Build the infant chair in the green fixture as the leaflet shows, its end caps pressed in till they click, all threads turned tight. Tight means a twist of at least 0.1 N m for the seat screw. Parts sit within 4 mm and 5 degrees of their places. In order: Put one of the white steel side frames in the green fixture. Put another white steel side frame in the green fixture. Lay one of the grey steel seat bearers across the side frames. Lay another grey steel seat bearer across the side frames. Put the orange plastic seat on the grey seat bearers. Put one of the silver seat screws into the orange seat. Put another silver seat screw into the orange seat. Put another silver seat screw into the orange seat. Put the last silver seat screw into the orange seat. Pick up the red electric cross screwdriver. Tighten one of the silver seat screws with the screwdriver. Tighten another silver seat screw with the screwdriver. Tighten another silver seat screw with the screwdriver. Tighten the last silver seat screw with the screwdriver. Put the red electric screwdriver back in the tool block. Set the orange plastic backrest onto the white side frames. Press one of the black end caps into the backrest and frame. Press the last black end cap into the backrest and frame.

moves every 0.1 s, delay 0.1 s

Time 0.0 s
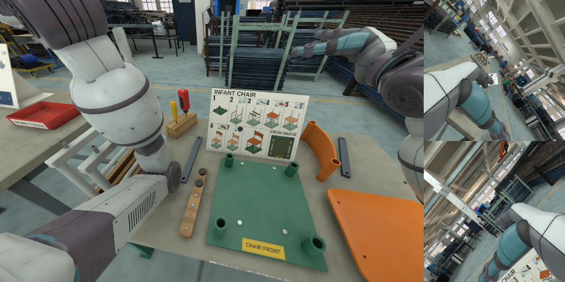C542 R563518363430509571570489570119t521486652i530630654m506630655e635595241 L404498360473508596596503527119t521513652i530370654m506370654e454610322

hold
B496499500
B486496500
B472493500
B459489500
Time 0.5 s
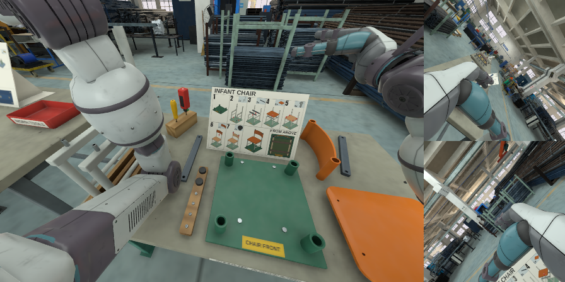C543 R563518363430510571570489570119t521486652i530630654m506630655e635595241 L404498360473508596596503527119t521513652i530370654m506370654e454609322

B448487500
B440484500
B436484500
B437484500
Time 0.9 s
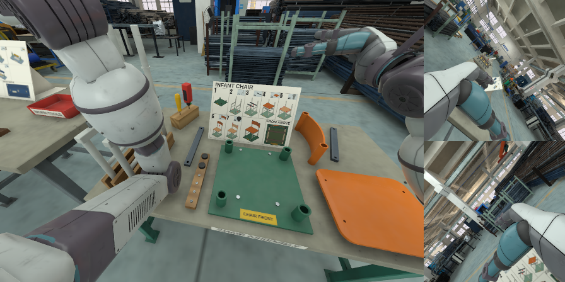C543 R563518363430509571570489570119t521486652i530630654m506630655e635595244 L404498360473508596596503527119t521513652i530370654m506370654e454610325

B441485500
B449486501
B459489501
B473493500
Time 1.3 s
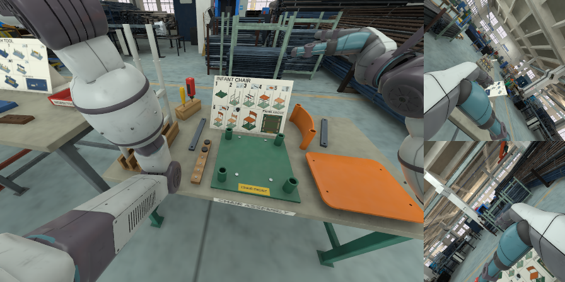C542 R563517363430509571570489570119t521486652i530630654m506630655e635595244 L404497360473508596596503527119t521513652i530370654m506370654e454610325

B487497500
hold
hold
hold
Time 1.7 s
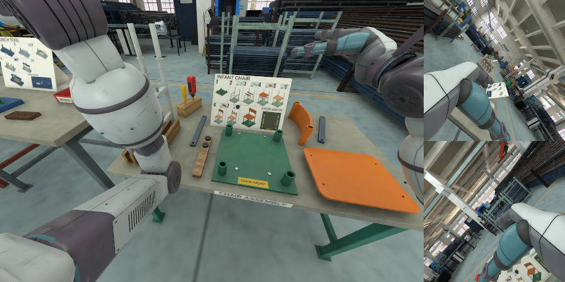C542 R563518363430509571570489570119t521486652i530630654m506630655e635595241 L404498360473508596596503527119t521513652i530370654m506370654e454610322

hold
hold
hold
hold
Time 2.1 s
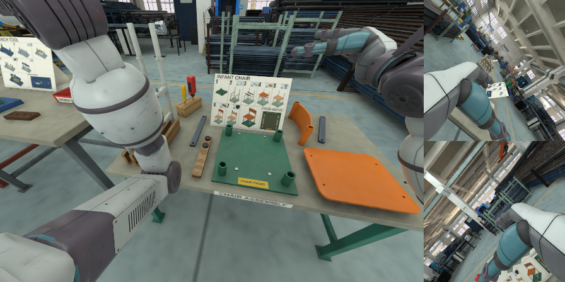C542 R563517363430509571570489570119t521486652i530630654m506630655e635595241 L404498360473508596596503527119t521513652i530370654m506370654e454610323

hold
hold
hold
R500498500e496502502 L500498500
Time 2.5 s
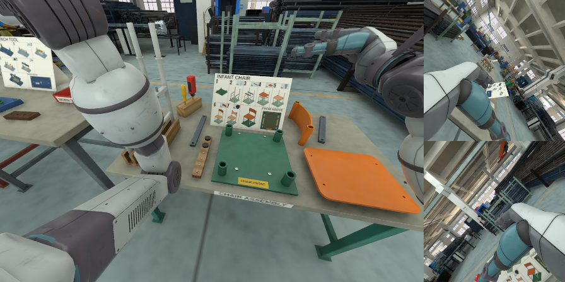C542 R563518363430509571570489570119t521486652i530630654m506630655e635595241 L404498360473508596596503527119t521513652i530370654m506370654e454610322

R500493500e489506506 L500494500e502494499
R500487499e483505508 L500488499e503488498
R499483499e482500507 L499483499e504483497
R500478499e482494506 L499478499e503479496
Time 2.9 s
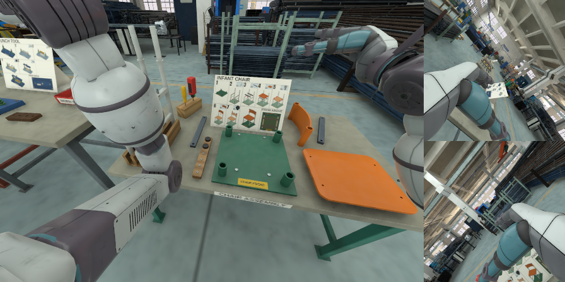C543 R564517364430509571570489571119t521486652i530630654m506630655e632600244 L404497360473508596596503527119t521513652i530370654m506370654e454610323

R500474499e483490507 L500475499e503475497
R500471500e483487510 L500471499e503471500
R500473500e485486509 L500472500501500500500e503472500
R500475501e488485506 L500475500e503475499
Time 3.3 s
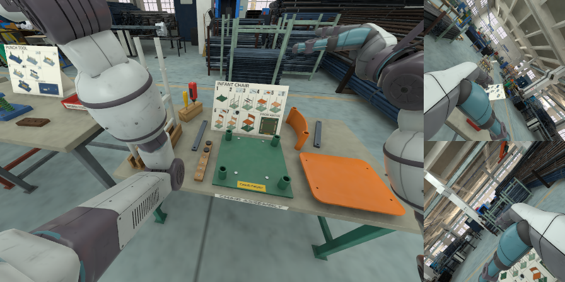C542 R564516366430509571570489571119t521486652i530630654m506630655e626605249 L405496362473508596596503527119t521513652i530370654m506370654e457609325

R500478500e490485503 L500478500e502478497
R500477500e490484503 L500477500e502477498
R500478500501500500500e491484502 L500478500e502478497
R500477500e492483503 L500478500e502478498
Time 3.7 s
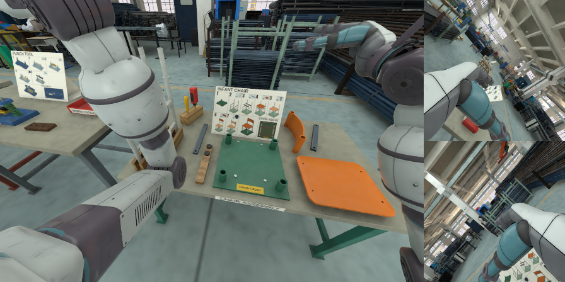C542 R565515368430509571570489571119t521486652i530630654m506630655e622608253 L406495364473507596596503527119t521513652i530370654m506370654e458608326

R500478500e492483503 L500479500e501478498
R500478500e492483503 L500478500e501478498
R500479500e492483502 L500479499e502479497
R500479500e492482501 L500479499e502479496
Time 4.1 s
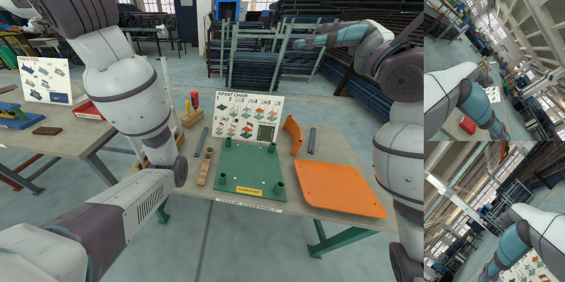C542 R566514370430509571570488571119t521486652i530630654m506630655e620609256 L406495366473507596596503527119t521513652i530370654m506370654e460608327

R500478500e492481501 L500478499e502478496
R500478500e492481501 L500478500e501478495
R500477499e491480501 L500477500e502477496
R500477499e491481500 L500478500e502477495
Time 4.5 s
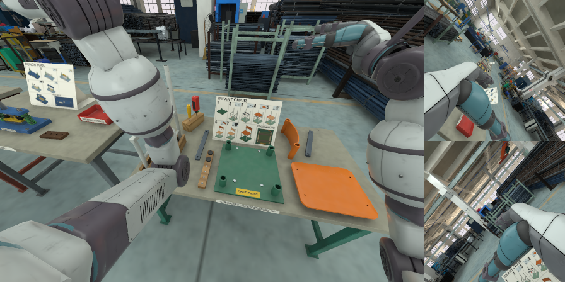C542 R566515372430508571570488571119t521486652i530630654m506630655e617611259 L407496368473507596596503527119t521513652i530370654m506370654e461609328

R500477499e491480500 L500478499e502477494
R499478500e491480499 L500478499e502478493
R499479500e490480498 L500478500e502478492
R500478500e489479498 L500478500e502477491
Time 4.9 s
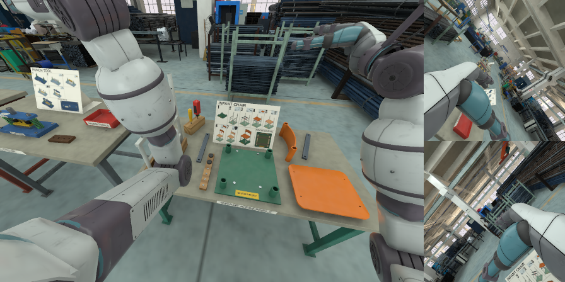C542 R567516375430508571570488571119t521486652i530630654m506630655e615614262 L408497371473507596596503527119t521513652i530370654m506370654e463610329

R500479500e489480497 L500478500e502478489
R500479500e487480496 L500479500e502479488
R501483501e486482494 L500483501e502482485
R501489502e485485491 L500488501e501486481
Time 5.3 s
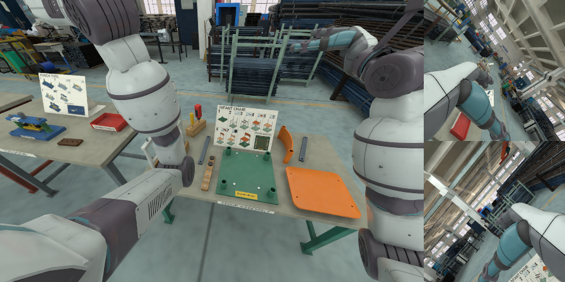C542 R569518380430508571570488571119t521486652i530630654m506630655e612617266 L410499376473507596596503527119t521513652i530370654m506370654e466612330

R500496502499501500500e485492493 L501494502e502492484
R500501502e487499498 L501499503499500500500e502497491
R501504502499500500500e492504502 L501502503
Re497502503
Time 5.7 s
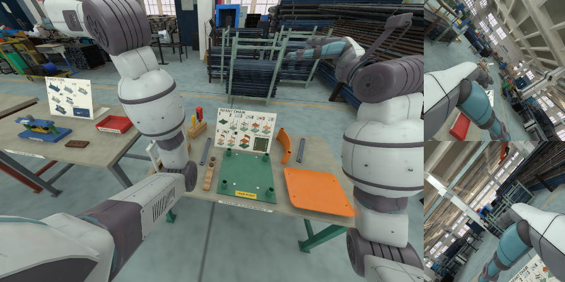C542 R571525385430509571570489570119t521486652i530630654m506630655e608620268 L412505382473508596596503527119t521513652i530370654m506370654e468616328

R500496500500500500500
hold
hold
hold
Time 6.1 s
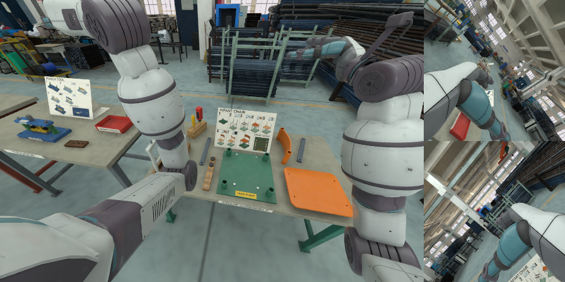C542 R571524385430509571570489570119t521486652i530630654m506630655e607620268 L412504381473508596596503527119t521513652i530370654m506370654e468615328

hold
L499498501501500501500
L498496500501499502500
L496494500502498502500
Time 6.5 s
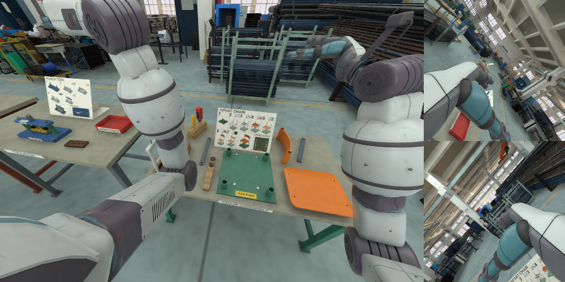C542 R571524385430509571570489570119t521486652i530630654m506630655e607620268 L411503381473507596596504527119t521513652i530370654m506370654e467615328

L495492499503498503500
L495492500503497504500
L495491500503497505500e483504501
L494488501504497506500e480504501
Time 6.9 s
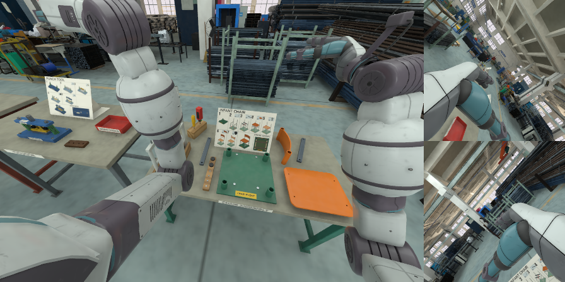C542 R571524385430509571570489570119t521486652i530630654m506630655e607620268 L409500381469503595595507531119t521513652i530370654m506370654e464616328

L493486501505496507500e478504500
L494485500505496508500e477504500
L495484500506496509500e475505499
L496483501506497510500e473505499
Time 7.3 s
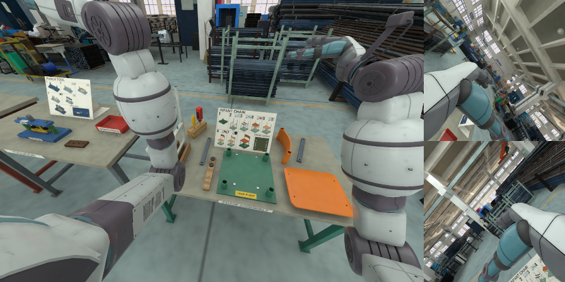C542 R571524385430509571570489570119t521486652i530630654m506630655e607620268 L407495381464494593592515536119t521513652i530370654m506370654e456617328

L496482501507496511500e471504499
L497481501507496512500e467504498
L499480502507497513500e465503497
L502478502507498514500e464501496
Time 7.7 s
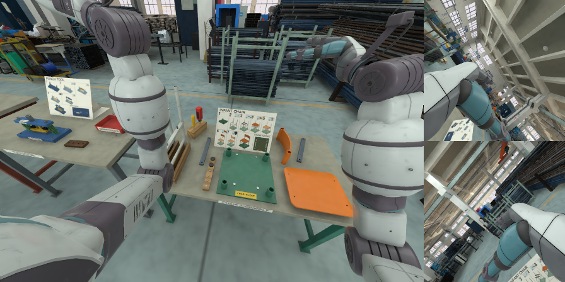C542 R571524385430509571570489570119t521486652i530630654m506630655e607620268 L405486382461480590587525543119t521513652i530370654m506370654e444619328

L504480502507498515500e462502495
L506480503507498516500e460502494
L508480504507499517500e458500493
R500499500 L511481506507500518500e457498492
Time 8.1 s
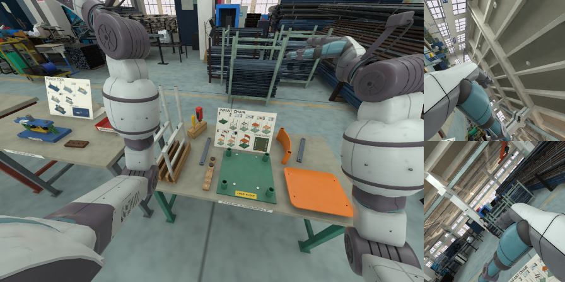C542 R571524385430509571570489570119t521486652i530630654m506630655e607620268 L407477383464464586578538549119t521513652i530370654m506370654e430619326

L515485506506500519500e455499489
L518488506505499521500e454498487
L522493506504497523500e452497484
L527501506503495526500
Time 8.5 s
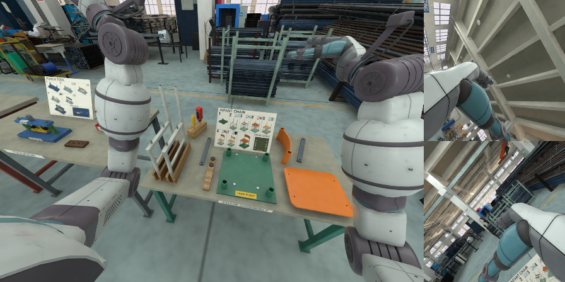C542 R571524385430509571570489570119t521486652i530630654m506630655e607620268 L414471385475449582565554553119t521513652i530370654m506370654e413618323

L533509506503494529500
L539518507501493532500
L544527510500492534500
L548537513498493536500e448491469
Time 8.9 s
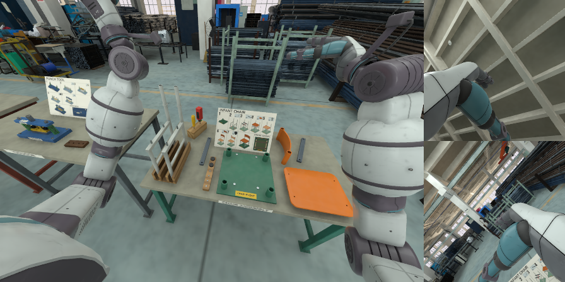C542 R571524385430509571570489570119t521486652i530630654m506630655e607620268 L429475387490440579533573560119t521513652i530370654m506370654e393617314

L550547516497494537500e450488469
L550559519495494538500e450483469
L547569521493495539500e450477469
L543580522491495540500e451473470
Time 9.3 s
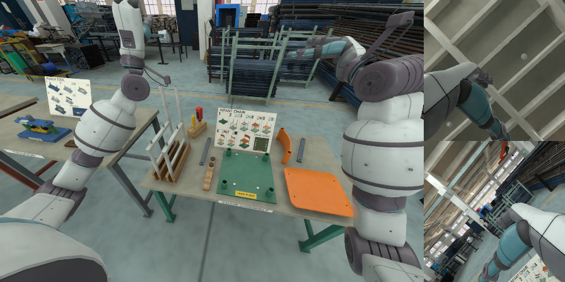C542 R571524385430509571570489570119t521486652i530630654m506630655e607620268 L450495394511444582486581557119t521514652i530370654m506370654e374613302

L538592521490496540500e453469471
L535608517490496541500e456466473
L532623508490497542500e459462474
L528640497489499543500e462460477
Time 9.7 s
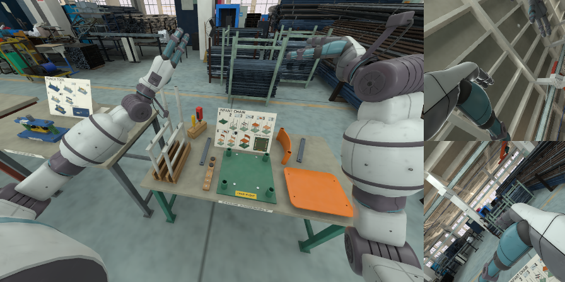C542 R571524385430509571570489570119t521486652i530630654m506630655e607620268 L466535402529467590440567544119t521514652i530370654m506370654e357604291

L520648488488501542500
L505635495483499538500
L491591511481495529500e485458507
L485548523480493519500e492463515
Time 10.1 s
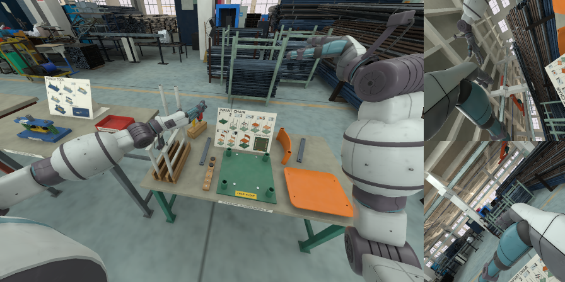C542 R571523385430509571570489570119t521486652i530630654m506630655e607620268 L472591401536502593412534533119t522514652i530370654m506370654e345590284

L485523524482493513500e496467518
L485518520482494511500e498474515
L484513516483495511500e499477513
L483513512484495510500e499479510
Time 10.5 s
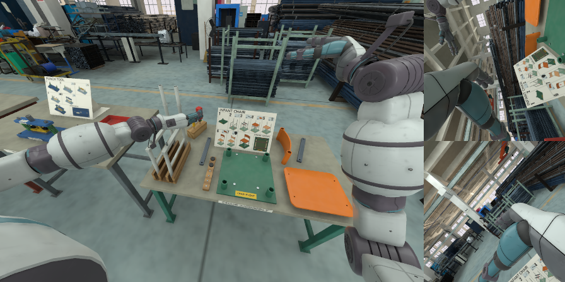C542 R571524385430509571570489570119t521486652i530630654m506630655e607620268 L465603410524530592404523517119t522514652i530370654m506370654e343579289

L482513508484496509500e499481509
L482512504484497509500e499482507
L483511501484498509500e499483507
L483507498485499508500e499483505
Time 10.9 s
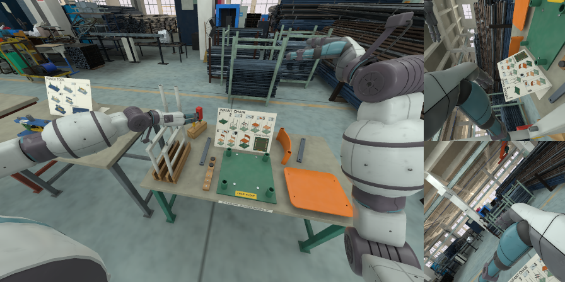C542 R571524385430509571570489570119t521486652i530630654m506630655e607620268 L457609413514552585401513508119t522514652i530370654m506370654e343572293

L483508495485499507500e498484504
L483504493486500507500e498485503
L484503491486501506500e498486502
L485502489486501505500e499487502
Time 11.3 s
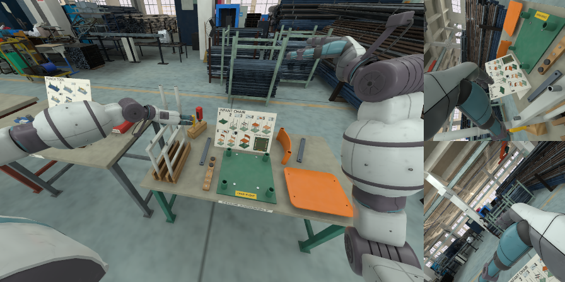C542 R571524385430509571570489570119t521486652i530630654m506630655e607620268 L450612410507568573400504506119t522514652i530370654m506370654e342565294

L485500489487501505500e498487501
L486500487488502504500e499489501
L488498487488503503500e498490500
L488496487489503503500e498490499
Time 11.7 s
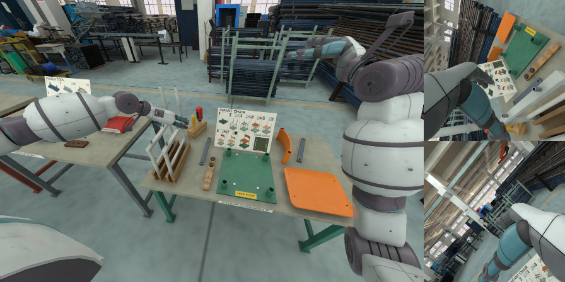C542 R571524385430509571570489570119t521486652i530630654m506630655e607620268 L444613404504580560400499508119t522514652i530370654m506370654e341559294

L489496486489503502500e499491500
L490495487490503502500e498493498
L491495487491503501500e498493498
L493495488492503501500e499493500
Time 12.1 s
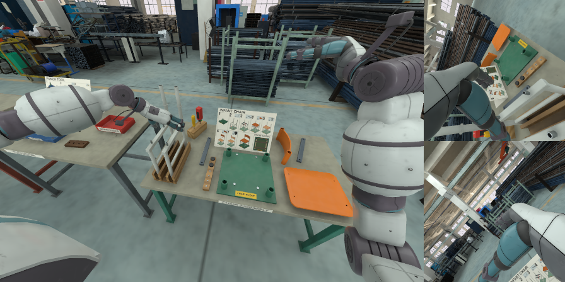C542 R571524385430509571570489570119t521486652i530630654m506630655e607620268 L439612399504588548401498513119t522514652i530370654m506370654e340556294

L493494489493502501500
L494495490494502501500
L494494491494502500500
L495495492495502500500
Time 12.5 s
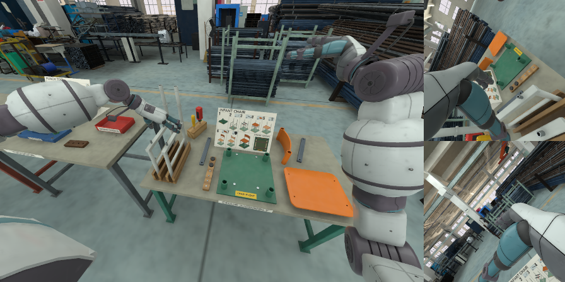C542 R571523385430509571570489570119t521486652i530630654m506630655e607620268 L437609393505591540401498516119t522514652i530370654m506370654e339553293

L496496493496502500500
L497497494497502500500
L498498495497501500500
L499498497498501500500
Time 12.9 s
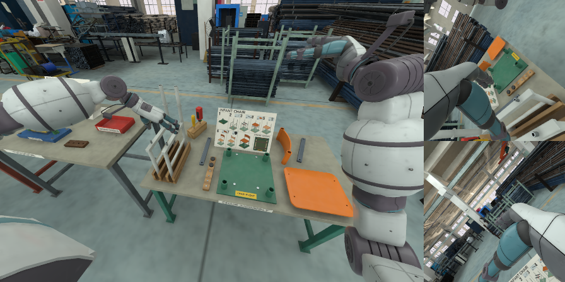C542 R571523385430509571570489570119t521486652i530630654m506630655e607620268 L435608390506593535402499519119t522514652i530370654m506370654e339552292

hold
hold
hold
R505503491499500498500 L501501503t500498501i500502501m500503500
R512506480498500496500 L502502506t500494501i500506501m500506500e503500505
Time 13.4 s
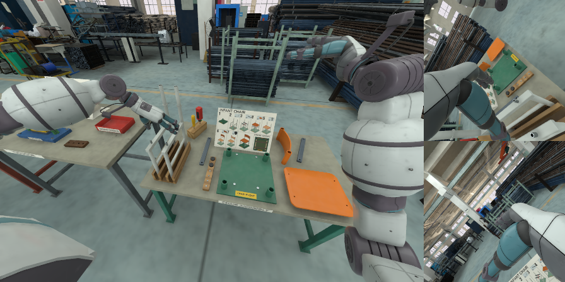C542 R571524385430509571570489570119t521486652i530630654m506630655e607620268 L435607390506594534402500520119t522514652i530370654m506370654e339552292

R519509469496499493500 L503503509t500491501i500509501m500509500
R523510462495498490500 L504502510t500490501i500510500m500510500
R526513457493498487500 L504504511t500490500i500510500m500511500
R526513455492498484500 L505504513t500490500i500510500m500511500
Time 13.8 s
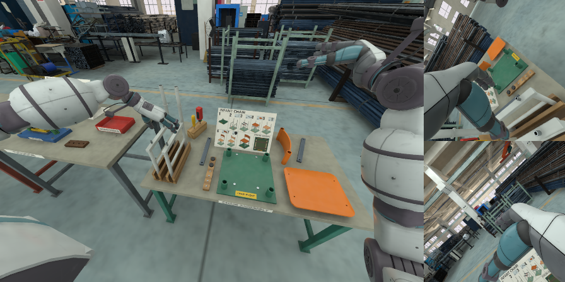C542 R577528374431519570569486571119t521486652i530630654m506630655e617619258 L436609393507594534402500520104t522504653i530381655m506379654e341553295

R526512455491498483500 L504504514t499489500i500510500m500511500
R525513456491497482500 L504505514t499489500i500510500m500511500
R524514458491497481500 L504505514t500489500i500510500m500511500
R523516461490497481500 L505505513t500490500i500511500m500511500
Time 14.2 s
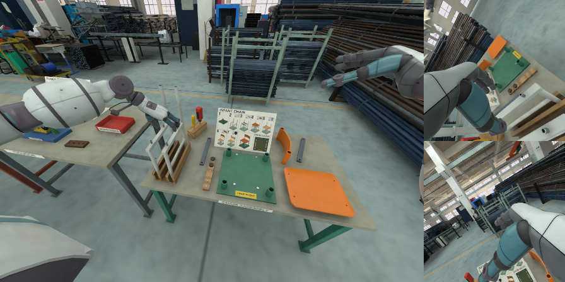C542 R588534356436541565563479575119t521486652i530630654m506630655e634612240 L438610399507594534402500520077t521491653i530394655m506393654e344557300

R522518464490497482500 L504506513t500491500i500511500m500511500
R521521467491497482500 L504506514t500491500i500511500m500510500
R520524469491497481500 L504506514t500492500i500505500m500505500
R520525471491498481500 L504506513t500499500i500503500m500501500
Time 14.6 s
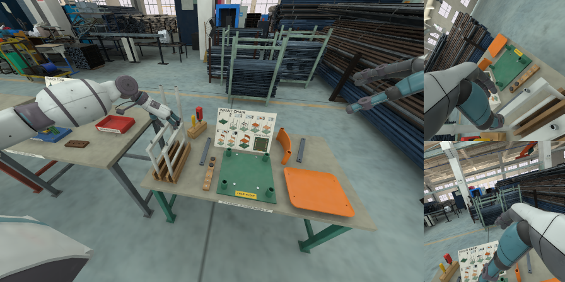C542 R597542341448563557554473580119t521486652i530630654m506630655e646603221 L439613404507594534402500520051t521479653i530407655m506407654e347560304

R520527473491498481500 L503506513t501490498i500509498m500505499
R519531475492498482500 L504507512t500499500i500501500m500502500
R519534476492498482500 L504508512t500496500i500502500
R518537477492498481500 L504509511t500502501i500496501
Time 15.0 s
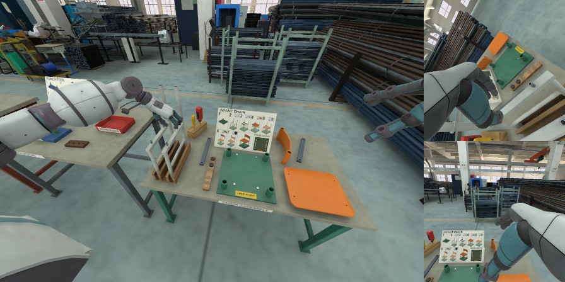C542 R606554329465581548545470584119t521486652i530630654m506630654e652596204 L441615409507594534402500520037t522471653i530415654m506412654e351563308

R519540478492498481500 L504511510e507503508
R520543479492498482500 L503512508t500501500
R520545478493498483500 L502511505
R520544478493498484500 L501510501
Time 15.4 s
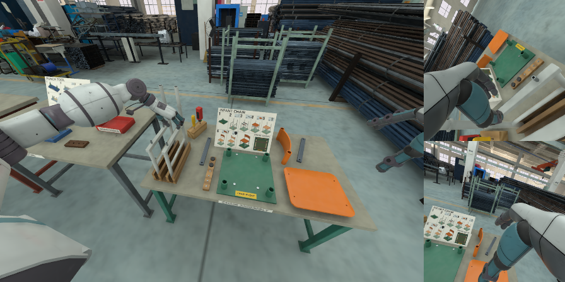C542 R615571320486592538534468589119t521486652i530630654m506630655e653592187 L442619413507594534402500519041t521473653i530411655m506411654e354564311

R518540479494499486500 L500508500
R516534482496500489500 L499506500
R512526487497500493500
R509519491498500496500 L500502500499500500500
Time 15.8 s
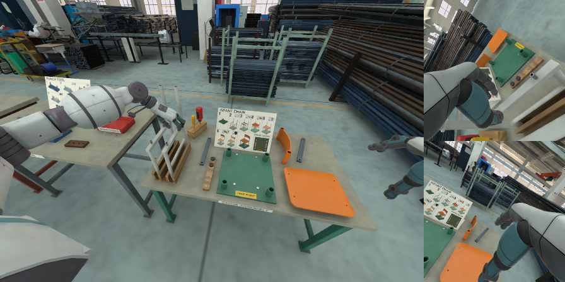C542 R623587311504595531526469591119t521486652i530630654m506630655e649595173 L443623414507594534402500520041t521473653i530411655m506411654e354566311

R505509496499500498500
R501505498499500499500
R500500500
hold
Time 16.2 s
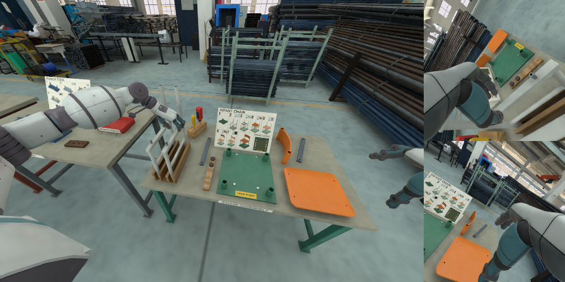C542 R625592309507595530525469592119t521486652i530630654m506630655e646598169 L443623414507594533402500520041t521473653i530411655m506411654e354566311

hold
L500513502501499500500
L501525503
L501529502501499500500
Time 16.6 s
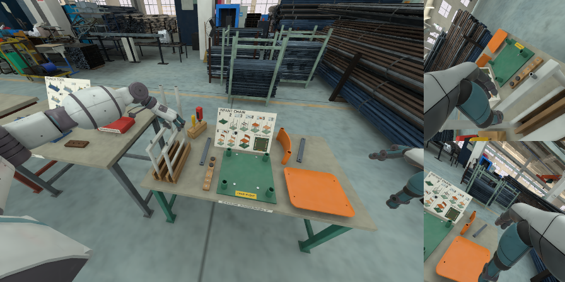C542 R625592309507595529525470592119t521486652i530630654m506630655e646597169 L443624414506594533402500519041t521473653i530411655m506411654e355566311

L501521501
L500514500
L500509499
hold
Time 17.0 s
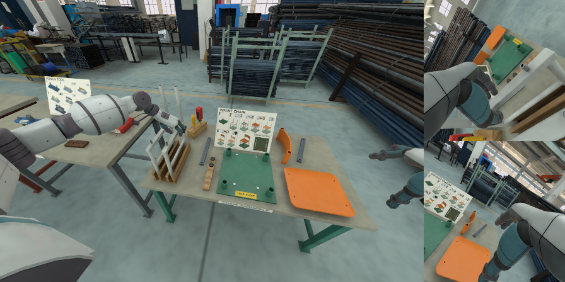C542 R625592309507595529525470592119t521486652i530630654m506630655e647597169 L443634414506594534402500518041t521473653i530411655m506411654e356570311

hold
hold
Lt500496500i500504500m500503500
Lt500495500i500506500m500505500
Lt500495500i500506500m500505500
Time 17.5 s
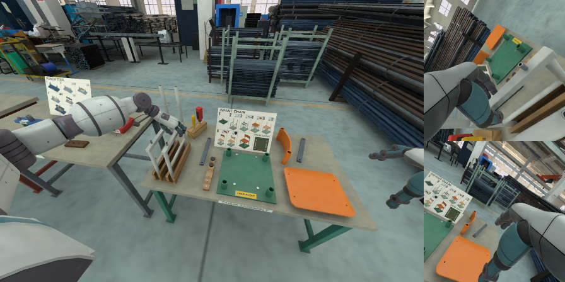C542 R625592309507595529525470592119t521486652i530630654m506630655e646597169 L443635414506594534402500518040t522472653i530412655m506412654e355570311

Lt500496500i500506500m500505500
Lt500496500i500506500m500505500
Lt500496500i500506500m500505500
Lt500496500i500506500m500505500
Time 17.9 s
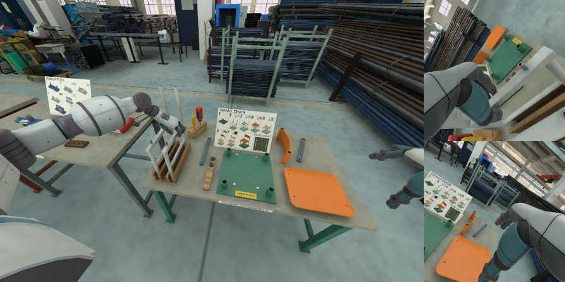C542 R625592309507595529525470592119t521486652i530630654m506630655e646597169 L443635414506594534402500518027t522467653i530420655m506418654e355570311

Lt500496500i500504500m500505500
Lt500499500i500500499m500505500
Lt500501500m500505500
Lt501487496i500510497m500503498
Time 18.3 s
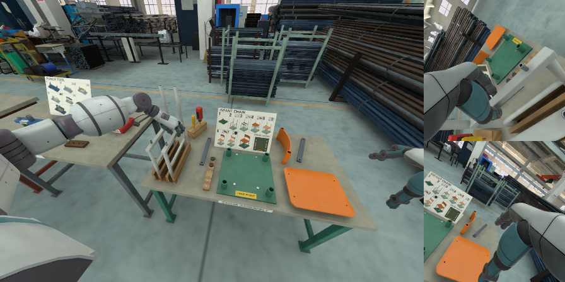C542 R625592309507595529525470592119t521486652i530630654m506630655e646597169 L443635414506594534402500518020t522464654i530424655m506424655e355570311

Lt502474492i500518495m500506497
Lt503464487i500523492m500509495
Lt503466487
L500498500m501510495
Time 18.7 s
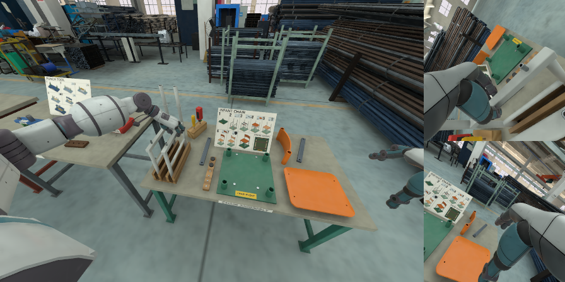C542 R625592309507595529525470592119t521486652i530630654m506630655e646597169 L443635414506594534402500518016t522462653i531426655m506425654e355570311

L500494500i498523491
L500484500
L500471500e497488501
L500460500e497484501
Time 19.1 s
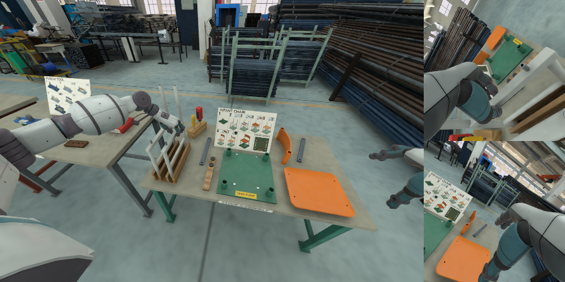C543 R625592308507595529525470592119t521486652i530630654m506630655e647597168 L443632414506594534402500518016t523462653i532426655m507425654e355570311

L500456498
L499457499
L499464499
L500476499
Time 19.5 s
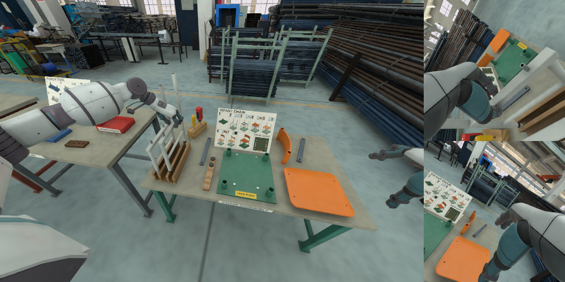C542 R625592309507595529525470592119t521486652i530630654m506630655e646597169 L443616415506594534402500518016t523462653i532426655m507425654e354564311

L501487499
hold
hold
L500497499
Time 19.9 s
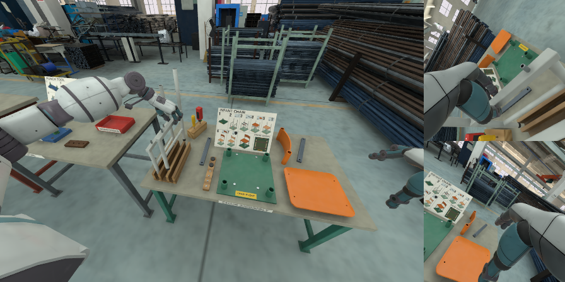C543 R625592309507595529525470592119t521486652i530630654m506630655e646597169 L443612414506594534402500518016t522462653i532426655m507424654e354563311

hold
hold
L511497497
L523497495t504467487i497523490
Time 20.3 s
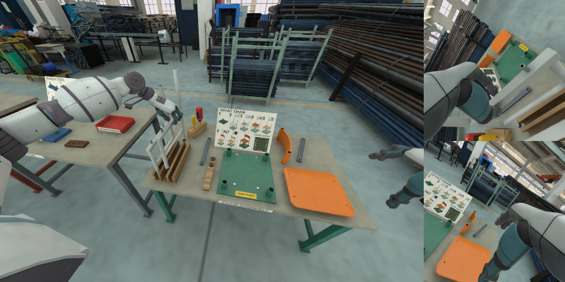C543 R625592309507595529525470592119t521486652i530630654m506630655e647597169 L443612415506594534402500518016t522462653i532426655m507424654e354563311

L536496492
L543496491e512503513
L550496489e516504516
L552496489e519505518
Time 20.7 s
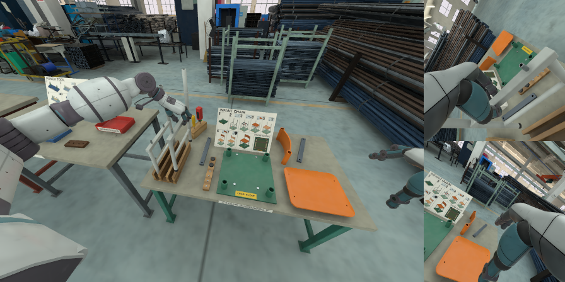C543 R625592308508595529525470592119t521486652i530630654m506630655e647597169 L458612412506594534402500518016t522462653i531426655m507425654e358565315

L554494488500500499500e521506519
L554495488e522506519
L554496488500499499500e524506519
L554495489e526506520
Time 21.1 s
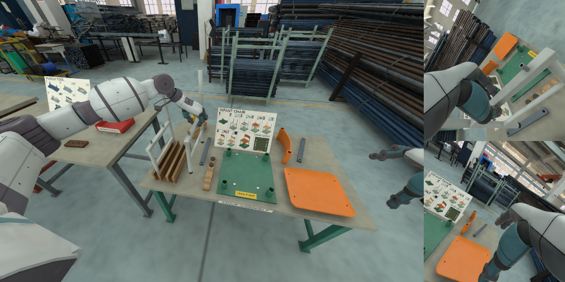C543 R625592308508595529525470592119t521486652i530630654m506630655e647597169 L479611407506594534402500518016t522462653i531426655m507425654e366567323

L554495488e528506520
L553496488e530506520
L554495488501500499500e531505519
L553496489e533505519
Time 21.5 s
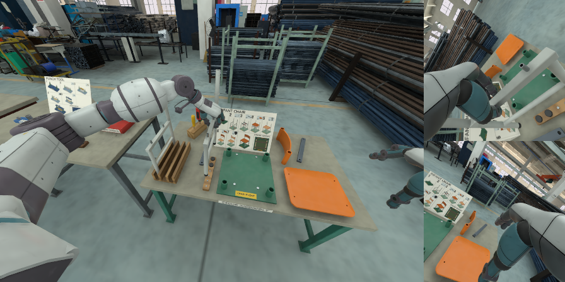C543 R625592308508595529525470592119t521486652i530630654m506630655e647597169 L501610403506594534401501517016t522462653i531426655m507425654e378570331

L554496488500499499500e535505519
L554495489e536504518
L554495488e538504518
L553495488501500499500e539503516
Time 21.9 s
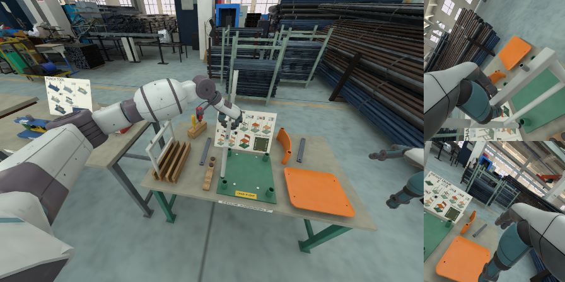C543 R625592309508595529525470592119t521486652i530630654m506630655e647597169 L523610399507594533401501516016t522462653i531426655m507425654e392572339

L553495488i498524489m500510496e540502515
L553495488e541501514
L553496488500500499500e543502513
L554496488e544501512
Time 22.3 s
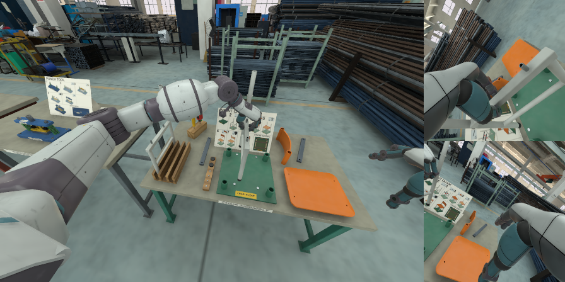C542 R625592308508595529525470592119t521486652i530630654m506630655e647597169 L544609395507594534401502516016t522462653i530426655m506425654e409573345

L554495488e545500510
L553497487500499499500e546500508
L553497488e546500506
L552499489e546500504
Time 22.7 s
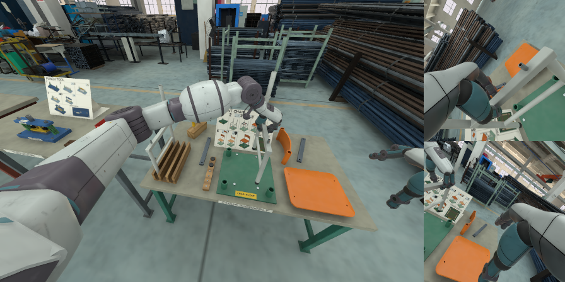C543 R625592308508595529525470592119t521486652i530630654m506630655e646597169 L566609391508594533401503515016t522462653i530426655m506425654e427574349

L548503489501500499500e542502502
L540506491e535503500
L527512493e523506498
L514515496e512508497
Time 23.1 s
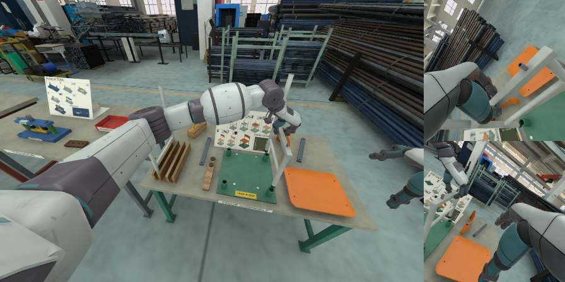C543 R625592308508595529525470592119t521486652i530630654m506630655e646597169 L585611387508594533401503514016t522462653i530426655m506425654e445574350

L503512498e503507498
L499505499e499504499
Le499501500
L500498499
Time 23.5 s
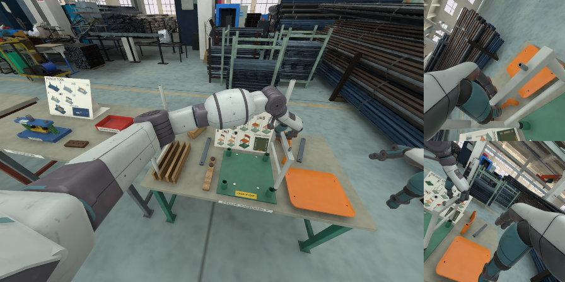C543 R625592308507595529525470592119t521486652i530630654m506630655e646597169 L587616386508594533401504514016t522462653i530426655m506425654e448577349

hold
hold
hold
hold
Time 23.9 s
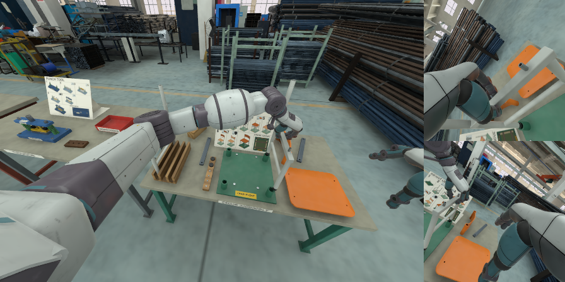C543 R625592308507595529525470592119t521486652i530630654m506630655e646597169 L587617387508594533401504514016t522462653i530426655m506425654e448577349

L499496499
L499496499
L499496499
hold
hold
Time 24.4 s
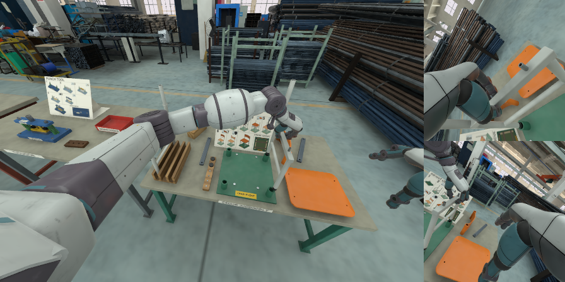C543 R625592308507595529525470592119t521486652i530630654m506630655e646597169 L587616387508594533401504514016t522462653i530426655m506425654e448577350

L500498499501502501500
L500499499502504501500
L500501498
L499503498
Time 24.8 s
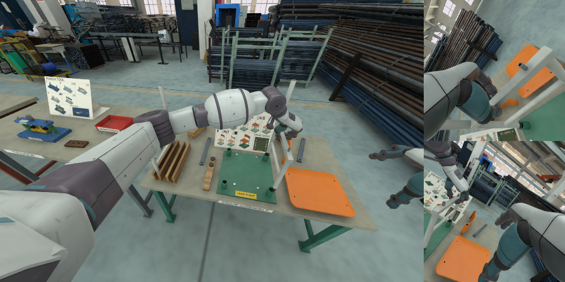C543 R625592308507595529525470592119t521486652i530630654m506630655e646597169 L587617387508594534402503517016t522462653i530426655m506425654e448577350

L499504499
L500504499
L500504499
L500503499
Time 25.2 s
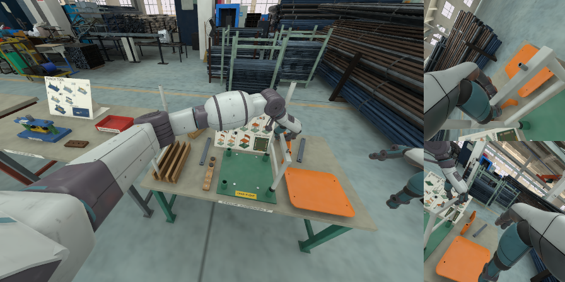C543 R625592308507595529525470592119t521486652i530630654m506630655e646597169 L587619387509593535402503518016t522462653i530426655m506425654e448578349

L499501499t504468488i499525489m500509496
hold
hold
hold
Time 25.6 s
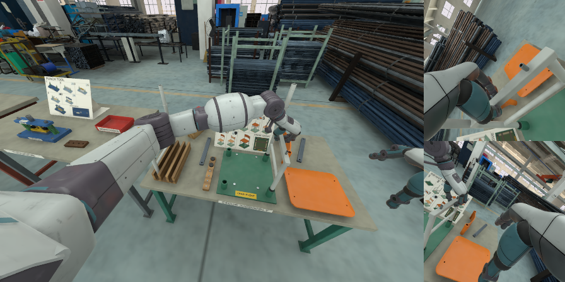C543 R625592308507595529525470592119t521486652i530630654m506630655e646597169 L587621386509593535402502518016t523462653i532426655m506425654e448579349

L500506499501501501500
L501517500
L500525499e501510497
L500524500e500509497
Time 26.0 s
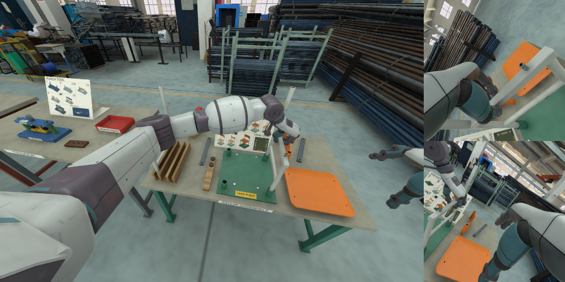C542 R625592308507595529525470592119t521486652i530630654m506630655e646597169 L587626387508593535402501519016t523462653i532426655m506425654e449581348

L499518499e499507497
L499512499e500506498
L499505499e500503499
L500501499i497526489e500501500
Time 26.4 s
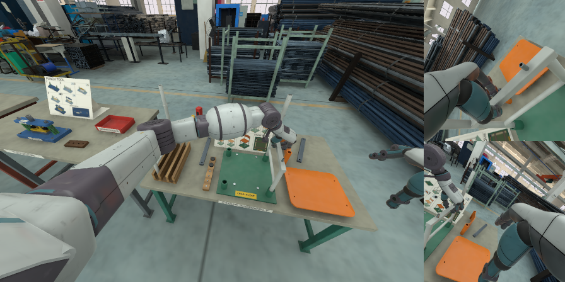C543 R625592308507595529525470592119t521486652i530630654m506630655e646597169 L587634387508593535402502519016t523462653i532426655m506425654e449584347

L500499499
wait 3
L500501499t501483495i498514495m500504498
Lt501500500i500501500m500501500
Lt500501500i500499500m500499500
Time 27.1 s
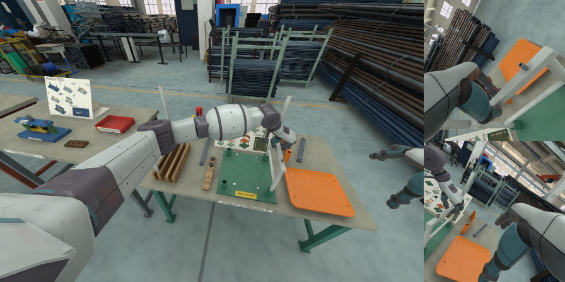C542 R625592308507595529525470592119t521486652i530630654m506630655e646597169 L587634387508593535402502519016t523462653i531426655m506425654e449585347

L499500500
Lt501500500i500499500m500499500
Li500499500m500499500
Lt500504500i501495500m500495500
Lt499507499i500490499m500491499
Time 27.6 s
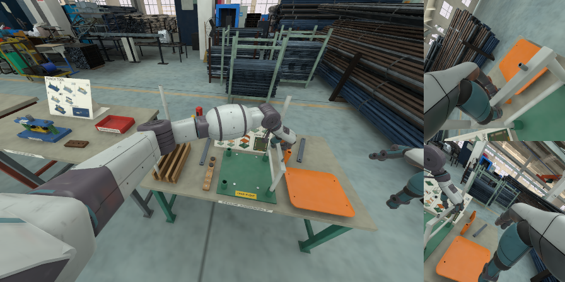C542 R625592308507595529525470592119t521486652i530630654m506630655e646597169 L587634387508593535402501519021t523465654i531424655m506423655e449585347

Lt499505499i499492499m500493500
Lt499501500i498496500m500497500
hold
Li499501500
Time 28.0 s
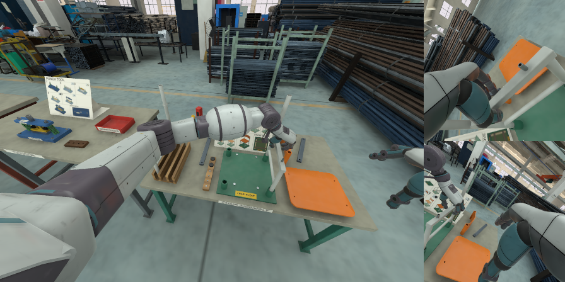C542 R625592308507595529525470592119t521486652i530630654m506630655e646597169 L587634387508593535402501519034t522470653i530415655m506415654e449585347

hold
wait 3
L501501501
hold
hold
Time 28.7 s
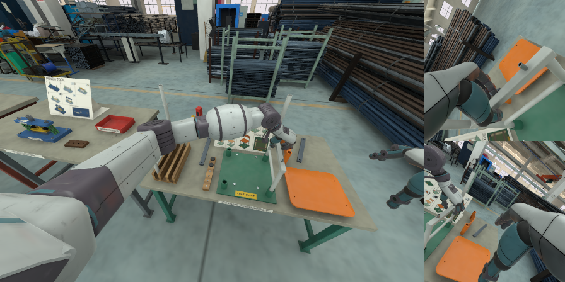C542 R625592308507595529525470592119t521486652i530630654m506630655e646597169 L587635387508593535402501519033t522469653i530416654m506416654e449585347

hold
L500492500t499502500i500498500m500498500
L499483500t499504500i500495500m500495500
L498471501
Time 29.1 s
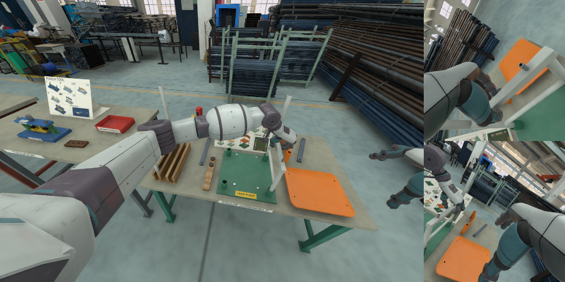C542 R625592308507595529525470592119t521486652i530630654m506630655e646597169 L587633387508593535402502519034t522470653i530415654m506415654e449585347

L493467501t500503500
L478467504e479483506
L460475507e463485504
L448483511
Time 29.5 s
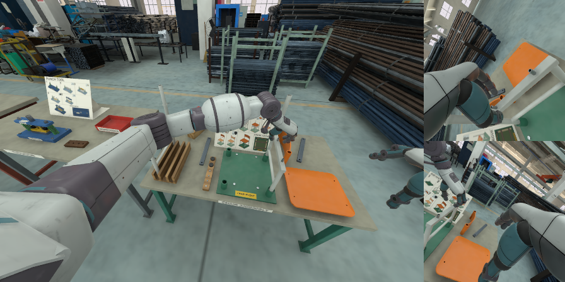C542 R625592308507595529525470592119t521486652i530630654m506630655e646597169 L581621388508593536402501519042t521473653i530411654m506411654e445579349

L444490511
L443496511
L443498511
L444499511499500501500e452495491
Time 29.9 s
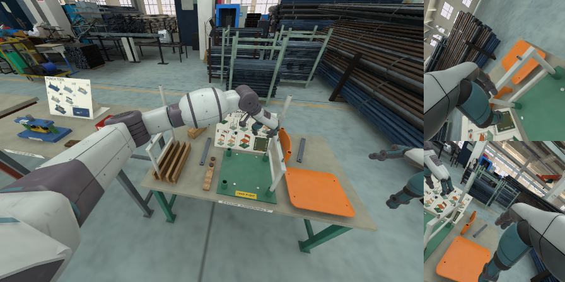C542 R625592309507595530525470592119t521486652i530630654m506630655e646597169 L560617392509593536402502519042t521473653i530411654m506411654e426577348

L443499512e453493490
L443499512e454493488
L443501511e455496486
L443500511e457495484
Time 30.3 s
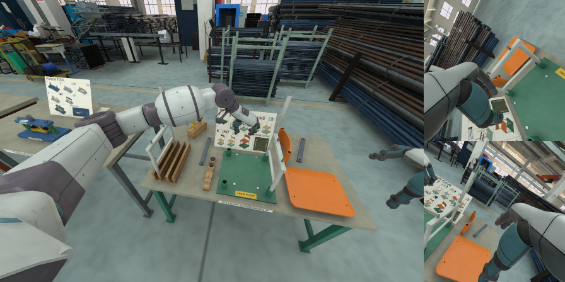C542 R625592308507595530525470592119t521486652i530630654m506630655e646597169 L537616397508593536402501519042t521473653i530411654m506411654e406575344

L444499511499500501500e459494483
L444498512e461493482
L444500511e463494482
L443500511e464493481
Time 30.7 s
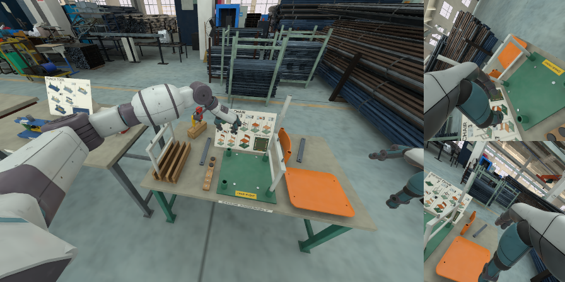C542 R625592309507595530525470592119t521486652i530630654m506630655e646597169 L514616401508593535402501519042t521473653i530411654m506411654e389573337

L444498511e466492480
L444498511499500500500e468492480
L444499511e470492480
L444500511499499501500e472492480
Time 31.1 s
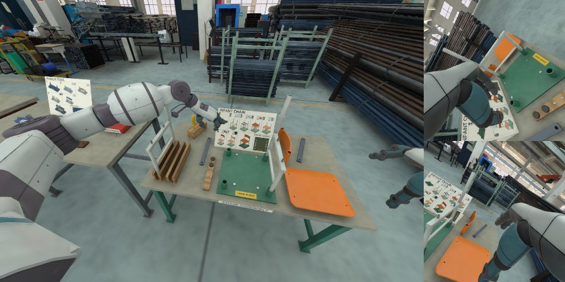C542 R625592309507595529525470592119t521486652i530630654m506630654e646597169 L491615405508593535402501519042t521473653i530411654m506411654e375570329

L444498512e474491481
L444500512499500501500e476492481
L444501511e478492482
L444498512
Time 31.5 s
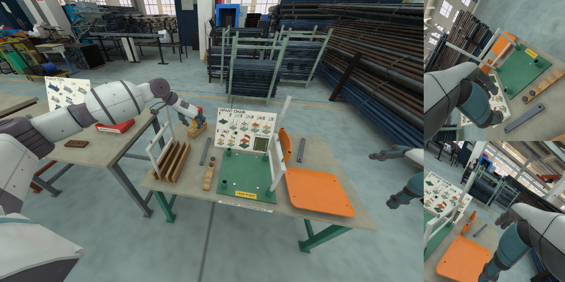C542 R625592308507595529525470592119t521486652i530630654m506630655e646597169 L468615409507594534402501519042t521473653i530411654m506411654e363567321

L444499511
L444500511
L444500511
L444502511e487491487
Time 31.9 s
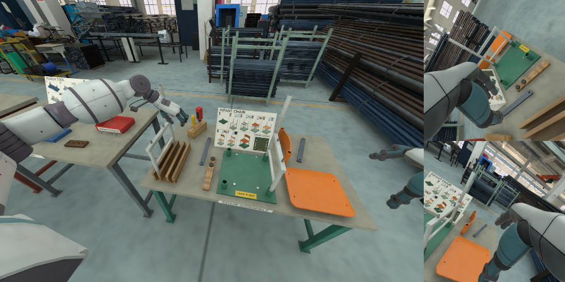C542 R625592308507595529525470592119t521486652i530630654m506630655e646597169 L446614414507594534402501519042t521473653i530411654m506411654e356564313

L445505511
L453508509
L463514507
L479517504
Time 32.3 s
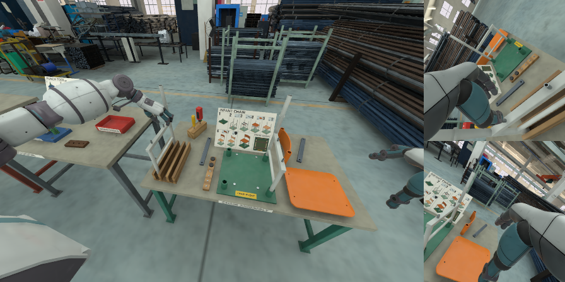C542 R625592309507595529525470592119t521486652i530630654m506630655e647597169 L425617418507594534402501519042t521473653i530411654m506411654e351562308

L491517502
L498511500
hold
L500500500
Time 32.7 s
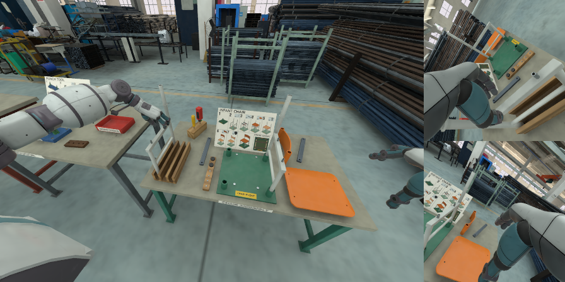C542 R625592308507595529525470592119t521486652i530630654m506630655e646597169 L421622418507594534402500519042t521473653i530411654m506411654e350563307

hold
hold
hold
L500514500
L500527500
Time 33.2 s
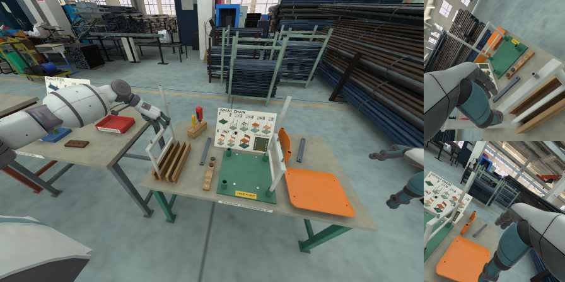C542 R625592309507595529525470592119t521486652i530630654m506630655e646597169 L421623419507594534402500519042t521473653i530411654m506411654e350563307

L500531500
L500522501500499501500
L500513500e501500501
L500508499
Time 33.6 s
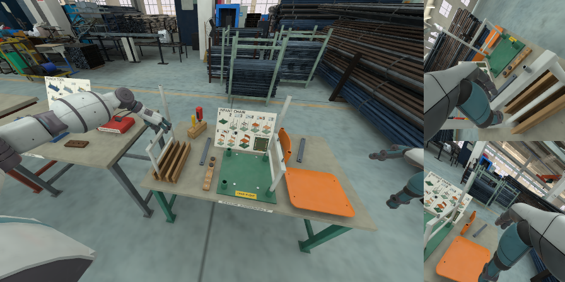C542 R625592308507595529525470592119t521486652i530630654m506630655e647597169 L421632419506594534402500519042t521473653i530411654m506411654e352567307

L500503500
hold
hold
hold
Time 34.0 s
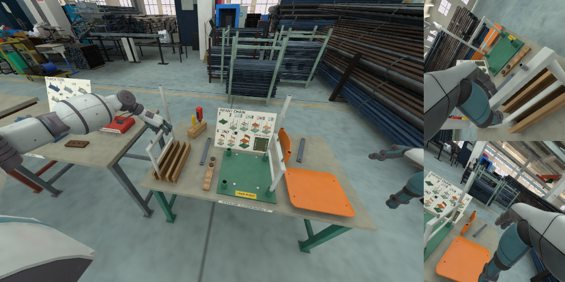C542 R625592309507595529525470592119t521486652i530630654m506630655e646597169 L421635419505594534402499518042t521473653i530411654m506411654e352567308

hold
Lt500495500i500503500m500503500
Lt500494500i500504500m500504500
Lt500494500i500504500m500504500
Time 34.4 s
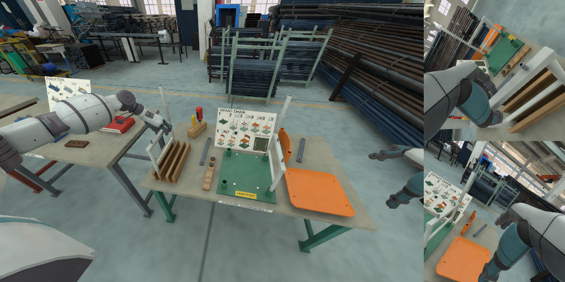C542 R625592309507595529525470592119t521486652i530630654m506630655e646597169 L421635419505594534402499518038t521471653i530413654m506412654e352567308

Lt500495500i500504500m500504500
Lt500495500i500504500m500504500
Lt500496500i500504500m500504500
Lt500496500i500504500m500504500
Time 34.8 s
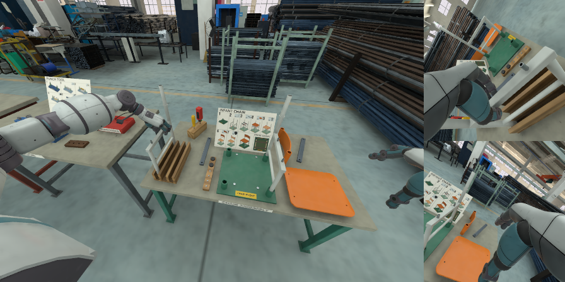C542 R625592309507595529525470592119t521486652i530630654m506630655e646597169 L421635419505594534402499518026t521464653i530418654m506417654e352567308

Lt500496500i500504500m500504500
Lt500495500i500504500m500504500
Lt500498500i500505500m500505500
Lt500494498i500503499m500501499
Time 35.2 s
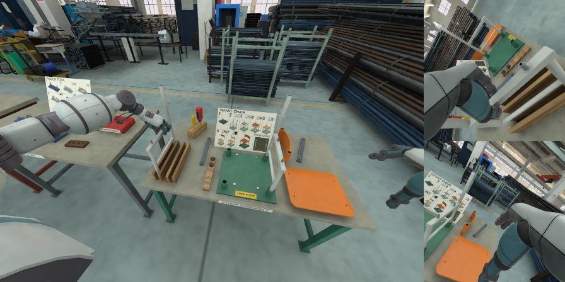C542 R625592309507595529525470592119t521486652i530630654m506630655e646597169 L421635419505594534402499518019t522462654i530422655m506422655e352567308

Lt502481494i500510497m500504498
L500500500t503469488i500517493m501508496
Lt504467487i499520492m501510496
L500497499i499521492m501511496
L500492499
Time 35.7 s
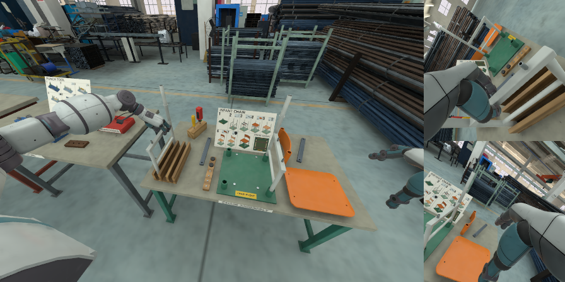C542 R625592309507595529525470592119t521486652i530630654m506630655e646597169 L421635419506594534402499518016t522459653i530423654m506422654e352567308

L500483500m500511496
L500470500
L500462499
L500456498
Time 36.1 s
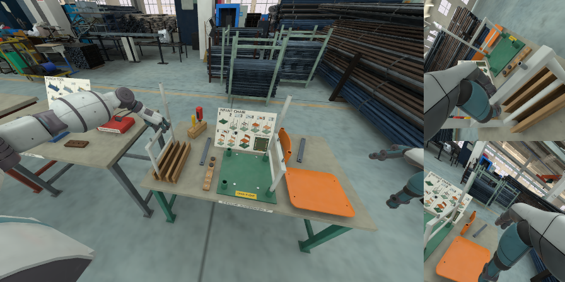C543 R625592308508595529525470592119t521486652i530630654m506630655e647597168 L421630419505594534402499518016t522459653i530423654m506422654e351565307

L501458499
L500463500
L500476499
L500486499
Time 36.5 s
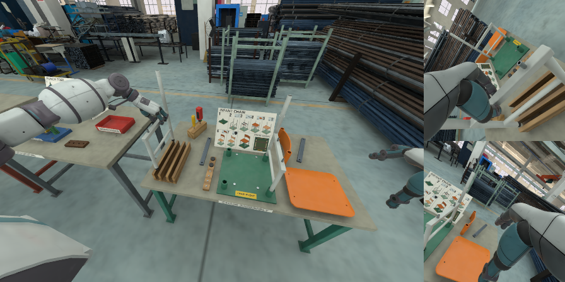C542 R625592309507595529525470592119t521486652i530630654m506630655e647597169 L421615419506594534402499518016t522459653i529423654m506423654e350561307

Le499496500
hold
hold
L511496497
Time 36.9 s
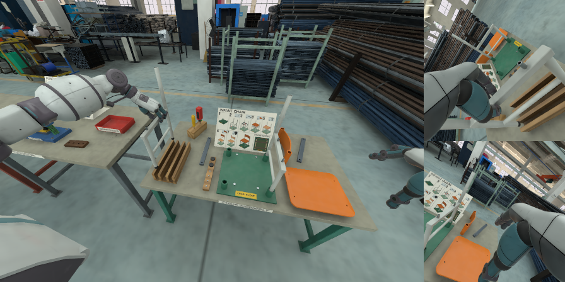C543 R625592308507595529525470592119t521486652i530630654m506630655e647597169 L421612418505594534402499518016t522459653i529423654m506423654e350560307

L523497495
L537497492
L543496491
L550495489500501499500e510503512
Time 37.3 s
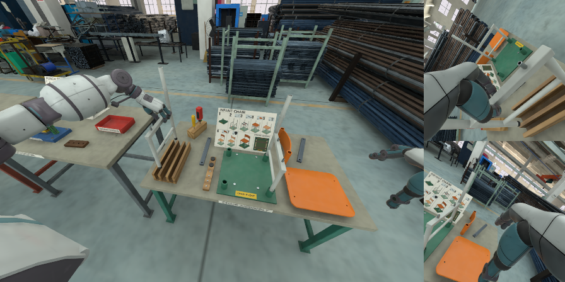C543 R625592308508595529525470592119t521486652i530630654m506630655e647597169 L429612417505594534402499518016t522459653i529423654m506423654e351561308

L553495489e512503514
L554495488e514504515
L555495489e517505517
L554495488
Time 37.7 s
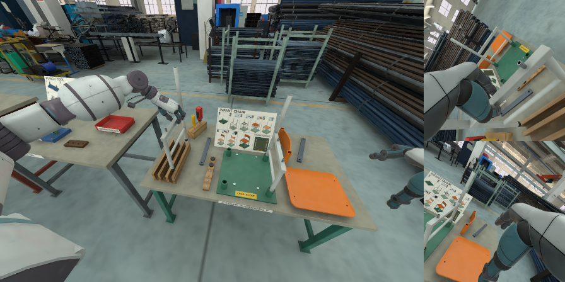C543 R625592308508595529525470592119t521486652i530630654m506630655e647597169 L449611413506594533402500519016t522459653i529423654m506423654e356563314

L555495488
L555495488
L554495489501501500500
L554495489e525505520
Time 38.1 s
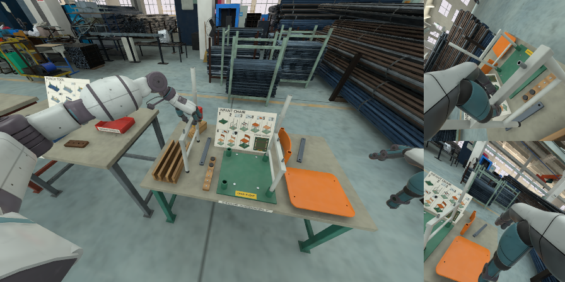C543 R625592308508595529525470592119t521486652i530630654m506630655e647597169 L471610409506594533402500519016t522459653i529423654m506423654e364566321

L554495488t502468487e527503521
L555495488500501499500e528503520
L554496488e530505520
L554496489e532505520
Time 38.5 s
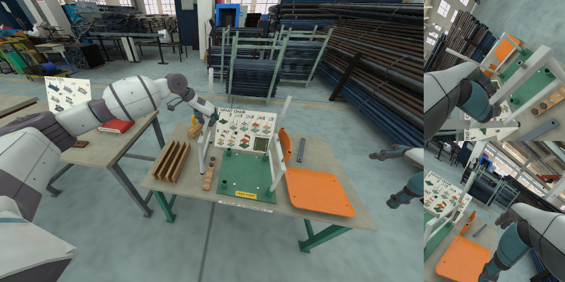C543 R625592308508595529525470592119t521486652i530630654m506630655e647597169 L493610405506594534402499520016t522459653i529423654m506423654e376568330

L553500488e533506519
L548503489e531507516
L541505491e527507512
L527511493e518508507
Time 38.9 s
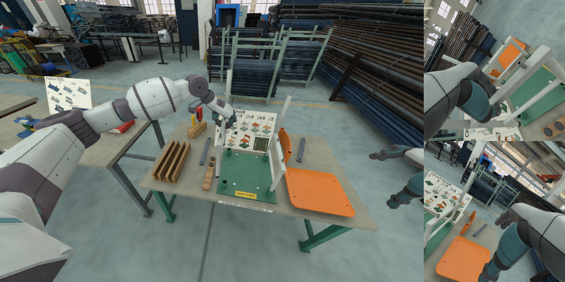C543 R625592308508595529525470592119t521486652i530630654m506630655e646597169 L515610401507594533402500520016t522459653i529423654m506423654e389570337

L515514495e509508502
L504511498e502506500
L501505499e500502499
L499500499e499500499
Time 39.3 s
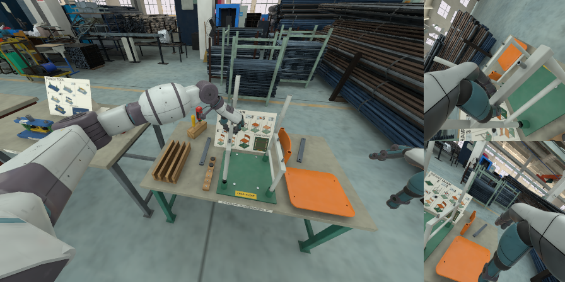C543 R625592308507595529525470592119t521486652i530630654m506630655e646597169 L523616399507594533402500520016t522459653i529423654m506423654e394574339

Le499499499
hold
hold
hold
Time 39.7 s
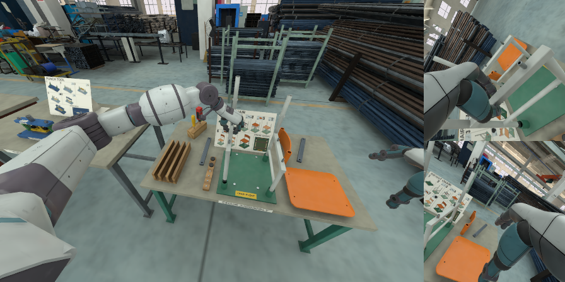C542 R625592309507595529525470592119t521486652i530630654m506630655e646597169 L523617400507594534402500520016t522459653i529423654m506423654e394574339

L499501499501500499500
L499505498501501499500
L499507498
L500504499
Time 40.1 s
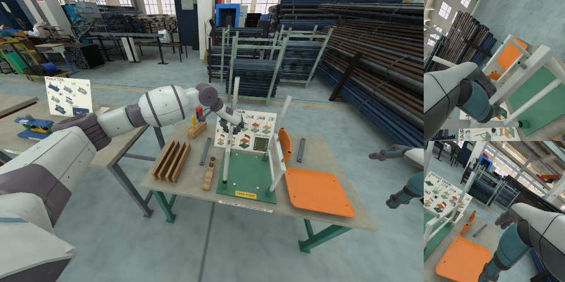C543 R625592309507595529525470592119t521486652i530630654m506630655e646597169 L522619399508594534402501520016t522459653i529423654m506423654e394575339

L501502499
L500502499
L500501499t502469488m501511495
hold
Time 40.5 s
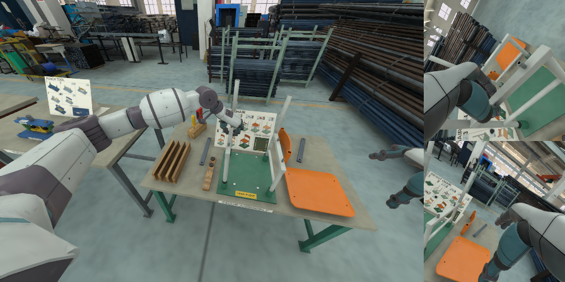C543 R625592309507595529525470592119t521486652i530630654m506630655e646597169 L523621399508594534402501521016t522459653i529423654m506423654e394576339

hold
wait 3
L500496498
hold
hold
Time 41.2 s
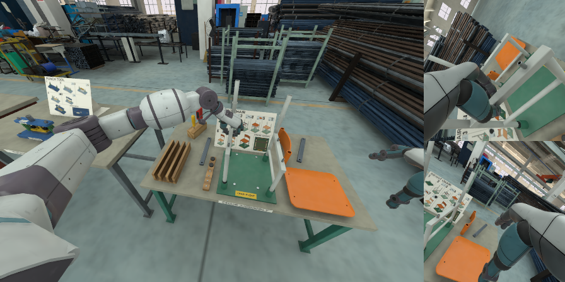C543 R625592309507595529525470592119t521486652i530630654m506630655e646597169 L523621399508594534402501521016t522459653i529423654m506423654e394576338

hold
L499508499
L499518499
L499526499
L500523500e500508497
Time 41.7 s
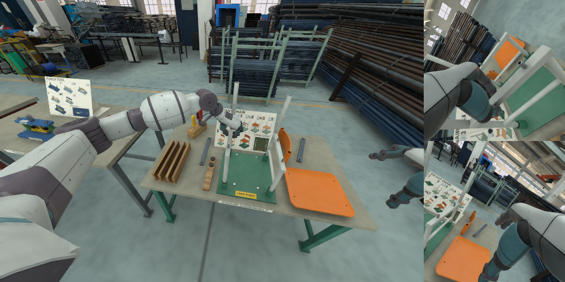C542 R625592309507595529525470592119t521486652i530630654m506630655e646597169 L522626399508594534402501521016t522459653i529423654m506423654e394578338

L500518500501500500500e500505498
L500512499e500504499
L500505499e500503499
L500501499e499501499
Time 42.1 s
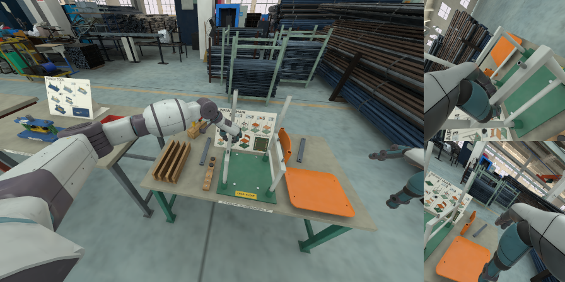C543 R625592308507595529525470592119t521486652i530630654m506630655e646597169 L522634399508593535402500521016t522459653i529423654m506423654e394581337

L500499499e499500500
Le499500500
hold
hold
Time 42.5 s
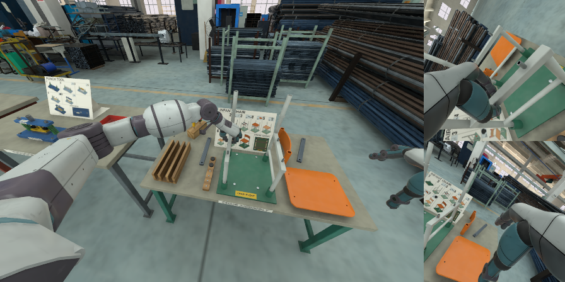C542 R625592308507595529525470592119t521486652i530630654m506630655e646597169 L522635399508593535402501521016t522459653i529423654m506423654e394582337

hold
L500497499
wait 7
L500500499t501478492i500515495m500508496
Lt500493498i500504499m500502499
Lt500501500i500499500m500499500
hold
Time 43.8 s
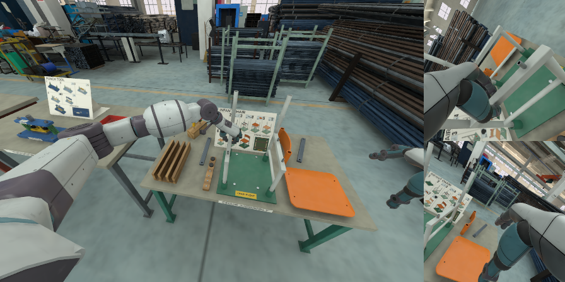C542 R625592308507595529525470592119t521486652i530630654m506630655e646597169 L523635399508593535402501521017t522460653i530423654m506422654e394582337

Li500499500m500499500
Lt500500499m500499500
Lt500503500i500497500m500497500
Lt500508500i500493500m500494500
Li500494500m500495500
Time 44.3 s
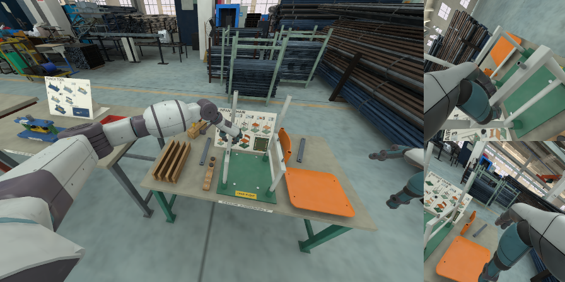C542 R625592308507595529525470592119t521486652i530630654m506630655e646597169 L523635399508593535402501521023t521463653i530419655m506419654e394582337

Lt500504500i500497500m500498500
Li500501500
hold
hold
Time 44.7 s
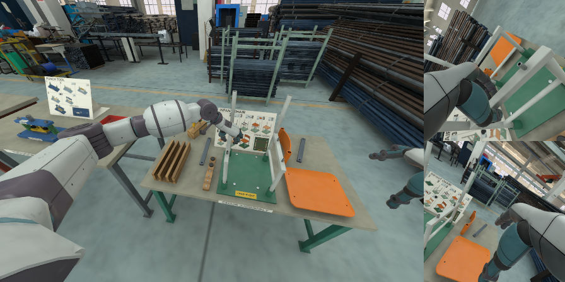C542 R625592308507595529525470592119t521486652i530630654m506630655e646597169 L523635399508593535402501521033t521469653i530415655m506416654e394582337

hold
hold
hold
L500492501t500502500i500497500m500497500
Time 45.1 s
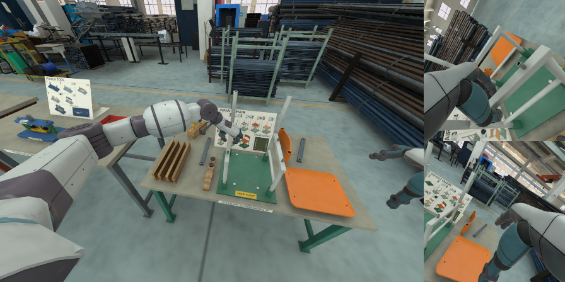C542 R625592308507595529525470592119t521486652i530630654m506630655e646597169 L523635399508593535402501521032t521469653i530416655m506416654e394582337

L499484501t500506500i500494500m500494500
L498473501t500506500i500493500m500493500
L494468499499500500500
L479469497497500501500t500502500i500498500
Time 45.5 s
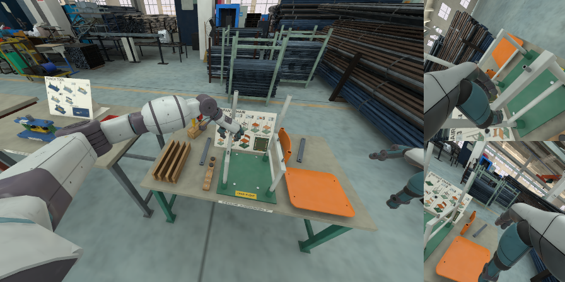C542 R625592308507595529525470592119t521486652i530630654m506630655e646597169 L522627399508593535402501521044t521474653i530410655m506410654e394580337

L462478495495501501500
L450493495494502501500e466488484
L445508494493502502500e465492481
L445519495493502502500e468497481
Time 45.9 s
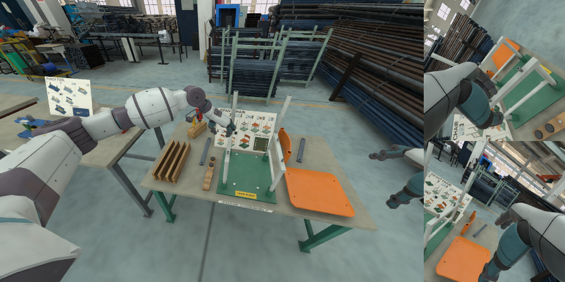C542 R625592309507595529525470592119t521486652i530630654m506630655e646597169 L507621397507595529403501522046t521475653i530409655m506408654e385575334

L448526496493503502500e472501481
L450529498493502502500
L451528498494502502500
L450532497496501502500
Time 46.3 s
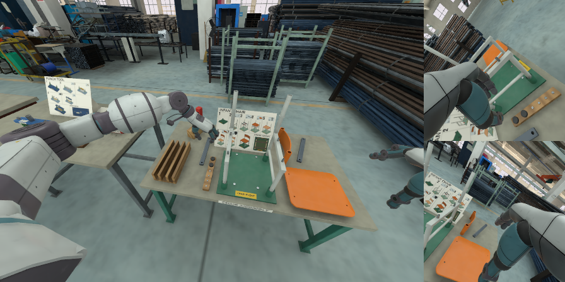C542 R625592308507595530525470592119t521486652i530630654m506630654e646597169 L486630395506598520403500525046t521475653i530409655m506408654e372574326

L451532498
L451532498
L453532497e479497480
L456530497
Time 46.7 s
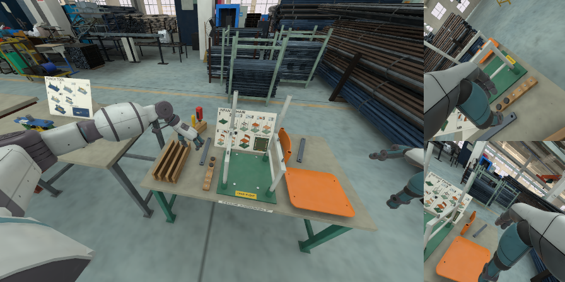C542 R625592308507595529525470592119t521486652i530630654m506630655e646597169 L466643394505598518403500526046t521475653i530409655m506408654e363575317

L460527498
L467523498
L475516499
L486509500
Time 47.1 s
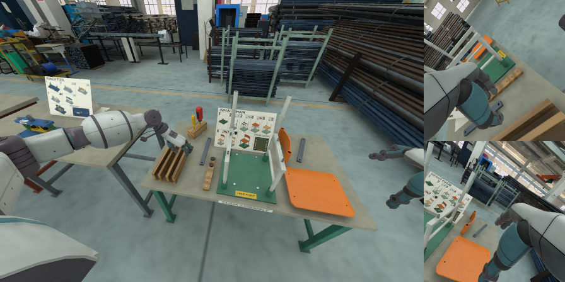C542 R625592309507595529525470592119t521486652i530630654m506630655e646597169 L451654393505598518403500526046t521475653i530409655m506408654e356574311

hold
hold
hold
hold
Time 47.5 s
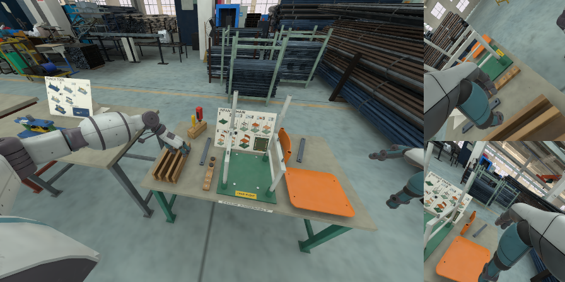C542 R625592309507595529525470592119t521486652i530630654m506630655e646597169 L448655393505598518403500526046t521475653i530409655m506408654e355574309

hold
B504497501
B511492503
L501500500 B519486505
B527480508
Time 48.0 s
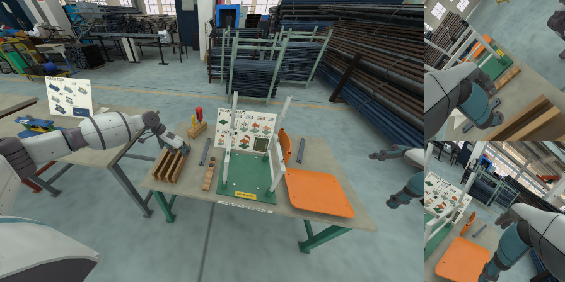C542 R626591309508595530525469592119t521486652i530630654m506630655e648597170 L449655394505598518403500526046t521475653i530409655m506408654e357575310

B534475510
B540471511
B545467512
B549465513
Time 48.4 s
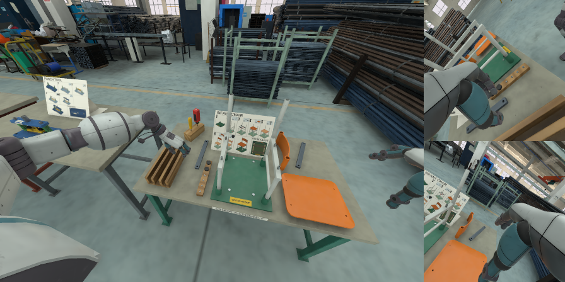C542 R625592309508595529525470592119t521486652i530630654m506630655e647597169 L449655393505598518403500526046t521475653i530409655m506408654e355574309

B551463515
B552462515
B553462515
B552463514
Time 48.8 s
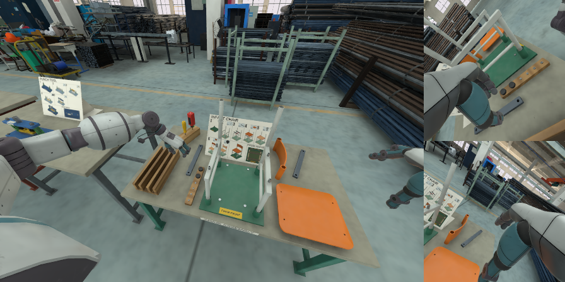C542 R625592309507595529525470592119t521486652i530630654m506630655e646597169 L449655393505598518403500526046t521475653i530409655m506408654e355574309

B549465514
B544467513
B539471511
B533476509
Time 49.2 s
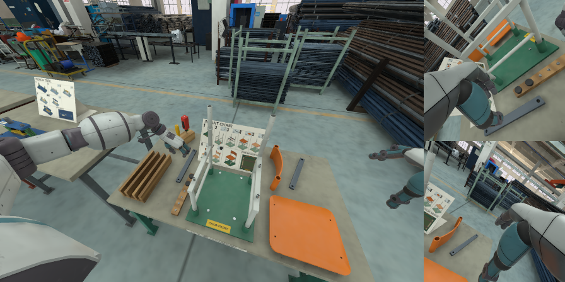C543 R625592308507595529525470592119t521486652i530630654m506630655e646597168 L448655393504598518403500526046t521475653i530409655m506408654e355574309

B526481507
B519486506
B511492503
hold
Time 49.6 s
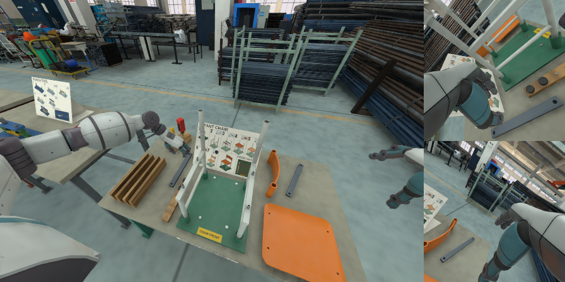C543 R625592308507595529525470592119t521486652i530630654m506630654e646597168 L448655393504598518403499526046t521475653i530409655m506408654e355574309

hold
hold
hold
hold
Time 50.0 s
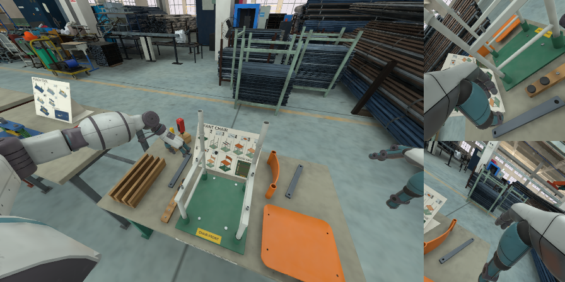C542 R625592309507595529525470592119t521486652i530630654m506630655e647597169 L449655393505598518403500526046t521475653i530409655m506408654e356574310

hold
hold
hold
hold
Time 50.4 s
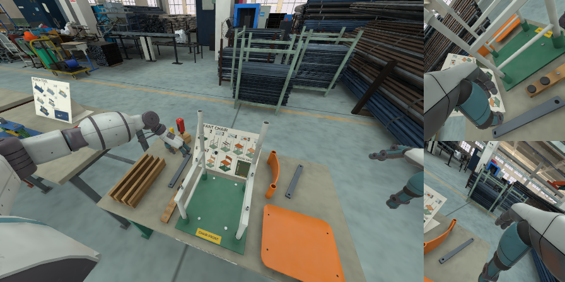C543 R625592308507595529525470592119t521486652i530630654m506630655e646597169 L448655393504598518403500526046t521475653i530409655m506408654e355574309

L499508502499500500500
L498518504497501501500
L497528506495502502500
L496532508494502502500
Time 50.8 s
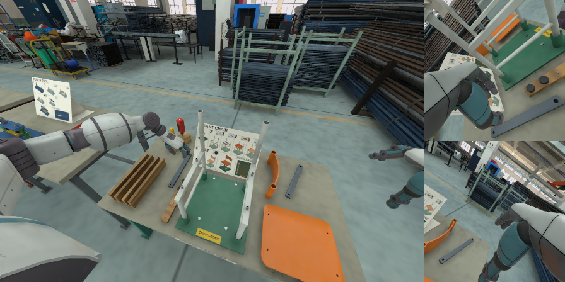C542 R625592309507595529525470592119t521486652i530630654m506630655e646597169 L448658394504599516404500526046t521475653i530409655m506408654e357576310

L496537508492502502500
L496539507491503503500
L497537506492503503500e526517516
L498531504495502503500
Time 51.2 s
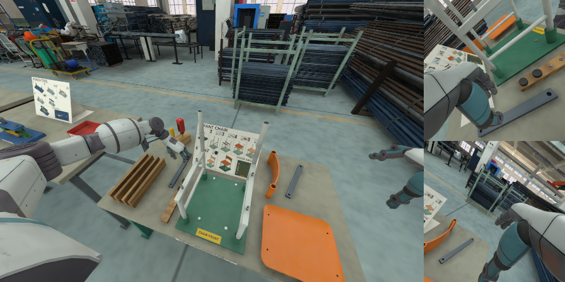C542 R625592309508595529525470592119t521486652i530630654m506630655e647597169 L446673396502600505405500530046t521475653i530409655m506408654e366585316

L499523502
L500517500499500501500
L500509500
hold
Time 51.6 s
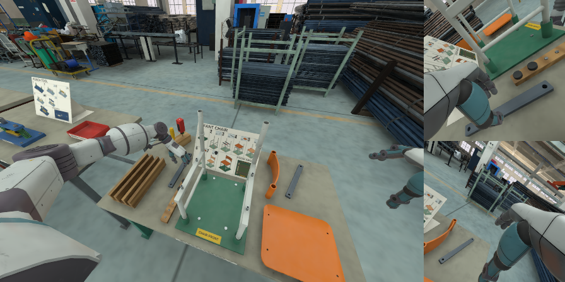C542 R625592309507595529525470592119t521486652i530630654m506630655e646597169 L446683397500600500405500532046t521475653i530409655m506408654e372589319

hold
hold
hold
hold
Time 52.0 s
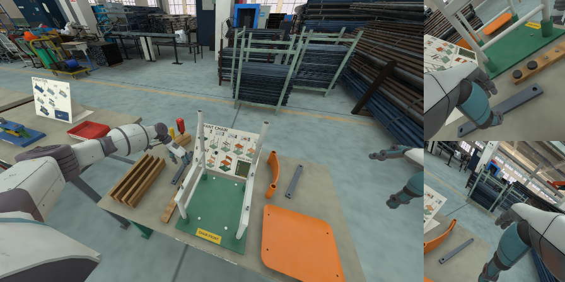C542 R625592309507595529525470592119t521486652i530630654m506630655e646597169 L446684397500600500405500531046t521475653i530409655m506408654e372590319

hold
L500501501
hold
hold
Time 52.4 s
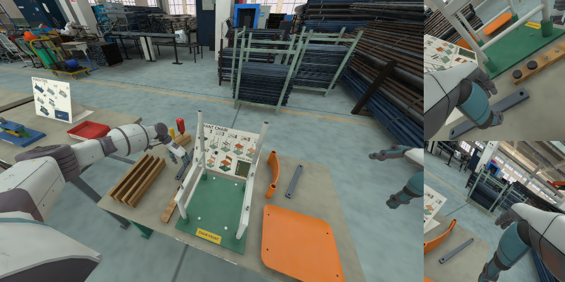C542 R625592309507595529525470592119t521486652i530630654m506630655e646597169 L446684397500600500405500531046t521475653i530409655m506408654e372590319

hold
L504493506
L508488512
L512489518
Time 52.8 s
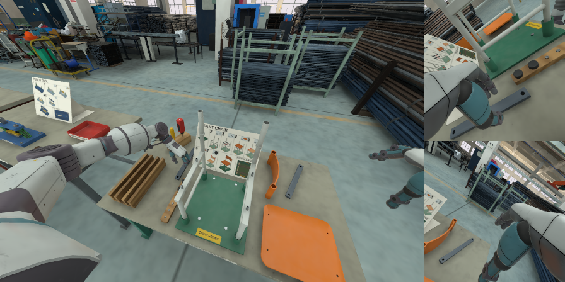C542 R625592309507595529525470592119t521486652i530630654m506630655e647597169 L447682399500600500405500531046t521475653i530409655m506408654e373590320

L513498519
L509507514
L504512506
L500509500
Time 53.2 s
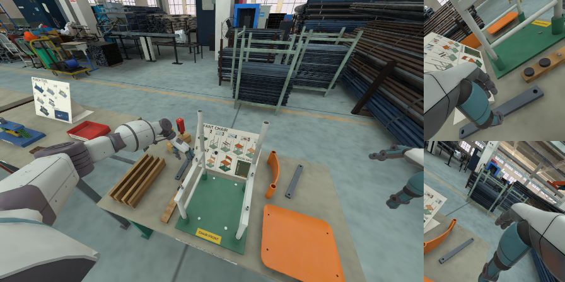C542 R625592309507595529525470592119t521486652i530630654m506630655e646597169 L451682404500600500405500531046t521475653i530409655m506408654e380591324

L499503499
hold
hold
hold
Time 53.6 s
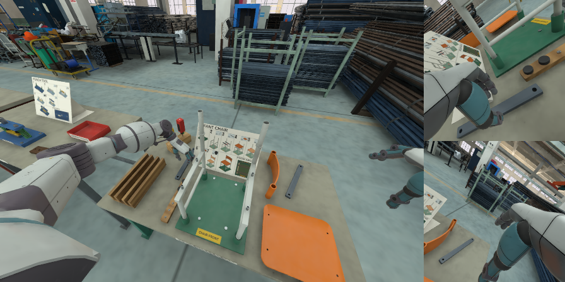C542 R625592309507595529525470592119t521486652i530630654m506630655e647597169 L451684405500600500405500531046t521475653i530409655m506408654e381592324

L501513501e505502502
L501524501
L501528500
L501521501501500500500
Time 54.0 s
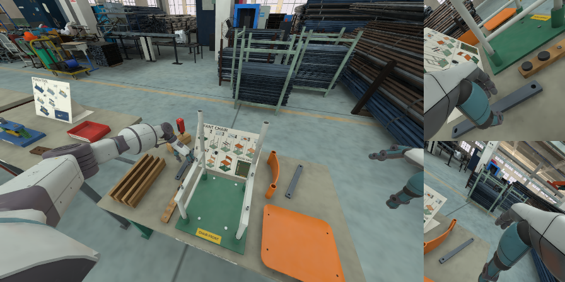C542 R625592309507595529525470592119t521486652i530630654m506630655e646597169 L451690405500600500405500532046t521475653i530409655m506408654e383594325

L501514500
L500508499
L500503499
hold
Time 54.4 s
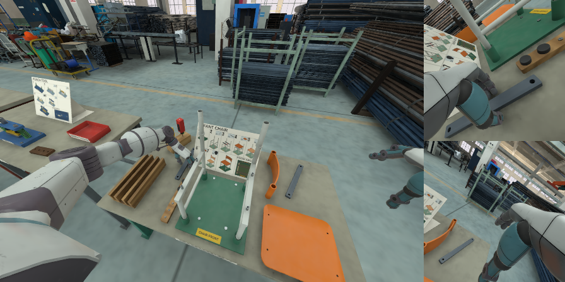C542 R625592309507595529525470592119t521486652i530630654m506630655e646597169 L451695405500600501405500531046t521475653i530409655m506408654e385597325

hold
Lt500498500i500502500m500502500
Lt500495500i500505500m500505500
hold
Lt500496500i500505500m500505500
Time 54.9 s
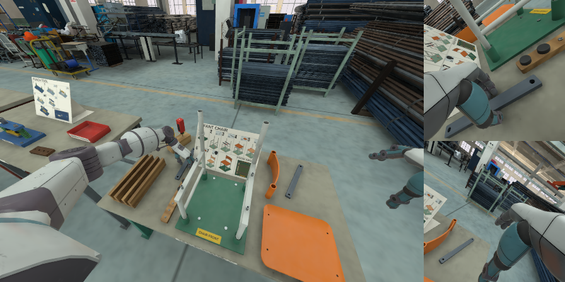C542 R625592309507595529525470592119t521486652i530630654m506630655e646597169 L451695405500600501405500531041t521473653i529411655m506412654e385597325

Lt500496500i500505500m500505500
Li500505500m500505500
Lt500496500i500506500m500505500
Lt500496500i500506500m500505500
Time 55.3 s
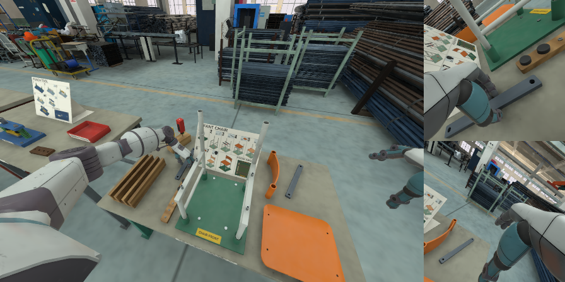C542 R625592309507595529525470592119t521486652i530630654m506630655e646597169 L451695405500600501405500531031t521469653i529416655m506418654e385597325

Lt500496500i500506500m500505500
Lt500501500i500506500m499500500
Lt500494499i500505499m500502499
Lt502481495i500512496m500506497
Lt503468490i500519493m501510496
Lt504466488i500521492m500511496
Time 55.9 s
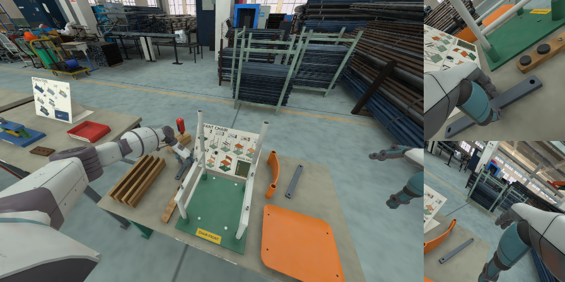C542 R625592309507595529525470592119t521486652i530630654m506630655e646597169 L451695405500600500405500531024t521466653i530421655m506421654e385597325

L500501500i500522492m500512496
L500498500t503467488
L500493500
L500483500
L500475500
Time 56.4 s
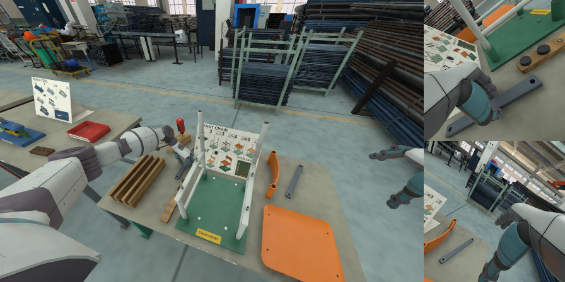C542 R625592308507595529525470592119t521486652i530630654m506630655e646597169 L451693404500600501405500531024t521465653i531422655m506421655e385596324

L499472500
L499475500
L500484500
Le498494501
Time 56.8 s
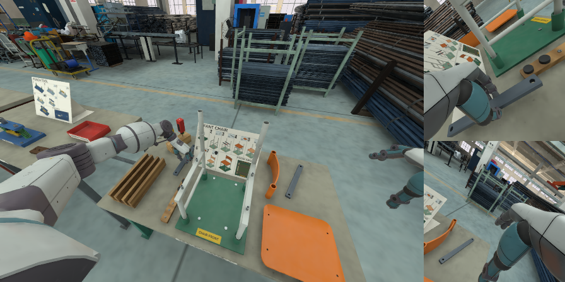C542 R625592309507595529525470592119t521486652i530630654m506630655e646597169 L451683405500600501405499531024t521465653i531422655m506420655e381592324

hold
hold
hold
hold
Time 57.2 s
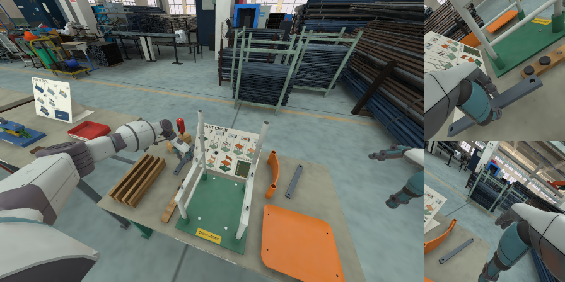C542 R625592309507595529525470592119t521486652i530630654m506630655e646597169 L451683405500600500405500531024t521465653i531422655m506420655e380591324

L496489498
L491478496m501513495
L486465494
L483460492
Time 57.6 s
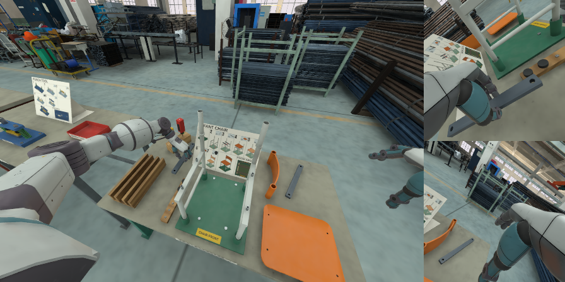C543 R625592309507595529525470592119t521486652i530630654m506630655e646597169 L449678404500600501405499531024t521465653i531422655m506421655e377589323

L480454491e473475490
L479451491e473473489
L479449491e474474488
L479448491e476476487
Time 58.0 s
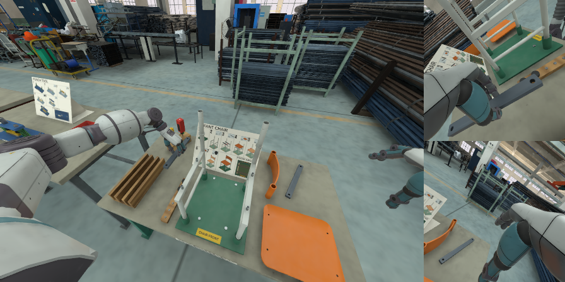C542 R625592309507595529525470592119t521486652i530630654m506630655e646597169 L441659400500600501405499531024t521465653i531422655m506420655e367580319

L478449491e478476487
L479448491e480477487
L479449489e480477486
L479450486e480477484
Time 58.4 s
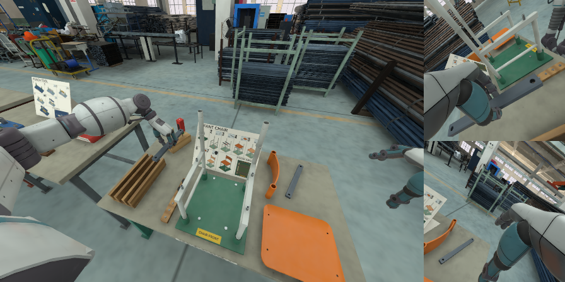C542 R625592309507595529525470592119t521486652i530630654m506630655e646597169 L432639397500600501405499531024t521465653i531422655m506420655e357570313

L480451481e479477481
L482454475e477476476
L485462465499498500500t504467488m500513494e474475470
L488470457499496500500
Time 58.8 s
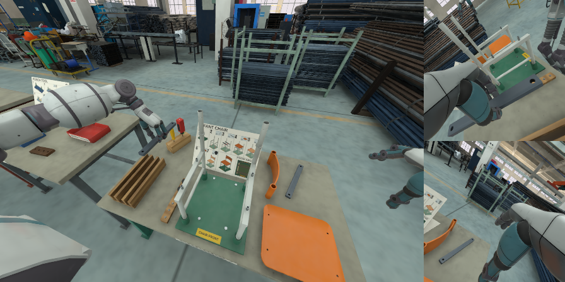C542 R625592308507595529525470592119t521486652i530630654m506630655e646597169 L425620388500600501405499531024t521465653i531422655m506420655e348560305

L494481449499492499500
L499490446500488499500
L508495446500484499500
L518497450500482499500
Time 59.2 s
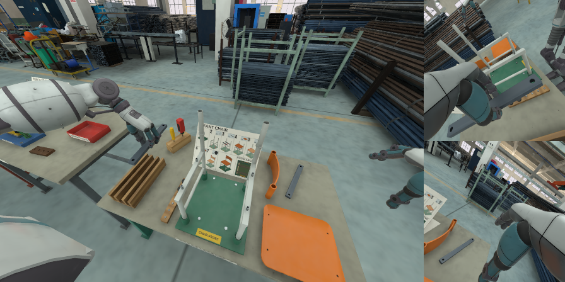C542 R625592308507595529525470592119t521486652i530630654m506630655e646597169 L423613368499600502402499519023t522465653i531422655m506421655e337549288

L528500459500481499500
L536500469500481499500
L540500478500480499500
L542500486500480499500
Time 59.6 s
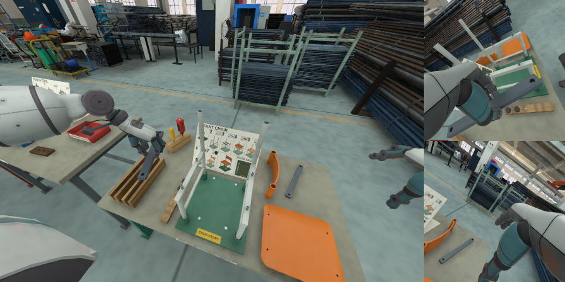C542 R625592309507595529525470592119t521486652i530630654m506630655e646597169 L434612353499600501400499492023t522465653i531422655m506421655e331539276

L542500492501481499500
L543500495501481499500
L543499497501481499500
L543499499501480500500
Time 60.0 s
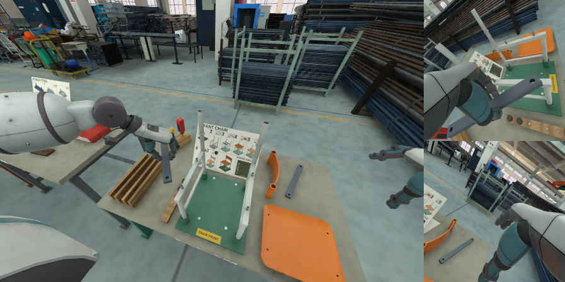C542 R625592309508595529525470592119t521486652i530630654m506630655e647597169 L451613349498600501406499466023t522465653i531422655m506421655e333542279

L542499500502480500500
L542499500502480500500e520526535
L543499499502481500500
L544498500502481500500
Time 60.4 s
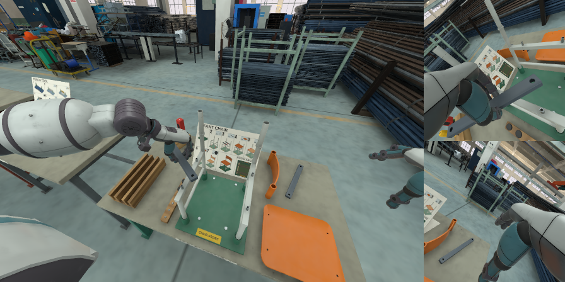C542 R625592309508595529525470592119t521486652i530630654m506630655e647597169 L467613349497600501419499441023t522465653i531422655m506421655e339553291

L545500499501481500500
L545499500501480500500
L548499499501480501500e555538553
L550499499501481501500e564537553
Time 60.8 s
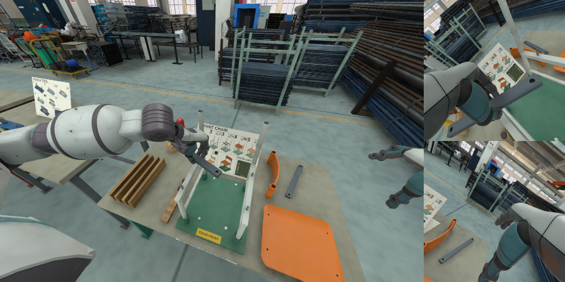C542 R625592309508595529525470592119t521486652i530630654m506630655e647597169 L485613349497600501438499422023t522465653i531422655m506421655e353567309

L554501499501481501500e573536552
L555503499502482502500e578534547
L552506498501484502500e575529539
L544510499501488501500e564524527
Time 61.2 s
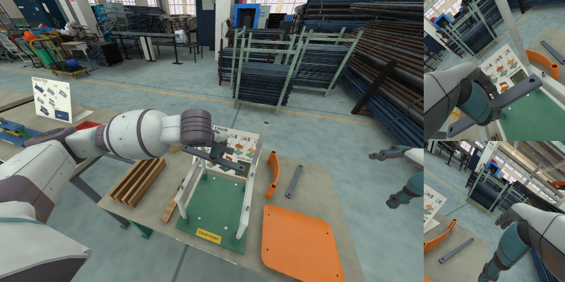C542 R625592309508595529525470592119t521486652i530630654m506630655e647597169 L505614348496600501460499408023t522465653i531422655m506421655e379581329

L530515499501492501500e543519515
L517517499501495501500e524514506
L506513499
L502508499
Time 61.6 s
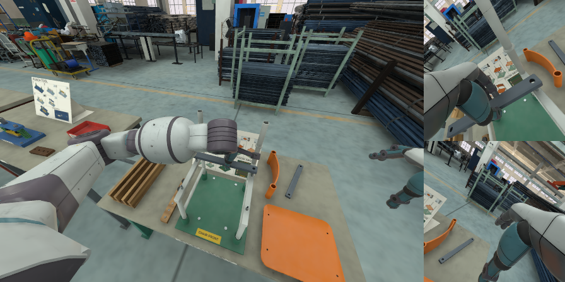C542 R625592309508595529525470592119t521486652i530630654m506630654e646597169 L516619348495600501470499405023t522465653i531422655m506421655e398588336

L500503500
hold
hold
hold
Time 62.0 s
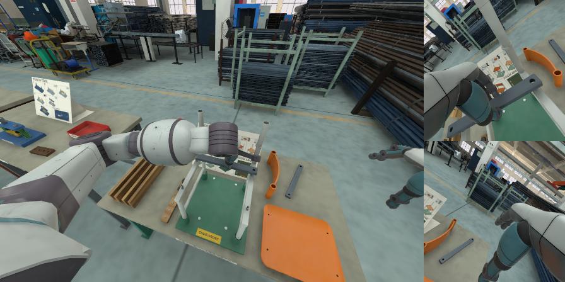C542 R625592309507595529525470592119t521486652i530630654m506630655e646597169 L516621348495600501470499405023t522465653i531422655m506421655e398590335

hold
L500501500
L500503500
L499505500499501500500
L499505500
L499505500
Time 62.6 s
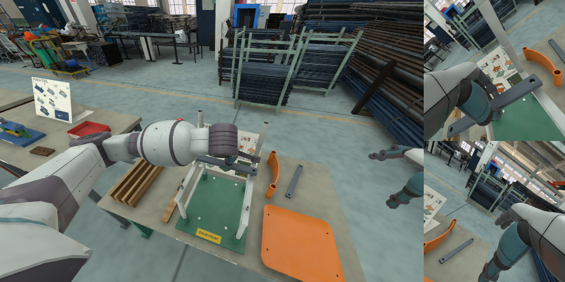C542 R625592309507595529525470592119t521486652i530630654m506630655e646597169 L516622348495600500470499405023t522465653i531422655m506421655e398590335

L500505500
L500506500
L500506500
L500506500
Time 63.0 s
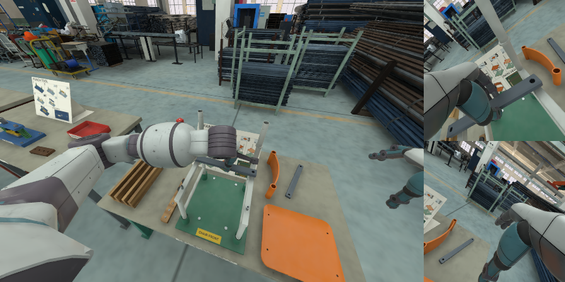C542 R625592309507595529525470592119t521486652i530630654m506630655e646597169 L516625348495600500469499405023t522465653i531422655m506421655e397591334

L500505500
L500505500
L500505500
L500504500
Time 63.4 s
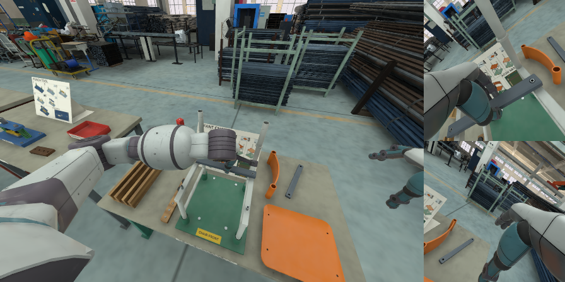C542 R625592309507595529525470592119t521486652i530630654m506630655e646597169 L516627348495600500469499405023t522465653i531422655m506421655e397592333

hold
hold
L500501500t504471491i498519493m501511496
Lt501488497i499508497m500505498
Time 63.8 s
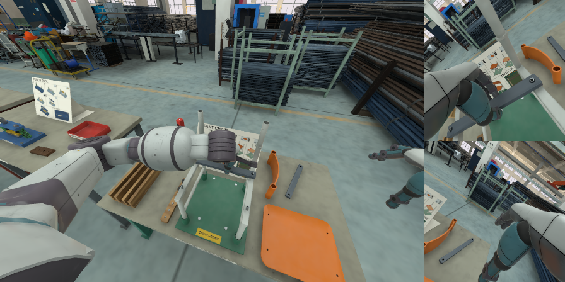C542 R625592309507595529525470592119t521486652i530630654m506630655e646597169 L516628348495600500469499405023t522465653i531422655m506421654e397593333

Lt500501500i501500500m499500500
Li501499500m500499500
Lm500499500
Lt500500499i500499500m500499500
Lt500501500i500498500m500498500
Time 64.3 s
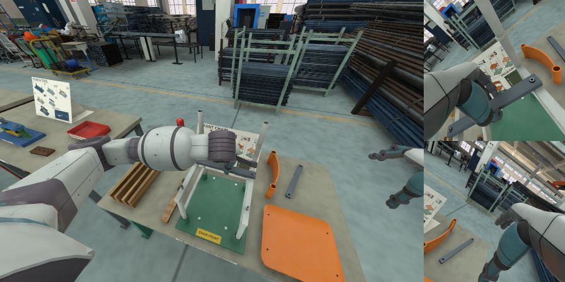C542 R625592309507595529525470592119t521486652i530630654m506630655e646597169 L516628348495600500469499405028t522468653i531420655m506419655e397593333

Lt500505500i500493500m500494500
Lt500506500i499492500m500493500
Lt500504500i499495500m500495500
Lt500501500
Lt500499500
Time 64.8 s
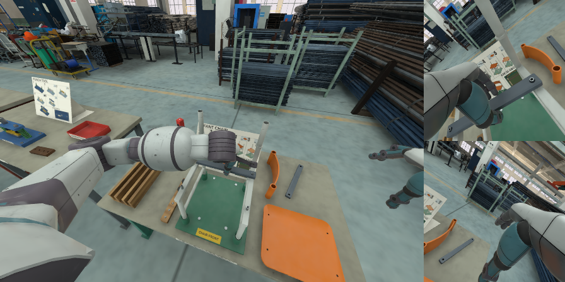C542 R625592309507595529525470592119t521486652i530630654m506630655e646597169 L516628348495600500469499405041t521473653i530412655m506412655e397593333

hold
Lt500499500
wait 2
R500509507500498500500t500502501i500498501m500497500 L500493500
R501519515500496499500t500506501i500494501m500494500 L500484500
R502530523501493497500t500509501i500491501m500491500 L499474500e502487508
R502535528503490495500t500510501i500490500m500490500 L495467499e500482509
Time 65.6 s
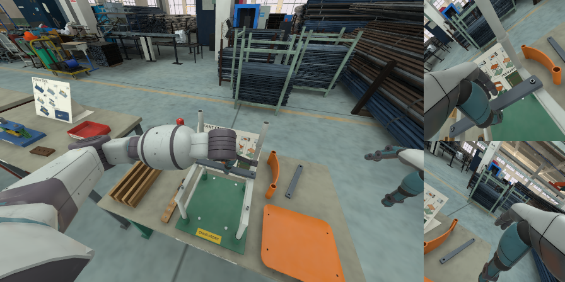C542 R625596311507595529522470593117t522489653i530626654m506627654e647598170 L516626348495600500469499405040t522472653i530412655m506412655e397592334

R501541532504488493500t500510500i500490500m500489500 L486460496501500500500e491479505
R500543533505486491500t500510500i500490500m500489500 L475457494502500499500e479477499
R500545534503484491500t500511500i500490500m500489500 L462463496503500498500
R500546535500482492500t500511500i500490500m500489500 L453475501503500498500
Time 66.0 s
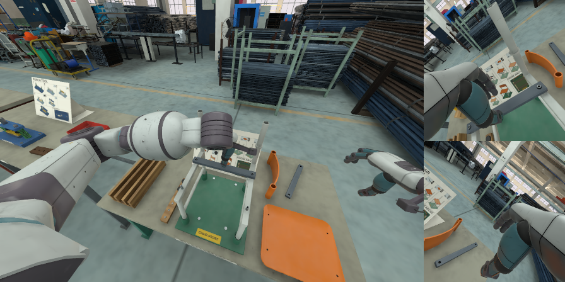C542 R626611324511593534505465594091t522502653i530613655m506614654e645602173 L511610347496600502469501405040t522472653i530412655m506412655e393584336

R501543536497482494500t500511500i500490500m500489500e507499529 L447486508503501498500
R501542535495482496500t500510500i500489500m500489500e506501535 L446496514503501498500
R501542534493482496500t500510500i500489500m500489500e504504540 L446502518503501499500
R502541533492482496500t500509500i500495500m500495500e501507544 L448504520503500499500
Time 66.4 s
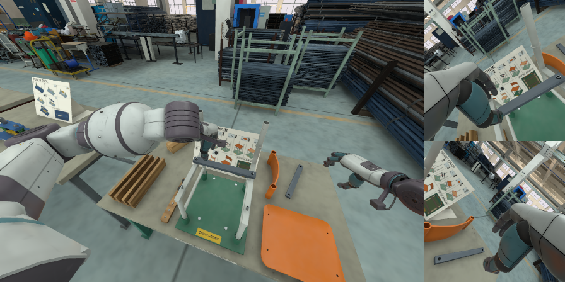C542 R626629338511593534478469593064t522515653i530600655m506600655e647602185 L491603349499600507468506405040t522472653i530412655m506412655e370575324

R502540533493482496500t500502500i500495500m500495500 L449505521502500499500
R501541533493482496500t500502500 L449508521501500498500
R502541534492483496500m500499500 L448508521501498498500
R502540534490483497500t500509499i500494499m500497499 L448508522502496498500
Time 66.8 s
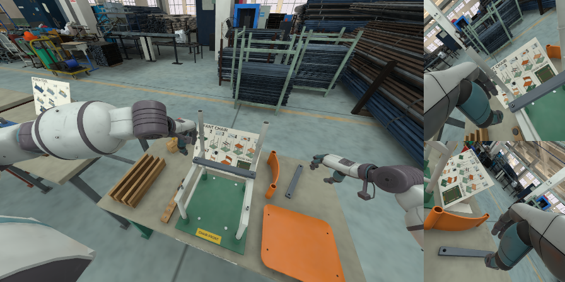C542 R627646350509596526454480587050t522522653i530592655m506592654e646606203 L470605357500599510468510406040t522472653i530412655m506412655e348563304

R502539533489484499500t500502500i500500499m500499500 L449510522503493498500
R502539531488485501500i500501500 L450513521503491497500
R503541531487486503500 L450516520504489497500
R503542531487486504500 L451519519505487497500
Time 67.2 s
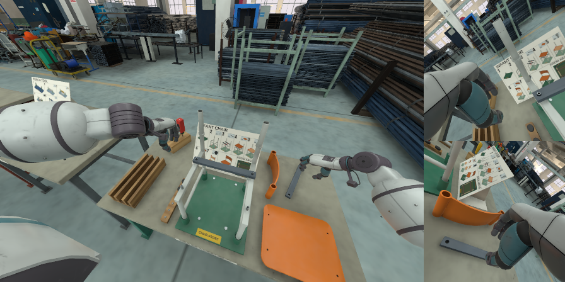C542 R628662363505599514435493575044t522526653i530590654m506591654e640610226 L450609366501599514476513404040t522472653i530412655m506412655e336550287

R502540526490488503500 L452523518506486497500
R501536520494491501500 L454526518506486497500
R501530510497495499500 L456529517505485497500
R500522504 L458531515505484498500
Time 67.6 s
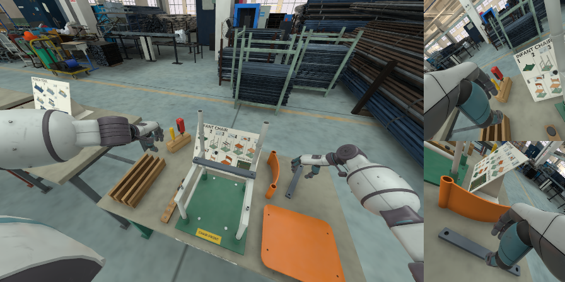C543 R628678373499600501423498564046t521525653i530591655m506591654e629611251 L430618374502598521495521402040t522472653i530412655m506412655e332541277

R501512500 L460534514504484500500
R501504500 L462536514503484501500
L463538515502485502500
L463539515502485503500
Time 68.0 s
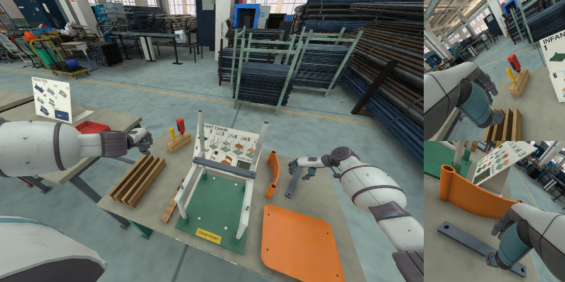C542 R628684374499600500422500562046t521525653i530591655m506591654e626612255 L414631380499597526516526405040t522472653i530412655m506412655e332542277

L463539515502486503500
L465538514502487503500
L468533513502490503500
L474529510501492502500
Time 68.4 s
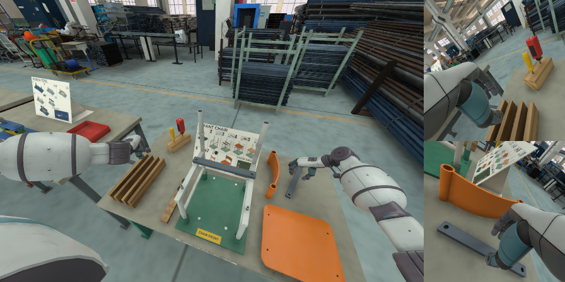C542 R628684374500600500422500562046t521525653i530591655m506591654e627612254 L398646386491596527533529410040t522472653i530412655m506412655e333549281

L480521508501495502500
L486516505501497501500
L493508503
L498503501
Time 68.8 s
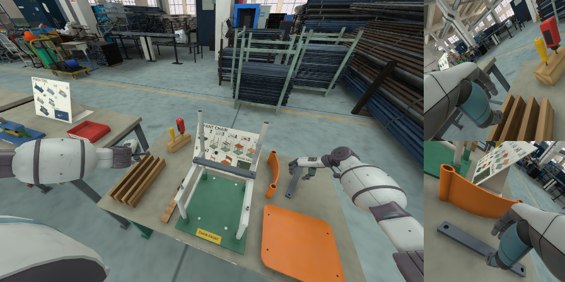C542 R628684374500600500422500562046t521525653i530591655m506591654e627612254 L389656390487595528540531414040t522472653i530412655m506412655e335553283

hold
hold
R501512501
R502524501
R501528501
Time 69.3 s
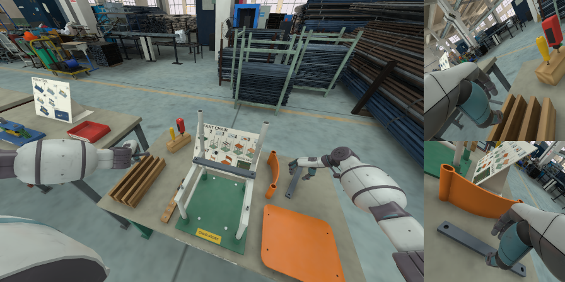C542 R629685374500600500422500562046t521525653i530591655m506591654e626612255 L388656390487595528540531414040t522472653i530412655m506412655e335554283

R500521501500500500500
R501513501
R500508500
R500503500
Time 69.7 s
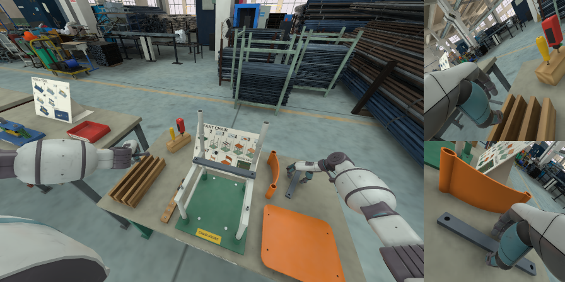C542 R629694374499600499422500562046t521525653i530591655m506591654e622614258 L388656390487595528540531414040t522472653i530412655m506412655e335554283

hold
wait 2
Rt500502500i500498500m500498500
Rt500505500i500495500m500495500
Rt500505500i500495500m500495500
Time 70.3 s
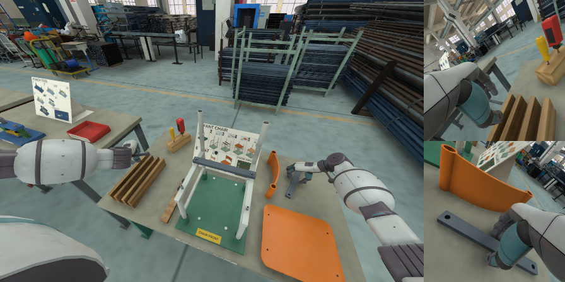C542 R629695374500600499422500562045t521525653i530591655m506590654e622614258 L388656390487595528540531414040t522472653i530412655m506412655e335554283

Rt500505500i500495500m500495500
Rt500504500i500495500m500495500
Rt500504500i500495500m500495500
Rt500505500i500495500m500495500
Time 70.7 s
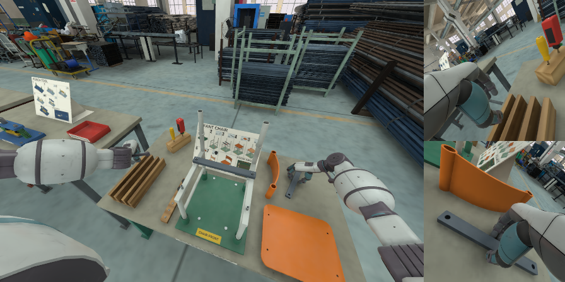C542 R629695374500600499422500562033t522531653i530584655m506584654e622614258 L388656390487595528540531414040t522472653i530412655m506412655e335554283

Rt500505500i500495500m500495500
Rt500501500i500499500m500499500
Rt501513496i500492497m500496498
Rt502525492i500485495m500492497
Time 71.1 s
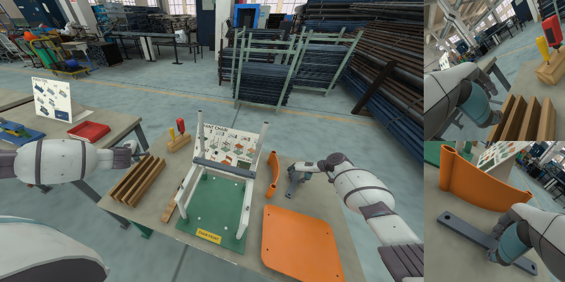C542 R629695374500600499422500562027t522533654i530581655m506581655e622614258 L388656390487595528540531414040t522472653i530412655m506412655e335554283

Rt503533487i500479492m500489495
Rt503532489
R500496500t503532489i499478493m501488496
R500491500m501488496
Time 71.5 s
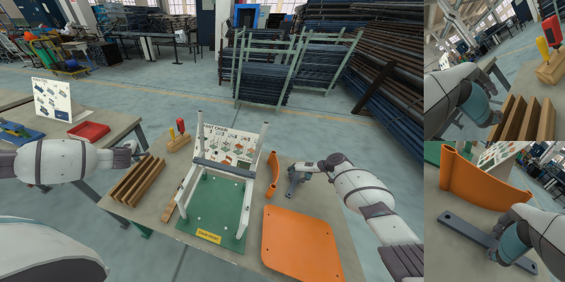C542 R629695374499600499422500562024t522535653i530579654m506580654e622614258 L388656390487595528540531414040t522472653i530412655m506412655e335554283

R500482500i499479493
R499475500
R500472500
R500475500
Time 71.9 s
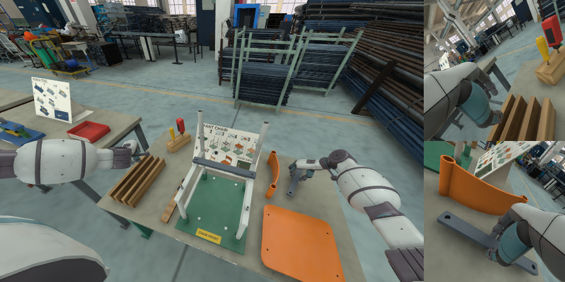C542 R629688374500600500422500562024t522535653i530579655m506580655e624613256 L388656390487595528540531414040t522472653i530412655m506412655e335554283

R500484500
hold
hold
hold
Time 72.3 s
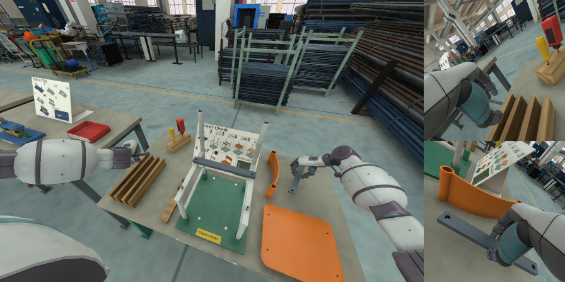C542 R629683374500600499422500562024t522535653i530579655m506580655e626612255 L388656390487595528540531414040t522472653i530412655m506412655e335554283

hold
R500488500e505494498
R499476499e509491496
R500462500e513488494
R498458498499500501500
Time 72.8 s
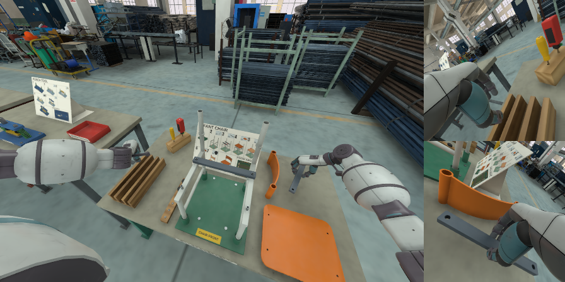C543 R629678374500600500422500562024t522535653i530579655m506580655e628610254 L388656390487595528540531414040t522472653i530412655m506412655e335554283

R499454499
R500454500
R500461500
R500471499
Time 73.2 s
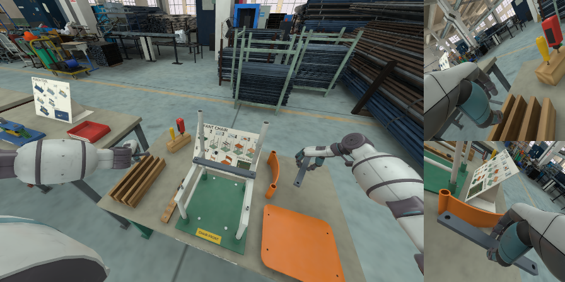C542 R628661374499600499422500562024t522535653i530579655m506580655e633605252 L388656390487595528540531414040t522472653i530412655m506412655e335554283

R500484500
R500493500
R499499500
hold
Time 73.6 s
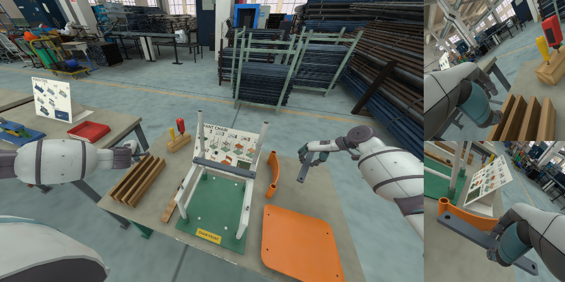C542 R628653374499600499422500562024t522535653i530579655m506580655e635603252 L388657390487595528540531414040t522472653i530412655m506412655e335554283

hold
B497501500
B488504500
B474509500
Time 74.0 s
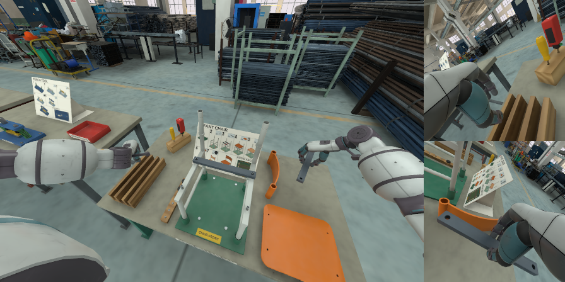C543 R628654374499600499422500562024t522535653i530579655m506580655e634603252 L388657390487595528540531414040t522472653i530412655m506412655e334554283

B460515500
B449519501
B441521501
B438522501
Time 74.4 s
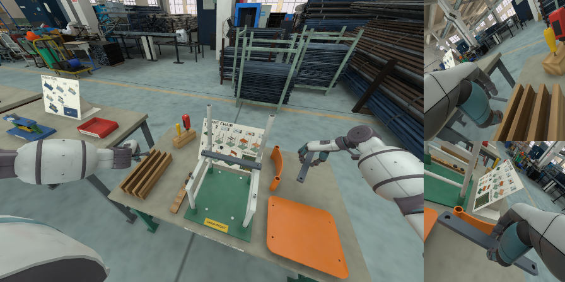C543 R628653374499600498422500562024t522535653i530579655m506580655e636603254 L388656390486595528540531414040t522472653i530412655m506412655e336554285

B439522501
B445520501
B453517500
B463513500
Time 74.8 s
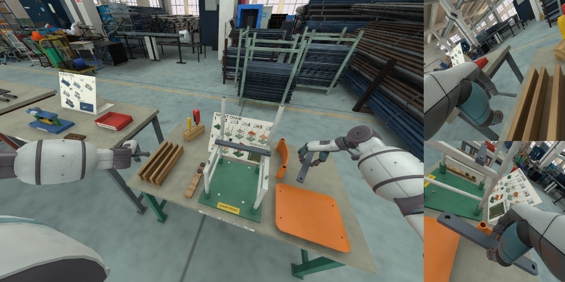C542 R628653374499600499422500562024t522535653i530579655m506580655e637603255 L389656390487595528540531414040t522472653i530412655m506412655e337554286

L501501502 B476508500
hold
hold
hold
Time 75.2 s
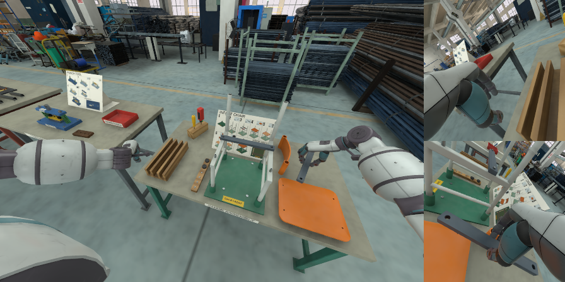C542 R629652374499600499422500562024t522535653i530579655m506580655e635603253 L389656390487595528540531414040t522472653i530412655m506412655e335554284

hold
hold
hold
hold
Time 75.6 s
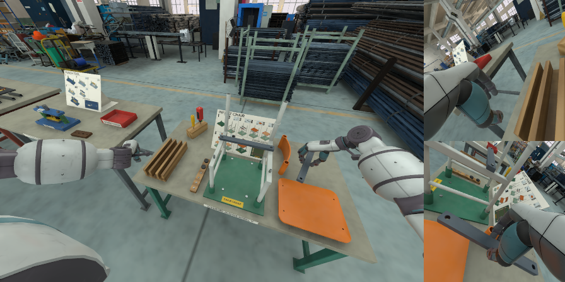C543 R628653374499600499422500562024t522535653i530579655m506580655e635603252 L388656390487595528540531414040t522472653i530412655m506412655e335554283

hold
hold
hold
R499497499
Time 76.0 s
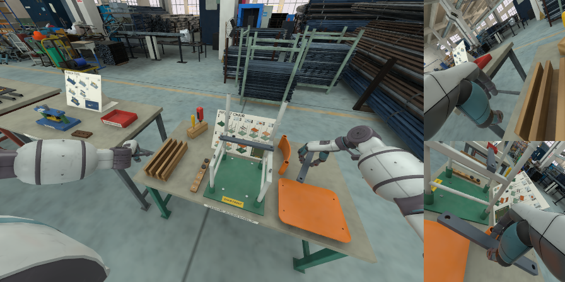C543 R628654374499600499422500562024t522535653i530579655m506580655e634603252 L388657390487595528540531414040t522472653i530412655m506412655e334554283

R495489497500502500500
R491479496500504500500
R486469495500506500500
R483462493500508500500
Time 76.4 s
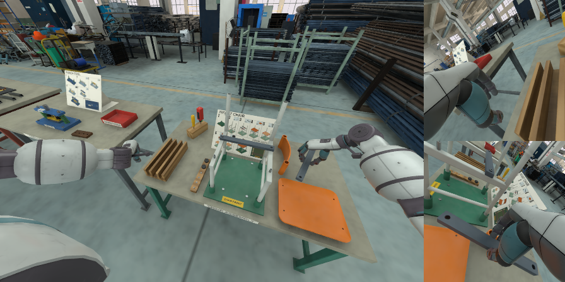C542 R626648373499600499424500565024t522535653i530579655m506580655e636603250 L388656390487595528540531414040t522472653i530412655m506412655e335554283

R480456491500511500500
R478453491500513500500
R473454491500515500500
R469458490500516500500
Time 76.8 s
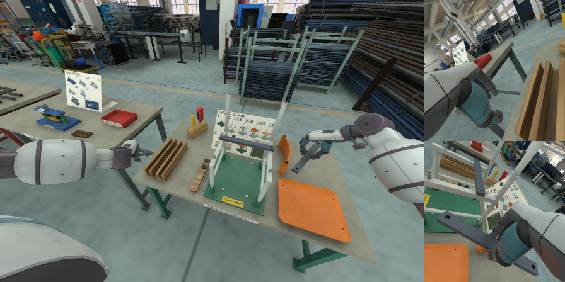C542 R618631370499600499435501576024t522535653i530579655m506580655e640600245 L388656390487595528540531414040t522472653i530412655m506412655e335554283

R464462490500517500500
R460467490500517501500
R456473490500518501500
R452480490500518501500
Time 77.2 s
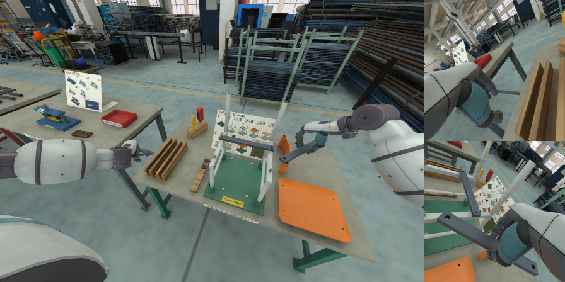C542 R603616366499600499455501589024t522535653i530579655m506580655e642599241 L388657390487595528540531414040t522472653i530412655m506412655e335554283

R450487491500518500500e494504508
R449492491500518500500
R448496491500518500500
R447500491500518500500
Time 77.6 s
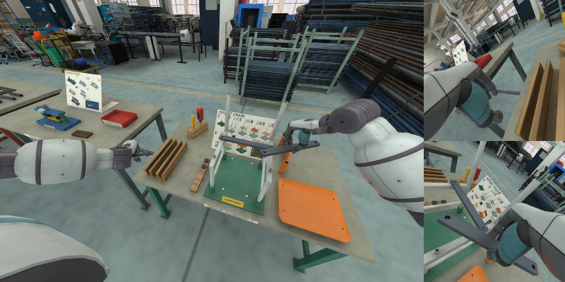C542 R583612362499600499480501598024t522535653i530579655m506580655e640601244 L388657390487595528540531414040t522472653i530412655m506412655e335554283

R447501492500518500500
R447500492499517500500
R447500492499516500500
R447501492500516500500
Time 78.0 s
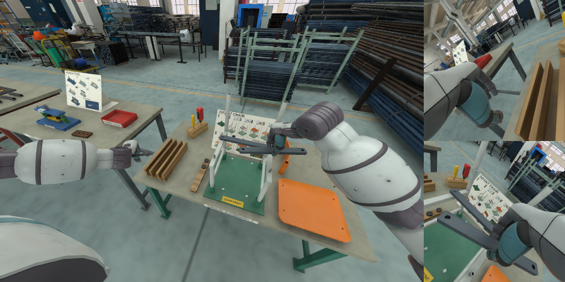C542 R562612358499600499505501600024t522535653i530579655m506580655e631607253 L388657390487595528540531414040t522472653i530412655m506412655e335554283

R447503492500515500500
R447505492499513500500
R452508493499510499500e465510528
R460512494499508499500e470509521
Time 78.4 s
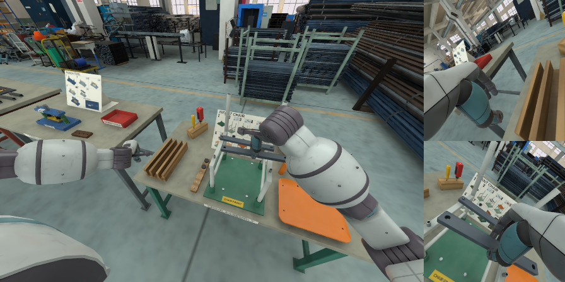C542 R541614355498600499525501597024t522535653i530579655m506580655e617613265 L388657390487595528540531414040t522472653i530412655m506412655e335554283

R474515496499506500500e480509510
R486517498499503500500
R495513499
R499508499500500500500
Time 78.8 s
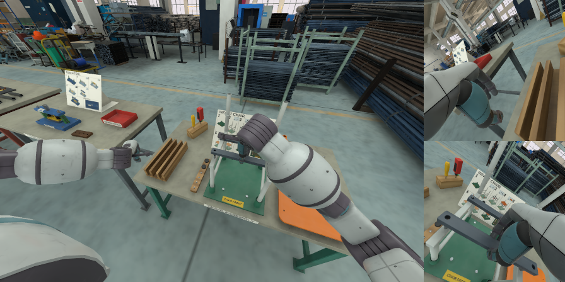C542 R531620354499600498531502595024t522535653i530579655m506580655e608617270 L388657390487595528540531414040t522472653i530412655m506412655e335554283

R500502500
hold
hold
hold
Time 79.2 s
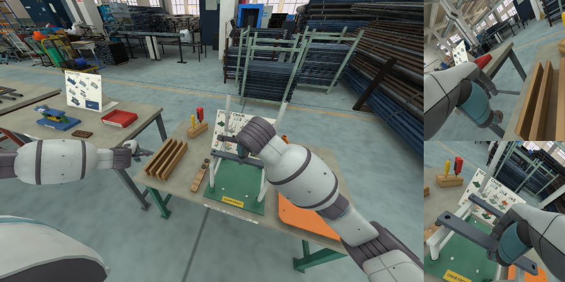C542 R531621354499600498531502595024t522535653i530579655m506580655e607618270 L388657390487595528540531414040t522472653i530412655m506412655e335554283

Rm500488495
R500501500
R501503500
R501505500
R501505500
R501506500
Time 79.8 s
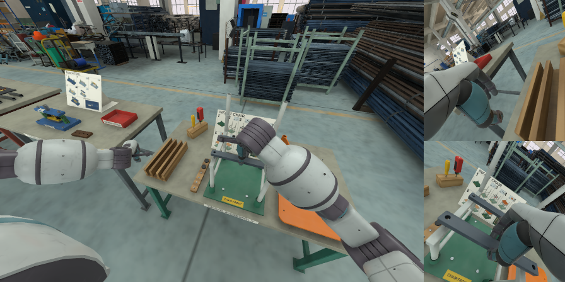C542 R531622354499600498531502595024t522535653i530579655m506580654e608619269 L388657390487595528540531414040t522472653i530412655m506412655e335554283

R500506500
R500506500
R500505500
R501505500
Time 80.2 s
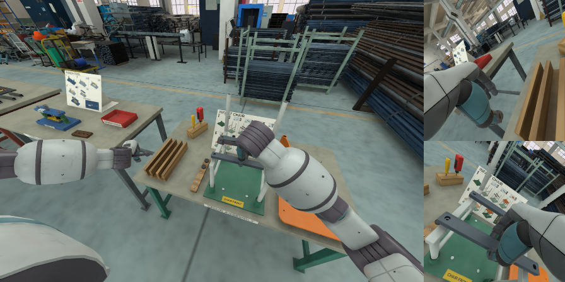C542 R531625354499600498531502595024t522535653i530579655m506580654e608620268 L388657390487595528540531414040t522472653i530412655m506412655e335554283

R500505500
R500505499
R500505499
R500504500
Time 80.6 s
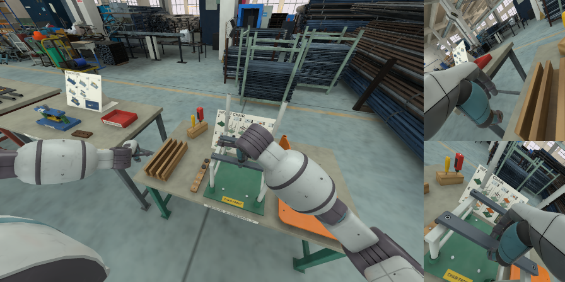C542 R531628354499600498531502595024t522535653i530579655m506579654e608621266 L388657390487595528540531414040t522472653i530412655m506412655e335554283

R500503500
hold
hold
R500502500t503527491i500482493m501490495
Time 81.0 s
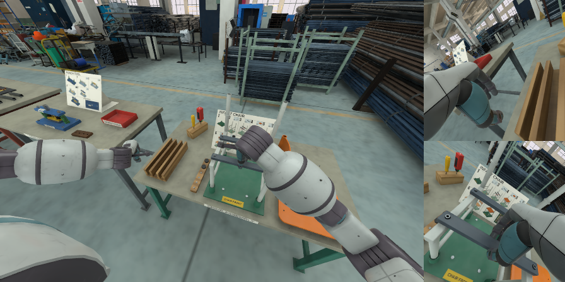C542 R531629354499600499531502595024t522535653i530579655m506580654e608621266 L388657390487595528540531414040t522472653i530412655m506412655e335554283

Rt501512497i500492498m500496498
Rt500501500i500501500m500501500
Rt500499500
Ri500501500m500501500
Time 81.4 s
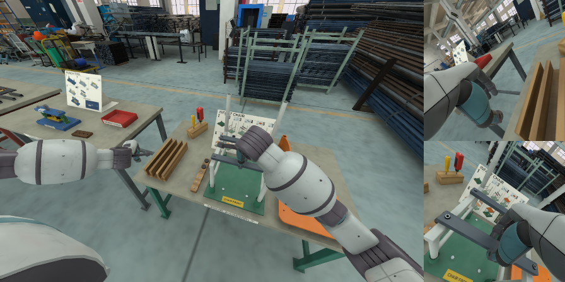C542 R531629354499600499531502595027t522534653i530580655m506581654e608621266 L388657390487595528540531414040t522472653i530412655m506412655e335554283

R500501500m500501500
Rt500499500i500502500m500502500
Rt500495500i500506500m500506500
Rt500493500i500508500m500506500
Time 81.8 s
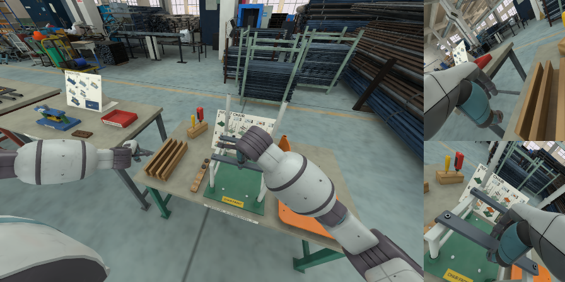C542 R531629354499600498531502595030t522532653i530582655m506583654e608621266 L388657390487595528540531414040t522472653i530412655m506412655e335554283

Rt500496500i500505500
Rt500499500i500501500
Rt500501500
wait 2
R500492500 L511496501t500498500i500503500m500503500
R500484500 L522491501t500494500i500506500m500506500
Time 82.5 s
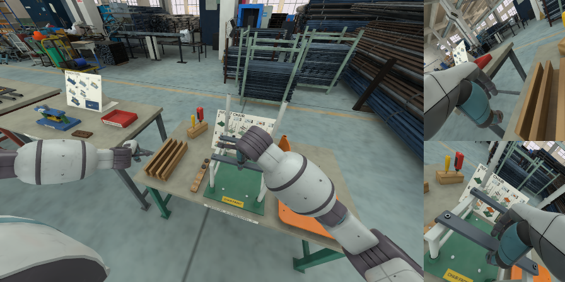C542 R531629354499600498531502595040t522528653i530588655m506588654e608621266 L388657390487595528540531414040t522472653i530412655m506412655e335554283

R503474501e502488512 L535486502t500491500
R508469503501501499500e505485513 L542484503t500496500i500506500m500506500
R521467510503501499500e512482508 L549481504t500497500i500505500m500505500
R534473516505502498500e519483500 L553479504t500501500i500501500m500501500
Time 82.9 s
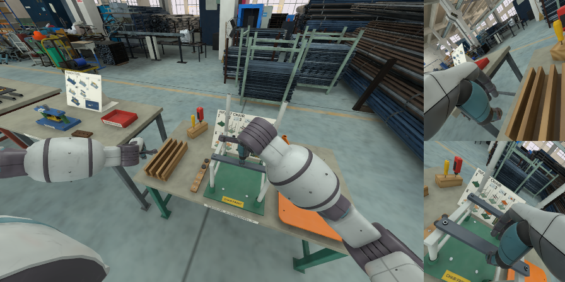C542 R533620354499600499532501595040t522528653i530588655m506588654e609617270 L400652391487595528540531414026t522465653i530418655m506418655e337558287

R546483517507502497500 L554478504t500493499i500504499m500502499
R550493512508502496500 L555479504t499500500i500501500m500501500
R553503503509502495500 L554479503i500501500m500501500
R552511495510502494500e535498455 L554478503500501500500t500495499i500505499m500503499e527525528
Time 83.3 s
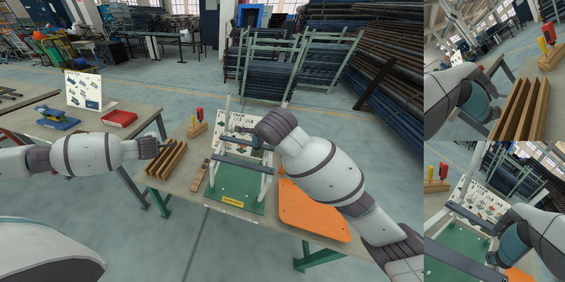C542 R549612360503600508534492594040t522528653i530588655m506588654e618612265 L422643392487595528540531414019t522462653i530422654m506421654e344569295

R550518488510502495500e535500447 L553478503500503500500t500500501i500499500m500501500e527521528
R548520484509502496500e533499444 L553478504501505499500t501498500i500501500m500501500e528519527
R547524481508502497500e530499441 L553480503501506499500t500502501i500497501m500499501e529519526
R547524481507502498500e528496440 L553478504501506499500m500499500e530517526
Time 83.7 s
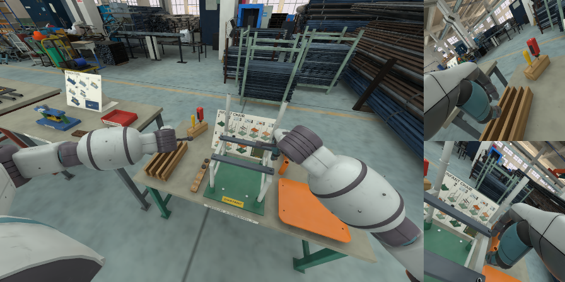C542 R569618357510597520535478591040t522528653i530588655m506588654e632612246 L443635394489595529537531413018t521462653i530423654m506423654e355578307

R546525481506501500500e525492440 L553478503501506499500t500501500i500499500e531515525
R546525481505501501500e523489442 L553479504501507498500e531513525
R546525480504501501500e521485444 L553479504501508498500e531510524
R545526480504501501500e519483446 L552480503500508498500e532509523
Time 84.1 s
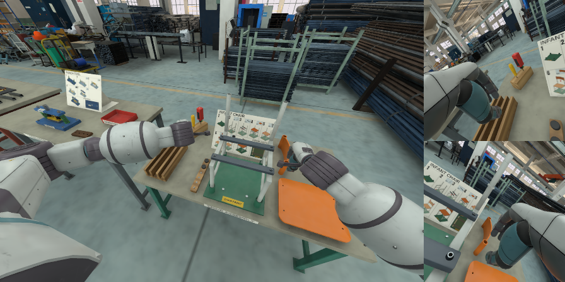C542 R588628350512595528537470588040t522528653i530588655m506588654e642609222 L465626395493595531530531410020t521462653i530422655m506422654e367585317

R546525480505501500500e517480448 L552478503501508497500e533507522
R546526480505502500500e515478451 L552479504501509497500e533506522
R546525480505502501500 L552479504501509498500e534504521
R545524481505501501500 L552478504500509497500e535503521
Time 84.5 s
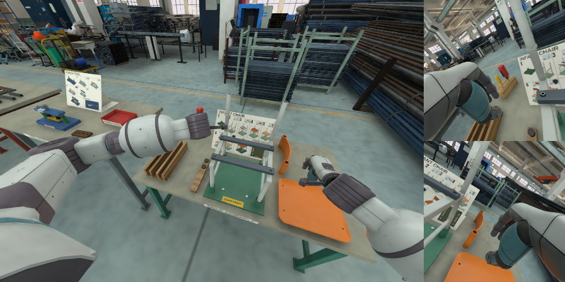C542 R607638342512594533539465585040t522528653i530588655m506588654e649601201 L486617396500595532521531407020t521462653i530422655m506422654e380588326

R546525480504501501500 L553480502500509497500e536502520
R545526480503501501500 L553483500500509497500e537503518
R547523482502501502500 L555484498501509497500e538502516
R546525481501500503500 L555489495501509497500e538503515
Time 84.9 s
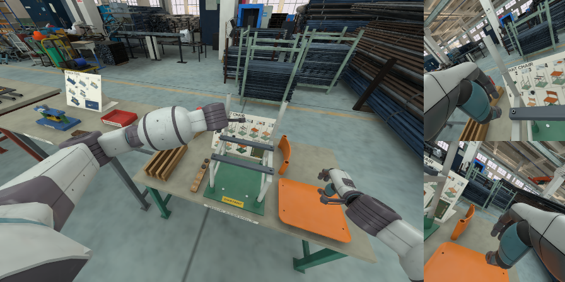C542 R625648335511592538541461582040t522528653i530588655m506588654e653591186 L508609397507595531510530405020t521462653i530422655m506422654e395589334

R547524482499500505500 L555493491501508497500e539505513
R547525481498500506500 L554496488500508498500e539506511
R547523483498501506500 L554499485500508498500e539506509
R546526481497501506500 L554504483500508497500e538508506
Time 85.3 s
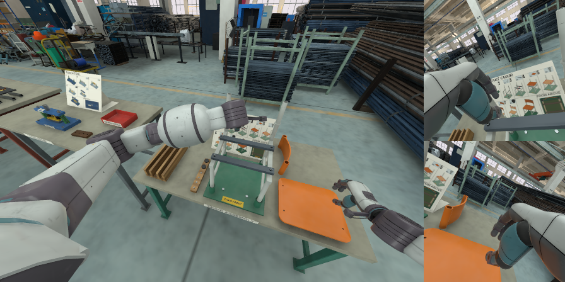C542 R644658327506592538543464582040t522528653i530588655m506588654e656581178 L531606394513594530500531405020t521462653i530422655m506422654e411590340

R545527482497500505500 L553508480500507497500e538510504
R544527483498500504500 L551509478500506498500e538510502
R535530485 L550511477500506498500e539510501
R527528489500501501500 L551511476500505498500e540510500
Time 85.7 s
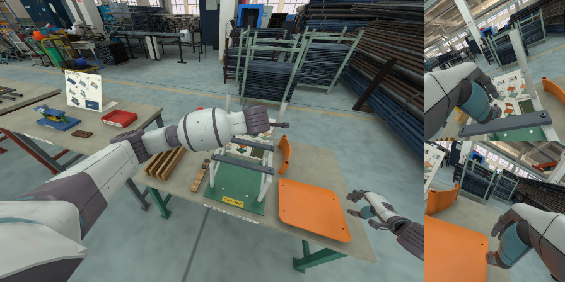C542 R662669320499594534546470583040t522528653i530588655m506588654e657576176 L552608387519594528492530405020t521462653i530422655m506422654e427594342

R515524494 L551511476e544510499
R506519498 L551510476500502499500e548509497
R501512499 L551511476e549507495
L551511477e550506493
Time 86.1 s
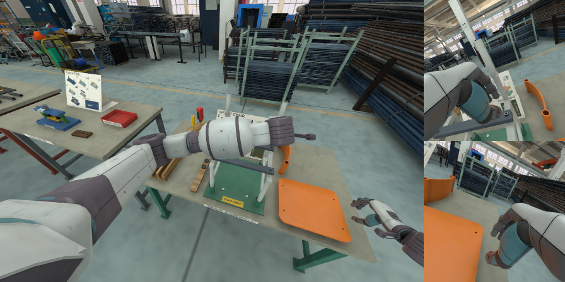C542 R669678317498594534547470583040t522528653i530588655m506588654e655581175 L573612377522594527487530406020t521462653i530422655m506422654e445597342

R500499501500500500500 L551511476e551505491
L551511476e550505489
L551511476e550503487
L551511476e550502485
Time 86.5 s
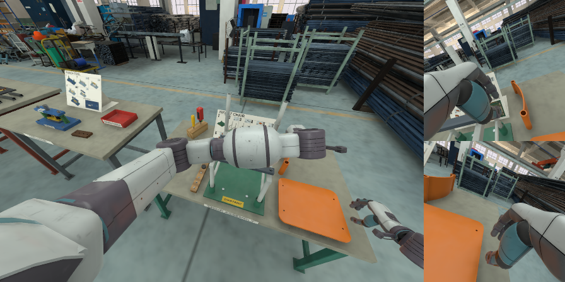C542 R669680317498594534547470583040t522528653i530588655m506588654e655582176 L594617368522594527487530405020t521462653i530422655m506422654e466599338

L551511476e549501483
L550513475e548499482
L548517474e544486489
L541524474e538474496
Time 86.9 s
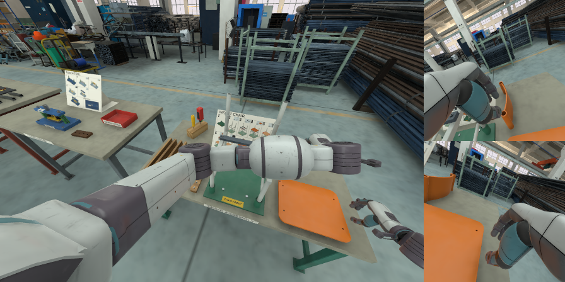C542 R669680317499594534547470583040t522528653i530588655m506588654e655582176 L614622358522594527487530405020t521462653i530422655m506422654e486600332

L521534478e520474503
L498542482e500494503
L475546489
L462543494e465531501
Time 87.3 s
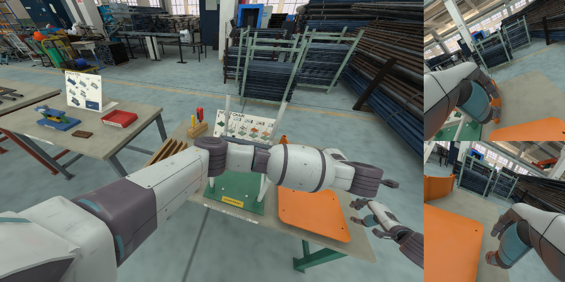C542 R669680317498594534547470583040t522528653i530588655m506588654e654582176 L624635349522594528487531406020t521462653i530422655m506422654e495592332

L457538499e459529502
L456537499e458524503
L456538499e458519503
L457539500e459517502
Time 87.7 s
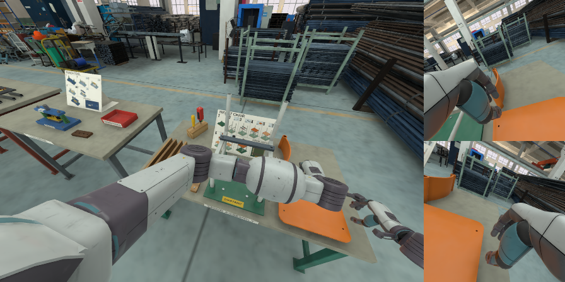C542 R669680317498594534547470583040t522528653i530588655m506588654e655582176 L609651347522594527487531406020t521462653i530422655m506422654e480603332

L458539501e461516500
L459541500e463516498
L466537500e470514497
L475534500e478512495
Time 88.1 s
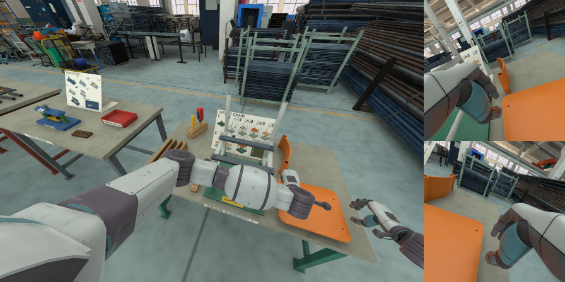C542 R669680317498594534547470583040t522528653i530588655m506588654e655582176 L592667347522594527487531406020t521462653i530422655m506422654e464610332

L487528499e489511495
L494522500e496508495
L499513500
hold
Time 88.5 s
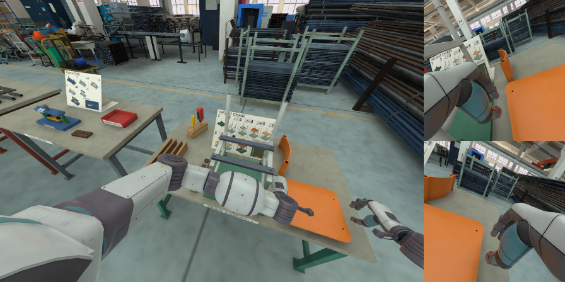C542 R669680317498594534547471583040t522528653i530588655m506588654e655582176 L584678346522594527487530406020t521462653i530422655m506422654e458614330

hold
hold
hold
R501506500t500504500i500496500m500497500 L500505500
R501513500t500505500i500495500m500493500 L500512500
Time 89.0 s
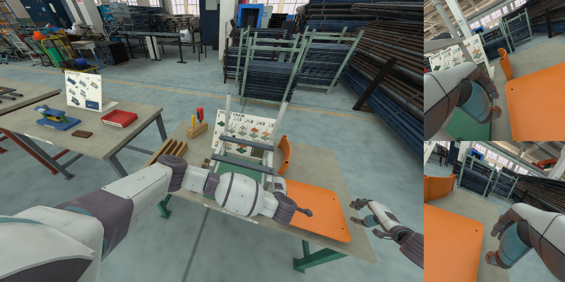C542 R669680317498594534547470583039t522528653i530587655m506588654e655582176 L584680347522594527487531406020t521462653i530422655m506422654e458615330

R500522500t500505500i500495500m500495500 L500521500
R500525501501500500500t500504500i500495500m500495500 L501526500501499500500e505508493
R499526501t499504500i500495500m500496500 L502525500
R499521501t499504500 L502521500
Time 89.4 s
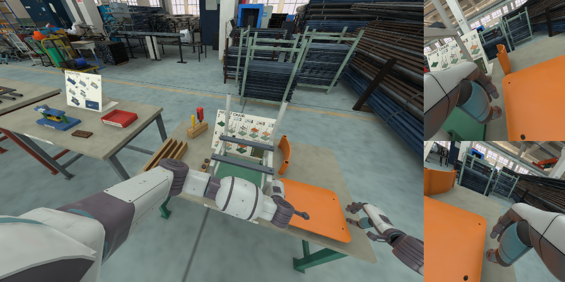C542 R669688317498594535547470583027t522534653i530581655m506581654e653588177 L585688347522594528487531406020t521462653i530422655m506422654e459617328

R497514501m500499500 L503514499
R495508501t501509498i500494498m500497499 L503508498
R497503501t500501500i500499500m500499500 L503503499
Ri500501500
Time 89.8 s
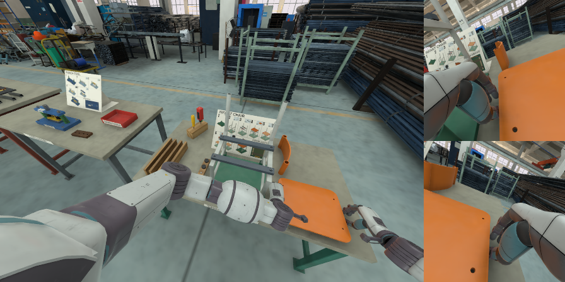C542 R668694317498594535547470583016t522541652i530575654m506578654e650595177 L586693346522593528488531406020t521462653i530422655m506422654e461620325

Ri500503501
hold
hold
R498500501 L501500499
R496500502 L504500499
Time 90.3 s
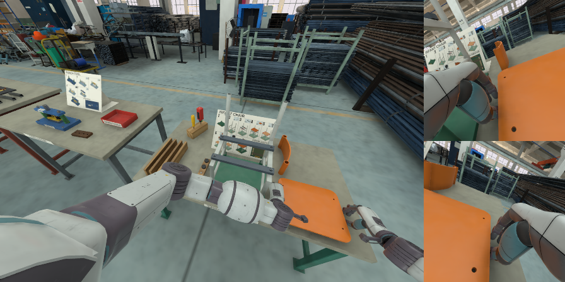C542 R668694318498594535547470583020t521538653i530578655m506578654e650595177 L586693346522593528488531406020t521462653i530422655m506422654e461620325

R494500502 L506500498
R493499502 L507500497
R492500503 L508500497
R492500503t503499500 L508500497
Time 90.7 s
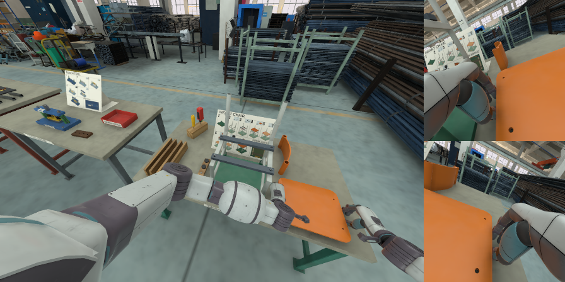C542 R667694318499594535547470583019t519538653i530578655m506578654e650595177 L587693346522594528488531406019t519462653i530422655m506422654e462621325

R491500503t505499500 L508500496t505501501
R490500504 L509500496t506501501
R490500504t507498501 Lt508502501
hold
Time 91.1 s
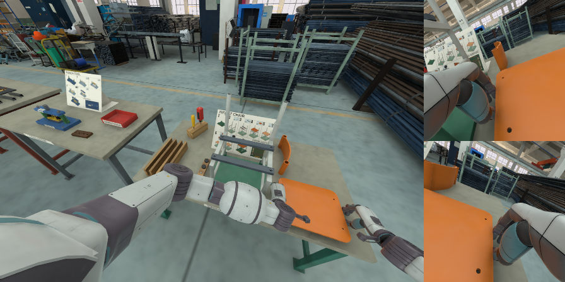C542 R666694318499594535547470583019t517539652i529579655m506578654e650596177 L588693346522594528488531406019t517461653i529421655m506422654e463621324

Rt509497502i502499500 Lt510503501i502501500
Lt511503501
Rt510497501
R490499504t510497501 L509499495t512503502
R490496504t511497500i502499499 L509495495i501501500
R489491504t511497501 L509489495t513504502
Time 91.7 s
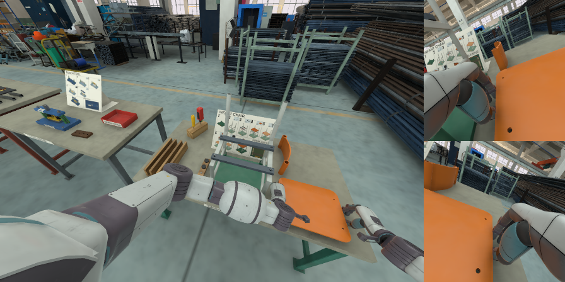C542 R666694318499594535547470583020t518538653i529579655m506578654e650595177 L588694346522594528487531406019t518461653i530421655m506422654e463621324

R489483503t511498501 L509482494500500500500
R489477503t512498501i502499500 L510475494t514502500i502502499e508492505
R490472503 L510469494e509489507
R489468503 L510464494t515501500e509488508
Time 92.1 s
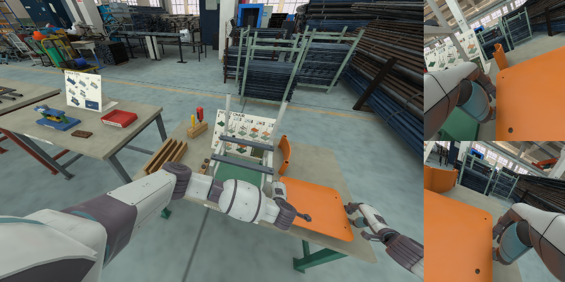C543 R667688318499594535547470583020t519538653i530579654m506578654e651591176 L588689346522594528487531406021t519463654i530422655m506422654e462619326

R490462503t512497500 L511459493i501501500e509487508
R489457502t513497500 L511453494e510486509
R489451503t513497501 L511447494t514501500e511483510
R489447503 L511443494e512482510
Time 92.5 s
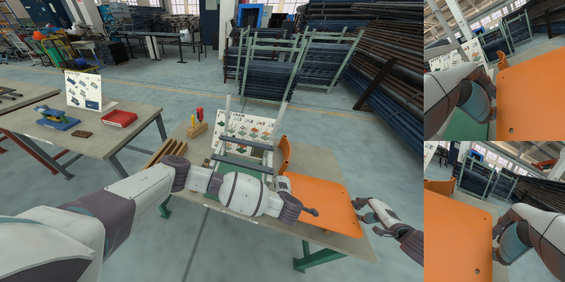C543 R667674318499594535547470583020t520538653i530578654m506578654e655579175 L588674346522594528487531406020t520463653i530422654m506422654e461614330

R489444503t505500500i500499500m500499500 L511441493t515501500e514480510
R489444502t503505499i499497499m500498499 L511441493t515501501e515480510
R489443503t503506499i500496499 L511441493e517479510
R490443503t504503500i501496499 L510441494e518478510
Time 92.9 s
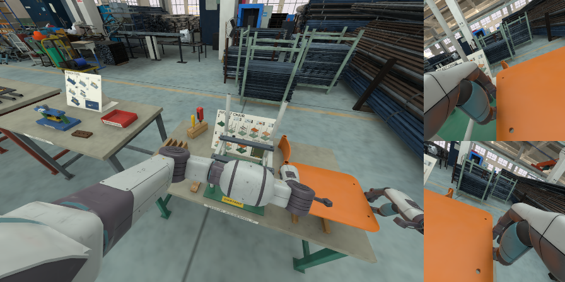C542 R668652318499594535547470583017t518540652i529579654m506577654e659562173 L589653346522593528487531406020t521463653i530422654m506422654e461606335

R489443503 L509441495t515500500i500500501e518477509
R487444503t506499501i501496500m500501501 L507442496e516477509
R479446506t506497501 L499443499e509476510
R469451509i502496499 L488449502e498478511
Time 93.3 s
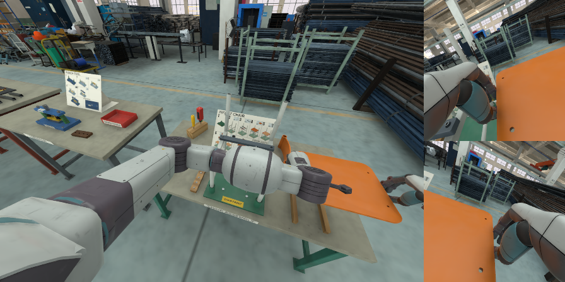C542 R668630318499594535548470582015t515543651i528580655m506576654e660546170 L589630346522593528487531406020t521463653i530422655m506422654e463597340

R455462514 L474460508t514500500i501500499e482482511
R445475517t507497502i502497499 L464473512e470488509
R438487520m500501500 L457487514e460493507
R437494521 L456494515t515500500e456495504
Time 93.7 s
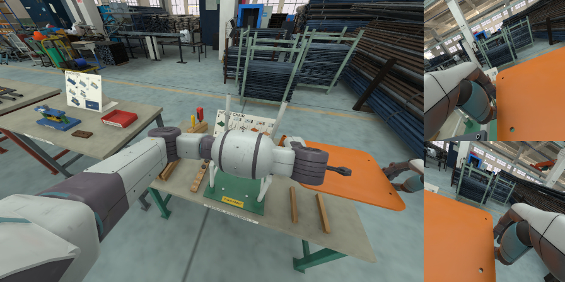C542 R656615322499594535548470583016t515542651i528580655m506577654e660545170 L578615350522593528486531406020t521463653i530422655m506422654e453590345

R436499521t507497501 L455499515e453496501
R436500521 L455498515e453495498
R436500520 L455498514e452494496
R436500520 L455498514e452492494
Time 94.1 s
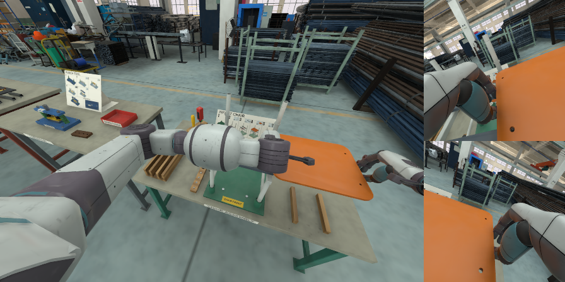C542 R636614330498594535548470583017t514542652i528581655m506578654e660564179 L557614357522593528486531406020t521462653i530422654m506422654e430588345

R435500520 L455499515e452491492
R435500520 L454500515e452490490
R436500520 L455499515e452490487
R436500519 L455499515e453488484
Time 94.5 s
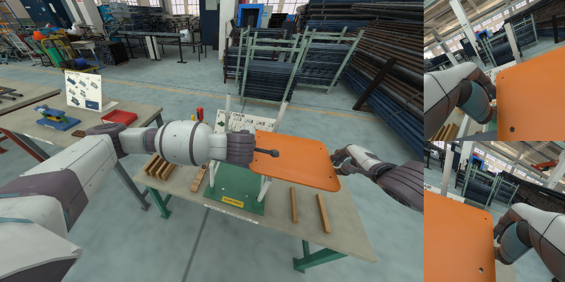C542 R615614337498594535548470583017t514542652i528581655m506578654e656585194 L536614364522593528486531406020t521462653i530422654m506422654e406584341

R436499519 L455498515e454486482
R436500519 L455500514e455486480
R439501519 L458500514e460487480
R444502519e473529551 L463501514t515500501e466488481
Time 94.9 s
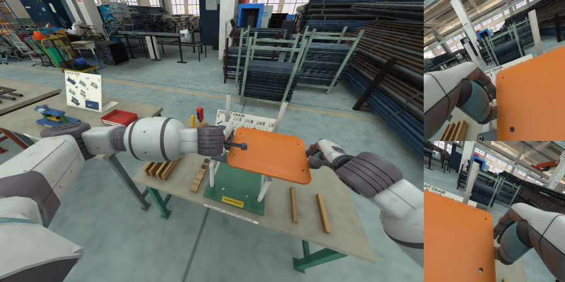C542 R593615344498594535548470583017t514542652i528581655m506578654e648601213 L515614371522594528486531406020t521462653i530422654m506422654e383578332

R453508519 L472506514e475492484
R462513519 L481512514e484497488
R473518518 L493517513t515499500i501500501e496503495
R481518516 L501518512e504507501
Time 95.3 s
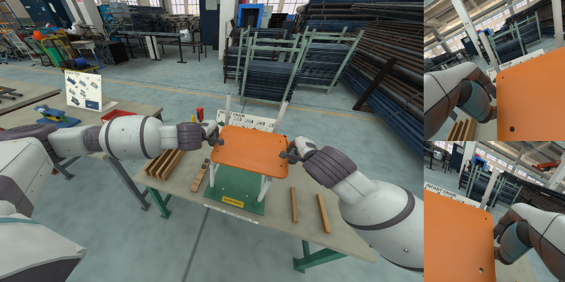C542 R578618352499594534547470583017t514542652i528581655m506578654e640610228 L500617379522594528486531406021t521463654i530422654m506422654e369573323

R488516512 L507515508
R490513509 L510513504
R491507506 L511506501i501501499
R490503503 L510503498
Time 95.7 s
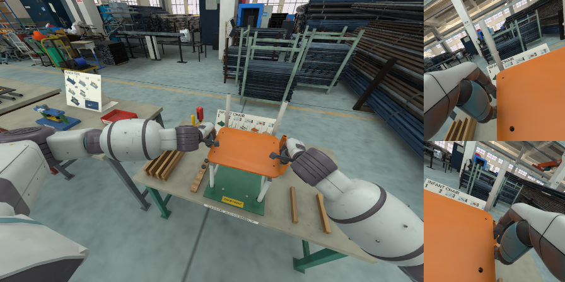C543 R576625356499594534547471583017t515542652i528581655m506578654e636614230 L497624384522594528486531406020t521462654i530421655m506422654e368575322

R490501501 L510500497t515500499
hold
hold
hold
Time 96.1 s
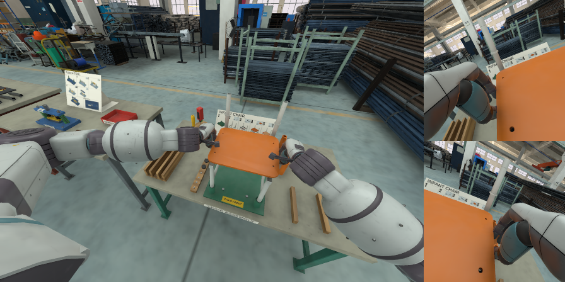C542 R576626357499594534547470583017t515542652i528581655m506578654e636615230 L498626385522594528486531406020t522462653i530422654m506422654e368575322

Li500501500
R489500501 L509499497
R488502502 L509500499500500500500
R488503502500500500500 L509501500
R489502502 L509500499
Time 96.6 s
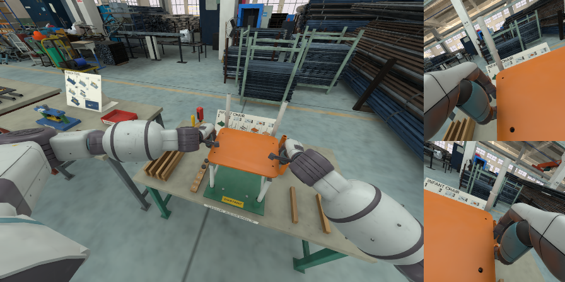C542 R576627358499594534548470583017t515542652i528581655m506578654e635615230 L498626386522594527485531406020t521462653i530422654m506422654e368575322

R490501502 L510500497t515500501i501500500
R490500501
hold
Li501500500
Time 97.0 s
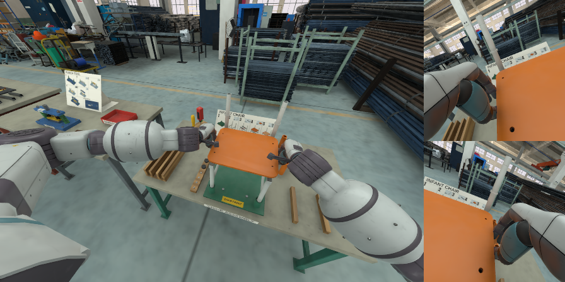C542 R576627358499594534548470582017t515542652i528581655m506578654e635616231 L498627386522594527485531406020t521463654i530422655m506422654e368576322

L509498496
hold
R490502502501499500500 L510500497501499500500
R490504503 L510502498
R490506502 L510505498
R490505501 L510505497t515499499
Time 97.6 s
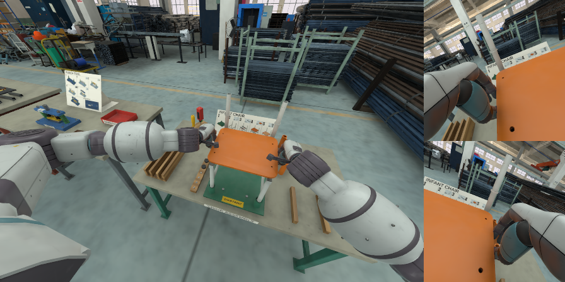C542 R576629359499594535548470582017t515542652i528581655m506578654e634616230 L498628387522593528485532406020t521462654i530422655m506422654e368576322

R490504500 L509503494
R489502498 L509501493
R489502498 L509501492t514501500
R489502498 L509501493
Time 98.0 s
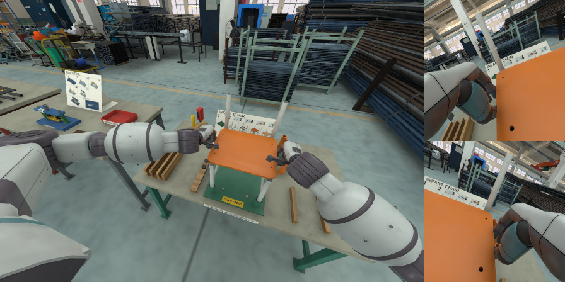C542 R576630358499594535549470582016t515543652i528581655m506578654e634617230 L498629387522593528485532406018t522460652i530421655m506422654e368577322

R489502498 L508501492t514503501i500502500
R489499498
R489498498 L509498493
R489499498
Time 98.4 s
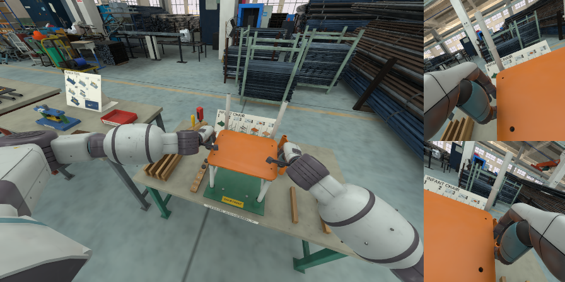C543 R576631357499594535548470582017t515543652i528581655m506578654e634617228 L497630385522593528485532406020t521462653i530422655m506422654e368577321

R489499500 L509499495
R490500501 L509499496i501501499
R490500502 L510499497t514502501
R490500503 L510500498
hold
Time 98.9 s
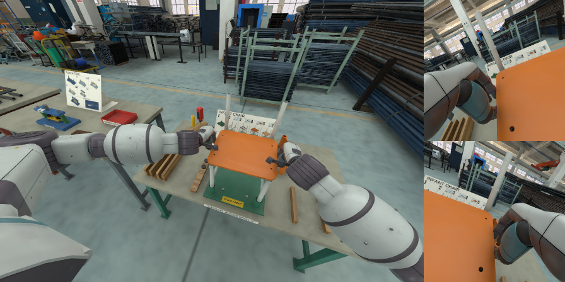C542 R576631357499594535548470582017t515543652i528581655m506578654e634617229 L497630386522593528485532406020t521462653i530422654m506422654e368577321

hold
hold
R491500501t507496501i501497499 L508499497t514503500i501497500m500497500
R493500500t507495502i501499500m500501500 L507499497t514504500i501496500
R497499499t507493502i501500500m500503500 L503499499e504499504
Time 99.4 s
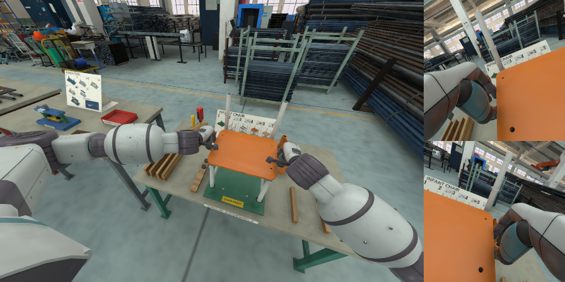C542 R576631358499594535548470582017t515542652i528581655m506578654e634617229 L497630386522593528485531406022t522464654i530422654m506420654e368577321

R501498498i501501500 L499497500i500496501
R505493496t507493501i502501500e507492496 L494492501t512504500i500497501
R509486495t506493501 L491485501i499500500
R513474494t505494501 L488474502t504501499
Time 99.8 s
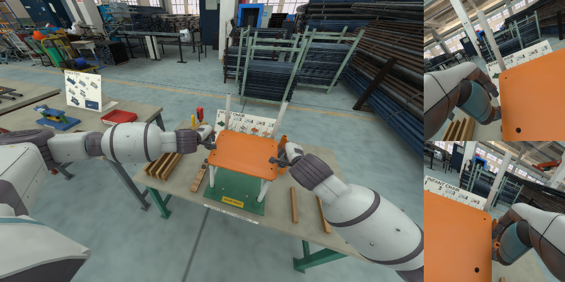C543 R577629357498594535547470583025t520536653i529581655m506581654e636616227 L495629387522593528485532406029t532467654i530418655m506419654e367576320

R514469494t502498500 L487468503t499500500
R513465496t499501500 L488465505t493499500
R510469497500500500500e511484503 L490468504t489498500
R506481498t498502500 L493481503t490498500
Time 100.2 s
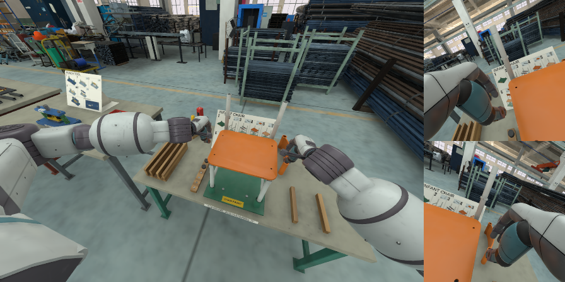C542 R583617355499594535548469583028t523533654i530582655m506581654e640610227 L491616388522593528486532406028t529468653i530418654m506419654e363570319

Lt494498500
L500500500
R500499501
hold
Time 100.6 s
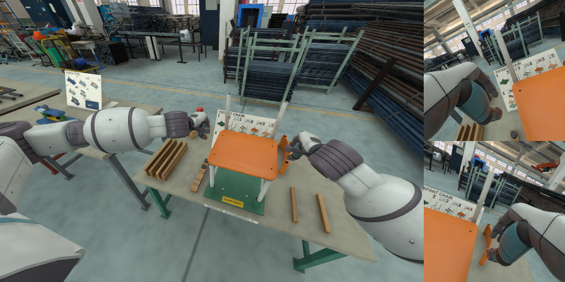C542 R584614355499594535548470583026t521535653i530582655m506581654e642607228 L489613389522593528486532406026t522465653i530418654m506419654e361568318

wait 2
Lt500505501i500493502m500504497
Lt499520503i497477504m501519483
Lt500532502i494462501m502527460
Lt500540497i493463496m502521452
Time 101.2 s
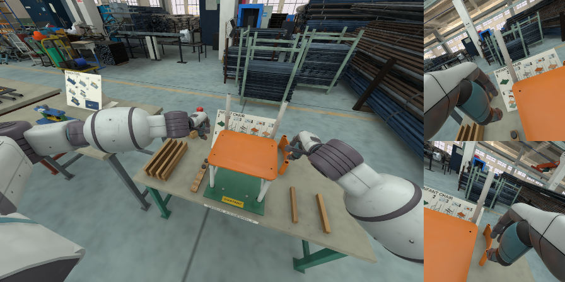C542 R584613355499594535548469583026t521535653i530582655m506581654e642607228 L489613389522593528486532406034t521472655i529409657m506426649e361568318

Lt501530496i495476495m502508463
Lm501501482
Lm500501493
Lm500499495
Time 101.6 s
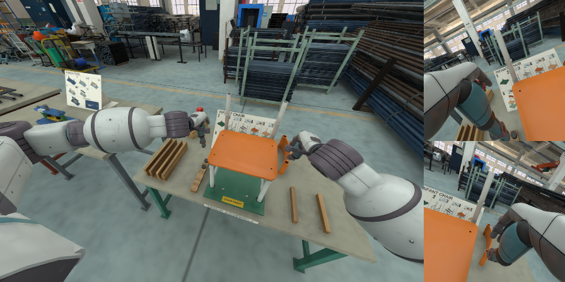C542 R584613355499594535548469583026t521535653i530582655m506581654e642607228 L489613389522593528486532406082t522512652i522372653m509447598e361568318

hold
hold
hold
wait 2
R507502493500499500500 L498506498500501501500t500494502i500508502
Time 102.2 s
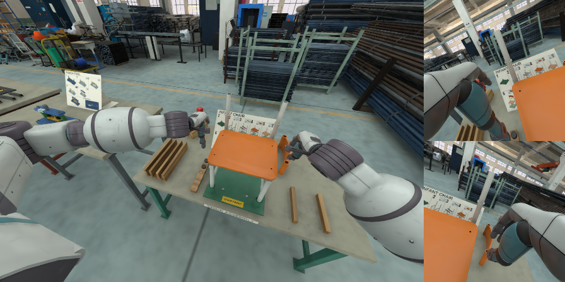C542 R584613355499594535548469583026t521535653i530582655m506581654e642607228 L489613389522593528486532406085t522514652i522371653m509446593e361568318

R513504485499498499500 L497512495500502502500t500490501i500512502
R521506476498497497500 L495518492499503503500t499488501i499514501e496499496
R524506471498495496500 L494521490499503504500t499489500i499511500
R529507467498494495500 L493525490498504505500t500490500i500510500
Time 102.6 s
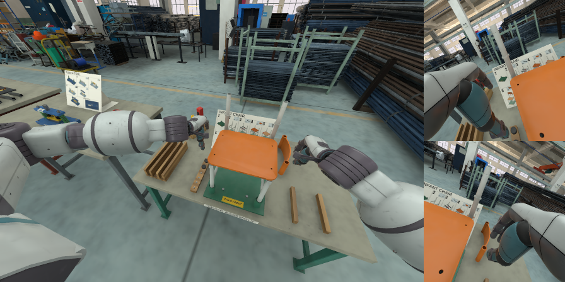C542 R589615348500594534544470584026t521535653i530582655m506581654e646604220 L488618387520594527482531406066t521502653i521385655m509446593e360568317

R530509465497493495500e524461447 L493528489498505506500t500489500i500510499
R531509464497492494500 L492528489498507506500t500490499i500511493
R532508464497492494500 L492528489499507507500t500490493i501510487
R531509463497493495500 L492529488498507507500t502490487i503509484
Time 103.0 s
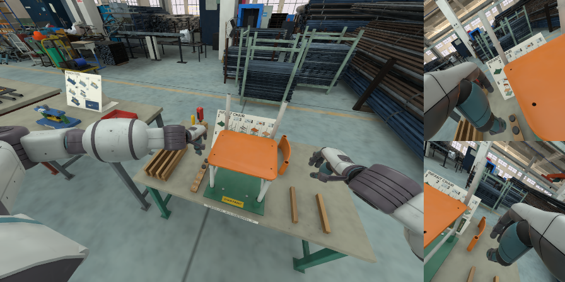C542 R602619334505595531533469589026t521535653i530582655m506581654e655590200 L485629382514596524473527408045t521489653i521400650m509446593e359569315

R531508464498494496500 L493527489498507508500t503491484i503508488
R532508465 L493527489499508508500t502494487i502509493e499499499
R531508465499498499500 L493527490499508508500t500493492i501510498e499500499
R528507469 L493526490499508508500t500492496i501510499
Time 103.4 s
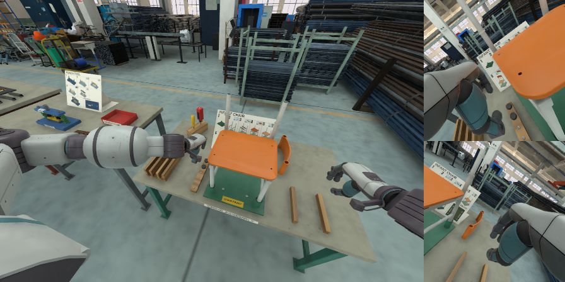C542 R615622319507595529525470592026t521535653i530582655m506581654e660568180 L481640377506598521460522411028t524477636i525412635m509446593e358570314

R523506473 L493525490499507508500t500490498i501510500
R518505480 L494525489500507508500i500505500
R513504486 L494526490500508508500t500494500i500505500
R508502493 L494526490500508508500t500493500
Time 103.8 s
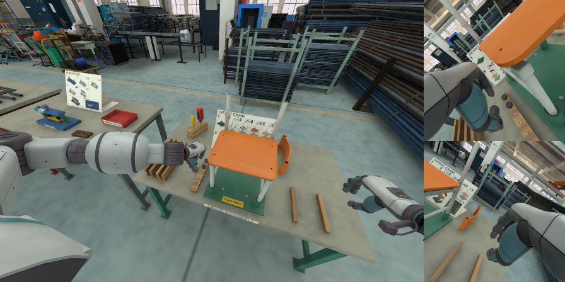C542 R624624309507595529525470592026t521535653i530582655m506581654e660546170 L478651373497598521449516415013t524467633i526422635m509446593e358572313

L493526490500508508500t500502500i500502499m500500499
L493527489500507508500t501496498i502508497m500500497e502504501
L493527489501507508500t500501500i500500501m500499500e503504502
L494527489501508508500t500497500i500498501m500500501
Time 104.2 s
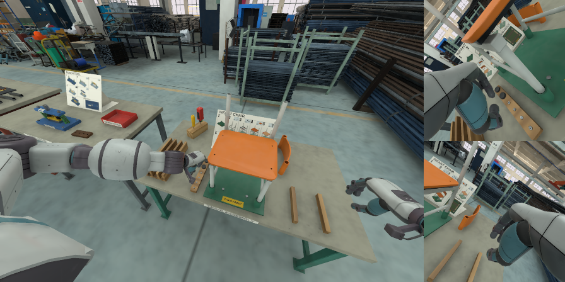C542 R625625308507595529525470592026t521535653i530582655m506581654e660541168 L475661369488597522439510421006t525463632i527428634m509446591e358574313

L494529488501508508500t500497501
L494530488501507507500t500499500i500501499
L493529489501506507500t501494498i501508497m500500497
L493530490501506506500t500499500i499500500m500500499
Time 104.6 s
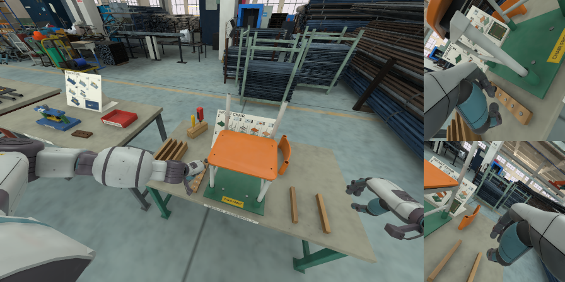C542 R625624308507595529525470592026t521535653i530582655m506581654e660541168 L472673365480595525430504428005t525461633i527425635m509446593e359577313

L495529491501505505500t499499501m500500501
L496527493501504504500t499501501i499495502m500500502e506509502
L498523496501503503500
L499517498
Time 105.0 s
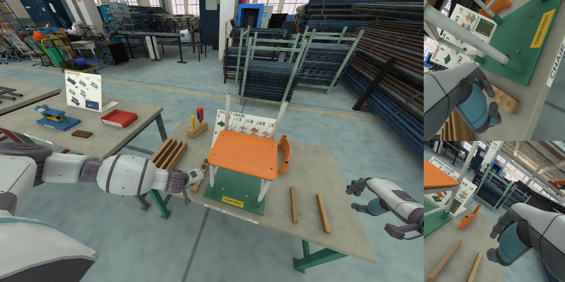C542 R625624308507595529525470592026t521535653i530582655m506581654e660541168 L470684361475593528426500433004t524459633i526424635m509446593e361581313

L500513499
L500507499
hold
hold
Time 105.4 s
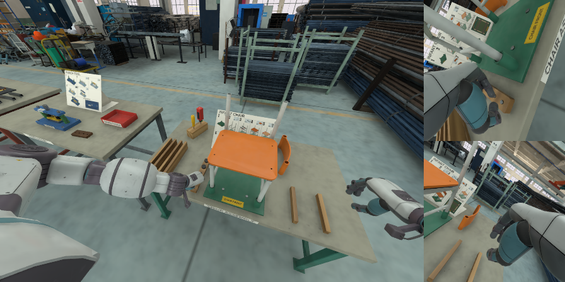C542 R625624308507595529525470592026t521535653i530582655m506581654e660541168 L470689361475593528425500434004t524460633i526424635m509446593e363584313

hold
L500501500
L500504500501500500500
L500510500
L500515500
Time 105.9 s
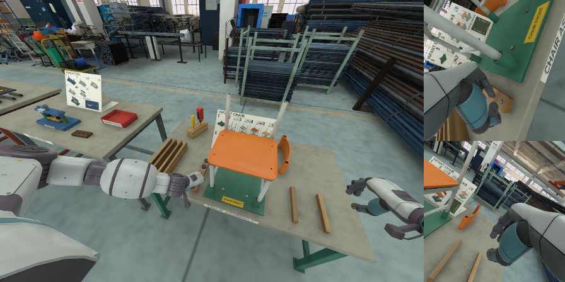C542 R625624308507595529525470592026t521535653i530582655m506581654e660541168 L470690361475592529425500434004t524460633i526424635m509446593e363584313

L500513501
L500509500
L500504500
hold
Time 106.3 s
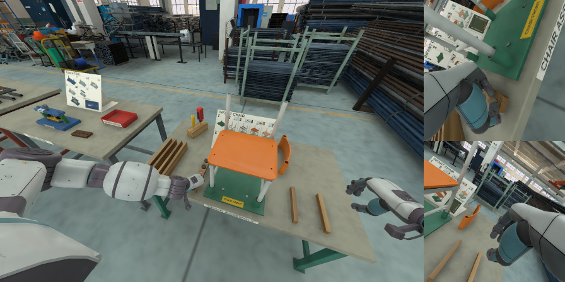C542 R625624308507595529525470592026t521535653i530582655m506581654e660541168 L470694361475592529425500434004t524460633i527424635m509446593e364587313

hold
Lt500496500i500503500
Lt500494500i500504500
Li500504500
Lt500496500i500504500
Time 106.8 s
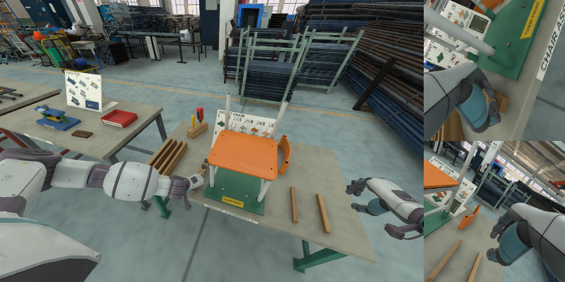C542 R625624308507595529525470592026t521535653i530582655m506581654e660541168 L470694361475592529425500434000t524456633i527426635m509446593e364587313

Li500504501
Lt500502500i500504501
Lt500501500i500499501
Lt500498499i500501499m500500499
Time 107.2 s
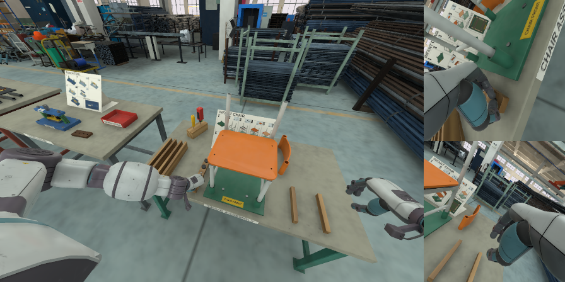C542 R625624308507595529525470592026t521535653i530582655m506581654e660541168 L470694361475592529425500434000t524454633i527430635m509446593e364587313

Lt501494498i501504498m500501496
Lt501493497i501505498
Lm500500496
Lm500500496
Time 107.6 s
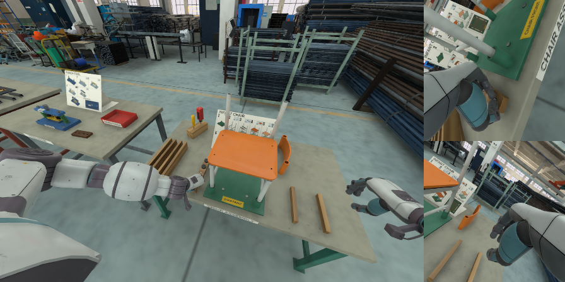C542 R625624308507595529525470592026t521535653i530582655m506581654e660541168 L470694361475592529425500434000t524454633i527430635m509446590e364587313

L500499500m500500496
L500496500m500500496
L500491500
L500487500t501496498i501504498m500500496
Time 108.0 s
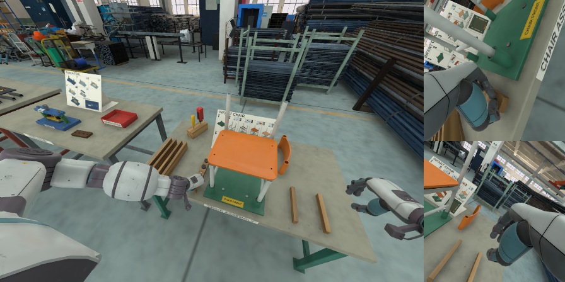C542 R625624308507595529525470592026t521535653i530582655m506581654e660541168 L470693361475592529425500434000t524453633i527430635m509446585e364587313

L500484500t500498499i500503498e496489502
L500483500m500499498
R500501500 L500486500
L500493499m500499501
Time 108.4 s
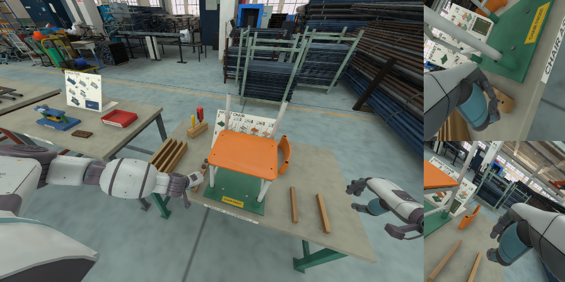C542 R625624308507595529525470592026t521535653i530582655m506581654e660541168 L470687361475592529425501434000t524454633i527430635m509446581e362583313

hold
hold
hold
L497489499
L493477498
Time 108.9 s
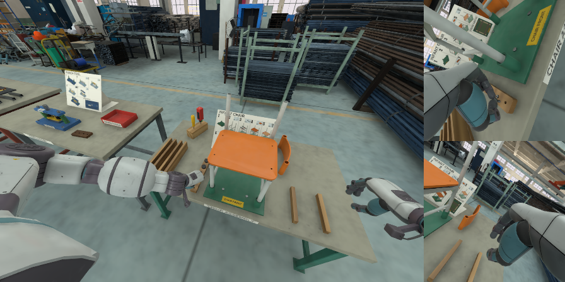C542 R625625308507595529525470592026t521535653i530582655m506581654e660541168 L470686361475592529425500434000t524454633i527430635m509445582e362582313

L489463498
L487457496
L486450496t500497499e479469488
L485447495t501496498i501504498m500500499e479467486
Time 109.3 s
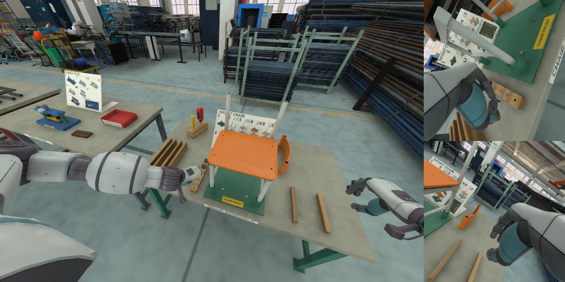C542 R625624308507595529525470592026t521535653i530582655m506581654e660541168 L466673360475592529425501434000t524454633i527430635m509445582e356575310

R500500500 L485445495m500500498e479467484
L486445495t501495498i501505498m500499497
L491444496t501494497
L498443498i501506497
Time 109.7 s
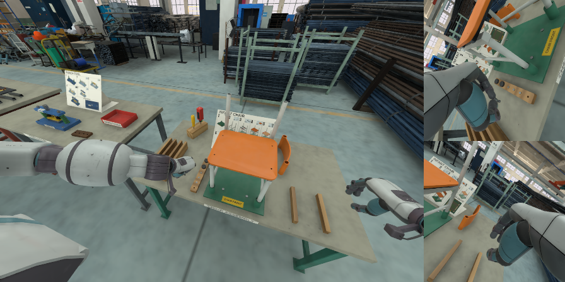C542 R625625308507595529525470592026t521535653i530582655m506581654e660542168 L460651358475592529425501434000t524454633i527430635m509445580e347562303

L510445500
L522449502
L535456505e522498531
L544464506e533501542
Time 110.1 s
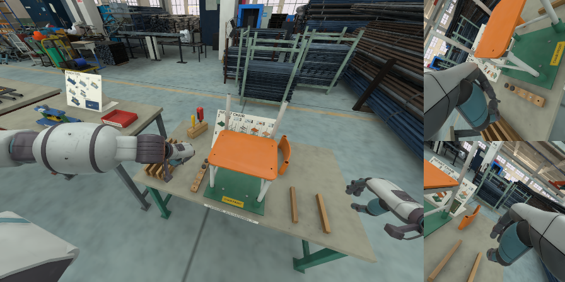C542 R625624308507595529525470592026t521535653i530582655m506581654e660542169 L463629358475592529425501434000t524454633i527430635m509444579e346557303

L550471508
L553478508t500496498i501504498m500500499
L554479508t500497499i501503499m500501500
L554480508m500501502e552503544
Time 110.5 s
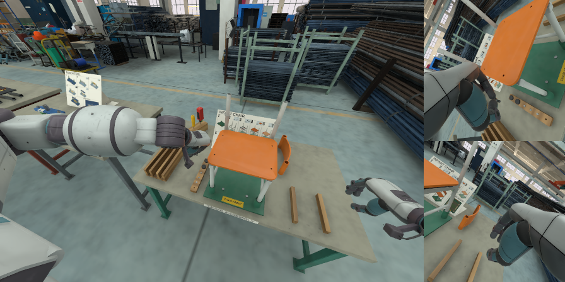C542 R625625308507596529525470592026t521535653i530582655m506581654e660542168 L482616360475592529425500434000t524454633i527430635m509444579e361558320

L554480508500500500500m500501503e553499540
L554481508i500503498e554497537
L554481509
L554481509500501499500
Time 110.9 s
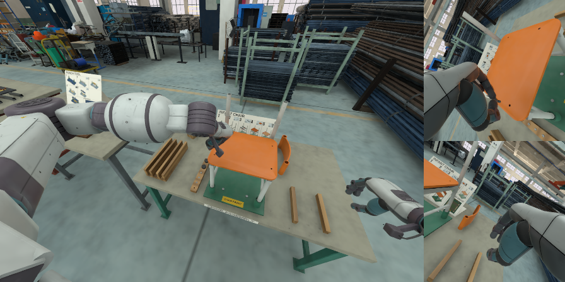C542 R625625308508595529525470592026t521535653i530582655m506581654e660542169 L504609364475593528425500434000t524454634i528430636m509445581e383559337

L554480509500501499500
L554480508e555493522
L554481507499500499500e555491520
L554481508e554490516
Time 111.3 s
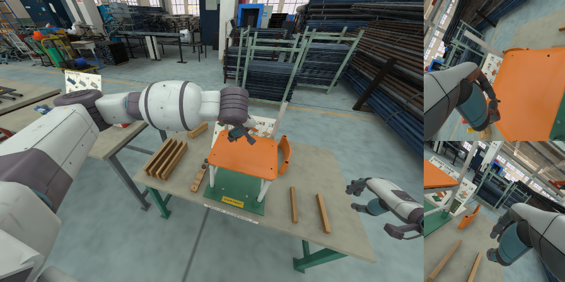C542 R625625308508596529525470592026t521535653i530582655m506581654e660542168 L526601367475593527425500434000t524454634i527430635m509445581e405557347

L554482508m500500501e554492513
L554481509e554490510
L554485509500500499500t500496498e554492508
L554491510i501504498m500499498e552495505
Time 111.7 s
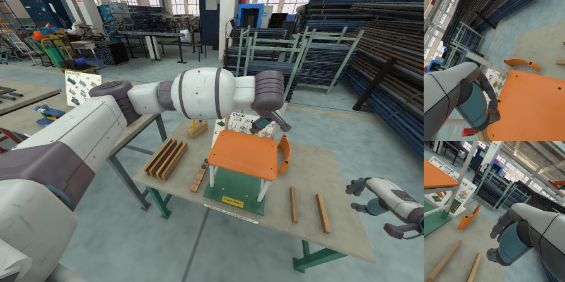C542 R625625308508595529525470592026t521535653i530582655m506581654e660542169 L548593371476593526425499434000t524454634i527430635m509445582e427553353

L552503513t501495497i501505498e548501502
L546517516t501494497i501505497m500499497e541508499
L531536517500500499500t501493497i501506497e525519498
L515547516e509526497
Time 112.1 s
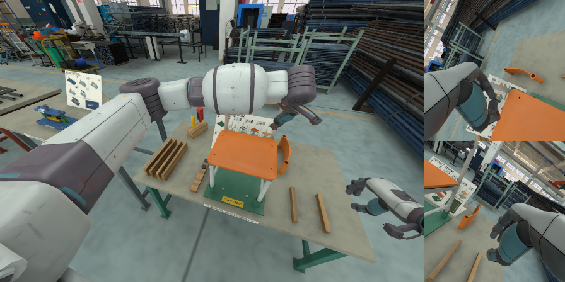C542 R625625308507595529525470592026t521535653i530582655m506581654e660542169 L569594376476594525425499433000t524454634i527430635m509444580e448553354

L504551513e499527497
L500545509501501498500e496524497
L499536505e496519497
L499527503
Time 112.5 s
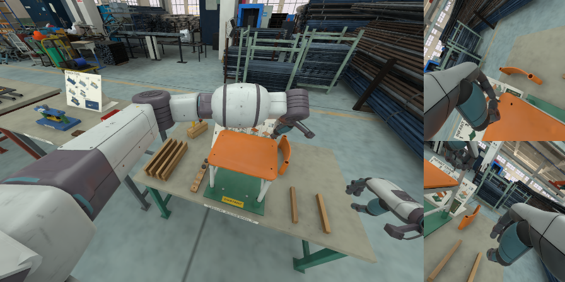C543 R625625308507595529525470592026t521535653i530582655m506581654e660542168 L573612380476594525425499434000t524454634i527430635m509444579e451562353

L500517501t501495497i501504498
L500508500t500497498i500503499
L499503500m500501502
hold
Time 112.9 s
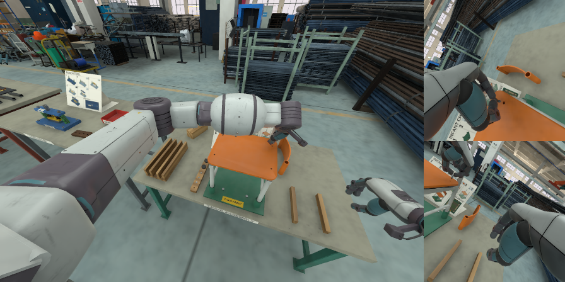C542 R625625308507595529525470592026t521535653i530582655m506581654e660542169 L573620381477594526425500434000t524454634i527430635m509444579e450566352

Lm500501503
hold
hold
L501501500
L501504500499500500500
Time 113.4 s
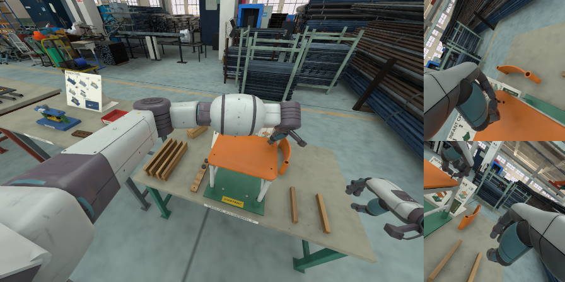C542 R625625308507595529525470592026t521535653i530582655m506581654e660542169 L573620381478594526425500434000t524453633i527430636m509445582e450567352

L501506500
L500506500
L500505500
L500504500
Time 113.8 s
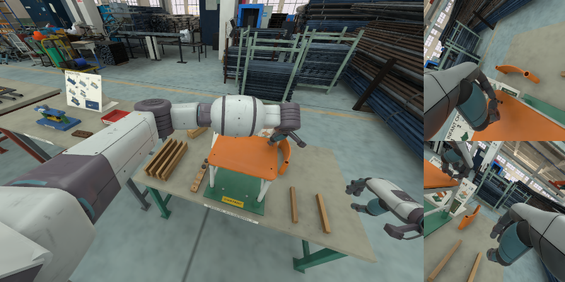C542 R625625308507595529525470592026t521535653i530582655m506581654e660542168 L573622381477594525425500434000t524453633i527430636m509445582e450568352

L500504500
L500504500
L500504501
L500503501
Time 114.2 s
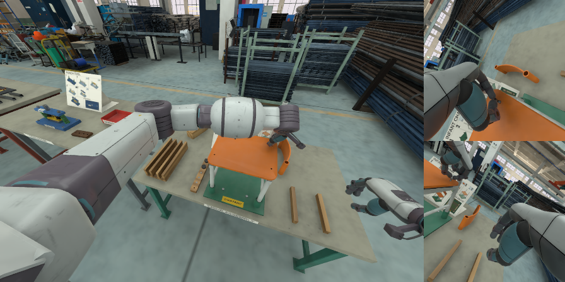C542 R625625308507595529525470592026t521535653i530582655m506581654e660542169 L573623381478594525425500434000t524453633i527430636m509445582e450569352

L500503500
L500503500
L500503500
L500502500500499500500
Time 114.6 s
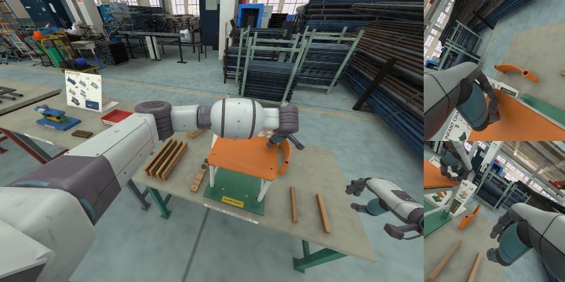C542 R625625308507595529525470592026t521535653i530582655m506581654e660542169 L573625381478594525425500434000t524454634i527431635m509445582e450569352

Lt501496498
L501501500
Lt501495498
Li501503498m500500499
Lt501494498i501504498m500499498
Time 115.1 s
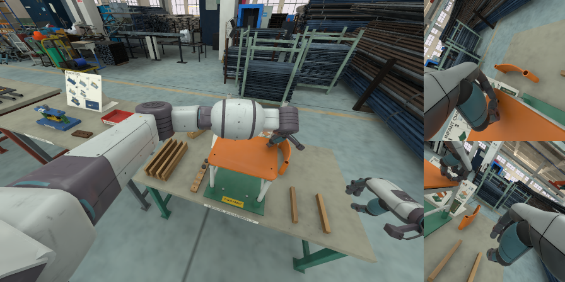C542 R625625308507595529525470592026t521535653i530582655m506581654e660542169 L573625382477594525425500433000t524454634i527431635m509445582e450570352

L500500501t501493497i501505497m500499497
L500498501501501500500
hold
L501498501
L501498501
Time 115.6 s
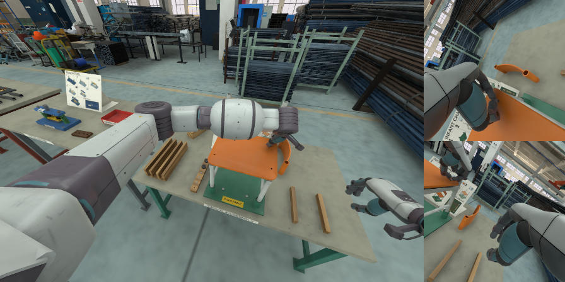C542 R625625308507595529525470592026t521535653i530582655m506581654e660542168 L573625382478594526425500434000t524454634i527431635m509444579e450570352

hold
hold
L500500500
hold
hold
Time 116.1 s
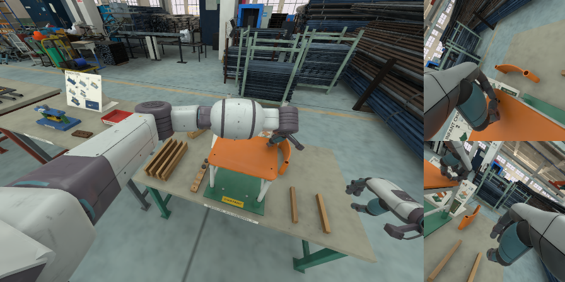C542 R625625308507595529525470592026t521535653i530582655m506581654e660542169 L573624382478594526425500434000t524454634i527431635m509444579e450569352

hold
hold
Lt501494497i501504498
Lt500498499i500501499
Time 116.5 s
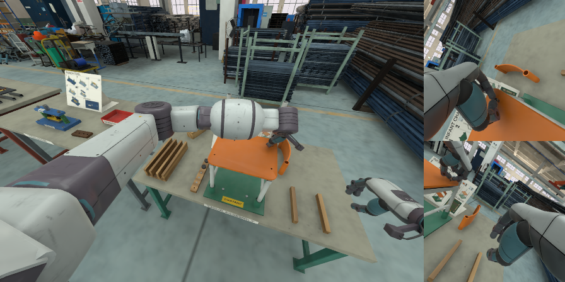C542 R625625308507595529525470592026t521535653i530582655m506581654e660542169 L573625382478594526425500434000t524454634i527431635m509444579e450570352

Lt500501500i500499500
hold
Lt500502500i500499500
Lt500502500i500498500
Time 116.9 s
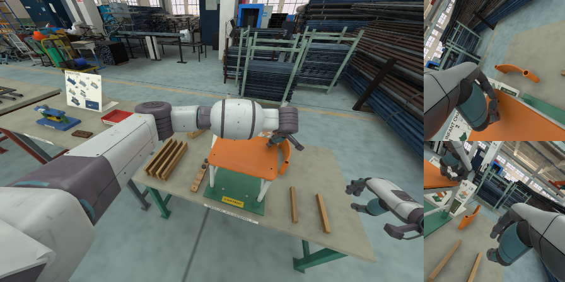C542 R625625308507595529525470592026t521535653i530582655m506581654e660542169 L573625382478594526425500434000t524454634i527430635m509444579e450570352

Lt500504500i499496500m500501505
Lt500504499i499495500m500502509
Lm500502509
Lm500500507
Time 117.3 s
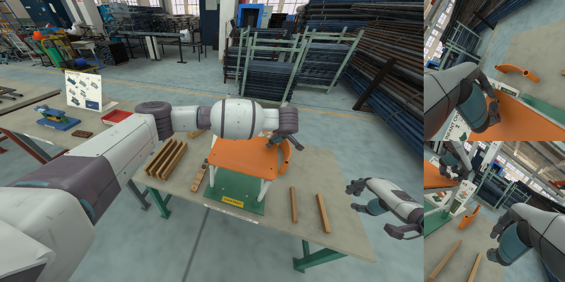C542 R625625308507595529525470592026t521535653i530582655m506581654e660542169 L573625382478594526425500434002t524458633i527426635m509446586e450570352

L500498500i500499500m500499505
L500491501
L499482500
L494473498m500500501
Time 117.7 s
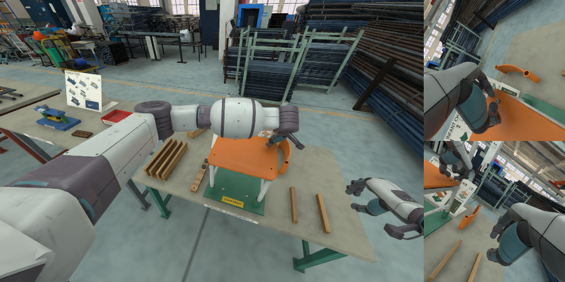C542 R625625308507595529525470592026t521535653i530582655m506581654e660542168 L573623382478594526425500434004t524459633i527424635m509446592e450569352

L486468495
L475463492e476480504
L466461489e469478504
L461461487e464479502
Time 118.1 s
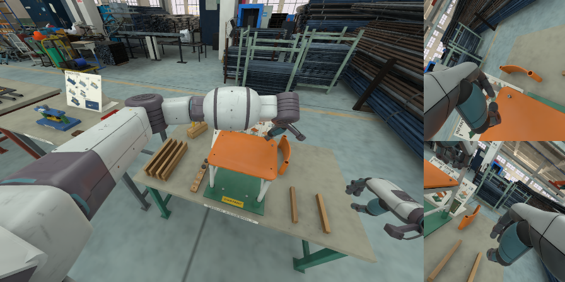C542 R625625308507595529525470592026t521535653i530582655m506581654e659542168 L566609379478594526425501434004t524459633i527424635m509446593e445564353

L458465486e462483500
L455470488e459484498
L451476490e455487495
L448486493e450492492
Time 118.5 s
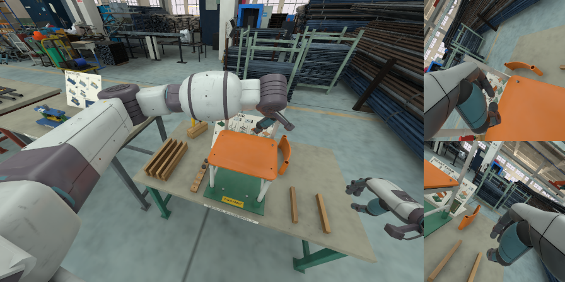C542 R625625308507595529525470592026t521535653i530582655m506581654e660541168 L549596374479594527425501434004t524459633i527424635m509446593e429556353

L445493496e447496488
L444504499e445501485
L444510502e444503481
L446518504e446506478
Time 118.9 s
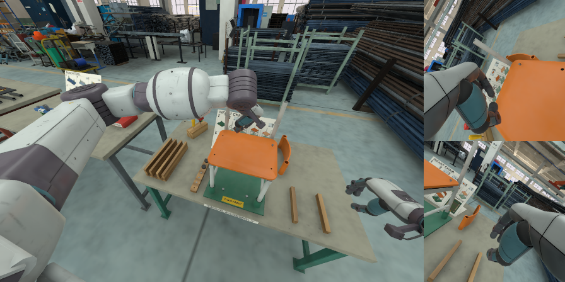C542 R625625308507595529525470592026t521535653i530582655m506581654e660541168 L528594373478594527425501434004t524459633i527424635m509446593e408554349

L448521506e447506476
L449523506e449506474
L449524506e451505471
L449523506e453503469
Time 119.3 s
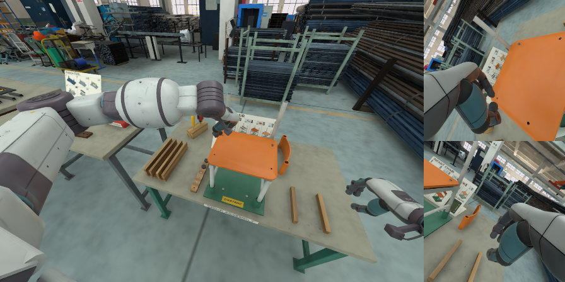C542 R625625308507595529525470592026t521535653i530582655m506581654e660541168 L506602374478594526425501434004t524459633i527424635m509446593e386557339

L450523507e455501468
L450526506500500501500e457502467
L452527506e461501466
L455532504e465501467
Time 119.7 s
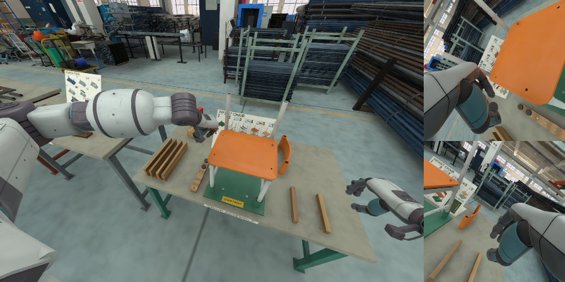C542 R625624308507595529525470592026t521535653i530582655m506581654e660541168 L486612377477594526425500434004t524459633i527424635m509446593e367558326

L459537502e471502470
L467545500501500501500e478506476
L475547499
L485553495
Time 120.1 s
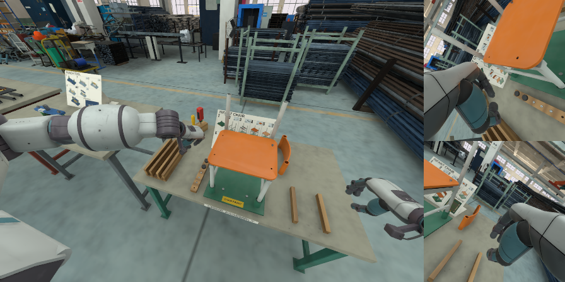C542 R625625308507595529525470592026t521535653i530582655m506581654e660542169 L471628378476593527425500434004t524459633i527424635m509446593e356559314

L492555493
L500555492
L505554492501500500500e510522505
L508555491e514524508
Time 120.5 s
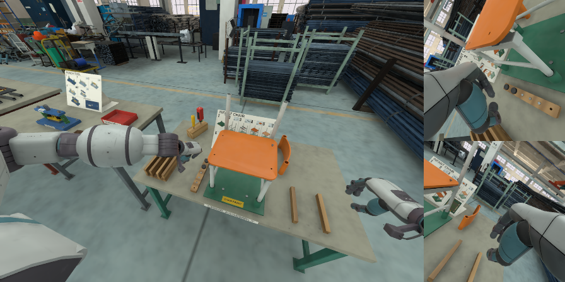C542 R625625308507595529525470592026t521535653i530582655m506581654e660542169 L468650375476593527425500434004t524459633i527424635m509446593e354566311

L509555490501500501500e515526507
L509555491e515529505
L508552492e515528503
L505549492e513526502
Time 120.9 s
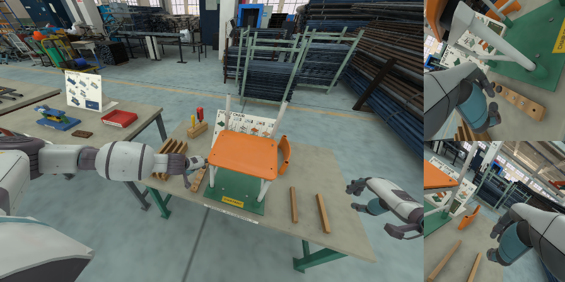C542 R625625308507595529525470592026t521535653i530582655m506581654e660542168 L471672372475593528425499434004t524459633i527424635m509446593e360576314

L504539495501500500500e511521501
L502531497e508516500
L501520500e506510500
L501511500
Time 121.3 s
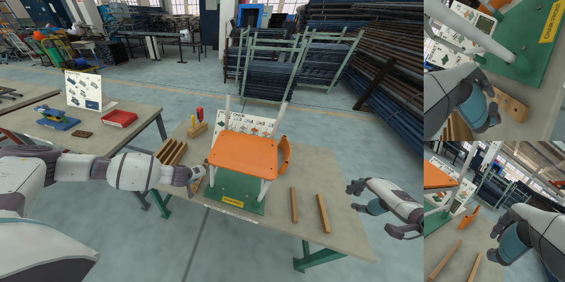C542 R625624308507595529525470592026t521535653i530582655m506581654e660542168 L473687370474592528425499434004t524459633i527424635m509446593e365585315

hold
hold
hold
L499501499
L499504499
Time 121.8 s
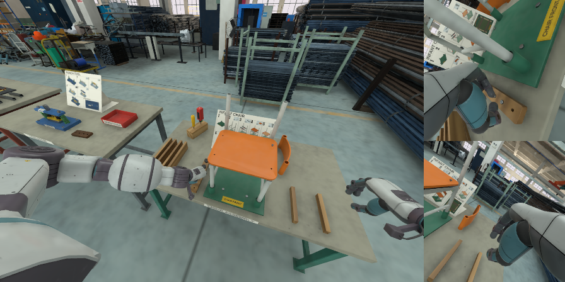C542 R625625308507595529525470592026t521535653i530582655m506581654e660542169 L473689370475592528425500434004t524459633i527424635m509446593e366587315

L500510499
L500515500
L500514500500500499500
L500508501
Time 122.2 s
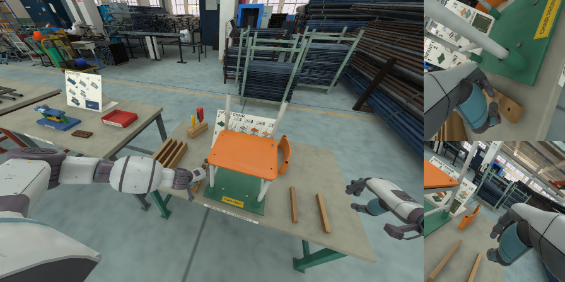C542 R625625308507595529525470592026t521535653i530582655m506581654e660542169 L473692370475592528425500434004t524459633i527424635m509446593e367588314

L501503500
hold
hold
hold
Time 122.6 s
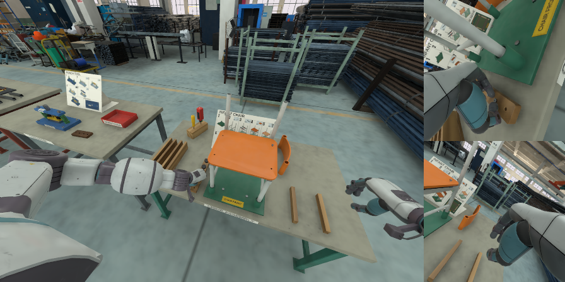C542 R625625308507595529525470592026t521535653i530582655m506581654e660542169 L473694370475593528425500434004t524459633i527424635m509446593e367589314

Lt500497500i500503500
Lt500495501i500504501
hold
Lt500496500i500504501
Lt501496499i501505500
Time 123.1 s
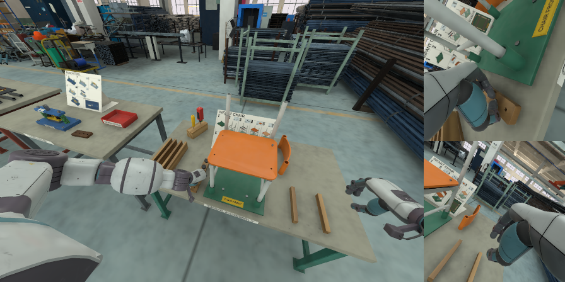C542 R625625308507595529525470592026t521535653i530582655m506581654e660542169 L473694370476593528425501434000t524455634i527428635m509446593e367589314

L499502500t501496499i501505500
Lt500501500i500501500
Lt500498498i500502498m500500499
Lt501496497i501504497m500500496
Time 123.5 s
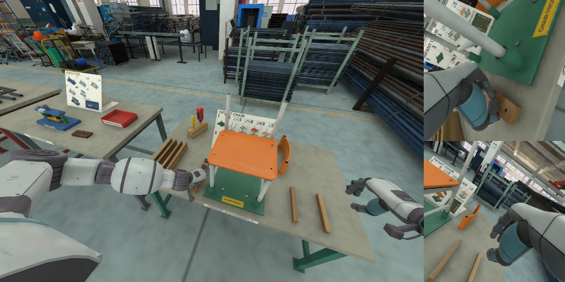C542 R625625308507595529525470592026t521535653i530582655m506581654e660542169 L473694370476593528425501434000t524454634i527430636m509446593e367589314

Lt501494497i501505498
L499499499m500500496
L499496499m500500496
L500491500i501506497m500500496
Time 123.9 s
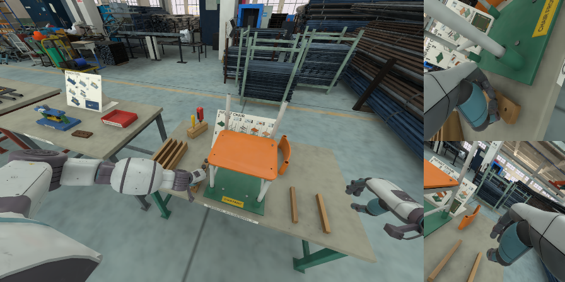C542 R625625308507595529525470592026t521535653i530582655m506581654e660542168 L473694370476593528425500434000t524454633i527430635m509446588e367589314

L500487501t501496498i501504498m500500496
L500484500t500498499i500503499m500500496
L499483500
L500486500
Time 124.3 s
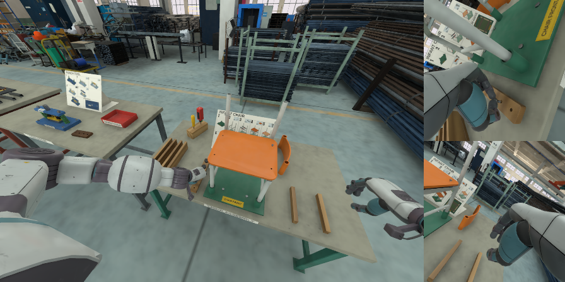C542 R625625308507595529525470592026t521535653i530582655m506581654e660542168 L473689370476593529425501434000t524454633i527430636m509445583e365587314

L500493501
hold
L500500500
hold
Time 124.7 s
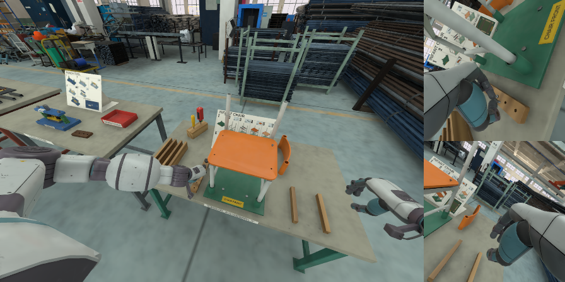C542 R625625308507595529525470592026t521535653i530582655m506581654e660542168 L473686370475593528425500434000t524454633i527430636m509445582e364586314

L500498500
L498489501e497491502
L495478503
L492465505i501503498m500500501
L490458506
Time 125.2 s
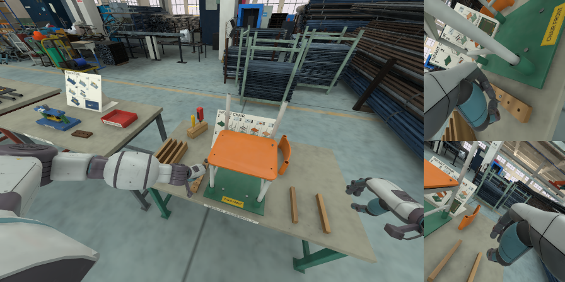C542 R625625308507595529525470592026t521535653i530582655m506581654e660541168 L472682370476593529425501434000t524454633i527430636m509445582e363583314

L489451506
L488448506t501496498m500499499e484470494
L488445507i501504498m500499498e484469493
L488446508t501495498m500499497e485471492
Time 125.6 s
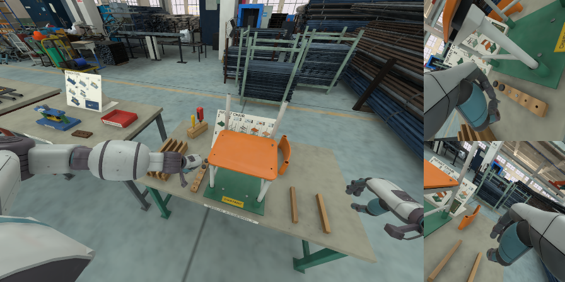C542 R625625308507595529525470592026t521535653i530582655m506581654e660542168 L468663373476593529425501434000t524454633i528430635m509445582e356572311

L487446508i501505497e485473490
L487446507t501494497i501506497m500500498
L488445507499500500500
L488446507
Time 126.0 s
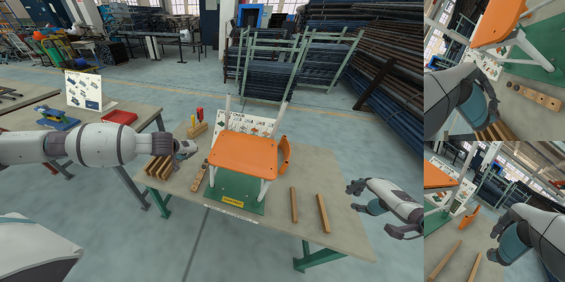C542 R625625308507595529525470592026t521535653i530582655m506581654e660542168 L463641375476593529425501434000t524454633i528430635m509444579e350561307

L488445508
L488446508499499500500
L490446508
L493446506
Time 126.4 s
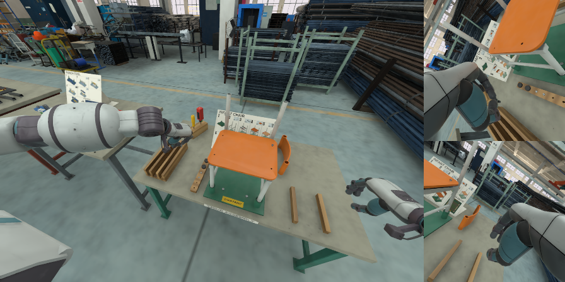C542 R625625308507595529525470592026t521535653i530582655m506581654e660542168 L458619378476593528425501434000t524454633i528430636m509444579e346553303

L502446503e501485503
L514450499499500500500
L531463493
L544480487
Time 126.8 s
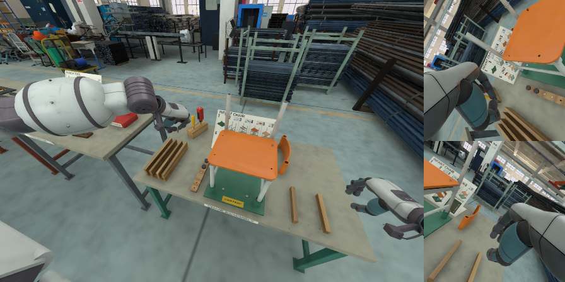C542 R625625308507595529525470592026t521535653i530582655m506581654e660542169 L458597380476593528425501434000t524454633i528430636m509444579e346548304

L552495485
L553504484e537506541
L552510483e540507540
L552510482e542508538
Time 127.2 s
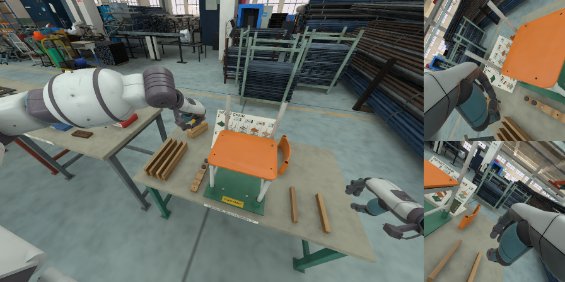C542 R625625308507596529525470592026t521535653i530582655m506581654e660542169 L477593374476593527425500434000t524454633i528430636m509444579e358550318

L552511482e546511537
L553511483500500499500e547511534
L552513483e550512532
L552511482e552511530
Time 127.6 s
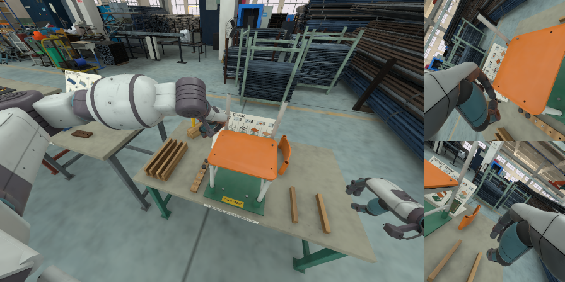C542 R625625308507596529525470592026t521535653i530582655m506581654e660542169 L498597367476594526425500433000t524454633i528430636m509444579e376554333

L552512482499501500500e554512528
L552511482e556511524
L552511483e557511521
L552511482t501495498i500505497e557510518
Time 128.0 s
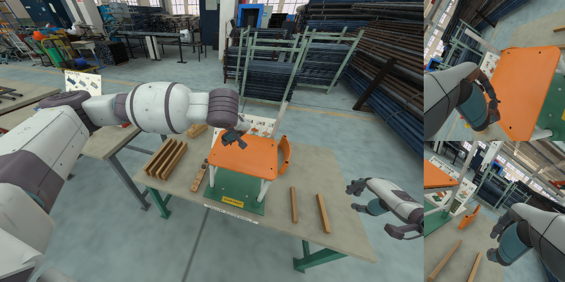C542 R625625308507596529525470592026t521535653i530582655m506581654e660542168 L519602360477594525425499434000t524454633i528430636m509444579e398558344

L552513483t501496499i500504498e558512515
L552512483i500503498m500500501e558511512
L552513483t501497499m500500502e557511508
L549516483500500499500m500500503e555512505
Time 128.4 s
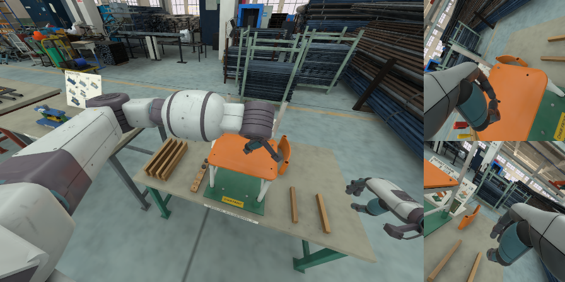C542 R625625308508595529525470592026t521535653i530582655m506581654e660542168 L540607353477594525425499434000t524454634i527431635m509444579e422563351

L544517485t501496498e547512502
L535521487i501504498m500501500e537514500
L522520492t501495497i501505498m500500498e523512498
L510519496t501494497
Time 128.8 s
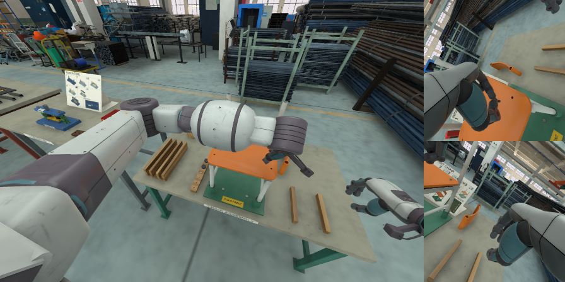C542 R625625308507595529525470592026t521535653i530582655m506581654e659542168 L558614347477594525425499434000t524454634i527431635m509445582e441567352

L502513499i501506497m500499498
L500507500t501496498i501504498
Lt500497498i500503498m500500501
L500501500m500501502
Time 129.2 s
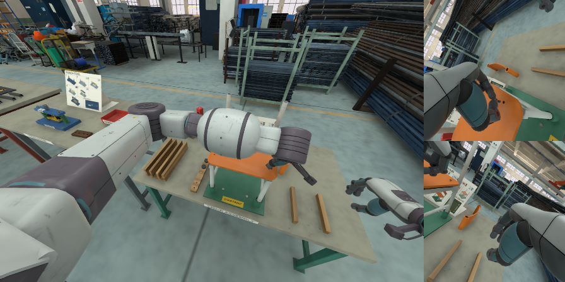C542 R625624308507595529525470592026t521535653i530582655m506581654e660542168 L561619346477594525425500434000t524454634i527431636m509444579e444571351

Lm500501503
hold
hold
L500501501
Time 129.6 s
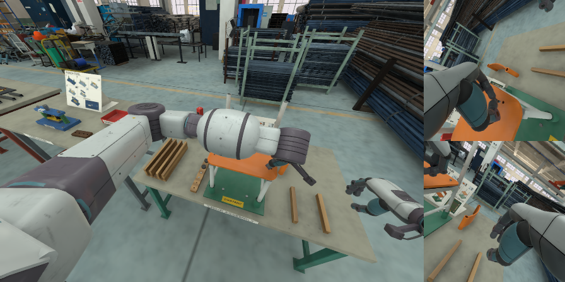C542 R625625308507595529525470592026t521535653i530582655m506581654e660542168 L561620346478594525425500434000t524454634i527431635m509445582e444571351

L500503501
L500505500
L500505500
L500505500
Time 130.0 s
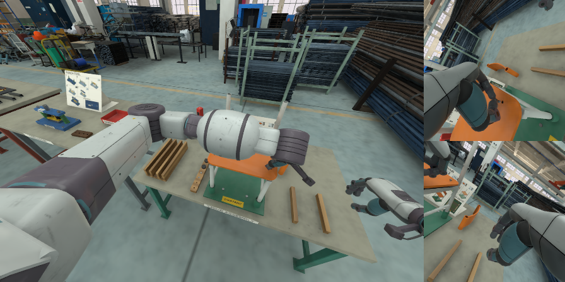C542 R625625308507595529525470592026t521535653i530582655m506581654e660542168 L561621346478594525425500434000t524454634i527431635m509445582e444572351

L500505500
L500505500
L501504501
L501504501
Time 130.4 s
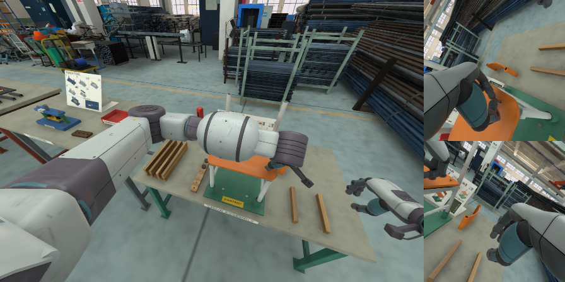C542 R625625308507595529525470592026t521535653i530582655m506581654e660542168 L561623346478594525425500434000t524454634i527431635m509445582e444573351

L500503501
L500503500
L500503500
L500503500
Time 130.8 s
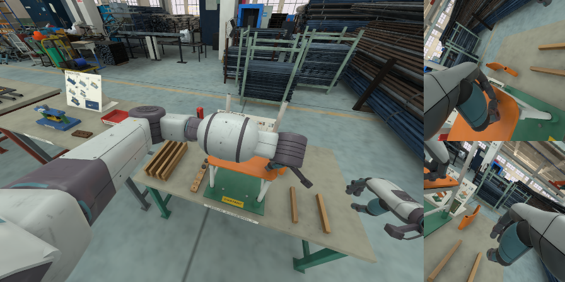C542 R625625308507595529525470592026t521535653i530582655m506581654e660542168 L561624346478594525425500434000t524454633i527431635m509445582e444573351

hold
L500501500
Lm500500501
hold
Li500502499
Lt500498499i500501499
Lt500501500i500499500m500500499
hold
Li500499500
Lt500503500i499496500m500500503
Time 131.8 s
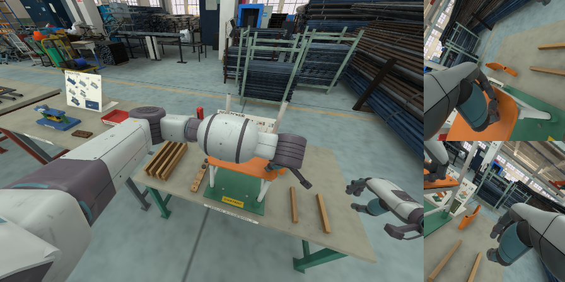C542 R625625308507595529525470592026t521535653i530582655m506581654e660542168 L561625346478594525425500434000t524455634i527430635m509445582e444574351

Lt500505500i499494500m500501507
Lt500504500m500500507
Lm500500506
Lm500500504
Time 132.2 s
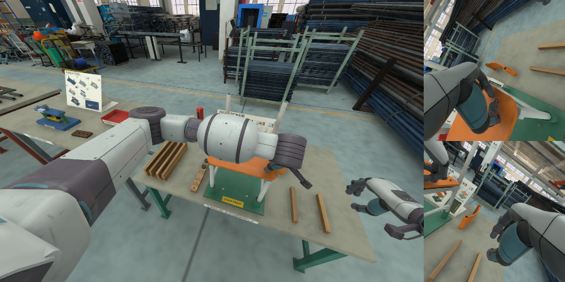C542 R625625308507595529525470592026t521535653i530582655m506581654e660542168 L561625346478594525425500434003t524459634i527425635m509446589e444574351

hold
L500495500m500500502
L499488500
L496478501e497486503
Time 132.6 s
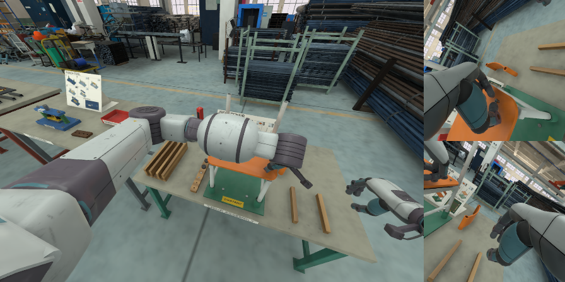C542 R625625308507595529525470592026t521535653i530582655m506581654e660542168 L561624346478594525425500434004t524460634i526424635m509446592e444574351

L490470501e492481504
L481462502e483478504
L472460502e474478503
L464458504e466477502
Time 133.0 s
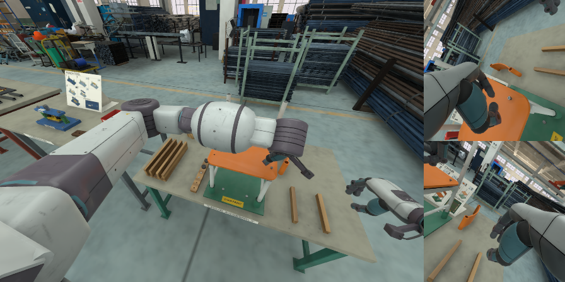C542 R625625308507595529525470592026t521535653i530582655m506581654e659542169 L556611346478594525425500434004t524460634i526424635m509446593e440567352

L459460505e461477500
L455468508e454481497
L451476513e448485493
L448488517e442491488
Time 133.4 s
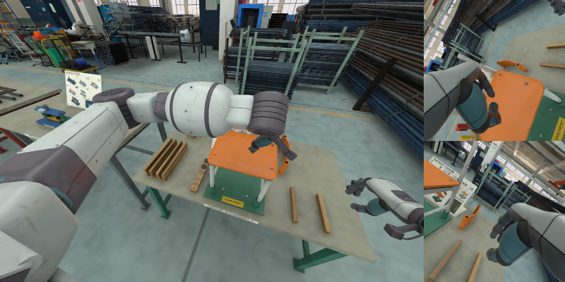C542 R625625308507595529525470592026t521535653i530582655m506581654e660542169 L539597349478594526425501434004t524460634i526424635m509446593e424559352

L447498521e440496483
L449508523e440500479
L451515524e443504476
L453520525e446505474
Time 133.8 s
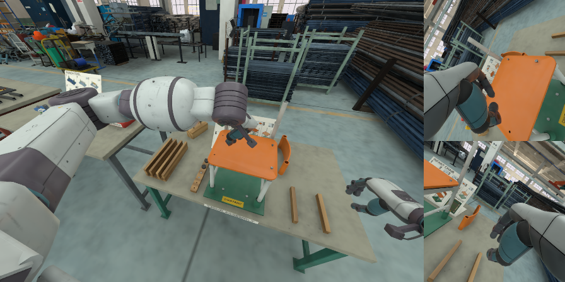C542 R625625308507595529525470592026t521535653i530582655m506581654e660541168 L519597357478594526425500434004t524460634i526424635m509446593e401557346

L454523525e448505472
L454524526e452504471
L454524526e455503470
L455524525501500500500e459501470
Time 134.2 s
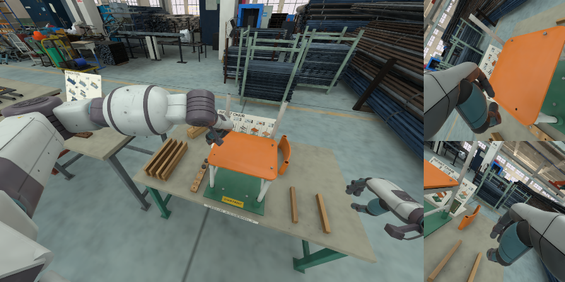C542 R625625308507595529525470592026t521535653i530582655m506581654e660541168 L500606367477594525425500434004t524460634i526424635m509446593e379558335

L455524525e462499469
L457528524
L459532523
L464539519501500501500
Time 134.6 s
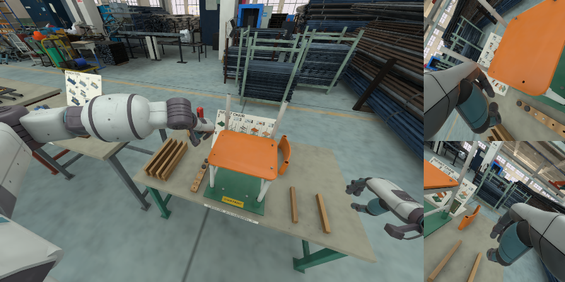C542 R625625308507595529525470592026t521535653i530582655m506581654e660542169 L482616378477594526425500434004t524460634i526424635m509446593e364559323

L470544516
L479550510
L487554506e498513494
L496556500501500500500e504517500
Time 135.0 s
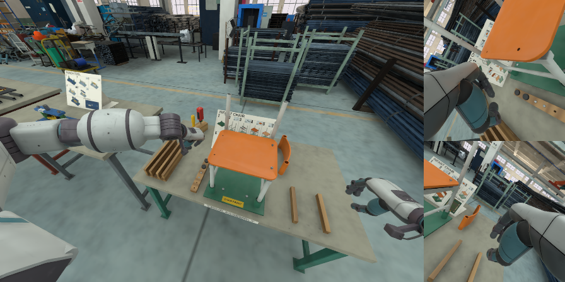C542 R625625308507595529525470592026t521535653i530582655m506581654e660542168 L471635383476593526425500434004t524460634i526424635m509446593e357562315

L503557496e509521503
L507558493501500501500e512526505
L509555493e514527505
L510557492e515529505
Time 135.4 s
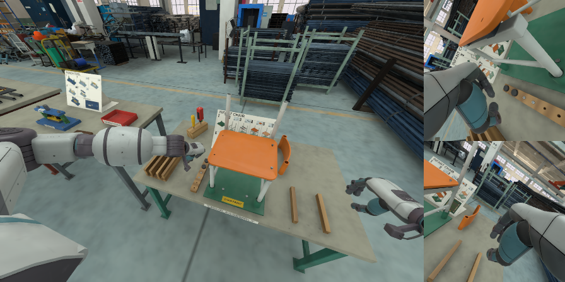C542 R625624308507595529525470592026t521535653i530582655m506581654e660542168 L472657382475593527425499434004t524460634i526424635m509446593e360570316

L510556492501500500500e516529504
L508551493
L506545495501500500500
L504535497
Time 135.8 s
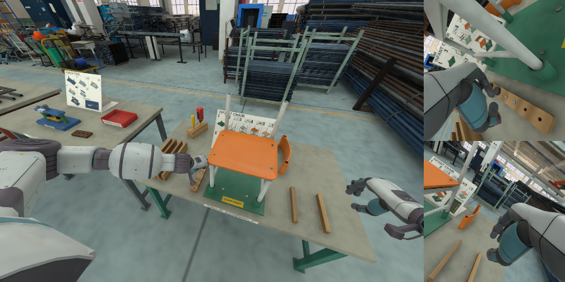C542 R625624308507595529525470592026t521535653i530582655m506581654e660541168 L475679379475593528425499434004t524460634i526424635m509446593e366581317

L502527498
L501516499
hold
hold
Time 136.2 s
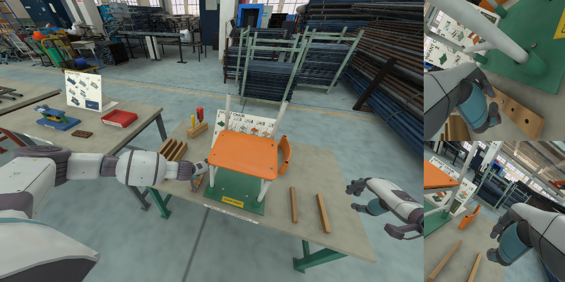C542 R625625308507595529525470592026t521535653i530582655m506581654e660542168 L476689378475593528425500434004t524460634i526424635m509446593e369588317

L500500500
L501502500
L501505500
L501510500
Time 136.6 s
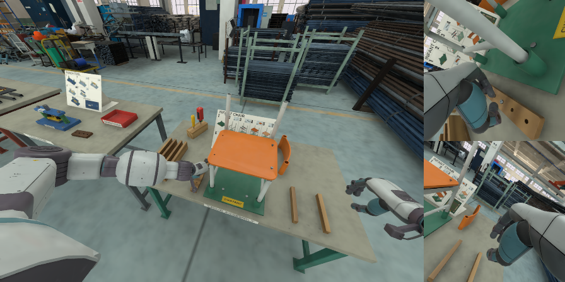C542 R625625308507595529525470592026t521535653i530582655m506581654e660542169 L476689379475593528425500434004t524460634i526424635m509446593e369589317

L500515500e504505501
L500514500
L501508500
L500503500
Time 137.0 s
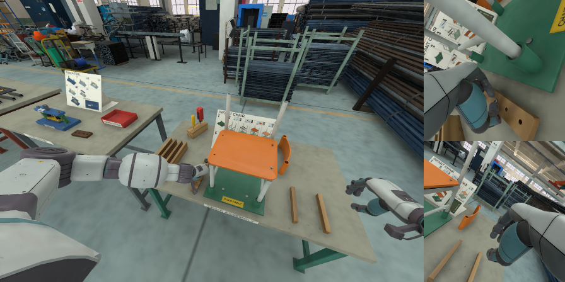C542 R625625308507595529525470592026t521535653i530582655m506581654e660542168 L476694379475593528425500434004t524460634i526424635m509446593e371590317

L500502500i500500501
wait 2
Li500499501
Lt500496500i500502501
Lt500495500i500504501
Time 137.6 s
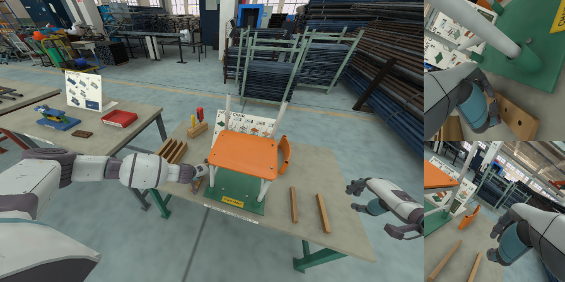C542 R625625308507595529525470592026t521535653i530582655m506581654e660542169 L476694379475593528425500434004t524460634i527425635m509446593e371591317

Lt500495500
Lt500496500i500505501
Lt501500500i500505501
Lt501502499i501505500
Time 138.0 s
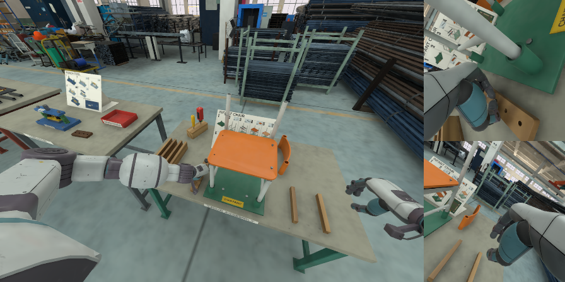C542 R625625308507595529525470592026t521535653i530582655m506581654e660542169 L476694379475593528425500434000t524455634i527429635m509446593e371591318

Lt500500499i500501500
Lt500496498i500501499m500500499
Lt500493497i500503498m500500496
Lt501492497i501504498
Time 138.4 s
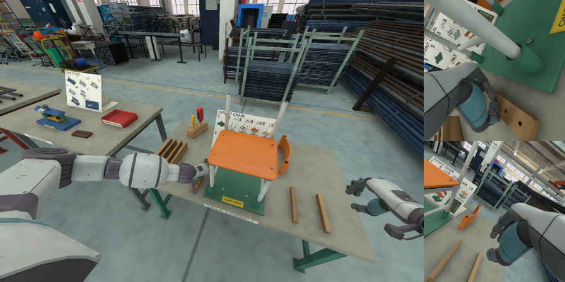C542 R625625308507595529525470592026t521535653i530582655m506581654e660542169 L476694379475593528425500434000t524456633i527432635m509446593e371591317

L499500500t501493497m500500496
L499496500i501505498m500500496
L499491500m500500496
L500487500501500500500t500496498i500504498m500500496
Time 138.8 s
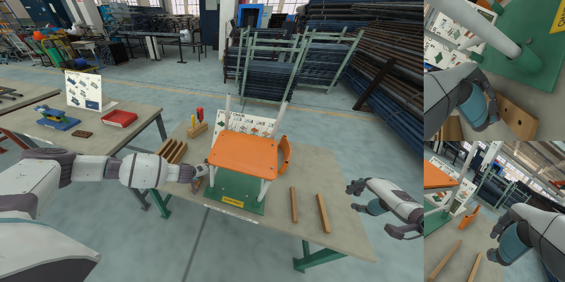C542 R625625308507595529525470592026t521535653i530582655m506581654e660541168 L476694378475593528425500434000t524455633i528431635m509446587e371591317

L500484500t500497499i500502499m500500496
L500483499
L500486500m500499498
L500493500m500499500
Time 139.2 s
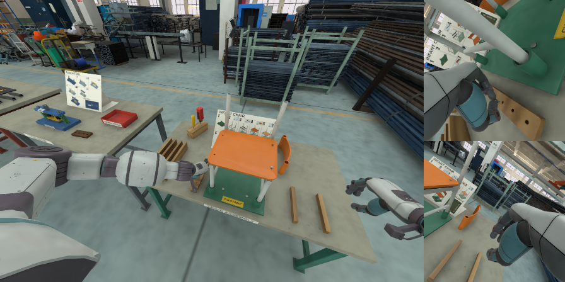C542 R625624308507595529525470592026t521535653i530582655m506581654e660541168 L476688379475592529425501434000t524455633i527431635m509446582e369588317

hold
hold
hold
L499490500
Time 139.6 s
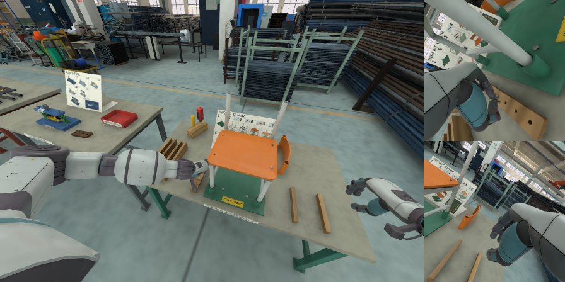C542 R625625308507595529525470592026t521535653i530582655m506581654e660541168 L476686379475592529425500434000t524454634i527431635m509445582e369587317

L499478501e494486502
L498465502499500499500i501503498e491479502
L498460501e490477501
L496454502
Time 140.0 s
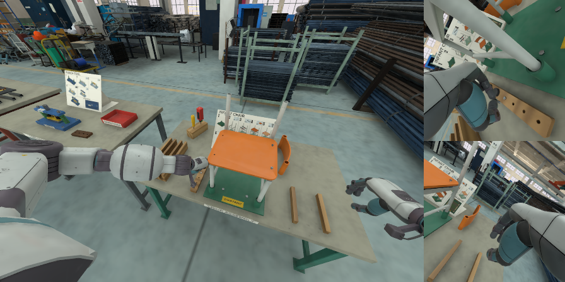C542 R625624308507595529525470592026t521535653i530582655m506581654e660541168 L475676379476593529425501434000t524455634i527431635m509445582e367583317

L497450503499500500500m500500499
L496448503498500500500t501496497i501504498m500500498
L497447503498500499500t501495497
L496448503i500505498m500500498e490474498
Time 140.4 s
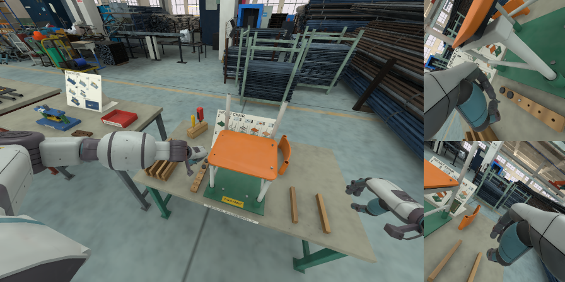C542 R625625308507595529525470592026t521535653i530582655m506581654e660542168 L474656380476593527425500434000t524455633i528431635m509445581e362574317

L497448502t501494497
L499447502498500500500
L502448500t501493497i501506497m500500499
L506449498
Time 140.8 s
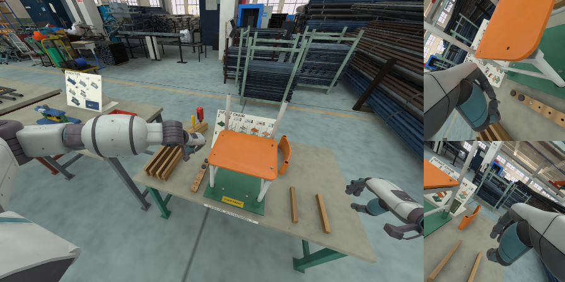C542 R625625308507595529525470592026t521535653i530582655m506581654e660542169 L473635381477594526425500434000t524454633i527431636m509445579e358564316

L513452494e504485508
L523458488e512489515
L532467483e519496521
L540481478t500495498e528502527
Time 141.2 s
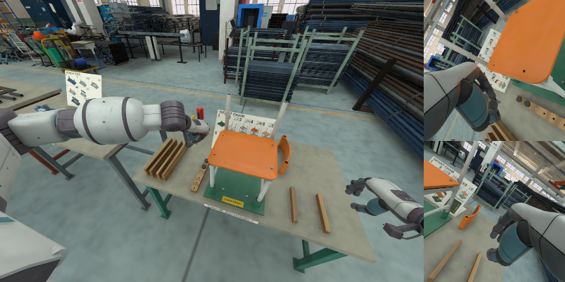C542 R625625308507595529525470592026t521535653i530582655m506581654e660542169 L480617378477594526425500434000t524454633i527431636m509445579e360559319

L543491477t500494497
L540501479t500496498i501505497
L533509482t500495498
L520515488t501496498
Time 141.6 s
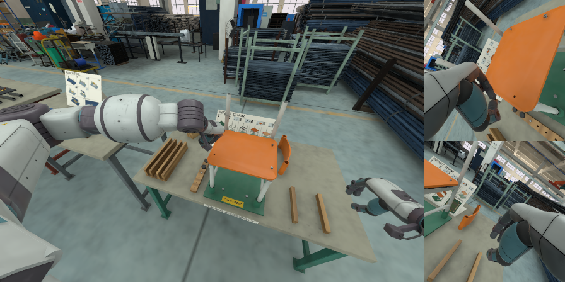C542 R625625308507595529525470592026t521535653i530582655m506581654e659542168 L495614369477594525425499434000t524454633i527431636m509445579e371561329

L509516495i501504498
L501514499t500497499m500500501
L500508500500500499500m500500502
Lm500500503
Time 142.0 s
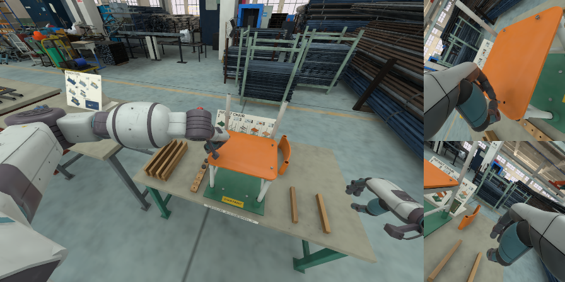C542 R625625308507595529525470592026t521535653i530582655m506581654e660542168 L500619366477594525425499434000t524455634i528431635m509445579e377565332

Li500503498
hold
hold
hold
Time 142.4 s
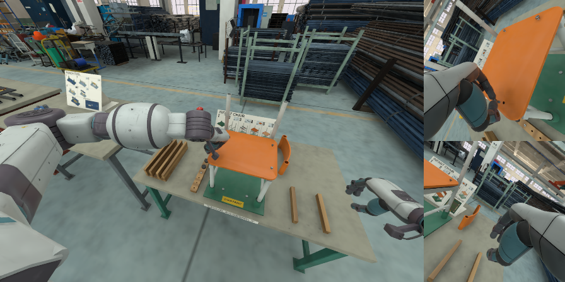C542 R625625308507595529525470592026t521535653i530582655m506581654e660542169 L500619367478594525425500434000t524455634i527431635m509445582e377565332

L500501500
L500503500
L501506500
L501506500
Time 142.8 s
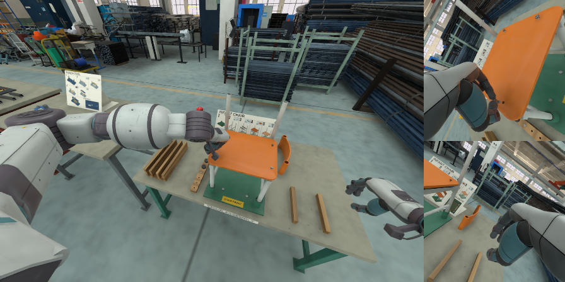C542 R625625308507595529525470592026t521535653i530582655m506581654e660542168 L500620367478594525425500434000t524455634i527431635m509445582e377566331

L501506500
L500505500
L500505499e500499500
L500504500
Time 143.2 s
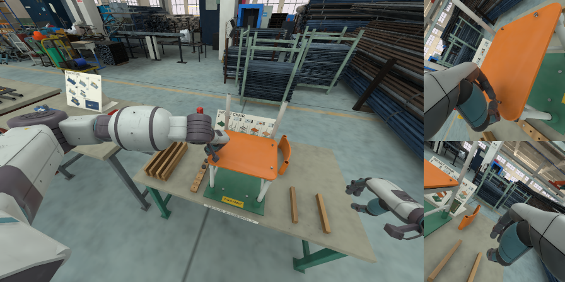C542 R625625308507595529525470592026t521535653i530582655m506581654e660542168 L500623366478594525425500434000t524455634i527431635m509445582e377567331

L500503501
L500504501
L500503500
L500503500
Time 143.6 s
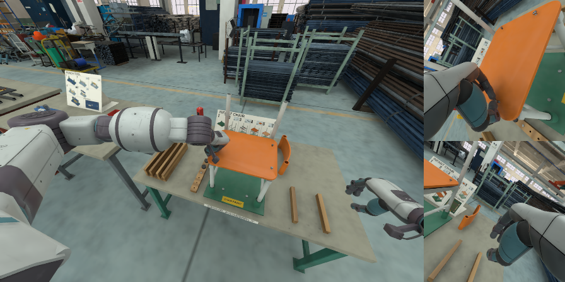C542 R625625308507595529525470592026t521535653i530582655m506581654e660542169 L500624367478594525425500434000t523455634i527431635m509445582e377567331

L500503500
L500502500
L500501500
hold
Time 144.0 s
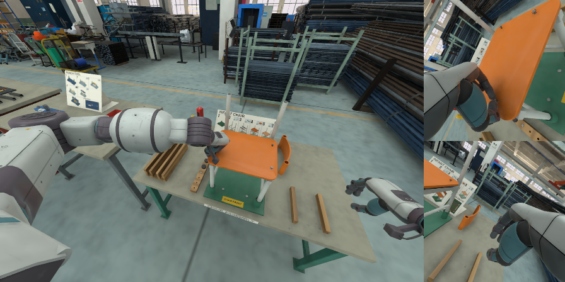C542 R625625308507595529525470592026t521535653i530582655m506581654e660542169 L500625367478594525425500434000t523455634i527432635m509445582e377567331

hold
Lt501498499i500501500
Lt500501500i500501500
Li500499500
hold
Lt500502500i500498500
Lt500502500i500498500
Lt500504500i499494500m500501504
Lt501503499m500501507
Lm500500507
Lm499500506
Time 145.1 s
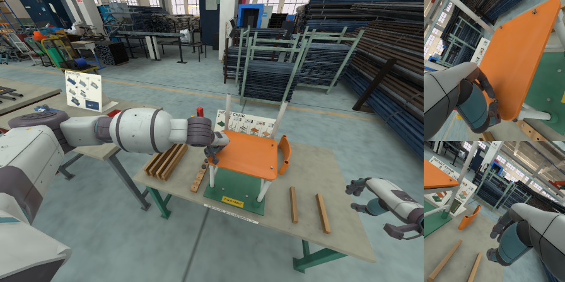C542 R625625308507595529525470592026t521535653i530582655m506581654e660542169 L500625367478594525425500434003t523459634i527426635m509446586e377567331

L500496500m499500504
L499490500
L494483501t500499500m500500502
L485479502
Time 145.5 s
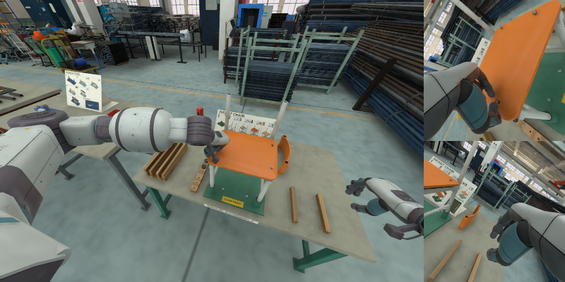C542 R625625308507595529525470592026t521535653i530582655m506581654e660542168 L500623367478594525425500434004t524460633i527424635m508446592e377567331

L472480504
L459484506501500500500e465480475
L450490508
L447494508
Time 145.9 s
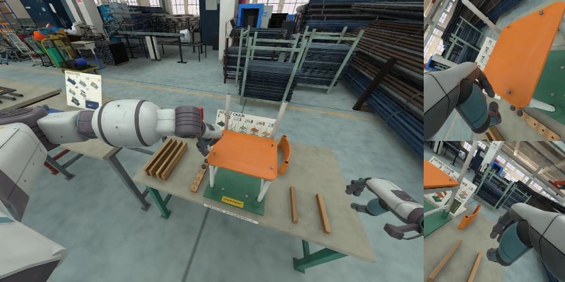C542 R625625308507595529525470592026t521535653i530582655m506581654e659542168 L490616368477594526425500434003t524459633i527424635m508446593e367561325

L448502510
L451510511500499501500
L460523513
L473535515
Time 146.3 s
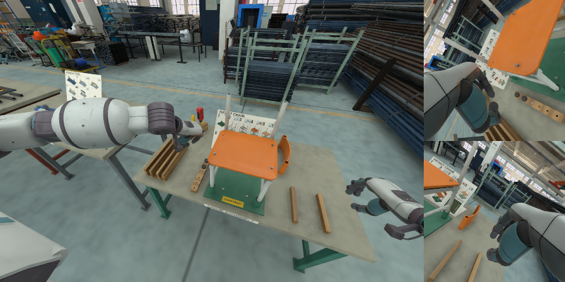C542 R625625308507595529525470592026t521535653i530582655m506581654e660542169 L469616372477594527425500434003t524459633i527424635m508446593e351556310

L488546515
L501550514501500501500e509514509
L510551512
L516549511
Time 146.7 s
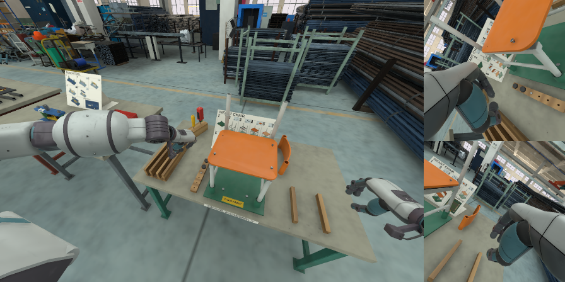C542 R625625308507595529525470592026t521535653i530582655m506581654e660542169 L462633378476593526425500433003t524459633i527424635m508446593e350559307

L518550509
L519549509501501500500
L519549510e523526517
L519549510501500500500e525526516
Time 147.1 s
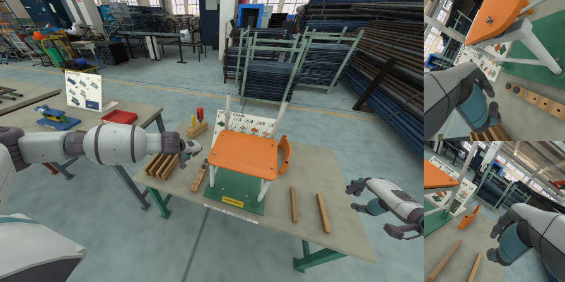C542 R625625308507595529525470592026t521535653i530582655m506581654e660542169 L468653382475593527425499434003t524459633i527424635m508446593e357569314

L519550509e525527514
L518550509501500500500e525529511
L515548507e523528509
L512541506e519524506
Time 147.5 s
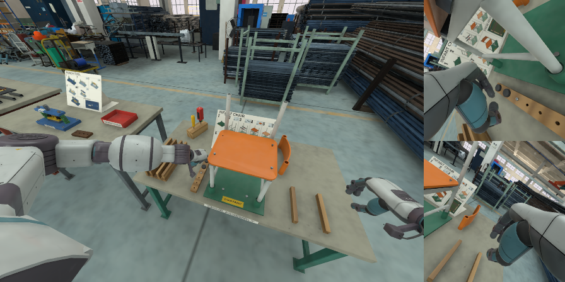C542 R625625308507595529525470592026t521535653i530582655m506581654e660542169 L475673386475593527425499434003t524459633i527424635m508446593e367579320

L508532504e514519503
L504525501501500500500e509514500
L501516500e505509499
L501507500e502504499
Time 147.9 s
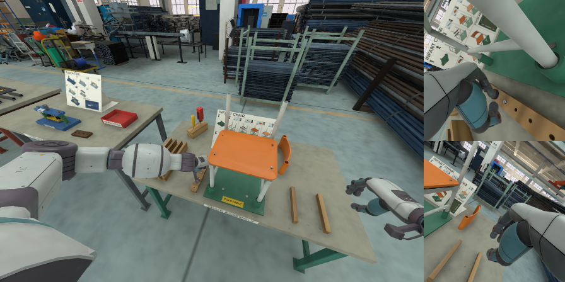C542 R625625308507595529525470592026t521535653i530582655m506581654e660542168 L478687387474593527425499434003t524459633i527424635m508446593e374587321

Le500501500
hold
hold
L501501500501500500500
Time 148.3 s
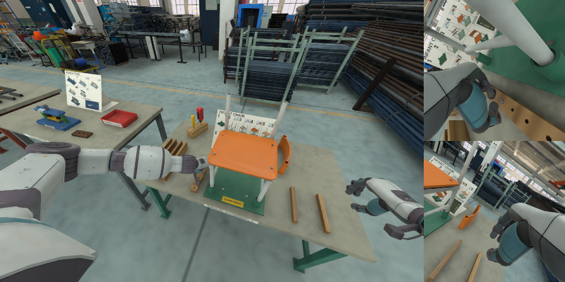C542 R625625308507595529525470592026t521535653i530582655m506581654e660542168 L479689387475593528425499434003t524459633i527424635m508446593e374588321

L501504500
L501510500
L500514500
L500513500
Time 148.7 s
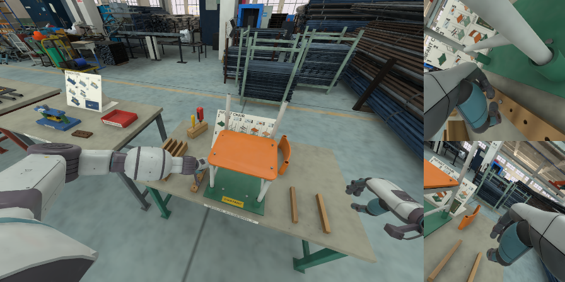C542 R625625308507595529525470592026t521535653i530582655m506581654e660542169 L479691388475592529425500434003t524459633i527424635m508446593e375590321

L499509501
L500504500
hold
Li500500501
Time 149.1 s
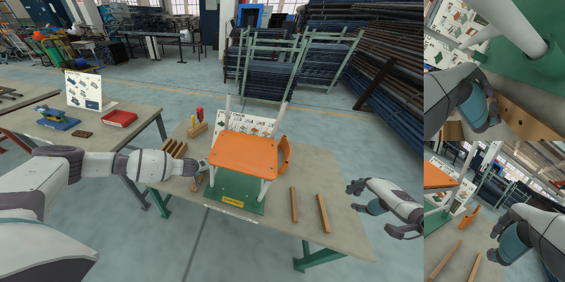C542 R625625308507595529525470592026t521535653i530582655m506581654e660542168 L479694388475592529425500434003t524459633i527425635m508446593e376592321

L500501500500501500500
Li500499501
hold
Lt500497500i500503501
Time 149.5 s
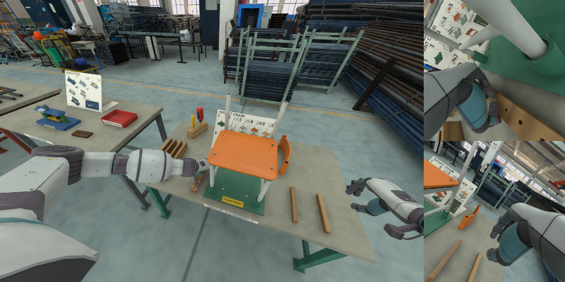C542 R625625308507595529525470592026t521535653i530582655m506581654e660542169 L479694388475592529425500434003t524459633i527425635m508446593e376591321

Lt500495500i500504501
Li500504500
Lt500496500i501505500
Lt500502500i501505500
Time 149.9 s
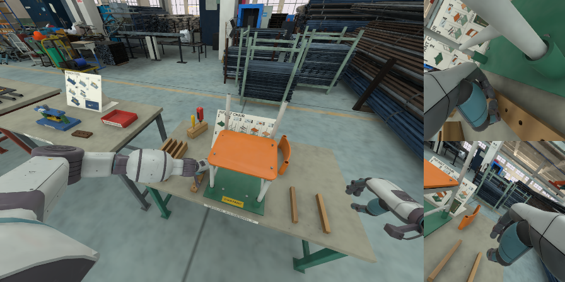C542 R625625308507595529525470592026t521535653i530582655m506581654e660542169 L479694388475592529425500434000t524455633i527428635m508446593e376591321

Lt500502500
Lt500500499i500499500
Lt500496499i500501499m500500499
Lt500494498i500503499m500501496
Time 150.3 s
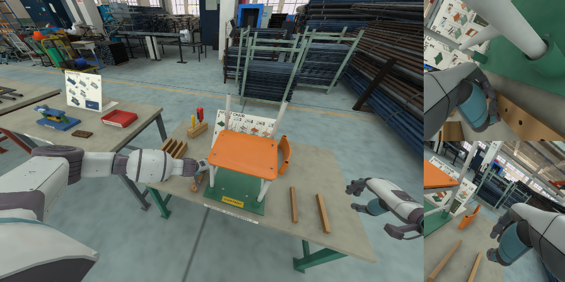C542 R625625308507595529525470592026t521535653i530582655m506581654e660542169 L479694388475592529425500434000t524456633i528432635m508446593e376591321

Lt501493497i501505498
L500499500i501505498m500500496
L500496500m500500496
L500491500t501494498m500500496
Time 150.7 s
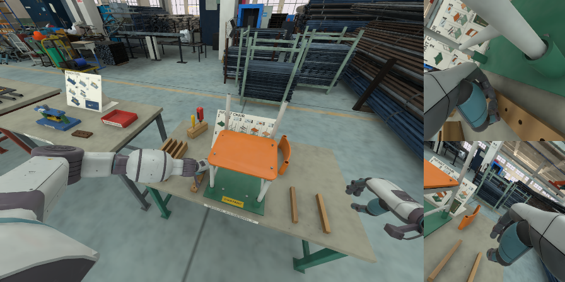C542 R625625308507595529525470592026t521535653i530582655m506581654e660542168 L479694388475592529425500434000t524455633i528431635m508446588e376591321

L500487500t501496499i500503499m500500496
L500485500t501497499i500502499m500500496
L499483500m500499497
L500486500
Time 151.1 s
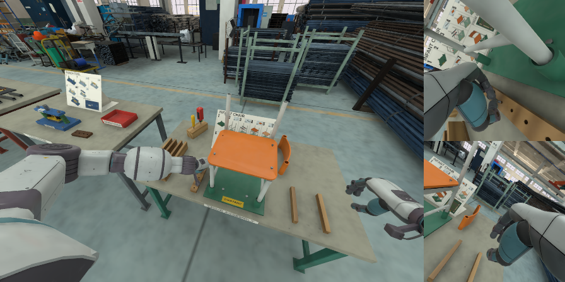C542 R625625308507595529525470592026t521535653i530582655m506581654e660542168 L479689388475592529425500434000t524454634i527431635m508446583e374589321

L500492500
hold
hold
hold
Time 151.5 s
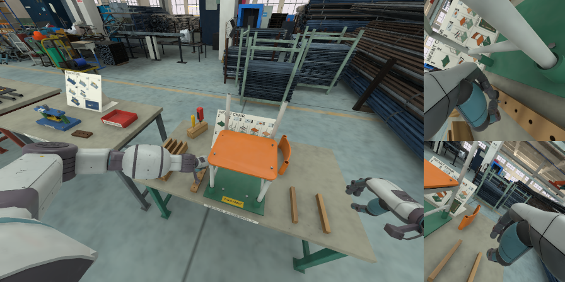C542 R625625308507595529525470592026t521535653i530582655m506581654e660542168 L479686388475592529425500434000t524454634i527431635m508445582e373588321

L500490501e498492502
L499478503e495486503
L499464506500500499500i501503498m500500501e492480503
L498459506e491479502
L499451508499499499500e491476502
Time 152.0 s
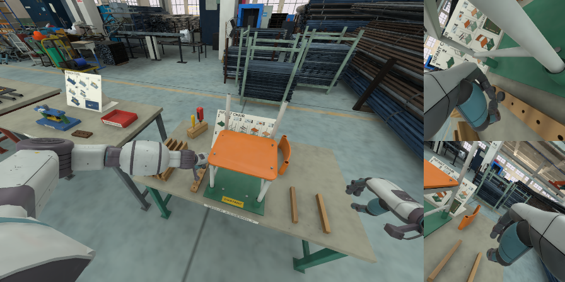C542 R625625308507595529525470592026t521535653i530582655m506581654e660542168 L478678389475592529425500434000t524455634i527431635m508445582e371583321

L498448509498499500500e491475502
L499447509498500500500m500500499e492475502
L498447509498500499500t500496498i500504498e492475502
L498446509m500499498e492476501
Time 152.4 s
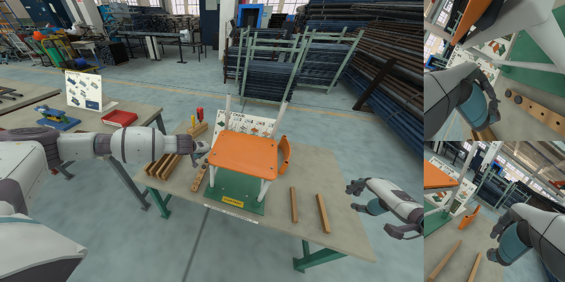C542 R625625308507595529525470592026t521535653i530582655m506581654e660542169 L478658392476593528425500434000t524455634i528431635m508445583e368574322

L499447508498500499500t501495498i501505498m500499497e494477502
L501445509t501494497i501505497
L505447509i501506497
L512449509
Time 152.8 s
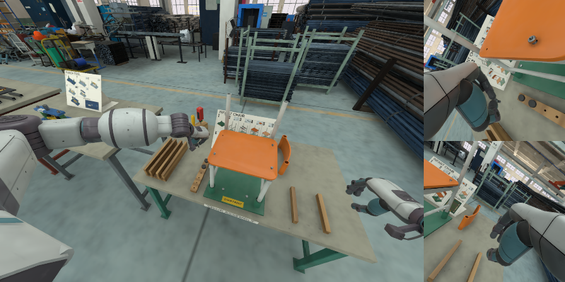C542 R625624308507595529525470592026t521535653i530582655m506581654e660541168 L478636395477594526425500434000t524455634i528431635m508444580e365564322

L520452509i501505497m500500499
L532460510t501496498i501503498e525489522
L541471509t500497499m500500501e534492527
L549483507i500503499m500501502e541498529
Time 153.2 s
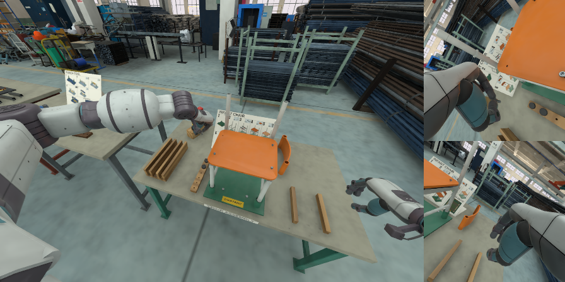C542 R625624308507595529525470592026t521535653i530582655m506581654e660541169 L485617399478594526425500434000t524455634i527431635m508444579e370559328

L551494505m500501503e544504528
L548502504e542506524
L539509504500500500500t501497498
L524515502i501503498
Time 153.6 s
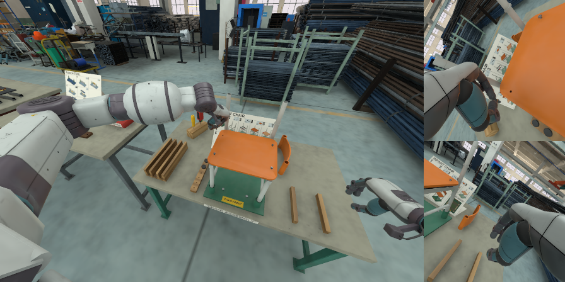C542 R625625308507596529525470592026t521535653i530582655m506581654e660542168 L505613401477594525425500434000t524455634i527431635m508445581e387559339

L511518501t501496498m500499499
L503513500
L500507500t500497499i500502499m501500500
Lm500500501
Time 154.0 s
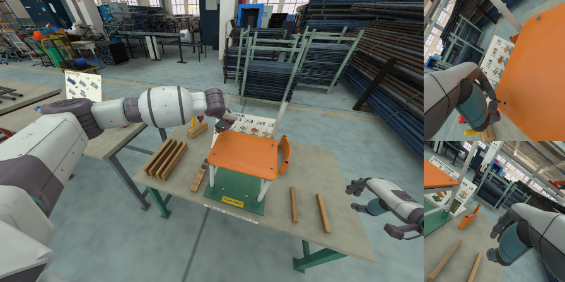C542 R625625308507595529525470592026t521535653i530582655m506581654e660542168 L512619402477594525425499434000t524455634i528431635m508445581e393563342

hold
Lt501497498m500500501
hold
L499500500
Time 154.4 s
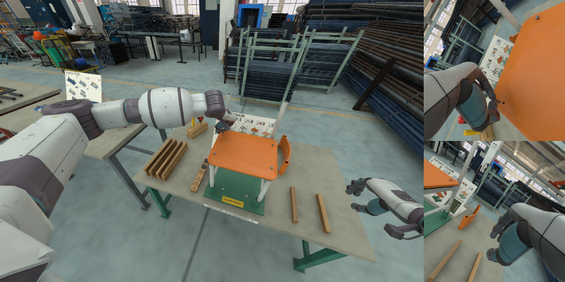C542 R625625308507595529525470592026t521535653i530582655m506581654e660542168 L512620402477594525425500434000t524455634i527431635m509445582e393563342

hold
hold
hold
hold
L500501500
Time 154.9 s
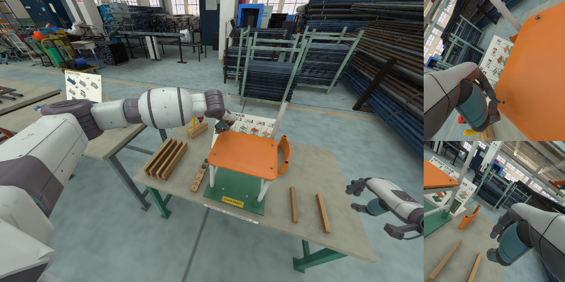C542 R625625308507595529525470592026t521535653i530582655m506581654e660542168 L511620402477594525425500434000t524454633i527431635m509445582e393563341

L500503501
L500506501
L500506501
L500505500
L500504500
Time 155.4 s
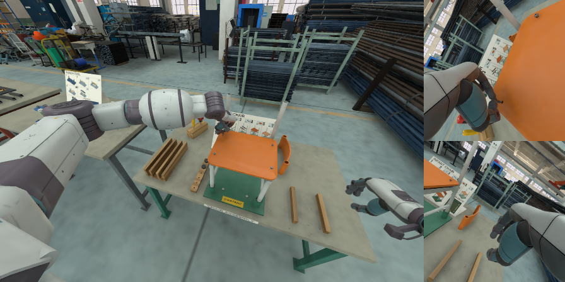C542 R625625308507595529525470592026t521535653i530582655m506581654e660542168 L511621402477594525425500434000t524454633i527431635m509445582e393564341

L500505500
L500505500
L500504501
L500503500
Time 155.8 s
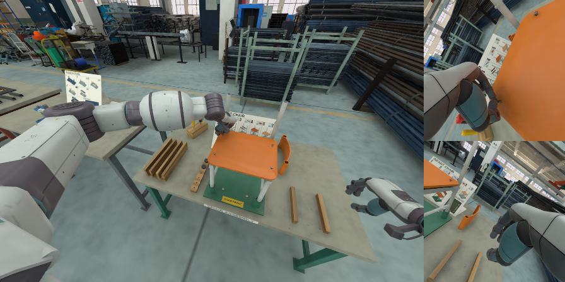C542 R625625308507595529525470592026t521535653i530582655m506581654e660542168 L511623402477594525425500434000t524454633i527431635m509445582e393565341

L500503500
L500503500
L500503500
L500502500
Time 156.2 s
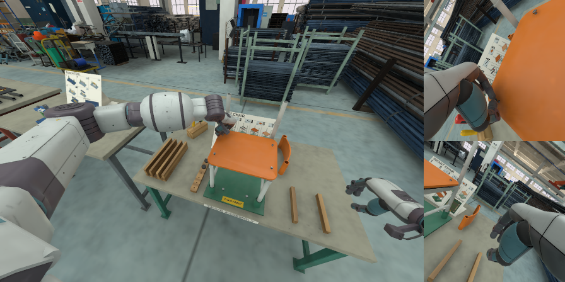C542 R625625308507595529525470592026t521535653i530582655m506581654e660542168 L511624402477594525425500434000t524454633i527431635m509445582e393566341

Lt500498499i501503498
hold
hold
hold
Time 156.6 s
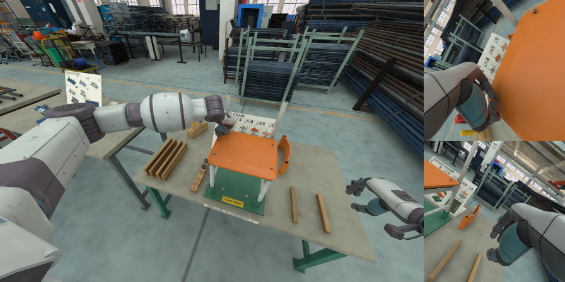C542 R625625308507595529525470592026t521535653i530582655m506581654e660542168 L511625402477594525425500434000t524455633i528431635m509445582e393566341

hold
L501500500
hold
hold
L501500500
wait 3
Lt500499499i500501499
Lt500499500i500501500
Lt500501500i500499500
hold
Lt500501500i500498500
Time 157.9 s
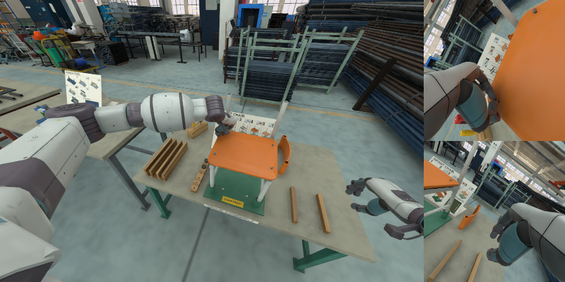C542 R625625308507595529525470592026t521535653i530582655m506581654e660542168 L512625402477594525425500434000t524456634i528432635m509445582e394566341

Lt500502500i500498500
Lt500504500i499495500
Li499495500m500501503
Lt500502500m500501506
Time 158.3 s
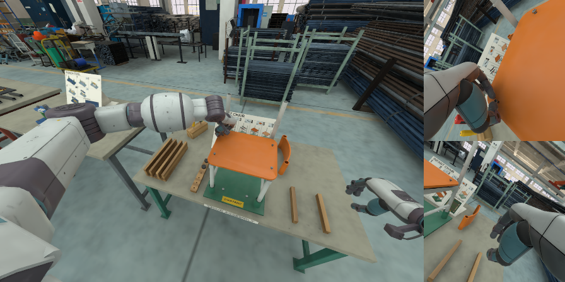C542 R625625308507595529525470592026t521535653i530582655m506581654e660542168 L512625402477594525425500434002t523459634i527428635m509445582e394566341

Li500498501m500500507
L500498500t501500500m500500506
L500492499m500500505
L500485499e498490501
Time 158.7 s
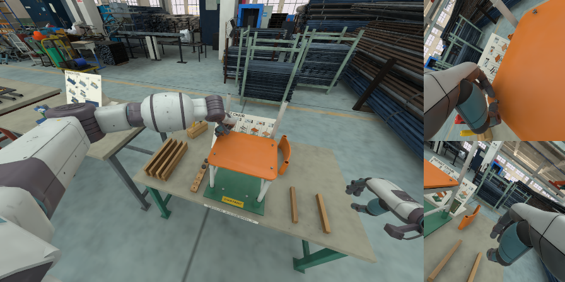C542 R625625308507595529525470592026t521535653i530582655m506581654e660542168 L512624402477594525425500434004t524460634i527425636m509446590e394566341

L500478500
L500475500
L500477500
L500484500
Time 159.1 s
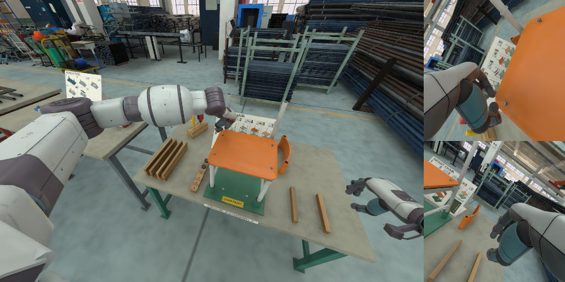C542 R625625308507595529525470592026t521535653i530582655m506581654e660542169 L512616402478594526425500434004t524460634i527425636m509446593e393562342

hold
hold
L500500500
hold
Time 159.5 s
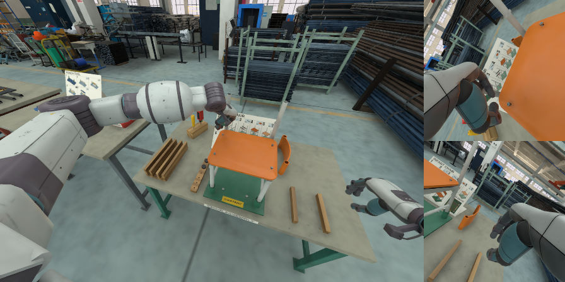C542 R625625308507595529525470592026t521535653i530582655m506581654e660542169 L512613402477594525425500434004t524460634i527425636m509446593e393560342

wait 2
Lt500500501i499498502m499500501
Lt500507507i498489511m499499512
Lt500524518i499469519m498490535
Lt498543518i501456515m498458555
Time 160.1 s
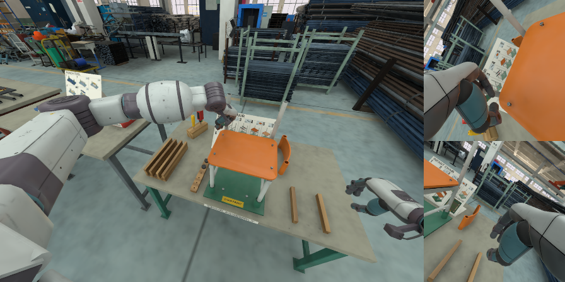C542 R625625308507595529525470592026t521535653i530582655m506581654e660542169 L512613402477594525425500434007t524461636i526421640m508446596e393560342

Lt500541511i504461505m498435546
Lt499529501i505478499m499442524
Lt498513498i503491499m500466505
Lt498506498m499475499
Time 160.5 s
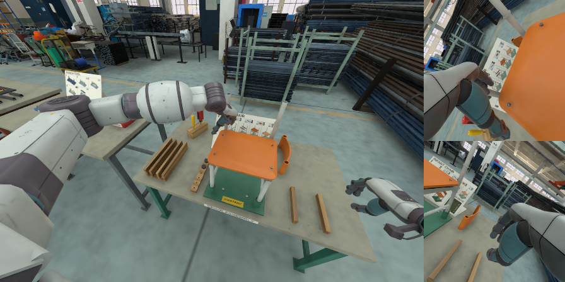C542 R625625308507595529525470592026t521535653i530582655m506581654e660542169 L512613402477594525425500434107t524508654i529373654m506389655e393560342

Lm499481498
Lm499486498
hold
Lm500503500
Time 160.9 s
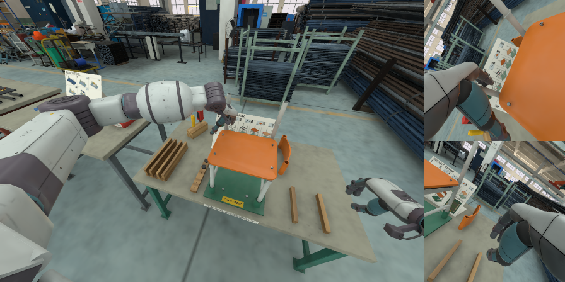C542 R625625308507595529525470592026t521535653i530582655m506581654e660542168 L512613402477594525425500434119t522514652i530372654m506362653e393560342

Lm500508501
Lm500509501
hold
Lm500505501
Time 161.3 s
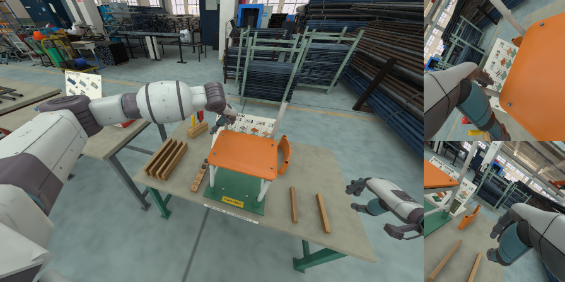C542 R625625308507595529525470592026t521535653i530582655m506581654e660542169 L512613402477594525425500434119t522514652i530372654m506366654e393560342

Lm500504501
Lm500504501
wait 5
Lm500501500
Lm500500501
hold
Lm499500500
hold
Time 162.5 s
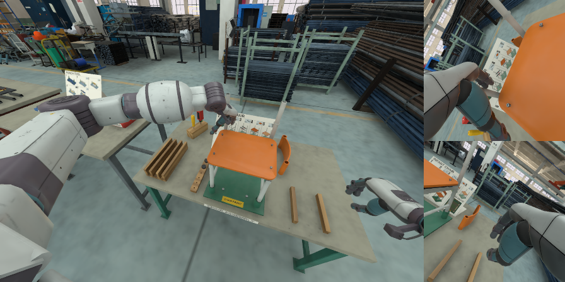C542 R625625308507595529525470592026t521535653i530582655m506581654e660542169 L512613402477594525425500434119t522514652i530372654m506370655e393560342

Lm499500499
hold
hold
Lm500499500
hold
hold
Lm499500500
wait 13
R500501498 Lt500497501i501500500
R503503490 L500497500t500491501i500503500m500504500
R506507480 L500493500t500488501i500506500m500507500
R510510470 L500485500t499487500i500508499m500510500
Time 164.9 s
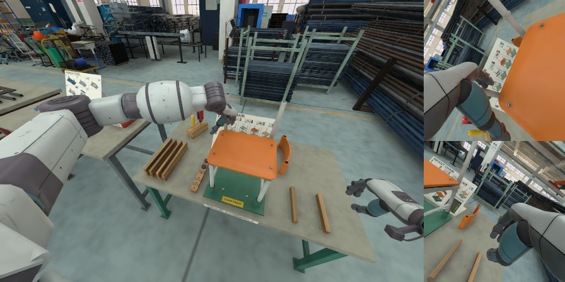C542 R625625306507595529525470592026t521535653i530582655m506581654e659540168 L512613402477594525425500434117t522511653i530375655m506370654e393560342

R512513462 L499481500t499489500i500507499m500511500
R514514456 L500479500t500489500i500507499m500512500e500489502
R515516452 L504481500t500489500i500508500m499512500e503489503
R516517451 L515480500t500489500i500510500m499512500e513490507
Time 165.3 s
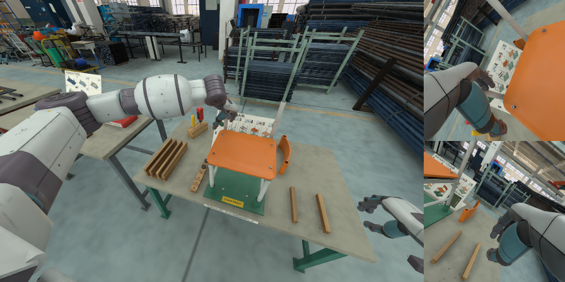C542 R630630292508595529525470592026t521535653i530582655m506581654e656523163 L512606402477594525425500434090t521495653i530385655m507383654e393557343

R516517451 L526480499t500494500i500510500m499511500e524492511
R516518451499501500500 L541482497t500496500i500510500m500511500e537493516
R516517450499502500500 L550483498t500497500i500505500m500505500e545493517
R514516450499504500500 L555484498501500500500t500497500i500505500m500505500e551493517
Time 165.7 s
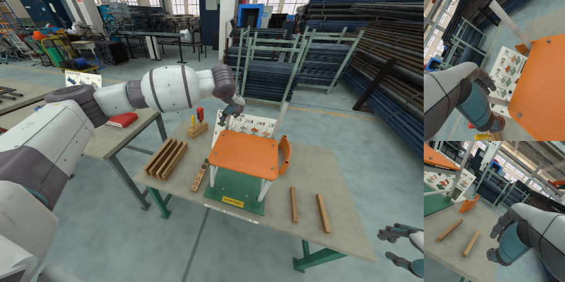C542 R636636272508595529525470592026t521535653i530582655m506581654e651513154 L521598402478594525425500434067t521485653i530398655m506398654e402554347

R511514449499507500500 L555485499t500501500i500501500m500501500e552493514
R508514448500510500500 L553485501t500497500i500503500m500502500e552493512
R507512449500512500500 L550479506t500499500i500501500e551489509
R505513448499513500500 L540471515e543484507
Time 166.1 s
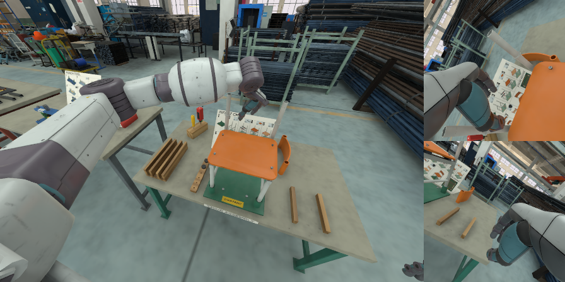C542 R641642252511595528534470589026t521535653i530582655m506581654e644508145 L543592402478594525425500434062t521484653i530401655m506402654e423551353

R503511448499513500500 L528465524t500495500i500504500m500503500
R500510448499514500500 L511460532t500499500i500501500m500501500
R499509448500515500500 L496459536
R497509447499515500500 L485460538m500499500
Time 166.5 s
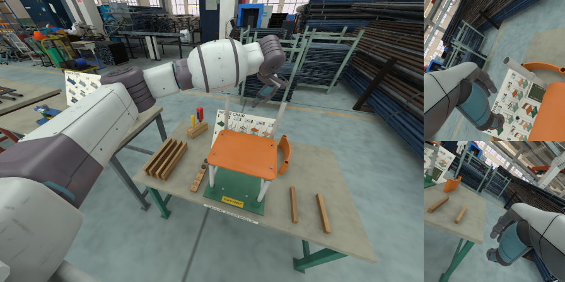C542 R642646230515595526549470582026t521535653i530582655m506581654e640504141 L555579410477594525425500434055t522480653i530404655m506404654e437544354

R496509447499515500500 L480462537i500499500m500499500e497480499
R496508448499516500500 L478463536
R497509448499516500500 L476464536
R497509447499515500500 L471469534
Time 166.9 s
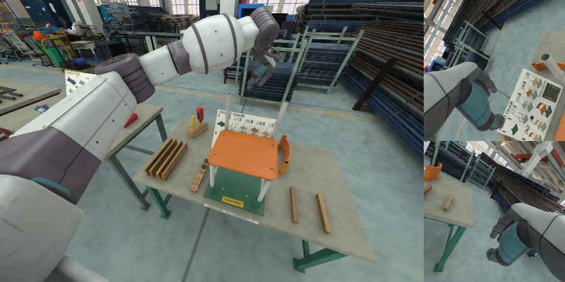C542 R642650209521595522566470569026t521535653i530582655m506581654e639503138 L549563425478594525425500434058t521481653i530403655m506403654e437536354

R497509447499514500500 L464473530
R497509447499513499500 L455484519e471494497
R497509448499512499500 L449496508e459500495
R497508451499511500500 L448511495e450509493
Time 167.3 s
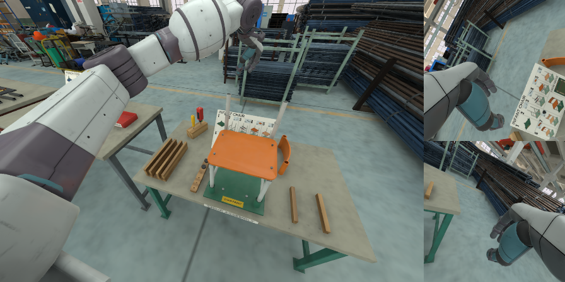C542 R640653187525595518578470555026t521535653i530582655m506581654e638505137 L535552437478594526425500434058t521481653i530403655m506403654e431532353

R497507457499509500500 L451520486e448515491
R498507465499506500500 L455527480e448517488
R499505473499504500500 L457528478
R501503484499503500500 L459529476
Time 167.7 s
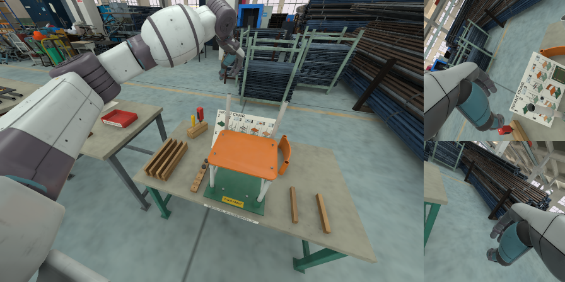C542 R639655169527595514584469545026t521535653i530582655m506581654e639507137 L515559433478594527425501434058t521481653i530403655m506403654e410537350

L459531476
L458530477
L458529477
L461528478e459509477
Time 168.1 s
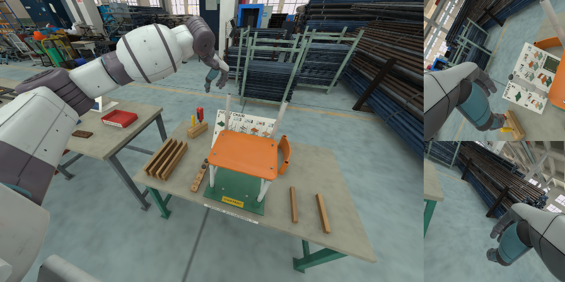C542 R639656165527595513585470543026t521535653i530582655m506581654e639508137 L498571423478594527425501434058t521481653i530403655m506403654e391544342

L466525480e464506478
L472520484
L479516488
L488509494
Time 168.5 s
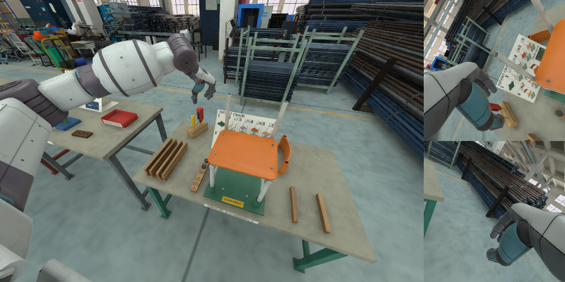C542 R639656165527595513585470543026t521535653i530582655m506581654e639508137 L484580415478594527425501434058t521481653i530403655m506403654e376548333

hold
hold
L501500500
hold
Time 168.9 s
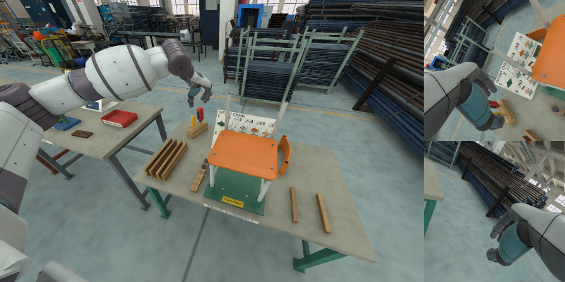C542 R639656165527595513585470543026t521535653i530582655m506581654e639508136 L480583413478594526425501434058t521481653i530403655m506403654e372549331

B502501501
B507505504
B515512509
B524519515
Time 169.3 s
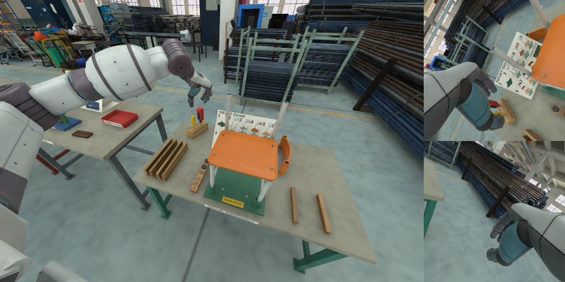C542 R639657166527595513585470543026t521535653i530582655m506581654e639508137 L480582413478594526425501434058t521481653i530403655m506403654e372549332

B532524520
B538529524
B543534527
B546537530
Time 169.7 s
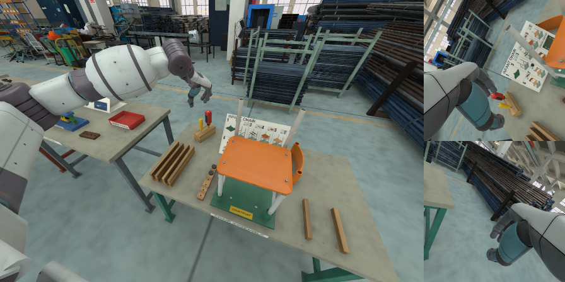C542 R639656165527595513585470543026t521535653i530582655m506581654e639508137 L480583413477594526425500434058t521481653i530403655m506403654e372549331

B549539531
B550540532
B550540532
B548538531
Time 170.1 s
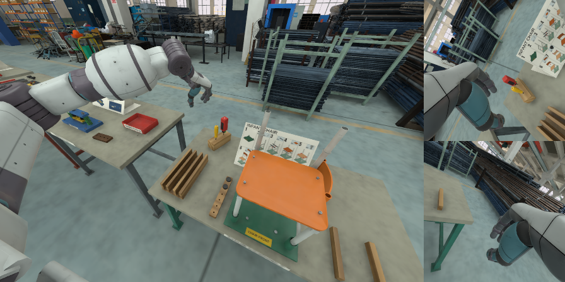C542 R639656165527595513585470543026t521535653i530582655m506581654e639508137 L480583413478594526425501434058t521481653i530403655m506403654e372549331

B546535529
B541532526
B535527522
B528522518
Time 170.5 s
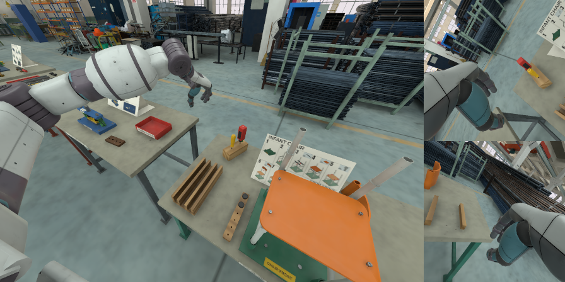C543 R639656165527595513585470543026t521535653i530582655m506581654e639508136 L480583413478594526425500434058t521481653i530403655m506403654e373548330

B521516513
B513510508
hold
hold
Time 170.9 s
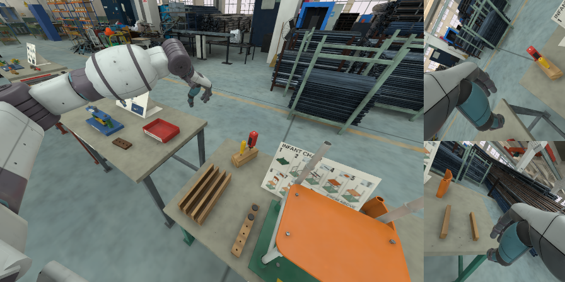C543 R639656165528595512585470543026t521535653i530582655m506581654e640508135 L481583413478594526425500434058t521481653i530403655m506403654e373548330

hold
hold
hold
hold
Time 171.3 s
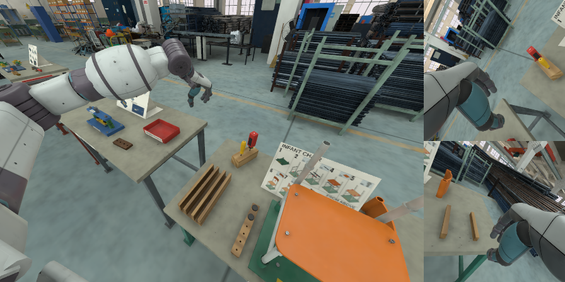C542 R639657166527595513585470543026t521535653i530582655m506581654e639508137 L480582413478594526425501434058t521481653i530403655m506403654e372549332

hold
hold
hold
L510505500500501498500
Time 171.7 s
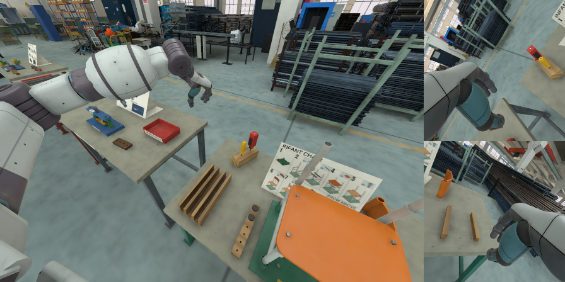C543 R639656165527595513585470543026t521535653i530582655m506581654e639508136 L481583413478594526425500434058t521481653i530403655m506403654e373549331

L520512503500501496500
L530518505502503492500
L534519505505504488500
L536521504507506485500
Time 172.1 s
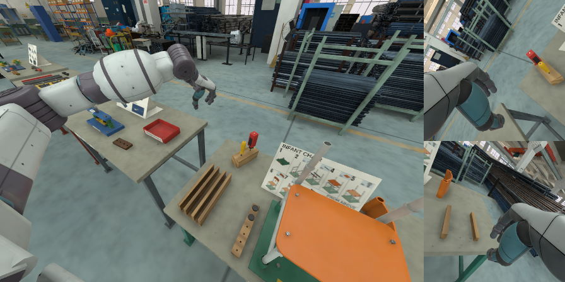C542 R639656165527595513585470543026t521535653i530582655m506581654e639508137 L488587414483595527424505435058t521481653i530403655m506403654e375551333

L536521503507507483500
L539522505506507483500e505522500
L543525506503508484500
L548527508499508488500
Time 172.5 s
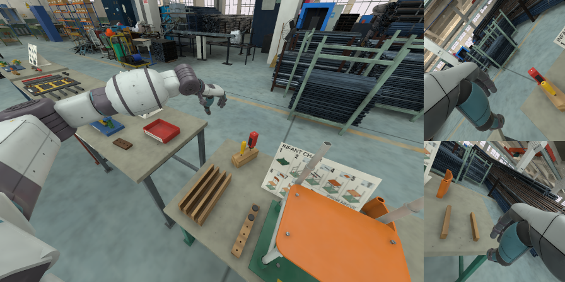C542 R639656165527595513585470543026t521535653i530582655m506581654e639508137 L504595417506593535422526443058t521481653i530403655m506403654e377560333

L550528509496507492500
L551527509494506495500
L550527509494506496500e542512519
L550526508494505497500e545510518
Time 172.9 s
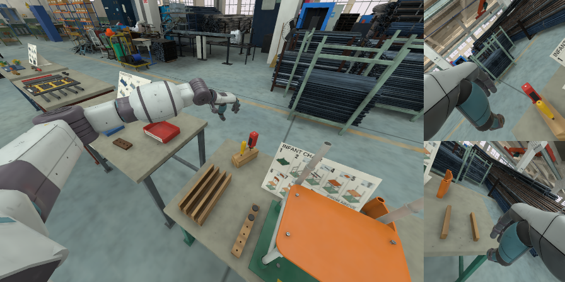C542 R639656165527595513585470543026t521535653i530582655m506581654e639508136 L524606419520593529421533449058t521481653i530403655m506403654e390568339

L550526508494503500500e549509518
L551525508492501505500e558504519
L550527508489499510500e567498519
L548524508488497513500
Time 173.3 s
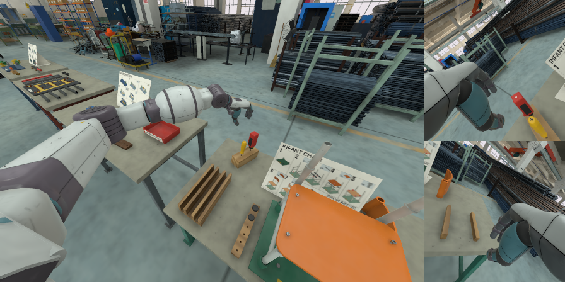C542 R639656165527595513585470543026t521535653i530582655m506581654e639508137 L544617422521596518418528450058t521481653i530403655m506403654e410571346

L544525508488496514500
L538527506491497512500
L530527504494498508500
L516525503497499504500
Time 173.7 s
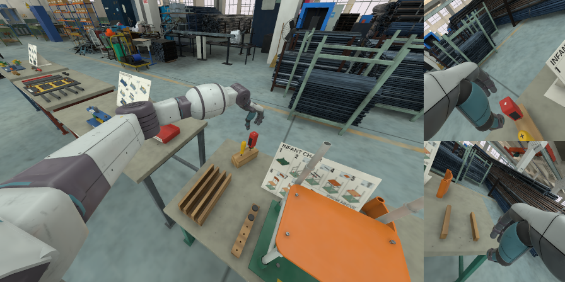C542 R639657165527595513585470543026t521535653i530582655m506581654e639508137 L561628425504600502417504444058t521481653i530403655m506403654e439570352

L506520502
L500512501
L499505500501499500500
hold
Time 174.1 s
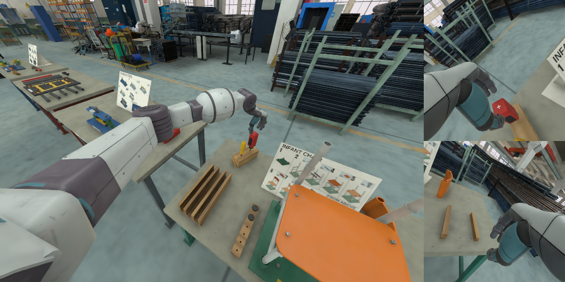C542 R639656165527595513585470543026t521535653i530582655m506581654e639508136 L565636425500600499417500444058t521481653i530403655m506403654e448573351

hold
hold
L501511499500501500500e502502500
L501523498500502500500
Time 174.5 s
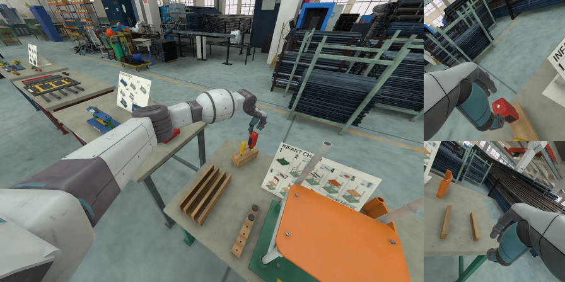C542 R639656165527595513585470543026t521535653i530582655m506581654e639508137 L565636425500600500418500443058t521481653i530403655m506403654e447573351

L501535498
L501536500
L501531500
L500523500501500500500
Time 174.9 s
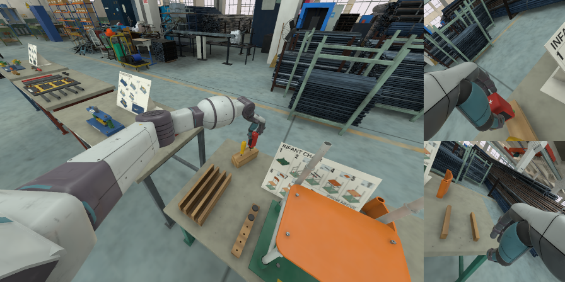C542 R639656165527595513585470543026t521535653i530582655m506581654e639508136 L566648425500600499417500444058t521481653i530403655m506403654e450578349

L500514500
L499509500
hold
hold
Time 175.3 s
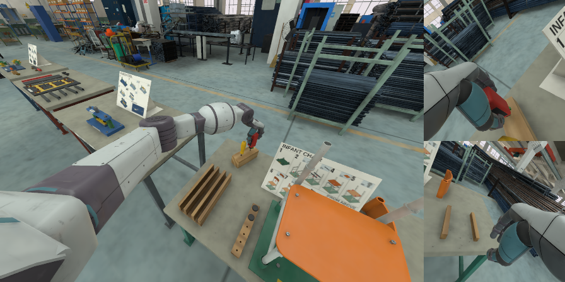C542 R639656165527595513585470543026t521535653i530582655m506581654e639508137 L566655425500600500417500444058t521481653i530403655m506403654e451582348

hold
Lt500498500i500502500m500502500
Lt500495500i500505500m500505500
hold
Lt500496500i500505500m500505500
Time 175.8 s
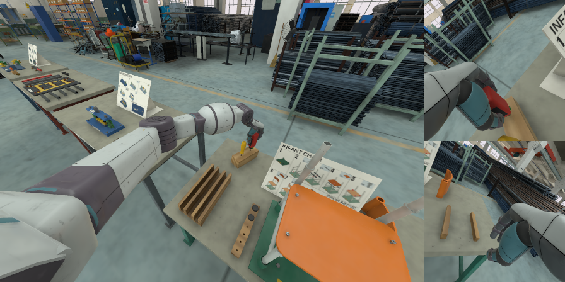C542 R639656165527595513585470543026t521535653i530582655m506581654e639508137 L566655425500600500417500444052t521478653i530406655m506406654e451582348

Lt500496500i500505500m500505500
Li500505500m500505500
Lt500497500i500505500m500505500
Lt500497500i500505500m500505500
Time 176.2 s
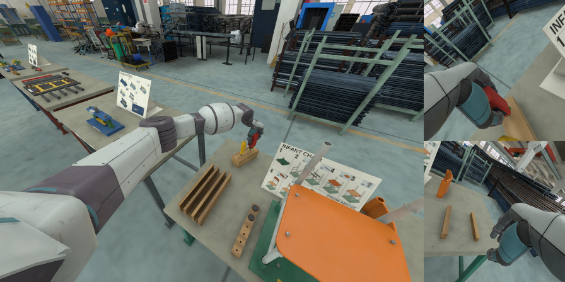C542 R639656165527595513585470543026t521535653i530582655m506581654e639508137 L566655425500600500417500444042t522474653i530412655m506412654e451582348

Lt500501500i500505500m500505500
Lt500495499i500503499m500501499
Lt501481496i500510497m500504498
Lt503468492i500517495m500507497
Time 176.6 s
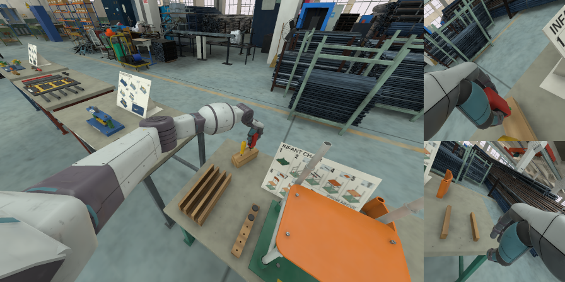C542 R639656165527595513585470543026t521535653i530582655m506581654e639508137 L565655425500600500417500444039t522474653i530415654m506415654e451582348

Lt503466490i500520494m500510497
L500495500t503467490i500522493m500512496
L500489500e498491503
L500476500
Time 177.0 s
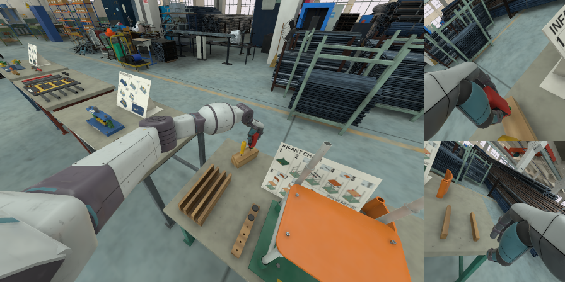C542 R639656165527595513585470543026t521535653i530582655m506581654e639508136 L565654425500600500417500444036t522471653i530415654m506415654e451582348

L500466500
L500460499
L501460499
L500464499
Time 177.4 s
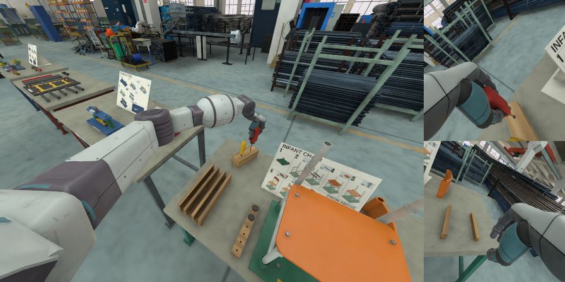C542 R639656165527595513585470543026t521535653i530582655m506581654e639508136 L566641425500600500417500444036t522471653i530415654m506415654e448576350

L500473500e497485504
L500484501
L500493500
hold
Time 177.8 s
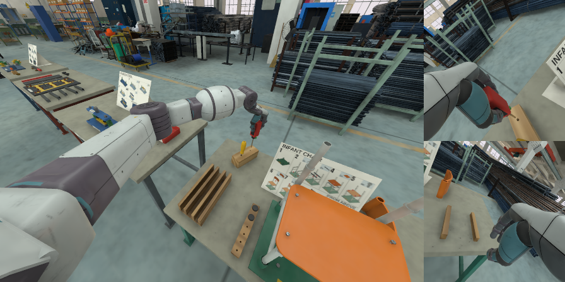C542 R639656165527595513585470543026t521535653i530582655m506581654e639508136 L566632425500600500417500444036t522471653i530415654m506415654e447570352

hold
hold
hold
L499494490
L499487480501500499500
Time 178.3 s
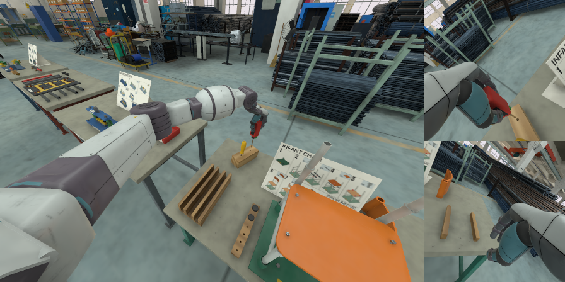C542 R639656165527595513585470543026t521535653i530582655m506581654e639508136 L566632425500600500417500444036t522471653i530415654m506415654e447570352

L498479469504501497500
L496475462506502494500
L495473455509503491500e455500497
L495472452511503489500e453503494
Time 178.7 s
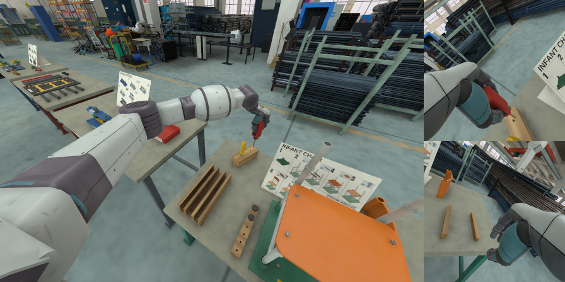C542 R639656165527595513585470543026t521535653i530582655m506581654e639508136 L565625414504600505416506445036t522471653i530415654m506415654e436569351

L495471450512503489500e456507492
L495471450512503489500e462511490
L496472451509503491500e471509491
L497471452507504494500e479503494
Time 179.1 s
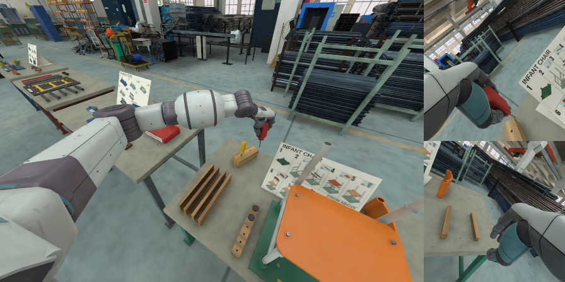C542 R639656165527595513585470543026t521535653i530582655m506581654e639508136 L564613395520596522417528451036t522471653i530416654m506415654e419572348

L498470453504504498500e488496498
L498471453e493491500
L498470454500503501500e497488502
L498470454500503501500e500487503
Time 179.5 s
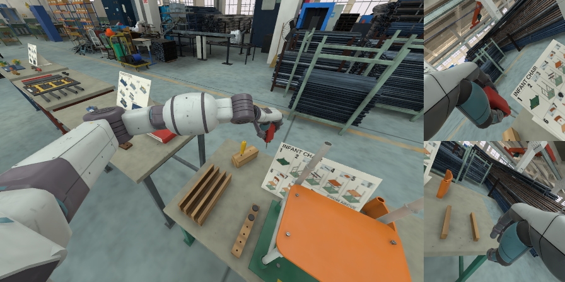C542 R639656165527595513585470543026t521535653i530582655m506581654e639508136 L563601376526593528417536457036t522471653i530416654m506415654e412572347

L498471453500502502500e503487504
L498469453500502501500e506485505
L498469453e509484505
L499472453498501503500e514484507
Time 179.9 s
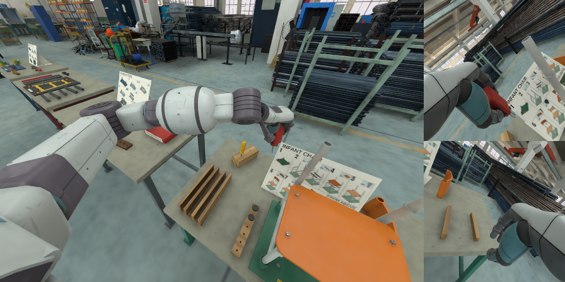C542 R639656165527595513585470543026t521535653i530582655m506581654e639508136 L562589358526592528416536460036t522471653i530416654m506415654e413567348

L502469454496500505500e524476510
L505470455492500508500e532470512
L510471455489500511500e542466512
L514470456488500513500e551463511
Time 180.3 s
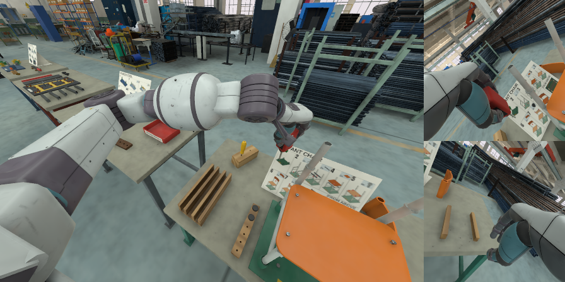C542 R639656165527595513585470543026t521535653i530582655m506581654e639508136 L562578339522595523414530459036t522471653i530416654m506415654e420559351

L522473457487500513500e559465508
L528479460488500513500e561470506
L531486465491500510500e558478502
L527497471494500506500e547488499
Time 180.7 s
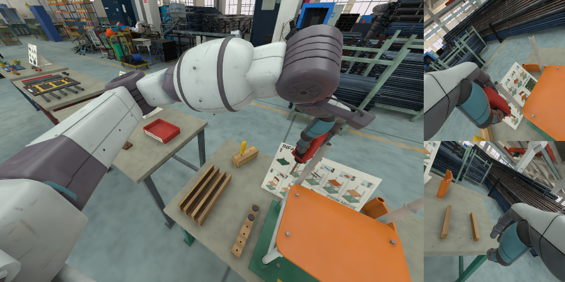C542 R639656165527595513585470543026t521535653i530582655m506581654e639508136 L569568321506600507411508456036t522471653i530416654m506415654e442546355

L517508481497500503500
L507514492
L501512499
L499506501
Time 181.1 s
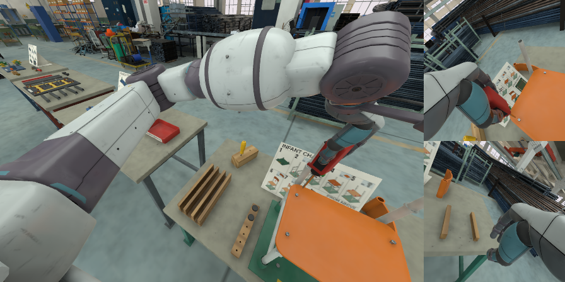C542 R639656165527595513585470543026t521535653i530582655m506581654e639508137 L576570312499600501410500456036t522471653i530416654m506415654e454544354

hold
hold
L501499499
hold
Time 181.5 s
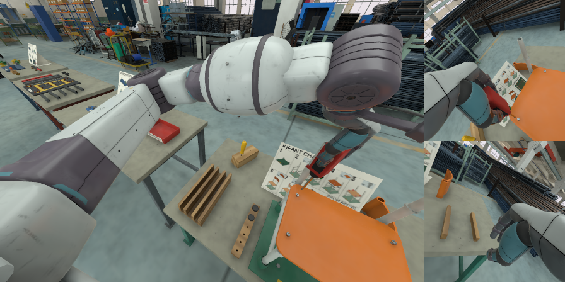C542 R639656165527595513585470543026t521535653i530582655m506581654e639508136 L577572312500600501410500456036t522471653i530416654m506415654e454546354

hold
L499508501
L499517501
L500520500
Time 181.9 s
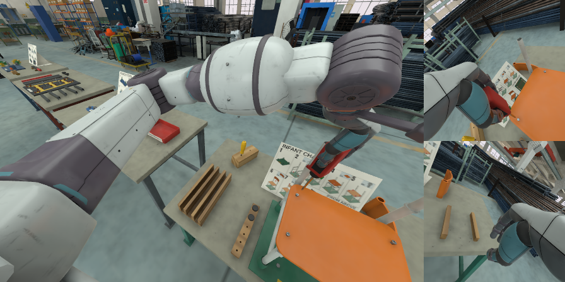C542 R639656165527595513585470543026t521535653i530582655m506581654e639508136 L577573312500600501410500456036t522471653i530416654m506415654e454546354

L500515500
L500510500
L500508500
L500504499
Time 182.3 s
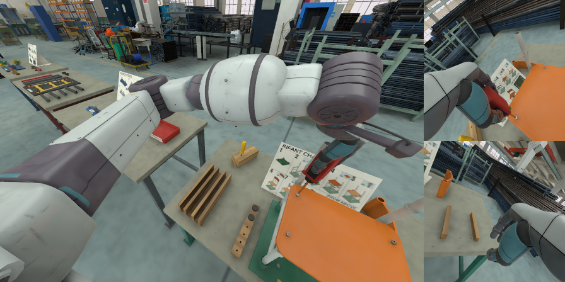C542 R639656165527595513585470543026t521535653i530582655m506581654e639508136 L577580313500600501410500456036t522471653i530416654m506415654e453551354

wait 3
L500500500
L500502500
L500503500
hold
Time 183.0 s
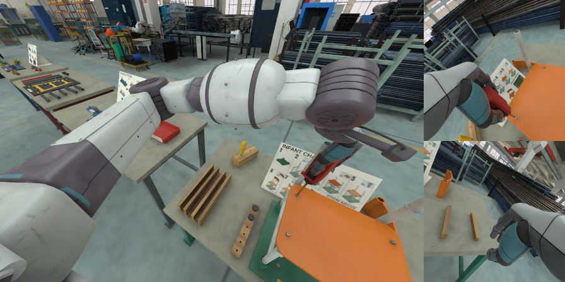C542 R639656165527595513585470543026t521535653i530582655m506581654e639508137 L577581313500600501410501456035t522471653i530416654m506415654e454552354

L500504500
hold
L500504501500501500500
hold
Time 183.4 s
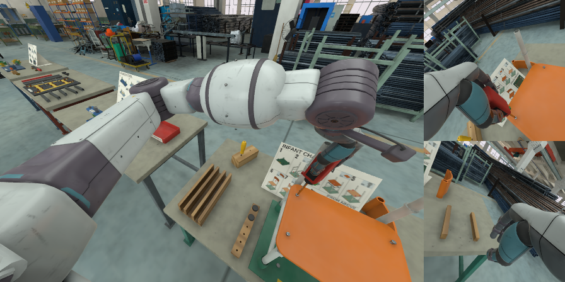C542 R639656165527595513585470543026t521535653i530582655m506581654e639508137 L577581313500600501410501456035t522471653i530416654m505415654e454552354

hold
hold
hold
hold
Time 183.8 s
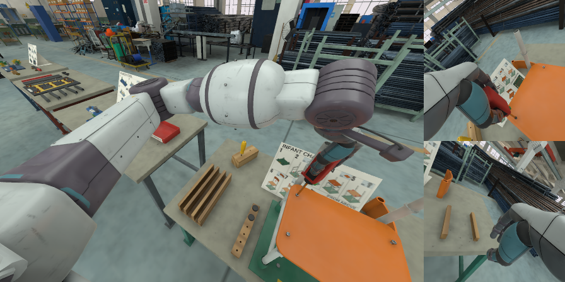C542 R639656165527595513585470543026t521535653i530582655m506581654e639508137 L577581313500600501410501456035t522471653i530416654m505415654e453552354

hold
L500504500500501500500t504467490i498522493m501512496
hold
hold
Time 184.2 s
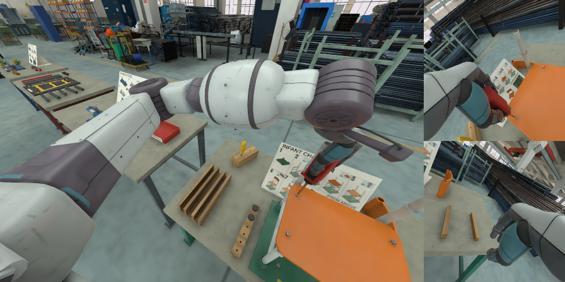C542 R639656165527595513585470543026t521535653i530582655m506581654e639508137 L577581313500600501410501457035t522471653i529415654m506415654e453552354

hold
hold
hold
L500504500
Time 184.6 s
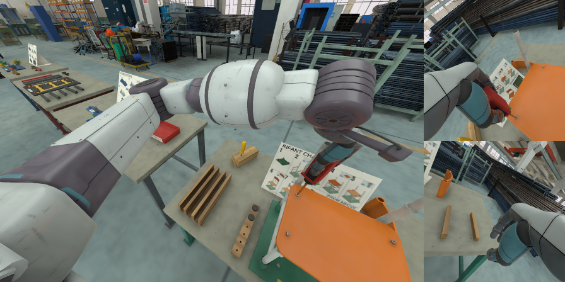C542 R639656165527595513585470543026t521535653i530582655m506581654e639508137 L577581313500600501410501457035t522471653i528415654m506416654e453552354

hold
L500504500500501500500
hold
hold
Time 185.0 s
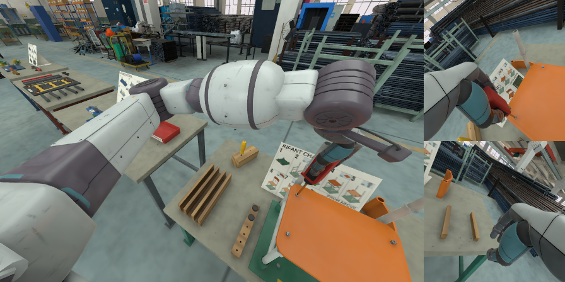C542 R639656165527595513585470543026t521535653i530582655m506581654e639508137 L577582313500600501409501458035t522471653i528415654m506416654e453552354

hold
L500504501
hold
Lt502467490i501522494m501511497
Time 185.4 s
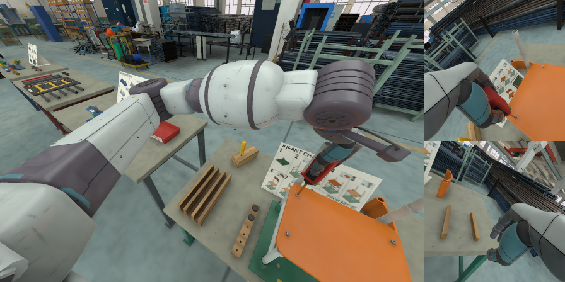C542 R639656165527595513585470543026t521535653i530582655m506581654e639508137 L577582313500600501409501458035t522471653i528415654m506416654e453553354

L500504500
L500504500500501500500
hold
hold
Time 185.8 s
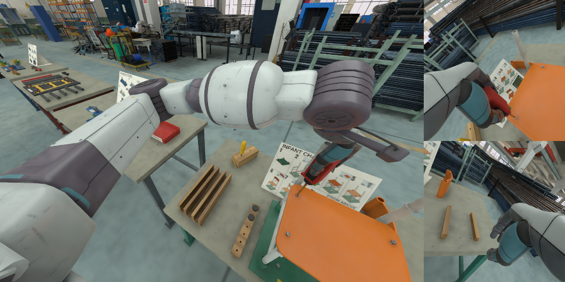C542 R639656165527595513585470543026t521535653i530582655m506581654e639508137 L577582313500600501409501458035t522471653i530415654m506415654e453553354

hold
hold
L500505501
hold
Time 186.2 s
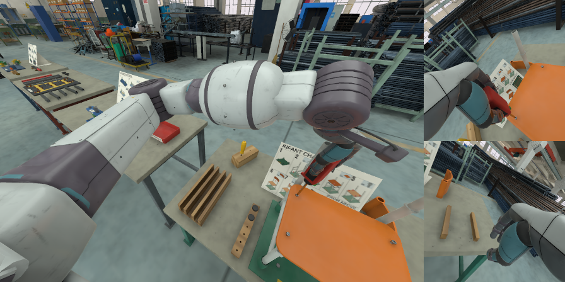C542 R639656165527595513585470543026t521535653i530582655m506581654e639508137 L577582313500600501409501459035t522471653i530415654m506415654e453553354

L500504500
L500504500499501500500
hold
hold
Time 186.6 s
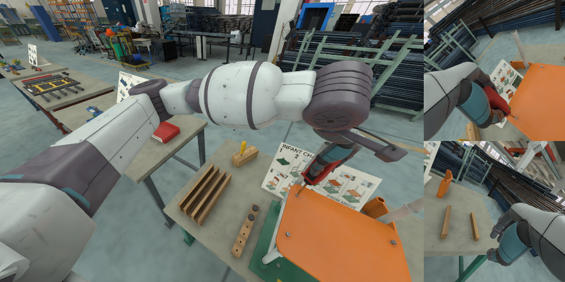C542 R639656165527595513585470543026t521535653i530582655m506581654e639508137 L577582313501600501409501459035t522471653i530415654m506415654e453553354

hold
hold
L500505500
hold
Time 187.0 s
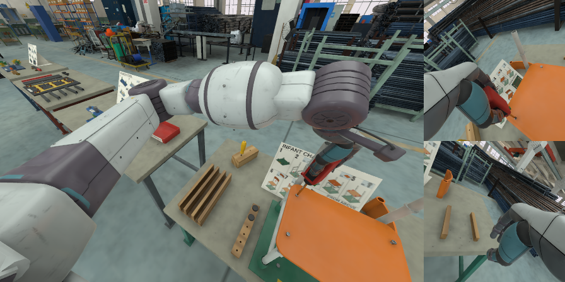C542 R639656165527595513585470543026t521535653i530582655m506581654e639508137 L577582313501600501409501459035t522471653i530415655m506415654e452553354

hold
L499504501500501501500
hold
L500504501
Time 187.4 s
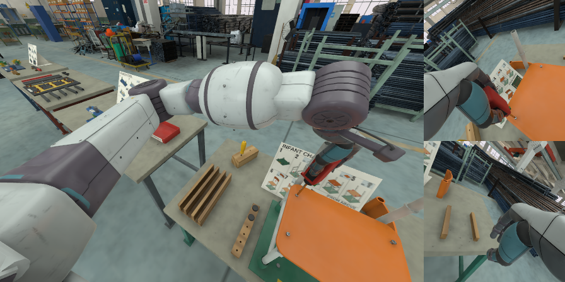C542 R639656165527595513585470543026t521535653i530582655m506581654e639508137 L577582313500600501408501460035t522471653i530415654m506415654e452553354

L500505500
hold
hold
hold
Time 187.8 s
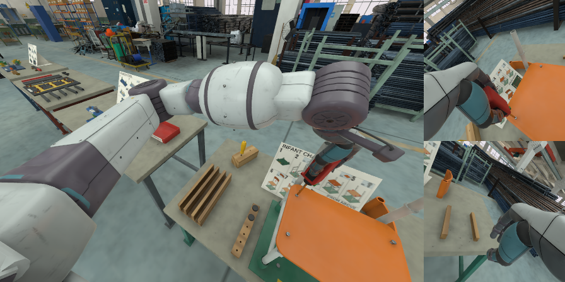C542 R639656165527595513585470543026t521535653i530582655m506581654e639508137 L577582313500600501408501460035t522471653i530415654m506415654e452553354

hold
hold
L500503501500501500500
hold
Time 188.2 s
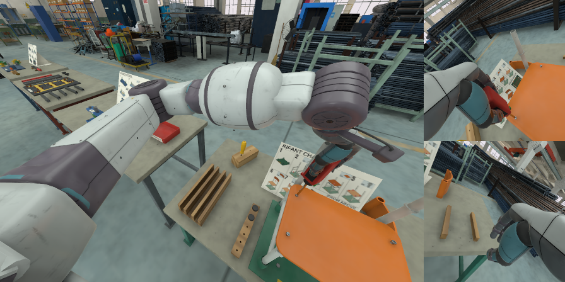C542 R639656165527595513585470543026t521535653i530582655m506581654e639508137 L577583313500600501408501460035t522471653i530415655m506415654e452553354

L499504500
hold
L500499500500500500500
hold
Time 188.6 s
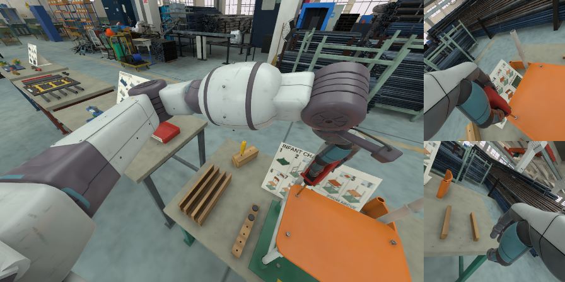C542 R639656165527595513585470543026t521535653i530582655m506581654e639508137 L577583313500600501408501460035t524471653i530415655m506416654e452554354

Lt499467490
hold
hold
L501500500500496500500
L501500501500491500500
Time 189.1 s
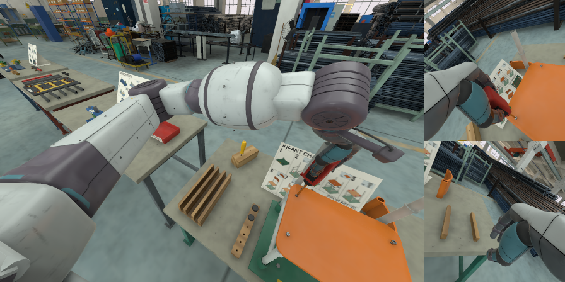C542 R639656165527595513585470543026t521535653i530582655m506581654e639508136 L577582313500600502408501460035t524472653i529415655m506416654e452553354

L501500500500489500500
L500499500500489500500
L500498500500493500500
L500496500
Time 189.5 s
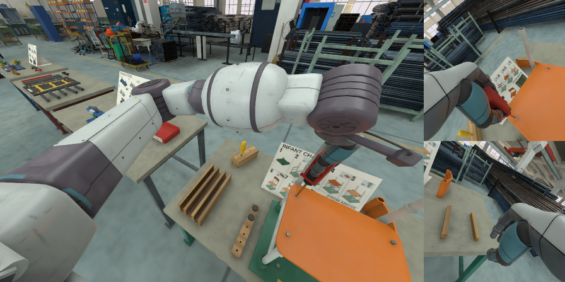C542 R639656165527595513585470543026t521535653i530582655m506581654e639508136 L577582313500600501415501448035t521471653i530416655m506415655e455553354

L501490499
L503484497501501499500
L511480492502504496500
L519481485503506492500
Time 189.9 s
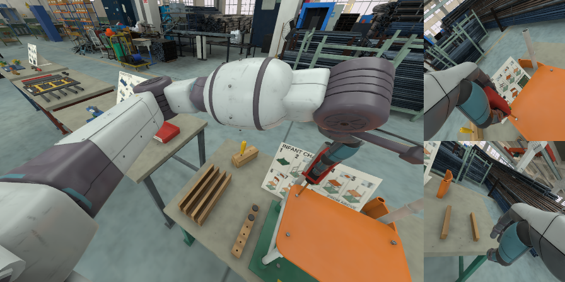C542 R639656165527595513585470543026t521535653i530582655m506581654e639508136 L577579312501600502416501446036t521471653i530416655m506415655e457551354

L525484480504508488500e512501498
L527487477505510486500e512505498
L532489475506513488500e519505497
L538490471506515492500e529503495
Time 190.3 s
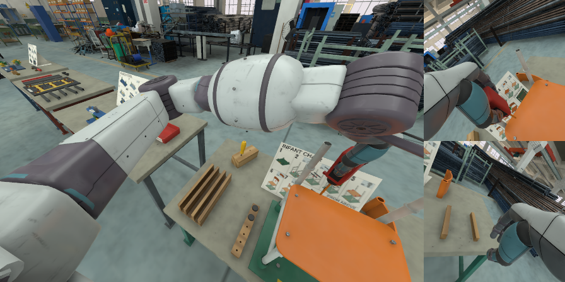C542 R639656165527595513585470543026t521535653i530582655m506581654e639508136 L587572306515599507412516456035t521471653i530416655m506415655e462551353

L544489469505517496500e537496492
L547490467504519499500e541490490
L548492468503519503500e545487488
L546492469502517506500e548484485
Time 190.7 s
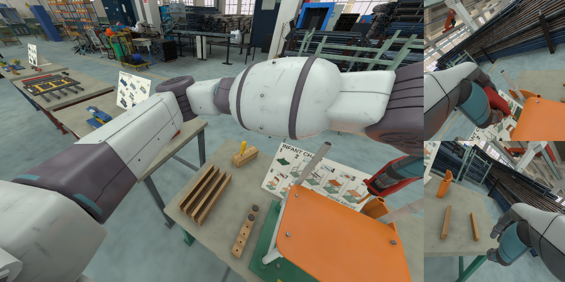C542 R639656165527595513585470543026t521535653i530582655m506581654e639508136 L604568294523597509406525478035t521471653i530416655m506415655e476549350

L542492473499514510500e548474482
L538496476497512513500e543458480
L535499479496510513500e538449479
L531503480496508511500e532451478
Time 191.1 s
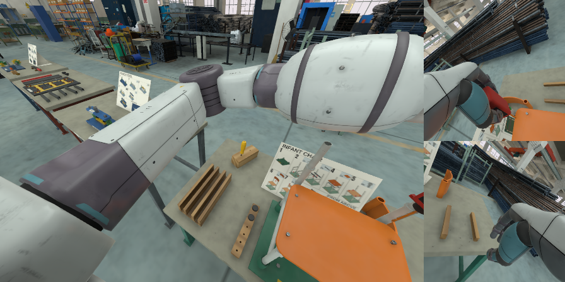C542 R639656165527595513585470543026t521535653i530582655m506581654e639508136 L621566282511599505401511499035t521471653i530416655m506415655e495538343

L521510486497505507500e521465483
L512513493499503503500e509475490
L504512499e501484496
L500506502e498487499
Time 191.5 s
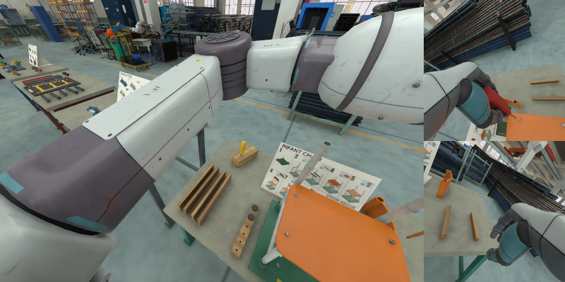C542 R639657165527595513585470543026t521535653i530582655m506581654e639508137 L630570276500600502400500507035t521471653i530416655m506415655e505523336

L499500502e497491500
Le499497500
hold
hold
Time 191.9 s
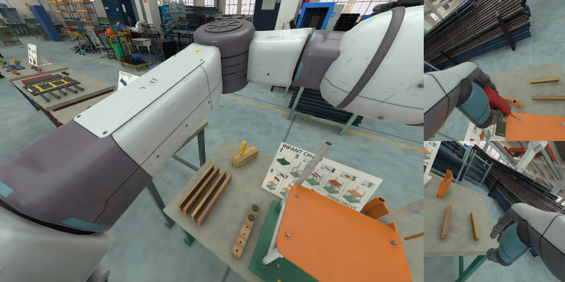C542 R639656165527595513585470543026t521535653i530582655m506581654e639508136 L630572276500600501400500507035t521471653i530416655m506415655e505519335

hold
hold
hold
L498498500t504467490m500512495
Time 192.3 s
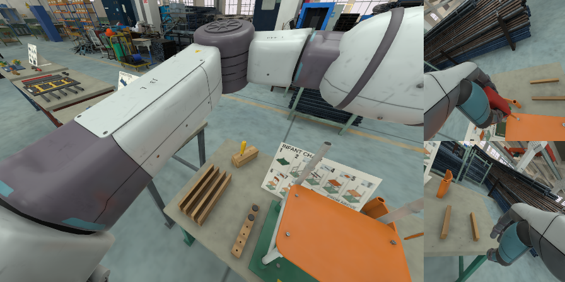C542 R639656165527595513585470543026t521535653i530582655m506581654e639508136 L630572276500600501400500507035t521471653i530416655m506415655e504519335

hold
L499499500
hold
hold
hold
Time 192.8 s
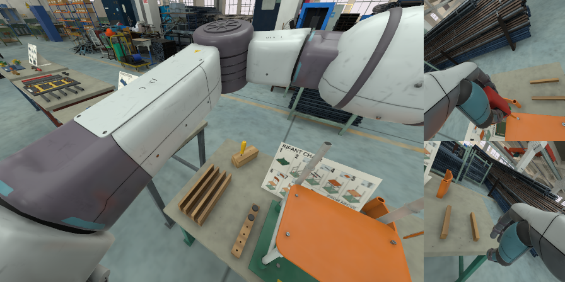C542 R639656165527595513585470543026t521535653i530582655m506581654e639508136 L630572276500600501400500507035t522471653i530416655m506415654e504519336

L501507500499499499500
L502516500
L502519500
L501514500
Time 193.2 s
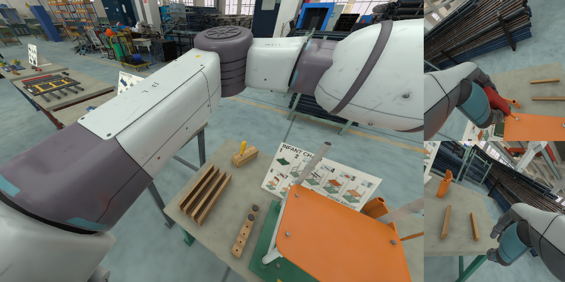C542 R639656165527595513585470543026t521535653i530582655m506581654e639508136 L630576276501600500400501506035t522471653i530416655m506415654e504521336

L500510500e499503501
L500508500e499502501
L500503500
hold
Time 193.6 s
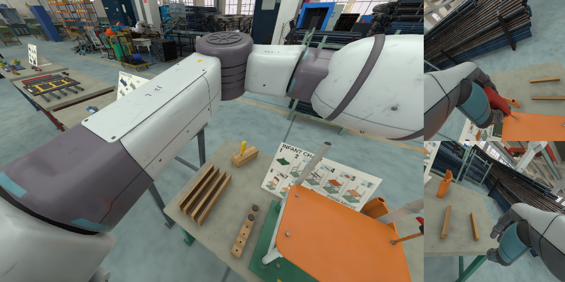C542 R639656165527595513585470543026t521535653i530582655m506581654e639508136 L631580276501600500400501506035t522471653i530416655m506415654e504524336

L500499500
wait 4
L499501500
L499503500
L500504500
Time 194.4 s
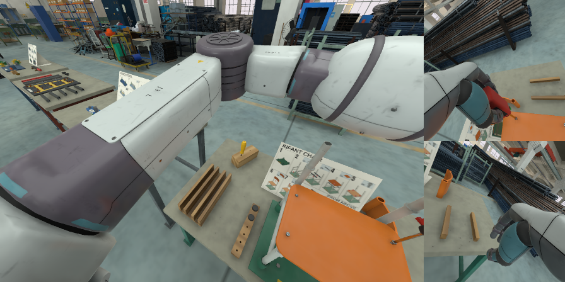C542 R639656165527595513585470543026t521535653i530582655m506581654e639508136 L631581276501600500400501506035t522471653i530416655m506415654e505524336

L500504500
hold
L500505500
hold
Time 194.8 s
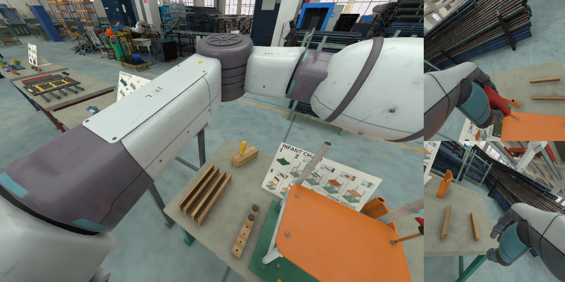C542 R639656165527595513585470543026t521535653i530582655m506581654e639508137 L631581276501600500400501506035t522471653i530416655m506415654e505524337

hold
L500504500500501500500
hold
hold
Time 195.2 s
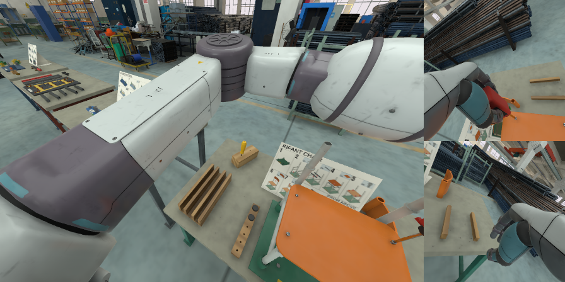C542 R639656165527595513585470543026t521535653i530582655m506581654e639508137 L631581276501600500400501507035t522471653i530416655m506415654e505524337

hold
L501504500
hold
L500504501
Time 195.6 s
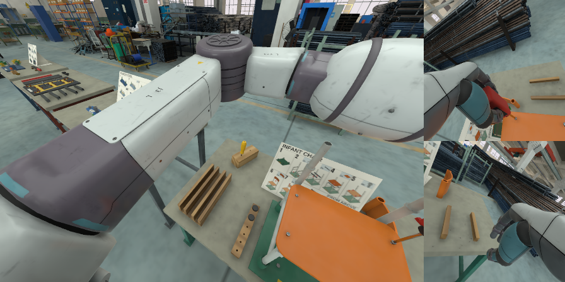C542 R639656165527595513585470543026t521535653i530582655m506581654e639508137 L631581276502600500400501507035t522471653i530416655m506415654e505525337

L500504501
hold
L500505500
hold
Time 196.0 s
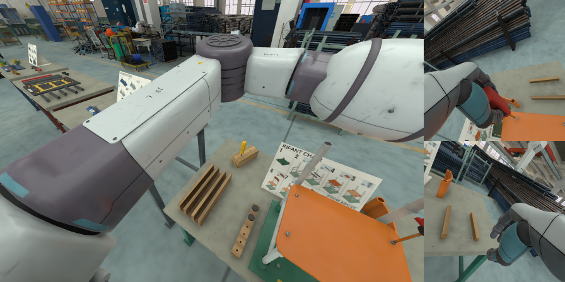C542 R639656165527595513585470543026t521535653i530582655m506581654e639508137 L631581276501600500400501507035t522471653i530416655m506415654e505525337

L500504500
L501504500500501500500
hold
L500504500
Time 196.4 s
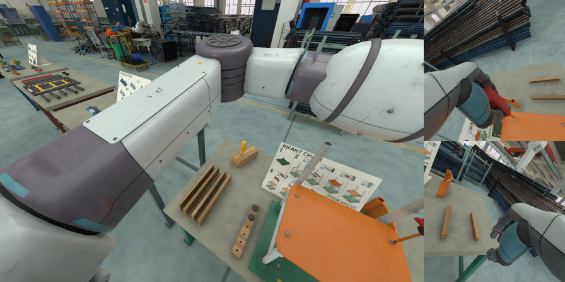C542 R639656165527595513585470543026t521535653i530582655m506581654e639508137 L631581276502600500400502508035t522471653i530416655m506415654e505525337

L500505500
hold
hold
hold
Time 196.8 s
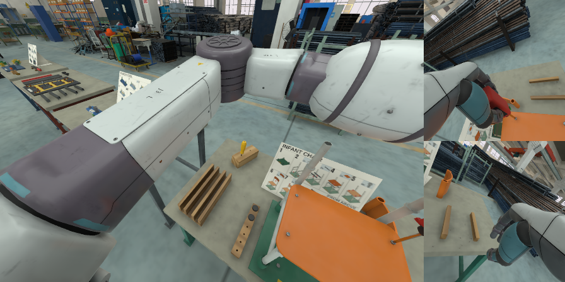C542 R639656165527595513585470543026t521535653i530582655m506581654e639508137 L631581276502600500400502508035t522471653i530416655m506415654e505525337

hold
hold
hold
hold
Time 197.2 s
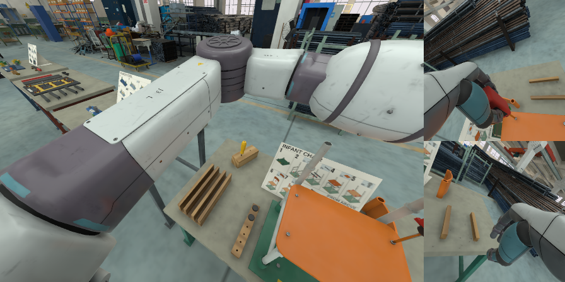C542 R639656165527595513585470543026t521535653i530582655m506581654e639508137 L631582276502600500400502508035t522471653i530416655m506415654e505525337

hold
L500504500500501500500
hold
hold
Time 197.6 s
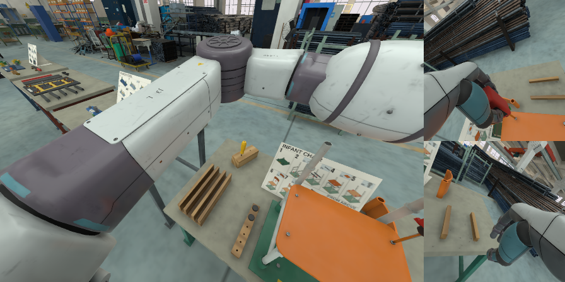C542 R639656165527595513585470543026t521535653i530582655m506581654e639508137 L631582276502600500400501508035t522471653i530416655m506415654e505525337

L501505501
hold
hold
L500504500
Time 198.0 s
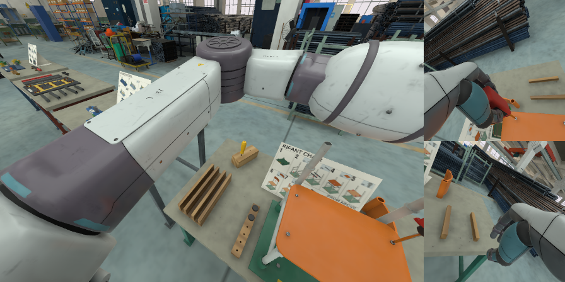C542 R639656165527595513585470543026t521535653i530582655m506581654e639508137 L631582276502600500400502509035t522471653i530416655m506415654e505526337

hold
L500505500500501500500
hold
hold
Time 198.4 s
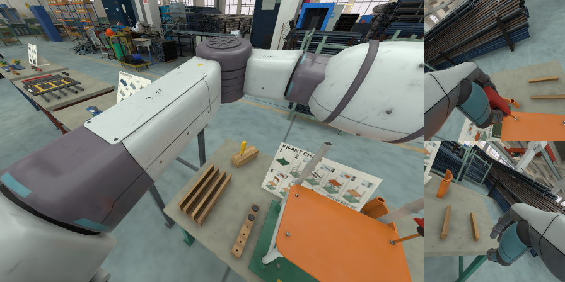C542 R639656165527595513585470543026t521535653i530582655m506581654e639508137 L631582276502600500400502509035t522471653i530416655m506415654e505526337

L501504500
hold
hold
L500505501
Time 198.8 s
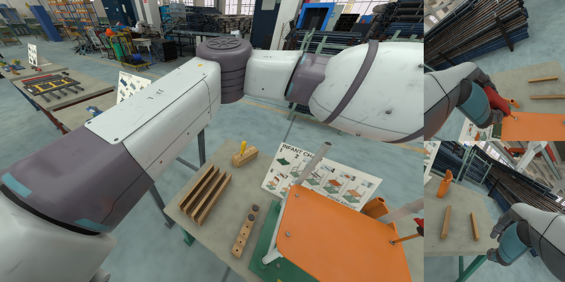C542 R639656165527595513585470543026t521535653i530582655m506581654e639508137 L631582276502600500400501510035t522471653i530416655m506415654e505526337

hold
L500504500500501500500
L501504500
hold
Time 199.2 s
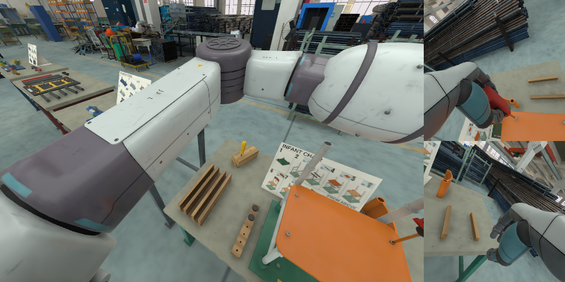C542 R639656165527595513585470543026t521535653i530582655m506581654e639508137 L631582276501600500401501510035t522471653i530416655m506415654e505526337

hold
L500499500
hold
L501500500
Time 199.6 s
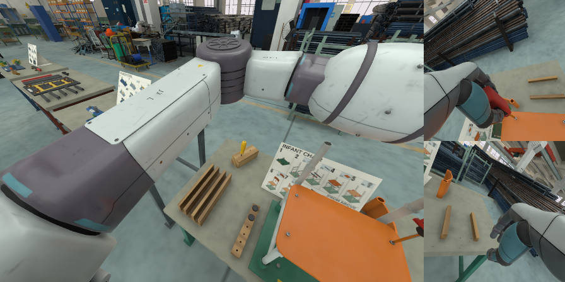C542 R639656165527595513585470543026t521535653i530582655m506581654e639508137 L631582276501600500401501510035t523472653i530415655m506416654e505526337

hold
hold
L500500500500496500500
L501500500500491500500
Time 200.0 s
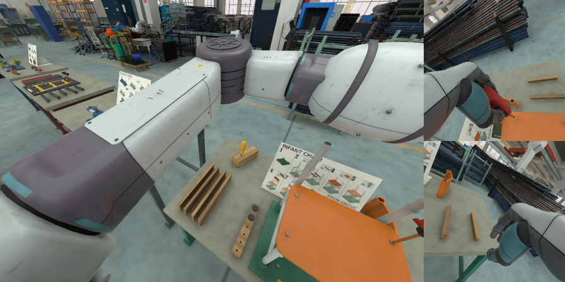C542 R639656165527595513585470543026t521535653i530582655m506581654e639508136 L631582276501600500400501510035t524472653i529415655m506416654e505526337

L501500500500488500500
L500500500500488499500
L500498500t501467490
L500496500500497500500
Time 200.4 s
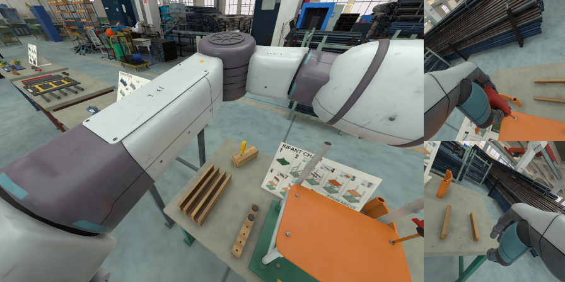C542 R639656165527595513585470543026t521535653i530582655m506581654e639508137 L631582276501600500400501494035t523472653i530415655m506416654e505524336

L500490500500500500500
L498483497501502500500
L492478490501507500500e494488501
L486477481500511500500e493489502
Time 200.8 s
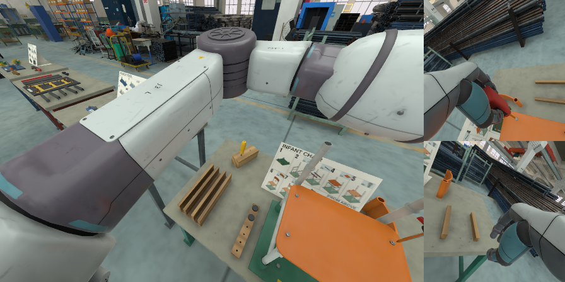C543 R639656165527595513585470543026t521535653i530582655m506581654e639508136 L630578275501600501400501495035t522471653i530415655m506416654e505522335

L481479474500516500500e491487502
L479482470500519500500e491480500
L479484470500520500500e492482500
L479489470499520500500e493483499
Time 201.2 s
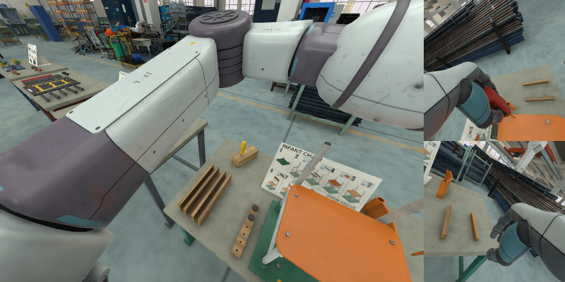C542 R639656165527595513585470543026t521535653i530582655m506581654e639508136 L623570265502600501402502518035t522471653i530415655m506416654e503516336

L479491469499521500500e495485498
L478490469500520501500e496481496
L477496468499518501500e498485496
L479501470499515501500e501493497
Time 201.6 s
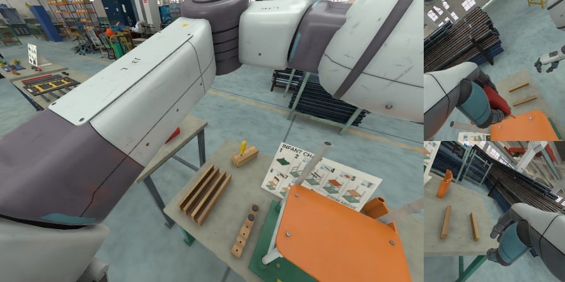C542 R639656165527595513585470543026t521535653i530582655m506581654e639508136 L614566253502600501410502544035t522471653i530415655m506415654e500509335

L485509479499511501500e503505500
L492515489499506501500e504512502
L498513497e502509502
L500507499500501500500e501504501
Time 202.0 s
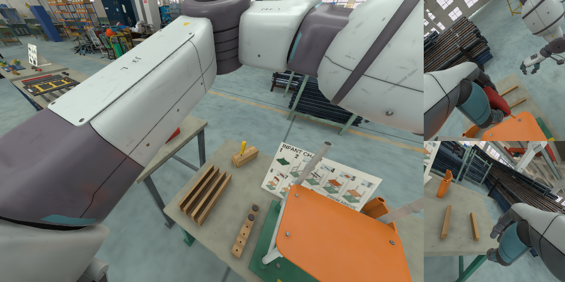C542 R639656165527595513585470543026t521535653i530582655m506581654e639508137 L609570245502600500417501555035t522471653i530415655m506415654e501508335

Le501502500
L499500499
hold
hold
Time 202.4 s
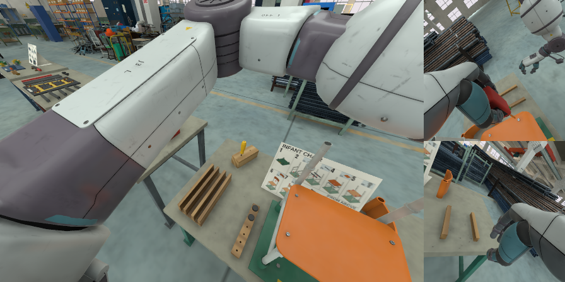C542 R639656165527595513585470543026t521535653i530582655m506581654e639508137 L609572245502600500417501556035t522471653i530415655m506415654e501510335

hold
hold
L501508500499500500500
L501516500t501467490e502506501
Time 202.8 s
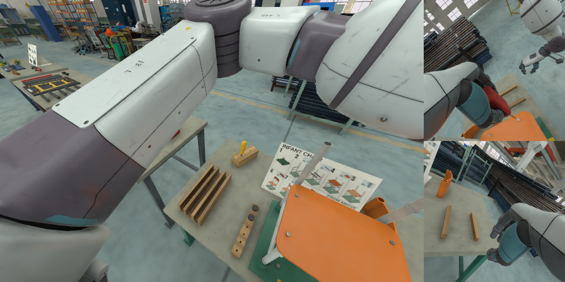C542 R639656165527595513585470543026t521535653i530582655m506581654e639508136 L609572245502600500417501556035t522471653i530415655m506415654e501510335

L500519500
L500515500
L500511500
L500508500
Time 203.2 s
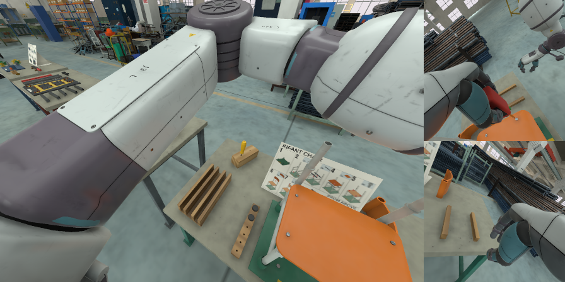C542 R639656165527595513585470543026t521535653i530582655m506581654e639507136 L609579245502600499417502556035t521471653i530416655m506415654e502512335

L500503500
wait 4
L500500499
hold
hold
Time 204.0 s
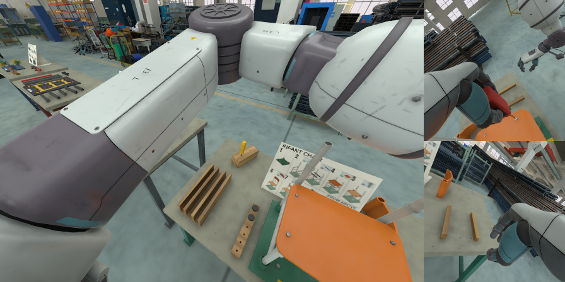C542 R639656165527595513585470543026t521535653i530582655m506581654e639507136 L609580245502600499417502556035t521471653i530416655m506415654e502514335

hold
L500500500
L500502500
L500503500
L500504500
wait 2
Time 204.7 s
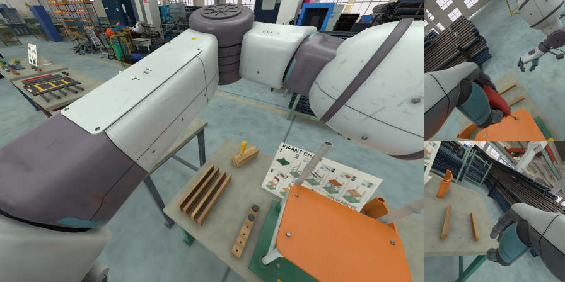C542 R639656165527595513585470543026t521535653i530582655m506581654e639508136 L610581245502600499417502556035t521471653i530416655m506415654e503514335

L501504500
hold
L500504500500501500500
hold
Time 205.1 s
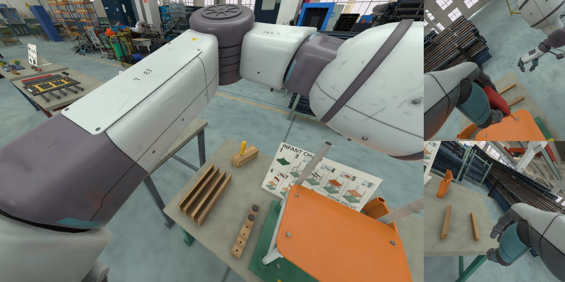C542 R639656165527595513585470543026t521535653i530582655m506581654e639508136 L610581244502600499417502556035t521471653i530416655m506415654e503514335

hold
L501504501
hold
L500505500
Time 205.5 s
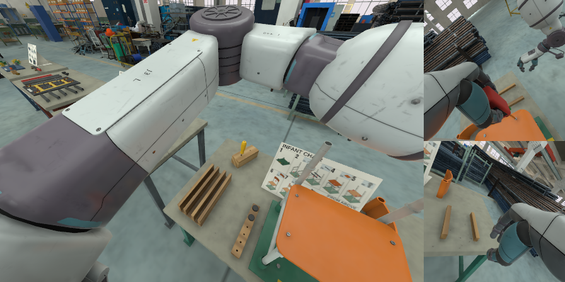C542 R639656165527595513585470543026t521535653i530582655m506581654e639508136 L610581245502600499417502556035t521471653i530416655m506415654e503514335

L500504500
L500504500500501500500
hold
hold
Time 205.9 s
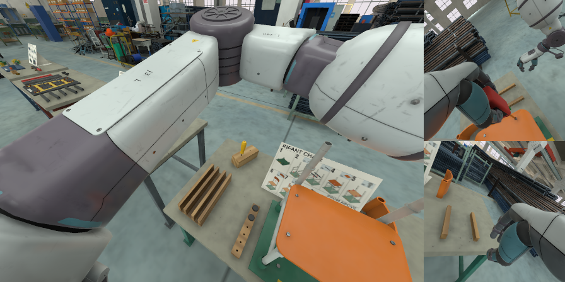C542 R639656165527595513585470543026t521535653i530582655m506581654e639508136 L610581245502600499418502557035t521471653i530416655m506415654e503515335

hold
L500505500t503468490i499523492m500511496
hold
L500504500
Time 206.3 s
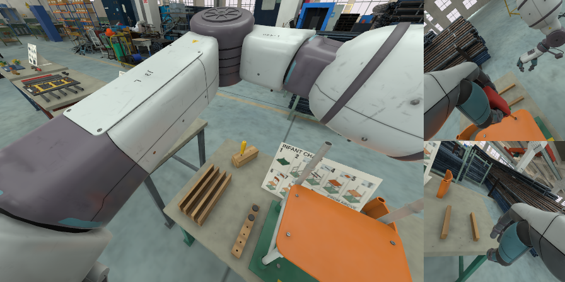C542 R639656165527595513585470543026t521535653i530582655m506581654e639508136 L610581244502600499418502557035t521471653i529416654m506415654e503515335

L500504501500501500500
hold
hold
L501504500
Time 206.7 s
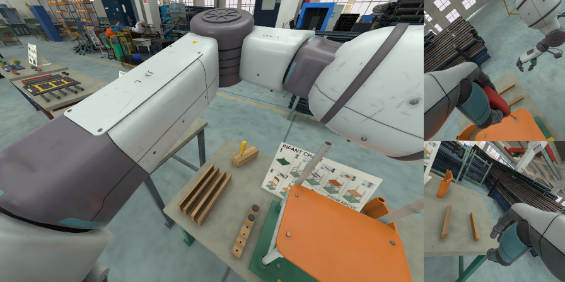C542 R639656165527595513585470543026t521535653i530582655m506581654e639507136 L610581245501600499418501557035t521472653i528416654m505416654e503515335

hold
L500505500
hold
L500504500500501500500
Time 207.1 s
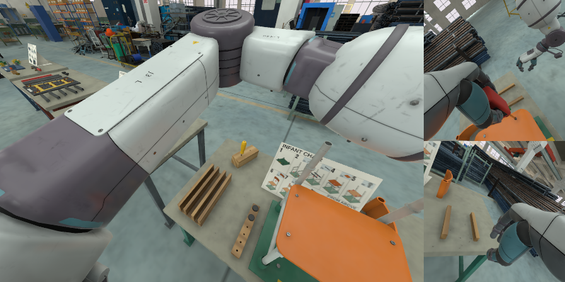C542 R639656165527595513585470543026t521535653i530582655m506581654e639508136 L610581245501600499418501557035t521472653i528416654m505416654e503515335

hold
hold
L501505500
hold
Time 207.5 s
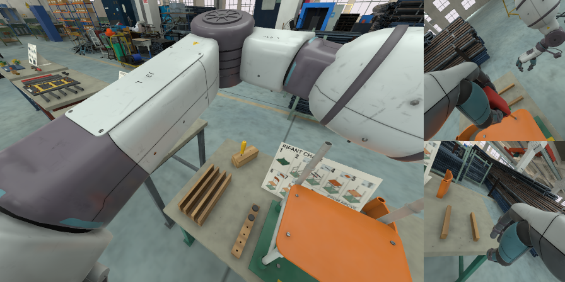C542 R639656165527595513585470543026t521535653i530582655m506581654e639507136 L610582245501600500419501558035t521472653i528416654m505416654e503516335

L500504500
hold
hold
L500505500500501500500
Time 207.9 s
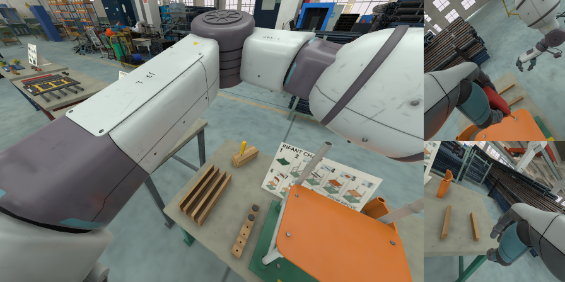C542 R639656165527595513585470543026t521535653i530582655m506581654e639507136 L610582245501600500419501558035t521472653i528416654m505416654e503516335

hold
hold
hold
hold
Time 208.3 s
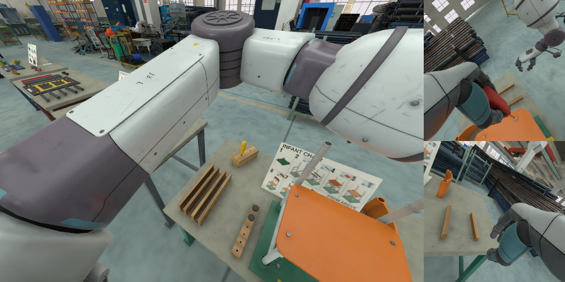C542 R639656165527595513585470543026t521535653i530582655m506581654e639508136 L610582245501600500419501559035t521472653i528416654m505416654e503516335

hold
hold
L500504500500501500500
hold
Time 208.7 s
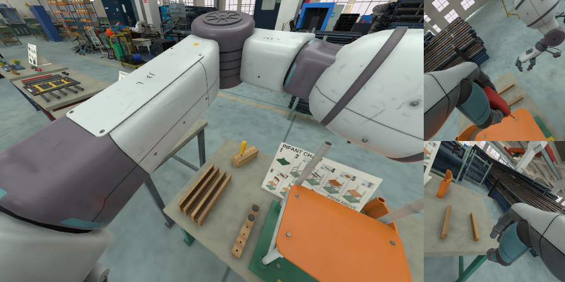C542 R639656165527595513585470543026t521535653i530582655m506581654e639507136 L610582245501600500419501559035t521472653i528416654m505416654e503516335

L500505500
hold
hold
L501499500500500500500
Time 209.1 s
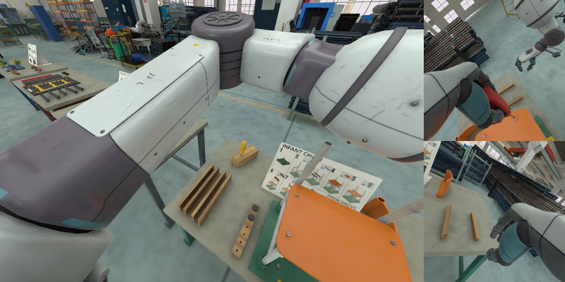C542 R639656165527595513585470543026t521535653i530582655m506581654e639508136 L610582245501600500419501559035t522472653i528416654m505416654e504516335

hold
hold
Lt499467490i501523493m501509498
hold
L500500500500499499500
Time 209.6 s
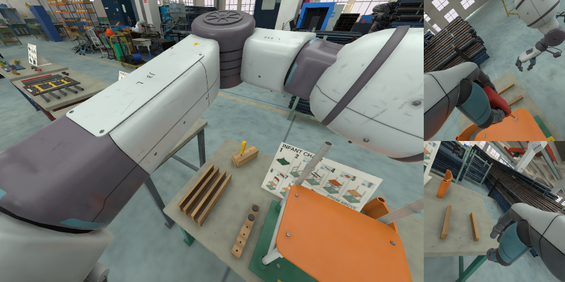C542 R639656165527595513585470543026t521535653i530582655m506581654e639507136 L610582245501600500419501558035t524472653i528415654m506417654e503516335

L500500500500494500500
L500500500500490500500t498467490
L500500499500488500500
L500499500500490500500
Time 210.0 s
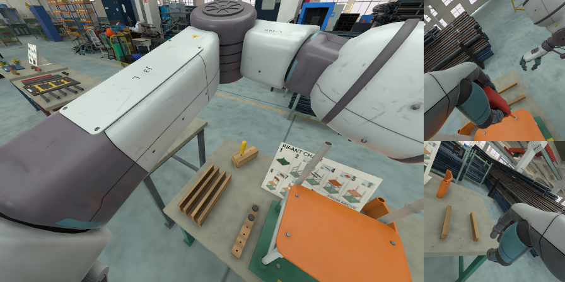C542 R639656165527595513585470543026t521535653i530582655m506581654e639507136 L610582245501600500413501550035t521472653i529416654m506415655e503513334

L499498500
L499494501
L499488501e496493500
L494483504500500498500e489490503
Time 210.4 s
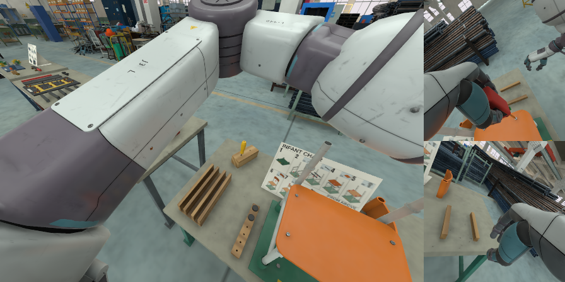C542 R639656165527595513585470543026t521535653i530582655m506581654e639507136 L610581245501600500410501544036t520471653i529416654m506415655e503509334

L484481509501501495500t503468491i500522493m500512496e476488509
L473482516502502491500
L465482522503502486500
L459487525503502485500
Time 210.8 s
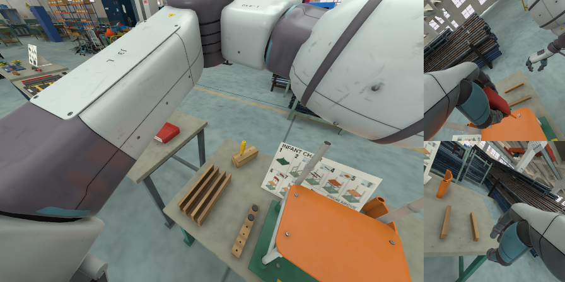C542 R639656165527595513585470543026t521535653i530582655m506581654e639508137 L603574249510599502411508546036t520472653i529416654m506415655e494506337

L456489527502503489500e437504523
L456489529502504494500e437501518
L457490529501504498500e437497513
L457491529501504501500t504467490e440499509
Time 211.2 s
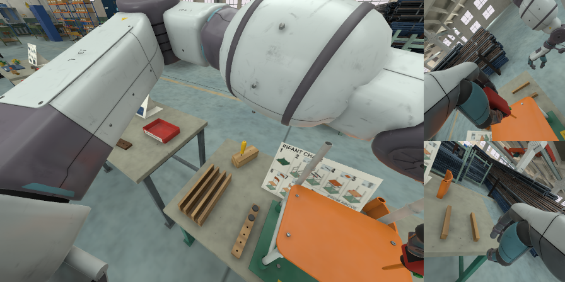C543 R639655165527595513585470543026t521535653i530582655m506581654e639507136 L586569260525597505416520550036t520472653i529416654m506415655e469507346

L457491529500504504500e443499505
L458493529499504508500e449501503
L461495529498503513500e461502501
L465498527497503516500e472505501
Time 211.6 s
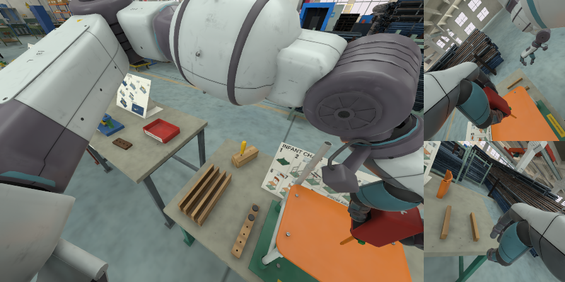C542 R639656165527595513585470543026t521535653i530582655m506581654e639508136 L569566272520598503417515554036t520472653i529416654m506415655e446508349

L470501523497502515500
L476506518498502512500
L485512511
L493514505
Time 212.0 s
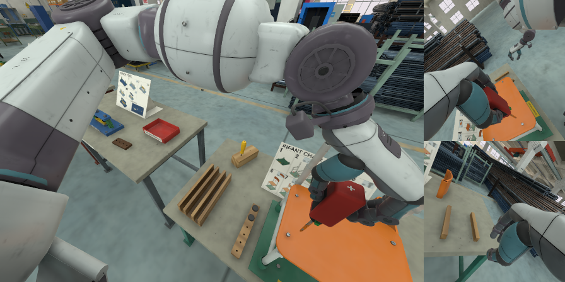C542 R639656165527595513585470543026t521535653i530582655m506581654e639507136 L556568280503600500417503556036t520472653i529416654m506415655e434511350

L498510501
L501503500500500501500
L501500499
hold
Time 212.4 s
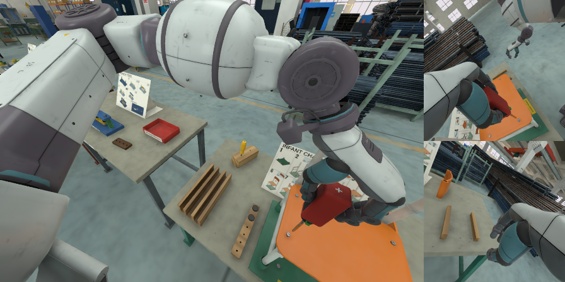C542 R639655165527595513585470543026t521535653i530582655m506581654e639507136 L555571281502600500417502556036t520472653i529416654m506415655e434513350

Lt505467490m501512495
hold
L500500500
L500506500501500499500
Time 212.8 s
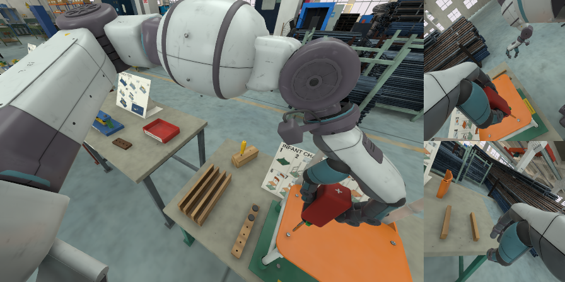C542 R639655165527595513585470543026t521535653i530582655m506581654e639507136 L555571281502600500417502556036t521472653i529416654m506416654e434513350

L499514499502499499500e499500500
L499517499501499499500e500502500
L499515499e500504501
L500512500e500507502
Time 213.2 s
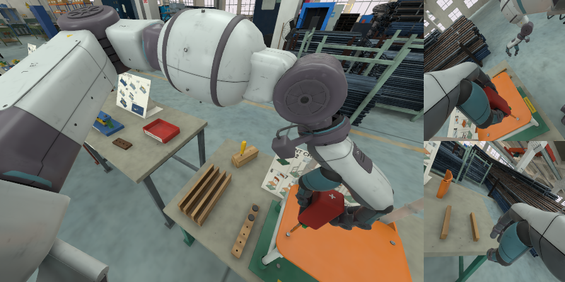C542 R639656165527595513585470543026t521535653i530582655m506581654e639508136 L555577281503600501417502556036t522472653i529416654m506416654e434514351

L500508500e500504501
L500503500
hold
hold
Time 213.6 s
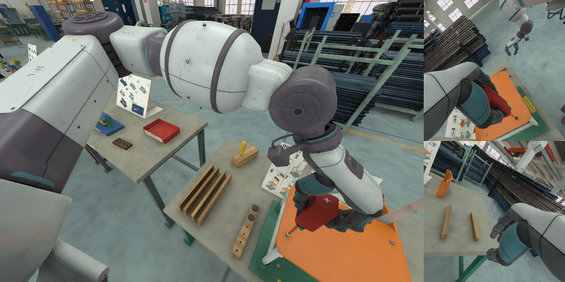C542 R639656165527595513585470543026t521535653i530582655m506581654e639508136 L555581281503600501417502556036t522472653i529416654m506416654e434516351

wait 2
L500500500
L500502500
L500504500
L500505500
hold
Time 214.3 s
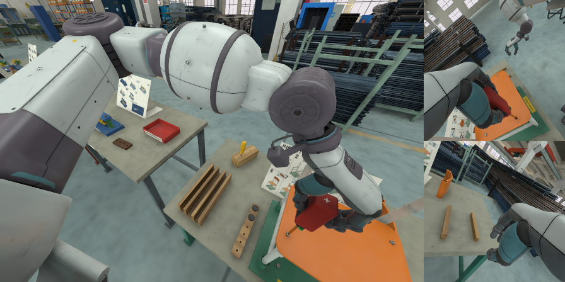C542 R639656165527595513585470543026t521535653i530582655m506581654e639508136 L555581281503600501417502556035t522472653i529416654m506416654e434517351

hold
L501504500500501500500
hold
L500504500
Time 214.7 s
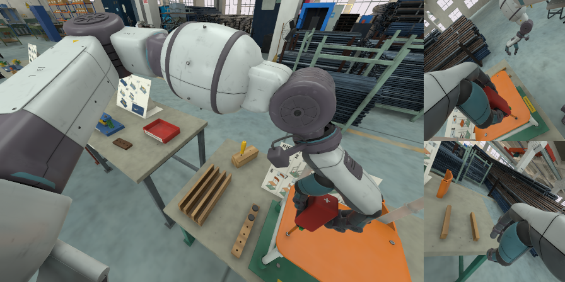C542 R639656165527595513585470543026t521535653i530582655m506581654e639508137 L555581281503600501417502556035t522472653i529416654m506416654e435517351

hold
hold
L500504501
hold
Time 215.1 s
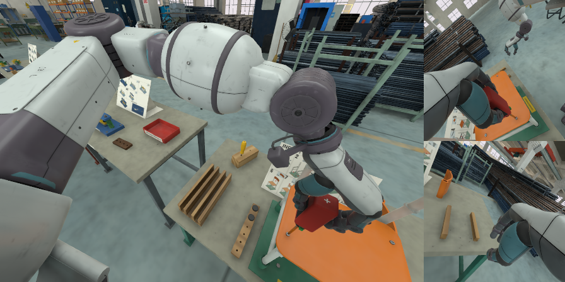C542 R639656165527595513585470543026t521535653i530582655m506581654e639508137 L555581281503600501417502556035t522472653i529416654m506416654e435517352

hold
L500504500500501500500
hold
hold
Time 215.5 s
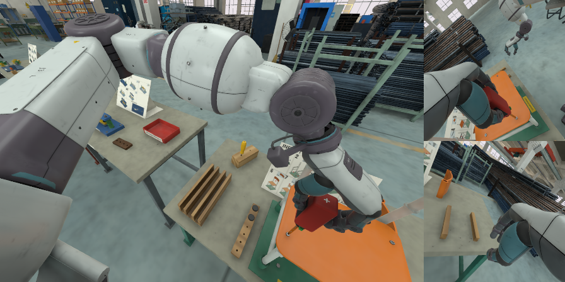C542 R639656165527595513585470543026t521535653i530582655m506581654e639508137 L555581281503600501417502556035t522472653i529416654m506416654e435517352

hold
L500504500
hold
L500504500
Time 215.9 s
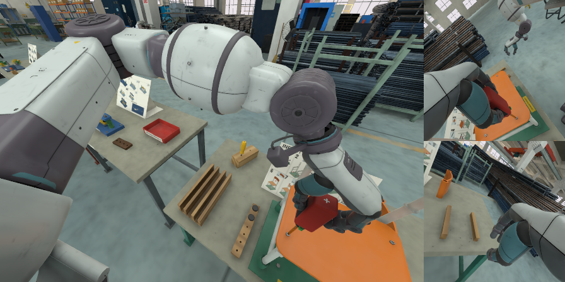C542 R639656165527595513585470543026t521535653i530582655m506581654e639508137 L555581281503600501418502557035t522472653i529416654m506416654e435517352

L500504500500501500500
hold
L500505501
hold
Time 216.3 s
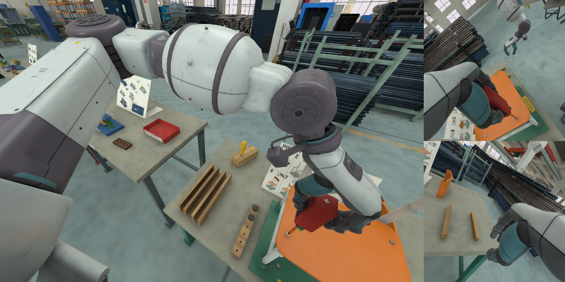C542 R639656165527595513585470543026t521535653i530582655m506581654e639508137 L555582281503600501418501557035t522472653i529416654m506416654e435517352

L500504500
hold
L500504500
hold
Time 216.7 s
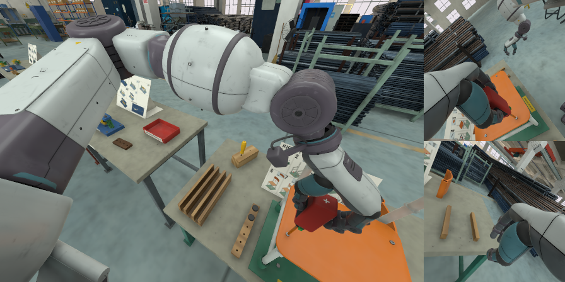C542 R639656165527595513585470543026t521535653i530582655m506581654e639508137 L555582281503600501418501557035t522472653i529416654m506416654e435518352

L500504500500501500500
hold
L500504500
hold
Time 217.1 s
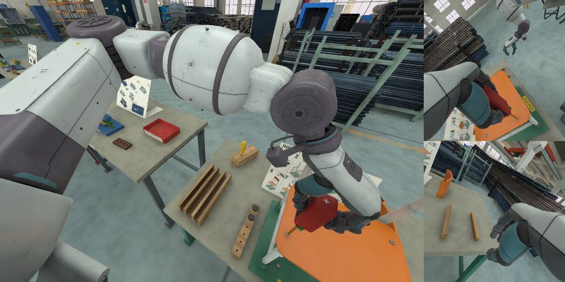C542 R639656165527595513585470543026t521535653i530582655m506581654e639508137 L555582281503600502419501558035t522472653i529416654m506416654e435518352

hold
L500505501
hold
L500504500
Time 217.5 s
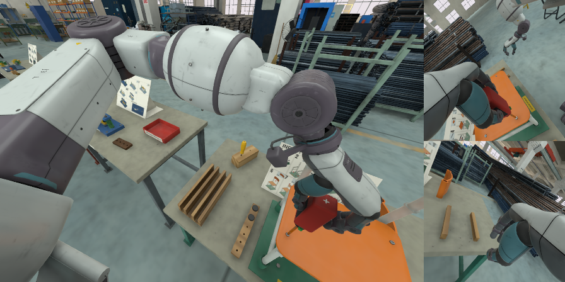C542 R639656165527595513585470543026t521535653i530582655m506581654e639508137 L555582281503600502419501558035t522472653i529416654m506416654e435518352

L500504500500501500500
hold
hold
L500504500
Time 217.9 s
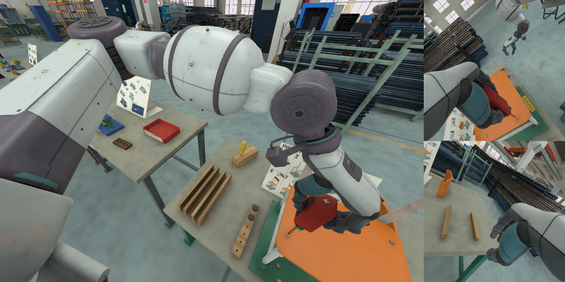C542 R639656165527595513585470543026t521535653i530582655m506581654e639508137 L555582281503600502419501559035t522472653i529416654m506416654e435518352

L500505500
hold
L500504500499501500500
hold
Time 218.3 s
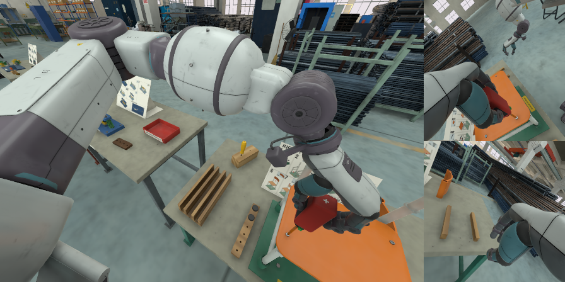C542 R639656165527595513585470543026t521535653i530582655m506581654e639508137 L556582281503600502419501559035t522472653i529416654m506416654e436518352

hold
L500504500
hold
L500499500500500500500t501467490m500510496
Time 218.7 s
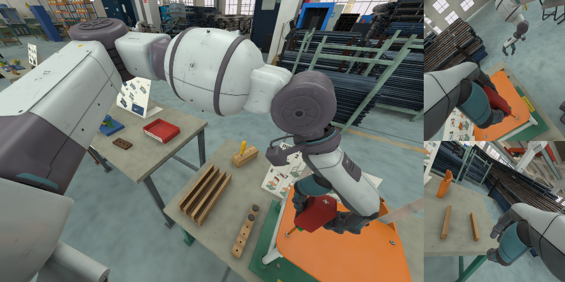C542 R639656165527595513585470543026t521535653i530582655m506581654e639508136 L555582281503600501419502559035t523472653i529416654m506416654e435519352

hold
hold
Lt496467490m500508497
hold
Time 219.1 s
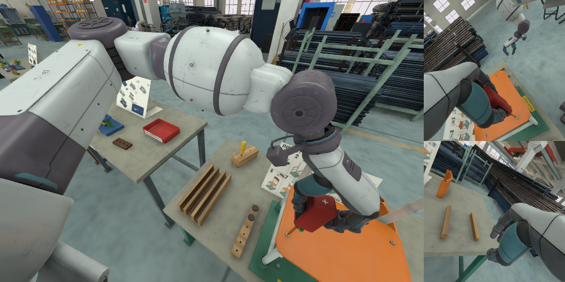C542 R639656165527595513585470543026t521535653i530582655m506581654e639508136 L555582281502600501419501558035t528472653i528415654m506418653e435519352

hold
hold
Lt496467490i501523493m501508497
hold
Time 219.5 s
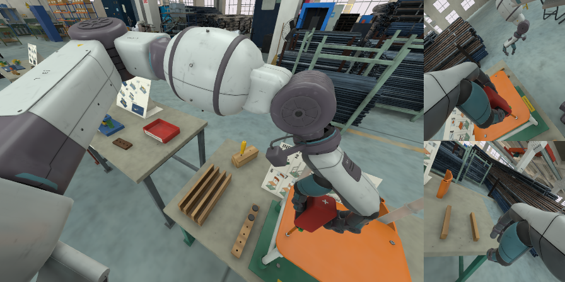C542 R639656165527595513585470543026t521535653i530582655m506581654e639508136 L555582281503600501419501559035t525472653i529415654m505417654e435519352

L500500500500498500500
L500500500500493500500
L501500499500490500500
L501500499500489500500
L500499500500492500500
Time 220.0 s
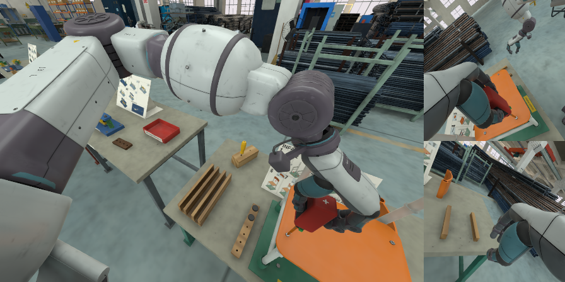C542 R639656165527595513585470543026t521535653i530582655m506581654e639508136 L556582281502600501414501551035t522472653i530415654m506416654e435516351

L500497500
L500492502500499499500i500522493m500512496
L501485503e498489496
L501483513501498499500
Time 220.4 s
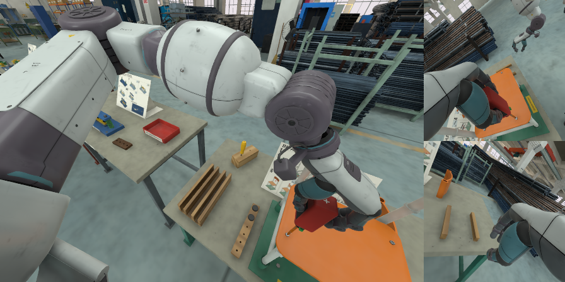C542 R639656165527595513585470543026t521535653i530582655m506581654e639508136 L556582281502600501410502545036t519471653i530416654m506415654e434514351

L503486524502496499500
L504494538503495496500
L505498548505494494500e477505498
L504504554507492491500t504467490
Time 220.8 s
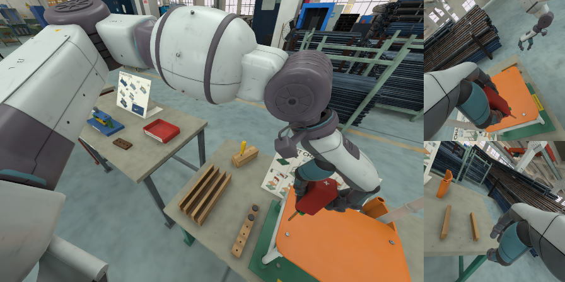C542 R639656165527595513585470543026t521535653i530582655m506581654e639508137 L557576291505600504409503541036t519472653i531416654m506415654e429512350

L504505554509491489500
L504509552509490488500
L505509552509489488500e475519499
L505511552507489489500e480521499
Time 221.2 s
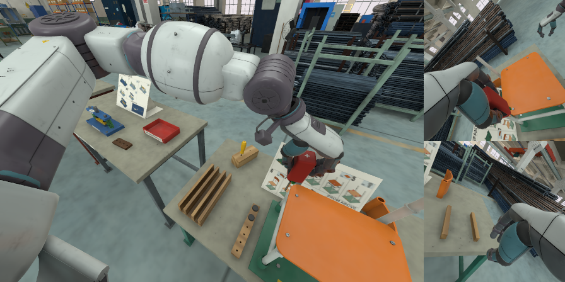C542 R639656165527595513585470543026t521535653i530582655m506581654e639508136 L559579312517597515405512530036t519472653i531416654m506415654e418518349

L505513553504489491500e482524500
L505516553501489493500e488523500
L505516553499488495500t505467490
L504517552498488497500
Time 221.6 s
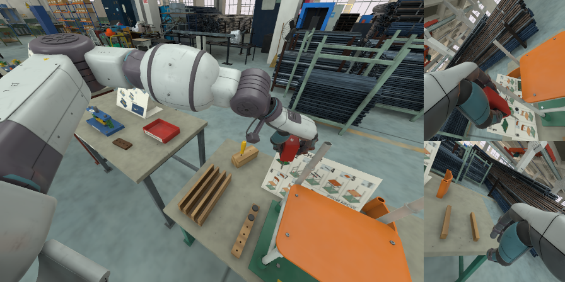C542 R639656165527595513585470543026t521535653i530582655m506581654e639508136 L562584334526594524404523516036t519472653i531416654m506415654e411527349

L504520551498488497500
L504520551498487496500e500524502
L504521551498487496500e502523502
L503522551498487497500e504522502
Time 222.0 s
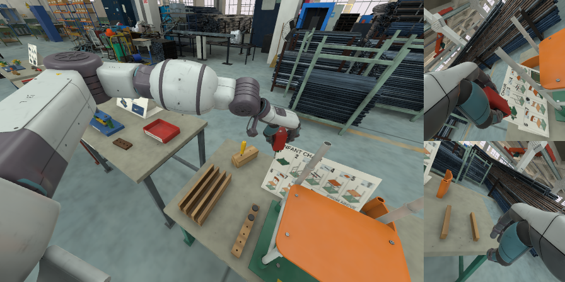C542 R639656165527595513585470543026t521535653i530582655m506581654e639508136 L563592355526593525404527499036t521472653i531416654m506415654e410535350

L504522551497488497500e505523502
L504522551497488497500e509521503
L504522551496488498500e513517504
L505522550494488502500e519509505
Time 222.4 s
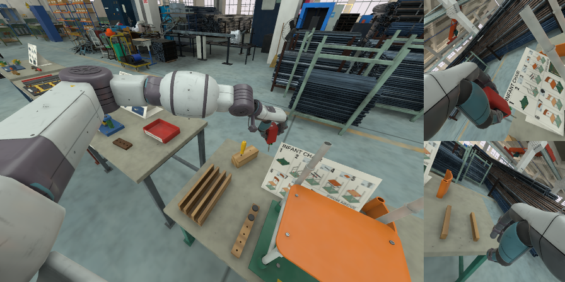C542 R639656165527595513585470543026t521535653i530582655m506581654e639508136 L564601376525594524406530481036t521472653i531416654m506415654e413544351

L506521551492489504500e527502506
L506521552491489507500e534497506
L506522552490489509500t505467490i498522493e539497506
L507521551490490509500e543500506
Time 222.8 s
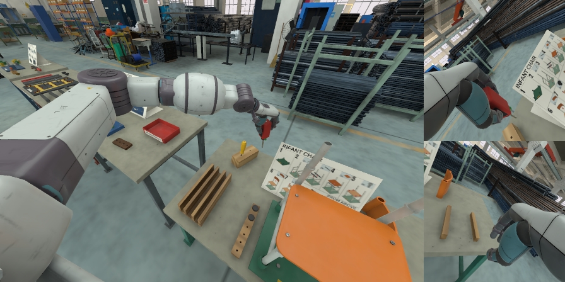C542 R639656165527595513585470543026t521535653i530582655m506581654e639508136 L566611396517597517409522464036t521472653i531416654m506415654e423545353

L506524550491491509500e546507505
L505525546494492507500e543512503
L504524539496493505500e537513500
L503524527498495503500e527514499
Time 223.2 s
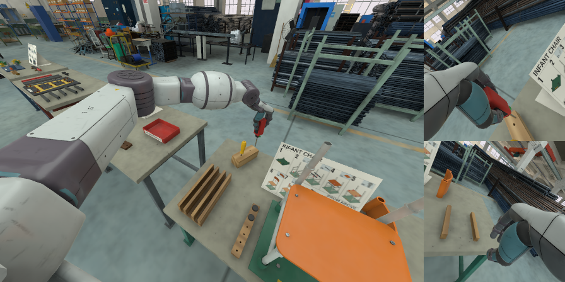C543 R639656165527595513585470543026t521535653i530582655m506581654e639508136 L567621416504600504413505451035t522472653i529416654m505416654e440548354

L502522515e517512499
L501516505
L501509501501499500500
L500503500501499500500
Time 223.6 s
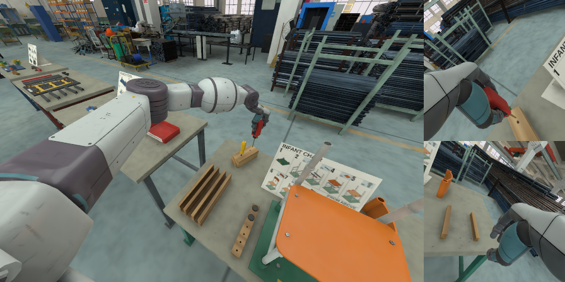C542 R639656165527595513585470543026t521535653i530582655m506581654e639508136 L568631424501600502415502447035t522472653i529416654m505416654e448553354

hold
hold
hold
L497501500500499501500
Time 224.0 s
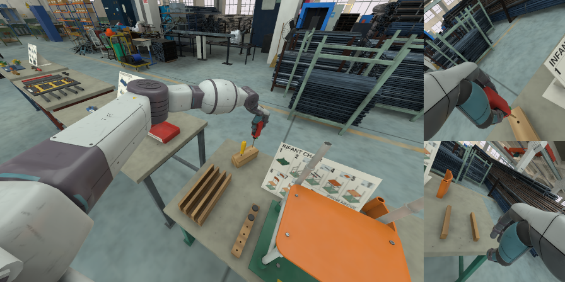C542 R639656165527595513585470543026t521535653i530582655m506581654e639508136 L568632424501600503416502446035t522472653i529416654m505416654e448554354

L494504500
L494508500
L497512500
L500513500
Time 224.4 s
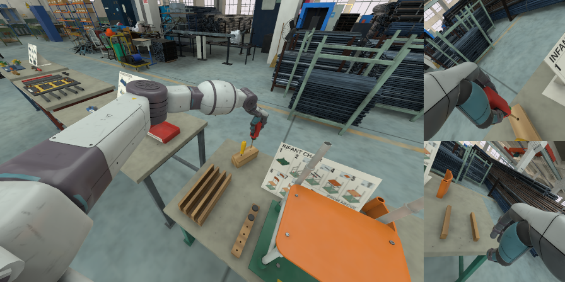C542 R639656165527595513585470543026t521535653i530582655m506581654e639508136 L566634424500600503416501446035t522472653i529416654m505416654e447554354

L501511500
L501509500
L500511500
L500519499
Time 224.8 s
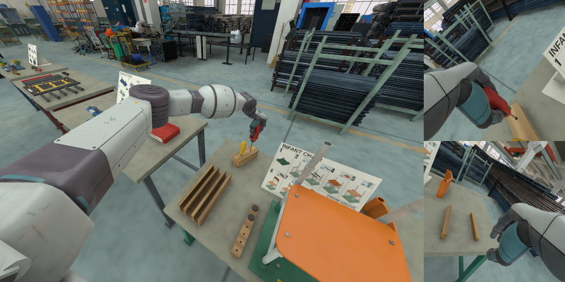C542 R639656165527595513585470543026t521535653i530582655m506581654e639508136 L566639424500600503416501446035t522472653i529416654m505416654e448557354

L499526500e506512499
L500528500e507512498
L500524500e506512498
L500518499e504510498
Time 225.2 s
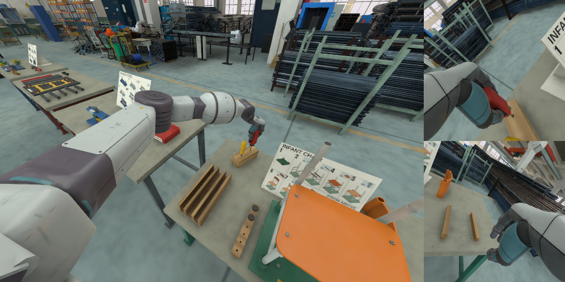C543 R639656165527595513585470543026t521535653i530582655m506581654e639508136 L566650424500600502416501446035t522472653i529416654m505416654e450562353

L500512499e503507499
L500504500e502503500
Lt502467490e501501500
hold
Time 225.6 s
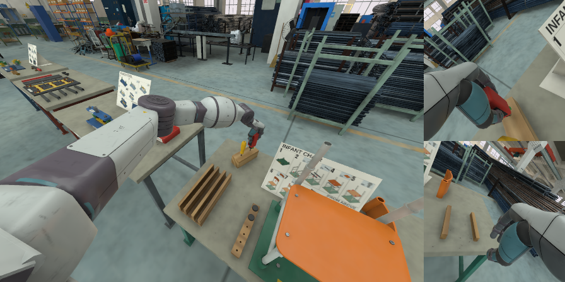C542 R639656165527595513585470543026t521535653i530582655m506581654e639508136 L566654424500600503416501446035t522472653i529416654m505416654e452565352

hold
L500501499t501483496i500511497m500505498
Lt501500500i500500501m500501500
Lt500501500i500499500m500499500
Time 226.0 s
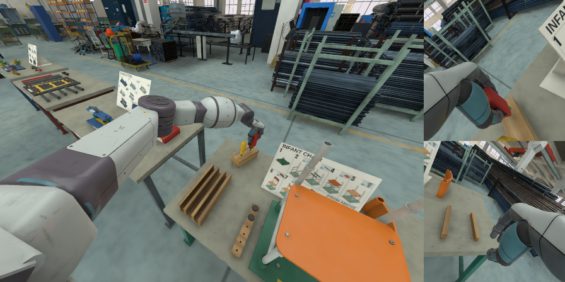C542 R639656165527595513585470543026t521535653i530582655m506581654e639508136 L566655424500600503416501446036t521472653i529416654m505415654e452566352

L499498500
Lt500499500i500500499m500499500
Lt500500499i500499500m500499500
Lt500504500i500495500m500495500
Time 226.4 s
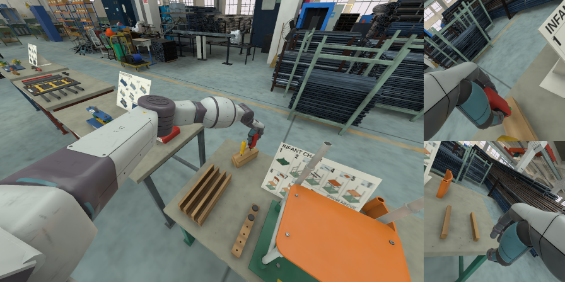C542 R639656165527595513585470543026t521535653i530582655m506581654e639508136 L566654424500600503416501446040t522475653i529414655m505414654e451566352

Lt500507500i500490500m500492500
Li501491500m500491500
Lt500503500
hold
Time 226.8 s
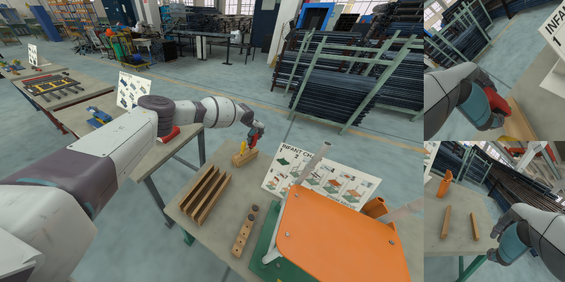C542 R639656165527595513585470543026t521535653i530582655m506581654e639508137 L566654424500600503416501446056t521481653i529404655m505405654e451566352

hold
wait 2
R509499507500502500500t500497500i500503500m500503500 L500493500
R520498515500504501500 L500484501
R531497523500507501500i500502500 L500473501
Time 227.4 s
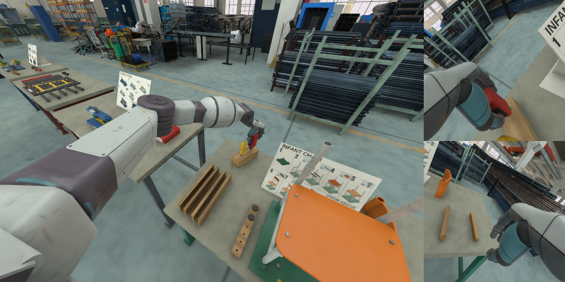C542 R641656167527595513586470542029t521533654i530583655m506582654e639508136 L566653424500600503416501446057t521481653i530403655m505404654e451565352

R536497526500509501500 L499467500e493479504
R541496531500512500500 L496458498501499500500
R545495534500514500500 L489454495502498499500
R547495535500516500500 L475461488504497497500
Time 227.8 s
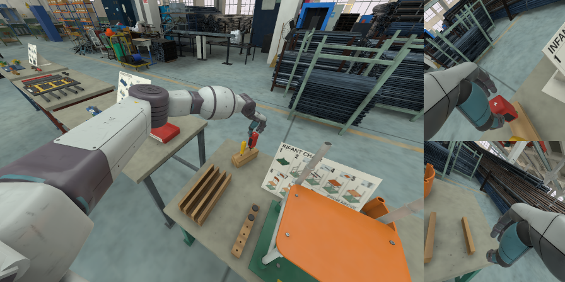C542 R657655178527596509591471529032t521532654i530584655m506584654e637504135 L565638424500600504417502445057t521481653i530403655m505404654e448557354

R546495535501517499500 L461472483506496496500
R545495535502519499500 L451485479508495495500
R546495535502519499500 L449491477509494494500e431497489
R547496535503519500500 L449497476509494493500
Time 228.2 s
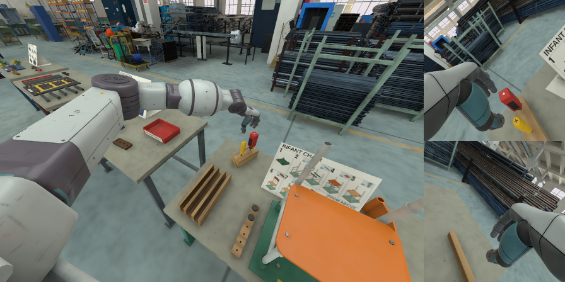C542 R675654191529596504596471505032t521532654i530584655m506584654e639508136 L550628417505599514421513441057t521481653i530403655m505404654e426549353

R549496535504519501500 L451498476509494493500
R548497535505519502500 L450500476507493494500
R548496535506519503500 L450500477505493494500
R547496534506518503500 L449500478503493495500e446512472
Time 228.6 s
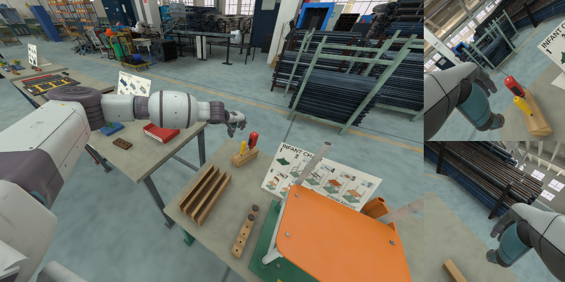C542 R694652205527596503594475479032t521532654i530584655m506584654e644515140 L530626408512596527428527436057t521481653i530403655m505404654e399555345

R548496534506517503500 L449500478502493495500e449508471
R547496534506515502500 L450500479502492496500e452506470
R546497535505514502500 L450502478502492496500e453508467
R543496538505513501500 L450500478502492496500e455504465
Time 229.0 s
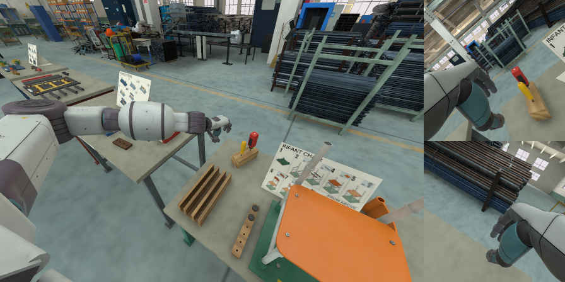C542 R713651219523597506588482456032t521532654i530584655m506584654e650525146 L510625399516593532437535430057t521481653i530403655m505404654e378559334

R538498542504511501500 L449500478502492496500e456502463
R528498548503508500500 L450501478502492496500e459499462
R516499553 L450501478501492497500e461496461
R501500556501502500500 L450500479499493498500e464491461
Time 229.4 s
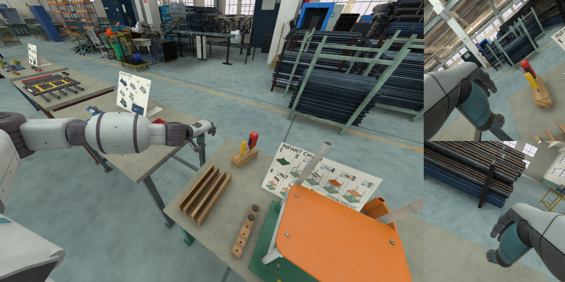C542 R727650237522597508581487443032t521532654i530584655m506584654e656537157 L489625391518591537448541425057t521481653i530403655m505404654e360560319

R488503554 L450501479497493499500e466489461
R478502552501500501500 L451499479495493500500e469485462
R471502549501499503500 L451498480494493501500e472482462
R468503547501499504500 L451499479493494501500
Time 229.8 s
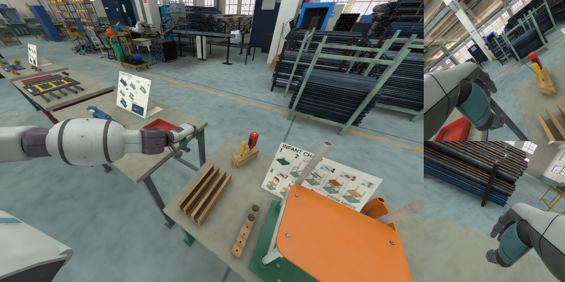C542 R721651258520598509581489442032t521532654i530584655m506584654e660548170 L469624382516592535456538419057t521481653i530403655m505404654e346556303

R467504546501499505500 L452499479494495501500
R467505546501499505500 L457499482495495501500
R467504546501499505500 L464499485497496501500
R467507546501499505500 L474500489
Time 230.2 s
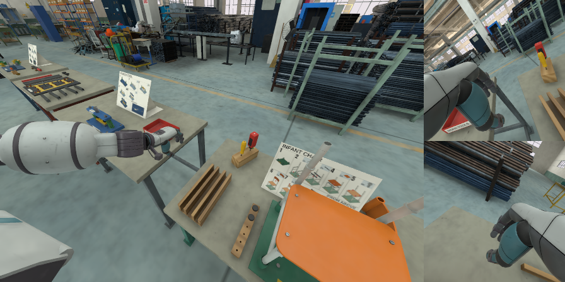C542 R708652278514598511582495443032t521532654i530584655m506584654e662555181 L451624374512595530462532413057t521481653i530403655m505404654e336549287

R468509545501499504500 L481500492499499501500
R472513539501499503500e500517532 L490500496
R478516531e499514528
R488518518 L500500500
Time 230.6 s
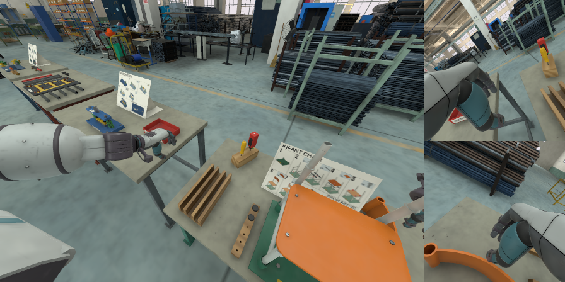C542 R695656294509599512583500444032t521532654i530584655m506584654e662563194 L444624371511595529463531412057t521481653i530403655m505404654e332545278

R495518508
R499512501
hold
hold
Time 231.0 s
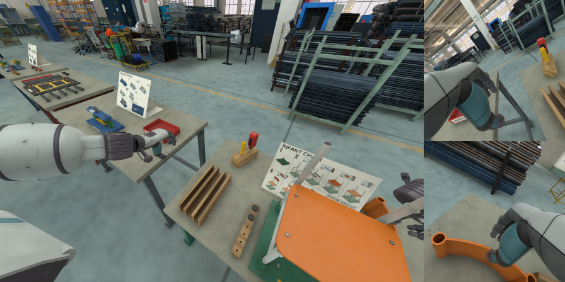C542 R693662298508599512583500444032t521532654i530584655m506584654e662567200 L444624371511595529463531412057t521481653i530403655m505404654e332545278

hold
hold
hold
R500502501
R500506501
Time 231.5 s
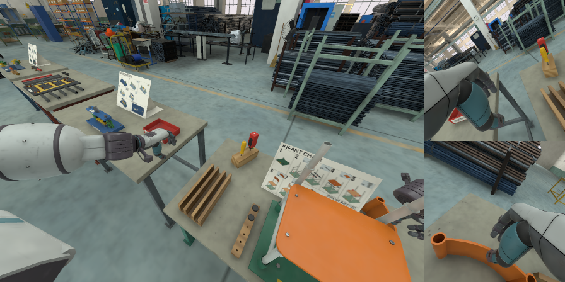C542 R693662298508599512583500444032t521532654i530584655m506584654e662567200 L444624371511595529463531412057t521481653i530403655m505404654e332545278

R500519501
R500530500
R499531500
R500523500
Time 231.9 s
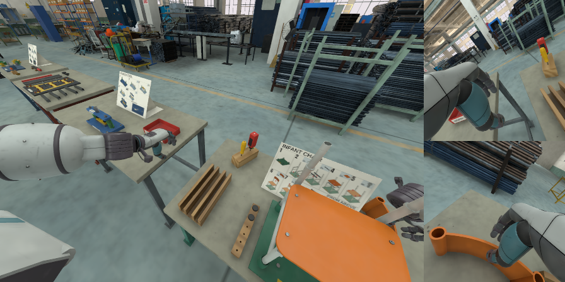C542 R693671298508599512583500444032t521532654i530584655m506584654e661570202 L444624371511595529463531412057t521481653i530403655m505404654e332545278

R500513500
R500508500
hold
R500502500
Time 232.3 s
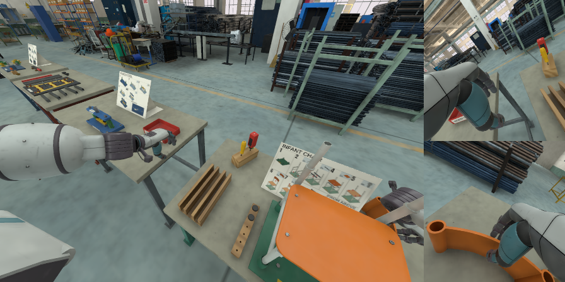C542 R693676298508599512583500444032t521532654i530584655m506584654e660573203 L444624371511595529463531412057t521481653i530403655m505404654e332545278

hold
hold
Rt500505500i500495500m500496500
Rt500507500i500494500m500495500
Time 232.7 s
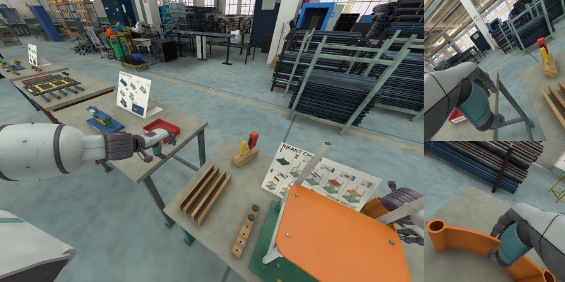C542 R693676298508599512583500444032t521532654i530584655m506584654e660573203 L444624371511595529463531412057t521481653i530403655m505404654e332545278

Ri500494500m500495500
Rt500505500i500494500m500495500
Rt500505500i500494500m500495500
Rt500505500i500494500m500495500
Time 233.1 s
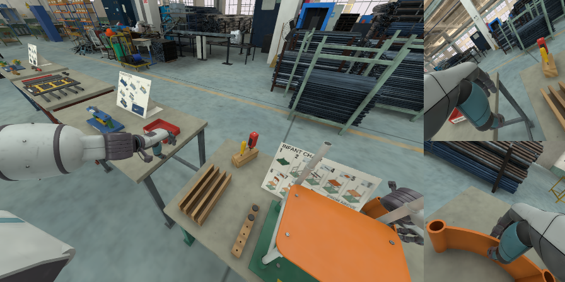C542 R693676298508599512583500444017t521539654i530576655m506577655e660573203 L444624371511595529463531412057t521481653i530403655m505404654e332545278

Rt500505500i500493500m500495500
Rt500505500i500493500m500495500
Rt500505500i500493500m500495500
Rt500501500i500498499m500495500
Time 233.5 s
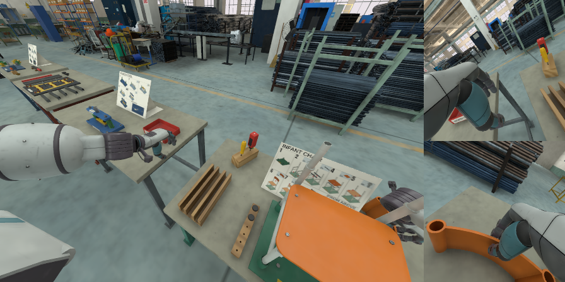C542 R693676298508599512583500444005t521545654i530569656m506571655e660573203 L444624371511595529463531412057t521481653i530403655m505404654e332545278

Rm500495500
Rt501509497i500491497m500498499
Rt502522493i499483495m501495497
Rt504533486i498476491m501492495
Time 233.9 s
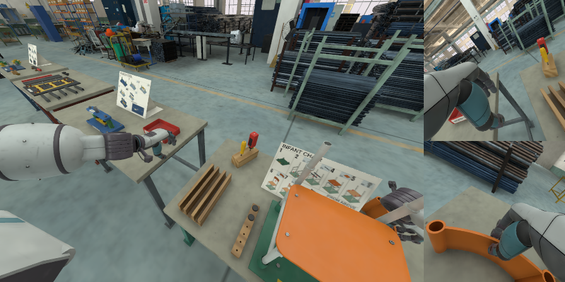C542 R693676298508599512583500444002t521545654i530567655m505568655e660573203 L444624371511595529463531412057t521481653i530403655m505404654e332545278

R500498500t504536484i498475488m501490494
R500494500t504536484
R500487500i494477489
R500478500m501489494
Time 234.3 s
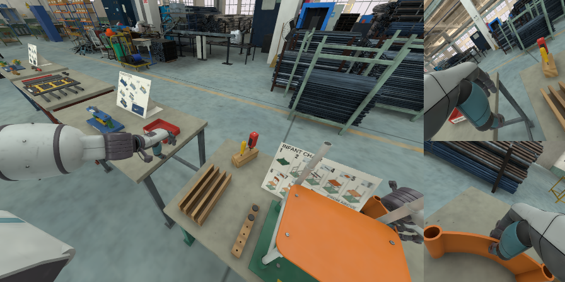C542 R693675298508599512583500444000t521546654i531565655m506568654e660573203 L444624371511595529463531412057t521481653i530403655m505404654e332545278

R500474500e504485494
R500472500e503487494
R500478500e502491495
hold
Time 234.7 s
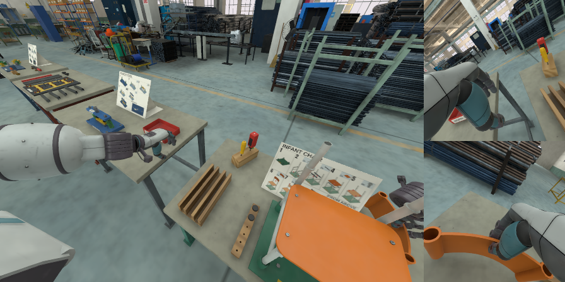C542 R693665298509599513583500444000t521546654i533565655m507569654e661569201 L444624371511595529463531412057t521481653i530403655m505404654e332545278

hold
hold
hold
R502488498500498501500
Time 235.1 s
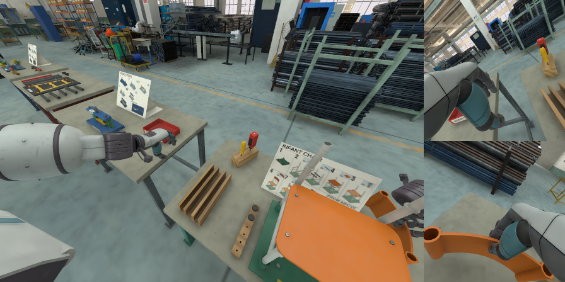C542 R693664298508599512583500444000t521546654i533565655m507569654e661568200 L444624371511595529463531412057t521481653i530403655m505404654e332545278

R504475497500497501500t506536484
R508461495501495501500
R508455494501492501500
R510448493501490501500
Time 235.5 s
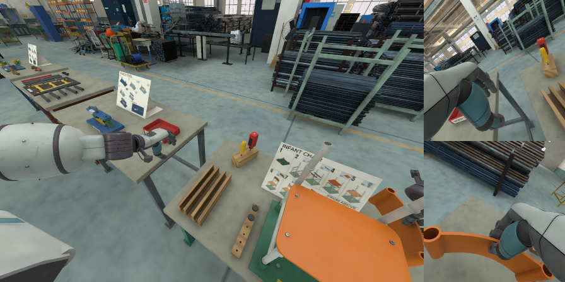C542 R695653297507599513586501449000t522546654i533565655m507569654e662564196 L444624371511595529463531412057t521481653i530403655m505404654e332545278

R510446494500489502500
R510444493500488502500
R510443494500487502500
R509443494501486502500
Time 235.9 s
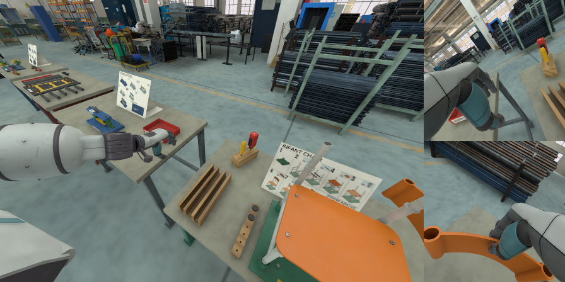C542 R699632294503599514593503463000t522546654i533565655m507569654e662555185 L444624371511595529463531412057t521481653i530403655m505404654e332545278

R506443495501485502500
R501443497501484502500
R494444500500483502500
R485446504500483502500
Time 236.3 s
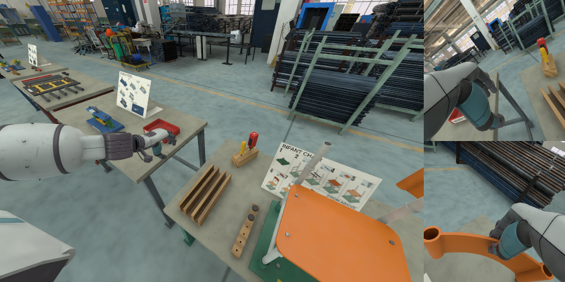C542 R700609293497599515599506484000t522546654i533565655m507569654e661547175 L444624371511595529463531412057t521481653i530403655m505404654e332545278

R478449507500483503500
R470453510500483503500t507536484i495476489
R465458512499483503500
R460463514499482503500
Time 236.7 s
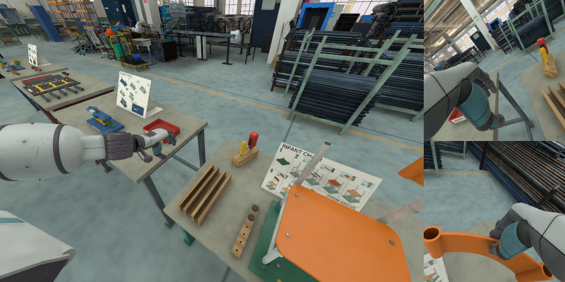C542 R690589296491599513599508508000t522546654i533565655m507569654e660543171 L444624371511595529463531412057t521481653i530403655m505404654e332545278

R457467516499482503500
R456469517499483502500
R455469517499483502500
R455469517499483503500e505499520
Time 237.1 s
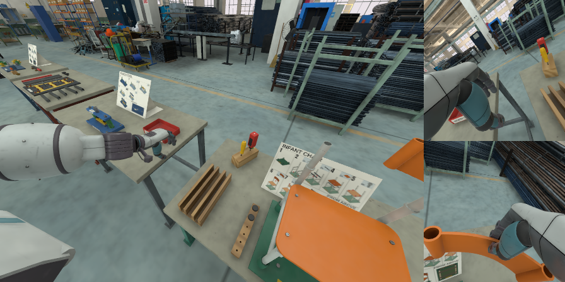C542 R673576302486599508594511532000t522546654i532565655m507568654e661543174 L444624371511595529463531412057t521481653i530403655m505404654e332545278

R456469517499484503500
R453467518499484503500
R452465518498484502500
R455469517498486502500
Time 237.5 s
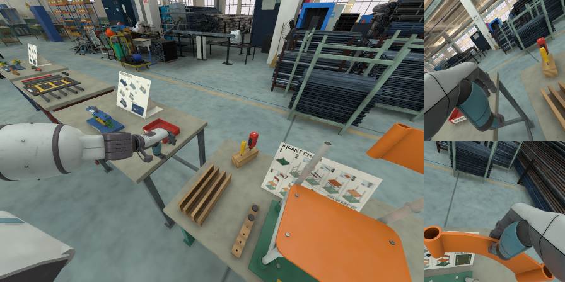C542 R655563308482598504584514552000t522546654i532565655m507568654e663543183 L444623371511595529463531412057t521481653i530403655m505404654e332545278

R455469517498486502500
R454470517499487502500
R455472517499489502500t508537483m500489495
R457476516499491502500e499495540
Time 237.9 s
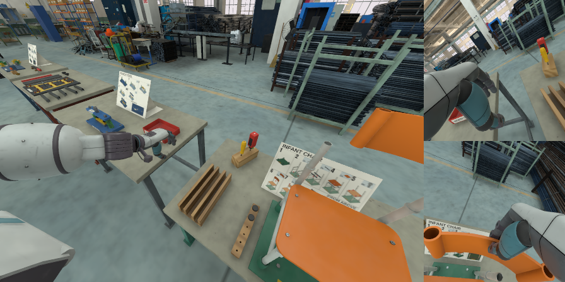C542 R636551315480598498573516567000t522546654i532565655m507568654e664543198 L444624371511595529463531412057t521481653i530403655m505404654e332545278

R461483514498493501500e498494537
R472495510499495501500
R483508507499496501500
R494510502
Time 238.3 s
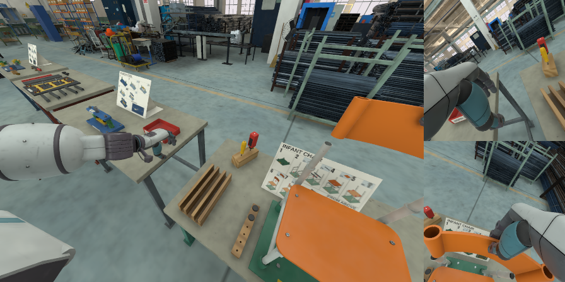C543 R623547320479598495566518573000t522546654i532565656m507568654e664541211 L444624371511595529463531412057t521481653i530403655m505404654e332545278

R499507500
hold
hold
hold
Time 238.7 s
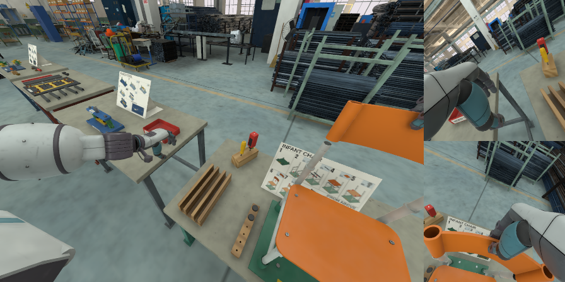C542 R621549320479598494565518573000t522546654i532565656m507568654e663543212 L444624371511595529463531412057t521481653i530403655m505404654e332545278

hold
hold
R499502500501499501500
R499504500501497501500t508536484i496475488
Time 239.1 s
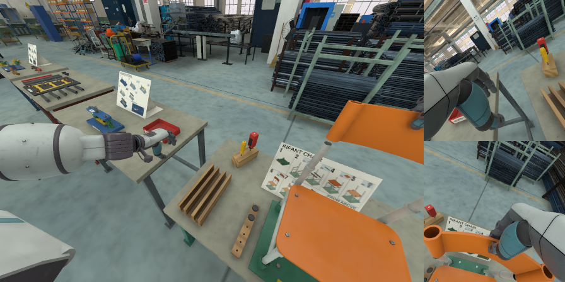C542 R621549320479598495565518574000t522546654i532565656m507568654e664543212 L444624371511595529463531412057t521481653i530403655m505404654e332545278

R499506500
R499506500
R499506501
R500505500
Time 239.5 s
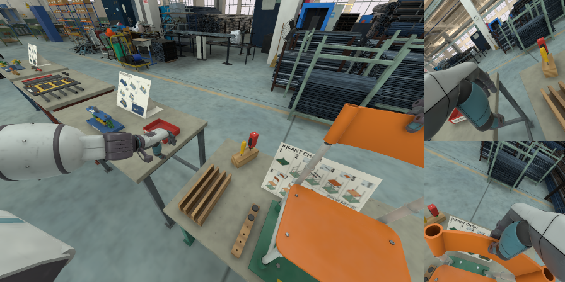C542 R621552320478597495563518575000t522546654i531566656m507568654e664543210 L444624371511595529463531412057t521481653i530403655m505404654e332545278

R499503499
R498502497
R498500496
R498500496
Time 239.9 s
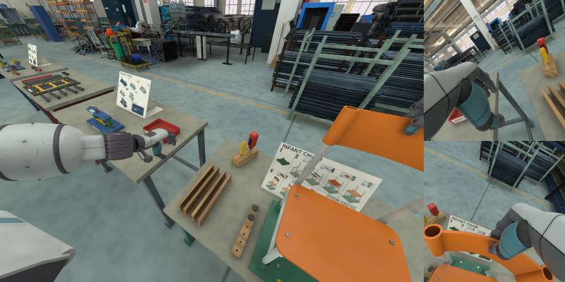C542 R620554320478597495563518575000t522546654i531565655m507568654e664544209 L444624371511595529463531412057t521481653i530403655m505404654e332545278

R499501498
R499503499500500500500
R499503497503500498500
R497502495506500496500
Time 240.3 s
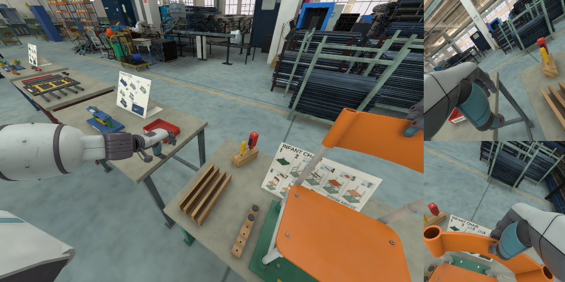C542 R620554319478598495563517576000t522546654i531565655m507568654e664544208 L444624371511595529463531412057t521481653i530403655m505404654e332545278

R497501495505500497500t509537484
R498500497
hold
R500500501500500500500
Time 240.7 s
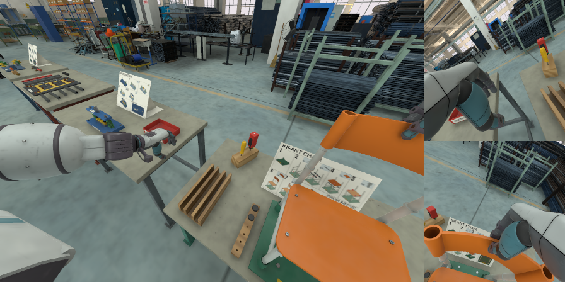C542 R619555318482598501563511577000t522546654i531565655m507568654e664544204 L444624371511595529463531412057t521481653i530403655m505404654e332545278

hold
hold
R498503497502501498500
R496510495505500496500
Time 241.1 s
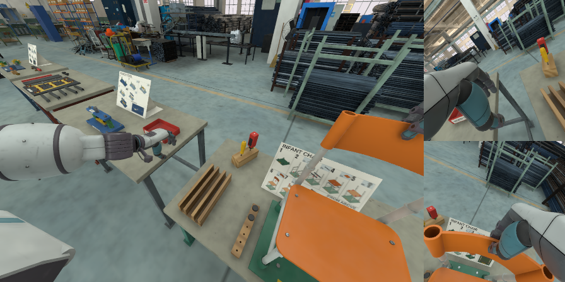C542 R619555318482598501563510577000t522546654i531565655m507568654e664544204 L444624371511595529463531412057t521481653i530403655m505404654e332545278

R496521495505500496500
R498530496503500498500
R499538498
R500540500
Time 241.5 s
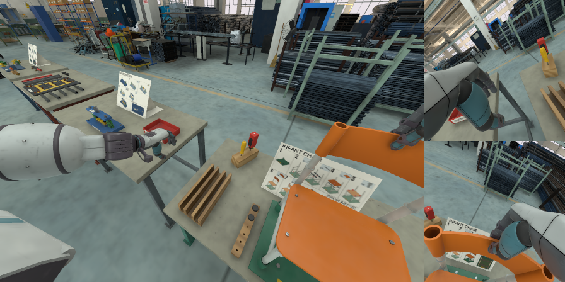C542 R618565317487599507564503577000t522546654i531565655m507568654e664546198 L444624371511595529463531412057t521481653i530403655m505404654e332545278

R500535500
R500527500
R500517500
R500511500
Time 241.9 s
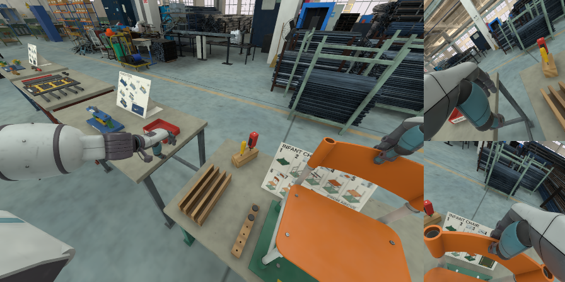C542 R618578317486599507564504577000t522546654i531565655m507568654e664549193 L444624371511595529463531412057t521481653i530403655m505404654e332545278

R500505500
Rt510537483
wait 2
R500500500500500499500t505520493i498487495m500494497
Rt499500500i500499500m500499500
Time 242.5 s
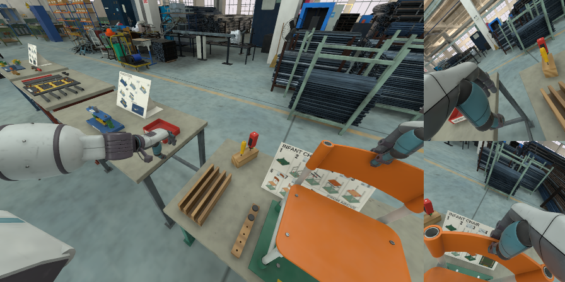C542 R618581317486599507564503577000t522546654i531565655m507568654e664549193 L444624371511595529463531412057t521481653i530403655m505404654e332545278

Rt500499500i500501500m500501500
hold
Rt501500499i500501499m500501499
Rm500501500
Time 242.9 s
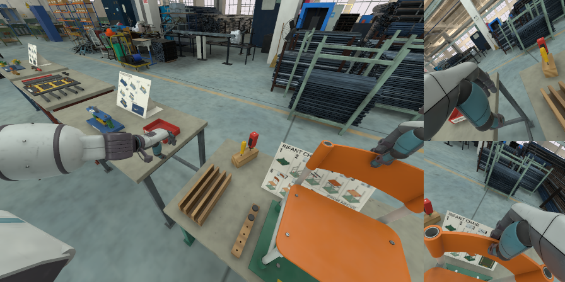C542 R618580317487599507564503577005t521543654i531567656m507570655e664549193 L444624371511595529463531412057t521481653i530403655m505404654e332545278

Rt501496500i500505500m500505500
Rt500493499i500514500m500508500
Rt500491499i499513499m500511500
Ri499509499m499509500
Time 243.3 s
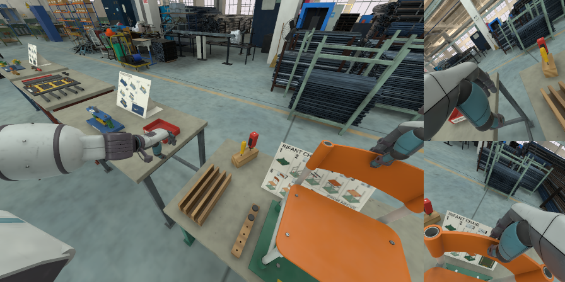C542 R618581317487599507564503577013t522540654i531573655m507574654e664549193 L444624371511595529463531412057t521481653i530403655m505404654e332545278

Rt500497500m499504500
hold
Rm500499500
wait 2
Li500499500m501501500
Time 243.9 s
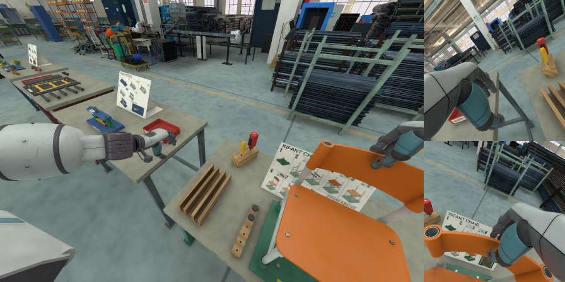C542 R618581317487599507564503577027t522534653i530582654m506581654e664549193 L444624371511595529463531412057t521481653i530403655m505404654e332545278

Lt500507502i498490502m501511496
Lt500519501i495480501m501531476
Lt500528499i493473498m502539452
Lt500523498i494481497m502526453
Lt500515498i496487497m502511469
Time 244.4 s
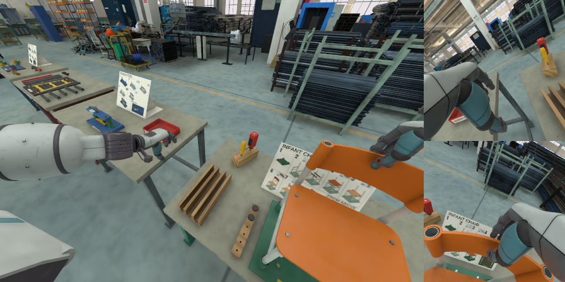C542 R618581317487599507564503577027t522534653i530582654m506581654e664549193 L444624371511595529463531412069t521498654i525383656m507436628e332545278

Lm501501486
Lt500502499m500501493
Lm500500495
R501496499e500495499 L505503498t500496501i500504501
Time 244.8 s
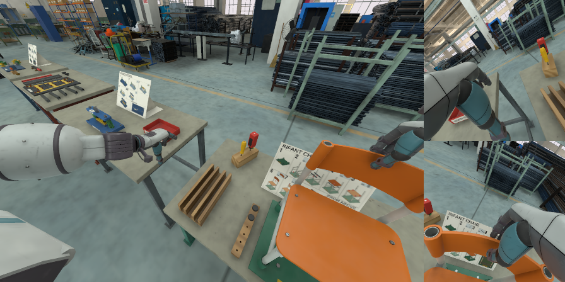C542 R618581317487599507564503577027t522534653i530582654m506581654e664549193 L444624371511595529463531412085t521513652i521370653m509445596e332545278

R502489499 L514507493500502500500t500493501i500507502
R503478498 L525513487500505500500t500490501i500509501
R505469498 L533517483500507499500t500489501i500510501
R515465497501501499500 L539521480501509499500t500489500i500510500
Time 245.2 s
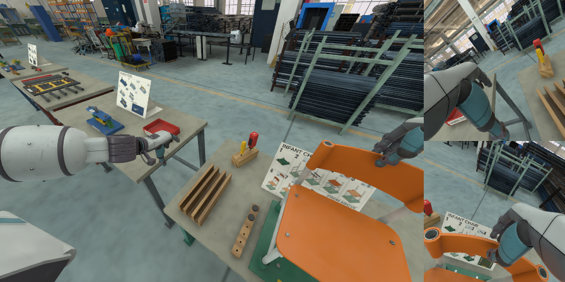C542 R619576316487599507564503577027t522534653i530582654m506581654e664547193 L449626368512595529461531413074t522506653i521377654m508446593e333547281

R531467496501502498500 L543523478503512499500t500489500i500510500
R545476494501503497500 L545525476504514500500t500489500i500510500e517518529
R553487494501503496500 L547525475503515501500t500491497i500510497
R555498491502503495500 L547524477501515503500t501490490i501510491
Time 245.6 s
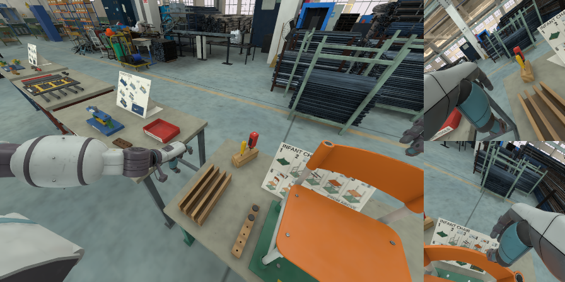C542 R630563315490599508566500575027t522534653i530582654m506581654e664544189 L466636359517594529448534422054t522492653i521391655m508446593e339554291

R553508486503503494500 L547525477499516505500t502490484i502510486
R546516477503504493500 L547524478498516506500t502492484i503509484
R537523468503504493500 L547523477497516506500t501495490i501504492e534518539
R527530462503504493500 L547523476497515507500t500495495i501504495e539516542
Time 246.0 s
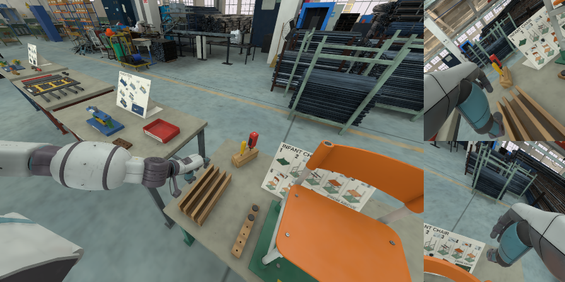C543 R651566309498599511569493572027t522534653i530582654m506581654e661542174 L485646350517595526430530435033t524479638i524406640m508446593e349563305

R519534458503504494500 L548523477497514507500t500496498i499500502e544516542
R513537457503505495500e477483445 L548524477497513507500t501492498i501506501m500500497e547518540
R509536456503505496500e476483449 L548523478498511506500t501500500i500501499m500501500e550518537
R507538456502504496500e475484454 L547525477497509506500t500501502i500501499m500500501e552520534
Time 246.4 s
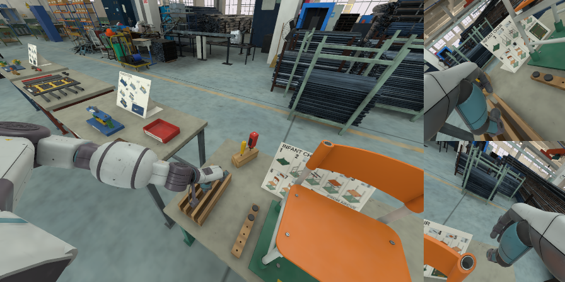C542 R661578294507599515572485568027t522534653i530582654m506581654e654535152 L504655341512597519416520449025t524473633i524409638m509446592e366570322

R507536456502504496500 L547523477496506505500t500493498i501509495m500500498e554521530
R506538456501504497500 L547525477494503505500t499500500i500500499m500499501e556523527
R506538456501505497500 L547524477493501504500m500500501e558523523
R507537456502505497500 L547525478492500504500t500505501e558523519
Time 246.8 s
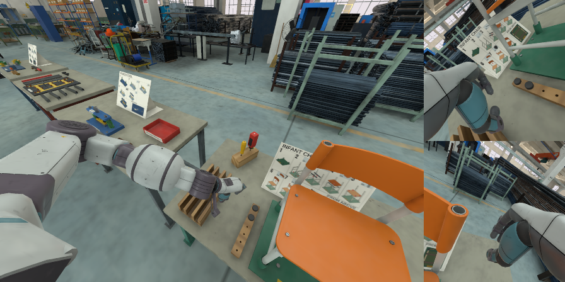C542 R664594276513598517575479563027t522534653i530582654m506581654e644528135 L523665331506599513411511456017t524469633i526416634m509446591e388579335

R507537456502505496500 L546527478493500504500e557523515
R506537456501504496500 L541528480494500503500e551523509
R506538457501504497500 L533528483496500502500e540522503
R506537457501505497500 L521526490e526520498
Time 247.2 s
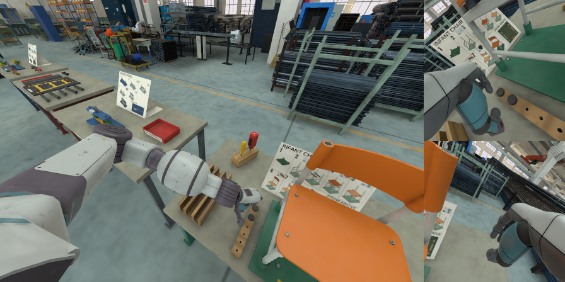C542 R666608258520596518578473557027t522534653i530582654m506581654e634525123 L541676322500600502410501456024t524473634i525410635m508446593e411588341

R506537456501505497500 L510523495e513516496
R504537456500504498500 L503516498
R502537456500504498500 L500508500500500499500
R498536456500504499500
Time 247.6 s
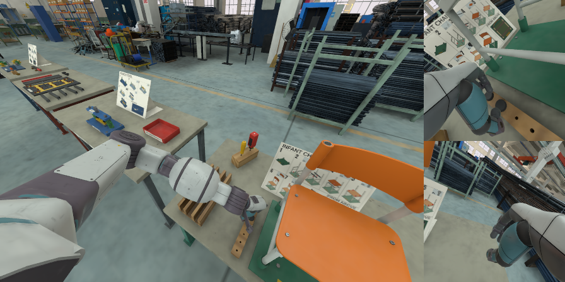C542 R669623240525595518580470552027t522534653i530582654m506581654e626526115 L547686319499600501410500456025t524473634i525410635m508446593e419594340

R494536456500504500500
R490535456499503501500e475511479
R484534457499503501500
R479533458499503501500
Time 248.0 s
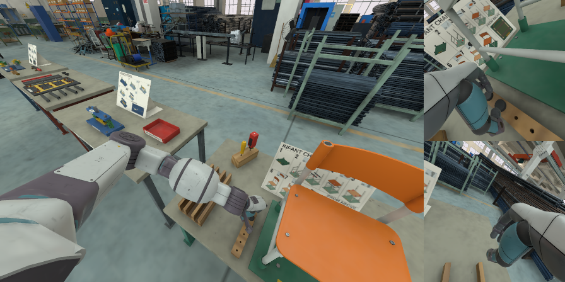C542 R667638223526595517582469548027t522534653i530582654m506581654e617530106 L547686319500600500410500456025t524473634i525410635m508446593e418594340

R474531459499503501500
R473528463499503501500e483499489
R474524469e497488499
R479519476499501500500e508484506
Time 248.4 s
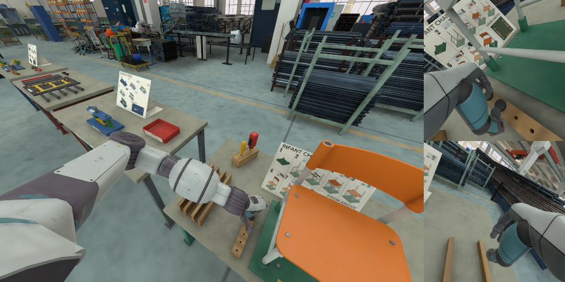C542 R657650206527595515584469544027t522534653i530582654m506581654e606534098 L547686319500600500410500456025t524473634i525410635m508446593e419594340

R484514483e510486508
R490509489e510490508
Re506494505
hold
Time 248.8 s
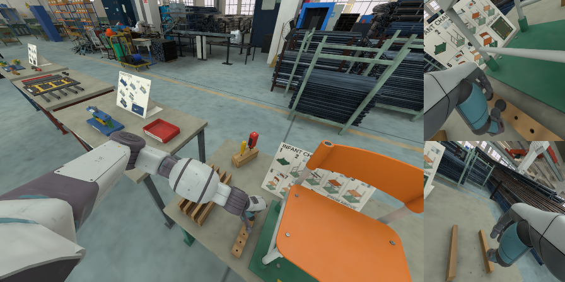C542 R650656198527595514585469544027t522534653i530582654m506581654e608529100 L547686319500600500410500456025t524473634i525410635m508446593e418595340

hold
hold
L500506500
L500513500
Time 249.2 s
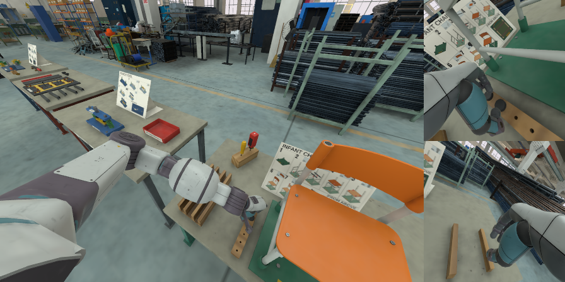C542 R650656198527595514585470544027t522534653i530582654m506581654e609528101 L547686319500600500410500456025t524473634i525410635m508446593e418594340

L500518500
L500517501
L500513501
L500509500
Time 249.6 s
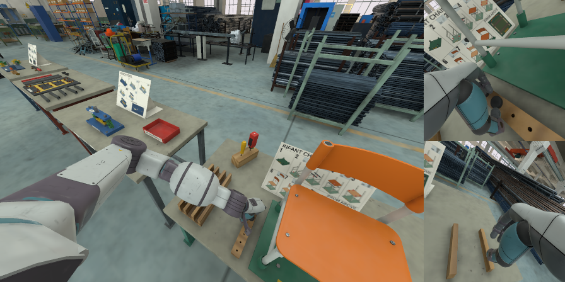C542 R650656198527595514585470544027t522534653i530582654m506581654e609528101 L547692319500600500410500456025t524473634i525410635m508446593e419598338

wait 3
L500500500
hold
Lt500496500i501504500
Lt500495500i501505500
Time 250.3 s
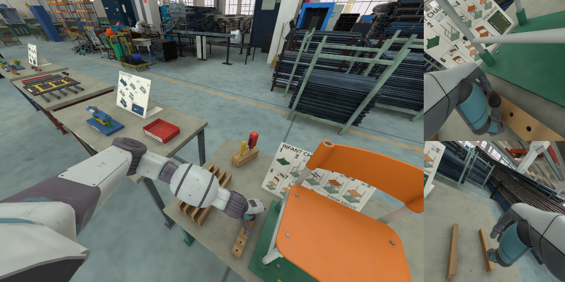C542 R650656198527595514585470544027t522534653i530582654m506581654e609528101 L547694319500600500410500456025t524473634i525410635m508446593e419599338

Li501505500
Lt500497500i500505500
Li500505500
Lt499498499i500505500
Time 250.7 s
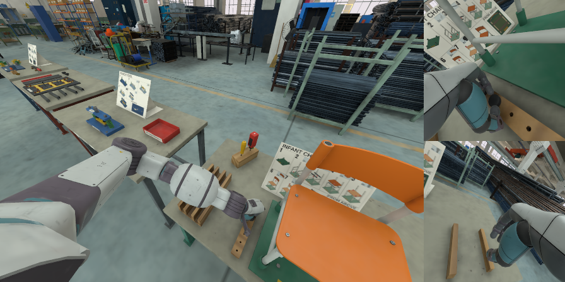C542 R650656198527595514585470544027t522534653i530582654m506581654e609528101 L547694319500600500410500456016t525468634i526417635m508446593e419599338

Lt500498499i501505500
Lt500497500i501505500
Lt500498499i500503499
Lt501490496i501509495m500500497
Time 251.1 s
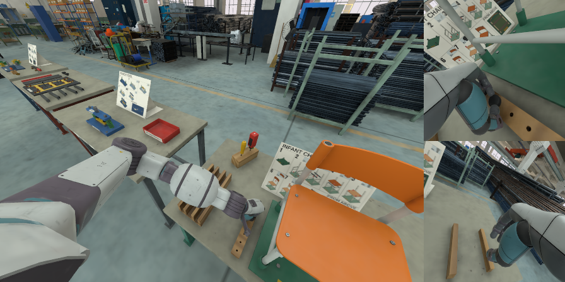C542 R650656198527595514585470544027t522534653i530582654m506581654e609528101 L547694319500600500410500456012t524466634i526422636m508446593e419599338

Lt502483493i503515492m500501496
Lt502482492i503517491
L500498500t502480491i504519490m500500496
L500494500m500500496e501494503
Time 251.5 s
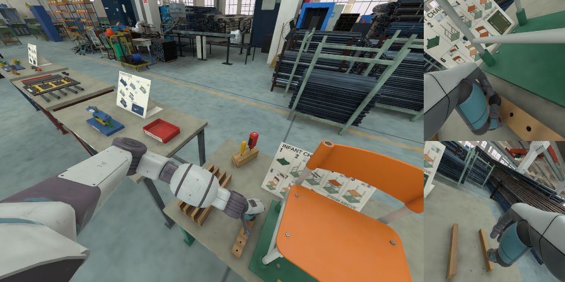C542 R650656198527595514585470544027t522534653i530582654m506581654e609528101 L547694319500600500410500456010t524465633i526422635m509447589e419599338

L500489500i504520490m500500496
L500486500m500500496
L500484499
L500482500m500500496
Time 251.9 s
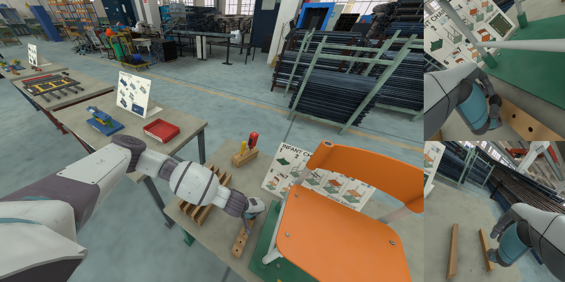C542 R650657198527595514585470544027t522534653i530582654m506581654e609529101 L547690319500600501410500456010t524465633i528422636m509446584e419597339

L500486500
Lm500499497
L500499499
L500500500
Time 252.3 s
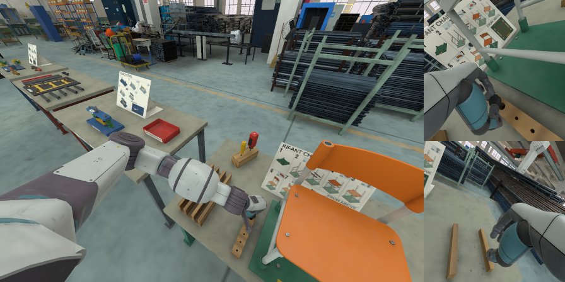C542 R650657198527595514585470544027t522534653i530582654m506581654e609529101 L547685319500600501410500456011t524465633i528422636m509445580e418595340

Lt503480491m500499499
L500498500
L499489500500501500500e500490504
L499477501500502499500e497482507
L498464502501504498500e492476509
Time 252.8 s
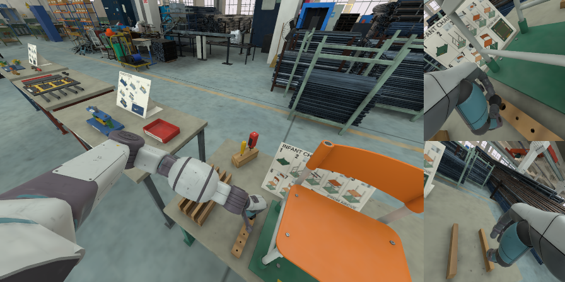C542 R650657198527595514585470544027t522534653i530582654m506581654e609529101 L547683319500600501410500456011t524465634i528422636m509444579e418594340

L497457501502505497500e487474508
L497449501503507495500e483471507
L497445502504508493500e478469504
L496445501504509491500e475471502
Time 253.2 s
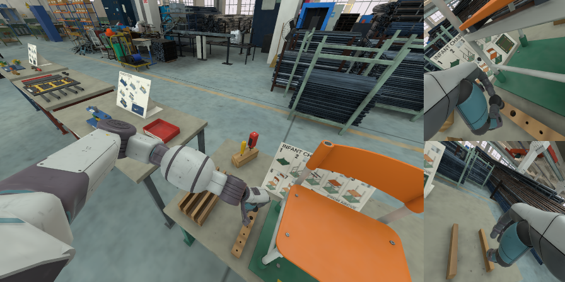C542 R650657198527595514585470544027t522534653i530582654m506581654e609529101 L546664320506600504407507464011t524465634i528422636m509444579e413583343

L496444502505509490500e473471500
L495445501506510490500e473471499
L496444502507510491500e475469498
L496445501506511492500e477466498
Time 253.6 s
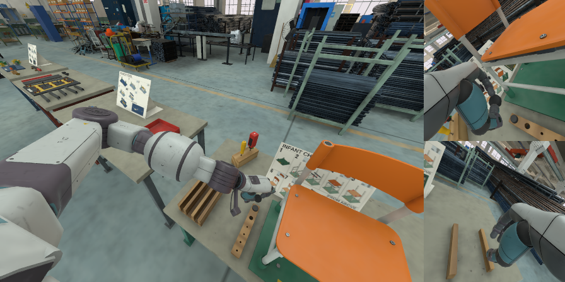C542 R650656198527595514585470544027t522534653i530582654m506581654e609528101 L545641320521597511405522478011t524465634i528422636m509444579e403572344

L497445501506511493500e480462499
L497445502506511495500e484455500
L497445502505511497500e489450500
L498444502504510499500e493439501
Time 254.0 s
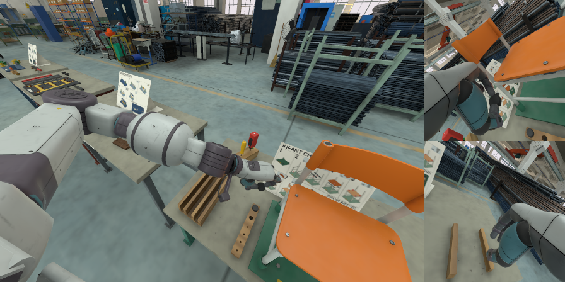C542 R650657198527595514585470544027t522534653i530582654m506581654e609529101 L544619321531594516405532495011t524465634i528422636m509444579e395557343

L498445502503510501500e497434499
L501444502503510502500e502429497
L505444501502510502500e506427494
L512446499502509502500e514430494
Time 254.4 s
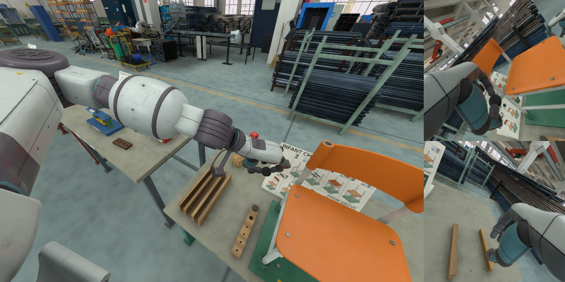C542 R650657198527595514585470544027t522534653i530582654m506581654e609528101 L544596322533593516406532510011t524465634i528422636m509444579e393532342

L520448497502508502500e523433494
L530456493502507502500t504480491e536441497
L539462491502507502500
L546471488501506502500
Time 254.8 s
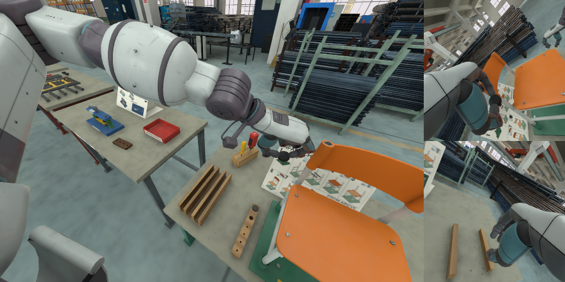C542 R650656198527595514585470544027t522534653i530582654m506581654e609528101 L553576320533593516407529521011t525465634i528422636m509444579e401506340

L550478486501504501500
L552485485e555487508
L553488485500500500500e557489506
L553489486499500502500e560485502
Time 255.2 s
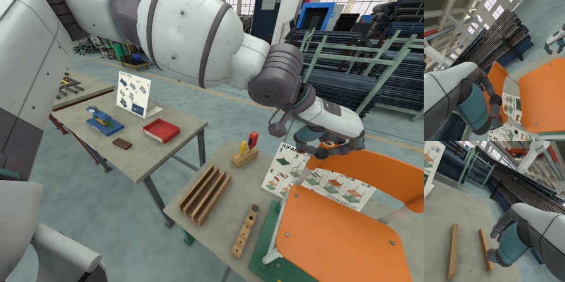C542 R650656198527595514585470544027t522534653i530582654m506581654e609528101 L573568314531594515407527526011t526465634i528422636m509444579e423494342

L554489485498500504500e562484497
Re500501499 L555489485497500506500e563485493
L556490485496500508500
L555490487496499509500
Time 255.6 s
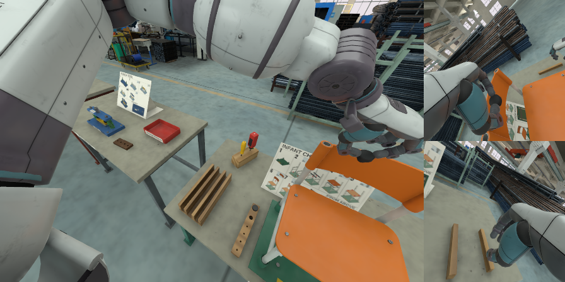C542 R650658199527595514585470544027t522534653i530582654m506581654e610530101 L595565309524596511406521525011t526465634i528422636m509444579e448489342

L555489487496499509500e564504492
L555489486495500510500e564508489
L555491484495500510500e565512486
L556490484496500508500
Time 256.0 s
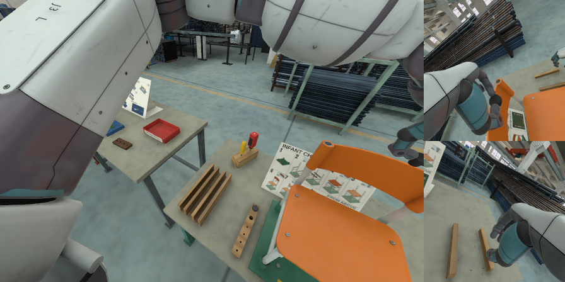C542 R650657198527595514585470544027t522534653i530582654m506581654e609529101 L616560302510599504403508524011t526465634i528422636m509444579e475490338

L555493484497500506500e562526485
L549499486498500504500e554538490
L541504489499500502500e544534490
L526512494e529521492
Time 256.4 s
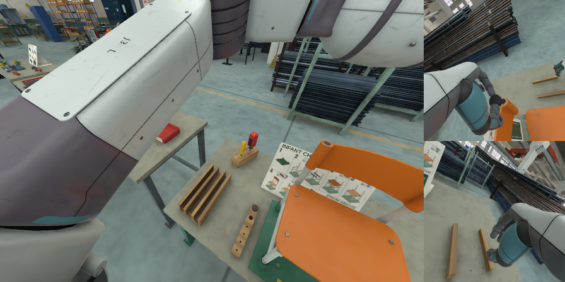C542 R650657198527595514585470544027t522534653i530582654m506581654e609529101 L637558296500600500403500524011t526465634i528422636m509444579e499500332

L513515497e513510496
L503512499501499499500e503505500
L500506501
hold
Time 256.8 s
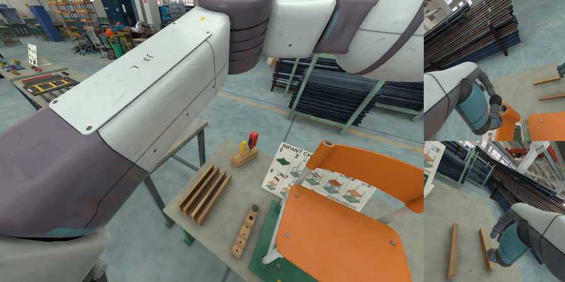C542 R650656198527595514585470544027t522534653i530582654m506581654e609528101 L642563294500600500403500524011t526465634i528422636m509444579e507506330

hold
L500501500
hold
hold
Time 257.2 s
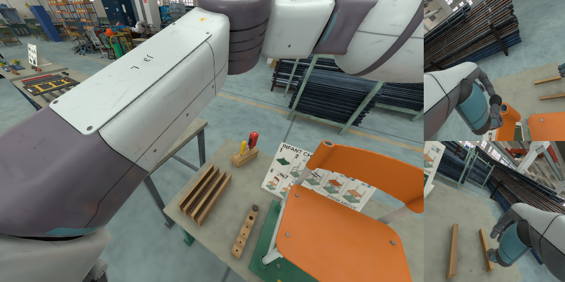C542 R650656198527595514585470544027t522534653i530582654m506581654e609528101 L642563294500600500403500523011t526465634i528422636m509444579e507507330

L499507501
L498515501
L498519501500501500500
L500515501e500513504
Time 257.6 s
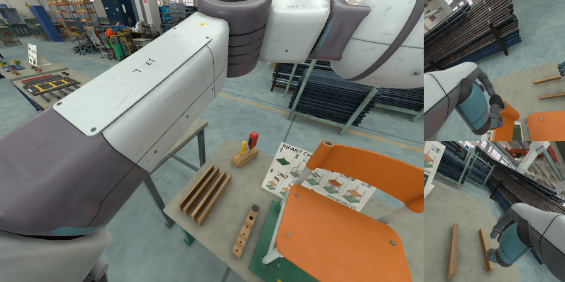C542 R650656198527595514585470544027t522534653i530582654m506581654e609528101 L642567294500600500403500523011t526465634i528422636m509444579e507508331

L500511501e501515504
L500508500e501515504
L500506499e500511503
L500506500
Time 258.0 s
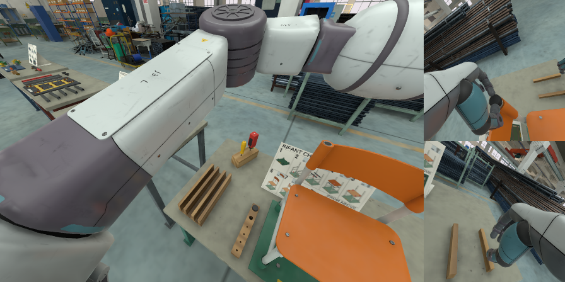C542 R650657198527595514585470544027t522534653i530582654m506581654e609529101 L642572295500600500403500524011t526465634i528422636m509444579e507514332

hold
hold
hold
hold
L500504500
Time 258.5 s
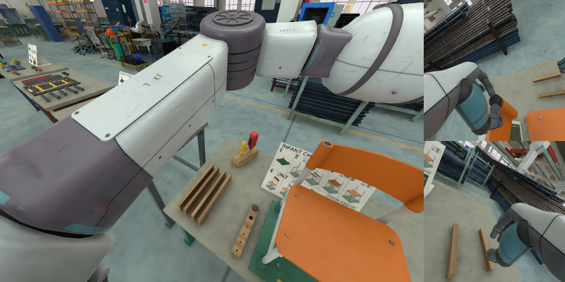C542 R650657198527595514585470544027t522534653i530582654m506581654e609529101 L642573295500600500403500524011t526465634i528422636m509444579e507516333

L500508500
L500510500
L499508500
L499509500
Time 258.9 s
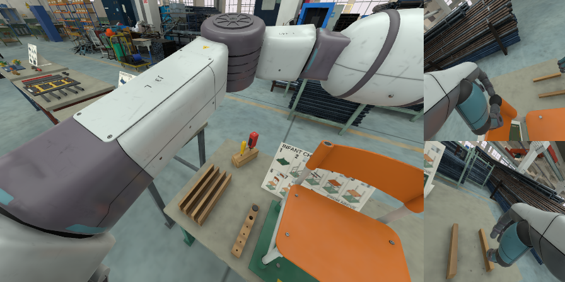C542 R650657198527595514585470544027t522534653i530582654m506581654e609529101 L642575295500600500403500524011t526465634i528422636m509444579e507517333

L499510500
Lt501480491
hold
L500506500
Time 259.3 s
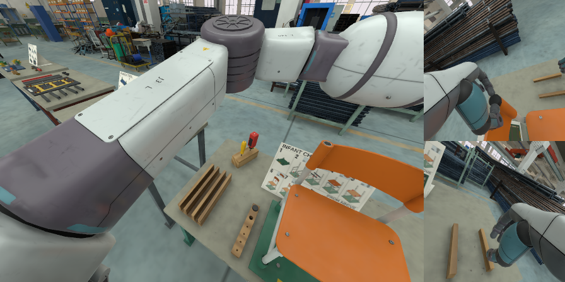C542 R650657198527595514585470544027t522534653i530582654m506581654e610529101 L642575295501600500403501524011t525465633i528422635m509444579e508518334

L500502500
L500499500
L499497500
L499497500
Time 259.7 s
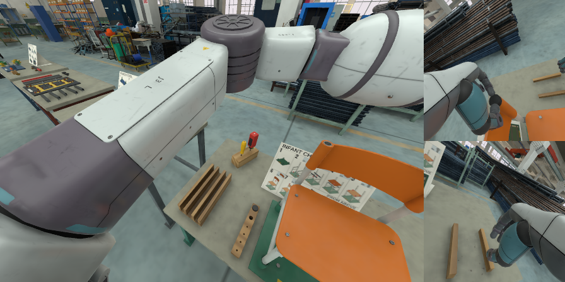C542 R650657198527595514585470544027t522534653i530582654m506581654e609529101 L642575295500600500403500524011t525465634i528422636m509444579e507517333

hold
hold
L499500500
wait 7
Lt501486494i502515493
Lt500496498i500505498
Lt500501500i500499500
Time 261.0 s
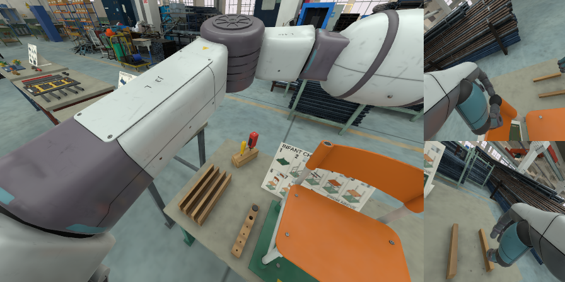C542 R650657198527595514585470544027t522534653i530582654m506581654e609529101 L642575295500600500403500524011t525465634i528422636m509444579e507517333

hold
Lt500501500i500499500
Lt500502500i500499500
Lt500504500i500497499
Lt500506500i499492499m500501505
Lt500508501i498490499m500502508
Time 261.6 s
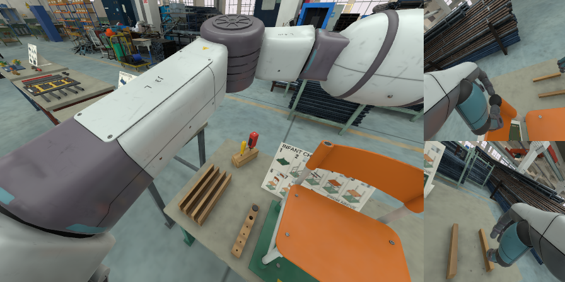C542 R650657198527595514585470544027t522534653i530582654m506581654e609529101 L642575295500600500403500524016t525468634i528419636m509444579e507517333

Lt499505499i497493499m500502509
Lt499501499i498498499m500500508
Li499500500m500499506
L501498500
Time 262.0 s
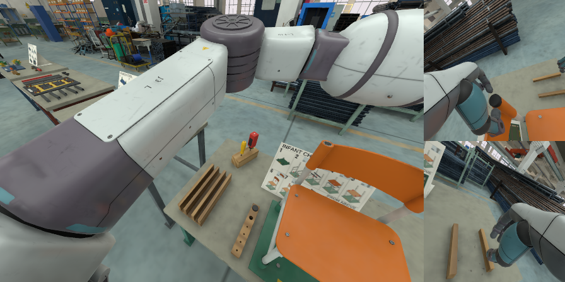C542 R650657198527595514585470544027t522534653i530582654m506581654e609529101 L642575295500600500403500524026t524474633i525410635m509447589e507517333

L500490500
L500482502m500500501
L499476511501500499500
L497475522501500498500
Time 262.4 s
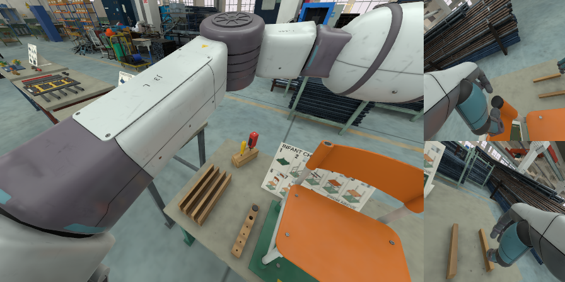C542 R650657198527595514585470544027t522534653i530582654m506581654e609529101 L642571295500600500403500524025t524473633i525410635m509446592e507516333

L495479538501500497500e484495508
L493485549502500495500e480501512
L492489556503499493500e475507516
L490494555504500491500e473512518
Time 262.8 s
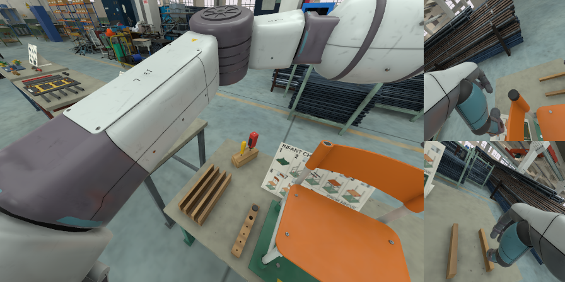C542 R650657198527595514585470544027t522534653i530582654m506581654e609529101 L640563309505600503403504524025t524473633i525410635m509446593e502515336

L488500554505500490500e468515519
L484506552506500489500e465516519
L478516547506500490500
L474524543505500490500
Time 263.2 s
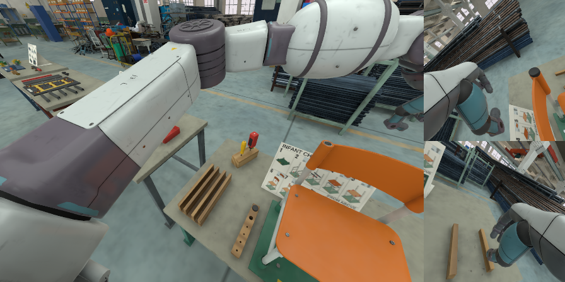C542 R650657198527595514585470544027t522534653i530582654m506581654e609529101 L636562331518598509404515525025t524473633i525410635m509446593e489520343

L470532536504500491500
L468537530504500493500e456527516
L467540522503500495500e459524512
L467542517501500497500e462524509
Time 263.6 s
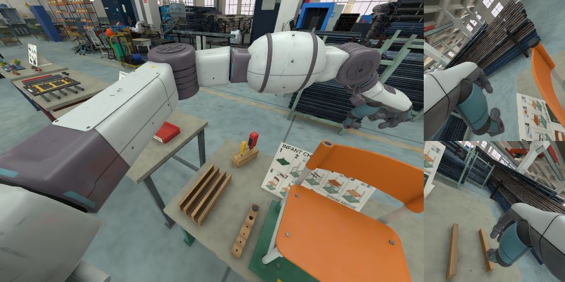C542 R650657198527595514585470544027t522534653i530582654m506581654e609529101 L625573346530594515407525526025t524473633i525410635m509446593e472531351

L467543515e465525507
L467545514500500500500e467526505
R500500500 L467545515e468526504
L467543515e469524502
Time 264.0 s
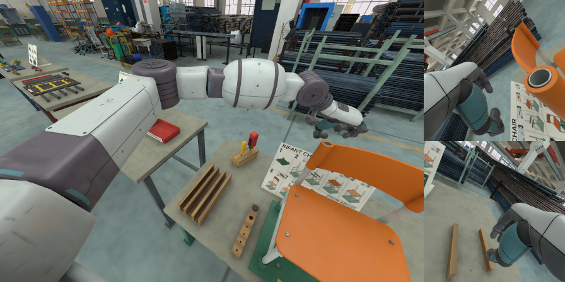C542 R650657198527595514585470544027t522534653i530582654m506581654e609529101 L611591353533593517408528526025t524473633i525410635m509446593e457541354

L467545515e470525501
L467543515e470525499
L467543514e471525498
L467544514e471525497
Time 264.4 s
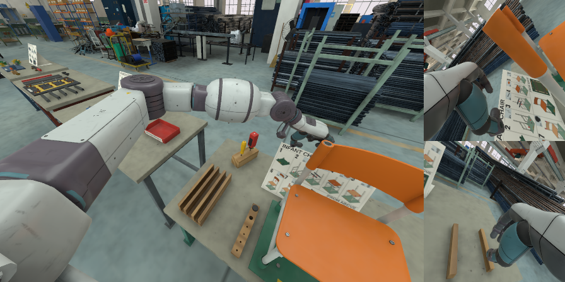C542 R650657198527595514585470544027t522534653i530582654m506581654e609529101 L598608359533593517408528526025t524473633i525410635m509446593e445551354

L468544514e472525496
L467544515e473525495
L467544513499500501500e475524494
L467545509499500502500
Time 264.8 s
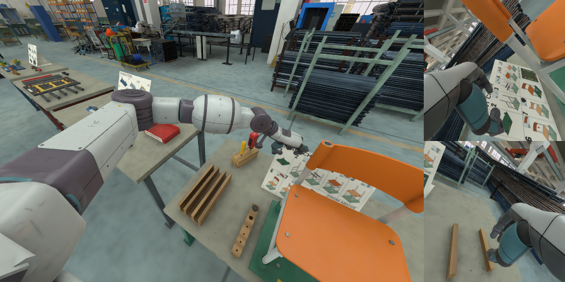C542 R650657198527595514585470544027t522534653i530582654m506581654e609529101 L585626364533593517408528526025t524473633i525410635m509446593e433561353

L469545503498500504500
L471545496497500506500
L474544487496500508500e492509496
L476544479495499510500e496503498
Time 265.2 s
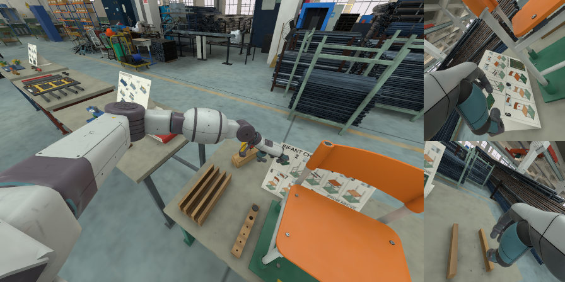C542 R650657198527595514585470544027t522534653i530582654m506581654e609529101 L572644366528595514406524526025t524473633i525410635m509446593e425571350

L480539471495500511500e501500500
L483538463495500511500
L486533459495500511500
L488532457495500510500
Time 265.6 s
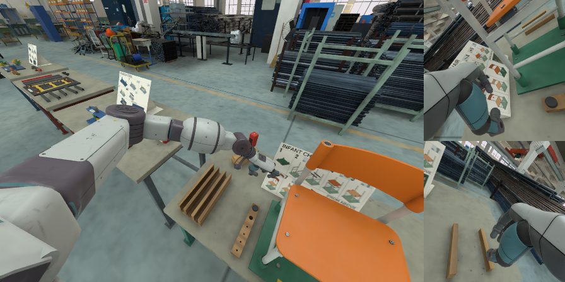C542 R650657198527595514585470544027t522534653i530582654m506581654e609529101 L563661355515599508404513524025t524473633i525410635m509446593e425573349

L490533457495500509500e510508499
L490535459496500507500
L493531466498500505500
L493530475499500503500
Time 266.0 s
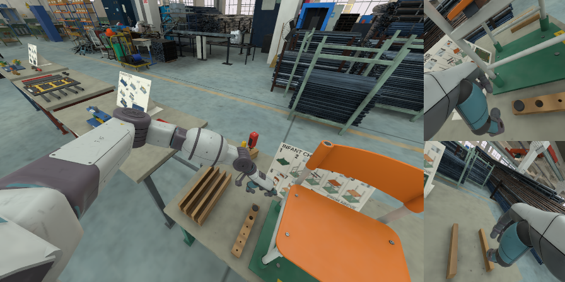C542 R650657198527595514585470544027t522534653i530582654m506581654e609529101 L558675338503600502403502523025t524473633i525410635m509446593e428576349

L496525486
L498520495
L500511499
hold
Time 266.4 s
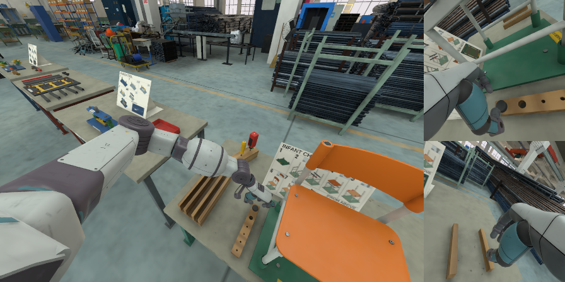C542 R650657198527595514585470544027t522534653i530582654m506581654e609529101 L556685330500600501403500523025t524473633i525410635m509446593e429583347

hold
hold
L500507500
L500514500e505505499
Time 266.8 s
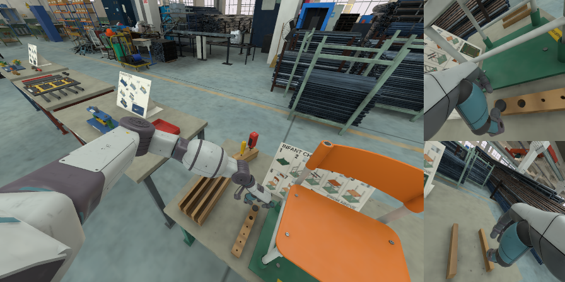C542 R650657198527595514585470544027t522534653i530582654m506581654e609529101 L556686331500600501403500523025t524473633i525410635m509446593e429583347

L500519500
L501517501
L500514500
L499509500
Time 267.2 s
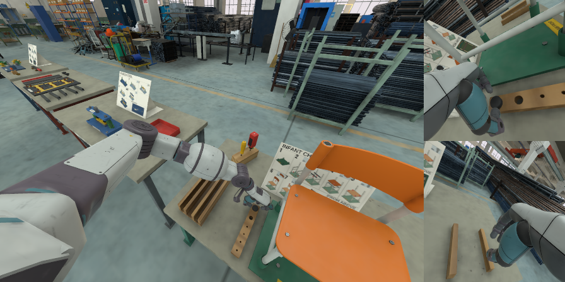C542 R650657198527595514585470544027t522534653i530582654m506581654e609529101 L556693330500600500403500524025t524473633i525410635m509446593e431586346

L499504501500500500500
L500501500
hold
hold
hold
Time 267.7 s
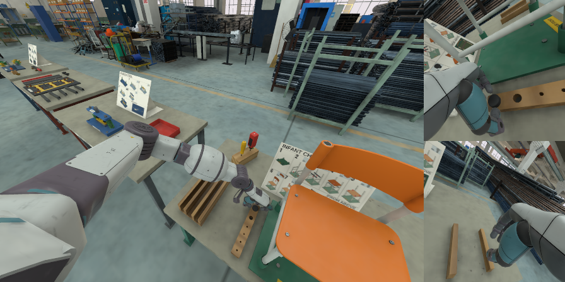C542 R650657198527595514585470544027t522534653i530582654m506581654e609529101 L556695331500600500403500524025t524473633i525410635m509446593e431587346

Lt500497500i500504500
Lt500495500i501505500
Li501505500
Lt500497500i501505500
Li500505500
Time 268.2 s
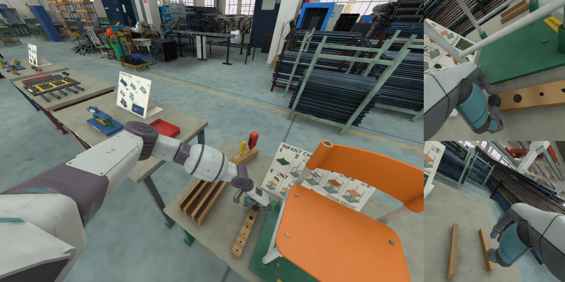C542 R650657198527595514585470544027t522534653i530582654m506581654e609529101 L556695331500600500403500524018t524469633i526415635m509446593e431587346

Lt500498500i500505500
Lt500498500i500505500
Lt500497500i501505500
Lt500501500i500501500
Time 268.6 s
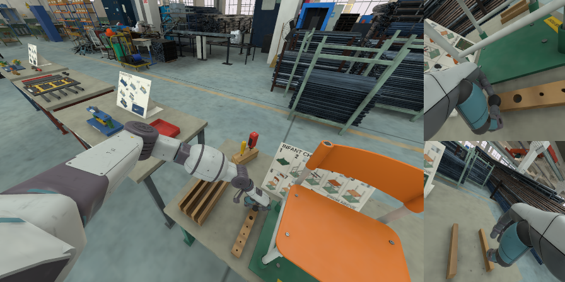C542 R650657198527595514585470544027t522534653i530582654m506581654e609529101 L556695331500600500403500524013t524467633i526421636m509446593e431587346

Lt500494498i501506497m500500498
Lt501486494i502513493m500501496
Lt502480492i503517490
L500498500t502482492m500500496
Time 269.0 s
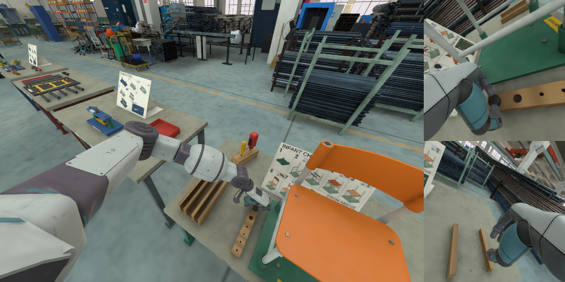C542 R650657198527595514585470544027t522534653i530582654m506581654e609529101 L556695331500600500403500524011t524465633i526422635m509446590e431587346

L500495500t502480492i504519491m500500496
L500490500i504519490m500500496
L500486500m500500496
L500483500
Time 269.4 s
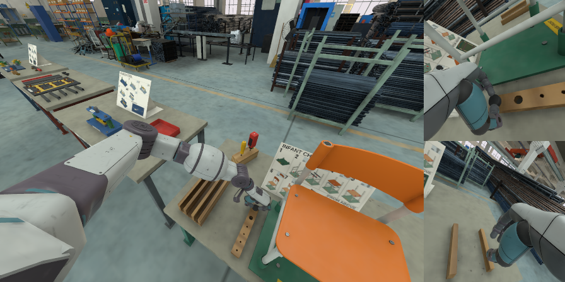C542 R650657198527595514585470544027t522534653i530582654m506581654e609529101 L556692331500600500403500524010t524465634i528422636m509446585e431587346

L500482500m500500496
L500486500e498490504
L500493500t503480491m500499497
hold
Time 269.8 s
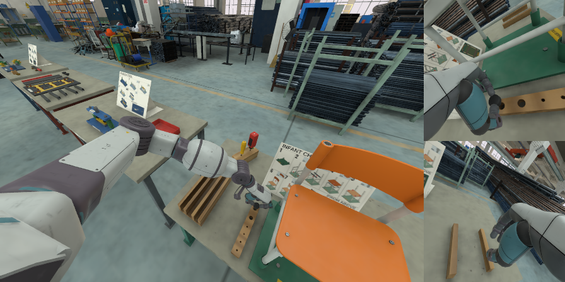C542 R650657198527595514585470544027t522534653i530582654m506581654e609529101 L556686331500600501403500523010t524465634i528422636m509446581e429583347

hold
Lm500499499
L500498500
L499489499
L498477499501500499500
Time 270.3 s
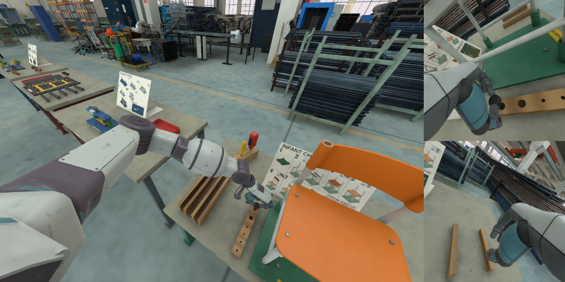C542 R650657198527595514585470544027t522534653i530582654m506581654e609529101 L556685330500600500403500524011t524465634i528422636m509444579e429582347

L498465498502500497500
L497457497504500494500
L496450497506500491500e472484499
L495447496508500489500e467487496
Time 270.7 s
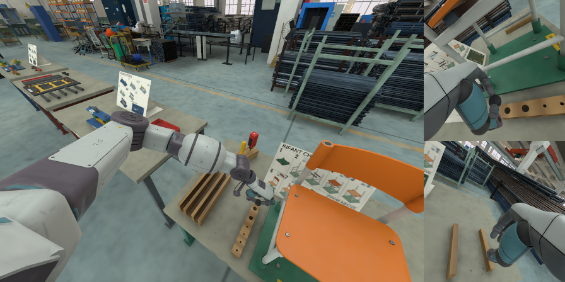C542 R650657198527595514585470544027t522534653i530582654m506581654e609529101 L555673330504600503403503523011t524465634i528422636m509444579e423577348

L495446496509500488500e466491494
L495446495509500488500
L496446496508501489500
L496446497506501492500
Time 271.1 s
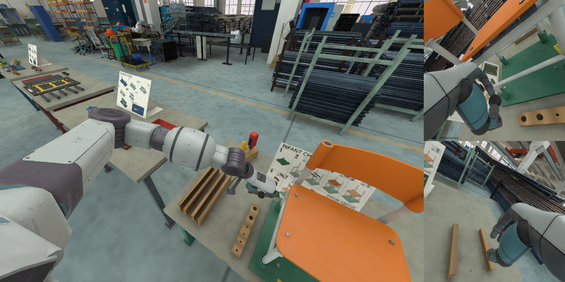C542 R650657198527595514585470544027t522534653i530582654m506581654e609529101 L554651329520597516404516524011t524465634i528422636m509444579e410574346

L497446498503500495500t504480491
L497445498e490472503
L498445497500500499500e495466505
L498445498e496463505
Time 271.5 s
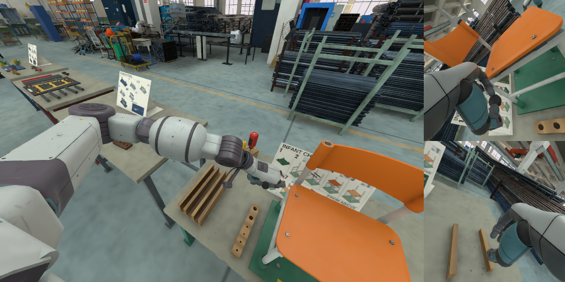C542 R650657198527595514585470544027t522534653i530582654m506581654e609529101 L553629328528594521406522526011t525465634i528422636m509444579e403566345

L498445498e497464504
L498445498e498464502
L499445497e499464502
L500445499e501464501
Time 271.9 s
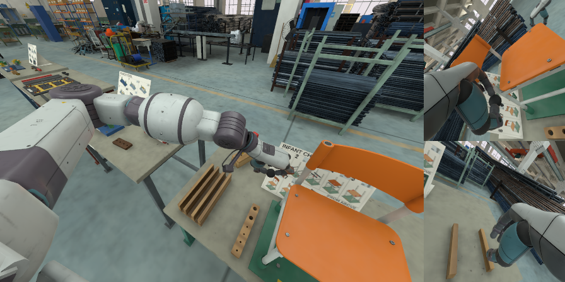C542 R650657198527595514585470544027t522534653i530582654m506581654e609529101 L552606327528594521406523526011t525465634i528422636m509444579e401552346

L505446499499500502500e507465503
L510445500498500503500e515463504
L519448501496500506500e529461507
L527452504493500509500e541462509
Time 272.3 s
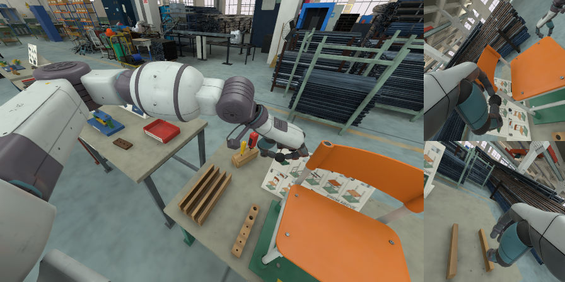C542 R650657198527595514585470544027t522534653i530582654m506581654e609529101 L554584327527594520406521526011t525465634i528422636m509444579e404538348

L537456505492500511500
L544464506491500512500
L549471507491500512500
L551476508492500511500e569479503
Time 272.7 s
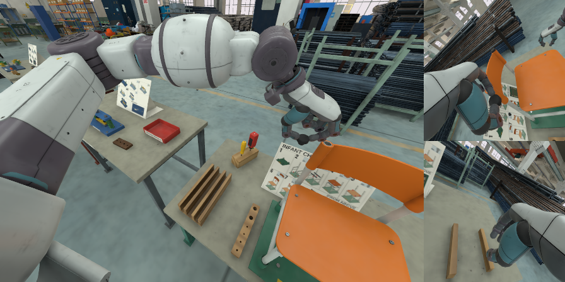C542 R650657198527595514585470544027t522534653i530582654m506581654e609529101 L566567328513599510404510524011t525465634i528422636m509444579e423524351

L548484507494500508500
L542492505497500505500
L527506503
L513513502500499500500
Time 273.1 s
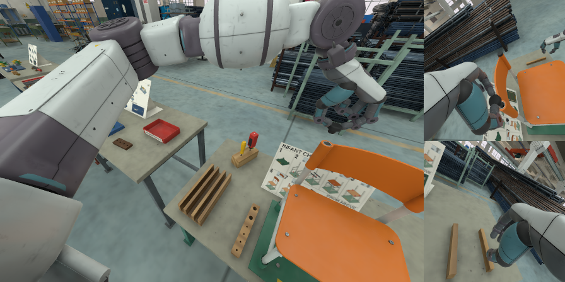C542 R650657198527595514585470544027t522534653i530582654m506581654e609529101 L585560330500600500403500524011t525465634i528422636m509444579e448519352

L502513502
L499507501
hold
hold
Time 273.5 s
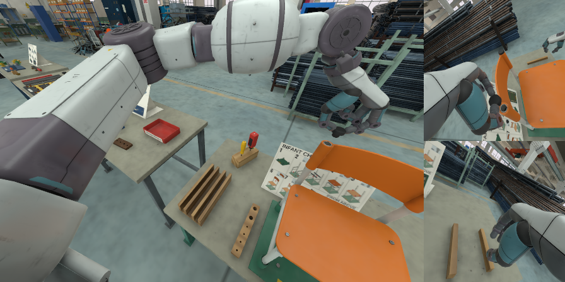C542 R650657198527595514585470544027t522534653i530582654m506581654e609529101 L588564331500600500403500523011t525465634i528422636m509444579e452521352

hold
hold
hold
hold
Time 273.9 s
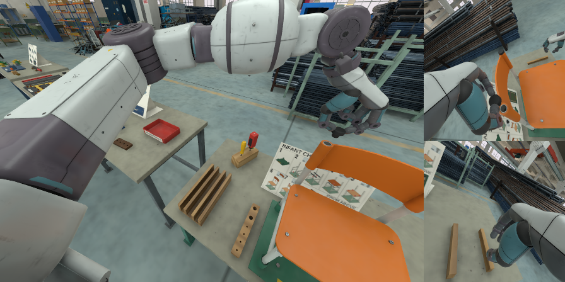C542 R650657198527595514585470544027t522534653i530582654m506581654e609529101 L588564331500600500403500523011t525465634i528422636m509444579e452521353

hold
Lt504480491i502519490
L500500500
hold
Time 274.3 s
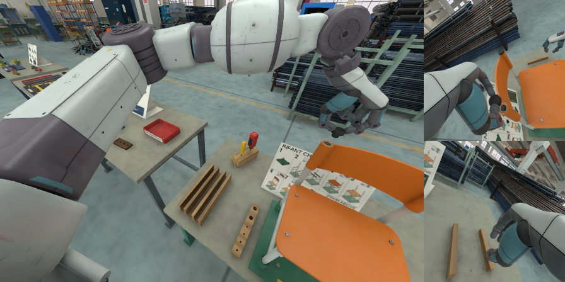C542 R650657198527595514585470544027t522534653i530582654m506581654e609529101 L588564331500600500403500523011t525465634i527422636m509444579e452521352

hold
L498508501e497502501
L498515502500501500500e497505501
L498518502
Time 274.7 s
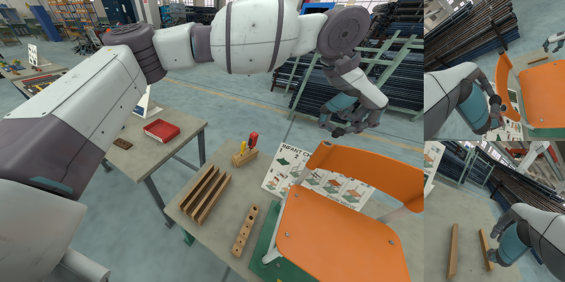C542 R650657198527595514585470544027t522534653i530582654m506581654e609529101 L588565331500600500403500523011t527465634i526422636m509444579e451521353

L500513501
L500512500
L500509500
L500506500
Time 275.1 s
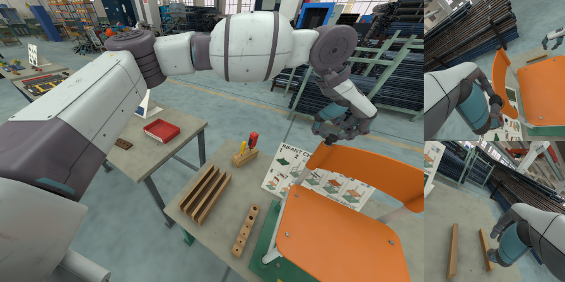C542 R650657198527595514585470544027t522534653i530582654m506581654e609529101 L588571331500600500403500524011t527465634i526422636m509444579e451524353

L500506500
L500504500
hold
hold
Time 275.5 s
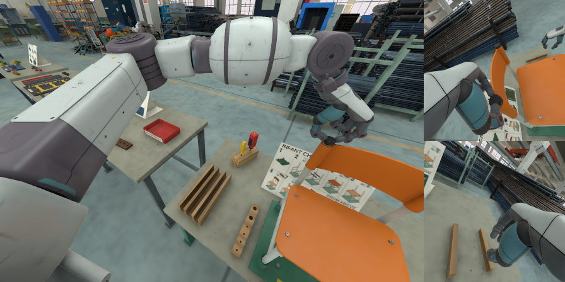C542 R650657198527595514585470544027t522534653i530582654m506581654e609529101 L588573331500600500403500524011t527465634i526422636m509444579e451526353

hold
L500504500
L500508500
L500510500
L500509500
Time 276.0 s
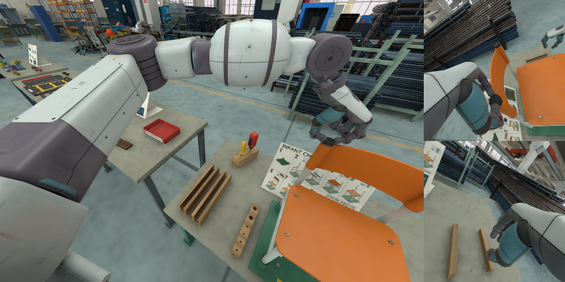C542 R650657198527595514585470544027t522534653i530582654m506581654e609529101 L588575331500600500403500524011t527465634i526422636m509444579e451527354

L500510500
L500511500
Lt500481492i504520490
L500510500
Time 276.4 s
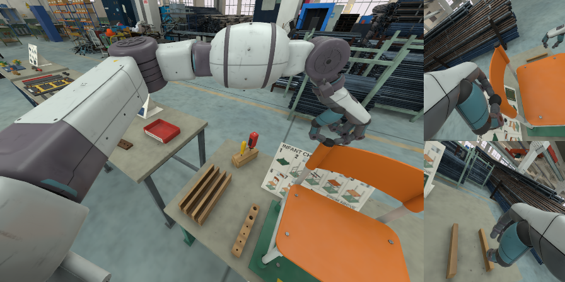C542 R650657198527595514585470544027t522534653i530582654m506581654e610529101 L588576332501600500403501524011t527465633i526422635m509444579e451528354

L500506500
L500502500e499496500
L500499500
L499497500
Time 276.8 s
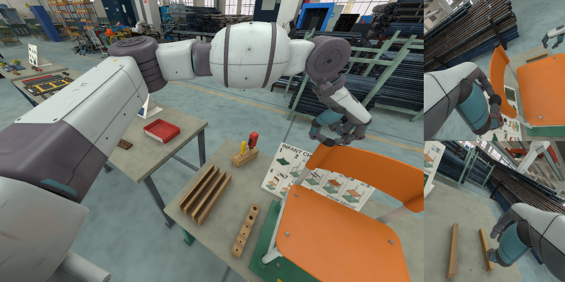C542 R650657198527595514585470544027t522534653i530582654m506581654e609529101 L588575331500600500403501524011t526465633i526422636m509444579e451527354

hold
hold
hold
L499500500
hold
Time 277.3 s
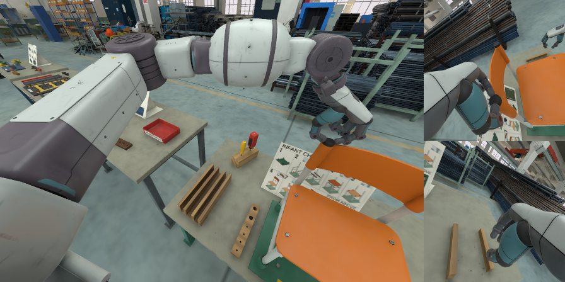C542 R650657198527595514585470544027t522534653i530582654m506581654e609529101 L587575331500600500403500524011t526465634i526422636m509444579e450526353

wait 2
Lt500488495i502513494
Lt500498499i500502499
Lt500501500i500499500
hold
L500500500t500501500i500499500
Lt500502500
Lt500505500i500497499
Lt500508501i499491499m500501506
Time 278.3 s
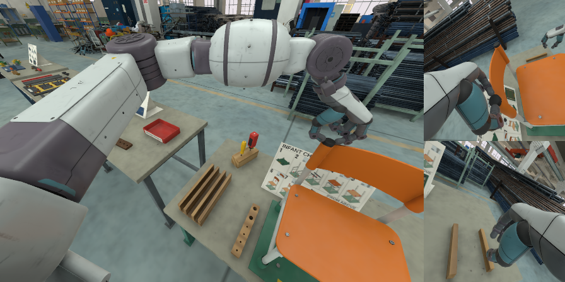C542 R650657198527595514585470544027t522534653i530582654m506581654e609529101 L587575331500600500403500524015t525467634i526419637m509444579e451526353

Lt499508500i499490499m500500507
Lt499504499i499494499m500500507
Lt499500499m500500507
Lm500501506
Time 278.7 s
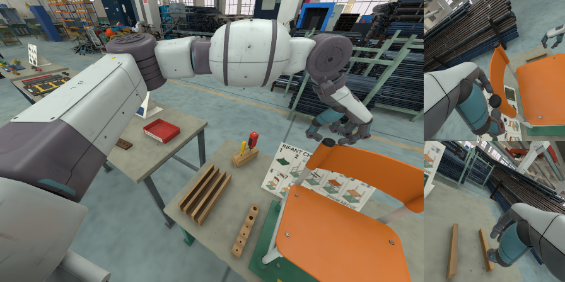C542 R650657198527595514585470544027t522534653i530582654m506581654e609529101 L587575331500600500403500524027t525475634i525410635m509445587e451526353

L500497500m500501505
L500490501
L497482503500499500500
L491477507501497499500
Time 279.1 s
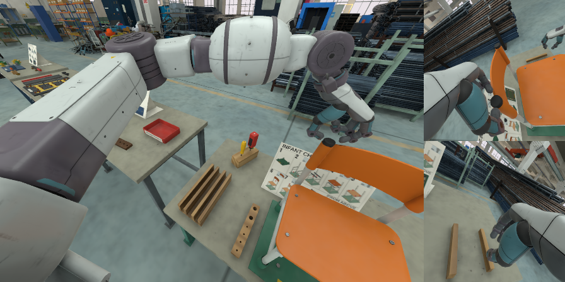C542 R650657198527595514585470544027t522534653i530582654m506581654e609529101 L587572331500600500403500524025t524474633i525410635m509446592e451525353

L480476514501495498500
L468479522502494497500e461489498
L459484528502492496500e450493497
L456488531504491494500e444497495
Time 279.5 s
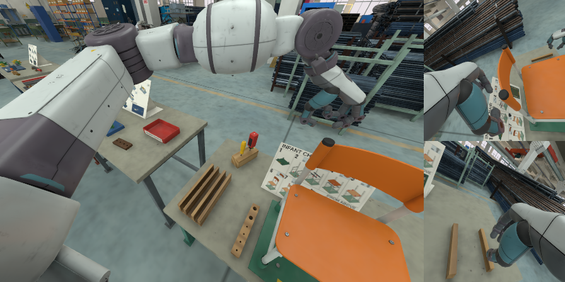C542 R650657198527595514585470544027t522534653i530582654m506581654e609529101 L578563338503600503402503517025t524474633i525410635m509446593e441521353

L455492531504490493500e442503493
L456493531505489493500e442505491
L456494530504489492500e442506488
L455498528504488492500e442508485
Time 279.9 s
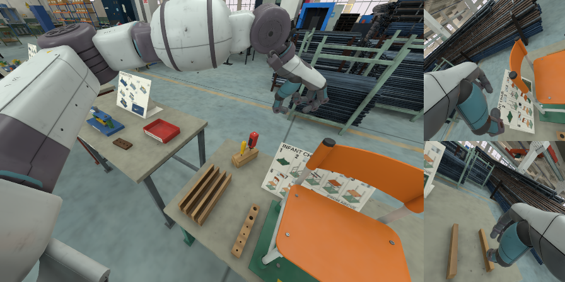C542 R650657198527595514585470544027t522534653i530582654m506581654e609529101 L561559351513599510401512503025t524474633i525410635m509446593e419521350

L453500527503487492500e444509482
L451504524502487493500e444511479
L453509521501487494500
L459510516501489495500
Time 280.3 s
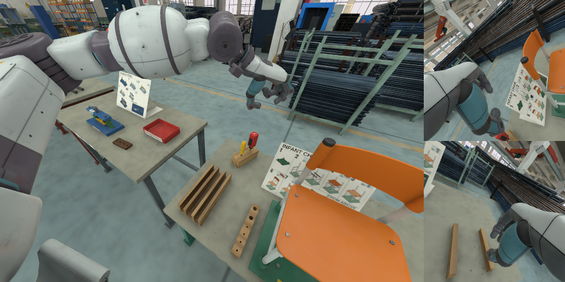C542 R650657198527595514585470544027t522534653i530582654m506581654e609529101 L542560361521596516404523486025t524474633i525410635m509446593e395525343

L468512511500491497500
L476509507499493498500
L484507505499495499500
L493504502500497499500
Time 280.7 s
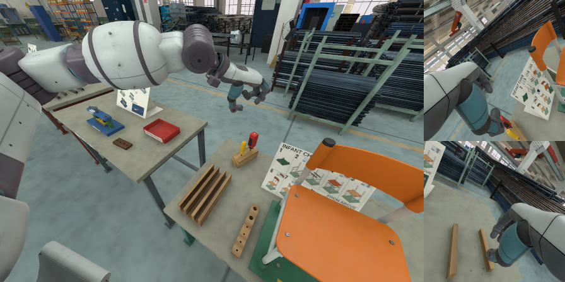C542 R650657198527595514585470544027t522534653i530582654m506581654e609529101 L530564366524595519407528474025t524474633i525410635m509446593e381531336

hold
L501500500
hold
hold
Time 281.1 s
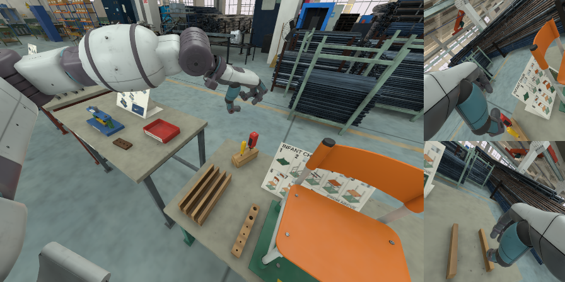C542 R650657198527595514585470544027t522534653i530582654m506581654e609529101 L528565366524595519408529473025t524474633i525410635m509446593e379532335

hold
hold
hold
hold
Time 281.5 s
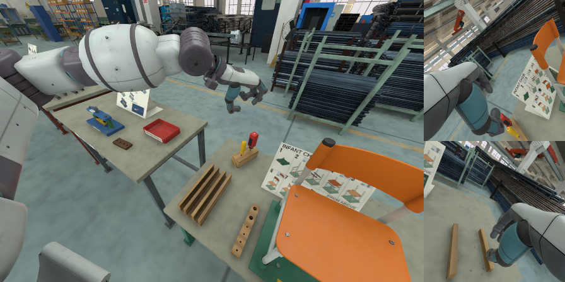C542 R650657198527595514585470544027t522534653i530582654m506581654e609529101 L529565366524595519408529473025t524474633i525410635m509446593e379532335

hold
hold
hold
hold
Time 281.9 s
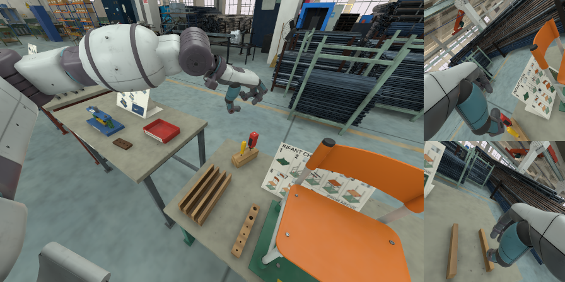C542 R650657198527595514585470544027t522534653i530582654m506581654e609529101 L529565366524595519408528473025t524474633i525410635m509446593e379532335

done
